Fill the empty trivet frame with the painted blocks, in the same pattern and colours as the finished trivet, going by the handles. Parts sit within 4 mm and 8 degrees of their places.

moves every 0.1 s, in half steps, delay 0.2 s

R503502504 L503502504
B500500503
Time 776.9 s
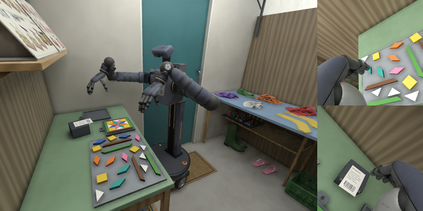C522 R396579499500600500425500434096t515488623i521606624m504606625r487607622l472604602e399568587 L489578432501600499575500566096t515512623i521394624m504394625r487393622l472396602e577573444

B500500510
B500500520
R505500498 L505502498 B500500530
B500500538
L506500501 B501500546
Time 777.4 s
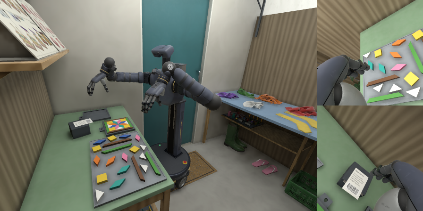C522 R399580495500600500427500432096t515488623i521606624m504606625r487607622l472604602e399568584 L494578431501600499572500569096t515512623i521394624m504394625r487393622l472396602e581573446

B501501553
R504500500 L504500502 B500501560
B499501564
B498501569
B499501575
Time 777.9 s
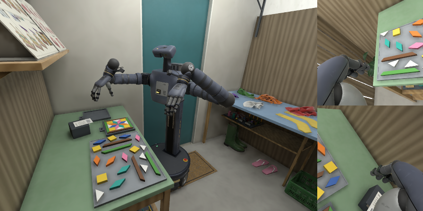C522 R417580469500600501442500418096t515488623i521606624m504606625r487607622l472604602e399568559 L524578426501600500557500582096t515512623i521394624m504394625r487393622l472396602e604573457

L506508497 B498501583
B499501584
L540520476503498504500 B501501583
B502501582
B501501580
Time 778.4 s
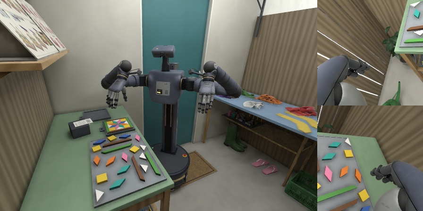C522 R452579445500600500468500405096t515488623i521606624m504606625r487607622l472604602e413567521 L566577434502600499531500595096t515512623i521394624m504394625r487393622l472396602e637574486

B500501576
B500501573
B500501570
L511506501 B499501565
B499501558
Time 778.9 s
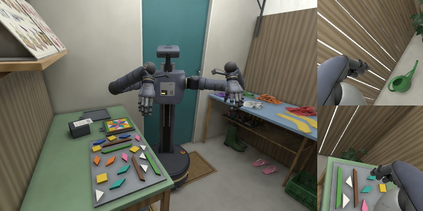C522 R494579427500600500497500400096t515488623i521606624m504606625r487607622l472604602e437567488 L607577449501600500502500600096t515512623i521394624m504394625r487393622l472396602e659575521

B500501551
R495502502 B501501543
L498504504 B501501533
R503498508 L503502508 B500501524
L503500513 B499501515
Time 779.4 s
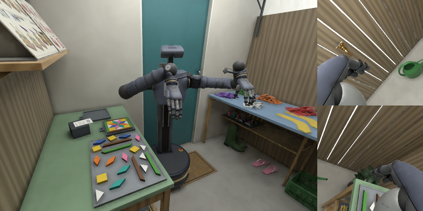C522 R525580422500600501517501401096t515488623i521606624m504606625r487607622l472604602e457567471 L631578466501600501482500598096t515512623i521394624m504394625r487393622l472396602e667574550

R495496513 L499500511 B500501507
L499502506 B505501502
B516501500
B529501497
B541501491
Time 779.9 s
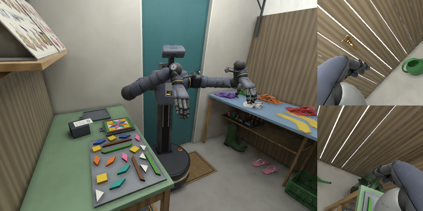C522 R532579422500600500521500402096t515488623i521606624m504606625r487607622l472604602e462567466 L636577471501600500477500597096t515512623i521394624m504394625r487393622l472396602e669574558

B550500489
R496500503500500500500 L496498503500500500500 B489500500
L477488497499500497500
hold
hold
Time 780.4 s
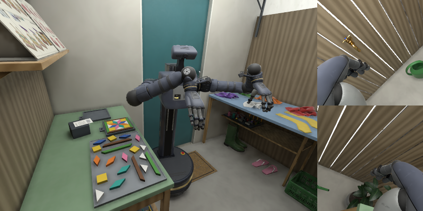C522 R544585400497600504522505403096t515488623i521606624m504606625r487607622l472604602e463567450 L647583450498600505476495597096t515512623i521394624m504394625r487393622l472396602e673573542

hold
R593456661478464504500 L513498597489512494500
R631462669475456505500 L545512600489510490500
R611486625482460504500 L560522576494502486500
R564514533496476500500 L561522513501492489500
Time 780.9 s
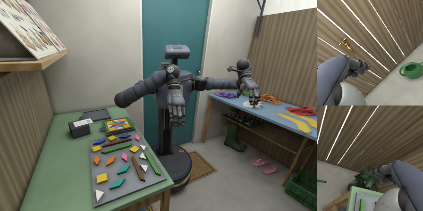C522 R528579412500600502516502401096t515488623i521606624m504606625r487607622l472604602e456566461 L634574464498600500477500597096t515512623i521394624m504394625r487393622l472396602e672572559

R524536418511496501500 L557522424509488505500
R527566374514494503500 L515550359514504503500 B500500500
R491554396509498500500 L468534384511508497500
R470510466 L457498471
R485478524495504497500
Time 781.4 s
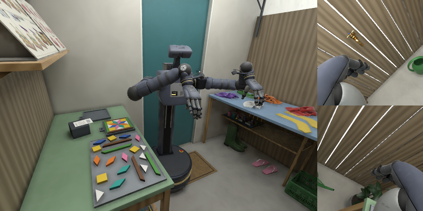C522 R545582418497600498533499406096t515488623i521606624m504606625r488607622l472604602e464569458 L646581465503600502476499597096t515512623i521394624m504394625r487393622l472396602e671574552

R528474546
hold
B497500502
B496500500
B495500499
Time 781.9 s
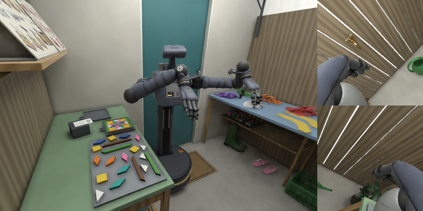C522 R543579419498600496531496405096t515488623i521606624m504606625r488607622l472604602e468567457 L643579468504600500476501597096t515512623i521394624m504394625r487393622l472396602e671575556

B496500499
R481510484 L480500483 B502500500
B512500497
R511506497 B523500490
B534499482
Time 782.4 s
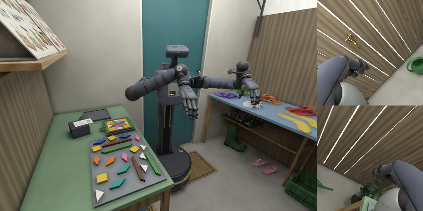C522 R541580419499600497531497405096t515488623i521606624m504606625r488607622l472604602e464570459 L641578467505600500476501597096t515512623i521394624m504394625r487393622l472396602e670575550

L512502515 B545499475
R499486520 L500492518 B554498473
B559498472
R479504496 B561498472
B560498474
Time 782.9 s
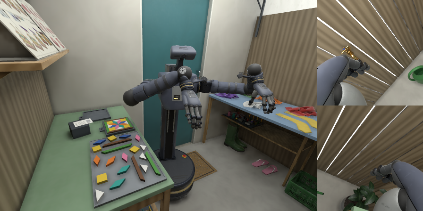C522 R538579397498600496524497403096t515488623i521606624m504606625r488607622l472604602e462569444 L641579438503600500483501599096t515512623i521394624m504394625r487393622l472396602e673574525

B555498476
B546498481
B535499485
L494496511 B523499491
B510499496
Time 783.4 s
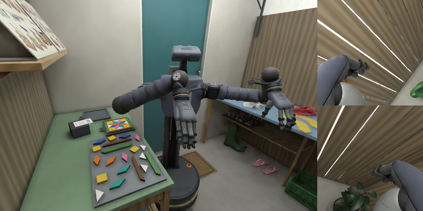C522 R527580367498600497515498401096t515488623i521606624m504606625r488607622l472604602e455569421 L634579398504600500492500600096t515512623i521394624m504394625r488393622l472396602e674574481

B502499491
B499499478
L497500505 B499499460
R491504500500500500500 B500499446
L490500497 B500499437
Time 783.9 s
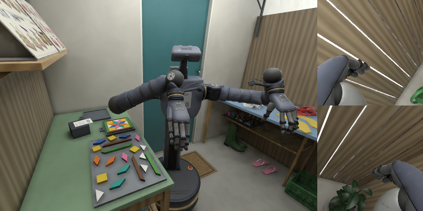C522 R519579365497600497510497400096t515488623i521606624m504606625r488607622l472604602e451569419 L627579391504600499498501600096t515512623i521394624m504394625r487393622l472396602e673574469

B500499433
B500499434
B500499439
B500499449
B500499463
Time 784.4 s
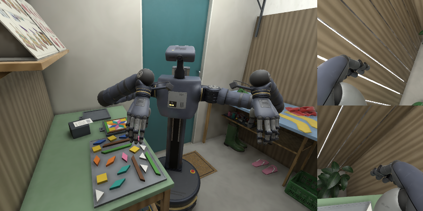C522 R483580374497600498486497401096t515488623i521606624m504606625r488607622l472604602e431569442 L594579373504600499522500598096t515512623i521394624m504394625r488393622l472396602e658574439

B500499479
R507500504 L507502504
R508500502 L509502505
hold
R501500503
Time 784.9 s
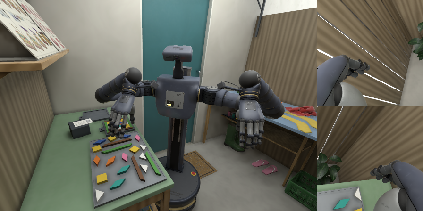C522 R469580380497600498476497403096t515488623i521606624m504606625r488607622l472604602e423569456 L580579368504600498531500595096t515512623i521394624m504394625r487393622l472396602e648574425

hold
hold
hold
B500500500
R500496504 L501496503
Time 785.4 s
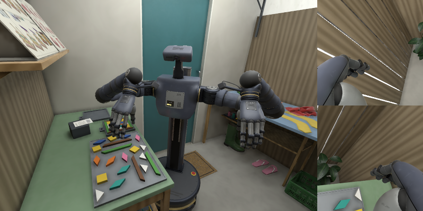C522 R470580379497600498476497403096t515488623i521606624m504606625r488607622l472604602e424569455 L581579368504600498531500595096t515512623i521394624m504394625r488393622l472396602e649574426

R500484504e505488494 L500484504e486486484
R501470503e506472492 L500470504e486470484
R503458504e505458494 L500458504e488456485
R502450505e508454493 L503450504e484454483
R500448504e509458491 L503448504e482458479
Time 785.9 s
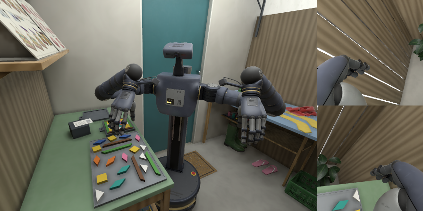C522 R470575379497600498476497403096t515488623i521606624m504606625r488607622l472604602e424565455 L581574368504600498531500595096t515512623i521394624m504394625r488393622l472396602e649570425

R501452503e510460489 L501452503e482460479
R501454503e509458491 L499454502e482458482
R501456503e508458493 L501458503e484458483
R503462504e508466493 L502462505e484466483
R502470505e509472491 L502468505e484472483
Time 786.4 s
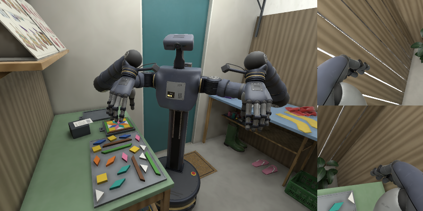C522 R470562379497600498476497403096t515488623i521606624m504606625r488607622l472604602e424552455 L581561368504600498531500595096t515512623i521394624m504394625r487393622l472396602e648557425

R501468503e509472491 L501468503e484470483
R501468503e506470492 L499470502e484468483
R503464504e506466492 L501464503e484464483
R502458505e509462491 L500458504e485460481
R500460504e509462491 L502460505e484460483
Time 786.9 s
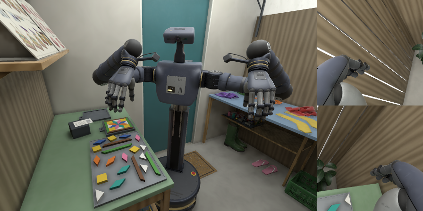C522 R470552379497600498476497403096t515488623i521606624m504606625r488607622l472604602e424542455 L581551368504600498531500595096t515512623i521394624m504394625r488393622l472396602e648548425

R501470503e505468494 L503470504e487466486
R501484503e505482494 L501482503e488478485
hold
hold
L501500503
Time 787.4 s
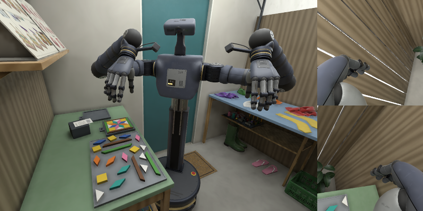C522 R470544379497600498476497403096t515488623i521606624m504606625r488607622l472604602e423532455 L581543368504600498531500595096t515512623i521394624m504394625r488393622l472396602e649538426

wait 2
Rm500499500
Ri498500500m500488501r500494501l500499501
Ri496500500m500457488r500467498l501482507
Ri495500500m501442464r501438474l505451500
Rm502456455r502445453l507438474
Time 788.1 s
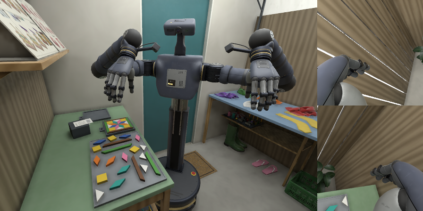C522 R470544379497600498476497403096t515488623i521606624m504603626r488606622l472604602e423532455 L581543368504600498531500595096t515512623i521394624m504394625r487393622l472396602e649538426

Ri498500500m502480465r500470450l505457454
Rm501495485r501493473l502484462
Rm500498493l501499482
Rm500500496r501500498l501500496
R501506507500498500500t500507501i500493501r500500496l500500496
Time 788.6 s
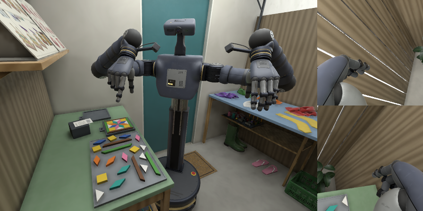C522 R470544379497600498476497403072t515488623i516605624m506544579r489540571l478538567e423532455 L581543368504600498531500595096t515512623i521394624m504394625r487393622l472396602e649538426

R497520514500496500500t500512501i500489501
R490540524500492500500t500513501i500488501m500500499
R482562536500486500500t500511498i500486492
R474582545501482498500t500511491i500486486
R470600554501478498500t500513483i500488484
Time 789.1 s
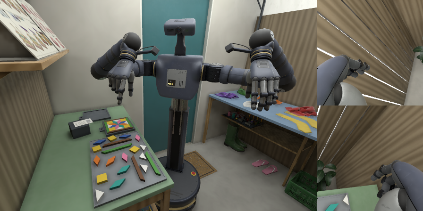C522 R469548382496600498479497402056t515499624i516595625m506544575r490540567l478539560e421536458 L581543368504600498531500595096t515512623i521394624m504394625r487393622l472396602e649538426

R470610559503476499500t501510485i501490490
R469612560503476499500t501511490i502490496e461556579
R469612560501476498500t501511497i501491499e465546585
R467612559501476498500t501510499e471540586
R467612559501476498500t501509500i501495500e477530583
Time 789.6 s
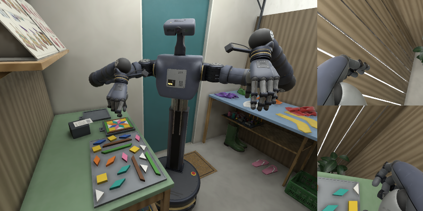C522 R461575395497600499500499400027t516517608i517574608m506544574r490540566l478539560e408551478 L580543368504600498531500595096t515512623i521394624m504394625r488393622l472396602e649538426

R468614558501476498500t500501500i501498499
R468614558501476498500t500502498i502491496m500500498r500501498l501501498
R470612559500474500500t500500499i500498500m500500501r500501500l500500499
R470612559500474500500t500502500m500500501
R468614558501476498500t500505499i500496500m501500500r500500499
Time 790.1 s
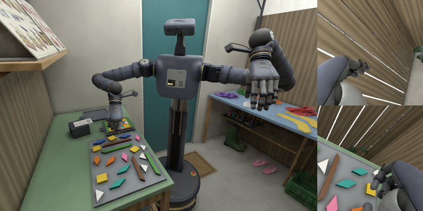C522 R452606411499600499523500403013t517527606i518565607m506544574r490540566l479539560e401558504 L580543368504600498531500595096t515512623i521394624m504394625r488393622l472396602e649538426

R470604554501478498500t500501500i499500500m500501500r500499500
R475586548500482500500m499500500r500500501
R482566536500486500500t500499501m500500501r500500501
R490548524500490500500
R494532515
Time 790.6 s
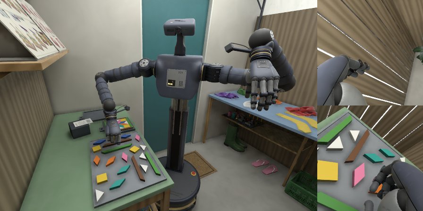C522 R444634425500600500543500410008t517530606i518563607m506544574r490540566l478539559e400559518 L580543368504600498531500595096t515512623i521394624m504394625r488393622l472396602e649538426

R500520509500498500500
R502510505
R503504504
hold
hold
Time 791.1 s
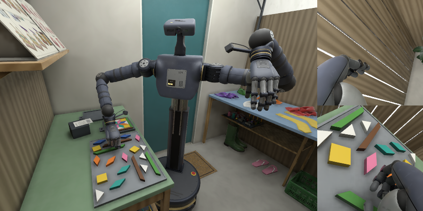C522 R442642428500600500548500412009t517530606i518564607m507544575r490540566l478539559e401560519 L581543368504600498531500595096t515512623i521394624m504394625r488393622l472396602e649538426

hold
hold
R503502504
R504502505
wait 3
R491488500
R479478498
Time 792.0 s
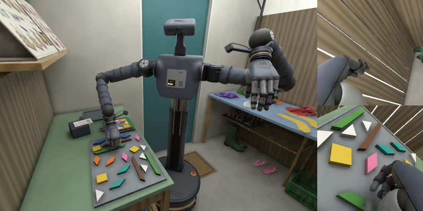C522 R442642429500600500548500412009t517530606i518564607m507544575r490540566l478539559e401560519 L581543368504600498531500595096t515512623i521394624m504394625r487393622l472396602e649538426

R464484495
R456498493
R464510495
R477518497
R489516499
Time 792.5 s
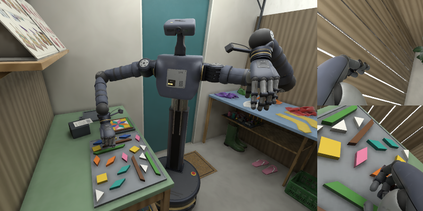C522 R434639427500600500548500412009t517530606i518564607m507544575r490540566l478539559e400557520 L581543368504600498531501595096t515512623i521394624m504394625r488393622l472396602e649538426

R497512501
hold
hold
hold
R501512503
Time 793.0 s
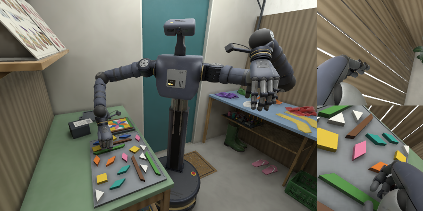C522 R431642426500600500548500412009t517530606i518564607m507544575r490540566l478539559e400559519 L581543368504600498531500595096t515512623i521394624m504394625r488393622l472396602e649538426

R501520503
R503520504
R501516503
hold
hold
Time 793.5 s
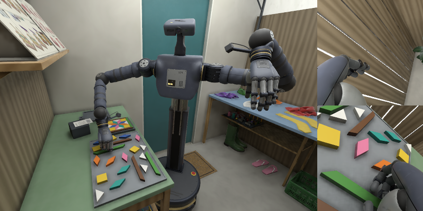C522 R431645426500600500548500412009t517530606i518564607m507544575r490540566l478539559e401560518 L581543368504600498531500595096t515512623i521394624m504394625r487393622l472396602e649538426

hold
Rt500505500i500496501
hold
Ri500495500
Rt500499500i500499499
Rt501500499i501497498m500500499r500500499
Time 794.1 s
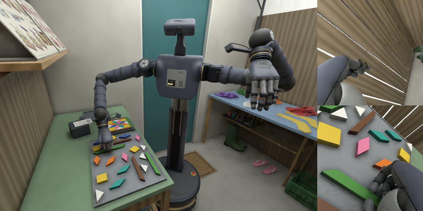C522 R431646426500600500548500412005t517533607i518561609m507544575r490540566l478539559e401561518 L581543368504600498531500595096t515512623i521394624m504394625r487393622l472396602e649538426

Rt501503497i501495497m500500497r500500497l501501498
R503496504t501504497l501501497
R503486504t500506497i501494498m500500497r500500497
R499470511500504500500m500500497r500500497l501501498
R498456526500508500500m500500497r500500497l501501498
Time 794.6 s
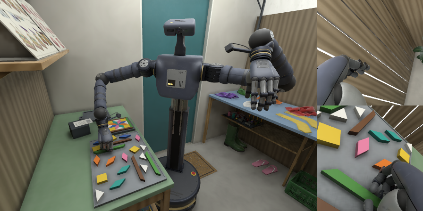C522 R431645426500600500548500412005t518532606i518560608m507544572r490540564l479540557e401560518 L580543368504600498531500595096t515512623i521394624m504394625r488393622l472396602e649538426

R493454548500516500500m500500497r500500497l500500498
R487466572500524500500m500500497r500500497l500500498
R483480595500532500500
R479490611500536500500m500500497r500501497l500501498
R477498619500538500500
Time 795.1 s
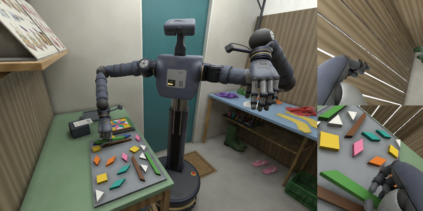C522 R429635438500600500534500406005t518532606i518560609m507544567r490540559l479540554e399550528 L581543368504600498531500595096t515512623i521394624m504394625r487393622l472396602e649538426

R475502618502540501500m500500497l500501498e515446553
R474504615500540500500e524462558
R470504615499540502500m500501498r500501499e531470566
R465506624500542500500e540474570
R462504622500544500500e549482575
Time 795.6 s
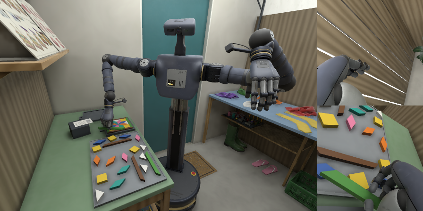C522 R421633468500600500499500400005t518532606i518560609m507544563r490541557l478541551e405530549 L581543368504600498531500595096t515512623i521394624m504394625r488393622l472396602e649538426

R459504623500542500500r499502499
R457504622500542500500
R454504620502542501500
R452504619502542501500
R450502618500542500500
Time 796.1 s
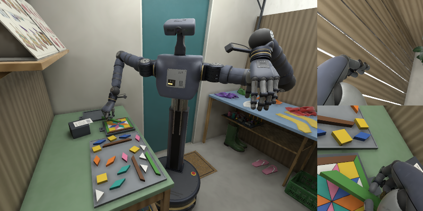C522 R410633500500600499459499409005t518532606i518560609m507545563r490543556l478542551e425525576 L581543368504600498531500595096t515512623i521394624m504394625r487393622l472396602e649538426

R446502616500542500500
R443502615502542501500
R441506614502542501500
R444510608500540500500
R449514593500534500500
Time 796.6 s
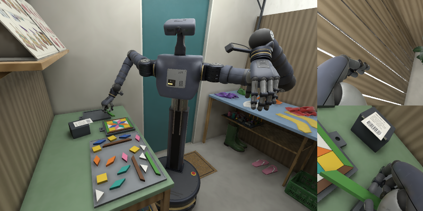C522 R396633531500600500427500432005t518532606i518560609m507545563r490543556l478542551e445524589 L581543368504600498531500595096t515512623i521394624m504394625r488393622l472396602e649538426

R458518573500526500500
R472522551502518501500
R484522530502512501500
R492516516
R496510507
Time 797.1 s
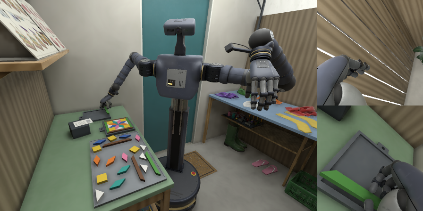C522 R385638551500600500412500452005t518532606i518560609m507545563r490543556l478542551e450528591 L580543368504600498531500595096t515512623i521394624m504394625r487393622l472396602e649538426

hold
R501506503
hold
hold
hold
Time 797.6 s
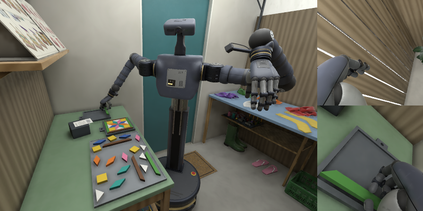C522 R384640552500600500411500453005t518532606i518560609m507545563r490543556l478542551e449530592 L581543368504600498531500595096t515512623i521394624m504394625r487393622l472396602e649538426

hold
hold
R498502504
R496502503
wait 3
R499510502497502501500
R500516500495502502500
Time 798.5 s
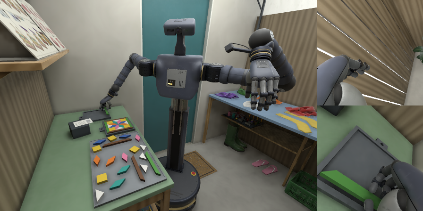C522 R384640552500600500411500454005t518532606i518560609m507545563r490543556l478542551e449530591 L581543368504600498531500595096t515512623i521394624m504394625r488393622l472396602e649538426

R499518502
R498516504
R498514504
R499512502
R503510504
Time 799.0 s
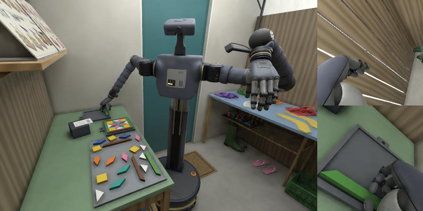C522 R384643552499600498411499454005t518532606i518560609m507545563r490543556l478542551e450535592 L581543368504600498531500595096t515512623i521394624m504394625r487393622l472396602e649538426

R504508505
hold
R501504503
hold
hold
hold
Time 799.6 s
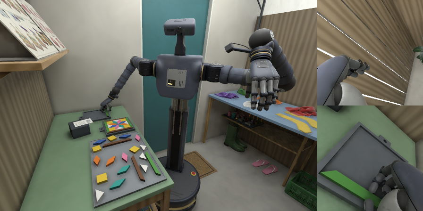C522 R384645552499600498411498454005t518532606i518560609m507545563r490543556l478542551e450537592 L581543368504600498531500595096t515512623i521394624m504394625r488393622l472396602e649538426

Rt500502499i500497498
Rt499500500i500499500
Rt500498500i500502500
Rt500496501i500503500
Rt501497500i500504500m500500501
Rt500499500m500499505r500499502l500499504
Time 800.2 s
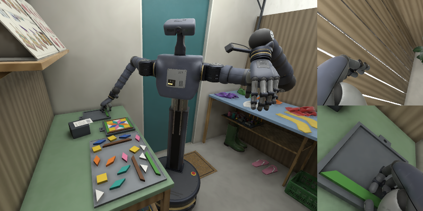C522 R384645552499600498411498454007t517531606i518561609m507545563r490543556l478542551e450537592 L581543368504600498531500595096t515512623i521394624m504394625r487393622l472396602e649538426

Ri500501499m500498507r500498506l500499503
Rm500498507r500499504l501498506
Rm499500506r500498506
Rm499501505r500499505l500500503
Rm500501503l500500502
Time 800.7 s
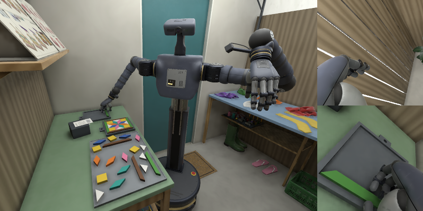C522 R384645552499600498411499454009t517529607i518564608m507542570r490542561l478540556e450537592 L581543368504600498531500595096t515512623i521394624m504394625r487393622l472396602e649538426

Re485498494
Rr500500501l501500501e492506498
Rl501500501
hold
Re496506500
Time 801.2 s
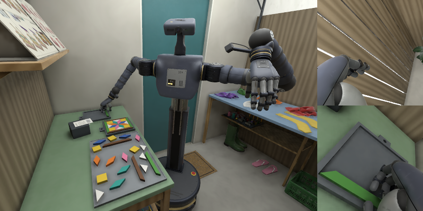C522 R384645552499600498411498455010t517530607i518564608m506544574r490540565l478539559e451537593 L581543368504600498531500595096t515512623i521394624m504394625r488393622l472396602e649537426

hold
Re502514501 Le483504480
R499496502
R502490501
R506480492500494500500
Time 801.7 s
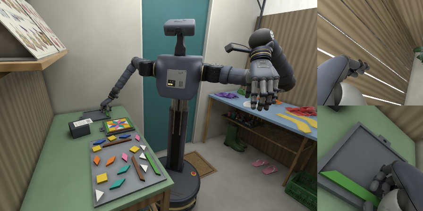C522 R384645552499600498411499454010t517530607i518564608m506544574r490540566l479539559e452538593 L580543368504600498531501595096t515512623i521394624m504394625r488393622l472396602e649538426

R517472480500486500500
R532472460500474500500
R544480442499464502500
R557490424499454502500
R567494411500446500500
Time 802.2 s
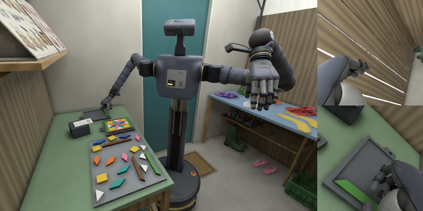C522 R389638545499600499419499442010t517530607i518564608m506544574r490540566l479539559e451530592 L581543368504600498531501595096t515512623i521394624m504394625r487393622l472396602e649538426

R572498404500442500500
R571502402500440500500
R573504403500440500500
R573502403500440500500
R572502404500442500500
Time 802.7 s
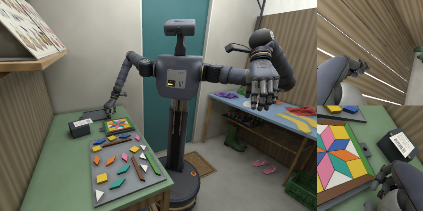C522 R408637519499600499459498409010t517530607i518564608m506544574r490540566l479539559e443526588 L581543368504600498531501595096t515512623i521394624m504394625r487393622l472396602e649538426

R572502404500442500500
R573502403500442500500
R572502404501442498500
R566504415501448498500
R563508427500454500500
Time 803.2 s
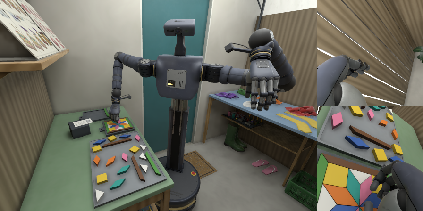C522 R427637493499600499513499401010t517530607i518564608m506544574r490540566l479539559e422527573 L581543368504600498531501595096t515512623i521394624m504394625r487393622l472396602e649538426

R556508435500458500500e438532389
R555506436500460500500e453542404
R554504435500460500500
R553502433497460501500
R564500420497452501500
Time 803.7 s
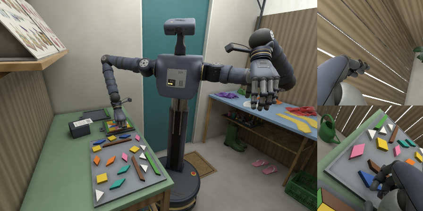C522 R442637472500600500553500415010t517530607i518564608m506544574r490540566l479539559e404531546 L581543368504600498531501595096t515512623i521394624m504394625r487393622l472396602e649537426

R570500408499444502500e487616408
R573500403500442500500
R573500403500442500500
R574498401499442502500
R574500401499442502500
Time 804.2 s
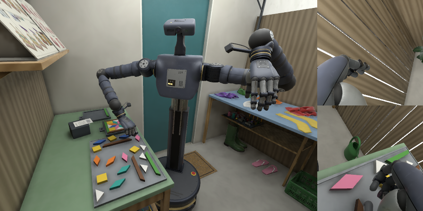C522 R458637451500600500584500445010t517530607i518564608m506544574r490540566l479539559e400554526 L581543368504600498531500595096t515512623i521394624m504394625r487393622l472396602e649537426

R575502404500440500500
R575502404500440500500
R575504404500442500500e587532336
R573506407499444502500
R564508420499450502500
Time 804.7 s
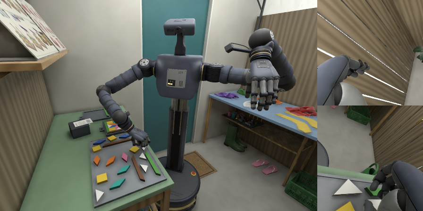C522 R479637421501600500600499504010t517530607i518564608m506544574r490540566l479539559e411575488 L580543368504600498531501595096t515512623i521394624m504394625r488393622l472396602e649537426

R553512437500460500500
R535514458498472499500
R521516477497482501500
R510516489
R504512497499498502500
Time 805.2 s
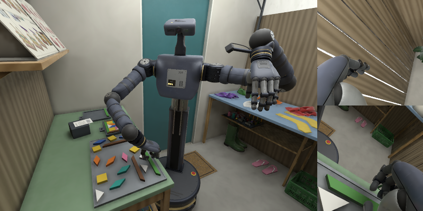C522 R493640402501600501591499541010t517530607i518564608m506544574r490540566l479539559e433577459 L581543368504600498531500595096t515512623i521394624m504394625r488393622l472396602e649537426

R501508503500498500500
hold
hold
hold
R498510504
R496518503
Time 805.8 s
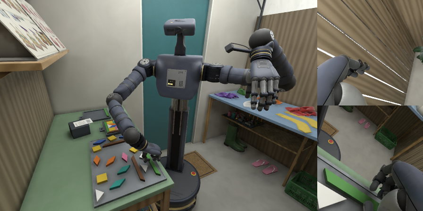C522 R494642401501600500590499544010t517530607i518564608m506544574r490540566l479539559e437578457 L581543368504600498531500595096t515512623i521394624m504394625r487393622l472396602e649537426

R498518504
R500514504
hold
hold
hold
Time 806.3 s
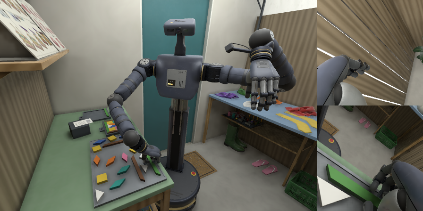C522 R494646401500600500590499543010t517530607i518564608m506544574r490540566l479539559e438579457 L581543368504600498531500595096t515512623i521394624m504394625r487393622l472396602e649537426

hold
Rt500504500i500496500
Rt500505500i500495500
Ri500495500
Ri500495500
Rt500500499i500498499
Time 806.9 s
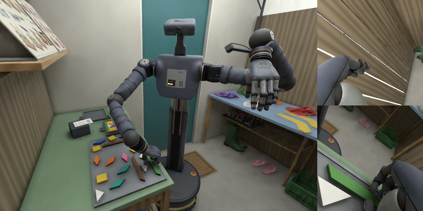C522 R494646401500600500590499543005t517533607i518561608m507544574r490540566l479539559e438579457 L581543368504600498531500595096t515512623i521394624m504394625r487393622l472396602e649537426

Rt501502497i501496497m500500498r500500498l500500498
Rt501504497i501495497m500500497r500500497
R501490503m500500497l501500497
R501478507500502500500t500506498i501494498m500500497r500500497
R498462517499508502500m500500497r500500497l501501498
R492454532499514502500i501494497m500500497l500500498e469482513
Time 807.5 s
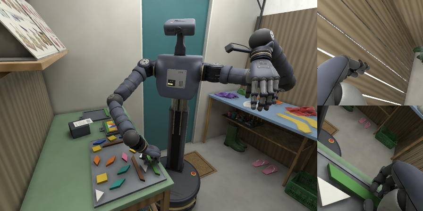C522 R494644401501600500590499543005t518532606i518560608m507544571r490540563l479539557e438579457 L581543368504600498531500595096t515512623i521394624m504394625r487393622l472396602e649537426

R484458553500522500500t500506497m500500497r500500497l500500498e448484536
R477472574500532500500
R470484593500540500500m500500497r500501497l500501498
R465490601501546498500
R460496603501548498500
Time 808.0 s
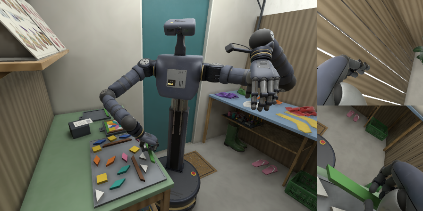C522 R490635414499600500597501524005t518532607i518560608m507544566r490540559l479540554e424576468 L581543368504600498531500595096t515512623i521394624m504394625r487393622l472396602e649537426

R458500602500548500500m500501498r500501498l500501498
R455502600500548500500
R454502598500548500500
R449502595500548500500r500502499
R445502593500548500500
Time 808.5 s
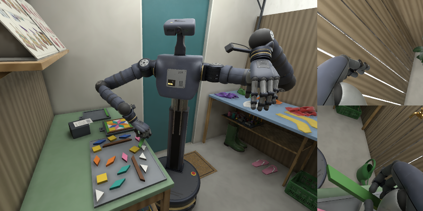C522 R478634441500600500598500478005t518532607i518560608m507545563r490542556l478541551e405570501 L581543368504600498531500595096t515512623i521394624m504394625r487393622l472396602e649537426

R442504590500548500500
R441504589502548501500
R437504587502548501500
R438506585500548500500
R436506580500548500500
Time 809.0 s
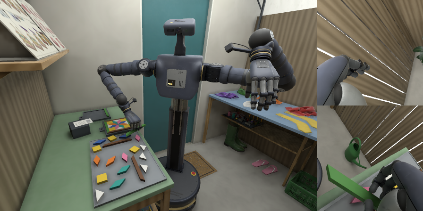C522 R462633465500600500578500438005t518532607i518560608m507545563r490543556l478542551e400548533 L580543368504600498531500595096t515512623i521394624m504394625r487393622l472396602e649537426

R435506577500546500500e524446553
R428504573499546502500e535462572
R426504574499550502500e545476582
R423504575500550500500e548482572
R418504572500548500500
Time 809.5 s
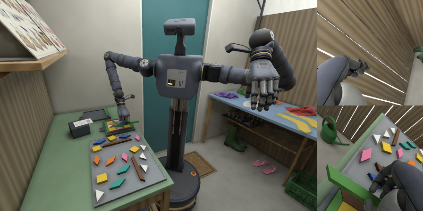C522 R443633485500600500544500410005t518532607i518560608m507545563r490543556l478542551e408526553 L580543368504600498531500595096t515512623i521394624m504394625r487393622l472396602e649537426

R413504568502548501500
R411504564502548501500
R407504562500548500500
R403504560500548500500
R400504559500548500500
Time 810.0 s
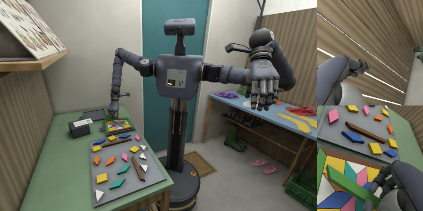C522 R419633503500600500499500400005t518532607i518560608m507545563r490543556l478542551e424520573 L581543368504600498531500595096t515512623i521394624m504394625r487393622l472396602e649537426

R397502555502548501500
R393502550502548501500
R391502549500548500500
R388502548499548502500
R384504546501548503500
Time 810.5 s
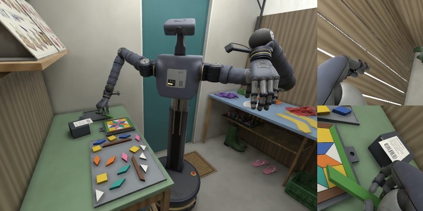C522 R391633518501600500454500411005t518532607i518560608m507545563r490543556l478542551e428519577 L581543368504600498531500595096t515512623i521394624m504394625r488393622l472396602e649537426

R381506542502548501500
R383510539500548500500
R395516533500542500500
R412520526502534501500
R437526517502524501500
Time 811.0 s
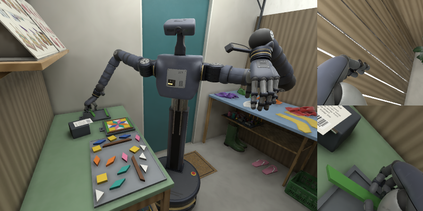C522 R359634529501600499420500440005t518532607i518560608m507545563r490543556l478542551e421522571 L581543368504600498531501595096t515512623i521394624m504394625r487393622l472396602e649537426

R460528511501514503500
R481522506501508503500
R494512503
R498508504
hold
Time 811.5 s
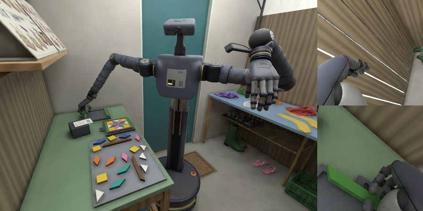C522 R347640532500600500411500454005t518532607i518560608m507545563r490543556l478542551e414529565 L580543368504600498531500595096t515512623i521394624m504394625r488393622l472396602e649537426

hold
R502504501
hold
hold
R503506504499500497500
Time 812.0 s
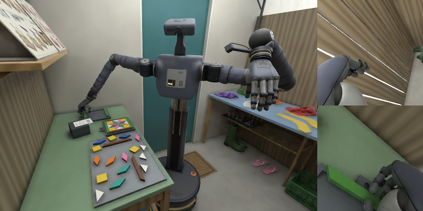C522 R346641532500600500411500454005t518532607i518560608m507545563r490543556l478542551e414530565 L580543368504600498531500595096t515512623i521394624m504394625r488393622l472396602e649537426

R504510505497498496500
R503514504
R501516503
R501516503
R501514503
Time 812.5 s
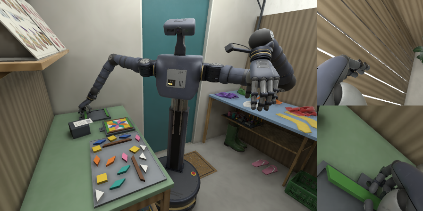C522 R347642533501600499412501453005t518532607i518560608m507545563r490543556l478542551e413530562 L580543368504600498531500595096t515512623i521394624m504394625r487393622l472396602e649537426

R500510500
R498506499
R497506501
R499506502
hold
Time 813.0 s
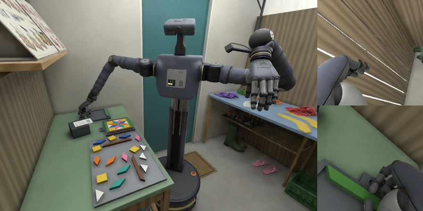C522 R347645532501600499412501453005t518532607i518560608m507545563r490543556l478542551e412533562 L581543368504600498531500595096t515512623i521394624m504394625r487393622l472396602e649537426

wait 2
Rt500504498i501495498
Rt500501499i500498499
Rt500499500i500501500
Rt500498500i500503500
Rt500496501i500504500
Rt500497500
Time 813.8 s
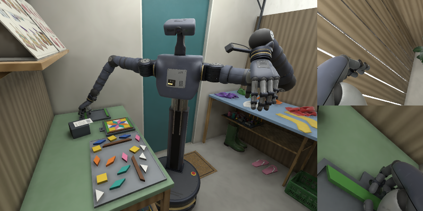C522 R346645532501600499412501453006t518532607i518560608m507545563r490543556l478542551e412533562 L581543368504600498531500595096t515512623i521394624m504394625r487393622l472396602e649537426

Rt500499500m500499504r500499502l500499501
Rt500501499m500500506r500498506l501498505
R501502503m500500506r500498504l500499504
R501496503m500500506r500499507l500499503
R504488500m500499505r500499505l500500502
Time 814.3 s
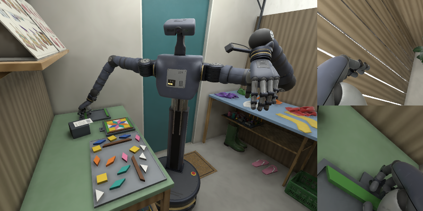C522 R346645532501600499412501453010t518529607i518564608m507544566r490542558l478540552e412533562 L581543368504600498531500595096t515512623i521394624m504394625r487393622l472396602e649537426

R517478498500496500500r500499505
R536470492500490500500m500500502l501500502
R563474483500484500500
R584482473499478502500l500500502
R602488465497470501500l500500502
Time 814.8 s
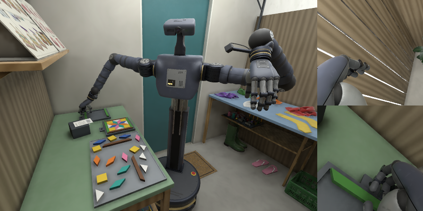C522 R349641531501600499413501451009t518529606i518564608m507543573r490540565l478540556e415529565 L580543368504600498531500595096t515512623i521394624m504394625r488393622l472396602e649537426

R614494458498464499500
R617500452500462500500
R614502449500460500500
R611502447498458499500
R609504446499458497500
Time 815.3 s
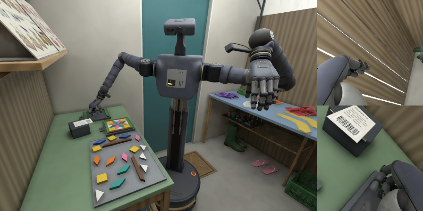C522 R377637520500600499431500428010t518529606i518564608m507544574r490540566l478540559e429529580 L581543368504600498531500595096t515512623i521394624m504394625r487393622l472396602e649537426

R604504443500458500500
R600504441500456500500
R596502437498454499500
R594502436499454497500
R589502433501454498500
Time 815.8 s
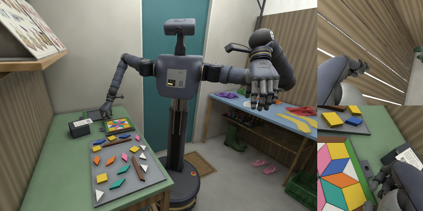C522 R406637504500600500464499407010t518529606i518564608m507544574r490540566l478540559e432530582 L581543368504600498531500595096t515512623i521394624m504394625r487393622l472396602e649537426

R585504431500452500500
R582502428498450499500
R580502424498450499500
R574504421500450500500
R573504421500448500500
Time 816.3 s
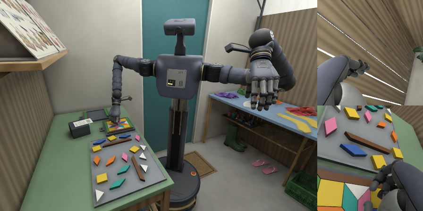C522 R430637485500600499509499400010t518529606i518564608m507544574r490540566l478540559e418533569 L581543368504600498531501595096t515512623i521394624m504394625r488393622l472396602e649537426

R572504418500448500500
R569504414500446500500
R566504412498444499500
R562502411498444499500e476542350
R555500407499442502500
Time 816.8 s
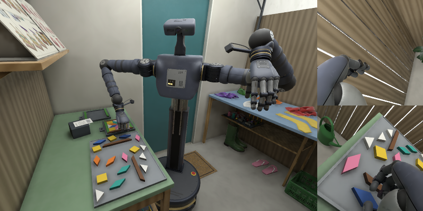C522 R449637462500600500555500417010t518529606i518564608m507544574r490540566l478540559e401541539 L581543368504600498531501595096t515512623i521394624m504394625r487393622l472396602e649537426

R550500404499442502500
R551502402500440500500
R548500399500440500500
R544498397498438499500
R540500397498436499500
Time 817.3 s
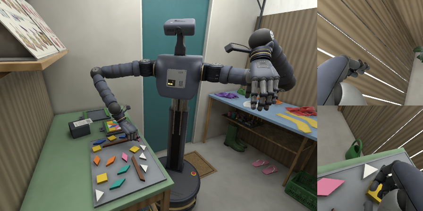C522 R463637436500600501591500458010t518529606i518564608m507544574r490540566l478540559e399549501 L581543368504600498531501595096t515512623i521394624m504394625r488393622l472396602e649537426

R535504394500436500500
R531506392499436502500e606534357
R525508407499444502500e613528374
R519510424498454499500e612526396
R511516452500468500500e599528427
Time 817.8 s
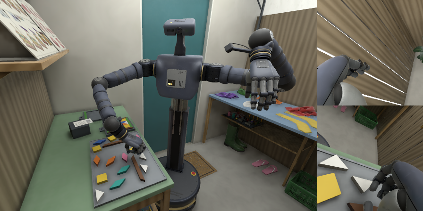C522 R473638406500600501599500516010t518529606i518564608m507544574r490540566l478540559e417558466 L580543368504600498531501595096t515512623i521394624m504394625r488393622l472396602e649537426

R507516474499480502500e579524448
R501514489499490502500
R499510497497496501500
hold
R500502504499500502500
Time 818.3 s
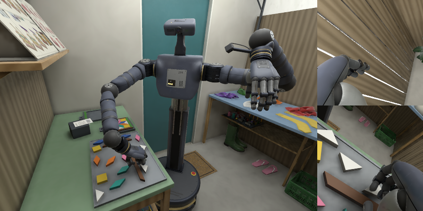C522 R476641393501600501591499542010t518529606i518564608m507544574r490540566l478540559e435562450 L581543368504600498531500595096t515512623i521394624m504394625r487393622l472396602e649537426

hold
hold
R494496503497500505500t499496500i499504499
R487490500495500509500t499489501i498512499
R483488498494500511500t497484507i497520509
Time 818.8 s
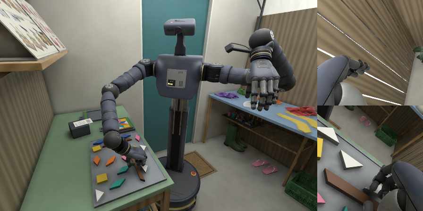C522 R476642392500600500590499543010t518529606i518564608m507544574r490540566l478540559e435562450 L581543368504600498531500595096t515512623i521394624m504394625r488393622l472396602e649537426

R485488499494500511500t497483511i498517512
R485488499494500511500
R485488499495500509500i500503503
R490494502t500498502
R498498504499500502500t500499501
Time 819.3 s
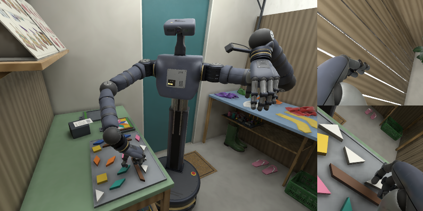C522 R471639391492600496590509543040t514510617i515585619m507544574r490540566l478540559e433558451 L581543368504600498531500595096t515512623i521394624m504394625r487393622l472396602e649537426

Rt501499501
hold
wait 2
R500510504
R500518504
R502516505
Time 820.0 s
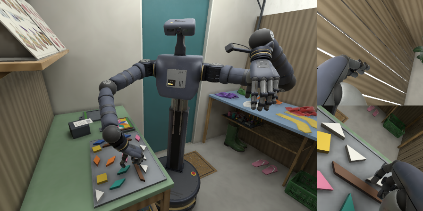C522 R470638390489599495590512542043t515507619i515586619m507544574r490540566l478540559e432557451 L581543368504600498531500595096t515512623i521394624m504394625r487393622l472396602e649537426

R500510504
R495506504
R494502503
R490500502
R491500500
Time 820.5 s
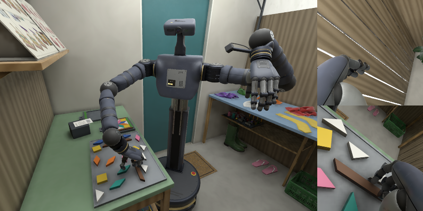C522 R470641390489599495590512542043t515507619i515586619m507544574r490540566l478540559e433559451 L581543368504600498531500595096t515512623i521394624m504394625r488393622l472396602e649537426

R491500500
R492500503
hold
R500498504
R502492505
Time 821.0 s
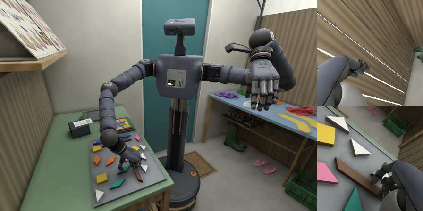C522 R467641389490599495590512542043t515507619i515586619m507544574r490540566l478540559e434560450 L581543368504600498531500595096t515512623i521394624m504394625r488393622l472396602e649537426

R502486505
R502482505
R502480505
hold
R500496504
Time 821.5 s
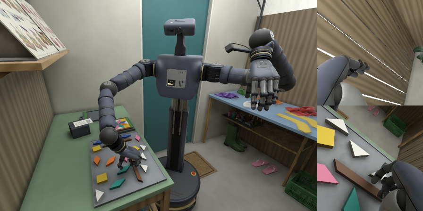C522 R467639389489599495590512542043t515507619i515586619m507544574r490540566l478540559e433558451 L581543368504600498531500595096t515512623i521394624m504394625r487393622l472396602e649537426

hold
hold
R511504510503500495500t500503497i500496494
R522508514506500489500t501511488i501488488
R526512516507500486500t501512488
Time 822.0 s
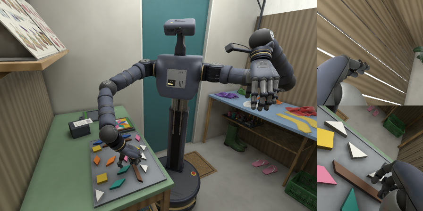C522 R467637389490599495590511542043t515507619i515586619m507544574r490540566l478540559e432558451 L581543368504600498531500595096t515512623i521394624m504394625r488393622l472396602e649537426

R524510515507500486500t501510491i501490494e541524481
R514506512t501507497i501494499e534514482
R505502507t502510499i501495500
R502510505i500495500
R501518507t501506500i501495500
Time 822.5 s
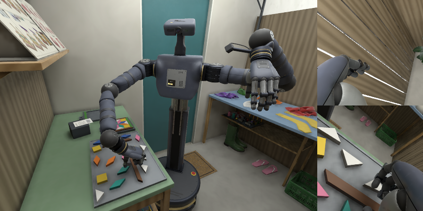C522 R473640391500600500590500543020t516522606i517570608m507544574r490540566l478540559e435561450 L581543368504600498531500595096t515512623i521394624m504394625r487393622l472396602e649538426

R501514507t499497500i500498500
Rt499497500i500496499m500500499r500500498l501500499
Rt500501500i500498500m499500500r499500500l500499500
Ri500499500
R501502507t500501500i500499500m500500501r500500501l500500501
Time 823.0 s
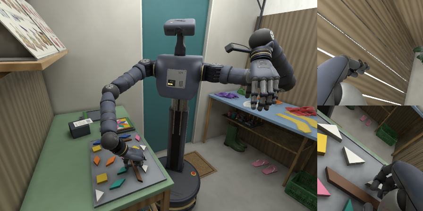C522 R473642391500600500590500543013t517526606i518565607m507544573r490540565l479539559e436563450 L581543368504600498531500595096t515512623i521394624m504394625r487393622l472396602e649538426

R501508507t500501500i500500501
R503516506500502500500t500501499i500498499
R503516506t500501500i500501500
R501512507
R502506505i500501501
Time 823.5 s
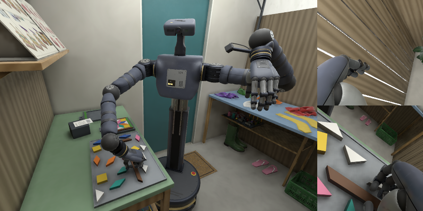C522 R473645391500600501591500542009t517530606i518563607m506544574r490540566l479539560e436564450 L581543368504600498531500595096t515512623i521394624m504394625r488393622l472396602e649538426

R502502505
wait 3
Ri500500499
Rt500505500i500495500
hold
hold
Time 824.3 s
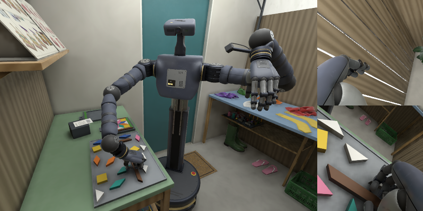C522 R473646391500600501591500542009t517530606i518564608m506544574r490540566l479539560e437565450 L581543368504600498531500595096t515512623i521394624m504394625r488393622l472396602e649538426

Rt501500500i500499500
Rt501500498i501497498m500500499r500500499l500500499
Rt501502497i501495497m500500497r500500497l500500497
R501496507t500504497i501495497l501500497
R501486507t500505498i501494498m500500497r500500497
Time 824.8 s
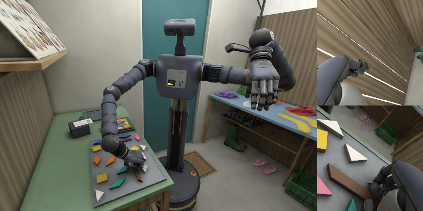C522 R473646391500600501591500542005t518532606i518561608m506544574r490540566l479539559e437565450 L581543368504600498531500595096t515512623i521394624m504394625r488393622l472396602e649538426

R500470513497502501500m500500497r500500497l501501498
R499456529498506499500m500500497l500500498
R495454549500512500500m500500497r500500497l500500498e456472524
R492464577500516500500m500500497r500500497l500500498e439472545
R488476602500520500500e427482571
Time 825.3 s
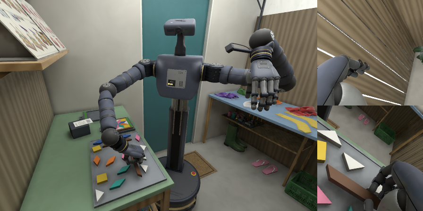C522 R473639395500600500592500539005t518532606i518560608m507544569r490540561l479540555e431562453 L581543368504600498531500595096t515512623i521394624m504394625r487393622l472396602e649538426

R484486622500526500500m500500497r500501498l500501498e425488588
R479492631501528498500e432486597
R475498631501528498500e440482602
R471502625500528500500m500501498r499501498l500501499
R467502620502528501500
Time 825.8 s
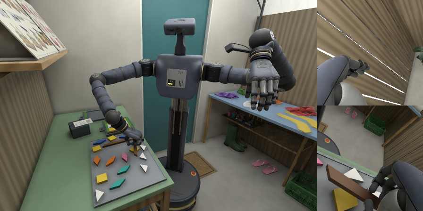C522 R469633424500600499598500518005t518532606i518560608m507544565r490541558l479541552e409553477 L580543368504600498531500595096t515512623i521394624m504394625r488393622l472396602e649537426

R464500617503528499500
R460502612501528498500r500502499
R455502609500530500500
R450502605502530501500
R447502599502528501500
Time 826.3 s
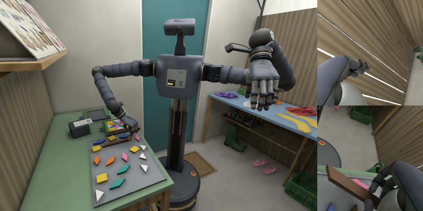C522 R459634455500600499600500491005t518532606i518560608m507545563r490542556l478542551e398548512 L581543368504600498531500595096t515512623i521394624m504394625r487393622l472396602e649537426

R444502595500528500500
R439502592500528500500
R434502588502528501500e532472582
R430504583502528501500
R427504579500528500500
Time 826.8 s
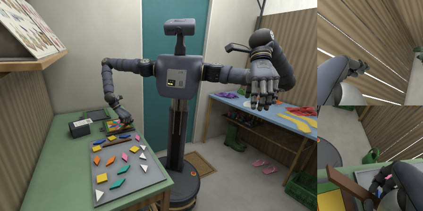C522 R443633481500600500593500464005t518532606i518560608m507545563r490543556l478542551e404537547 L581543368504600498531500595096t515512623i521394624m504394625r487393622l472396602e649537426

R422502577500528500500
R418502572500528500500
R413502568500528500500
R410502561500528500500
R406502560502528501500
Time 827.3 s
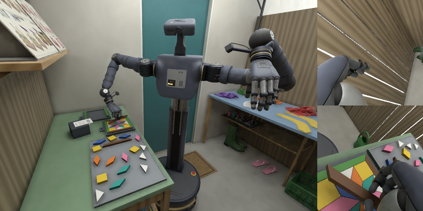C522 R422633501500600499580500440005t518532606i518560608m507545563r490543556l478542551e417530568 L581543368504600498531500595096t515512623i521394624m504394625r488393622l472396602e649538426

R402504555502528501500
R399504551500528500500
R395508547500528500500
R397512541502526501500
R411516533502522501500
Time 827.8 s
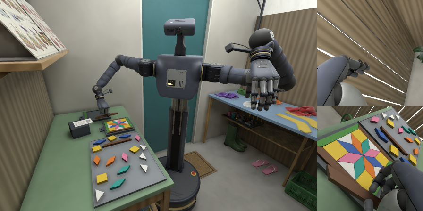C522 R396634516500600499561499421005t518532606i518560608m507545563r490543556l478542551e423533575 L581543368504600498531500595096t515512623i521394624m504394625r487393622l472396602e649538426

R432522523502518501500
R454526515501512503500
R473524509501506503500e482530477
R487514507
R495508504500502500500
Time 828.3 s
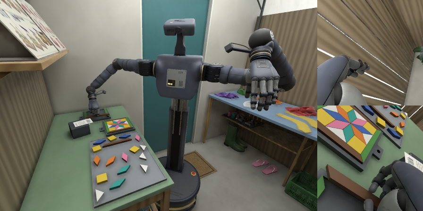C522 R377639522500600500547500412005t518532606i518560608m507545563r490543556l478542551e418540569 L580543368504600498531500595096t515512623i521394624m504394625r488393622l472396602e649538426

R500508504e492512489
hold
hold
hold
hold
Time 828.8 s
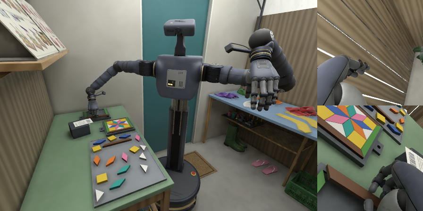C522 R375640522500600500546500411005t518532606i518560608m507545563r490543556l478542551e418545570 L581543368504600498531500595096t515512623i521394624m504394625r488393622l472396602e649538426

R502502501
hold
R502502501
R502502501
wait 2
R502504501499498497500
R502506501e485512481
R499508502499500497500e491520486
R500512504e491518486
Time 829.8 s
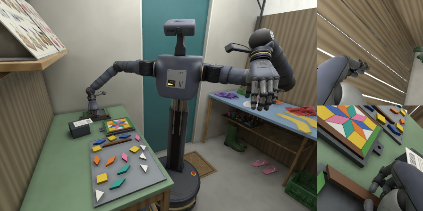C522 R376641522501600500546499411005t518532606i518560608m507545563r490543556l478542551e418545569 L581543368504600498531500595096t515512623i521394624m504394625r487393622l472396602e649538426

R500510504e489514486
R498506504e489510486
R498506504e489510486
R500506504e494514490
R500506504e494516490
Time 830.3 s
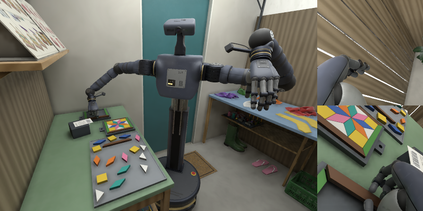C522 R375643522502600500546499411005t518532606i518560608m507545563r490543556l478542551e419549570 L580543368504600498531501595096t515512623i521394624m504394625r487393622l472396602e649537426

R501508503e491512486
R502508501e489510486
R503508499e489508486
Re490506488
R503502499
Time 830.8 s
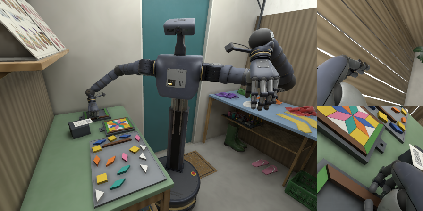C522 R375644523502600500546499411005t518532606i518560608m507545563r490543556l478542551e420553570 L581543368504600498531501595096t515512623i521394624m504394625r488393622l472396602e649537426

hold
R502502501
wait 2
Rt499502499i500497498
Rt500501500i500499500
Rt500498500i500502500
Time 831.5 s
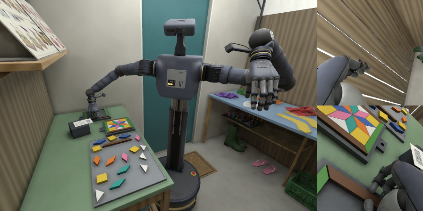C522 R375645523502600500546499411005t517532607i518560608m507545563r490543556l478542551e421554570 L581543368504600498531501595096t515512623i521394624m504394625r487393622l472396602e649538426

Rt500497500i500503500
Rt500497500i500504500
Rt500499500m500499504r500499502l500499502
Rm500499506r500498506l500499503
Rm500500506r500499505
R502498501m500500506r500499503l501499505
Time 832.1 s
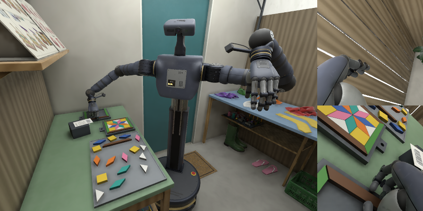C522 R376645522502600500546499411010t517529607i518564608m507544565r490542557l478541552e421554570 L581543368504600498531500595096t515512623i521394624m504394625r488393622l472396602e649538426

R502492501m500500505r500500502l501499504
R511482501m500500504r500500502l501499504
R528472499500504500500r500500502l500500502
R554472492500510500500i499500499r500500502
R579478482500514500500r500500502l500500501
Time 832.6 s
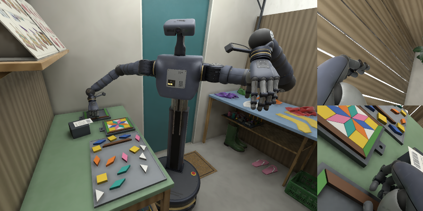C522 R377642522502600500546499411010t518529607i518564608m507544573r490541563l479539558e422553572 L580543368504600498531500595096t515512623i521394624m504394625r488393622l472396602e649538426

R599486475500516500500
R613492468500516500500r500499501
R615496460498516499500r500499501
R611498456498516499500
R601500453498514499500e477460488
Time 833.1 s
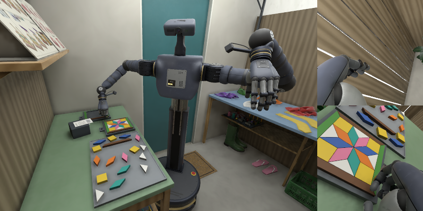C522 R401637515502600501534500406010t518529607i518564608m507544574r490540565l478539560e434544584 L581543368504600498531500595096t515512623i521394624m504394625r488393622l472396602e649538426

R592502453499510502500
R575502455499508502500
R555502463500506500500
R536502474500504500500
R527502478499502502500
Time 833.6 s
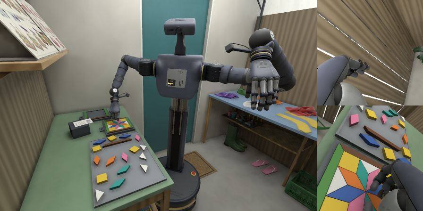C522 R426637502501600500523500403010t518529607i518564608m507544574r490540566l479539560e433534583 L581543368504600498531500595096t515512623i521394624m504394625r488393622l472396602e649537426

R518500482
R517504484e408456373
R515506485e428474391
R515506488e454494424
R509504491500500500500e471502451
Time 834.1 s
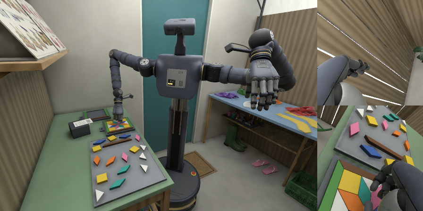C522 R433637495500600501522501402010t518529607i518564608m507544574r490540566l479539560e415522563 L581543368504600498531501595096t515512623i521394624m504394625r488393622l472396602e649537426

R507504495
R512504490
R518502469500498500500
R524504449500496500500
R518504457500496500500
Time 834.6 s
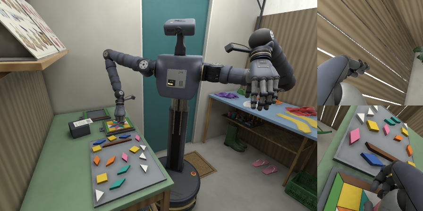C522 R438637489500600500522500402010t518529607i518564608m507544574r490540566l479539560e407521551 L581543369504600498531501595096t515512623i521394624m504394625r488393622l472396602e649538426

R511504474500496500500
R505502482
R503502486499498502500
R501500485499496502500e490512472
R502500483e487506460
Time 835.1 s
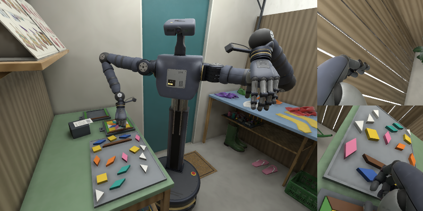C522 R442637477500600501525501403010t518529607i518564608m507544574r490540566l479539560e403527542 L581543368504600498531501595096t515512623i521394624m504394625r488393622l472396602e649538426

R499502484500496500500e487502455
R497500485500496500500e490498454
R497498485500496500500e490494454
R498496483499496502500e492496455
R496496482497496501500e494496454
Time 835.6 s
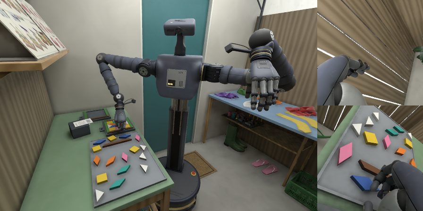C522 R443637470500600501528501404010t518529607i518564608m507544574r490540566l479539560e400527534 L581543368504600498531500595096t515512623i521394624m504394625r487393622l472396602e649538426

R496498482498496499500e495496453
R492500464498492499500e494494438
R487502435497486501500e494492407
R486506423498484499500e499492389
R486510427498484499500e503496398
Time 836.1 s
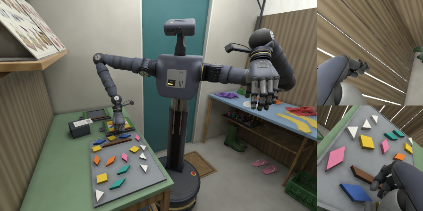C522 R441637460500600500534500406010t518529607i518564608m507544574r490540566l479539560e399527524 L581543369504600498531501595096t515512623i521394624m504394625r487393622l472396602e649538426

R486510445500488500500
R489510469500494500500
R491510486497496501500e508498446
R492510494e514486429
R497510496499498502500e519484424
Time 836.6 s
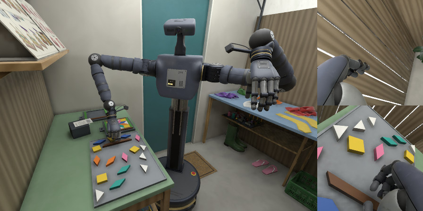C522 R438640444500600501544500410010t518529607i518564608m507544574r490540566l479539560e399527506 L581543368504600498531500595096t515512623i521394624m504394625r487393622l472396602e649537426

R501508498500498500500e519486433
Re511496461
hold
hold
hold
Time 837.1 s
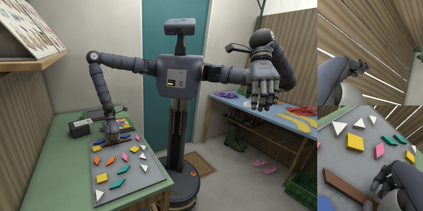C522 R437642443500600500546500411010t518529607i518564608m507544574r490540566l479539560e402522492 L581543368504600498531500595096t515512623i521394624m504394625r487393622l472396602e649537426

hold
hold
R507500504
hold
hold
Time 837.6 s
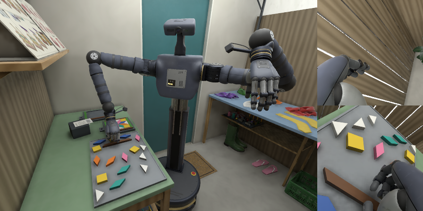C522 R437642443500600500545500411010t518529607i518564608m507544574r490540566l479539560e402522492 L581543368504600498531500595096t515512623i521394624m504394625r487393622l472396602e649537426

R503500504
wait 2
R503502504e508504475
R503504504e518496453
Re515496458
hold
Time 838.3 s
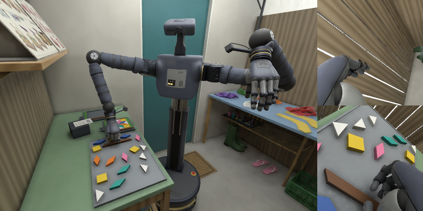C522 R437642443500600500545500411010t518529607i518564608m507544574r490540566l479539560e403521490 L581543368504600498531500595096t515512623i521394624m504394625r488393622l472396602e649538426

R503502504
hold
hold
hold
R504494502t500499500i500502500
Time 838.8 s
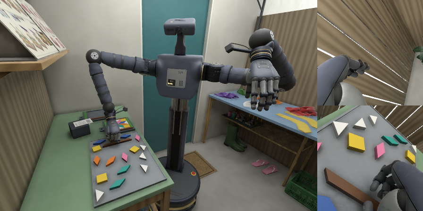C522 R437642443500600500545500411010t518529607i518564608m507544574r490540566l479539560e405520485 L581543368504600498531500595096t515512623i521394624m504394625r488393622l472396602e649537426

R504488502
Rt500499500i500501500
R504502505
R503508504
R503512504
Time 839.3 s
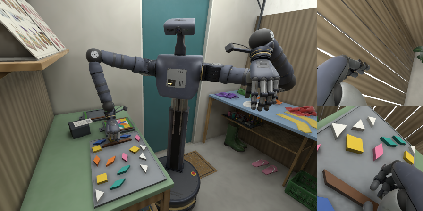C522 R437641443500600500545500411012t518529607i518566608m507544574r490540566l479539560e405518486 L581543368504600498531500595096t515512623i521394624m504394625r487393622l472396602e649537426

hold
hold
R504500502500500500500
hold
R503500504
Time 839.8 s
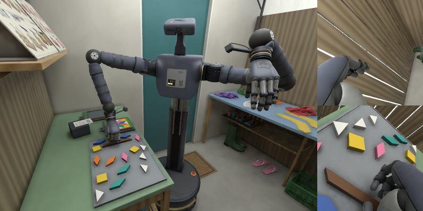C522 R437642443500600500545500411012t518528607i518566608m507544574r490540566l479539560e405520485 L581543368504600498531500595096t515512623i521394624m504394625r487393622l472396602e649537426

R503494504
R503490504
hold
hold
R504506502
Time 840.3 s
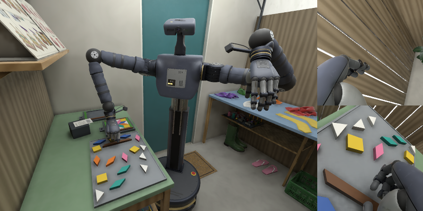C522 R437641443500600500545500411012t518528607i518566608m507544574r490540566l479539560e405518486 L581543368504600498531500595096t515512623i521394624m504394625r488393622l472396602e649537426

R504510502
R503508504
hold
hold
hold
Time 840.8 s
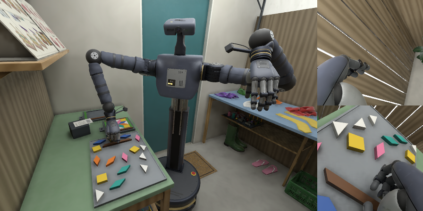C522 R437642443500600500545500411012t518528607i518566608m507544574r490540566l479539560e405519486 L581543368504600498531500595096t515512623i521394624m504394625r487393622l472396602e649537426

hold
R504488502
R504472502
R504452505
R504436505
R504426505
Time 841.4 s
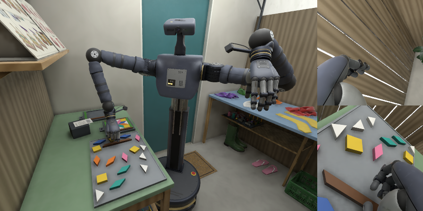C522 R437639443500600500545500411012t518528607i518566608m507544574r490540566l479539560e405517487 L580543368504600498531500595096t515512623i521394624m504394625r487393622l472396602e649537426

R504430505
R504456505
hold
hold
hold
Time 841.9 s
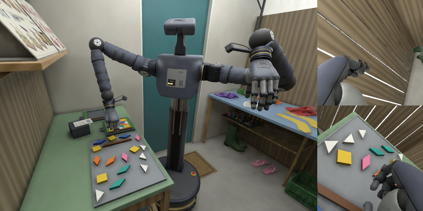C522 R437622444500600500545500411012t518528607i518566608m507544574r490540566l479539560e407503498 L581543368504600498531501595096t515512623i521394624m504394625r487393622l472396602e649537426

hold
hold
hold
hold
R503502504
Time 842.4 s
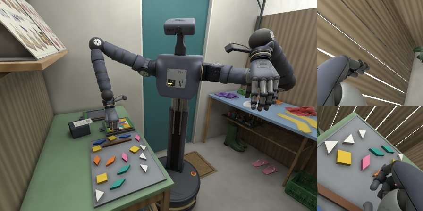C522 R437622443500600500545500411012t518528607i518566608m507544574r490540566l479539560e407503498 L581543368504600498531500595096t515512623i521394624m504394625r488393622l472396602e649537426

hold
hold
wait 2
R502500505
R495496504500502500500
R489492503499504502500
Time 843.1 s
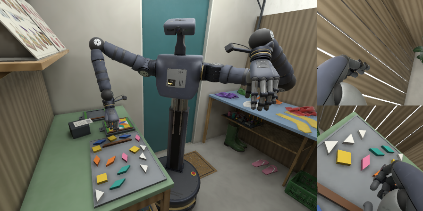C522 R437622443500600500545500411012t518528607i518566608m507544574r490540566l479539560e407503498 L581543368504600498531500595096t515512623i521394624m504394625r488393622l472396602e649537426

R485490503499504502500
R482488504499504502500
R476484503498506504500e491512531
R473480504498508504500e492512532
R473478504499508502500
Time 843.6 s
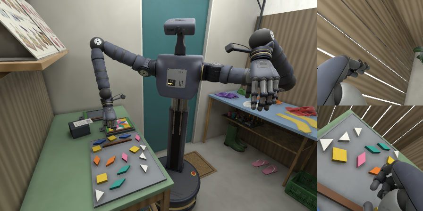C522 R433620443499600499542500409012t518528607i518566608m507544574r490540566l479539560e406503504 L581543368504600498531500595096t515512623i521394624m504394625r487393622l472396602e649537426

R472478506499508502500
R471478508499510502500
R473476509498510499500
R476476508499508497500
R479476510498506495500
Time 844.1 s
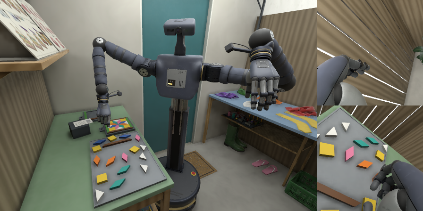C522 R425614444497600498535499406012t518528607i518566608m507544574r490540566l479539560e406502516 L580543368504600498531500595096t515512623i521394624m504394625r487393622l472396602e649537426

R486476509498506495500
R493476505497504494500e490548533
R499478502497502492500e487562534
R505480498498500490500e485572528
R512482495497496487500e485580517
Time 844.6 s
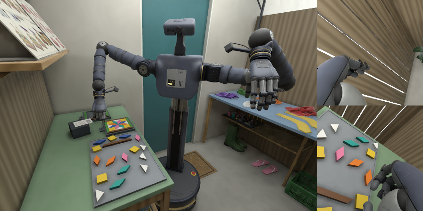C522 R421608444502600496528496404012t518528607i518566608m507544574r490540566l479539560e404510533 L580543368504600498531500595096t515512623i521394624m504394625r487393622l472396602e649537426

R518480491497494487500e484588510
R527478487497490487500e483594502
R534478482497486489500e482598491
R539476477497484489500e481602476
R543472473497482489500
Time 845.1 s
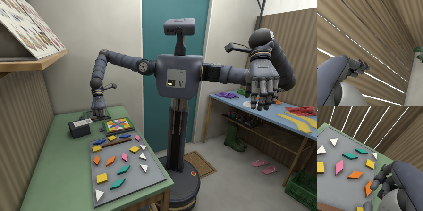C522 R425602440513599495531491405012t518528607i518566608m507544574r490540566l479539560e403523540 L580543368504600498531500595096t515512623i521394624m504394625r487393622l472396602e649537426

R546468472496478491500
R549466476496476495500e486588443
R549464476495476497500e489574438
R551460475496474500500e490562423
R549462480499472502500e492554419
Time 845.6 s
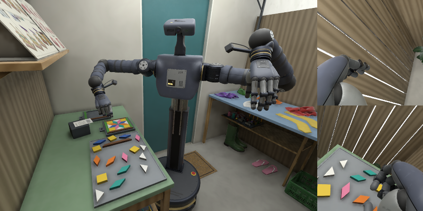C522 R437594432522597495546485413012t518528607i518566608m507544574r490540566l479539560e400540535 L580543368504600498531500595096t515512623i521394624m504394625r488393622l472396602e649538426

R546460481498472504500e494540416
R542460484497474505500e498528413
R540458489497476510500e499520419
R536460492497476510500e501508420
R533464492499478511500e502502422
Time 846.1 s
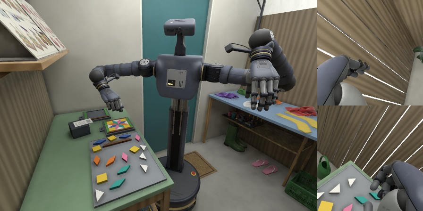C522 R450583425521598498567485428012t518528607i518566608m507544574r490540566l479539560e398548520 L581543368504600498531500595096t515512623i521394624m504394625r488393622l472396602e649538426

R528466494498480512500e505498426
R524468497498482512500e506494431
R521472499499484511500e507492438
R518474500499486511500e508492441
R515478501500488509500e508492450
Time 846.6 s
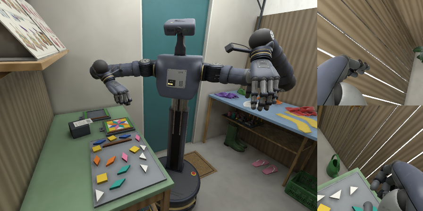C522 R458573423510600500582492443012t518528607i518566608m507544574r490540566l479539560e398546506 L581543368504600498531500595096t515512623i521394624m504394625r487393622l472396602e649538426

R512482502500490509500e508490454
R510488503499492506500e507492461
R507492504500496504500 Le482506479
R504494502499498502500
hold
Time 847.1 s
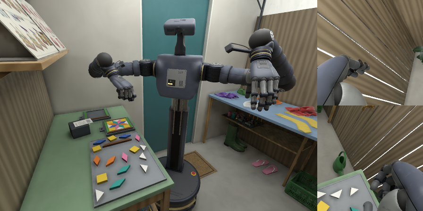C522 R461567422501600500588499452012t518528607i518566608m507544574r490540566l479539560e399542499 L581543368504600498531500595096t515512623i521394624m504394625r488393622l472396602e649538426

hold
hold
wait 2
R500500504
R498500504
hold
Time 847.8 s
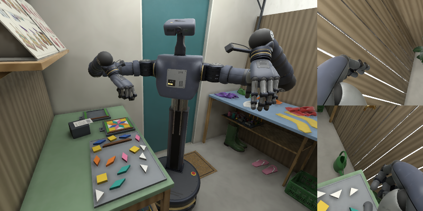C522 R461566422500600500588500453012t518528607i518566608m507544574r490540566l479539560e399541498 L581543368504600498531500595096t515512623i521394624m504394625r487393622l472396602e649537426

hold
hold
R501504503 L501504503
R501510503e506520476 L503510504e482516479
R500520504e506532476 L503522504e482528479
R501532503e506538476 L501532503e482536479
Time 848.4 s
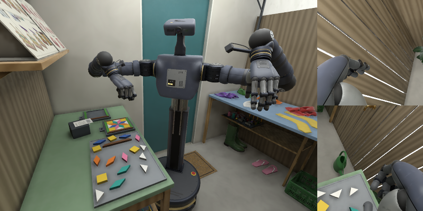C522 R461566422500600500588500453012t518528607i518566608m507544574r490540566l479539560e399541499 L581543368504600498531501595096t515512623i521394624m504394625r488393622l472396602e649537426

R501540503e505544478 L501540503e483544480
R501550503e505554478 L501548503e482552482
R501556503e504556479 L501556503e488556485
R501556503e506554480 L500558504e488554485
R501546503e504546479 L502548505e488546485
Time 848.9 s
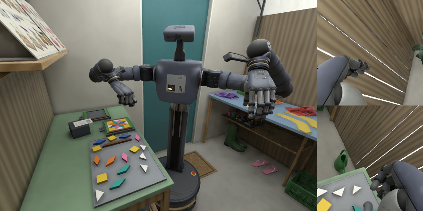C522 R461576422500600500588500453012t518528607i518566608m507544574r490540566l479539560e399551498 L581553368504600498531500595096t515512623i521394624m504394625r487393622l472396602e649547426

R501544503e504546479 L503544504e486544484
R501544503e505550478 L501544503e482548482
R501546503e505550478 L501544503e483548480
R501544503e504550479 L501544503e482548482
R501546503e506550480 L501546503e487550482
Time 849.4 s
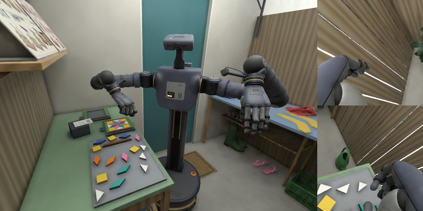C522 R461589422500600500588500453012t518528607i518566608m507544574r490540566l479539560e399564499 L581566368504600498531501595096t515512623i521394624m504394625r487393622l472396602e650560426

R501540503e504542479 L501540503e485544481
R503542504e503542481 L500540504e486542484
R500542504e504548479 L503542504e484546483
R500546504e506552480 L503546504e484550483
R501540503e506544480 L501540503e487544482
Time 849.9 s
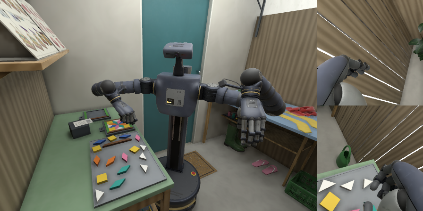C522 R461601422500600500588500453012t518528607i518566608m507544574r490540566l479539560e399575499 L581578368504600498531501595096t515512623i521394624m504394625r488393622l472396602e649571426

R501534503e504538479 L501534503e484536483
R501538503e504542479 L501536503e484540483
R501542503e504548479 L501540503e484546483
R501536503e505546478 L501538503e482546479
R501526503e506538476 L501528503e483538480
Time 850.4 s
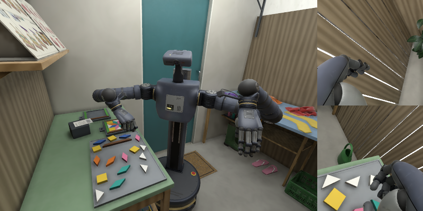C522 R461612422500600500588500453012t518528607i518566608m507544574r490540566l479539560e399586498 L581588368504600498531501595096t515512623i521394624m504394625r487393622l472396602e649582426

R501514503 L500516504e485520481
R501506503 Le488508485
hold
hold
hold
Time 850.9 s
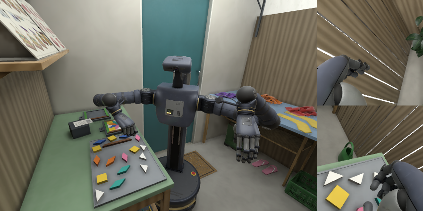C522 R461618422500600500588500453012t518528607i518566608m507544574r490540566l479539560e399593498 L580594368504600498531501595096t515512623i521394624m504394625r487393622l472396602e649589425

B500500502
B501500508
B502500519
R504500502 L504502502 B504500531
L506502501 B505500542
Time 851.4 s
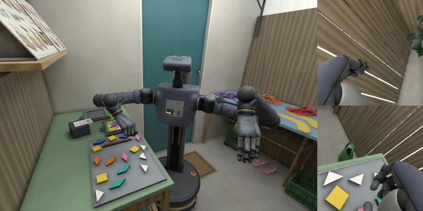C522 R462618421500600500589500454012t518528607i518566608m507544574r490540566l479539560e399593497 L582594369504600498529501596096t515512623i521394624m504394625r488393622l472396602e650589426

R504502500 B506500551
B507500559
B507501566
L503502504 B508501571
B509501575
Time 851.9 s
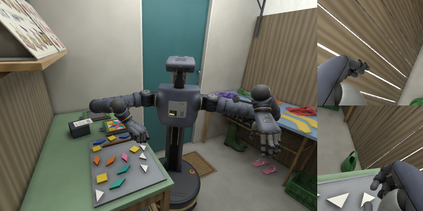C522 R480618405500600500596500471012t518528607i518566608m507544574r490540566l479539560e404593471 L608594376504600499512500599096t515512623i521394624m504394625r488393622l472396602e662589443

R504500502 B509501577
B509501579
B509501577
B509501574
B508501570
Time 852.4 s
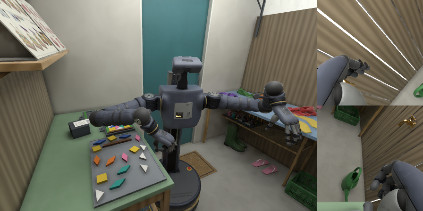C522 R514618388500600500600500500012t518528607i518566608m507544574r490540566l479539560e421593430 L644595397504600500482500598096t515512623i521394624m504394625r487393622l472396602e676589477

B507501565
R498500504 B506501558
B506501549
L496500503 B505501539
R496502503 B503501529
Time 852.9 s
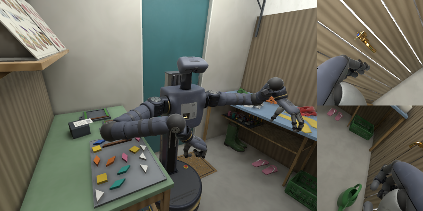C522 R545618382500600500597500525012t518528607i518566608m507544574r490540566l479539560e446593398 L669595423504600501459501591096t515512623i521394624m504394625r487393622l472396602e681589509

B502501518
L496500503 B502501508
R496500503 L497500501 B509501501
L498502499 B523501499
R502504496 B539501497
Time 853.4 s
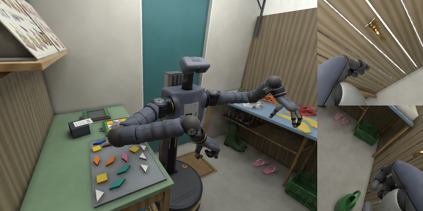C522 R554618381500600500595500532012t518528607i518566608m507544574r490540566l479539560e457593388 L675594432504600501452501588096t515512623i521394624m504394625r488393622l472396602e680589521

B549501494
B551500493
B546500493
B535500494
B519500495
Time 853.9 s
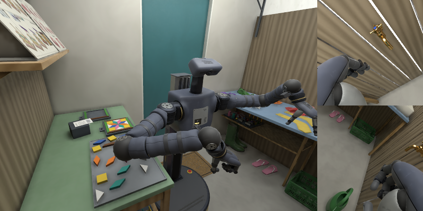C522 R567618360500600501594500533012t518528607i518566608m507544574r490540566l479539560e468593369 L688596411503600502451500587096t515512623i521394624m504394625r487393622l472396602e690589504

B505500493
B499500491
B499500488
B500500481
B500500472
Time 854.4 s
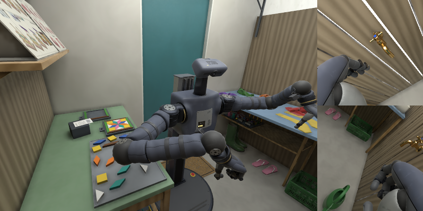C522 R567618355500600500595500531012t518528607i518566608m507544574r490540566l479539560e469593363 L689594403504600501453500588096t515512623i521394624m504394625r488393622l472396602e695589492

R497502501 L498502499 B500500464
B500500458
L498500499 B500500452
L502504492 B499500445
B499500440
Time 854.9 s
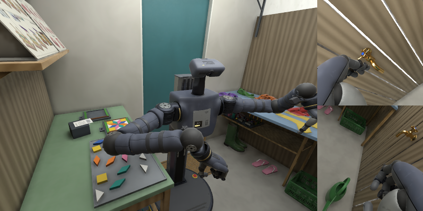C522 R552618355500600500598500519012t518528607i518566608m507544574r490540566l479539560e457593373 L679594389504600501464501593096t515512623i521394624m504394625r487393622l472396602e696589475

L502506488 B501500434
B501500429
R496498503 B501500425
R495498504 B501500423
B501500420
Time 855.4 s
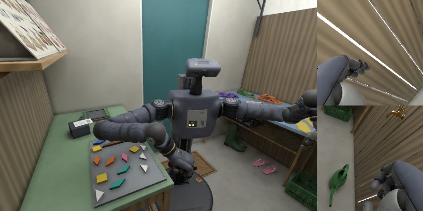C522 R521618359500600500600500493012t518528607i518566608m507544574r490540566l479539560e438594398 L652595358504600500489500599096t515512623i521394624m504394625r487393622l472396602e691590440

B500500418
B500500417
B500500414
B500500414
B500500416
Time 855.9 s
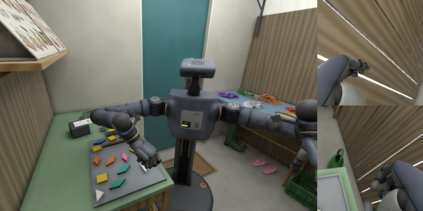C522 R487619372500600502593500464012t518528607i518566608m507544574r490540566l479539560e419593437 L612596331504600500520499598096t515512623i521394624m504394625r487393622l472396602e675589401

L503502506 B500500419
B501500421
B501500424
B501500426
B500500430
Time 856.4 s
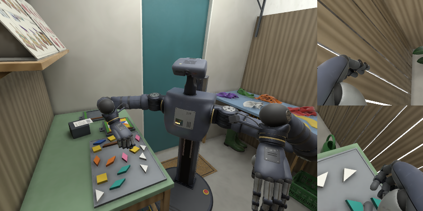C522 R460618400500600500577500437012t518528607i518566608m507544574r490540566l479539560e414593483 L567595323503600498549500587096t515512623i521394624m504394625r487393622l472396602e648589369

B500500435
B501500441
B501500447
R499502497 B500500452
L496504495 B499500459
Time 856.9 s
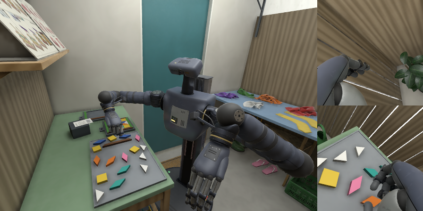C522 R445618426500600500559500419012t518528607i518566608m507544574r490540566l479539560e421593518 L529594326502600497569501572096t515512623i521394624m504394625r488393622l472396602e617589348

L492506489 B500500466
B501500472
B501500478
L505496503 B500500486
R504498500 B500500494
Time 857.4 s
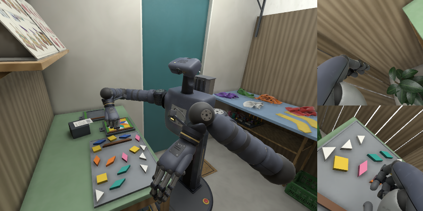C522 R439618441500600500548500412012t518528607i518566608m507544574r490540566l479539560e428594535 L508595330502600497578500562096t515512623i521394624m504394625r488393622l472396602e596590340

hold
L501502498
hold
hold
hold
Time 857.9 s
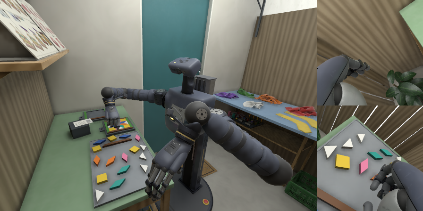C522 R439618443500600500546500411012t518528607i518566608m507544574r490540566l479539560e430594538 L507595331502600497579501561096t515512623i521394624m504394625r487393622l472396602e592590339

hold
R500514500t500501500i500499500
R497530501t500503499i500498499
R496552503t500501500i499500500
R496568503t500502499i500498499
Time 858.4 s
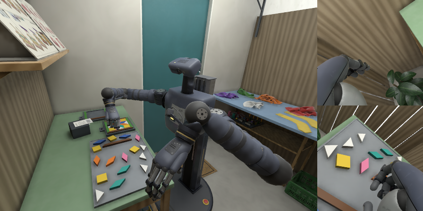C522 R439620443500600500546500411011t518529606i518565608m507544574r490540566l479539560e430594538 L507595331502600497579501561096t515512623i521394624m504394625r487393622l472396602e593590339

R495574502500502500500t500504499i500496499m500500497r500500497l500500497
R496568500t501505498i501495498l501500497
R497552501t500498501i500501501m500500501r500500501l500500501
R499534502r500500502l500500502
R500520500
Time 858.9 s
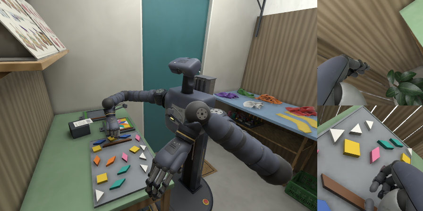C522 R437638443500600500546500411004t518534605i518561606m507544571r490540563l479539557e431600541 L507595331502600496579501561096t515512623i521394624m504394625r487393622l472396602e593590339

R500512500r500500501
hold
hold
hold
hold
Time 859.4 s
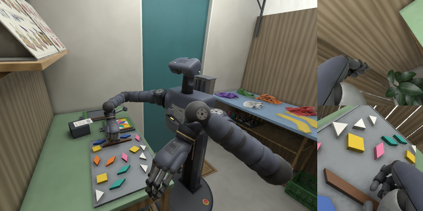C522 R437642443500600500546500411010t518530607i518564608m507544574r490540566l478539559e432602541 L507595331502600496579501561096t515512623i521394624m504394625r488393622l472396602e593590339

hold
R498498499
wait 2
R500500500
hold
R500502500
R500510500
R502520501
R502520501
R501514503
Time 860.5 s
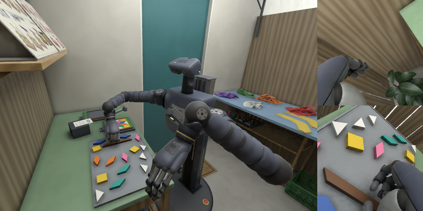C522 R437643443500600500546500411010t518530607i518564608m507544574r490540566l478539559e432602541 L507595331502600496579501561096t515512623i521394624m504394625r487393622l472396602e593590339

R499508502
R500502500
hold
hold
Rt500504500i500496500
Rt500505500i500495500
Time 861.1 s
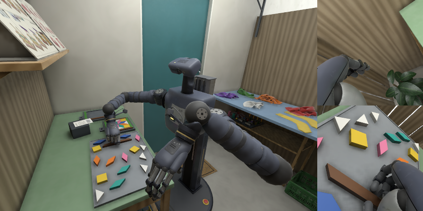C522 R437646443500600500545500411010t518530607i518564608m507544574r490540566l478539559e432603542 L507595331502600496579501561096t515512623i521394624m504394625r488393622l472396602e593590339

hold
Ri501495500
Rt500500499i500498499
R500502500502500501500t500502497i501496497m500500498r500501498l501500498
R500500500t500504497i501495497m500500497r500500497
R500490500m500500497r500500497l501500497
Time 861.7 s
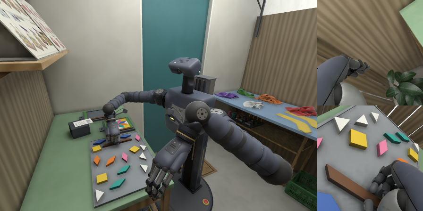C522 R437646443500600500545500411005t518532607i518560608m507544574r490540566l478539559e432603542 L507595331502600496579501561096t515512623i521394624m504394625r487393622l472396602e593590339

R499478502500502500500t500505498i501494498m500500497r500500497e499484506
R495466513500510500500i501494497m500500497r500500497l500500498
R489458526500518500500m500500497r500500497l500500498
R480464544500532500500
R471474561500546500500t501506497m500500497r500500497l500501498
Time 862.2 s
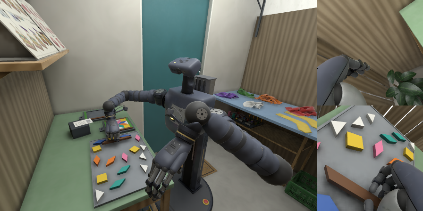C522 R436640445500600501541501409005t518532607i518560608m507544569r490540561l479539556e432600543 L507595331502600497579501561096t515512623i521394624m504394625r487393622l472396602e593590339

R460484576500558500500
R455490587500564500500m500500497r500501498l500501498
R450494591500568500500
R449498593500570500500m500501498r500501498l500501498
R449500591500570500500
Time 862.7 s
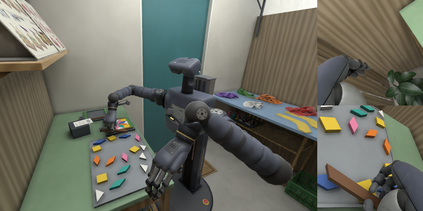C522 R426635464500600501492501400005t518532607i518560608m507544565r490540558l479541553e444593562 L507595331502600497579501561096t515512623i521394624m504394625r488393622l472396602e593590339

R447500590500568500500
R444500590500568500500m500500499r499502499
R441500591500570500500
R440500590502570501500e536490521
R440500590502568501500
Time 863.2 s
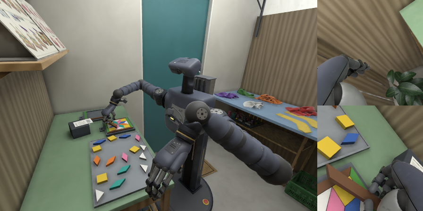C522 R412635489501600500433500426006t518532607i518560608m507545563r490542556l478542551e462585578 L507595331502600497579501561096t515512623i521394624m504394625r488393622l472396602e593590339

R438500589500568500500
R437500591500570500500
R435500590502570501500
R433500589502570501500
R430500588500570500500
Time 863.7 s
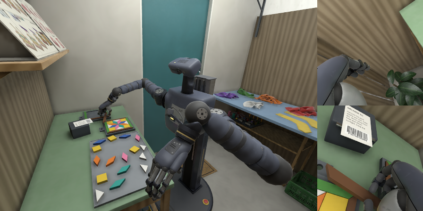C522 R395635514500600500402500482006t518532607i518560608m507545563r490543556l478542551e470582582 L507595331502600496579501561096t515512623i521394624m504394625r487393622l472396602e593590339

R427500588500570500500
R427500588501568498500
R427502588501568498500
R424504587502570501500
R425506585502568501500
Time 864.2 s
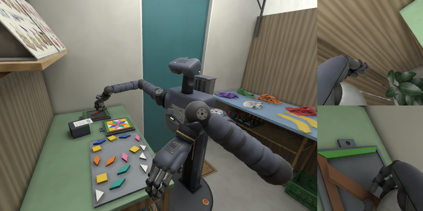C522 R376635539501600499411501546006t518532607i518560608m507545563r490543556l478542551e463584579 L507595331502600496579501561096t515512623i521394624m504394625r488393622l472396602e593590339

R433508573502558501500
R445510559500548500500
R462514539500534500500
R477516522503520499500
R488510510502510501500
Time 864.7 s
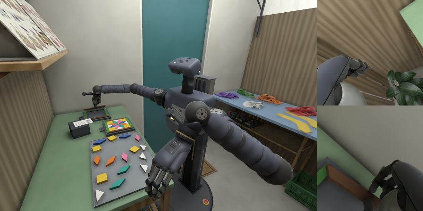C522 R358637560500600499448501585006t518532607i518560608m507545563r490543556l478542551e449591568 L507595331502600496579501561096t515512623i521394624m504394625r487393622l472396602e593590339

R494506503500504500500
R498504499
R499504497
hold
hold
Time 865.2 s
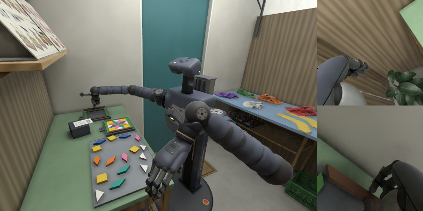C522 R356639562501600500454501589006t518532607i518560608m507545563r490543556l478542551e445594564 L507595331502600496579501561096t515512623i521394624m504394625r487393622l472396602e593590339

hold
R502506501499498502500
R502512501500496504500
R502512501
R500510500499500502500
R501508498
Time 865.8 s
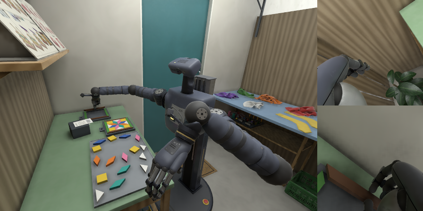C522 R356641562499600500453500588006t518532607i518560608m507545563r490543556l478542551e446594565 L507595331502600496579501561096t515512623i521394624m504394625r487393622l472396602e593590339

R502506496
R505504496
R504502497
R501504498
R501508498
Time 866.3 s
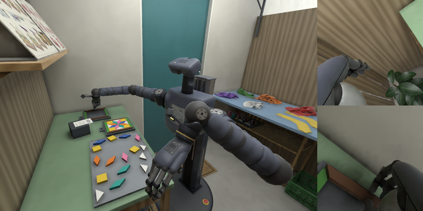C522 R356643561498600499452500588006t518532607i518560608m507545563r490543556l478542551e446594565 L507595331502600496579501561096t515512623i521394624m504394625r487393622l472396602e593590339

R500508500
R499504502
R499502502
R499502502
hold
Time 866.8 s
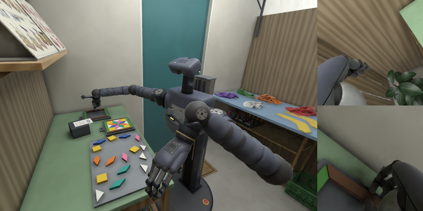C522 R356645561498600499453500588006t518532607i518560608m507545563r490543556l478542551e446594565 L507595331502600496579501561096t515512623i521394624m504394625r487393622l472396602e593590339

hold
R500502500t500504498i501495498
Rt500501499i500498499
Rt500499500i500501500
Rt500497500i500502500
Rt500496502i500504500
Rt499491501i499510500m500499504r500498502l500499502
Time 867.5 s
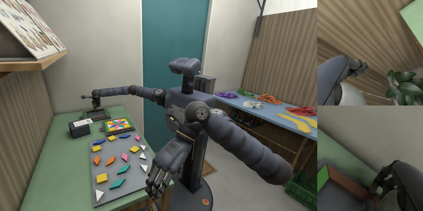C522 R356645561498600499453500588006t518532607i518560608m507545563r490543556l478542551e446594565 L507595331502600496579501561096t515512623i521394624m504394625r487393622l472396602e593590339

Rt498488501i498515500m500498507r500498506l501497503
Rt498489500m500498507r500500505l501498505
Rt498494499i499507499m500500506r500500503
Rt499498499m499501505r500500502l500500502
Rt500500499r500500502l500500502
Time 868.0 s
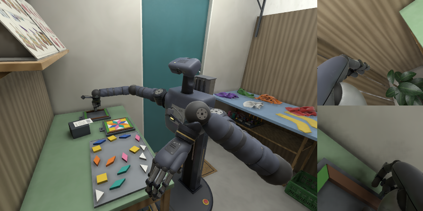C522 R356645561498600499453500588025t516519608i517575608m507543569r490541560l479539554e446594565 L507595331502600496579501561096t515512623i521394624m504394625r487393622l472396602e593590339

R502492501r500500502
R503486499m500500501r500500502
R511478488500494500500r500500502l501500502
R523474473500486500500r500500502
R540478453500476500500
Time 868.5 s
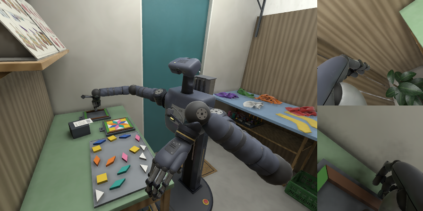C522 R357644561498600499453500588029t516517607i516577607m506544574r490541564l478539557e447594565 L507595331502600496579501561096t515512623i521394624m504394625r487393622l472396602e593590339

R555484436500466500500r500499501l500500501
R569490419501458498500
R577494407501452498500
R578498401501450498500e532486525
R577500400500450500500e526494520
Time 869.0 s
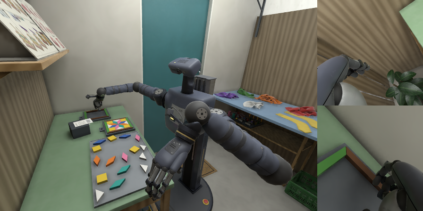C522 R368638547498600500432499573029t516517607i516577607m506544574r490540566l479539560e455588573 L507595331502600496579501561096t515512623i521394624m504394625r488393622l472396602e592590339

R573500398498450499500
R572500400499448497500
R569500401499448497500
R566500399500450500500
R563500400500450500500
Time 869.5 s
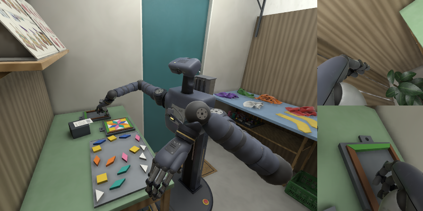C522 R389638520499600500406499534029t516517607i516577607m506544574r490540566l479539560e461585577 L507595331502600496579501561096t515512623i521394624m504394625r487393622l472396602e592590339

R560500401499450497500
R560500401499450497500
R558500402500448500500
R553500401500448500500
R551500401498450499500
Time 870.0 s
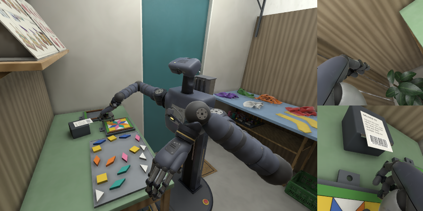C522 R406638493500600500401500487029t516517607i516577607m506544574r490540566l479539560e456588574 L507595331502600496579501561096t515512623i521394624m504394625r488393622l472396602e592590339

R550502400499450497500
R547504405501452498500e450522445
R539504416500458500500e458520447
R530506432498466499500e468518457
R521510455498476499500
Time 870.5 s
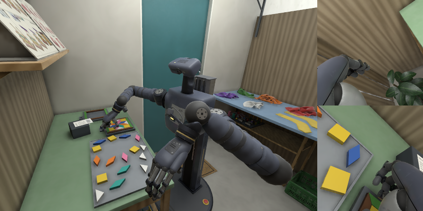C522 R421639466500600501418501443029t516517607i516577607m506544574r490540566l479539560e443595561 L507595331502600496579501561096t515512623i521394624m504394625r487393622l472396602e593590339

R512510472500486500500
R506510485500494500500
R503510495498498499500
hold
hold
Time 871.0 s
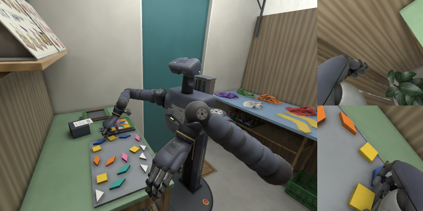C522 R426641454500600501431501428029t516517607i516577607m506544574r490540566l479539560e437599553 L507595331502600496579501561096t515512623i521394624m504394625r487393622l472396602e592590339

hold
R500510500
R500520500
R500520500
R499514502
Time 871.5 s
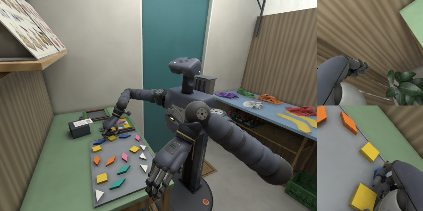C522 R426643454500600500431500428029t516517607i516577607m506544574r490540566l479539560e438599553 L507595331502600496579501561096t515512623i521394624m504394625r487393622l472396602e592590339

hold
R500502500
hold
hold
Rt501505499i500496500
Ri500495500
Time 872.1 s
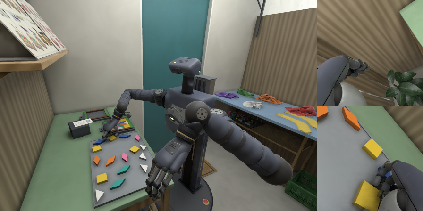C522 R426646454500600500431500428029t516517607i516577607m506544574r490540566l479539560e438600553 L507595331502600496579501561096t515512623i521394624m504394625r488393622l472396602e592590339

Rt501505500
Rt500501500
Rt499500500m500500499l500500499
Rt500502499i501495499m500500497r500500497l500500498
R500498500t500504499i501495498l501500497
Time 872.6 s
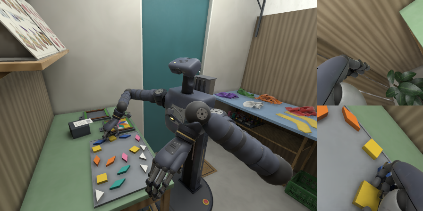C522 R426646454500600500431500428024t517520607i516574608m506544574r490540566l479539560e438600553 L507595331502600496579501561096t515512623i521394624m504394625r487393622l472396602e592590339

R500490500i501494498m500500497r500500497
R499478502500498500500t501506498m500500497r500500497l501501497
R497466514500494500500m500500497r500500497
R492458532500488500500t500506498m500500497r500500497l500500498
R488464554500478500500m500500497r500500497l500500498
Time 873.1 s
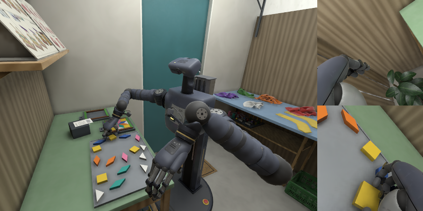C522 R426643455501600500432500427024t517520607i517573607m506544570r490540562l479540556e438599553 L507595331502600497579501561096t515512623i521394624m504394625r487393622l472396602e592590339

R479474575500468500500
R472484594500460500500m500500497r500501497l500501498
R464490605500456500500
R458496607500454500500m500500497l500501498
R455500605500452500500
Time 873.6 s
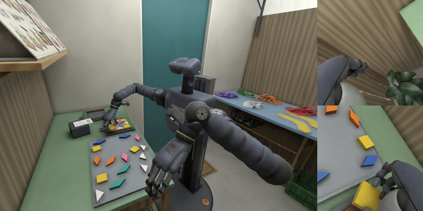C522 R420635474500600500454501411024t517520606i517573608m506544565r490540558l479540553e451590570 L507595331502600497579501561096t515512623i521394624m504394625r487393622l472396602e592590339

R449502607500452500500m500501498r500501499l500501499
R445500607500452500500
R440500607500450500500
R436500606502450501500r499502500
R430504605502450501500
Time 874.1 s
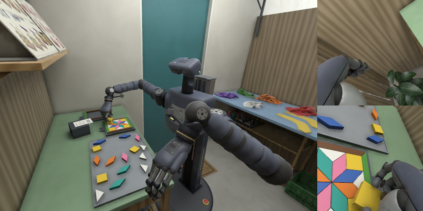C522 R406635503500600500496500400024t517520606i517573608m506545562r490542556l478541551e464584579 L507595331502600497579501561096t515512623i521394624m504394625r487393622l472396602e593590339

R427506602502452501500
R433510589502458501500
R443516572503464499500
R459518549503474499500
R474518529503484499500
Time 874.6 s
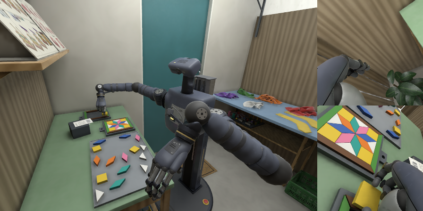C522 R388636530500600499537499407024t517520606i517573608m506545562r490543556l478542551e453589571 L507595331502600496579501561096t515512623i521394624m504394625r488393622l472396602e593590339

R487514516504490502500e483502485
R495508506e495498493
R497504501e495498497
R500506500
hold
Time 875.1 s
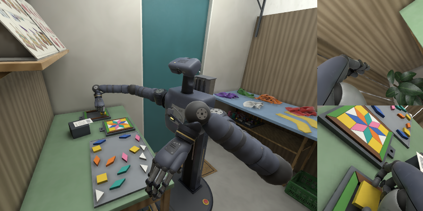C522 R383640536499600500547500412024t517520606i517573608m506545562r490543556l478542551e445593564 L507595331502600496579501561096t515512623i521394624m504394625r487393622l472396602e593590339

hold
hold
R499502497502502496500
R499504497503502495500
R498508499502502496500
R500508500
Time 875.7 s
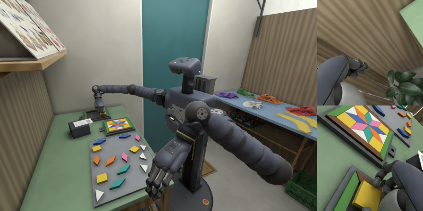C522 R383641536501600501546500411024t517520606i517573608m506545562r490543556l478542551e445593563 L507595331502600496579501561096t515512623i521394624m504394625r487393622l472396602e593590339

R500510500
R502510501
R505508498
R508504497
R505502498
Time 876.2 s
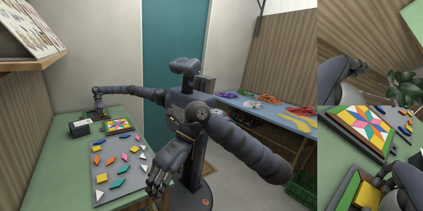C522 R383643536502600501546500411024t517520606i517573608m506545562r490543556l478542551e444593562 L507595331502600496579501561096t515512623i521394624m504394625r488393622l472396602e593590339

hold
R501502498498500499500
hold
hold
hold
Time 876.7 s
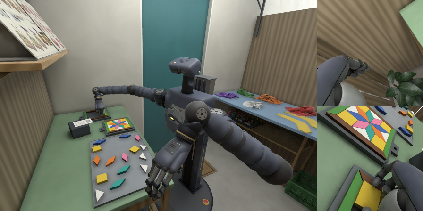C522 R384644536502600501545500411024t517520606i517573607m506545562r490543556l478542551e445593564 L507595331502600496579501561096t515512623i521394624m504394625r487393622l472396602e593590339

Rt500503499i500497499
Rt501500500i500499500
Rt500498500i500502500
Rt499497500i500503500
Rt499497500i500504500
Rm500499504r500499502l500499501
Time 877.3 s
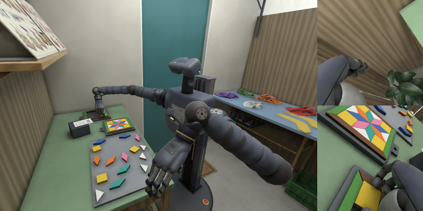C522 R384644536502600501546499411026t517519607i517574608m506545562r490543556l478542551e445593563 L507595331502600496579501561096t515512623i521394624m504394625r487393622l472396602e593590339

R499496502m500498507r500498506l501498505
R499490502m500498507r500499503
R505482494m500500506r501497504
R516478481500498500500m500501505r500498504l500500502
R529478461500494500500
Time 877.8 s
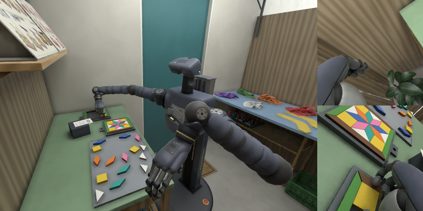C522 R384643536502600501546500411029t516516607i517577608m506543569r490542561l479539555e445593563 L507595331502600496579501561096t515512623i521394624m504394625r488393622l472396602e593590339

R544484442500492500500r500500502l500500502
R557490424500490500500m500500501r500500502
R569494410499488502500r500501502l500500502
R576496402497486501500
R578498401498486499500l501500501
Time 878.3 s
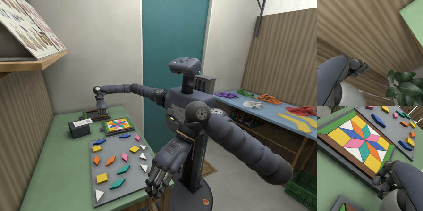C522 R395639521502600501552500414029t516516607i517577608m506544574r490539565l478539558e449591568 L507595331502600496579501561096t515512623i521394624m504394625r487393622l472396602e593590339

R577500398498488499500
R577500398498488499500
R577500398498486499500
R577500398498486499500
R577500398498486499500e465514464
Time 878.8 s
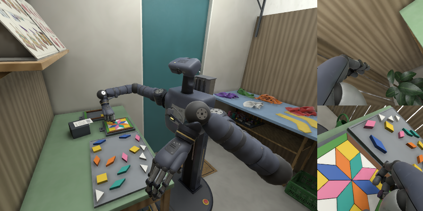C522 R416638494501600501562500421029t516516607i517577608m506544574r490540566l479540559e450591569 L507595331502600496579501561096t515512623i521394624m504394625r488393622l472396602e592590339

R577500398497486501500e460512452
R575500399497486501500e457516444
R577500400498488499500e454516433
R577500400498488499500e453518422
R577498400499486502500
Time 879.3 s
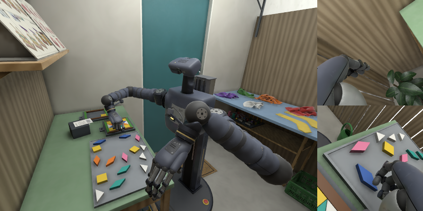C522 R437638466501600501572500430029t516516607i517577608m506544574r490540566l479540559e440595557 L507595331502600496579501561096t515512623i521394624m504394625r488393622l472396602e593590339

R577500400500486500500
R577502400498488499500
R570504408497488501500
R560506423497490501500e483508406
R546508442498492499500e490502432
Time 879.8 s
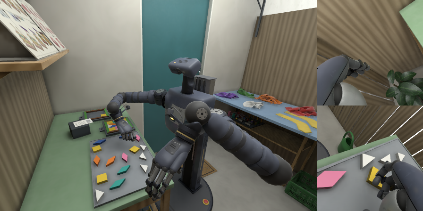C522 R458639439500600501580500440029t516516607i517577608m506544574r490540566l479540559e428600531 L507595331502600496579501561096t515512623i521394624m504394625r487393622l472396602e592590339

R528510463e496504455
R515510481500498500500
R506510492
R502508496
hold
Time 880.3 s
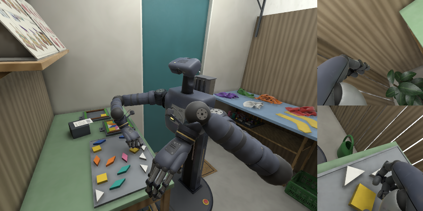C522 R467641427500600501583500444029t516516607i517577608m506544574r490540566l479540559e425602513 L507595331502600496579501561096t515512623i521394624m504394625r488393622l472396602e593590339

hold
hold
R499508502
R499518502
R500520500
R500514500
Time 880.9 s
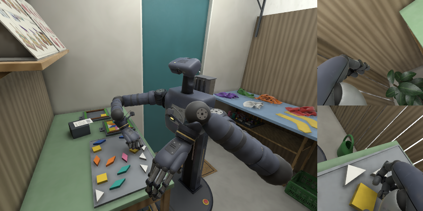C522 R467643427500600501583500444029t516516607i517577608m506544574r490540566l479540559e425603513 L507595331502600496579501561096t515512623i521394624m504394625r487393622l472396602e593590339

hold
R500502500
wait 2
Rt500505500i500495500
hold
Ri500495500
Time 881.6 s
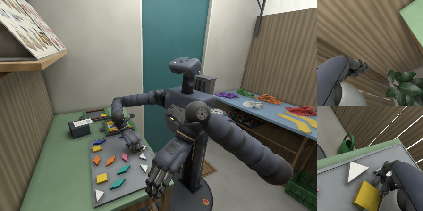C522 R467646427500600501583500444029t516516607i517577608m506544574r490540566l479540559e425605513 L507595331502600496579501561096t515512623i521394624m504394625r488393622l472396602e593590339

Rt501503500i501495500
Rt500500499i500498499r500500499
Rt500503498i500496498m500500498r500500497l500500498
Rt500505498i501495498m500500497
Rm500500497r500500497l501500497
R500494500i501494498m500500497r500500497
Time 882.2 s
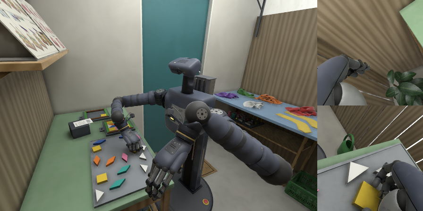C522 R467646427500600501583500444024t516519607i517573608m506544573r490540565l479540559e425605513 L507595331502600496579501561096t515512623i521394624m504394625r487393622l472396602e593590339

R500484500m500500497r500500497l501500498
R496472507497502501500m500500497r500500497l500500498
R487462520498508499500
R473460540500516500500m500500497r500500497l500500498
R458468559500526500500
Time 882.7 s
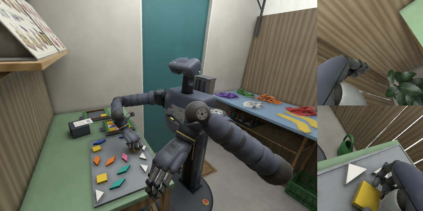C522 R467643427500600500583500444024t516520607i517573608m506544568r490540561l479540555e425603514 L507595331502600497579501561096t515512623i521394624m504394625r487393622l472396602e593590339

R444480577500534500500m500500497r500501497l500501498
R434490592500542500500e538474628
R428494600500544500500m500501498l500501499
R426496604501546498500
R427500602503546499500m500501499r499501499l500501499
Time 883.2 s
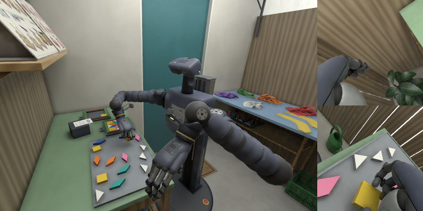C522 R454635444500600499565500424024t516520607i517573608m506544564r490541557l479540552e430598539 L507595331502600497579501561096t515512623i521394624m504394625r487393622l472396602e593590339

R425500601502546501500
R425500601502544501500
R427500602500544500500r500502499
R427500602500546500500
R427500602502546501500
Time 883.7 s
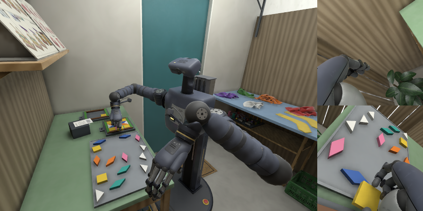C522 R434635472500600500527500404024t516520607i517573608m506545563r490542556l478542551e450590569 L507595331502600497579501561096t515512623i521394624m504394625r487393622l472396602e592590339

R425500601502546501500
R427500602500546500500e556486531
R427500602500544500500e546494524
R425500601502544501500
R425500601502546501500
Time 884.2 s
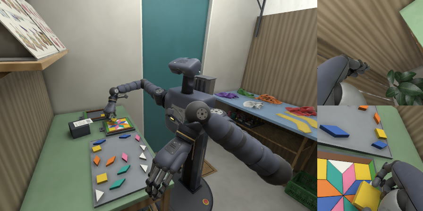C522 R416635497500600500488500401024t516520607i517573608m506545563r490543556l478542551e469584582 L507595331502600497579501561096t515512623i521394624m504394625r488393622l472396602e592590339

R427500602502546501500
R427500602500546500500
R427500602500546500500
R427502602502546501500
R426504599502546501500
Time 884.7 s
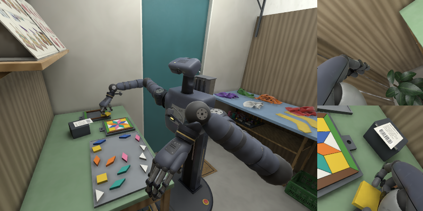C522 R396635525500600500447500415024t516520607i517573608m506545563r490543556l478542551e475581585 L507595331502600497579501561096t515512623i521394624m504394625r488393622l472396602e593590339

R433506591502542501500
R442510578502534501500
R457514557502526501500
R473518535502518501500
R484516519501510503500
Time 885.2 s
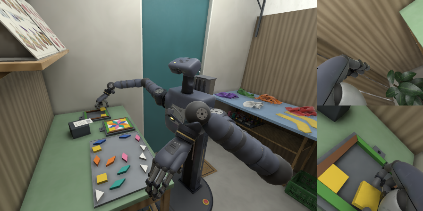C522 R375636554501600500416500446024t516520607i517573608m506545563r490543556l478542551e471582583 L507595331502600496579501561096t515512623i521394624m504394625r488393622l472396602e593590339

R494510508
R498504504
R500504500
hold
hold
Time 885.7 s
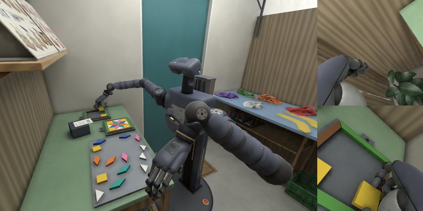C522 R371640560500600500411500453024t516520607i517573608m506545563r490543556l478542551e469582582 L507595331502600496579501561096t515512623i521394624m504394625r487393622l472396602e593590339

R500500500
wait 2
R500502500497502496500
R499506502496502495500
R500508500
R500508500498500499500
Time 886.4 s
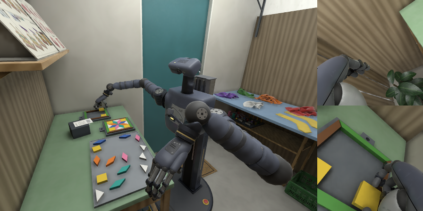C522 R371641560501600499411500454024t516520607i517573608m506545563r490543556l478542551e469582582 L507595331502600496579501561096t515512623i521394624m504394625r488393622l472396602e593590339

R500510500
R500510500
R501508503
R503506508
hold
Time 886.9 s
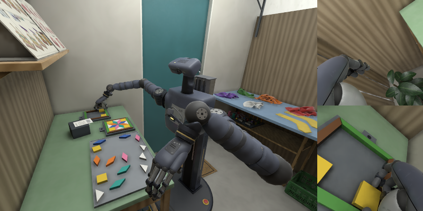C522 R371643560502600498411501454024t516520607i517573608m506545563r490543556l478542551e468583582 L507595331502600496579501561096t515512623i521394624m504394625r488393622l472396602e593590339

R501502503
hold
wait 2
Rt500503499i501497499
Rt499500500i500499500
Rt500498500i500502500
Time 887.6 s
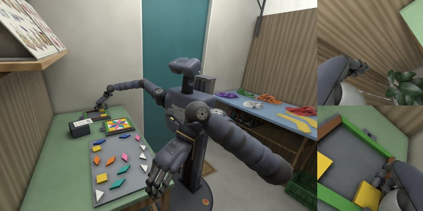C522 R371644561502600498411501454024t516520607i517573608m506545563r490543556l478542551e468583582 L507595331502600496579501561096t515512623i521394624m504394625r488393622l472396602e593590339

Rt499497500i499503500
Ri499504500m500500501r500499501l500500501
Rt500498500m500499505r500498504l500498504
Rm500498507l500499503
Rm500499507r500499506l501498505
R500496500m500500506l501500503
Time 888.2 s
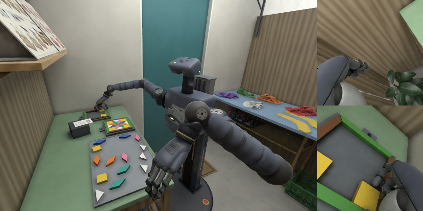C522 R371644561502600498411501454029t516517607i516577608m506544565r490542557l478541552e468583582 L507595331502600496579501561096t515512623i521394624m504394625r488393622l472396602e593590339

R500490500l500500503
R505482494r500500502l500500502
R515478481m500500501r500500502
R526480462r500500502l501500501
R539484442r500500502l501500501e528490512
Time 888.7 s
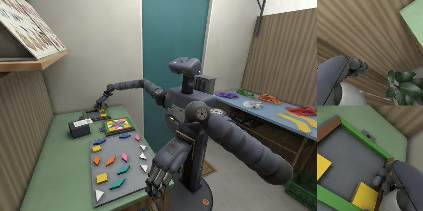C522 R371642560502600498411501454029t516516607i516577608m506544573r490541563l478540557e469583582 L507595331502600496579501561096t515512623i521394624m504394625r487393622l472396602e593590339

R550490420
R558492406r500499501
R562496397l500499501
R561498394
R558500393500502500500
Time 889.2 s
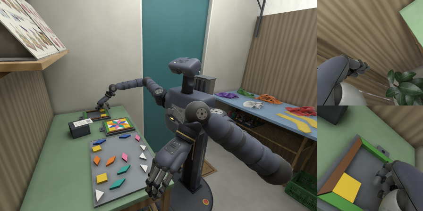C522 R383638543501600498411500454029t516516607i516577608m506543574r490541566l479540559e476578585 L507595331502600496579501561096t515512623i521394624m504394625r488393622l472396602e592590339

R556500392e485502494
R556502392e472518490
R553500390
R551500389
R550500391
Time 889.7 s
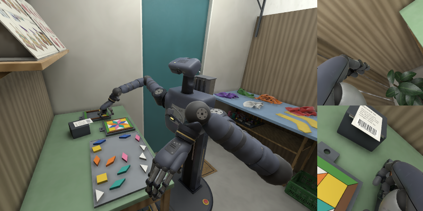C522 R399638514501600499411500455029t516516607i516577608m506543574r490540566l479539560e474577584 L507595331502600496579501561096t515512623i521394624m504394625r487393622l472396602e592590339

R548500390
R545500388
R543502387
R541500386
R541500386502502501500
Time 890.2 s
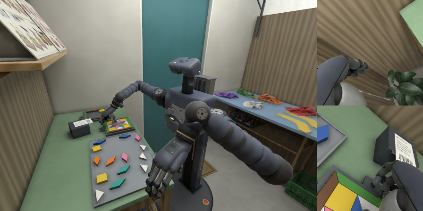C522 R412638483501600499411500455029t516516607i516577608m506543574r490540566l479539560e455588573 L507595331502600496579501561096t515512623i521394624m504394625r487393622l472396602e592590339

R539500385e419556379
R536500383e431542368
R534500382e445534363
R534500382
R532500381
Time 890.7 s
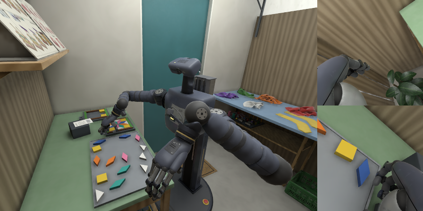C522 R422638452501600499410500456029t516516607i516577608m506543574r490540566l479539560e433603543 L507595331502600496579501561096t515512623i521394624m504394625r488393622l472396602e592590339

R530500381
R528500381
R526500380e507498373
R524500380e516494378
R522500379499500502500e524494384
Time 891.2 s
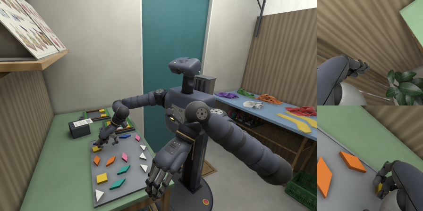C522 R431638420501600500410501456029t516516607i516577608m506543574r490540566l479539560e426610505 L507595331502600496579501561096t515512623i521394624m504394625r488393622l472396602e592590339

R519502377e534488382
R516504387
R512506407
R506508431
R503510454
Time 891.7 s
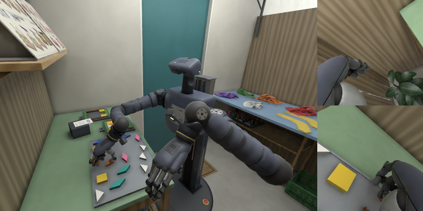C522 R436639387500600501410501456029t516516607i516577608m506543574r490540566l479539560e434607474 L507595331502600496579501561096t515512623i521394624m504394625r487393622l472396602e592590339

R502512474
R499510488500502500500
R499508497
hold
R500500500
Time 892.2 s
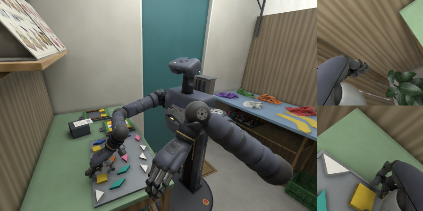C522 R437641375500600500410500457029t516516607i516577608m506543574r490540566l479539560e439607464 L507595331502600496579501561096t515512623i521394624m504394625r487393622l472396602e592590339

hold
hold
R500510500
R500520500
R499520502
R499514502
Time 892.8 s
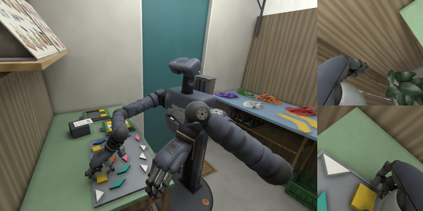C522 R437643375500600500410500457029t516516607i516577608m506543574r490540566l479539560e440607464 L507595331502600497579501561096t515512623i521394624m504394625r488393622l472396602e592590339

hold
R500502500
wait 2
Rt500504500i500496500
Rt501505500i501495500
Ri501495500
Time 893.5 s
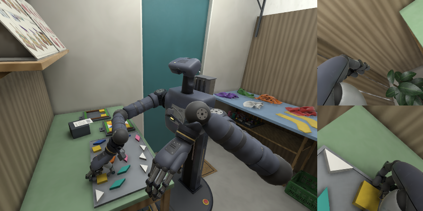C522 R437646375500600500410500457029t516516607i516577608m506543574r490540566l479539560e440609464 L507595331502600496579501561096t515512623i521394624m504394625r487393622l472396602e593590339

Rt501504500i501495500
Rt500500499i500499499
Rt499502499i500496499m500500499r500500498l500501498
R500498500t500505498i501495498m500500497r500500497l501500497
R500488500r500500497l501501497
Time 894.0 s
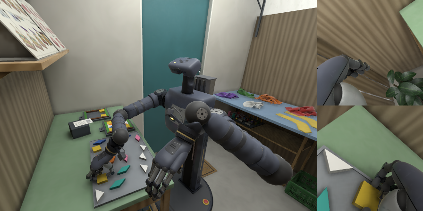C522 R437646375500600500410500457024t517519607i517573608m506543574r490540566l479539560e440609464 L507595331502600496579501561096t515512623i521394624m504394625r487393622l472396602e592590339

R499476502t500506498i501493498m500500497r500500497l501501497
R494458512m500500497r500500497
R486442527m500500497r500500497l500500498e480470521
R475434548m500500497r500500497l500500498e470464536
R466434566
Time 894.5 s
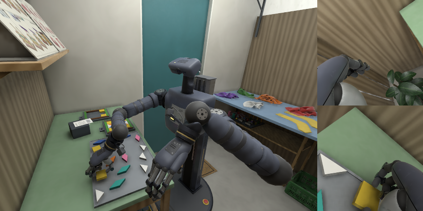C522 R436639377500600500410500457024t517520607i517573608m506544569r490540561l479540555e439607465 L507595331502600497579501561096t515512623i521394624m504394625r488393622l472396602e593590339

R457434583500498500500m500500497r500501497l500501498
R451436594
R449456599m500500497l500501498
R449478598e473496596
R449492598m500501498r500501499l500501499e479498602
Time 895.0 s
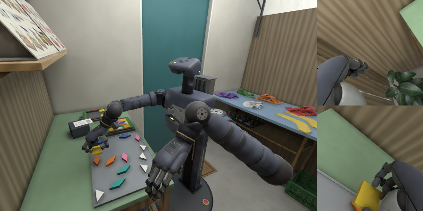C522 R426622398500600500410500456024t517520607i517573608m506544565r490541557l478541552e429600481 L507595331502600497579501561096t515512623i521394624m504394625r487393622l472396602e593590339

R449498598e486502605
R450500600e494506603
R449500599r499501499e500500604
R449500598500498500500
R449500598
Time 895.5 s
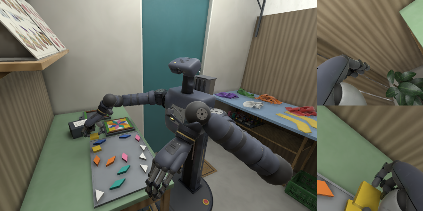C522 R412620425500600500410500456024t517520607i517573608m506545563r490542556l478542551e425600508 L507595331502600497579501561096t515512623i521394624m504394625r487393622l472396602e593590339

R449500598
R449500598
R449500598
R449498598
R449500598
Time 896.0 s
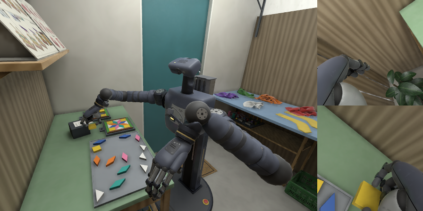C522 R399620449500600500411500455024t517520607i517573608m506545563r490542556l478542551e429599536 L507595331502600497579501561096t515512623i521394624m504394625r487393622l472396602e592590339

R449500599500498500500
R450500600
R449498598
R449498598
R449500598
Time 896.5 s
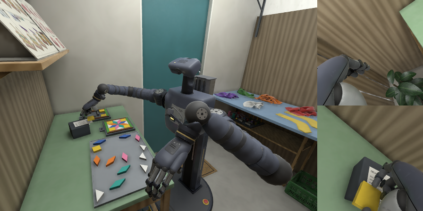C522 R384620479500600500411500454024t517520607i517573608m506545563r490542556l478542551e440596557 L507595331502600497579501561096t515512623i521394624m504394625r487393622l472396602e592590339

R449500598
R449504598
R449522598
R450542596502498501500
R459556584
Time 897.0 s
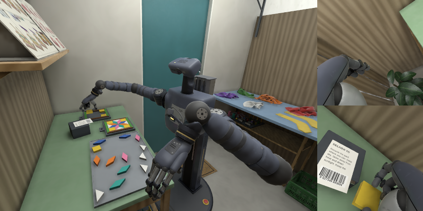C522 R370621505500600500411500454024t517520607i517573608m506545563r490542556l478542551e449591568 L507595331502600497579501561096t515512623i521394624m504394625r487393622l472396602e592590339

R467560568
R476562546
R486558527
R494538512
R497516505
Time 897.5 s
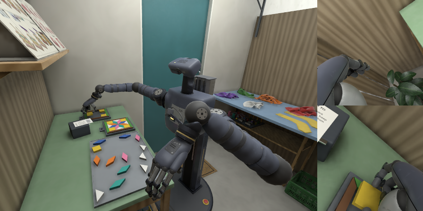C522 R361635523500600500411500453024t517520607i517573608m506545563r490542556l478542551e453589571 L507595331502600496579501561096t515512623i521394624m504394625r488393622l472396602e592590339

R499506502
hold
hold
R500500500
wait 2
R500502500496500498500
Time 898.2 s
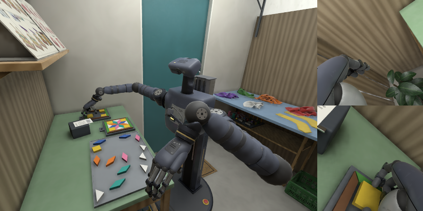C522 R360641525500600500411500454024t517520607i517573608m506545563r490542556l478542551e453590571 L507595331502600496579501561096t515512623i521394624m504394625r487393622l472396602e592590339

R500506500493502496500
R500508500
R500508500497500501500
R500510500
R502510501
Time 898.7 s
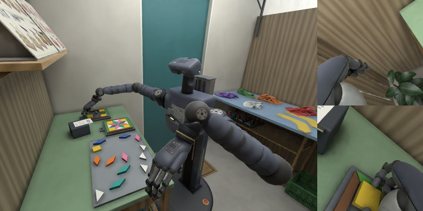C522 R360642525502600497411500454024t517520607i517573608m506545563r490542556l478542551e453590571 L507595331502600496579501561096t515512623i521394624m504394625r488393622l472396602e592590339

R499506497
R497504492
hold
R499502497
hold
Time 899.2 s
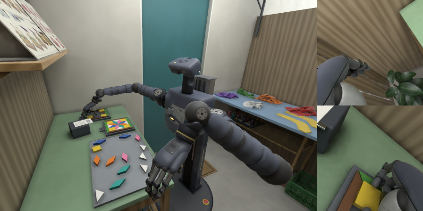C522 R360644524501600497411499454024t516520607i517573608m506545563r490542556l478542551e452590571 L507595331502600496579501561096t515512623i521394624m504394625r488393622l472396602e592590339

hold
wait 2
Rt500504499i501494498r500501500
Rt500501500i500498500r500501500
Rt500499500i500501500r500499500
Rt500498500i500503500r500499500
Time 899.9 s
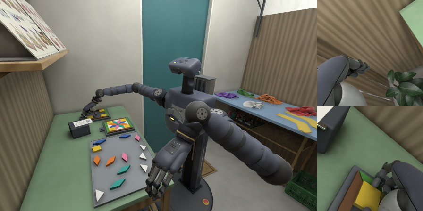C522 R360644524501600497411499454024t516520607i517573608m506545563r490542556l478542551e452590571 L507595331502600496579501561096t515512623i521394624m504394625r488393622l472396602e592590339

Rt498497500i500504500
Rt499497500m500499502r500500502l500499501
Rt500499500m500499506r500500504l501498503
Rm500498507r500499503l501498506
Rm500499507r500499506l500500504
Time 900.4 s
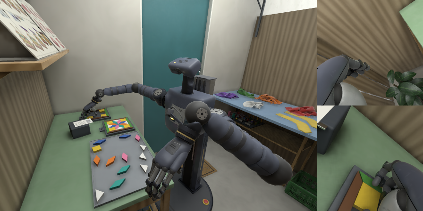C522 R360644524501600497411499454029t515517607i517576608m506544563r490542556l478542551e452590571 L507595331502600496579501561096t515512623i521394624m504394625r488393622l472396602e592590339

R500492500m500500505l500499502
R501482498m500501504r500500504l500500502
R504462488r500500502
R508444475r500500502
R514436455501498498500l501500501
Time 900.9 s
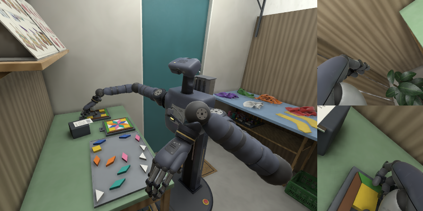C522 R360642524501600496411499454028t516517607i517577608m506543573r490540564l478540557e452590571 L507595331502600496579501561096t515512623i521394624m504394625r487393622l472396602e592590339

R519436438501496498500
R523436420500496500500l500500501
R529438409500496500500l500499501e473506477
R534458407502496501500e473504475
R536480408502496501500
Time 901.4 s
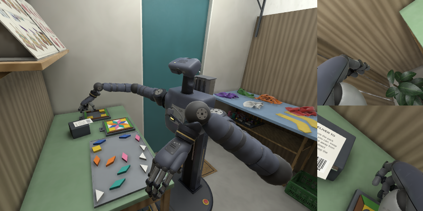C522 R364626510501600497412500452029t516517607i517577608m506543574r490540566l479540559e449592568 L507595331502600496579501561096t515512623i521394624m504394625r488393622l472396602e592590339

R539496408500496500500
R541500408500496500500
R542500409500496500500
R544498410500494500500
R549500410
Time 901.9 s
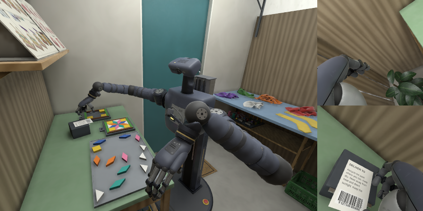C522 R374620485501600498414499449029t516517607i517577608m506543574r490540566l478539559e442594560 L507595331502600496579501561096t515512623i521394624m504394625r488393622l472396602e593590339

R550500411502496501500
R552500412502496501500e469504446
R554500413500496500500
R556500414500496500500
R558504415501494498500
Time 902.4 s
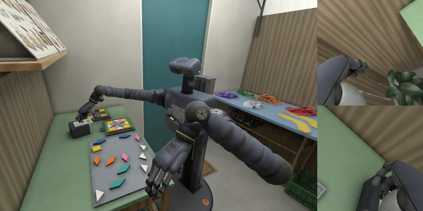C522 R387620461500600499416499446029t516517607i517577608m506543574r490540566l478539559e434597547 L507595331502600496579501561096t515512623i521394624m504394625r487393622l472396602e592590339

R560526414
R561552417502496501500
R555564429
R545564444500496500500
R533564463
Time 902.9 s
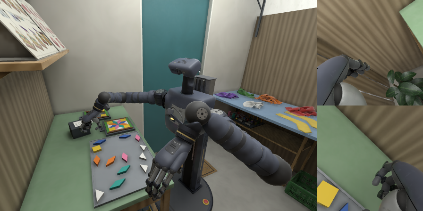C522 R403626437500600500418500443029t516517607i517577608m506543574r490540566l478539559e427602529 L507595331502600496579501561096t515512623i521394624m504394625r488393622l472396602e592590339

R521558477
R511540488
R503520495
R501506498
hold
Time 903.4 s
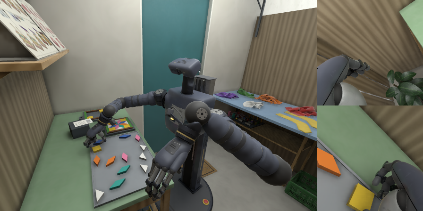C522 R411641428500600500419500441029t516517607i517577608m506543574r490540566l478539559e427609522 L507595331502600496579501561096t515512623i521394624m504394625r487393622l472396602e592590339

hold
hold
R500510500
R499518502
R499520502
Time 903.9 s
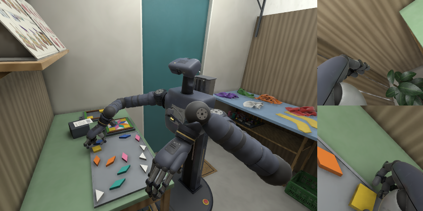C522 R411642427500600500419500441029t516517607i517577608m506543574r490540566l478539559e427610522 L507595331502600496579501561096t515512623i521394624m504394625r487393622l472396602e592590339

R500514500
hold
R502502501
hold
hold
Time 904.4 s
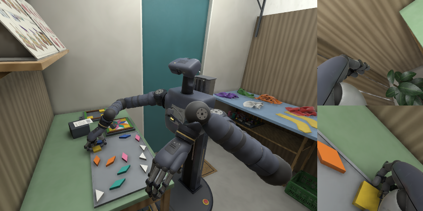C522 R411646427500600500419500441029t516517607i517577608m506543574r490540566l478539559e428611522 L507595331502600496579501561096t515512623i521394624m504394625r488393622l472396602e592590339

Rt501505500i500495500
Rt501506500
Ri500495500
Rt500499499i500499499
Rt500501499i501497499m500500499
Rt500504498i501494498m500500497r500500497l501501498
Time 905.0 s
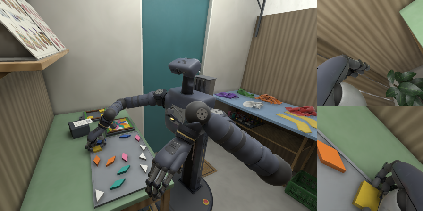C522 R411646427500600500419500441024t517520607i516573608m506543574r490540566l478539559e428611522 L507595331502600496579501561096t515512623i521394624m504394625r487393622l472396602e592590339

R500498500t500505499
R500488500t500506498m500500497r500500497l501501497e498488499
R502478501i501494498m500500497r500500497
R505466512m500500497l500500498
R509458525t500505499m500500497r500500497l500500498
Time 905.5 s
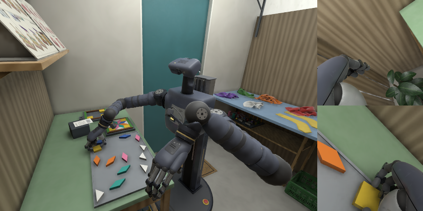C522 R411645427500600500419500441024t517520607i517573608m506544571r490540563l479540557e428610522 L507595331502600496579501561096t515512623i521394624m504394625r488393622l472396602e592590339

R514464543
R518474561500502500500m500500497r500501497l500501498
R519484577
R519492584500504500500m500500497r500501497l500501498
R516496587
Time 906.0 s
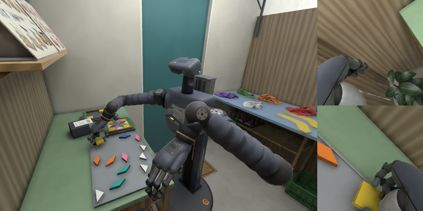C522 R414636436500600500419500442024t517520607i517573608m506544567r490541559l479540554e429606530 L507595331502600497579501561096t515512623i521394624m504394625r487393622l472396602e593590339

R510498589501502498500
R504500588501502498500m500501499r500501499l500501499
R499500585
R493500584500504500500
R488500584
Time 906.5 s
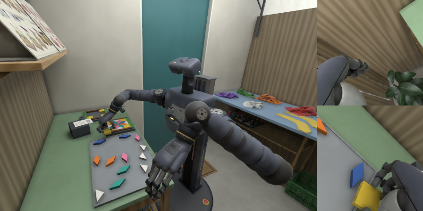C522 R417635460500600500417500444024t517520607i517573608m506544564r490542557l478541552e439600554 L507595331502600497579501561096t515512623i521394624m504394625r487393622l472396602e593590339

R482498583501502498500
R476498582501502498500
R469500581500504500500
R463500580e559466538
R460500578500504500500
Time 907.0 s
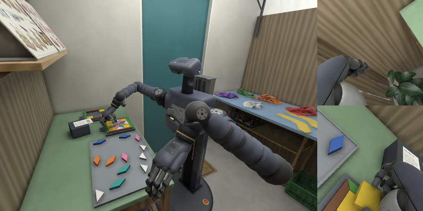C522 R413635483500600500416500446024t517520607i517573608m506545563r490542556l478542551e456586574 L507595331502600497579501561096t515512623i521394624m504394625r488393622l472396602e593590339

R453500577
R448502579502502501500
R443500576502504501500
R436500575
R432500575500502500500
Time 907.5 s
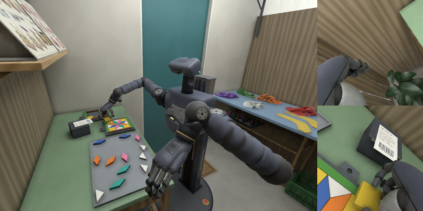C522 R402635504500600500414500448024t517520607i517573608m506545563r490542556l478542551e470579582 L507595331502600496579501561096t515512623i521394624m504394625r488393622l472396602e593590339

R426500574500502500500
R420500571500504500500
R414500570
R410500570502502501500
R403502569502504501500
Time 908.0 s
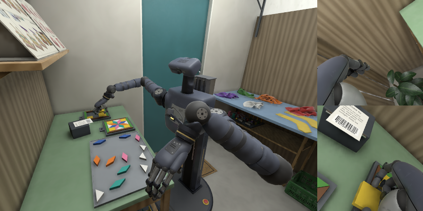C522 R385635523500600500413500450024t517520607i517573608m506545563r490542556l478542551e469579581 L507595331502600496579501561096t515512623i521394624m504394625r487393622l472396602e593590339

R400504567
R409508559501502503500
R424514546501502503500
R448516531502502501500
R468516519502502501500
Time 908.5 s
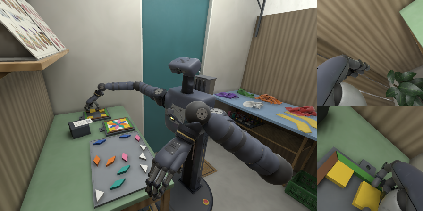C522 R357636542501600499412500453024t517520607i517573608m506545563r490542556l478542551e454588573 L507595331502600496579501561096t515512623i521394624m504394625r488393622l472396602e593590339

R483512511
R493508505
R497504501
R500504500
hold
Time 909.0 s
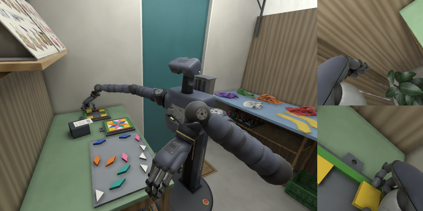C522 R348640548500600500411500453024t517520607i517573608m506545563r490542556l478542551e447593566 L507595331502600496579501561096t515512623i521394624m504394625r488393622l472396602e593590339

hold
hold
R500502500496502498500
R499504502493502496500
R499506502495502497500
R500508500
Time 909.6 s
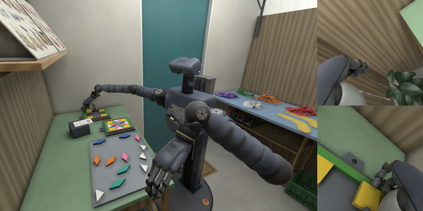C522 R348641548500600499411500454024t517520607i517573608m506545563r490542556l478542551e447593566 L507595331502600496579501561096t515512623i521394624m504394625r488393622l472396602e593590339

R500510500
R500510500
R496508500
R492506503
hold
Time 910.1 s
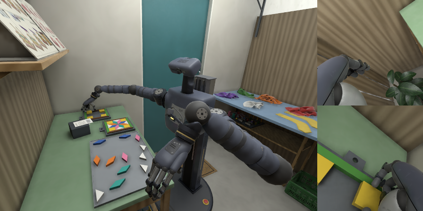C522 R348643548502600497411500455024t517520607i517573608m506545563r490542556l478542551e447594565 L507595331502600496579501561096t515512623i521394624m504394625r487393622l472396602e593590339

hold
R500500500
hold
hold
hold
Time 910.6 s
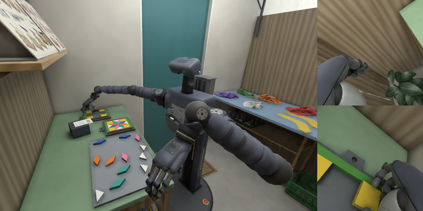C522 R347644548502600497411500455024t517519607i517573608m506545563r490542556l478542551e446594564 L507595331502600496579501561096t515512623i521394624m504394625r487393622l472396602e593590339

Rt500503499i500497499
Rt500499500i500499500
Rt500498500i500502500
Rt499497500i500503500
Ri499505500m500499502r500499502l500499501
R500500500m500499506r500499504l500498503
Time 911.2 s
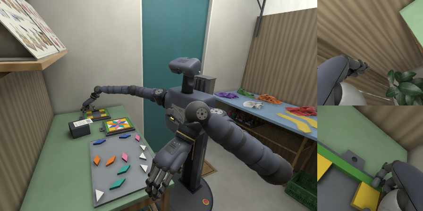C522 R347644548502600497411500455026t517518607i517573608m506545563r490542556l478542551e446594564 L507595331502600496579501561096t515512623i521394624m504394625r487393622l472396602e593590339

Rl501498505
Rm500500506r500499506l500499503
R500496500m500500506l500500502
R500490500r500499505l500500502
R504474493r500500502
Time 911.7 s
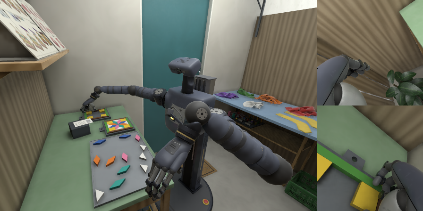C522 R347644548502600497411500455029t516516607i516577608m506543570r490540562l478540556e445594564 L507595331502600496579501561096t515512623i521394624m504394625r487393622l472396602e593590339

R509452482r500500502
R518436464l500500502
R529434443l501499502
R539434425
R543436412
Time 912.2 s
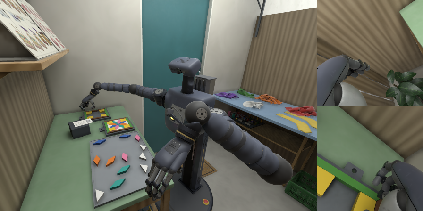C522 R350633542501600497411500455029t516516607i516577608m506543574r490540566l478540558e447592566 L507595331502600496579501561096t515512623i521394624m504394625r487393622l472396602e593590339

R548448403
R549470401
R549488401
R549498401
R549500401500500500500
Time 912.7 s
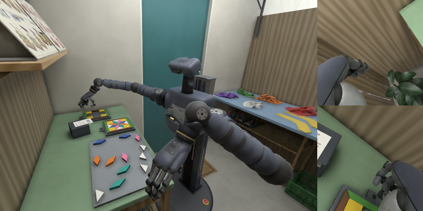C522 R362620517501600497411500455029t516516607i516577608m506543574r491540566l479539559e450589569 L507595331502600496579501561096t515512623i521394624m504394625r487393622l472396602e593590339

R549500401
R549500401
R549500401e471506469
R549500401e468506466
R549500401
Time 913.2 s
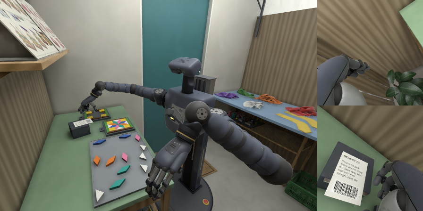C522 R375620491501600497411500455029t516516607i516577608m506543574r491540566l479539559e446592565 L507595331502600496579501561096t515512623i521394624m504394625r488393622l472396602e593590339

R549500401
R549500401
R549500401502500501500
R549500401
R549500401e464504421
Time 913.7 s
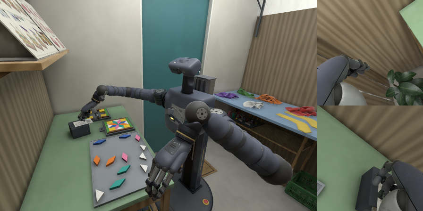C522 R389620464501600498411500455029t516516607i516577608m506543574r491540566l479539559e436595552 L507595331502600496579501561096t515512623i521394624m504394625r487393622l472396602e593590339

R549500401
R548500403
R551500402
R551500402
R549500401
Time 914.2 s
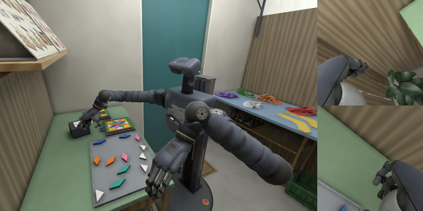C522 R402620437501600498411500455029t516516607i516577608m506543574r491540566l479539559e427597529 L507595331502600496579501561096t515512623i521394624m504394625r488393622l472396602e592590339

R548500403e496490399
R550500404
R548498403502500501500
R549500401
R549500401
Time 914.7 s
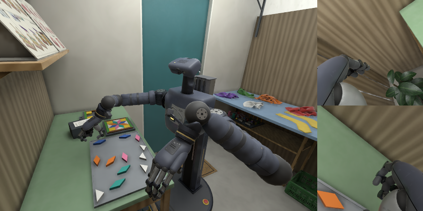C522 R416620410501600499411500455029t516516607i516577608m506543574r491540566l479539559e425596501 L507595331502600496579501561096t515512623i521394624m504394625r488393622l472396602e592590339

R551500402
R551500402e537486407
R551500402e544480406
R548512403
R548540403
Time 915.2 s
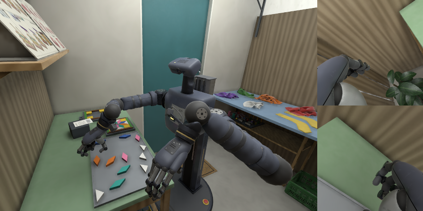C522 R429620383501600500411500455029t516516607i516577608m506543574r491540566l479539559e432594473 L507595331502600496579501561096t515512623i521394624m504394625r488393622l472396602e592590339

R544558410
R539564425500500500500e553498437
R529564445e539488459
R516562465e526502475
R507552481e515516488
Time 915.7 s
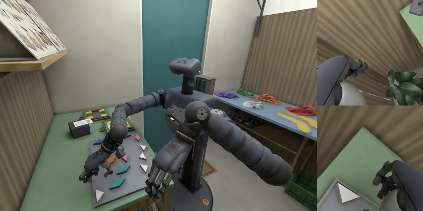C522 R440631361501600501411501455029t516516607i516577608m506543574r491540566l479539559e447594451 L507595331502600496579501561096t515512623i521394624m504394625r487393622l472396602e592590339

R503532490e509510491
R502512496e503506499
hold
R501500503
hold
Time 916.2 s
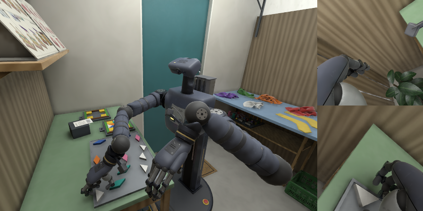C522 R443642355501600500411501455029t516516607i516577608m506543574r491540566l479539559e452595447 L507595331502600497579501561096t515512623i521394624m504394625r487393622l472396602e592590339

hold
hold
R500504500t501505499i501496500
R498508499t501506499i501495500
R498512499i501495500
R500512500i500496500
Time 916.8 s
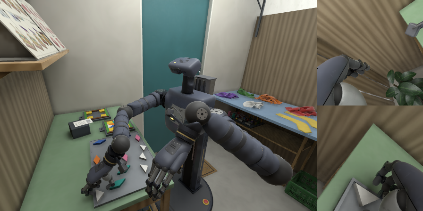C522 R443642356500600500411500455028t516517607i516577608m506543574r491540566l479539559e452596447 L507595331502600497579501561096t515512623i521394624m504394625r488393622l472396602e593590339

R502512501t500498500i500499499
R502512501t500501500i500497499m500500499r500500498l500500499
Rt500499500i500499500m500500501r499500500l500500501
Rt500501500i500497500m500500499r500500499l500500499
Rt500501500i500501500m500500501r500500501l500500501
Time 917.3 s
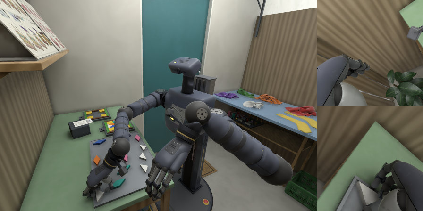C522 R443646355500600500411500455021t517521606i517571607m506543574r491540566l479539559e452597447 L507595331502600496579501561096t515512623i521394624m504394625r488393622l472396602e593590339

Ri500501500
Rt500504500i500496500
Rt501505500
hold
Rt501503500i501495500
Rt500500499i500498499m500500499l500500499
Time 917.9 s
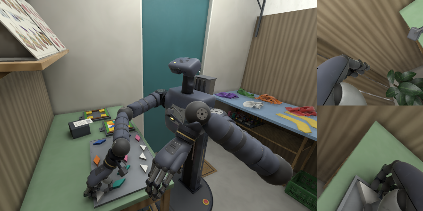C522 R443646355500600500411500455015t517526606i517567607m506543574r490540566l479539560e452598447 L507595331502600496579501561096t515512623i521394624m504394625r487393622l472396602e593590339

Rt500502498i501496498m500500497r500500497l500500498
R500500500t500504498i501495498l501500497
R500490500m500500497r500500497
R499476502t500505498i501494498m500500497r500500497l501501497
R494458512i501493497m500500497r500500497
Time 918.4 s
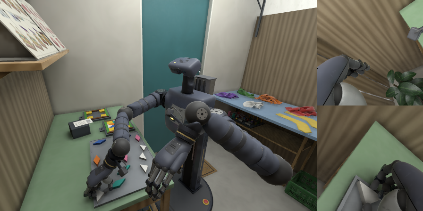C522 R443646355500600500411500455014t518526606i518566608m506543572r490540564l479539557e452598447 L507595331502600497579501561096t515512623i521394624m504394625r488393622l472396602e593590339

R486442527t499505498m500500497r500500497l500500498
R475434548m500500497r500500497l500500498e457464539
R468434567
R458434582m500500497r500501497l500501498
R452436592
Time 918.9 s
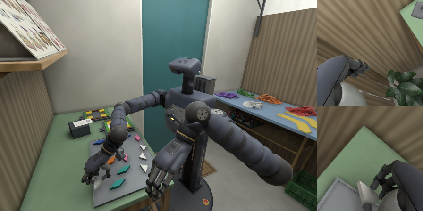C522 R439632363500600500411500455014t518526607i517566608m506543567r491540559l479540554e446592452 L507595331502600497579501561096t515512623i521394624m504394625r488393622l472396602e592590339

R451456599
R450478600m500501498r499501499l500501499e449492598
R450492600
R451498599
R452502597m500501499r500502499l500501499
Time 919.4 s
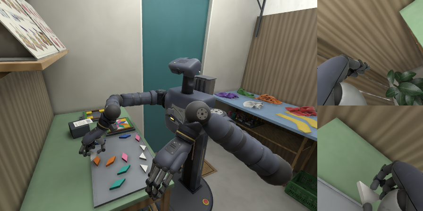C522 R426620388500600499411500455014t518526607i517566608m506544564r490541557l478541552e431587475 L507595331502600497579501561096t515512623i521394624m504394625r487393622l472396602e592590339

R450500596e479506602
R449500598502498501500e486502601
R451500599e493502600
R452500597e499504601
R452498597
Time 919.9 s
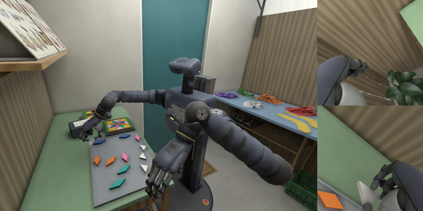C522 R413620415500600500411500455015t518526607i517566608m506545562r490543556l478542551e424589502 L507595331502600497579501561096t515512623i521394624m504394625r487393622l472396602e593590339

R452498597
R452500597
R450500596
R450500596
R452500597
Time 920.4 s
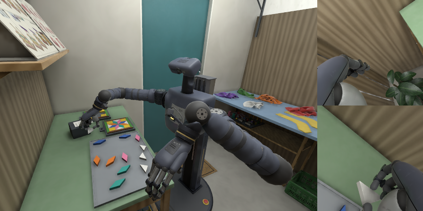C522 R400620442500600500411500454015t518526607i517566608m506545562r490543556l478542551e427590529 L507595331502600497579501561096t515512623i521394624m504394625r487393622l472396602e593590339

R451500599
R451498599
R452500597
R450500596
R450500596
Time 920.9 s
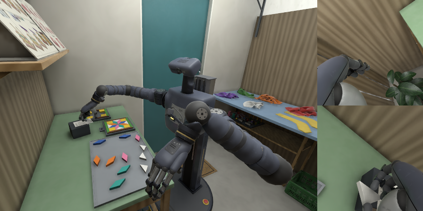C522 R386620468500600500411500454015t518526607i517566608m506545562r490543556l478542551e436591551 L507595331502600497579501561096t515512623i521394624m504394625r487393622l472396602e593590339

R452500597
R451500599
R451500599
R452500597
R452500597
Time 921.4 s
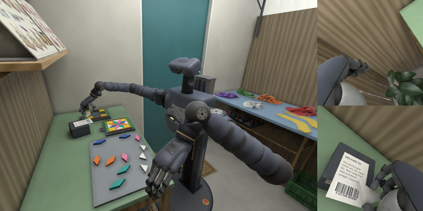C522 R373620495500600500411500454015t518526607i517566608m506545562r490543556l478542551e445590564 L507595331502600497579501561096t515512623i521394624m504394625r487393622l472396602e593590339

R452504597
R452520597
R451540594
R458556582
R466562566502498501500
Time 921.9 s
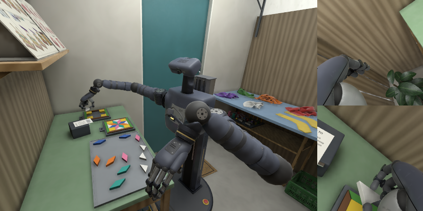C522 R360623521500600500411500454015t518526607i517566608m506545562r490543556l478542551e450589569 L507595331502600496579501561096t515512623i521394624m504394625r487393622l472396602e593590339

R479562545
R488558528
R493538514
R496516507
R499504502
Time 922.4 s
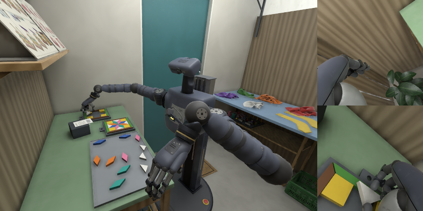C522 R353639535500600500411500454015t518526607i517566608m506545562r490543556l478542551e450591569 L507595331502600496579501561096t515512623i521394624m504394625r488393622l472396602e593590339

R501502498
R501502498
hold
Rt498505498
hold
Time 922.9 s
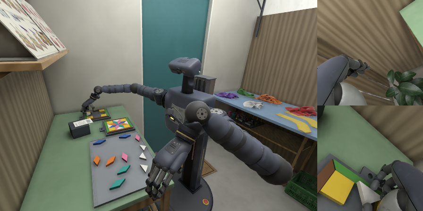C522 R352641535500600501411500454015t518526607i517566608m506545562r490543556l478542551e449591568 L507595331502600496579501561096t515512623i521394624m504394625r487393622l472396602e593590339

hold
R500502500499496497500
R499504502499494497500
R497506501499496497500
R498508499
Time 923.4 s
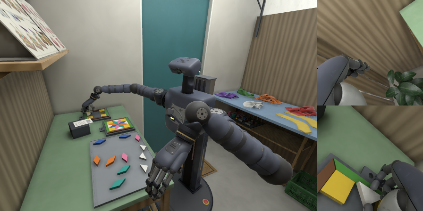C522 R353641535501600500412501452015t516526607i517567608m506545562r490543556l478542551e449591568 L507595331502600496579501561096t515512623i521394624m504394625r487393622l472396602e593590339

R500510500
R500510500
R498508499
R496506498
hold
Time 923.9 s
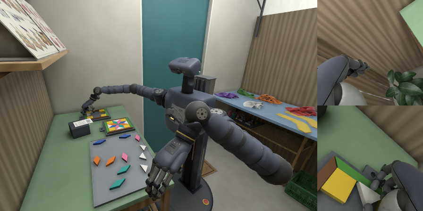C522 R352643535502600500413502451015t516526607i517567608m506545562r490543556l478542551e448592567 L507595331502600496579501561096t515512623i521394624m504394625r488393622l472396602e593590339

hold
hold
R498502499t500503499i501497499
Rt500501500i500499500
Rt500498500i500502500
Rt499497500i499503500
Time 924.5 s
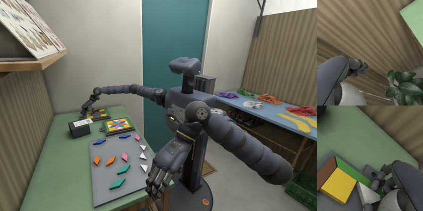C522 R352644535502600500413502451015t517526607i518566608m506545562r490543556l478542551e448592567 L507595331502600496579501561096t515512623i521394624m504394625r487393622l472396602e593590339

R500500500t499496500i499504500
Rt500498500i499503500m500499505r500499502l500500502
Rt501500499m500499506r500498506l501498505
Rm500500506r500499504l501497506
R500496500m500500506r500497504l500499503
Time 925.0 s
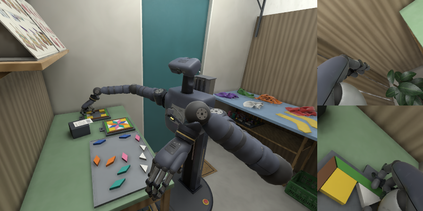C522 R352644535502600500413502451020t516522607i517570608m506544565r490542557l478542552e448592567 L507595331502600496579501561096t515512623i521394624m504394625r487393622l472396602e593590339

R500490500m500499505r500498504l500500502
R509484496500496500500m500499504l500500502
R525478491500488500500
R548480482500478500500m500500501r500501502
R571484471500468500500m500500501l500500501
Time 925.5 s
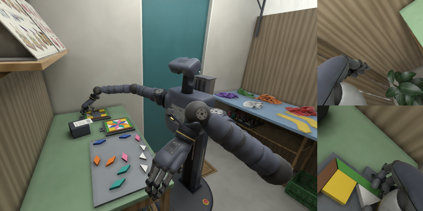C522 R353642534502600500414502449019t517523606i517570608m506543573r490539564l478540558e448592567 L507595331502600496579501561096t515512623i521394624m504394625r488393622l472396602e593590339

R590490461500458500500
R605494453498450499500
R615498447498444499500l501499501
R616500445498444499500
R612500445498444499500
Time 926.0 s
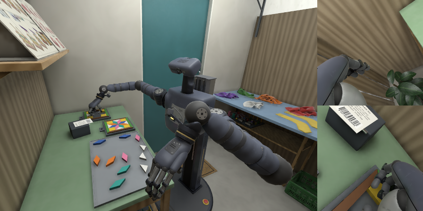C522 R376638525501600501438501422019t517523606i517571608m506543574r490540566l478540559e459586576 L507595331502600497579501561096t515512623i521394624m504394625r487393622l472396602e593590339

R608500443499442497500
R605500442499442497500e515504510
R600500441498442499500
R597500440496442498500
R594500440499442497500
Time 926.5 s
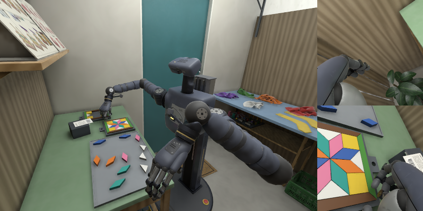C522 R405638510500600501487501401019t517523606i517571608m506543574r490540566l479539560e467583581 L507595331502600496579501561096t515512623i521394624m504394625r487393622l472396602e593589339

R590500439498444499500
R589500438498444499500
R585500436498444499500
R581500436499442497500
R578500437501442498500
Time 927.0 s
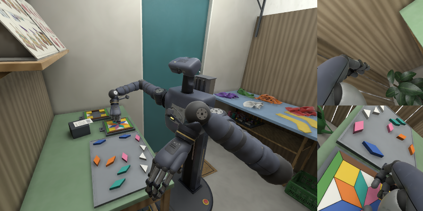C522 R430638493500600500539500408019t517523606i517571608m506543574r490540566l479539560e463585579 L507595331502600496579501561096t515512623i521394624m504394625r487393622l472396602e593589339

R576500436500444500500
R572500434498446499500
R568500434498444499500
R564500432500444500500
R561500430500444500500
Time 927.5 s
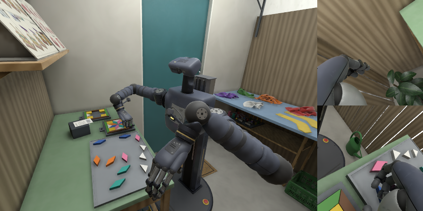C522 R451638476501600500581500441019t517523606i517571608m506543574r490540566l479539560e447592566 L507595331502600496579501561096t515512623i521394624m504394625r488393622l472396602e593589339

R558500431500444500500e437526382
R556500430498444499500e447518371
R552498430498444499500
R550498429500446500500
R548502428500446500500
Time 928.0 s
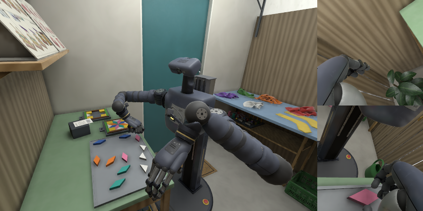C522 R467638457500600500600500491019t517523606i517571608m506543574r490540566l479539560e429600535 L507595331502600496579501561096t515512623i521394624m504394625r488393622l472396602e593590339

R545504426500444500500
R538504432500448500500
R529504443500456500500e514496395
R522508457498468499500
R514510473497480501500
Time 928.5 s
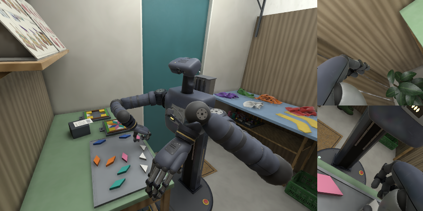C522 R478639438500600501592499540019t517523606i517571608m506543574r490540566l479539560e426604497 L507595331502600496579501561096t515512623i521394624m504394625r488393622l472396602e593590339

R507512486499488502500
R502510492
R501506498
R500502500498500499500
hold
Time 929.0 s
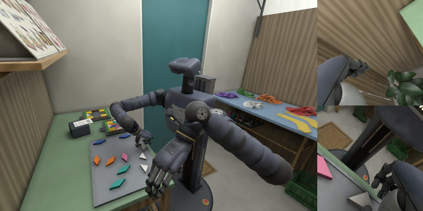C522 R481642432500600500585500553019t517523606i517571608m506543574r490540566l479539560e429604485 L507595331502600496579501561096t515512623i521394624m504394625r488393622l472396602e592590339

R500500500
hold
R500506500
R500514500
R499520502
R499518502
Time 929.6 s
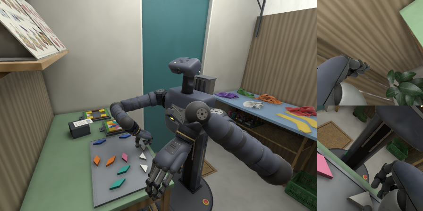C522 R481643432500600500585500553019t517523606i517571608m506543574r490540566l479539560e429605485 L507595331502600496579501561096t515512623i521394624m504394625r487393622l472396602e593590339

R500510500
R500504500
hold
hold
hold
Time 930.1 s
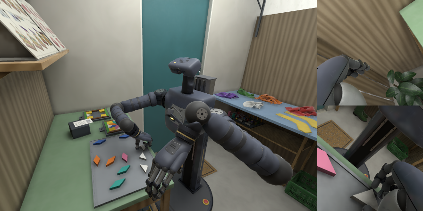C522 R481646432500600500585500553019t517523606i517571608m506543574r490540566l479539560e429607486 L507595331502600496579501561096t515512623i521394624m504394625r487393622l472396602e593590339

Rt501505500i501495500
hold
Ri501495500
Rt500499500i500499500
Rt500501499i500497498m500500499l500500499
Rt500503498i501495497m500500497r500500497l500500497
R500494500t500504498i501495498l501500497
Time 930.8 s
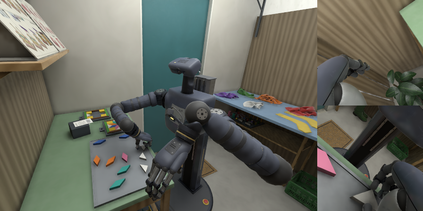C522 R481646432500600500585500553015t517525607i517567608m506543574r490540566l479539560e429607486 L507595331502600496579501561096t515512623i521394624m504394625r488393622l472396602e593590339

R502484501t500506498i501494498m500500497r500500497
R496472507500504500500m500500497r500500497l501501497
R486462518500512500500m500500497
R469460534500526500500m500500497r500500497l500500498
R455468551500540500500m500500497r500500497l500500498e479480597
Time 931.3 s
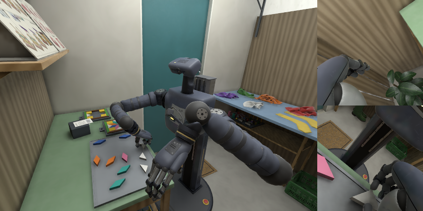C522 R480642433500600500586500551014t517526607i518566608m506544570r490540562l479540555e429605486 L507595331502600497579501561096t515512623i521394624m504394625r487393622l472396602e593590339

R440480568501554498500e484482631
R428488582501564498500m500500497r500501498l500501498e497484658
R423494588500570500500
R422498590500570500500
R422500590502570501500m500501498r499501499l500501499
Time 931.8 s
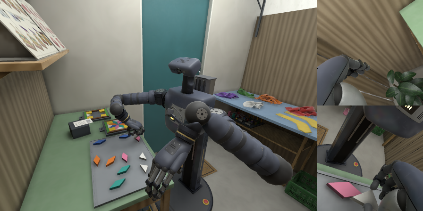C522 R465635450500600500600500506014t517526607i518566608m506544565r491540558l479540552e425600515 L507595331502600497579501561096t515512623i521394624m504394625r488393622l472396602e593590339

R422500590502572501500
R421500592500572500500
R419500591500570500500r500501499
R420500589502570501500
R422500590502570501500
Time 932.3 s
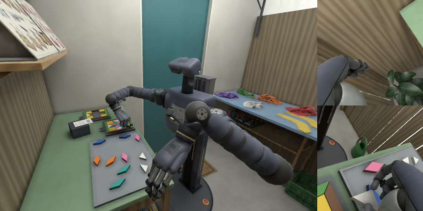C522 R444635475500600500582500442015t517526607i518566608m506545563r490541557l478541551e440595558 L507595331502600497579501561096t515512623i521394624m504394625r487393622l472396602e593590339

R422500590500570500500
R422500590500570500500e577472556
R422500590502572501500e568480542
R420500589501572503500
R420500589501570503500
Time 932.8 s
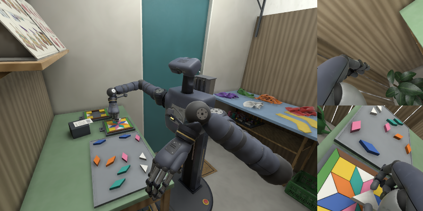C522 R422635499501600500528500404015t517526607i518566608m506545563r490542556l478541551e463585578 L507595331502600497579501561096t515512623i521394624m504394625r487393622l472396602e593590339

R423500588500570500500
R423500588500570500500
R422500590502570501500
R420500589502570501500
R421504587501570503500
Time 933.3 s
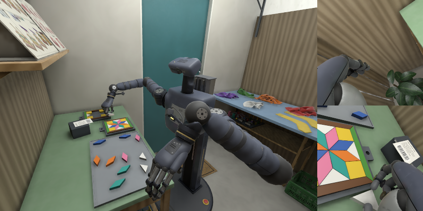C522 R400635524501600500462500408015t517526607i518566608m506545563r490542556l478541551e475580585 L507595331502600496579501561096t515512623i521394624m504394625r487393622l472396602e593589339

R429508580501566503500
R440512568500556500500
R455514549500540500500
R469518529502526501500
R483518516502516501500
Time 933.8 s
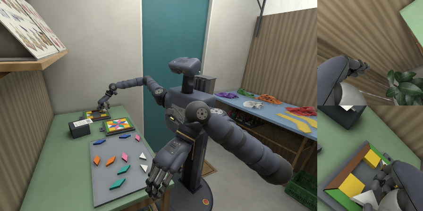C522 R382637546501600499417500445015t517526607i518566608m506545563r490542556l478541551e476577584 L507595331502600496579501561096t515512623i521394624m504394625r487393622l472396602e593589339

R493512505
R497506501
R500504500
hold
Rt502506497i501494498r500501499
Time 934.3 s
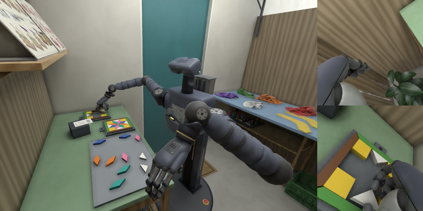C522 R378640549500600500412500453015t517526607i518566608m506545563r490542556l478541551e473577583 L507595331502600496579501561096t515512623i521394624m504394625r488393622l472396602e593589339

R500500500500502500500
hold
hold
hold
R502502501498498504500
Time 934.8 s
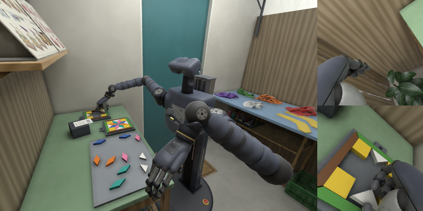C522 R378641549500600500411500454015t518526607i518567608m506545563r490543556l478541551e473577583 L507595331502600496579501561096t515512623i521394624m504394625r487393622l472396602e593589339

R502506501496496507500
R502508501
R500508500
R500510500
R500510500
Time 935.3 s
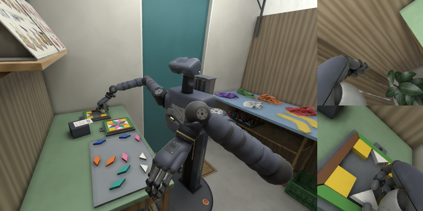C522 R378642549497600498412497452014t518526606i518567608m506545563r490543556l478541551e475577584 L507595331502600496579501561096t515512623i521394624m504394625r488393622l472396602e593589339

R504506502
R505504503
hold
R502502501
Rt500505498
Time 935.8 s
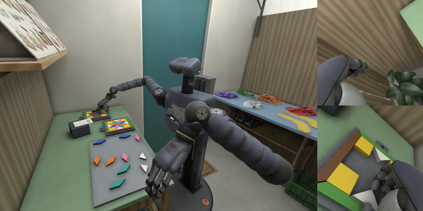C522 R379644549497600498412497452014t518526606i518567608m506545563r490543556l478541551e475577584 L507595331502600496579501561096t515512623i521394624m504394625r488393622l472396602e593589339

hold
R500500500
hold
Rt499504498i500495498
Rt500501499i500498499
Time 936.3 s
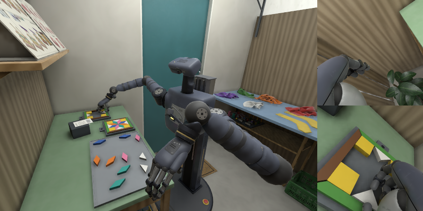C522 R379644549497600498412497452014t518526607i518567608m506545563r490543556l478541551e475577584 L507595331502600496579501561096t515512623i521394624m504394625r488393622l472396602e593589339

Rt500499500i500501500
Rt500497500i500502500
Rt500496501i500504500
Rt500497500m500499504r500499502l500499502
Rt499499500m500500506r500498506l500498505
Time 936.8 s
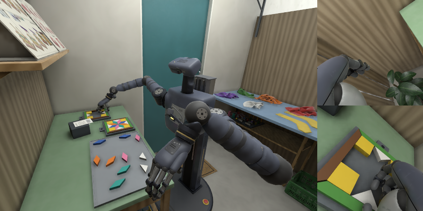C522 R379644549497600498412497452017t518525606i517568608m506545563r490543556l478541551e475577584 L507595331502600496579501561096t515512623i521394624m504394625r487393622l472396602e593589339

Rm500500506r500499505l500499504
Rm500500506r500499503
R500492500m500499505r500500502l500500502
R501486498m500500504r500500502
R506480485500506500500m500500502r500500502
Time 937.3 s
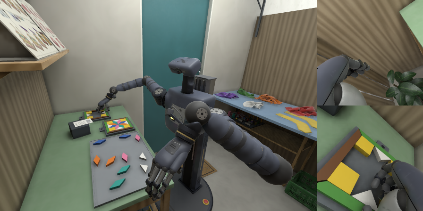C522 R379644549497600498412497452020t517523607i517571608m506544571r490541561l478540555e475577584 L507595331502600496579501561096t515512623i521394624m504394625r487393622l472396602e593589339

R511478470500512500500m500500501r500500502l501500502
R519482449500518500500r500500502e507480499
R528488429500526500500r500500502e502480496
R538492409498530499500l500500501
R543496399498532499500r500499501
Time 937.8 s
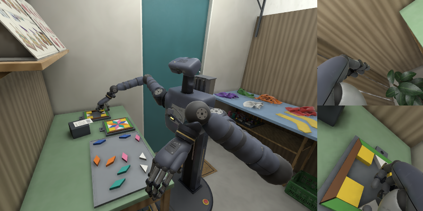C522 R382639541497600499408497462020t517523607i517571608m506543574r490541564l479540558e476574584 L507595331502600496579501561096t515512623i521394624m504394625r488393622l472396602e593589339

R546498393498532499500l500499501
R548498394498530499500
R552500396498526499500
R555500398499522497500
R558500397499518497500
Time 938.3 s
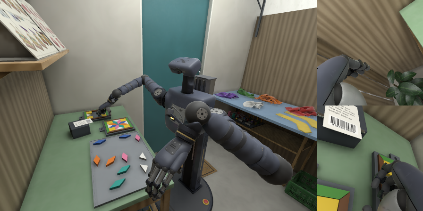C522 R395638513497600499401497489020t517523607i517571608m506543574r490540566l479539560e470574581 L507595331502600496579501561096t515512623i521394624m504394625r488393622l472396602e593589339

R560500398501514498500
R562502402501512498500
R566502403501508498500
R568500403e422576399
R571500402e427566384
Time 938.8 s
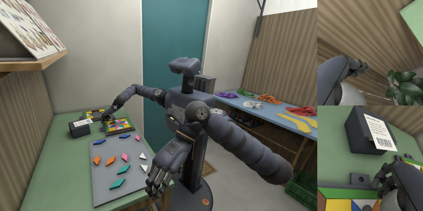C522 R411638486498600499400498503020t517523607i517571608m506543574r490540566l479539560e450592568 L507595331502600496579501561096t515512623i521394624m504394625r487393622l472396602e593589339

R573500403501498498500e436546377
R576502404501496498500e442510373
R581500405501492498500e446468373
R582498407501488498500e457442370
R584500408501484498500e471436368
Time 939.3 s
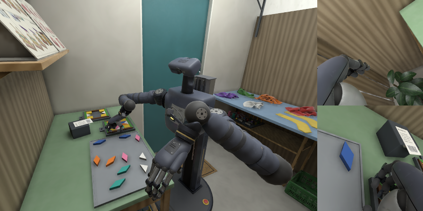C522 R431638459499600499400499502020t517523607i517571608m506543574r490540566l479539560e431606537 L507595331502600496579501561096t515512623i521394624m504394625r487393622l472396602e593590339

R586500407501480498500e483432367
R590500409499476497500e501422368
R593500411501474498500e516412369
R595500412501472498500e537404368
R595504416501470498500e551408380
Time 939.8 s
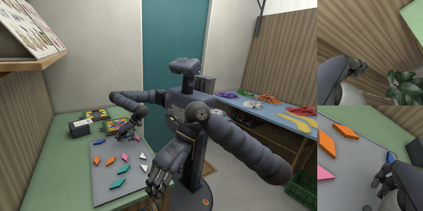C522 R452638437499600500401499487020t517523607i517571608m506543574r490540566l479539560e424589500 L507595331502600497579500561096t515512623i521394624m504394625r487393622l472396602e592590339

R585504427498470499500e550436404
R569506441498474499500e539474428
R547508461499482497500e523498456
R530510477499488497500
R515510488498492499500
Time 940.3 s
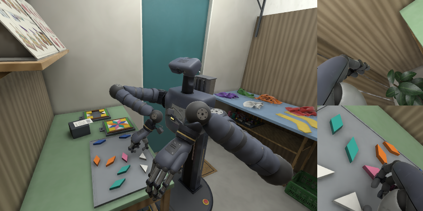C522 R477640414499600500408499460020t517523607i517571608m506543574r490540566l479539560e436570470 L507595331502600496579501561096t515512623i521394624m504394625r487393622l472396602e593590339

R507510495
hold
hold
hold
R500510500
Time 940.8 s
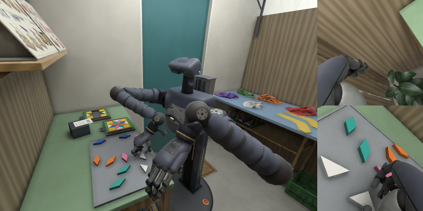C522 R480642412500600500410500456020t517523607i517571608m506543574r490540566l479539560e438571466 L507595331502600496579501561096t515512623i521394624m504394625r488393622l472396602e593590339

R498518499
R498518499
R500514500
hold
hold
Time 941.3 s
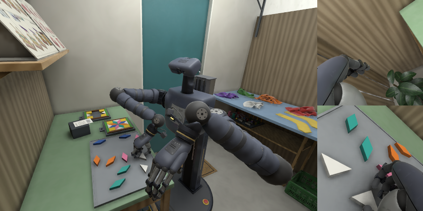C522 R479645412500600500410500456020t517523607i517571608m506543574r490540566l479539560e438573466 L507595331502600496579501561096t515512623i521394624m504394625r488393622l472396602e593590339

hold
Rt500505500i500494500
hold
Ri500494500
Rt500498499i500499499
Rt500500499i501497498
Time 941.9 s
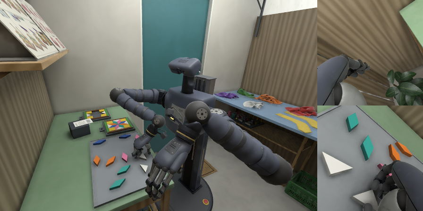C522 R480646412500600500410500456014t517526607i517567609m506543574r490540566l479539560e438574465 L507595331502600496579501561096t515512623i521394624m504394625r488393622l472396602e593590339

Rt500503498i501495497m500500497r500500497l501500498
R500496500t501505499i501494498
R500484500t500504499i500496499m500500497r500500497l501501497
R492472507500502500500t500502499i500497499m500500497r500500497l501500497
R482462518500506500500m500500497
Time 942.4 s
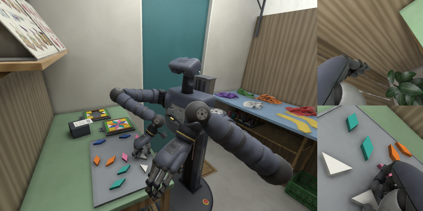C522 R480645412500600500410500456014t517526607i517566608m506543571r490540563l479539558e438574465 L507595331502600497579501561096t515512623i521394624m504394625r488393622l472396602e593590339

R464462531500512500500m500500497r500501498l500501498
R444470548500520500500t500501499e474476563
R427480563501526498500e468484585
R414486575500530500500e466494600
R408494583502534501500e468502610
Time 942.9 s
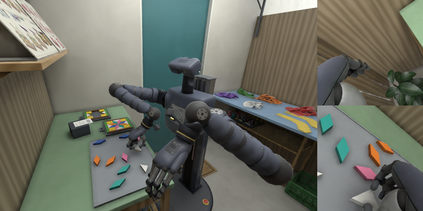C522 R470636420500600499406500467014t517526607i517566608m506543567r491541560l479540554e434568475 L507595331502600497579501561096t515512623i521394624m504394625r488393622l472396602e593590339

R406498586502534501500i501496499e477504614
R408500585500534500500t500502498r499501499e485508616
R410500586500534500500t500503498i501495498m500501499l500500499e494510616
R412500587502534501500m500501498r499501498l500501498
R414500588502534501500t500504498i501494497m500501497r500501498
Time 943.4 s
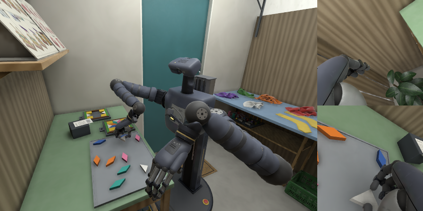C522 R445635443500600499400500497014t517526607i518566608m506543567r490541560l479540554e427569506 L507595331502600497579501561096t515512623i521394624m504394625r487393622l472396602e593590339

R415500586502534501500i501493497r500501498l500501498
R415498586502534501500m500500498r500501498
R417500590502536501500e526518588
R419500591499536502500t500503498i501494497l500500499e531518579
R420498589499534502500t500504498e532520573
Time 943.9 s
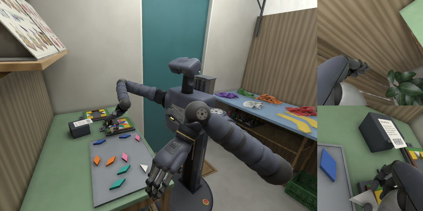C522 R421635467501600500404501529014t517526607i517566608m506545564r490543557l478542552e430575535 L507595331502600497579501561096t515512623i521394624m504394625r487393622l472396602e593590339

R422500590502534501500i501493497e530522560
R424500591502534501500m500501499e529522553
R425500592502534501500e526522545
R426500595502534501500e525514538
R428500596501534503500t500503498i501494497
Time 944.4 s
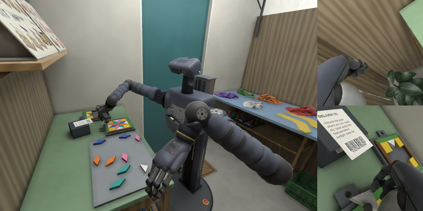C522 R402635489501600500417501556014t517526607i517566608m506545563r490543556l478542551e438580554 L507595331502600497579501561096t515512623i521394624m504394625r488393622l472396602e593590339

R429500594499534502500t500504498i501493497
R431502595500534500500
R437508587502532501500r500501499
R448512574502526501500
R461514554501520503500
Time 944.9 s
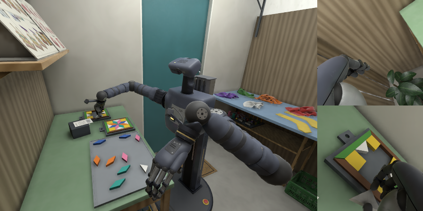C522 R381636518501600500442501581015t517526607i517566608m506545562r490543556l478542551e444584562 L507595331502600496579501561096t515512623i521394624m504394625r487393622l472396602e592590339

R475516535501512503500
R488514519502506501500t500503498i501494497
R495510509500504500500t500501499i501496498m500499501r500499501
R496506503m500499503r500499502l501499502
Rm500499504r500499503
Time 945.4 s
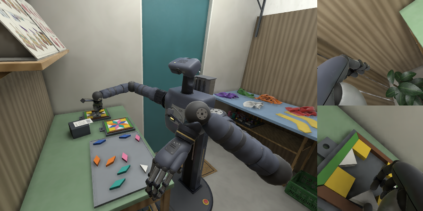C522 R373640529500600500453500588015t517526607i517566608m506545562r490543556l478542551e444585562 L507595331502600496579501561096t515512623i521394624m504394625r487393622l472396602e592590339

R500502500t499501499r500499503l501499503
hold
hold
hold
R502502501502510505500
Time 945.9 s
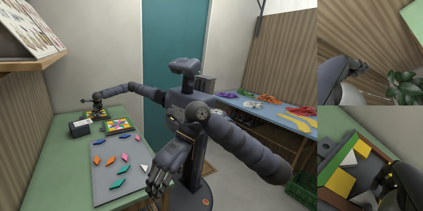C522 R373640529500600500454500589014t517526607i518566608m506544566r490542560l479540554e444586562 L507595331502600496579501561096t515512623i521394624m504394625r488393622l472396602e592590339

R504504502503518508500
R504506500502514505500
R501508498501506503500
R500510500
R500512500
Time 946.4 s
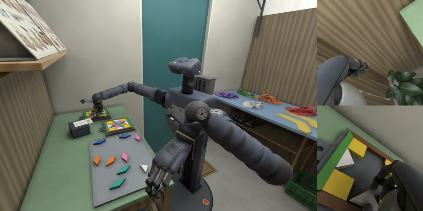C522 R373642530496600501462497593014t517526607i518566608m506544567r490542560l479540554e443586561 L507595331502600496579501561096t515512623i521394624m504394625r488393622l472396602e592590339

R501508498
R503504495
R504502497e499492497
R503502499
hold
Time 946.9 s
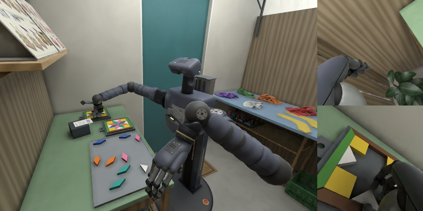C522 R373644529496600501462497593014t517526607i518566608m506544567r490542560l479540554e442586561 L507595331502600496579501561096t515512623i521394624m504394625r487393622l472396602e592590339

hold
hold
R500500500t500501499i500498499m500500501
Rt501500500i500499500m500500499
Rt500498500i500502500m500500499
Rt500497500i500503500m500500499
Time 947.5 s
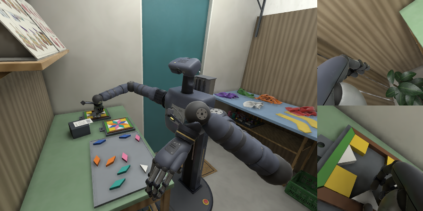C522 R373644529496600501462497593014t517526607i518566608m506544567r490542560l479540554e442585561 L507595331502600496579501561096t515512623i521394624m504394625r488393622l472396602e593590339

Rt499497500i499505500m500500502r500500501l500500501
Rm500499505r500500502l500499502
Rm500500506r500500503l500498503
Rm500500505l501499503
R500496500t501500500m500500503r500500502
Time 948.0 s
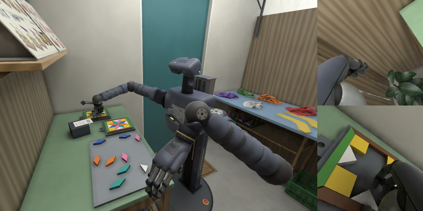C522 R373644529496600501462497593020t516523607i517570608m506544568r490542561l478540555e442585561 L507595331502600496579501561096t515512623i521394624m504394625r487393622l472396602e593590339

R500490500m500500502r500500502l500500502
R505482494500498500500
R516478481500492500500m500500501
R530480464500486500500r500499501
R545486447501480498500
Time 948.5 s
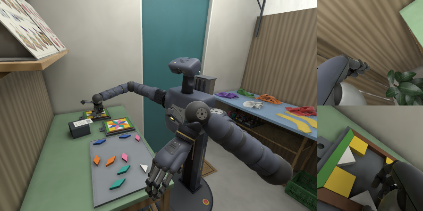C522 R374642528496600501462497592020t517523607i517571608m506544574r490542564l478538559e443585561 L507595331502600496579501561096t515512623i521394624m504394625r487393622l472396602e593590339

R560492427501474498500r500499501
R572494413501468498500
R578496405501464498500
R579498404501464498500e482484475
R580500402501464498500e475476465
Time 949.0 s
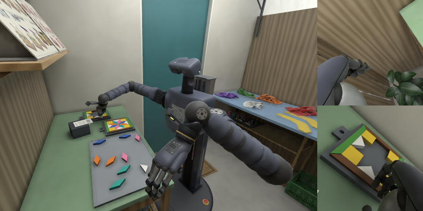C522 R387638512496600501443497582020t517523607i517571608m506544574r490540565l478538559e443585561 L507595331502600496579501561096t515512623i521394624m504394625r488393622l472396602e592590339

R580500402499464497500
R579500404500464496500
R579500404499464497500
R579502404501464498500e464476423
R579500404501464498500e465474410
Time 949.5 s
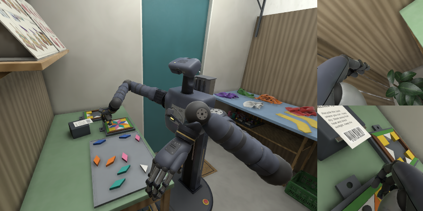C522 R409638486497600501419497558020t517523607i517571608m506544574r490540566l478538559e436580550 L507595331502600496579501561096t515512623i521394624m504394625r488393622l472396602e592590339

R579500404499464497500e471476404
R582500403499462497500e476480398
R581500405499462497500e485480391
R579500404499464497500
R579500404499464497500
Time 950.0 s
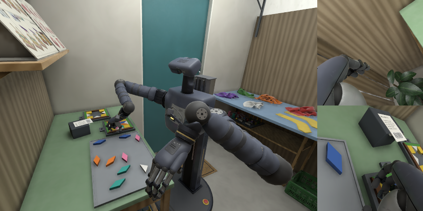C522 R431638459497600501404497527020t517523607i517571608m506544574r490540566l478538559e427573525 L507595331502600496579501561096t515512623i521394624m504394625r487393622l472396602e593590339

R579500404501464498500
R579500404501464498500e515490388
R579500404499464497500e523492395
R578498405498464499500e528494402
R580498406498464499500e536498404
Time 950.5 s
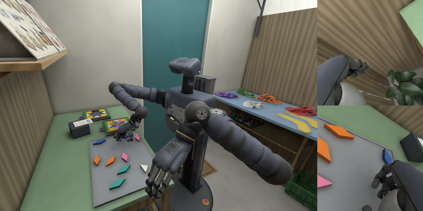C522 R453639433499600501400499493020t517523607i517571608m506544574r490540566l478538559e428571493 L507595331502600496579501561096t515512623i521394624m504394625r487393622l472396602e592590339

R581500405498464499500e540500410
R579502404499464497500e543504417
R572504413498466499500e541506429
R560506427498472499500e537510442
R544508446498478499500e527510460
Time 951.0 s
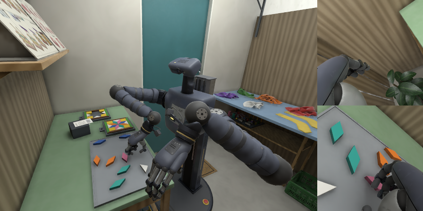C522 R475639407499600501408500460020t517523607i517571608m506544574r490540566l478538559e438570467 L507595331502600496579501561096t515512623i521394624m504394625r488393622l472396602e592590339

R528510463498486499500e517508475
R515512481498492499500
R506510492
R501506498
hold
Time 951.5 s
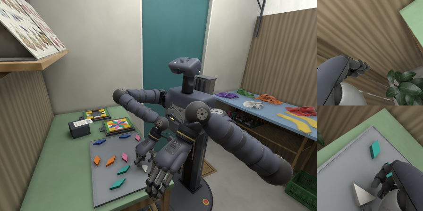C522 R486641393500600500417500444020t517523607i517571608m506544574r490540566l478538559e445572456 L507595331502600497579501561096t515512623i521394624m504394625r487393622l472396602e593590339

R500500500
hold
hold
R500510500
R499520502
R499520502
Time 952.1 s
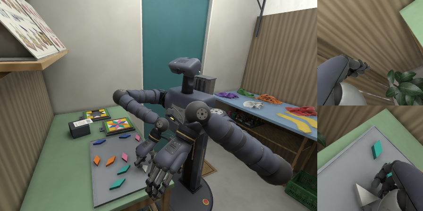C522 R486642393500600500417500444020t517523607i517571608m506544574r490540566l478538559e445573456 L507595331502600496579501561096t515512623i521394624m504394625r488393622l472396602e592590339

R500514500
hold
R500502500
hold
hold
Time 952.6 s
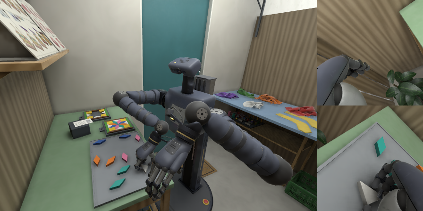C522 R486646393500600500417500444020t517523607i517571608m506544574r490540566l478538559e445576455 L507595331502600496579501561096t515512623i521394624m504394625r487393622l472396602e592590339

Rt501505500i501495500
hold
Ri501495500
Ri501495500
Rt499500499i500498499
Rt499502498i500496498m500500497r500500498l501501498
Rt500504497i501495497r500500497l501501497
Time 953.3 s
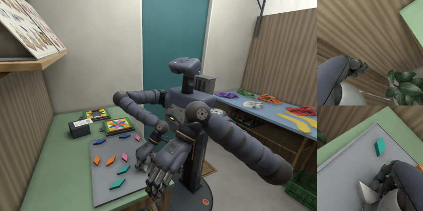C522 R486646393500600500417500444014t518526607i518566609m506544574r490540566l478538559e445576455 L507595331502600496579501561096t515512623i521394624m504394625r488393622l472396602e593590339

Rm500500497
R500494500t500506498i501493497m500500497r500500497l501500498
R500484500m500500497r500500497l501500498
R494470508500502500500m500500497l500500498
R485460519500508500500m500500497r500500497l500500498
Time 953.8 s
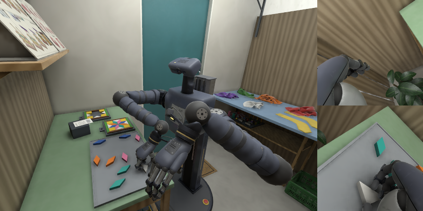C522 R486645393500600500417500444014t518526607i517567608m506544570r490540562l479539556e445575455 L507595331502600497579501561096t515512623i521394624m504394625r488393622l472396602e593590339

R472462537500518500500e482472531
R454470558500526500500m500500497r500501497l500501498e476476542
R441480575502534501500e464484556
R429488589500540500500m500500497e459488571
R423494597500544500500m500501498r499501499l500501499e466468579
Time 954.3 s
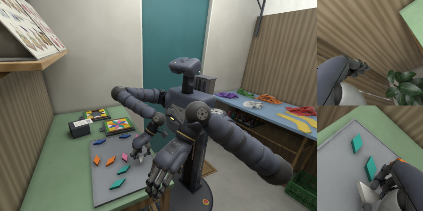C522 R478636403500600500409500458014t518526607i517566608m506544565r490541558l479540553e441570462 L507595331502600497579501561096t515512623i521394624m504394625r488393622l472396602e593590339

R421498601502544501500e469468585
R423498602502542501500e467488593
R423500602503542499500r500501499l500501499e471496600
R421502601503540499500e482478604
R422500599502538501500e490480607
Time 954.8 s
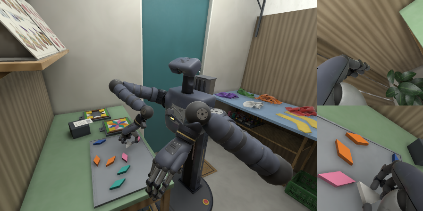C522 R458635429500600499400500496015t518526607i517566608m506545563r490542557l478541551e432565484 L507595331502600497579501561096t515512623i521394624m504394625r487393622l472396602e593590339

R422498599502538501500e491500613
R422500599500536500500e497514620
R422500599500534500500e505520620
R423500600502532501500e513524619
R422500599502532501500e521530612
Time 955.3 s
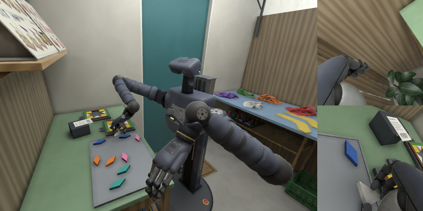C522 R436635456501600499405501531015t518526607i517566608m506545563r490543556l478542551e428564515 L507595331502600497579501561096t515512623i521394624m504394625r487393622l472396602e593590339

R422500599502532501500e528534607
R422500599502530501500
R422500599501528503500
R422500599501526503500
R423500600502526501500
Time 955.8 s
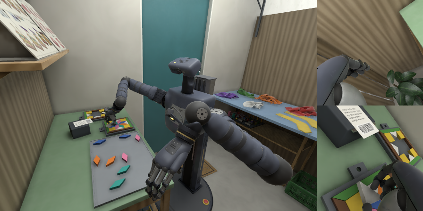C522 R415635483501600500418501557015t518526607i517566608m506545563r490543556l478542551e435573546 L507595331502600497579501561096t515512623i521394624m504394625r487393622l472396602e593590339

R422498599502524501500
R420498598501522503500
R422498599501522503500
R422498599502520501500
R420500598502520501500
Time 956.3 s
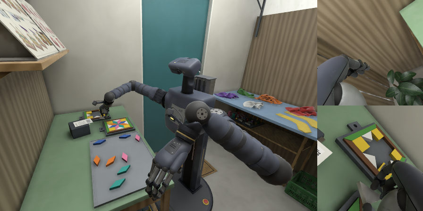C522 R394635511500600500433501574015t518526607i517566608m506545563r490543556l478542551e445584564 L507595331502600497579501561096t515512623i521394624m504394625r488393622l472396602e593590339

R420498598501518503500
R420500598501516503500
R421502596501516503500
R427506588501514503500e489488486
R437508573501510503500
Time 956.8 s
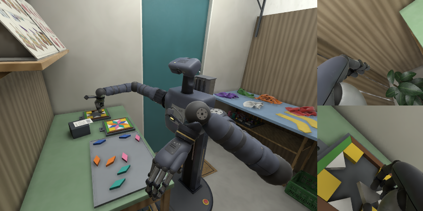C522 R373636538501600500447501585015t518526607i517566608m506545563r490543556l478542551e449587568 L507595331502600496579501561096t515512623i521394624m504394625r487393622l472396602e593590339

R452510554501506503500
R468516535
R480514517502502501500
R490508506
R496504500
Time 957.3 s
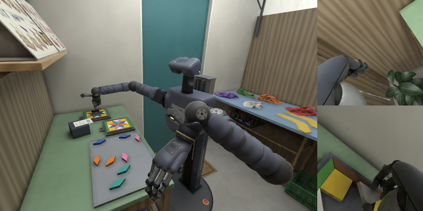C522 R360639555501600500453500588015t518526607i517566608m506545563r490543556l478542551e447585565 L507595331502600496579501561096t515512623i521394624m504394625r487393622l472396602e593589339

R498504499
hold
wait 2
R500502500
R500506500499498502500
R500508500
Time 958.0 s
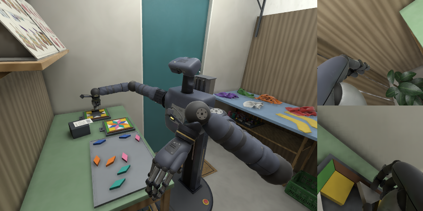C522 R359640555500600500454500589015t518526607i517566608m506545563r490543556l478542551e446585564 L507595331502600496579501561096t515512623i521394624m504394625r487393622l472396602e593589339

R500508500
R500510500
R500510500
R499508502
R498504504
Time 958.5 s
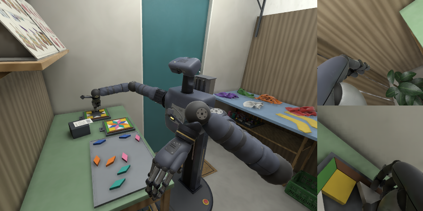C522 R359643555500600500453500588015t518526607i517566608m506545563r490543556l478542551e446586565 L507595331502600496579501561096t515512623i521394624m504394625r487393622l472396602e593589339

R498502504
hold
hold
Rt500503499i501496499
Rt500500499i500499500
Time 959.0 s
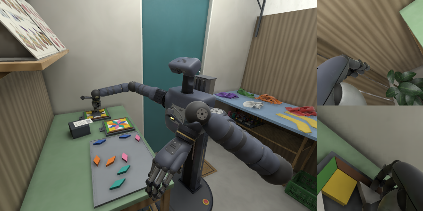C522 R359644556500600500453500588015t518526607i517566608m506545563r490543556l478542551e446586564 L507595331502600496579501561096t515512623i521394624m504394625r487393622l472396602e593589339

Rt500498500i500502500
Rt499497500i499503500
Rt499497500i499505500m500500501
Rm500499505r500498503l500499501
Rm500500506r500498506l501498505
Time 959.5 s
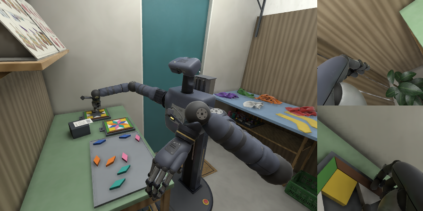C522 R359644556500600500453500588018t517524607i517569608m506545563r490543556l478542551e446586564 L507595331502600496579501561096t515512623i521394624m504394625r487393622l472396602e593589339

Rm500500506r500499505l500498504
R500498500t500501500m500500506r500500503l501498506
R500490500i500499499m500499505r500500502
R508482493r500500502l501500504
R519480481500496500500r500500502l500500502
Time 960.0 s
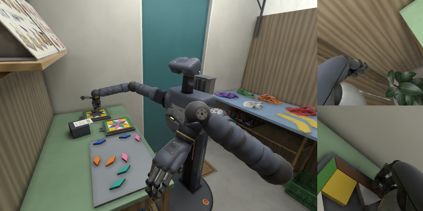C522 R359644556500600500453500588020t517523607i517571608m506544572r490541562l478539557e446586564 L507595331502600496579501561096t515512623i521394624m504394625r488393622l472396602e593589339

R535480464500492500500r500500502
R549484444500488500500r500500502
R564490425501482498500
R576494411501480498500r500500501
R583498401500478500500
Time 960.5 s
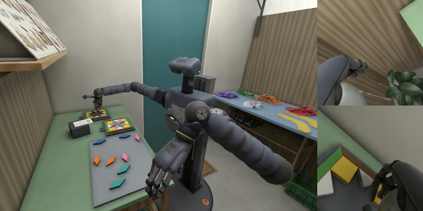C522 R367639546499600500447500585019t517523607i517571607m506543574r490541565l478539559e449587568 L507595331502600496579501561096t515512623i521394624m504394625r487393622l472396602e593589339

R580500397498476499500
R578500396499478497500
R575500395499478497500
R573502394499478497500
R571502393499476497500e465472459
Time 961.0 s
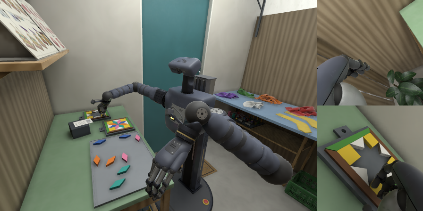C522 R389638519499600500431499572019t517523607i517571607m506543574r490541565l478539559e451588570 L507595331502600496579501561096t515512623i521394624m504394625r488393622l472396602e593589339

R567502393499476497500e457466448
R564500394500478500500e453460435
R562500393500478500500
R559498391499478497500
R556500392499478497500
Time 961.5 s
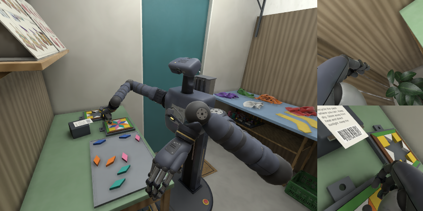C522 R405638493499600500418499557019t517523607i517571607m506543574r490541565l478539559e440581557 L507595331502600496579501561096t515512623i521394624m504394625r488393622l472396602e593590339

R554502391498476499500e461466397
R553502390498476499500
R548500390500478500500
R544500390501478498500
R542498389499478497500e492486390
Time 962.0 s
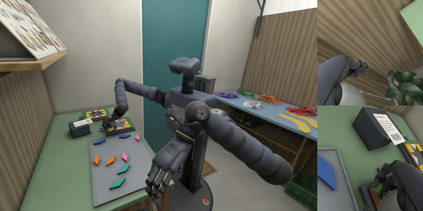C522 R422638460499600500407499536019t517523607i517571607m506543574r490541565l478539559e429572530 L507595331502600496579501561096t515512623i521394624m504394625r488393622l472396602e592590339

R540498388498476499500e502484393
R538500387497476501500
R536502388498478499500
R532502386498478499500
R527504395500480500500e521504412
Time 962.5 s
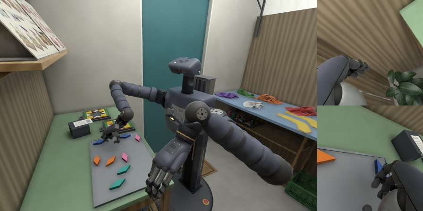C522 R433638429500600500401500516019t517523607i517571607m506543574r490541565l478539559e427569499 L507595331502600496579501561096t515512623i521394624m504394625r487393622l472396602e592590339

R521506412499482502500e522504428
R513508435497486501500e517506450
R508510459498492499500e511506470
R503510477498496499500
R501510489
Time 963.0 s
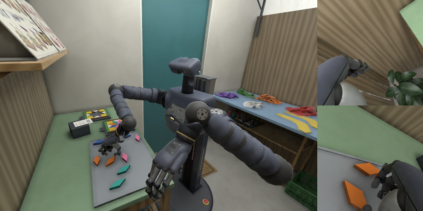C522 R439640406500600500400500500019t517523607i517571607m506543574r490541565l478539559e432570478 L507595331502600497579501561096t515512623i521394624m504394625r487393622l472396602e593590339

R500506496499498502500
hold
hold
hold
R499510502
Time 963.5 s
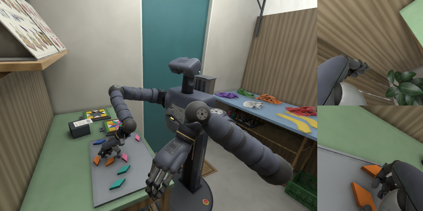C522 R439642403500600500400500498019t517523607i517571607m506543574r490541565l478539559e433572475 L507595331502600496579501561096t515512623i521394624m504394625r487393622l472396602e593590339

R502520501
R502520501
R500514500
hold
hold
hold
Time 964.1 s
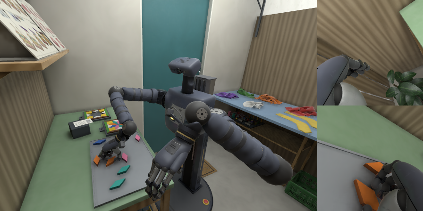C522 R439646403500600500400500498019t517523607i517571607m506543574r490541565l478539559e433574474 L507595331502600497579501561096t515512623i521394624m504394625r488393622l472396602e593590339

Rt501505500i501495500
hold
Ri500495500
Rt500498500i500499500
Rt499501499i500497499m500500499
Rt500504498i501495498m500500497r500500497l501500497
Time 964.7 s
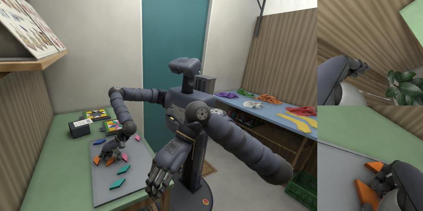C522 R439646403500600500400500498014t518526607i517567608m506543574r490541565l478539559e433574474 L507595331502600496579501561096t515512623i521394624m504394625r487393622l472396602e593590339

R500494500t500506498i501494498
R500484500m500500497r500500497
R500472509500502500500m500500497r500500497l501501497
R500462522500504500500m500500497
R496460543500508500500m500500497r500500497
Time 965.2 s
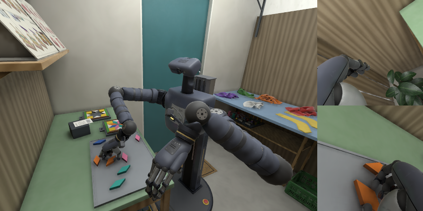C522 R439644403500600500400500498015t517526607i517567608m506543571r490541563l479539557e433573475 L507595331502600497579501561096t515512623i521394624m504394625r487393622l472396602e593590339

R493468566501514498500m500500497r500500497l500500498e488476550
R492480586501518498500e485478564
R486488601500520500500m500500497r500501497l500500498
R481494610500522500500
R476498611500522500500
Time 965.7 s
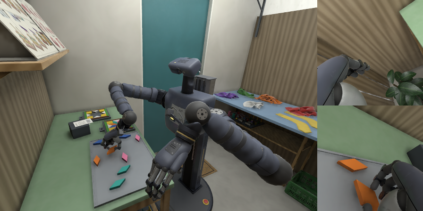C522 R438636417500600500400500508015t517526607i517567608m506543566r490540558l479540553e430567486 L507595331502600497579501561096t515512623i521394624m504394625r488393622l472396602e593590339

R473500610503522499500m500501499r499501499l500501499e491500596
R469500608503524499500e497502597
R466500604502524501500e501510602
R460500603502522501500e509516604
R456500603500522500500e518518608
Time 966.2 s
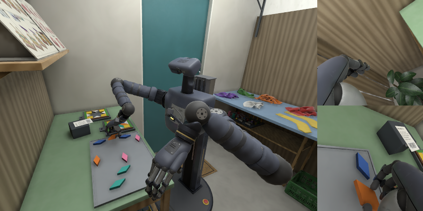C522 R432635447500600500404500529015t517526607i517567608m506544563r490542556l479541551e427568512 L507595331502600497579501561096t515512623i521394624m504394625r488393622l472396602e593590339

R452500601500524500500e524522605
R449500599502522501500e531526602
R442500598502522501500e536530595
R439500597500524500500
R435500595500524500500
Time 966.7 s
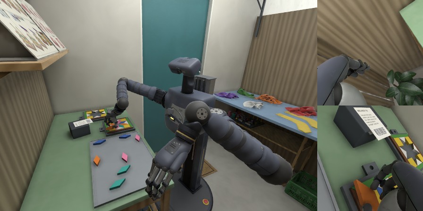C522 R419635475500600499412500548015t517526607i517567608m506544563r490542556l478541551e432574541 L507595331502600497579501561096t515512623i521394624m504394625r487393622l472396602e593590339

R431500595502522501500
R427500593502522501500
R424500591502522501500
R420500589502522501500
R414498588502522501500
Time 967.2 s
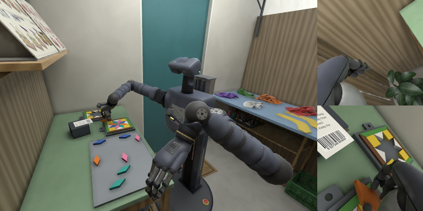C522 R401635501500600500425501566015t517526607i517567608m506544563r490542556l478541551e443583562 L507595331502600497579501561096t515512623i521394624m504394625r488393622l472396602e593590339

R410500586501524503500
R407502585499524502500
R401502582499522502500e487486482
R405506575502520501500
R417508561501518503500
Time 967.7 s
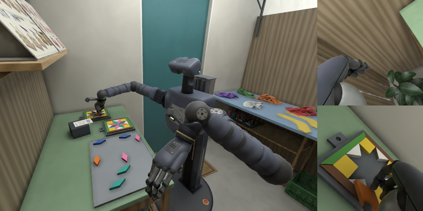C522 R378635525501600499441501581015t517526607i517567608m506544563r490542556l478541551e447586565 L507595331502600496579501561096t515512623i521394624m504394625r488393622l472396602e593590339

R437514544501512503500
R457516527501508503500
R476516512
R487510503501502503500
R496504500
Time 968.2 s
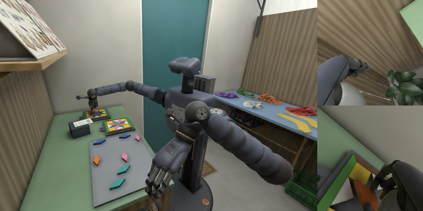C522 R358639541501600500453501588015t517526607i517567608m506544563r490542556l478541551e441583558 L507595331502600496579501561096t515512623i521394624m504394625r488393622l472396602e593589339

R498502499
R500504500
hold
hold
hold
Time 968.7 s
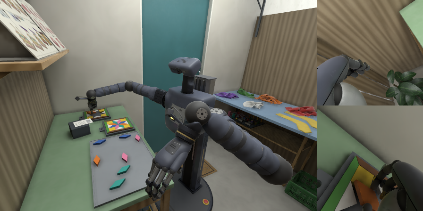C522 R357641542500600500454500589015t517526607i517567608m506544563r490542556l478541551e440583557 L507595331502600496579501561096t515512623i521394624m504394625r488393622l472396602e593589339

R500500500502502496500
R500502500503504495500
R501506498
R500510500
R500510500
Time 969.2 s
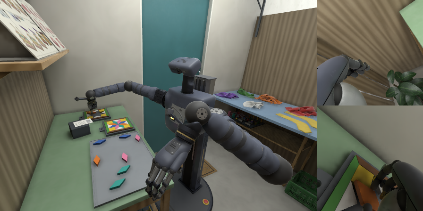C522 R357641542502600501455500589015t517526607i517567608m506544563r490542556l478541551e439583556 L507595331502600496579501561096t515512623i521394624m504394625r487393622l472396602e593589339

R500510500
R496508498
R492506498
hold
R497502501
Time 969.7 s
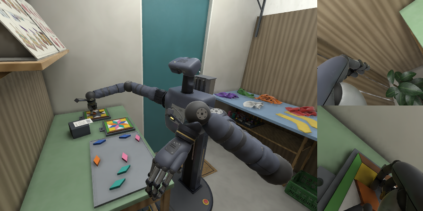C522 R356644541502600501455500589015t517526607i517567608m506544563r490542556l478541551e438583555 L507595331502600496579501561096t515512623i521394624m504394625r487393622l472396602e593589339

hold
hold
hold
Rt500503499i500497499
Rt499500500i500499500
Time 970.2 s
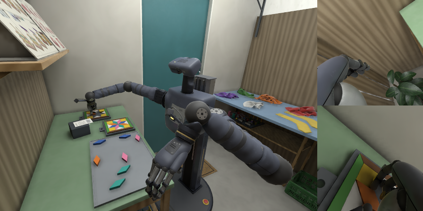C522 R355644541502600501455500589015t517526607i517567608m506544563r490542556l478541551e438583554 L507595331502600496579501561096t515512623i521394624m504394625r487393622l472396602e593589339

Rt500498500i500502500
Rt500497500i500503500
Rt500497500i500504500
hold
hold
hold
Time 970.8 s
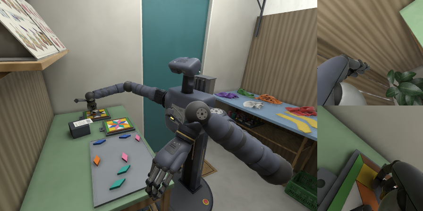C522 R355644541502600501455500589019t517523607i517569608m506544563r490542556l478541551e438583554 L507595331502600496579501561096t515512623i521394624m504394625r487393622l472396602e593589339

R500496500
R500490500
R510482494m500499504r500499502l500499502
R524478483500498500500m500500506r500498506l500499505
R544480471500494500500m500500506r500499506e520494526
R566484455500492500500t500501499m500500506
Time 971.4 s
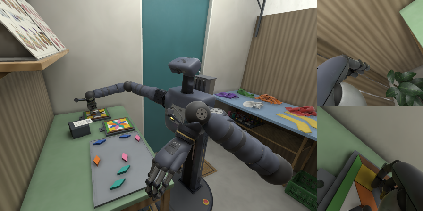C522 R356642541502600501455500589020t517522607i517570608m506544564r490542557l478541551e438583555 L507595331502600496579501561096t515512623i521394624m504394625r488393622l472396602e593589339

R581490439500488500500m500500505r500500502l501500502
R593494424498486499500r500500502
R597498417498486499500m500500502r500500502l500500502
R593500415498484499500r500500502l500500502
R585500414499484497500r500500502
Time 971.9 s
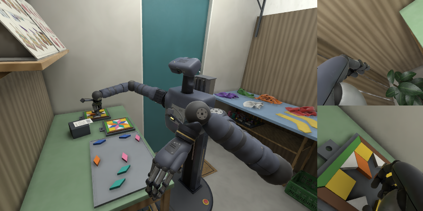C522 R374638527501600501447500585019t517523606i517570608m506544573r490540563l479540557e444584563 L507595331502600496579501561096t515512623i521394624m504394625r488393622l472396602e593590339

R577500412499486497500e480484474
R569502410499486497500e474472464
R562502411498484499500l501499501
R556500410500484500500
R548500408501484498500
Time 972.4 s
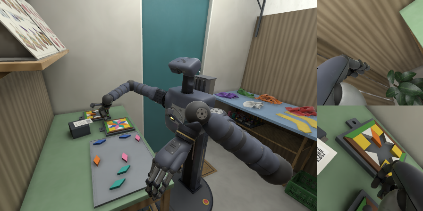C522 R397638504501600501436500577019t517523606i517570608m506544574r490540566l478540559e441582559 L507595331502600496579501561096t515512623i521394624m504394625r488393622l472396602e593590339

R539500408499484497500
R533502407498484499500
R525500407498486499500e470478419
R517500405498486499500e474478415
R511500404498484499500e480482413
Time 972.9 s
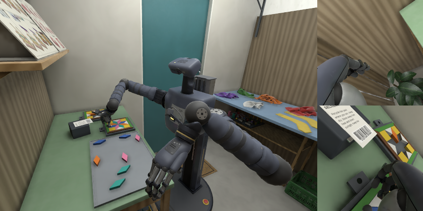C522 R409638479500600501425500566019t517523606i517570608m506544574r490540566l479539560e432576540 L507595331502600496579501561096t515512623i521394624m504394625r488393622l472396602e592590339

R502502404499484502500e484488413
R496504412499486502500e489494420
R494508425498488499500e494500434
R493508444498490499500
R493510465
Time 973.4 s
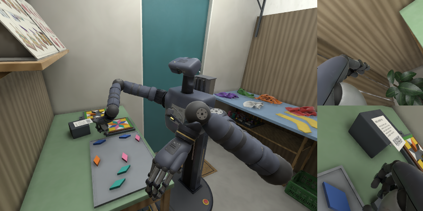C522 R411639453500600501417500555019t517523606i517570608m506544574r490540566l479539560e426571516 L507595331502600496579501561096t515512623i521394624m504394625r488393622l472396602e593590339

R495510479499496502500
R498508490
R499506497
hold
hold
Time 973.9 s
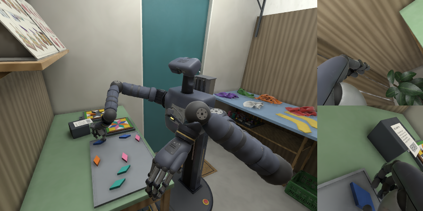C522 R410641444500600500414500551019t517523606i517570608m506544574r490540566l479539560e426572508 L507595331502600496579501561096t515512623i521394624m504394625r488393622l472396602e593590339

hold
R502510501
R502520501
R499522502
R499514502
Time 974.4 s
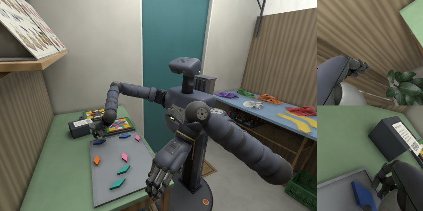C522 R410643444500600500414500551019t517523606i517570608m506544574r490540566l479539560e426573508 L507595331502600496579501561096t515512623i521394624m504394625r488393622l472396602e593590339

R500506500
hold
R500500500
hold
Rt500504500i500495500
Rt500505500
Ri500495500
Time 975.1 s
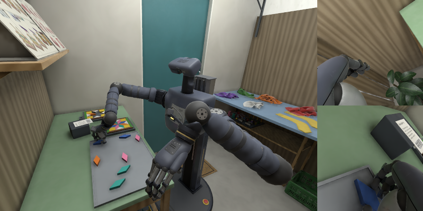C522 R410646444500600500414500551019t517523606i517570608m506544574r490540566l479539560e425575508 L507595331502600496579501561096t515512623i521394624m504394625r487393622l472396602e593590339

Rt500499500i500499499
Rt500501499i501497498m500500499l500501499
Rt500503498i501495497m500500497r500500497l500500497
R500498500t501505498i501495498l501500497
R500490500t501505498i501494498m500500497r500500497l501500497
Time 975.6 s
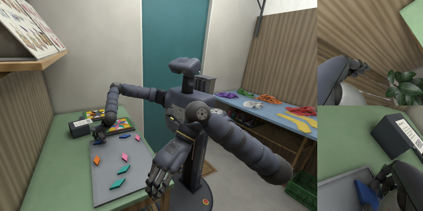C522 R410646444500600500414500551015t517525606i518566607m506544574r490540566l479539559e425575508 L507595331502600496579501561096t515512623i521394624m504394625r488393622l472396602e593590339

R501478503t500505498m500500497r500500497l501501497
R508466511m500500497
R515458523m500500497r500500497l500500498e506476523
R522464541500498500500m500500497r500501497l500500498e507478544
R528474555500496500500e507488556
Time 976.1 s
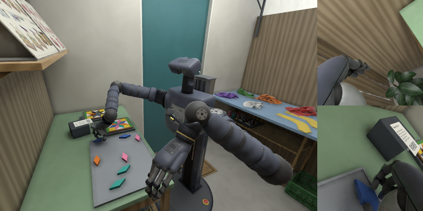C522 R411640445500600500414500551015t518526607i518567608m506544569r490540561l479540555e426573509 L507595331502600497579501561096t515512623i521394624m504394625r488393622l472396602e593590339

R529484569500496500500m500500497r500501497l500501498e510496568
R528492577501496498500
R522496579501496498500
R516498578500494500500m500501498r500501499l500501499
R508500576500494500500
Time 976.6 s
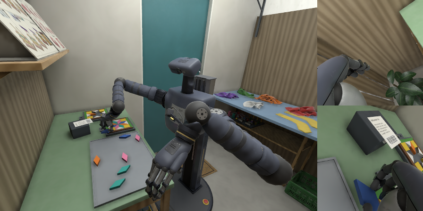C522 R418635463500600500412500548015t517526607i518567608m506544564r490541557l478541552e428570526 L507595331502600497579501561096t515512623i521394624m504394625r487393622l472396602e593590339

R501500577501496498500
R493500575503496499500
R485500573502494501500
R477500571500494500500
R469500572500496500500
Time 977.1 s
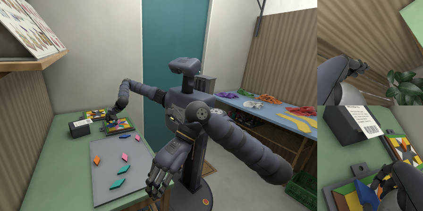C522 R418635483500600500410500543015t517526607i518567608m506545563r490542556l478541551e436577550 L507595331502600497579501561096t515512623i521394624m504394625r487393622l472396602e593590339

R461500570500496500500
R453500568500496500500
R445500566502496501500
R439500565501494503500
R433500564499494502500
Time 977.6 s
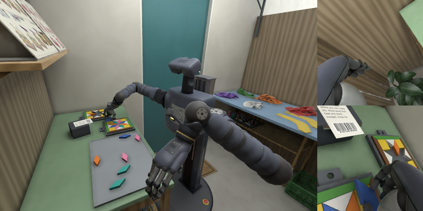C522 R408635503501600500408501539015t517526607i518567608m506545563r490542556l478541551e451588570 L507595331502600497579501561096t515512623i521394624m504394625r488393622l472396602e593590339

R426500565500496500500e527524516
R416498562502496501500
R408500560501494503500
R402504559
R396504557499496502500
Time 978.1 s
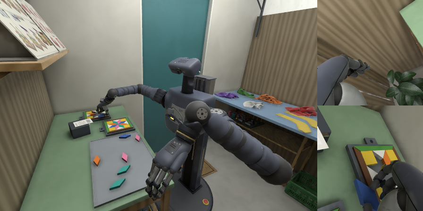C522 R388635520501600500406501534015t517526607i518567608m506545563r490542556l478541551e459594576 L507595331502600496579501561096t515512623i521394624m504394625r488393622l472396602e593590339

R404508547500494500500
R418512536
R442516524501498503500
R464516513
R481512506
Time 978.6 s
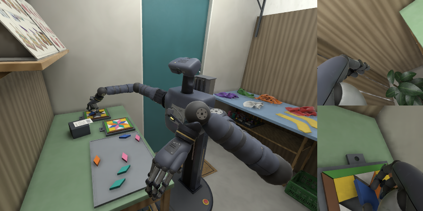C522 R363638533501600500405501531015t517526607i518567608m506545563r490542556l478541551e454590572 L507595331502600496579501561096t515512623i521394624m504394625r487393622l472396602e593590339

R493506501
R498506499
R501504498
R501502498
hold
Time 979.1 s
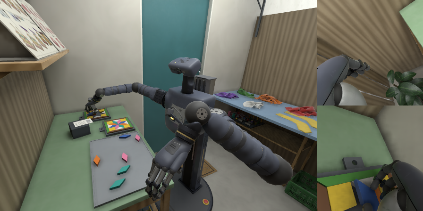C522 R359640535500600500405500530015t517526607i518567608m506545563r490542556l478541551e452589571 L507595331502600496579501561096t515512623i521394624m504394625r488393622l472396602e593590339

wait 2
R502502501498498499500
R502506501496498500500
R502508501
R502508501
R500510500
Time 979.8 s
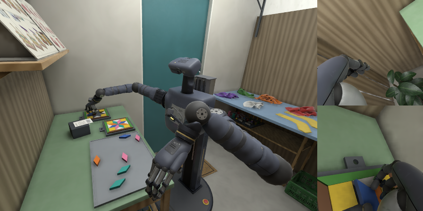C522 R359641535500600499404500530015t517526607i518567608m506545563r490542556l478541551e452590571 L507595331502600496579501561096t515512623i521394624m504394625r487393622l472396602e593590339

R500510500
R499508497
R497506496
hold
hold
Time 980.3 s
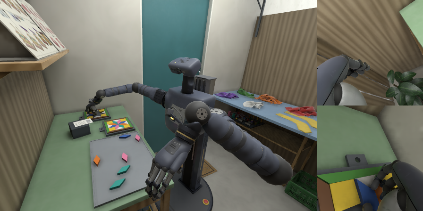C522 R359644535500600498404500530015t517526607i518567608m506545563r490542556l478541551e452590571 L507595331502600496579501561096t515512623i521394624m504394625r488393622l472396602e593590339

R500500500
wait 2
Rt500503499i500497499
Rt501500500i500499500
Rt500498500i500502500
Rt500497500i500503500
Rt499497500i499504500m500500501r500500501l500500501
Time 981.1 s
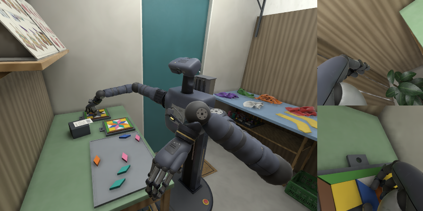C522 R359644534500600498404501530015t517526607i517567608m506545563r490542556l478541551e452590571 L507595331502600496579501561096t515512623i521394624m504394625r487393622l472396602e593590339

Rm500499505r500499504l500500503
Rm500498507l500499503
Rm500498508r500499507l501498505
R500496500m500500506l500499503
R500490500m500501504r500499505l500500503
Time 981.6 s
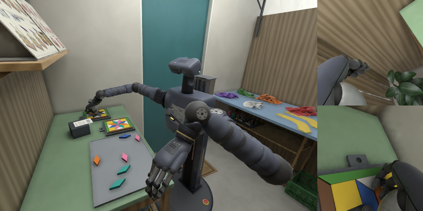C522 R359644534500600498404500530020t517523607i517571608m506544567r490541559l478541554e452590571 L507595331502600496579501561096t515512623i521394624m504394625r488393622l472396602e593590339

R507484495r500500502l500500502
R521480486500502500500
R537480472500504500500m500500501r500500501l501499502
R556484457500506500500
R573490441500508500500
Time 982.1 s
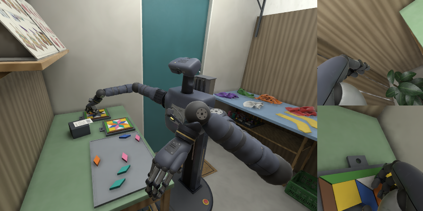C522 R361641533500600498405500530020t517523607i517571608m506544574r490540565l478540558e453590571 L507595331502600496579501561096t515512623i521394624m504394625r487393622l472396602e593590339

R586492430501508498500
R591496423501508498500
R591500419501506498500
R590502418501504498500
R588502417
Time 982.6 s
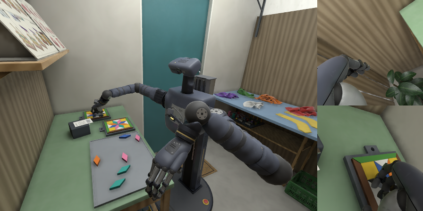C522 R381638517499600498407500537020t517522607i517571608m506544574r490540566l479539559e454591573 L507595331502600496579501561096t515512623i521394624m504394625r488393622l472396602e593590339

R583500417
R582500416
R579502413e447450437
R576502413501496498500e446440427
R572498413501494498500e448448414
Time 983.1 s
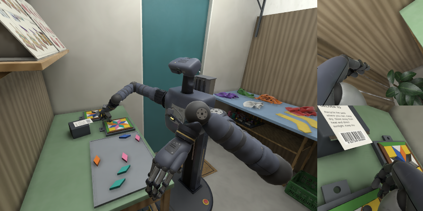C522 R404638495499600499408500539020t517522607i517571608m506544574r490540566l479539559e446587565 L507595331502600496579501561096t515512623i521394624m504394625r488393622l472396602e592590339

R572502413499494497500e450460400
R568500412501492498500e453462395
R564500411500488500500e462470386
R562500411500488500500e470474383
R560500410499486497500e480478386
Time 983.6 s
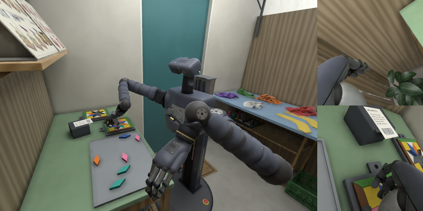C522 R424638471500600500406500534020t517522607i517571608m506544574r490540566l479539559e432573539 L507595331502600496579501561096t515512623i521394624m504394625r488393622l472396602e592590339

R559498409499484497500e489484386
R555500407500484500500e495488387
R551500407500482500500e505490390
R551500407500480500500e512492398
R547500405498478499500e517496405
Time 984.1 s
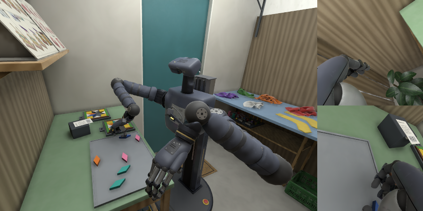C522 R440638446499600500402499521020t517522607i517571608m506544574r490540566l479539559e427568507 L507595331502600496579501561096t515512623i521394624m504394625r487393622l472396602e593590339

R545502404498476499500
R539504412500476500500
R531506426500478500500
R521508446498484499500
R514510464498490499500
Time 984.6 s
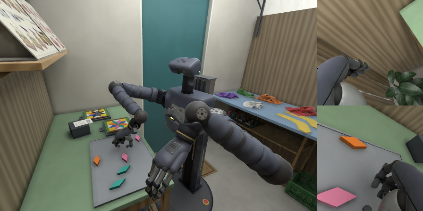C522 R453639421500600501400500500020t517522607i517571608m506544574r490540566l479539559e432567481 L507595331502600496579501561096t515512623i521394624m504394625r487393622l472396602e593590339

R506510480498494499500
R503508490
R499508497
R500504500
hold
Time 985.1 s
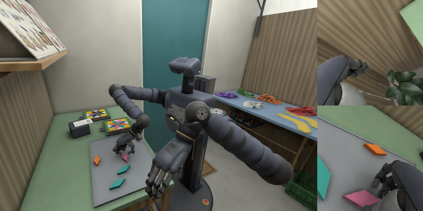C522 R456641411500600500400500491020t517522607i517571608m506544574r490540566l479539559e434570474 L507595331502600496579501561096t515512623i521394624m504394625r488393622l472396602e593590339

hold
R500510500e501500498
R500518500e504504493
R500518500
R499514502
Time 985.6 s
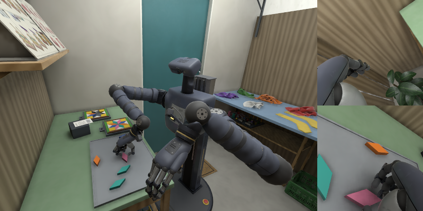C522 R456643411500600500400500491020t517522607i517571608m506544574r490540566l479539559e434570474 L507595331502600496579501561096t515512623i521394624m504394625r487393622l472396602e593590339

R499508502
hold
hold
Rt501505500i501495500
hold
Ri501495500
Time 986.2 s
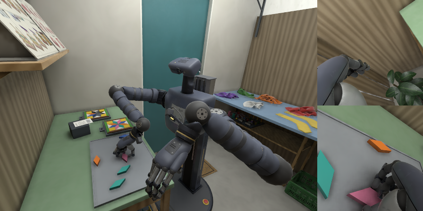C522 R456646411500600500400500491020t517523607i517571608m506544574r490540566l479539559e434572473 L507595331502600496579501561096t515512623i521394624m504394625r487393622l472396602e593590339

Rt500501500
Rt499500499i500497499m500500499r500500499
Rt500502498i501495497m500500497r500500497l500500498
R500498500t500504498i501495497
R500490500t501506498i501494498m500500497r500500497l501500497
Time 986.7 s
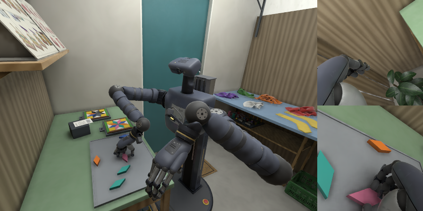C522 R456646411500600500400500491015t517525607i517566608m506544574r490540566l479539559e434572473 L507595331502600496579501561096t515512623i521394624m504394625r488393622l472396602e593590339

R499478502t500506498m500500497r500500497
R493466514500504500500m500500497l501501497
R484460530500508500500i501493497m500500497r500500497
R473464552500516500500
R462474573500522500500m500500497r499500497l500500498e482482565
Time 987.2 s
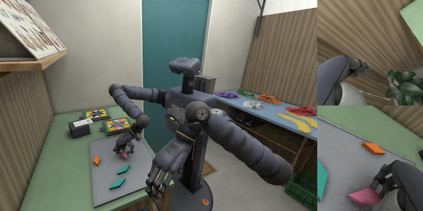C522 R455640413500600500400500493015t517526607i518566608m506544569r491540561l479540555e434569475 L507595331502600497579501561096t515512623i521394624m504394625r487393622l472396602e593590339

R450484591502524501500e479484584
R442492603502526501500m500500497r500501497l500500498e477494601
R438496607500526500500e481506612
R436500606500524500500e489510618
R434500606500522500500m500501498r499501499l500501499e499514619
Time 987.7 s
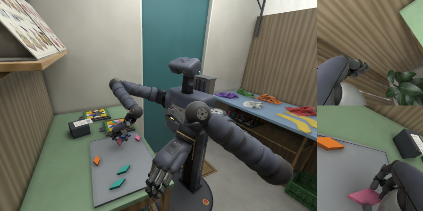C522 R443635436500600500401500514015t517526607i518566608m506544565r490540558l479540552e429565495 L507595331502600497579501561096t515512623i521394624m504394625r487393622l472396602e593590339

R432500605502520501500e507516625
R431500604503516499500e518522622
R429498603502514501500r500502499l500501499e527528627
R427498602500512500500e538534619
R425500601500510500500e546540612
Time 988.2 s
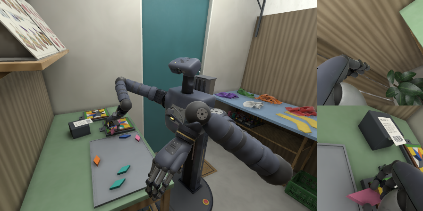C522 R424635464501600500405501532015t517526607i518566608m506545563r490541556l478541551e429570529 L507595331502600497579501561096t515512623i521394624m504394625r487393622l472396602e593590339

R423500600502508501500e550542600
R422500599501506503500
R419500600
R419500600
R417500599502498501500
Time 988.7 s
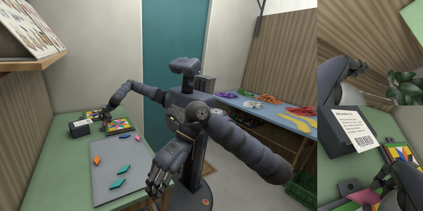C522 R403635492500600500408501539015t517526607i518566608m506545562r490543556l478542550e442581559 L507595331502600497579501561096t515512623i521394624m504394625r488393622l472396602e593590339

R414500597502496501500
R412502596502494501500
R412504592499492502500
R423508579499492502500
R437512564501492503500
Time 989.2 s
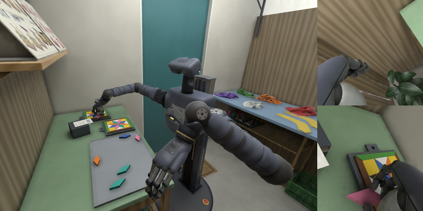C522 R380636519501600500407501536015t517526607i518566608m506545562r490543556l478542550e454590572 L507595331502600497579501561096t515512623i521394624m504394625r488393622l472396602e593590339

R456514542501492503500
R472516524
R486512511
R494506503
R498504499
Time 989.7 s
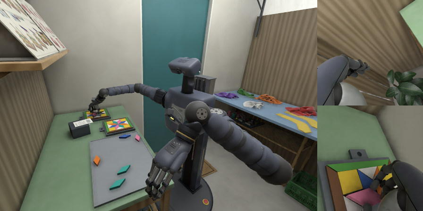C522 R367640532500600500405500531015t517526607i518566608m506545562r490543556l478542550e456591574 L507595331502600496579501561096t515512623i521394624m504394625r487393622l472396602e593590339

R501504498
hold
R500502500
hold
hold
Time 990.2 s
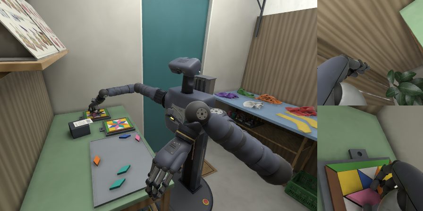C522 R367641532500600500405500531015t517526607i518566608m506545562r490543556l478542550e456591574 L507595331502600496579501561096t515512623i521394624m504394625r488393622l472396602e593590339

R499502502496500500500
R499504502493502501500
R501506503495502502500
R501508503
R500510500
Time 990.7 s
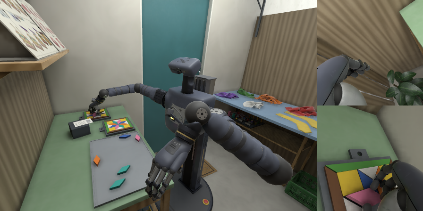C522 R367641533500600497405501532015t517526607i518566608m506545562r490543556l478542550e456592574 L507595331502600496579501561096t515512623i521394624m504394625r487393622l472396602e593590339

R500510500
R500506496
R501504494
hold
R501502498
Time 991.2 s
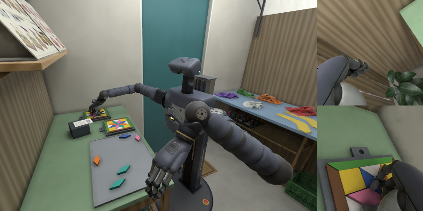C522 R367644532499600497405500532015t517526607i518566608m506545562r490543556l478542550e456592574 L507595331502600496579501561096t515512623i521394624m504394625r488393622l472396602e593590339

hold
hold
hold
Rt500503499i500497499
Rt500499500i500499500
Rt500498500i500502500
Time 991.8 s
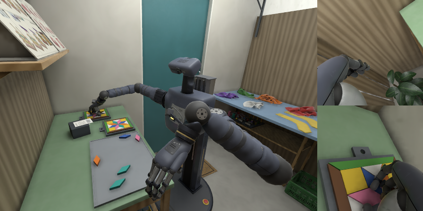C522 R367644532499600497405500532015t517526607i518566608m506545562r490543556l478542550e456592574 L507595331502600496579501561096t515512623i521394624m504394625r488393622l472396602e593590339

Rt500497500i500503500
Ri500505500m500500502r500499501l500499501
Rm500499506r500499502l501497503
Rt499500499m500498507r500498506l500499504
Ri499500499m500499507r500499504l500499503
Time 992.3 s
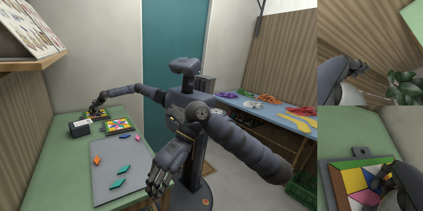C522 R367644532499600497405500532020t517523607i517570608m506545564r490542556l478541551e456592574 L507595331502600496579501561096t515512623i521394624m504394625r488393622l472396602e593590339

R500496500m500500506l500499506
R500490500r500498503l501499504
R507482495500496500500r500498504l501500504
R519478485500490500500m500500501
R538480470500484500500r500500502
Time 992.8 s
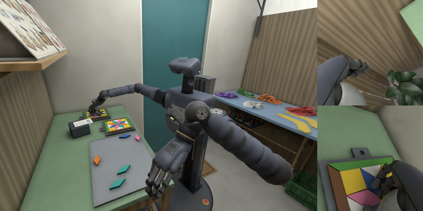C522 R367643532499600497405500531019t516523606i517571607m506543573r490540562l478539558e456592574 L507595331502600496579501561096t515512623i521394624m504394625r488393622l472396602e593590339

R558484453502476501500r500501501
R573490437502468501500r500501501
R587494423500462500500r500501501
R592498415500458500500e522514514
R591500412500458500500e511514506
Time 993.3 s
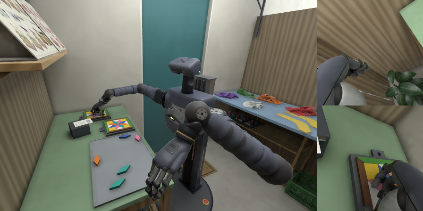C522 R381638520499600497400499510019t516523606i517571607m506543574r490540565l479539559e461594577 L507595331502600496579501561096t515512623i521394624m504394625r487393622l472396602e593590339

R587500410500458500500
R585500406500456500500
R582500403500456500500
R577500403500456500500
R574502401501456498500
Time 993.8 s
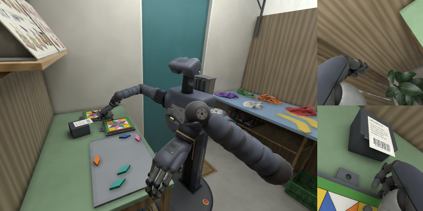C522 R405638495499600498405498470019t516523606i517571607m506543574r490540566l479539559e463595578 L507595331502600496579501561096t515512623i521394624m504394625r488393622l472396602e593590339

R570500399500458500500
R567500397500458500500
R563500395500458500500
R562500393500456500500e431458415
R558500393500456500500e435454403
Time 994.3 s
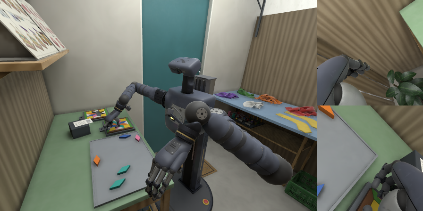C522 R424638468499600499424499435019t516523606i517571607m506543574r490540566l479539559e449588568 L507595331502600496579501561096t515512623i521394624m504394625r487393622l472396602e593590339

R554498391500458500500e441460397
R552500387498458499500e448468392
R548500385498458499500e457472388
R545498383500458500500e466476379
R541498382500458500500e476482377
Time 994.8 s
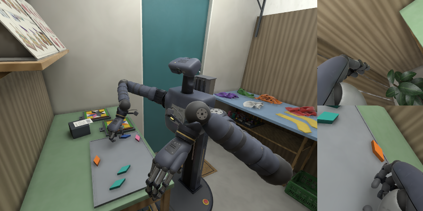C522 R440638438500600499456499410019t516523606i517571607m506543574r490540566l479539559e431577541 L507595331502600496579501561096t515512623i521394624m504394625r488393622l472396602e593590339

R537498380500458500500e486484380
R534500378498456499500e495494378
R529498375498456499500
R525500373499458502500
R521500371499458502500
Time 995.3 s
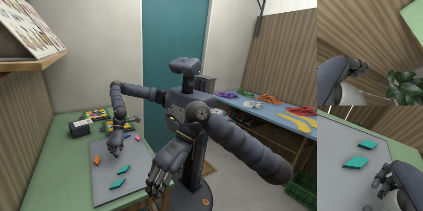C522 R451639405500600500496500400019t516523606i517571607m506543574r490540566l479539559e426572507 L507595331502600496579501561096t515512623i521394624m504394625r487393622l472396602e593590339

R517502380498462499500
R512506398498468499500
R506508424497476501500
R502510449497484501500e522524448
R500510473498492499500
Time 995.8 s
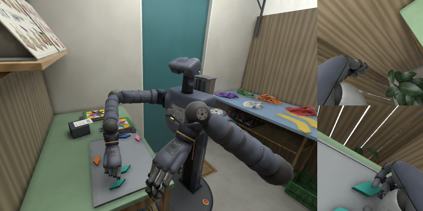C522 R457640374500600501531501405019t516523606i517571607m506543574r490540566l479539559e431581476 L507595331502600496579501561096t515512623i521394624m504394625r487393622l472396602e593590339

R499508488500496500500
R497506496
hold
hold
hold
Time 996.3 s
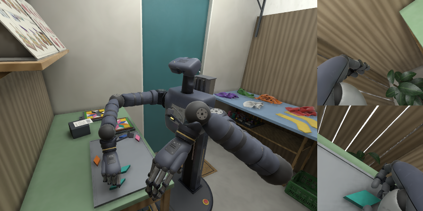C522 R457642368500600501537501407019t516523606i517571607m506543574r490540566l479539559e435585468 L507595331502600496579501561096t515512623i521394624m504394625r487393622l472396602e593590339

R500510500
R500520500
R502520501
R500514500
hold
hold
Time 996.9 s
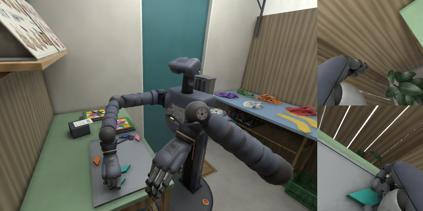C522 R457645368500600500536500407019t516523606i517571607m506543574r490540566l479539559e435587468 L507595331502600497579501561096t515512623i521394624m504394625r488393622l472396602e593590339

hold
Rt501505500i501495500
hold
hold
Rt500499500i499500500
Rt500500499i500497499m500500499r500500499
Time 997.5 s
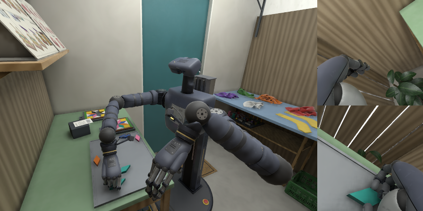C522 R457646368500600500536500407015t517526606i518567608m506543574r490540566l479539559e435587467 L507595331502600496579501561096t515512623i521394624m504394625r487393622l472396602e593590339

Rt500503498i501495498m500500497r500500497l500500497
R500494500t500505498i501494498
R500484500m500500497r500500497l501500497
R500472509497502501500i501494498m500500497r500500497l501501498
R499460524498506499500m500500497l501501498
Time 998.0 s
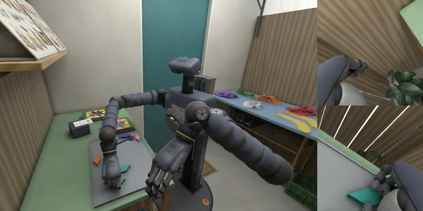C522 R457645368500600501536500407015t517526606i517567608m506543571r490540563l479539557e435587468 L507595331502600497579501561096t515512623i521394624m504394625r487393622l472396602e593590339

R495458549500510500500m500500497r500500497l500500498e480456548
R494468573500514500500m500500497l500500498
R489480596500520500500m500500497r500501497l500500498
R484488613501524498500
R480494620501524498500m500501497l500501498e480466618
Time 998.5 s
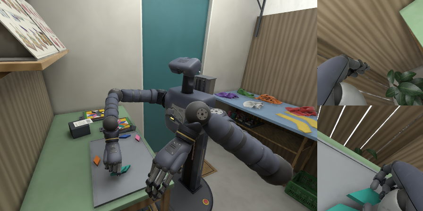C522 R456636381500600499528499404014t517526606i518567608m506543566r491540559l479540554e431579478 L507595331502600497579501561096t515512623i521394624m504394625r487393622l472396602e593590339

R478498621502524501500r499501498e489474618
R476500620502526501500e496490617
R472500619503526499500e503500621
R469500617503526499500m500501499r500502499l500501499e512506621
R465502615503526499500e521514626
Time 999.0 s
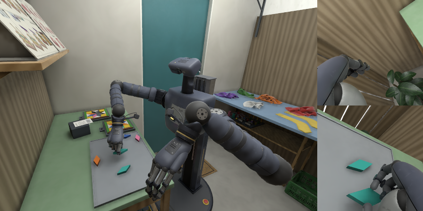C522 R450635413500600499504499400015t517526606i518567608m506544563r490542556l478541551e426572510 L507595331502600497579501561096t515512623i521394624m504394625r487393622l472396602e593590339

R464502614502526501500e531520627
R460500612502526501500
R456500610503526499500
R453502608503524499500
R450502605502524501500
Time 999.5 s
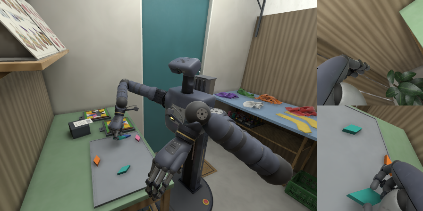C522 R441635444500600499479499402015t517526606i518567608m506545562r490543556l478542551e433576544 L507595331502600497579501561096t515512623i521394624m504394625r487393622l472396602e593590339

R448500604502526501500
R447500603502526501500
R443500601503526499500
R440500599503526499500e570542552
R439500597500526500500e565544540
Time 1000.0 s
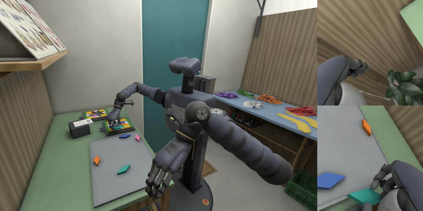C522 R427635472500600499457499410015t517526606i518567608m506545562r490543556l478542551e452589571 L507595331502600497579501561096t515512623i521394624m504394625r487393622l472396602e593590339

R435500595500526500500
R433500594502526501500
R431500590502526501500
R429500589502526501500
R425500588502526501500e512510504
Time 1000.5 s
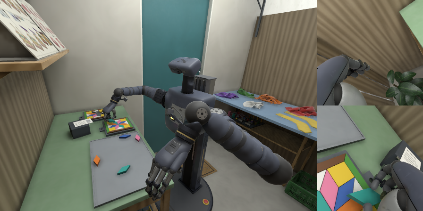C522 R410635498500600499436499423015t517526606i518567608m506545562r490543556l478542551e469599582 L507595331502600496579501561096t515512623i521394624m504394625r488393622l472396602e593590339

R422500586500526500500e504506502
R418500584500526500500e493500496
R417504583502526501500e486496493
R421506574502524501500
R432512562502520501500
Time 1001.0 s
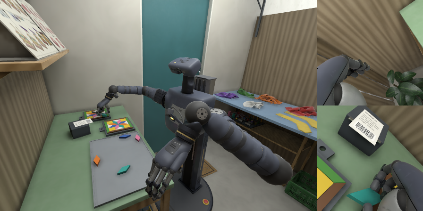C522 R388635522500600499419500441015t517526606i518567608m506545562r490543556l478542551e472601583 L507595331502600496579501561096t515512623i521394624m504394625r488393622l472396602e593590339

R450516544502514501500
R467518528502510501500
R481516515
R490510506499502502500
R496506503
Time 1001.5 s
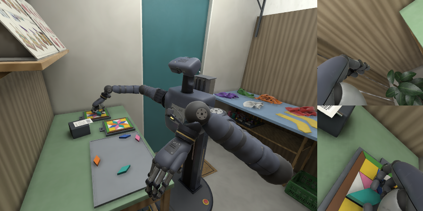C522 R374639535501600500412501453015t517526606i518567608m506545562r490543556l478542551e467597581 L507595331502600496579501561096t515512623i521394624m504394625r488393622l472396602e593589339

R500504500
hold
hold
hold
R500502500499500502500
R501504503496502503500
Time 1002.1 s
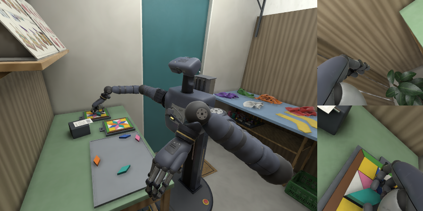C522 R373640536500600500411500454015t517526606i518567608m506545562r490543556l478542551e467597580 L507595331502600496579501561096t515512623i521394624m504394625r488393622l472396602e593589339

R501506503
R500504500
R498504499
R500506500
R500508500
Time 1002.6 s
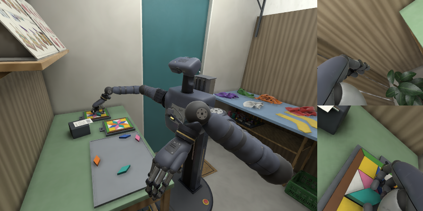C522 R373642536499600498411498455015t517526606i518567608m506545562r490543556l478542551e467598581 L507595331502600496579501561096t515512623i521394624m504394625r487393622l472396602e593589339

R501510498
R501508498500498500500
R504504497
R504502497500498500500
hold
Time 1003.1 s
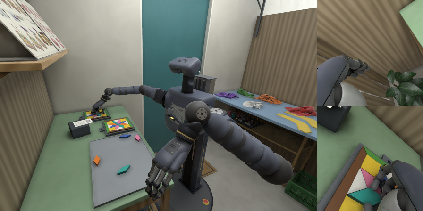C522 R373644536499600498411498454015t517526606i518567608m506545562r490543556l478542551e467598581 L507595331502600496579501561096t515512623i521394624m504394625r488393622l472396602e593589339

R500502500
hold
hold
hold
Rt500502499i500496498
Rt499500500i500499500
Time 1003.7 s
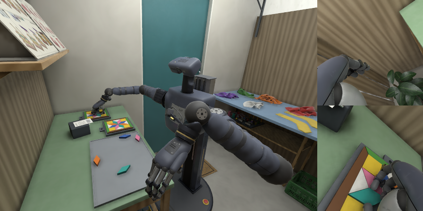C522 R374644535499600498412498453015t517526606i518567608m506545562r490543556l478542551e468598581 L507595331502600496579501561096t515512623i521394624m504394625r487393622l472396602e593589339

Rt500498500i500502500
Rt500497500i500503500
Rt500497500i500504500m500500501r500499501l500500501
Rm500499505r500498504l500498504
Rm500498507l500499503
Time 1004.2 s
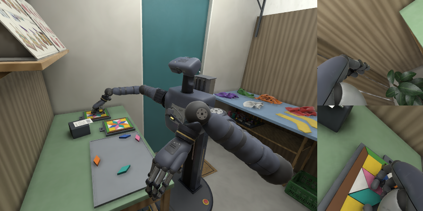C522 R374644535499600498412498453019t517524606i517569608m506545562r490543556l478542551e467598581 L507595331502600496579501561096t515512623i521394624m504394625r487393622l472396602e593589339

Rm500498507r500498506l500499504
R500496500m500500506r500500504
R500488500m500500505r500500504l501498504
R507482495500498500500r500500502
R518478482500494500500r500500502l501499503e505508503
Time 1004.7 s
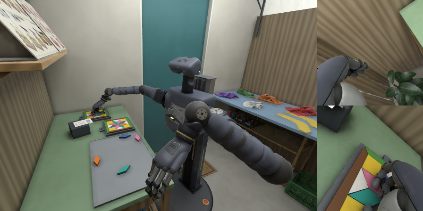C522 R374644535499600498412498453020t517523607i517571608m506543572r490541562l478540556e467598581 L507595331502600496579501561096t515512623i521394624m504394625r488393622l472396602e593589339

R533480467500488500500r500500502e512516504
R551486450500482500500e517516506
R566490433500478500500r500499501l500500501
R578494419502472501500
R583496410500468500500
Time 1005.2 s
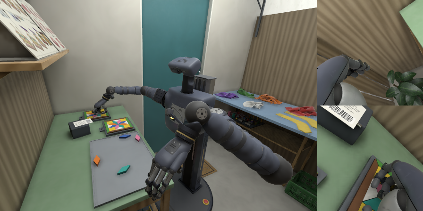C522 R382639527499600498417498444020t517523607i517571608m506543574r490541566l479539559e470600582 L507595331502600496579501561096t515512623i521394624m504394625r487393622l472396602e593589339

R583498405500468500500e498500499
R579500404500468500500e486498493
R576500404500468500500e480490492
R575500404499470497500e467480485
R572502400499470497500e454476476
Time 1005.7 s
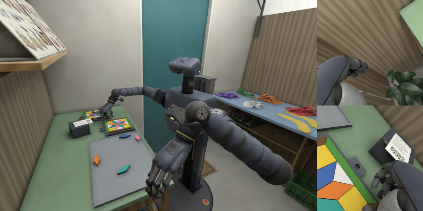C522 R404638502498600499437498423020t517523607i517571608m506543574r490540566l479539560e471600582 L507595331502600496579501561096t515512623i521394624m504394625r488393622l472396602e593590339

R569500398500468500500
R566498399500468500500
R565500401500468500500
R562500397500470500500
R560500396498470499500
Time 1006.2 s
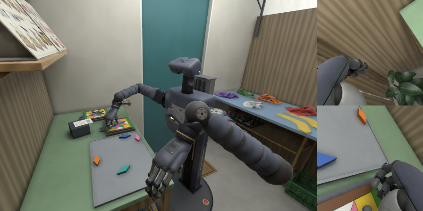C522 R423638475499600500462499408020t517523607i517571608m506543574r490540566l479539560e458593575 L507595331502600496579501561096t515512623i521394624m504394625r487393622l472396602e593590339

R557500394498468499500e425452409
R555500393500468500500e428448395
R552498392500470500500e436450384
R550500391501470498500
R548500390498468499500
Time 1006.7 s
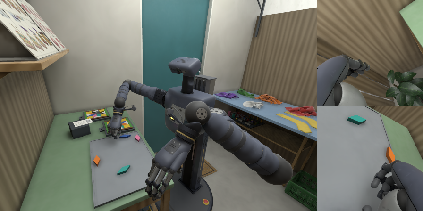C522 R439638446499600500491500400020t517523607i517571608m506543574r490540566l479539560e437580552 L507595331502600496579501561096t515512623i521394624m504394625r488393622l472396602e593590339

R545500388498468499500
R540498388500470500500e478486374
R539498385500470500500e487494372
R537502384498468499500e496508377
R533504393498472499500e504518387
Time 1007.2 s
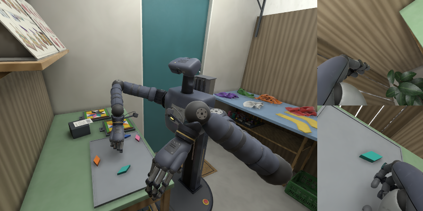C522 R452638415500600501520501402020t517523607i517571608m506543574r490540566l479539560e426573517 L507595331502600496579501561096t515512623i521394624m504394625r488393622l472396602e592590339

R526506410497476501500e509520408
R517508432497482501500
R510510455500488500500
R506510476500494500500
R503510490
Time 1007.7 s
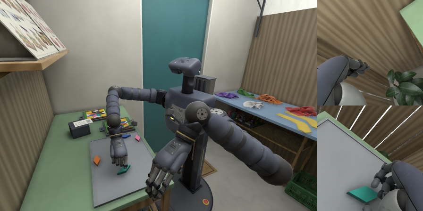C522 R459640391500600500541500409020t517523607i517571608m506543574r490540566l479539560e427577489 L507595331502600496579501561096t515512623i521394624m504394625r487393622l472396602e593590339

R499506497
hold
hold
hold
R500510500
R500520500
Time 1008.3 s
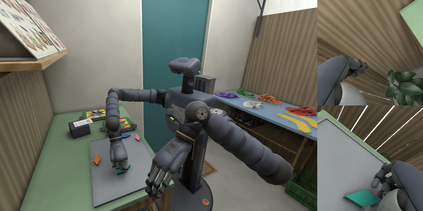C522 R460642389500600500543500410020t517523607i517571608m506543574r490540566l479539560e428579485 L507595331502600496579501561096t515512623i521394624m504394625r488393622l472396602e593590339

R500520500
R500514500
hold
hold
R499500502
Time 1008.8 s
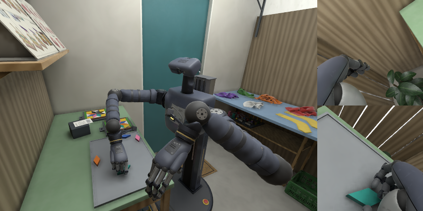C522 R459646388500600500543500410020t517523607i517571608m506543574r490540566l479539560e428581485 L507595331502600497579501561096t515512623i521394624m504394625r488393622l472396602e593590339

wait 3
Rt500505500i500494500
hold
R500500500i500494500
Rt500498500i500499499
Rt500500499i501497498l500500499
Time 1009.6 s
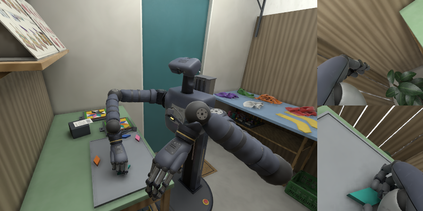C522 R459646389500600500543500410015t517526607i517567608m506543574r490540566l479539560e428581485 L507595331502600496579501561096t515512623i521394624m504394625r487393622l472396602e593590339

Rt500503498i501495497m500500497r500500497l501500497
R500494500t500505498i501495498
R502484501i501494498m500500497r500500497l501501497
R500472509t500505498m500500497r500500497l501500497
R497460523500504500500m500500497r500500497l500500498
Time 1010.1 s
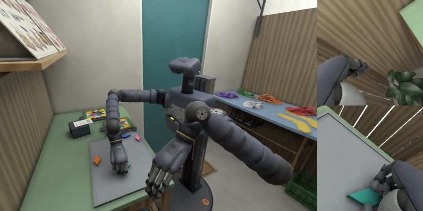C522 R459645389500600500543500410015t517525607i518566608m506543572r490540564l479539557e428581485 L507595331502600496579501561096t515512623i521394624m504394625r488393622l472396602e593590339

R491460543500510500500m500500497r500500497l500500498e494462546
R488468566500516500500
R484480587500520500500i501493497m500500497r500501497l500501498
R479488602500524500500
R473494610500526500500e501486620
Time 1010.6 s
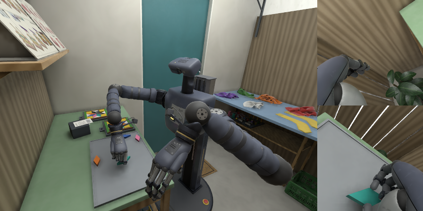C522 R458637398500600500536500407015t517526607i518567608m506543567r490540560l479539554e427574495 L507595331502600497579501561096t515512623i521394624m504394625r487393622l472396602e593590339

R469496612501528498500m500501498r499501499l500501499e510492624
R467500611501528498500
R464500610502526501500
R460500608502526501500m500501499r500501499l500501499
R458500607503526499500
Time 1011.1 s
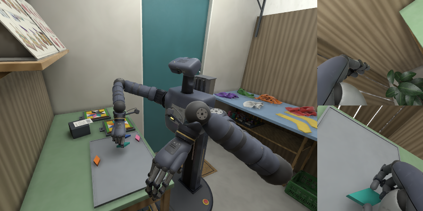C522 R450635427500600499512499401015t517526607i518566608m506544564r490541557l478541552e428572527 L507595331502600497579501561096t515512623i521394624m504394625r487393622l472396602e593590339

R455500605503526499500
R450500605502528501500r500501499
R447502603502528501500
R445500602503526499500
R441500600503526499500
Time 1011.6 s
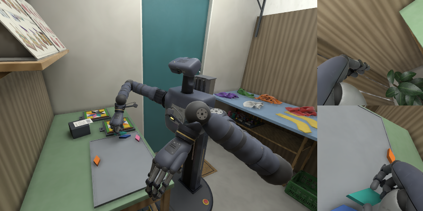C522 R439635456500600499487499401015t517526607i518566608m506545563r490542556l478542551e442583560 L507595331502600497579501561096t515512623i521394624m504394625r487393622l472396602e593590339

R438500598502526501500e575548559
R433500598502526501500e566548543
R432500596502528501500
R431500595502528501500
R426500595502526501500
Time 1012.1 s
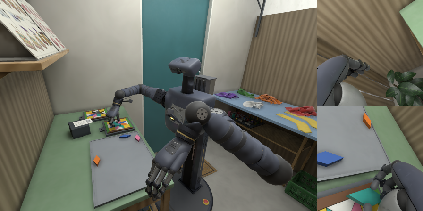C522 R423635483500600500463500407015t517526607i518566608m506545563r490543556l478542551e462596578 L507595331502600497579501561096t515512623i521394624m504394625r488393622l472396602e593590339

R423500593500526500500e528516512
R422500590500528500500e517514506
R417500590502528501500e505504503
R414500588502526501500e493500496
R413500586502526501500
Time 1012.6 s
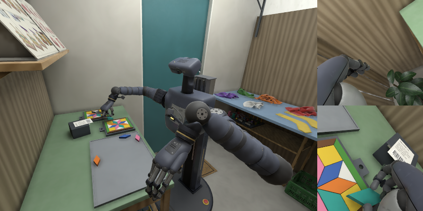C522 R403635508500600499440499420015t517526607i518566608m506545563r490543556l478542551e472602583 L507595331502600496579501561096t515512623i521394624m504394625r487393622l472396602e593590339

R409498584502528501500
R405500584502528501500
R403504583502526501500
R407508576502524501500
R420510562502522501500
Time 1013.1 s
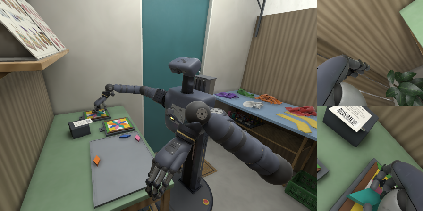C522 R378635532500600500422500438015t517526607i518566608m506545563r490543556l478542551e467599581 L507595331502600496579501561096t515512623i521394624m504394625r488393622l472396602e593590339

R439514545501516503500
R458516528501510503500
R477516515502506501500
R488510505
R496506503499502502500
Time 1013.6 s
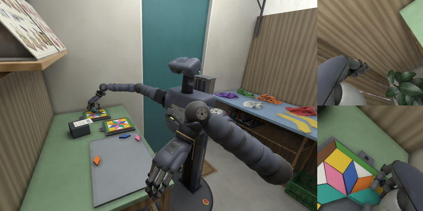C522 R359639548500600500412500452015t517526607i518566608m506545563r490543556l478542551e457592575 L507595331502600496579501561096t515512623i521394624m504394625r487393622l472396602e593590339

R500504500
hold
hold
hold
R498502499497500496500
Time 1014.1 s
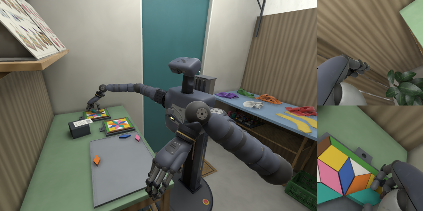C522 R358640549500600500411500454015t517526607i518566608m506545563r490543556l478542551e456592574 L507595331502600496579501561096t515512623i521394624m504394625r488393622l472396602e593590339

R497504501495500493500
R498506499
R500506500
R500504500
R500504500
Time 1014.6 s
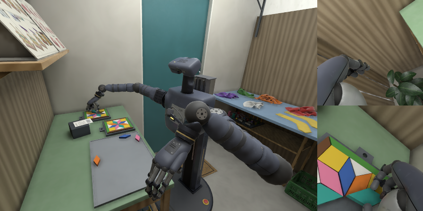C522 R358642548503600497411502454015t517526607i518566608m506545563r490543556l478542551e455591573 L507595331502600496579501561096t515512623i521394624m504394625r487393622l472396602e593590339

R500508500
R500510500
R499508502
R498504504
R499502502
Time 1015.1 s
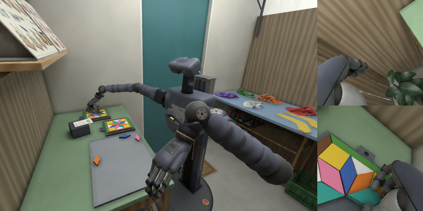C522 R357643548503600497411501454015t517526607i518566608m506545563r490543556l478542551e455591573 L507595331502600496579501561096t515512623i521394624m504394625r488393622l472396602e593590339

R500502500
hold
hold
hold
Rt500502499i500496499
Rt499500500i500499500
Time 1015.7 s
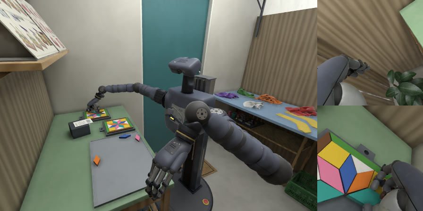C522 R357644549503600497411501454015t517526607i518566608m506545563r490543556l478542551e454591573 L507595331502600496579501561096t515512623i521394624m504394625r488393622l472396602e593590339

Rt500498500i500502500
Rt500497500i500503500
Rt500497500i500505500m500500501r500500501l500500501
Rt500499500m500499505r500500503l501498503
Ri500501500m500500506r500499504l500499503
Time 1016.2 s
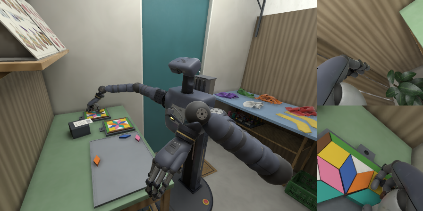C522 R357644549503600497411501454019t517523607i517569608m506545563r490543556l478542551e454591573 L507595331502600496579501561096t515512623i521394624m504394625r487393622l472396602e593590339

Rm500500506r500498507l501498505
R500496500m500500505l500499503
R500490500m500499504r500500503l500500503
R504474493500502500500m500499503r500500502l500500502
R508452480m500499502r500500502
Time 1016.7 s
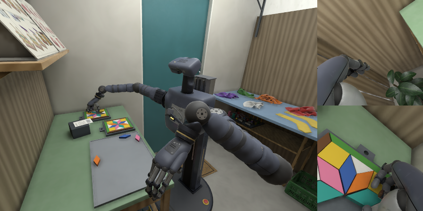C522 R357644549503600497411501454020t517523607i517571608m506545571r490540563l478540556e454591573 L507595331502600496579501561096t515512623i521394624m504394625r488393622l472396602e593590339

R518438462500504500500
R526434441500506500500l501500501
R533434423500506500500r500500501
R541436408500508500500
R545448400501510498500l500499501
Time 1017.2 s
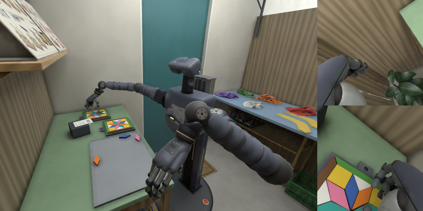C522 R362629539503600497410501457019t517523607i517571608m506543574r490541565l479540559e457591574 L507595331502600496579501561096t515512623i521394624m504394625r488393622l472396602e593590339

R544470397501510498500
R544490397500510500500
R544498397500508500500
R544500397500508500500
R545500395500510500500
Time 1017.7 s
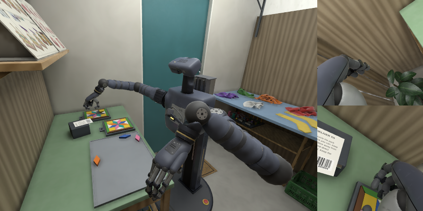C522 R374620512502600498406501465019t517523607i517571608m506543574r490540566l479539560e455590573 L507595331502600496579501561096t515512623i521394624m504394625r488393622l472396602e593590339

R545500395500510500500
R544500397500510500500e460462455 Le501500498
R546500398500510500500e458454447
R545498400500510500500e456454437
R546502398501508498500e455460427
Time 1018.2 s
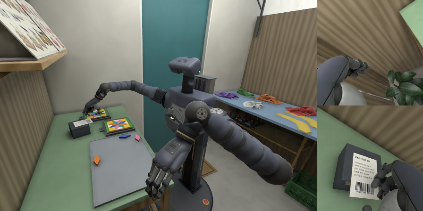C522 R385620486501600499404501473019t517523607i517571608m506543574r490540566l479539560e446583564 L507595331502600496579501561096t515512623i521394624m504394625r487393622l472396602e593590339

R544500397501508498500e456458419
R544500397500510500500e459458409
R544500397500510500500e465460403
R544500397500510500500e470464397
R544500397500510500500e476472391
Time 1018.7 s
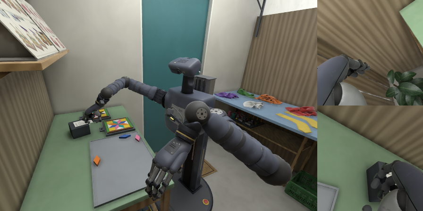C522 R398620455501600500402501482019t517523607i517571608m506543574r490540566l479539560e434571544 L507595331502600496579501561096t515512623i521394624m504394625r488393622l472396602e592590339

R546500398500510500500e484474388
R546500398500508500500e493476388
R544512397499508502500e499488380
R544538397500510500500e503504380
R542558407500510500500
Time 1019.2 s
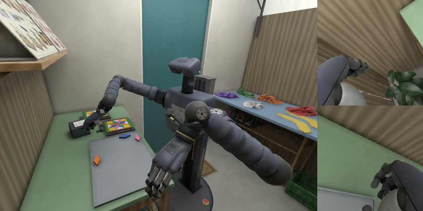C522 R410620427501600500400501491019t517523607i517571608m506543574r490540566l479539560e428563513 L507595331502600496579501561096t515512623i521394624m504394625r488393622l472396602e592590339

R534564421
R525562443499504502500
R517562464
R510550480500502500500e505520469
R505530491e503508486
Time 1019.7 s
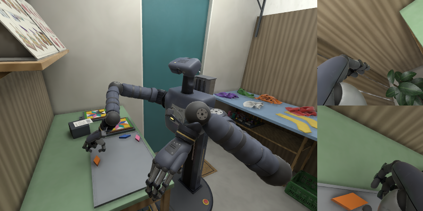C522 R420636406500600501400500498019t517523607i517571608m506543574r490540566l479539560e430569485 L507595331502600496579501561096t515512623i521394624m504394625r488393622l472396602e592590339

R502510496
R500502500
hold
hold
R500510500
R500520500
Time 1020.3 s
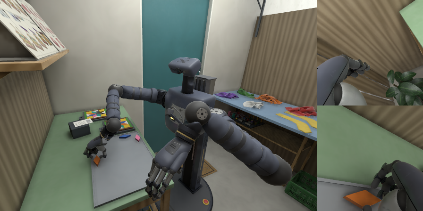C522 R420642404500600501400500499019t517523607i517571608m506543574r490540566l479539560e431572481 L507595331502600496579501561096t515512623i521394624m504394625r488393622l472396602e592590339

R500520500
R500514500
hold
hold
hold
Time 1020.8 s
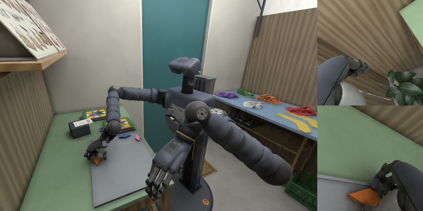C522 R420646404500600501400500499019t517523607i517571608m506543574r490540566l479539560e431574480 L507595331502600496579501561096t515512623i521394624m504394625r487393622l472396602e592590339

Rt500505499i500494499
hold
Ri500495500
Rt500499500i500499500
Rt500502499i500497498m500500499r500500499l500501499
Rt500504498i501495497m500500497r500500497l501500497
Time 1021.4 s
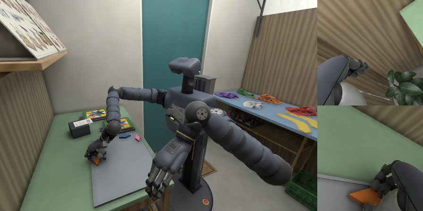C522 R420646404500600501400500498015t517526607i517567608m506543574r490540566l479539560e431574480 L507595331502600496579501561096t515512623i521394624m504394625r488393622l472396602e592590339

R501496503
R501484503t501506498i501494498m500500497r500500497l501501497
R503470508m500500497r500500497l501501497
R504460522500496500500m500500497r500500497
R507460547500490500500t500505498m500500497r500500497l500500498
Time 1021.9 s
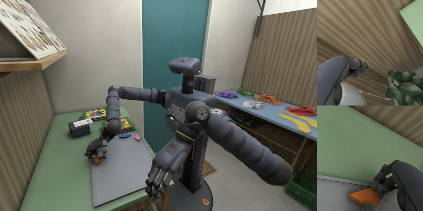C522 R421644404500600501400500498015t517526607i517567608m506543570r490540563l479540556e431573481 L507595331502600497579501561096t515512623i521394624m504394625r487393622l472396602e592590339

R510470573500484500500e485476582
R510480593500480500500m500500497r500501497l500500498e484478609
R510488611500476500500e488490627
R506494618500472500500m500500497r500501498l500501498e497502640
R503498621501472498500e510512651
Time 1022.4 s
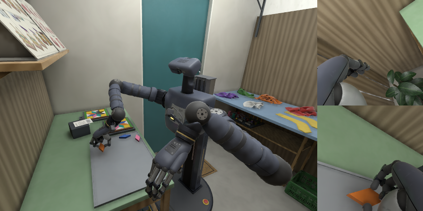C522 R423636422500600500401500485015t518526607i517567608m506543566r490541559l479540553e428568498 L507595331502600497579501561096t515512623i521394624m504394625r488393622l472396602e592590339

R497500618501472498500m500501498r499501498e524524654
R492500615500472500500
R489500613500474500500
R484500613500474500500
R476500611500472500500
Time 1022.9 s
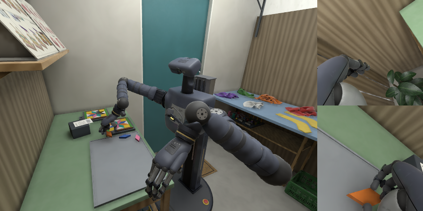C522 R422635454500600500409500460015t518526607i517567608m506544563r490542556l478541551e432573540 L507595331502600497579501561096t515512623i521394624m504394625r487393622l472396602e592590339

R473500610503472499500
R466500609503474499500
R463500607502472501500
R459500605500472500500e586564551
R453500604500472500500e568552533
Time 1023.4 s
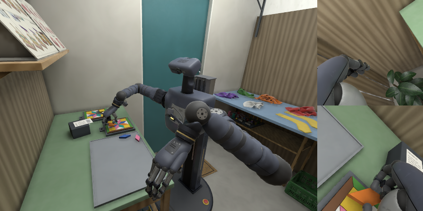C522 R415635484500600500422500438015t518526607i517567608m506544563r490542556l478541551e456592574 L507595331502600497579501561096t515512623i521394624m504394625r487393622l472396602e592590339

R448500601502472501500e548534520
R441500600502472501500e527520509
R438500598502472501500e508510502
R434500597502472501500e491500495
R429502594502472501500e474490489
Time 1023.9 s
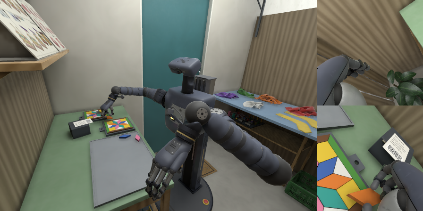C522 R401635512500600499440500420015t518526607i517567608m506544563r490542556l478541551e473604583 L507595331502600496579501561096t515512623i521394624m504394625r487393622l472396602e592590339

R423506593502472501500e459476483
R426508586502474501500e452466480
R436512571502478501500e449464476
R450516553502484501500
R465516533502490501500
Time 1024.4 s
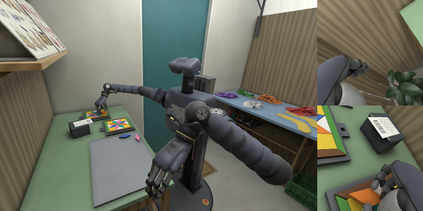C522 R382636536501600499462499408015t518526607i517567608m506544563r490542556l478541551e465600579 L507595331502600496579501561096t515512623i521394624m504394625r488393622l472396602e592590339

R481514519502494501500
R491510509
R497508505
R499504502
R500502500
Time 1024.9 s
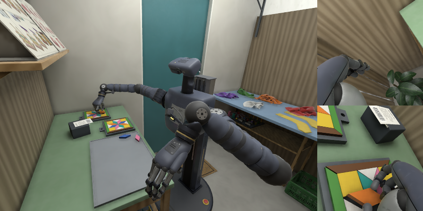C522 R376640543500600500469500405015t518526607i517567608m506544563r490542556l478541551e457594575 L507595331502600496579501561096t515512623i521394624m504394625r487393622l472396602e592590339

hold
hold
R500502500500496500500
R498504499501494498500
R498506499
R500510500t499505498m500501500r500501500l500501500
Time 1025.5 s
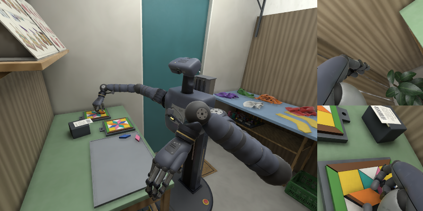C522 R376641543500600500470500405015t518526607i517567608m506544563r490542556l478541551e457594575 L507595331502600496579501561096t515512623i521394624m504394625r488393622l472396602e592590339

R502512501
R502510501
R502506501500498500500
R504504500
R504502500
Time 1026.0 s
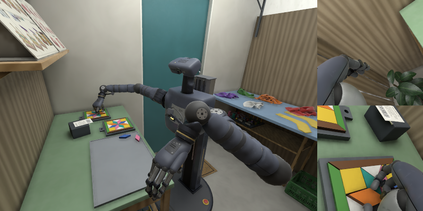C522 R375643543501600501471501404015t517526607i517567608m506545563r490543556l478542551e456593574 L507595331502600496579501561096t515512623i521394624m504394625r488393622l472396602e592590339

R503502499
hold
hold
hold
Rt500503499i501497499
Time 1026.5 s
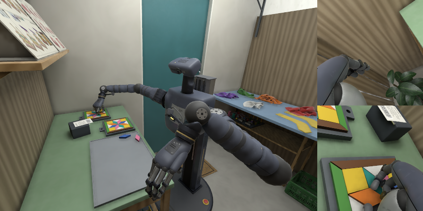C522 R376644543501600501472501404015t517526607i517567608m506545563r490543556l478542551e457593574 L507595331502600496579501561096t515512623i521394624m504394625r488393622l472396602e592590339

Rt500499500i500499500
Rt500498500i500502500
Rt499497500i499503500
Rt500498500i500504500m500499502r500499501l500499501
Rm500499505r500498504l500500503
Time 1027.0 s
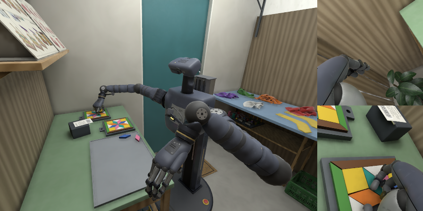C522 R376644543501600501472501404017t517525607i517567608m506545563r490543556l478542551e457593574 L507595331502600496579501561096t515512623i521394624m504394625r488393622l472396602e592590339

Ri500501500m500500506r500499503l501498505
Rm500500506r500499507l500499503
R500496500m500500506l501498504
R500490500m500499505
R506484497500494500500r500500502l501499503
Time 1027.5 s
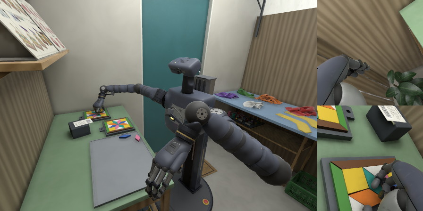C522 R376644543501600501472501404020t516523607i517571608m506544570r490541562l478540556e457593574 L507595331502600496579501561096t515512623i521394624m504394625r487393622l472396602e592590339

R516480486500486500500r500500502
R531480471500474500500
R549484453500462500500l500500501
R565490439500448500500
R576494427498438499500
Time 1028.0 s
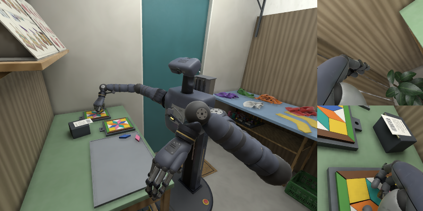C522 R381639538501600501486501401019t516523607i517571608m506544574r490540566l479539559e457593575 L507595331502600496579501561096t515512623i521394624m504394625r488393622l472396602e592590339

R583496422498432499500
R584498420498430499500
R585500418498430499500
R587500419498430499500
R587500419498430499500
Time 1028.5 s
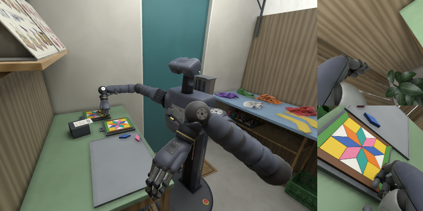C522 R402638518500600500545500410019t516523607i517571608m506544574r490540566l478539560e457593575 L507595331502600496579501561096t515512623i521394624m504394625r488393622l472396602e592590339

R585500418499430497500
R585500418499430497500
R586502421500430500500e452462446
R586500421500432500500e447458437
R584498420498432499500e445456424
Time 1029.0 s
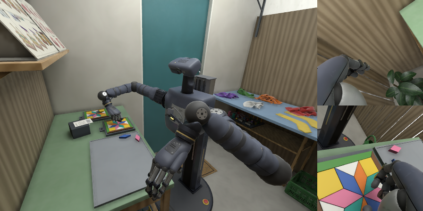C522 R426638496500600500590500457019t516523607i517571608m506544574r490540566l478539560e448587567 L507595331502600496579501561096t515512623i521394624m504394625r488393622l472396602e592590339

R587500419499430497500e442456407
R584500420498432499500e445456388
R585500418498432499500e451460378
R586502421498432499500e459466362
R578506428498438499500e472476364
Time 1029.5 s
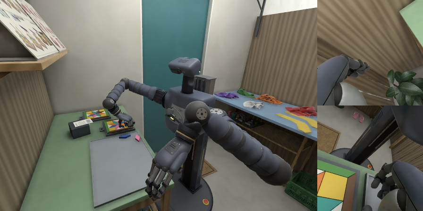C522 R449638474500600500598500521019t516523607i517571608m506544574r490540566l478539560e434575544 L507595331502600496579501561096t515512623i521394624m504394625r488393622l472396602e592590339

R565506439498446499500e484484379
R549508453498460499500e493492404
R532510469500474500500
R517510484500486500500
R507510495498494499500
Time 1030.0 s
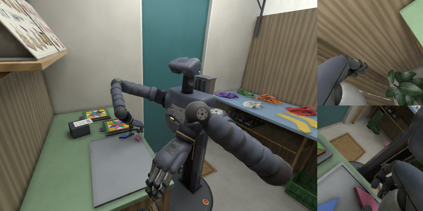C522 R467640458500600500576500565019t516523607i517571608m506544574r490540566l478539560e427569511 L507595331502600496579501561096t515512623i521394624m504394625r487393622l472396602e592590339

R503508499
hold
R500500500
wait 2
R500510500
R500520500
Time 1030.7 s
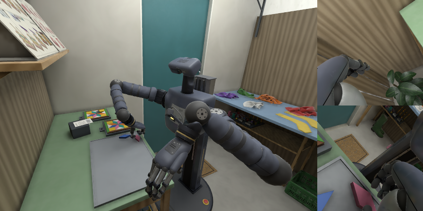C522 R468642456500600500573500568019t516523607i517571608m506544574r490540566l478539560e426570506 L507595331502600496579501561096t515512623i521394624m504394625r487393622l472396602e592590339

R500520500
R500514500
hold
hold
hold
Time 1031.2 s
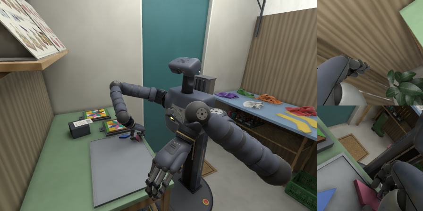C522 R468646456500600500573500568019t516523607i517571608m506544574r490540566l478539560e426572505 L507595331502600496579501561096t515512623i521394624m504394625r488393622l472396602e592590339

Rt501505500i501495500
hold
Ri501495500
Rt500499499i500499499
Rt500501498i500497498m500500499r500500499l500500499
Rt500504497i500495497m500500497r500500497l501500497
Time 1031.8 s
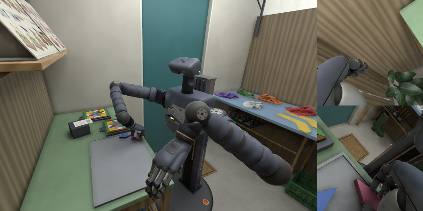C522 R468646456500600500573500568015t517526607i518567608m506544574r490540566l478539560e426572505 L507595331502600496579501561096t515512623i521394624m504394625r487393622l472396602e592590339

R500494500t500505498
R500484500t500505498i501494498m500500497r500500497l501501497
R495472504500504500500m500500497r500500497l501501497
R486462513500512500500m500500497r500500497e505478534
R473460526500526500500m500500497r500500497l500500498
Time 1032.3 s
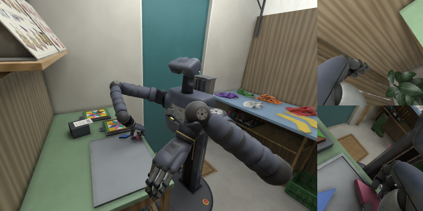C522 R468645456500600500573500568015t517526606i517567608m506544571r490540564l479539557e426571505 L507595331502600496579501561096t515512623i521394624m504394625r488393622l472396602e592590339

R457470539500540500500m500500497r500500497l500500498
R444480552500552500500
R434488563502562501500m500500497r500501497l500501498e523520625
R428494569502568501500e536522627
R427498568500570500500
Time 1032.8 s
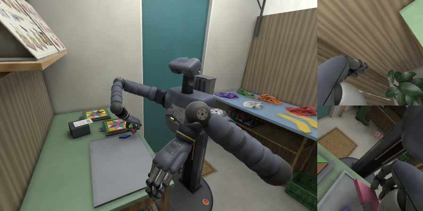C522 R459636464500600499590500544015t517526606i517567608m506544566r490540559l479540553e428570525 L507595331502600497579501561096t515512623i521394624m504394625r487393622l472396602e592590339

R427500568500570500500m500501498r500501499l500501499
R427500568500568500500
R427500568502568501500
R428500566502568501500r499501499
R428500566502570501500
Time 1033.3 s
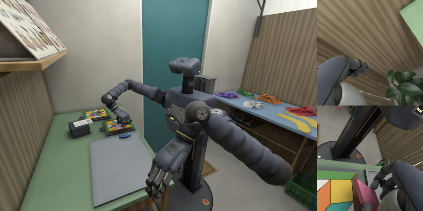C522 R439635483500600499598499480015t517526606i517567608m506545563r490542557l478541551e440580557 L507595331502600497579501561096t515512623i521394624m504394625r487393622l472396602e592590339

R427500568502570501500
R427498568500568500500
R428498566499568502500
R428500566501570503500e542532528
R427500568502570501500e535530523
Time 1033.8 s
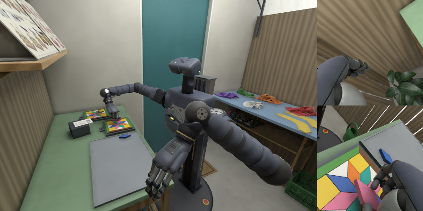C522 R419635502501600500566499424015t517526606i517567608m506545563r490542556l478542551e455591573 L507595331502600497579501561096t515512623i521394624m504394625r487393622l472396602e592590339

R427500568500568500500e529524517
R427500568502568501500e523520512
R428500566502568501500e518514509
R428498566501568503500e514510507
R428500566502570501500e511506506
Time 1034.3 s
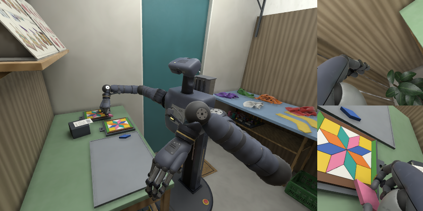C522 R399635520501600500505500400015t517526606i517567608m506545563r490542556l478542551e464598579 L507595331502600497579501561096t515512623i521394624m504394625r488393622l472396602e592590339

R426498565502570501500e504500502
R426500565501570503500e502500501
R426502565501568503500
R432506562502562501500
R443510549502554501500
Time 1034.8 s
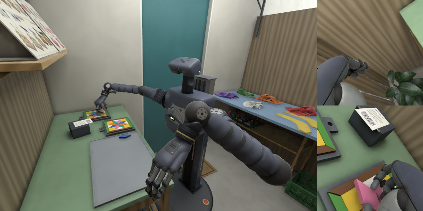C522 R379635539501600500443500418015t517526606i517567608m506545563r490542556l478542551e466599580 L507595331502600496579501561096t515512623i521394624m504394625r488393622l472396602e592590339

R457514536501540503500
R470518523502526501500
R483516511502514501500
R492510503502506501500
R497506501
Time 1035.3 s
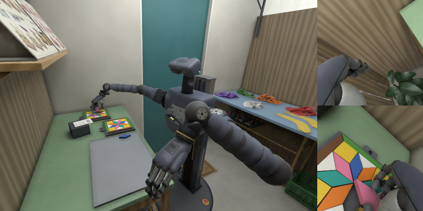C522 R366639552501600499413500451015t517526606i517567608m506545563r490542556l478542551e463597579 L507595331502600496579501561096t515512623i521394624m504394625r487393622l472396602e592590339

hold
R500502500
hold
hold
hold
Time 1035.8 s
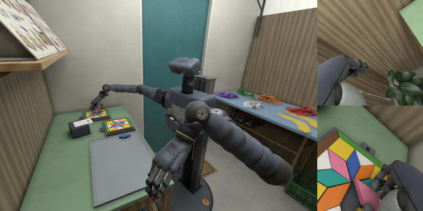C522 R365640552500600500412500453015t517526606i517567608m506545563r490542556l478542551e463596578 L507595331502600496579501561096t515512623i521394624m504394625r488393622l472396602e592590339

R502502501496500503500
R502506501493500505500
R502508501
R500508500
R500508500
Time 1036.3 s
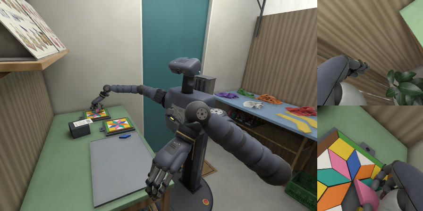C522 R365642552498600497412497453015t517526606i517567608m506545563r490542556l478542551e464597579 L507595331502600496579501561096t515512623i521394624m504394625r488393622l472396602e592590339

R500510500
R501508503
R500504504
R500502504t499504498i501493497r500501500
hold
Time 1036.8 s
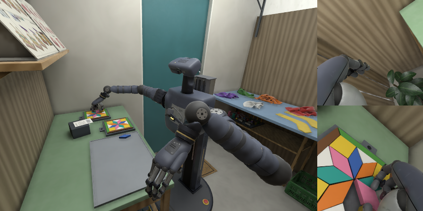C522 R365644552498600497412497453015t517526606i517567608m506545563r490542556l478542551e464597579 L507595331502600496579501561096t515512623i521394624m504394625r488393622l472396602e592590339

R500502500
hold
hold
hold
Rt500502499i501496498
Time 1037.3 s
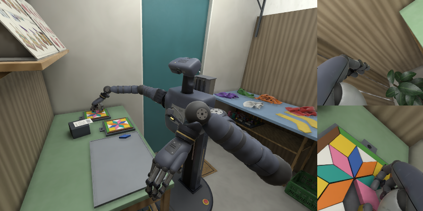C522 R365644553498600497412497453015t517526606i517567608m506545563r490543556l478542551e464597579 L507595331502600496579501561096t515512623i521394624m504394625r488393622l472396602e592590339

Rt499500500i500499500
Rt500498500i500502500
Rt499497500i499503500
Rt500497500i500504500m500500501r500499501l500500501
Rm500499505r500498503l500499504
R500496500i500501500m500499506r500499503l500499503
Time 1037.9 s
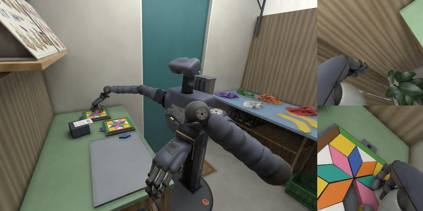C522 R365644553498600497412497453019t517524607i517569608m506545563r490543556l478542551e464597579 L507595331502600496579501561096t515512623i521394624m504394625r487393622l472396602e592590339

R500490500m500500506r500498506l501498505
R506482492500496500500m500500506r500499505l500500503
R516478481500488500500m500500505r500500504l500500503
R532480465500480500500r500500502l500500502e515516506
R548486446500470500500m500500502r500500502
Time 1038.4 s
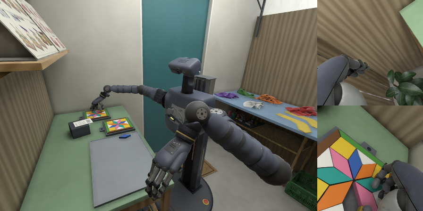C522 R365642552498600497413497451020t517523607i517571608m506544571r490540563l478540557e464597579 L507595331502600496579501561096t515512623i521394624m504394625r488393622l472396602e592590339

R562490428502458501500l501500501
R575494415502450501500r500500502l501500501
R583496405500446500500e515514506
R584498404501444498500e506512501
R584500404503444499500l500499501
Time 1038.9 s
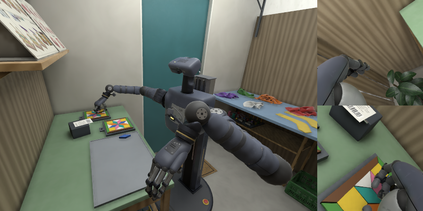C522 R381638534498600498436497424020t517523607i517571608m506544574r490541566l479540559e469601581 L507595331502600496579501561096t515512623i521394624m504394625r488393622l472396602e592590339

R584500404501444498500
R584500404501444498500
R584500404500444500500e478488491
R584502404500446500500e466484483
R584500404501446498500e457472478
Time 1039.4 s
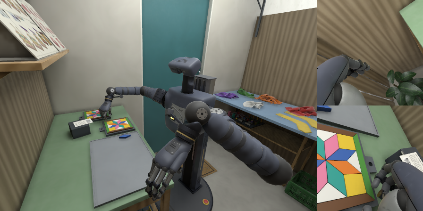C522 R404638508498600499483499402020t517523607i517571608m506544574r490540566l478539560e468600581 L507595331502600496579501561096t515512623i521394624m504394625r488393622l472396602e592590339

R584500404501444498500e449462472
R584500404501444498500
R584500404499444497500
R584504404499446497500
R577506412500450500500
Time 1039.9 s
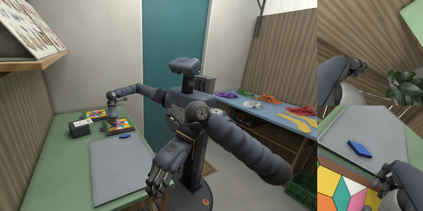C522 R427638482499600500534500406020t517523607i517571608m506544574r490540566l478539560e456592574 L507595331502600496579501561096t515512623i521394624m504394625r488393622l472396602e592590339

R564506425500458500500e440450424
R547508443499468497500
R531510462498480499500
R517512480498488499500
R509510491
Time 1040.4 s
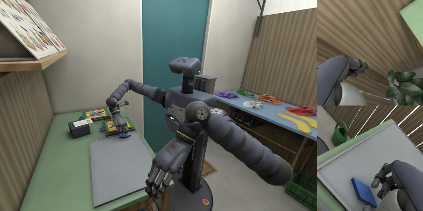C522 R444640462500600500567500426020t517523607i517571608m506544574r490540566l478539560e439579555 L507595331502600496579501561096t515512623i521394624m504394625r487393622l472396602e592590339

R504506497
R500502500500500500500
hold
R500500500
hold
R500506500
R500516500
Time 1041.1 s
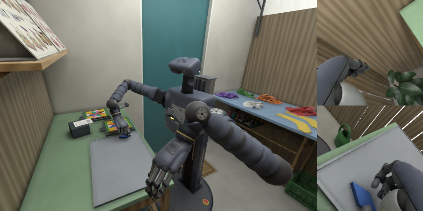C522 R446642460500600500570500429020t517523607i517571608m506544574r490540566l478539560e437578552 L507595331502600496579501561096t515512623i521394624m504394625r487393622l472396602e592590339

R500520500
R500516500
R500510500
hold
hold
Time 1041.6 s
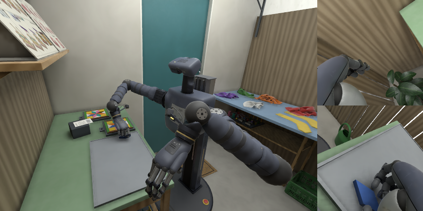C522 R446645460500600500570500429020t517523607i517571608m506544574r490540566l478539560e436579551 L507595331502600496579501561096t515512623i521394624m504394625r487393622l472396602e592590339

R500500500
hold
Rt500505500i500495500
hold
Ri501495500
Rt500500499i500499500
Ri500497499m500500499r500500499l501500499
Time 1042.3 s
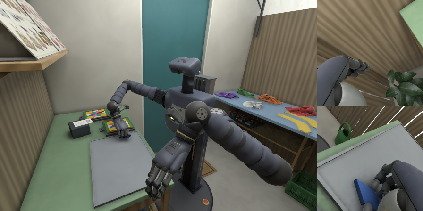C522 R446646460500600500570500429015t517526607i517567608m506544574r490540566l478539560e436579551 L507595331502600496579501561096t515512623i521394624m504394625r487393622l472396602e592590339

Rt500503498i501495497m500500497r500500497l501500497
R500494500t500504498
R500484500t501506499i501494498m500500497r500500497l501500497
R496472507500504500500m500500497r500500497l501500497
R489462517500512500500t500505498m500500497
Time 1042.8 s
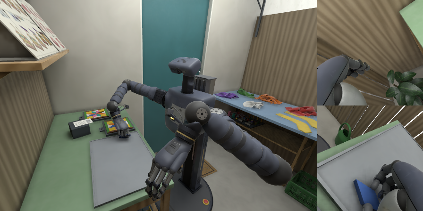C522 R446645460500600500570500429015t517526606i517567608m507544571r490540564l479539557e436579551 L507595331502600496579501561096t515512623i521394624m504394625r488393622l472396602e592590339

R475460530500526500500m500500497r500500497l500500498
R462468548500540500500m500500497r500500497l500500498
R449480564500552500500
R438488576500562500500m500500497r500501497l500501498
R434494580500568500500
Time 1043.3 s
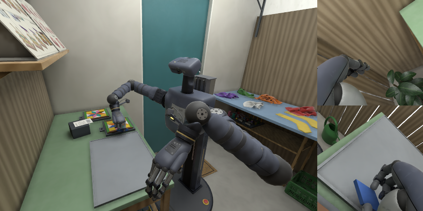C522 R439636468500600500551500414015t517526607i517567608m507544567r490540559l479539553e443582561 L507595331502600497579501561096t515512623i521394624m504394625r487393622l472396602e592590339

R433498582502570501500e574560557
R433498582502572501500m500501498r500501499l500501499e571558546
R433500582500572500500e562546532
R432500584500570500500e553536523
R432500584502570501500r499501499l500501500e546526519
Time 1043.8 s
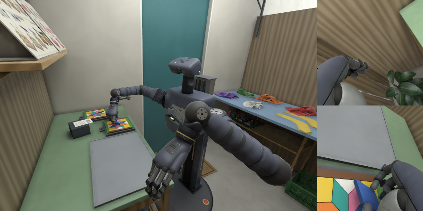C522 R421635490500600499489499401015t517526607i517567608m507544563r490541557l478540551e463598578 L507595331502600497579501561096t515512623i521394624m504394625r487393622l472396602e592590339

R431500581502570501500e536520514
R431500581502570501500e527514509
R431498581502570501500e519506507
R431498581502570501500e509498505
R433500582502570501500e500498500
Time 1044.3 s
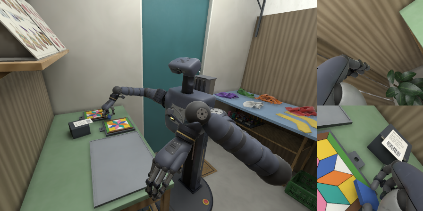C522 R403635513500600499430500429015t517526607i517567608m507545563r490542556l478542551e475605583 L507595331502600497579501561096t515512623i521394624m504394625r488393622l472396602e592590339

R430500583502572501500e490494497
R430500583502572501500e480486494
R431504581502570501500e473484491
R435506572502564501500
R445510562502554501500
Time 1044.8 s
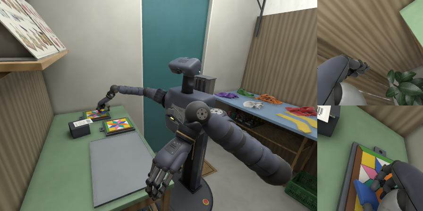C522 R384635536500600499401500488015t517526607i517567608m507545563r490542556l478542551e475604584 L507595331502600496579501561096t515512623i521394624m504394625r488393622l472396602e592590339

R460514547503540499500
R472518528502526501500
R484516514502516501500
R494510508502508501500
R498506504
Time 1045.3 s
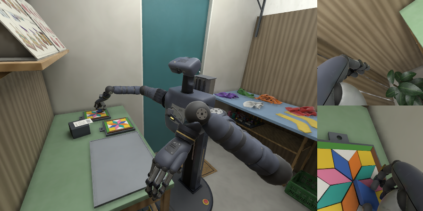C522 R373639549500600499403501526015t517526607i517567608m507545563r490542556l478542551e468599581 L507595331502600496579501561096t515512623i521394624m504394625r488393622l472396602e592590339

R500504500
hold
hold
hold
R500502500498500499500
R499504502
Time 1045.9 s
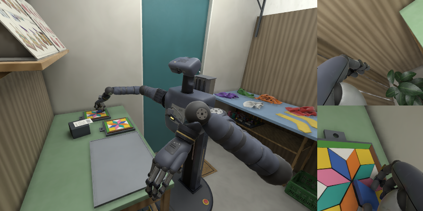C522 R372641550500600500404500530015t517526607i517567608m507545563r490542556l478542551e468599581 L507595331502600496579501561096t515512623i521394624m504394625r487393622l472396602e592590339

R499506502497500501500
R500504500
R501504498
R500506500
R500508500
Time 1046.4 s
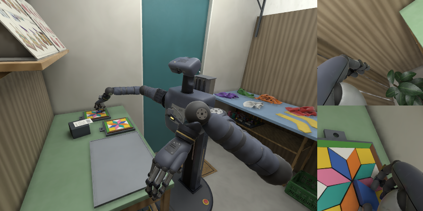C522 R372642550500600498404500530015t517526607i517567608m507545563r490542556l478542551e468599581 L507595331502600496579501561096t515512623i521394624m504394625r487393622l472396602e592590339

R500510500
R500510500
R500506500
hold
hold
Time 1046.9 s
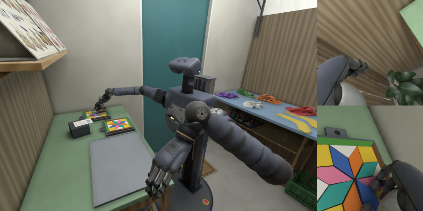C522 R372644550500600498404500530015t517526607i517567608m507545563r490542556l478542551e468599581 L507595331502600496579501561096t515512623i521394624m504394625r487393622l472396602e592590339

Rt500504499i501495498
Rt500501499i500498499
Rt500499500i500501500
Rt500498500i500502500
Rt500496500i500504500
Rt499498500m500499504r500498502l500499501
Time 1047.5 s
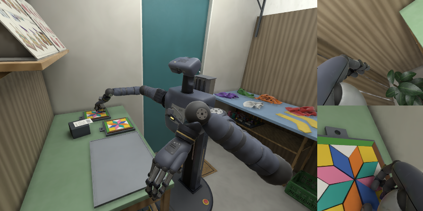C522 R372644550500600498404500530016t517525607i517567608m507545563r490542556l478542551e468599581 L507595331502600496579501561096t515512623i521394624m504394625r488393622l472396602e592590339

Rm500498507r500498506l500499503
Rm500498507
Ri500500499m500500506l501498506
R500492500m500501505r500500502l501500503
R502484501r500500502l500501503
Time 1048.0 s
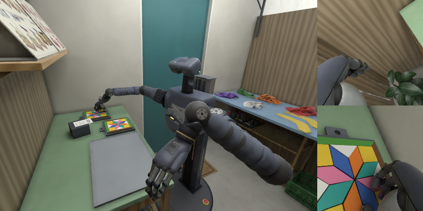C522 R372644550500600498404500530019t517523607i517571608m507543570r490540562l478540554e468599581 L507595331502600496579501561096t515512623i521394624m504394625r487393622l472396602e592590339

R500474500r500500502l500500502
R500468500r500500502e495504497
R500478500r500500502
Rl501500501
Rl501500501
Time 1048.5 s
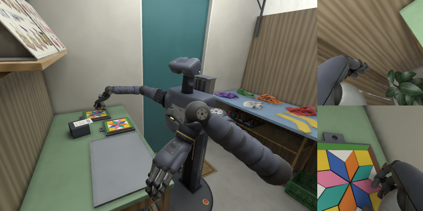C522 R372639550500600498404500530020t516523607i517571607m507544574r490540565l478539559e468599581 L507595331502600496579501561096t515512623i521394624m504394625r487393622l472396602e592590339

hold
R503496499t500496499i499504500
R512472499t499489505i498513507
R525448499t499485513i498519517
R546450502t499479517i499524516
R565464500503500499500t498475511i500519508
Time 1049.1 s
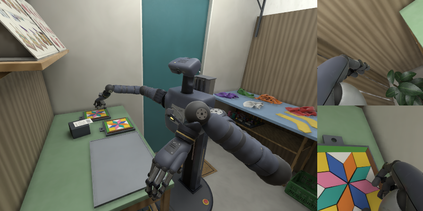C522 R374634550500600498404500530031t516516610i516579612m507544574r490540566l479539560e468600581 L507595331502600496579501561096t515512623i521394624m504394625r488393622l472396602e592590339

R579472500t502481503e543532513
R586472499t500490499i500506498e549534514
R580466498i500504499e540528510
R568464499501500498500t499499500
R546472499
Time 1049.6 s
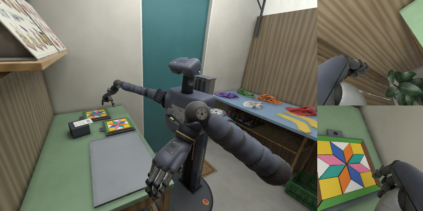C522 R393624550499600500404500530070t516489623i515604624m507544574r490540566l479539560e478606585 L507595331502600496579501561096t515512623i521394624m504394625r488393622l472396602e592590339

R530482500
R514492498
R504498500
hold
hold
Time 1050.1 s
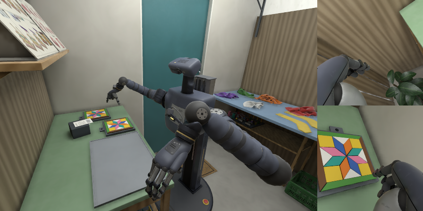C522 R402619550500600500404500530072t515488623i515606623m507544574r490540566l479539560e483609586 L507595331502600496579501561096t515512623i521394624m504394625r488393622l472396602e592590339

hold
hold
hold
hold
hold
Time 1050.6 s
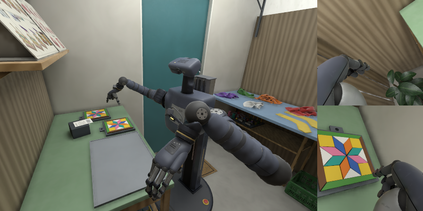C522 R403619550500600500404500530072t515488623i515606623m507544574r490540566l479539560e483609586 L507595331502600496579501561096t515512623i521394624m504394625r487393622l472396602e592590339

hold
hold
hold
hold
hold
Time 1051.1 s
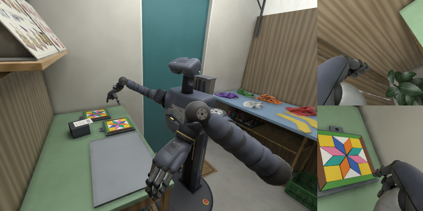C522 R403619550500600500404500530072t515488623i515606623m507544574r490540566l479539560e483609586 L507595331502600496579501561096t515512623i521394624m504394625r487393622l472396602e592590339

done
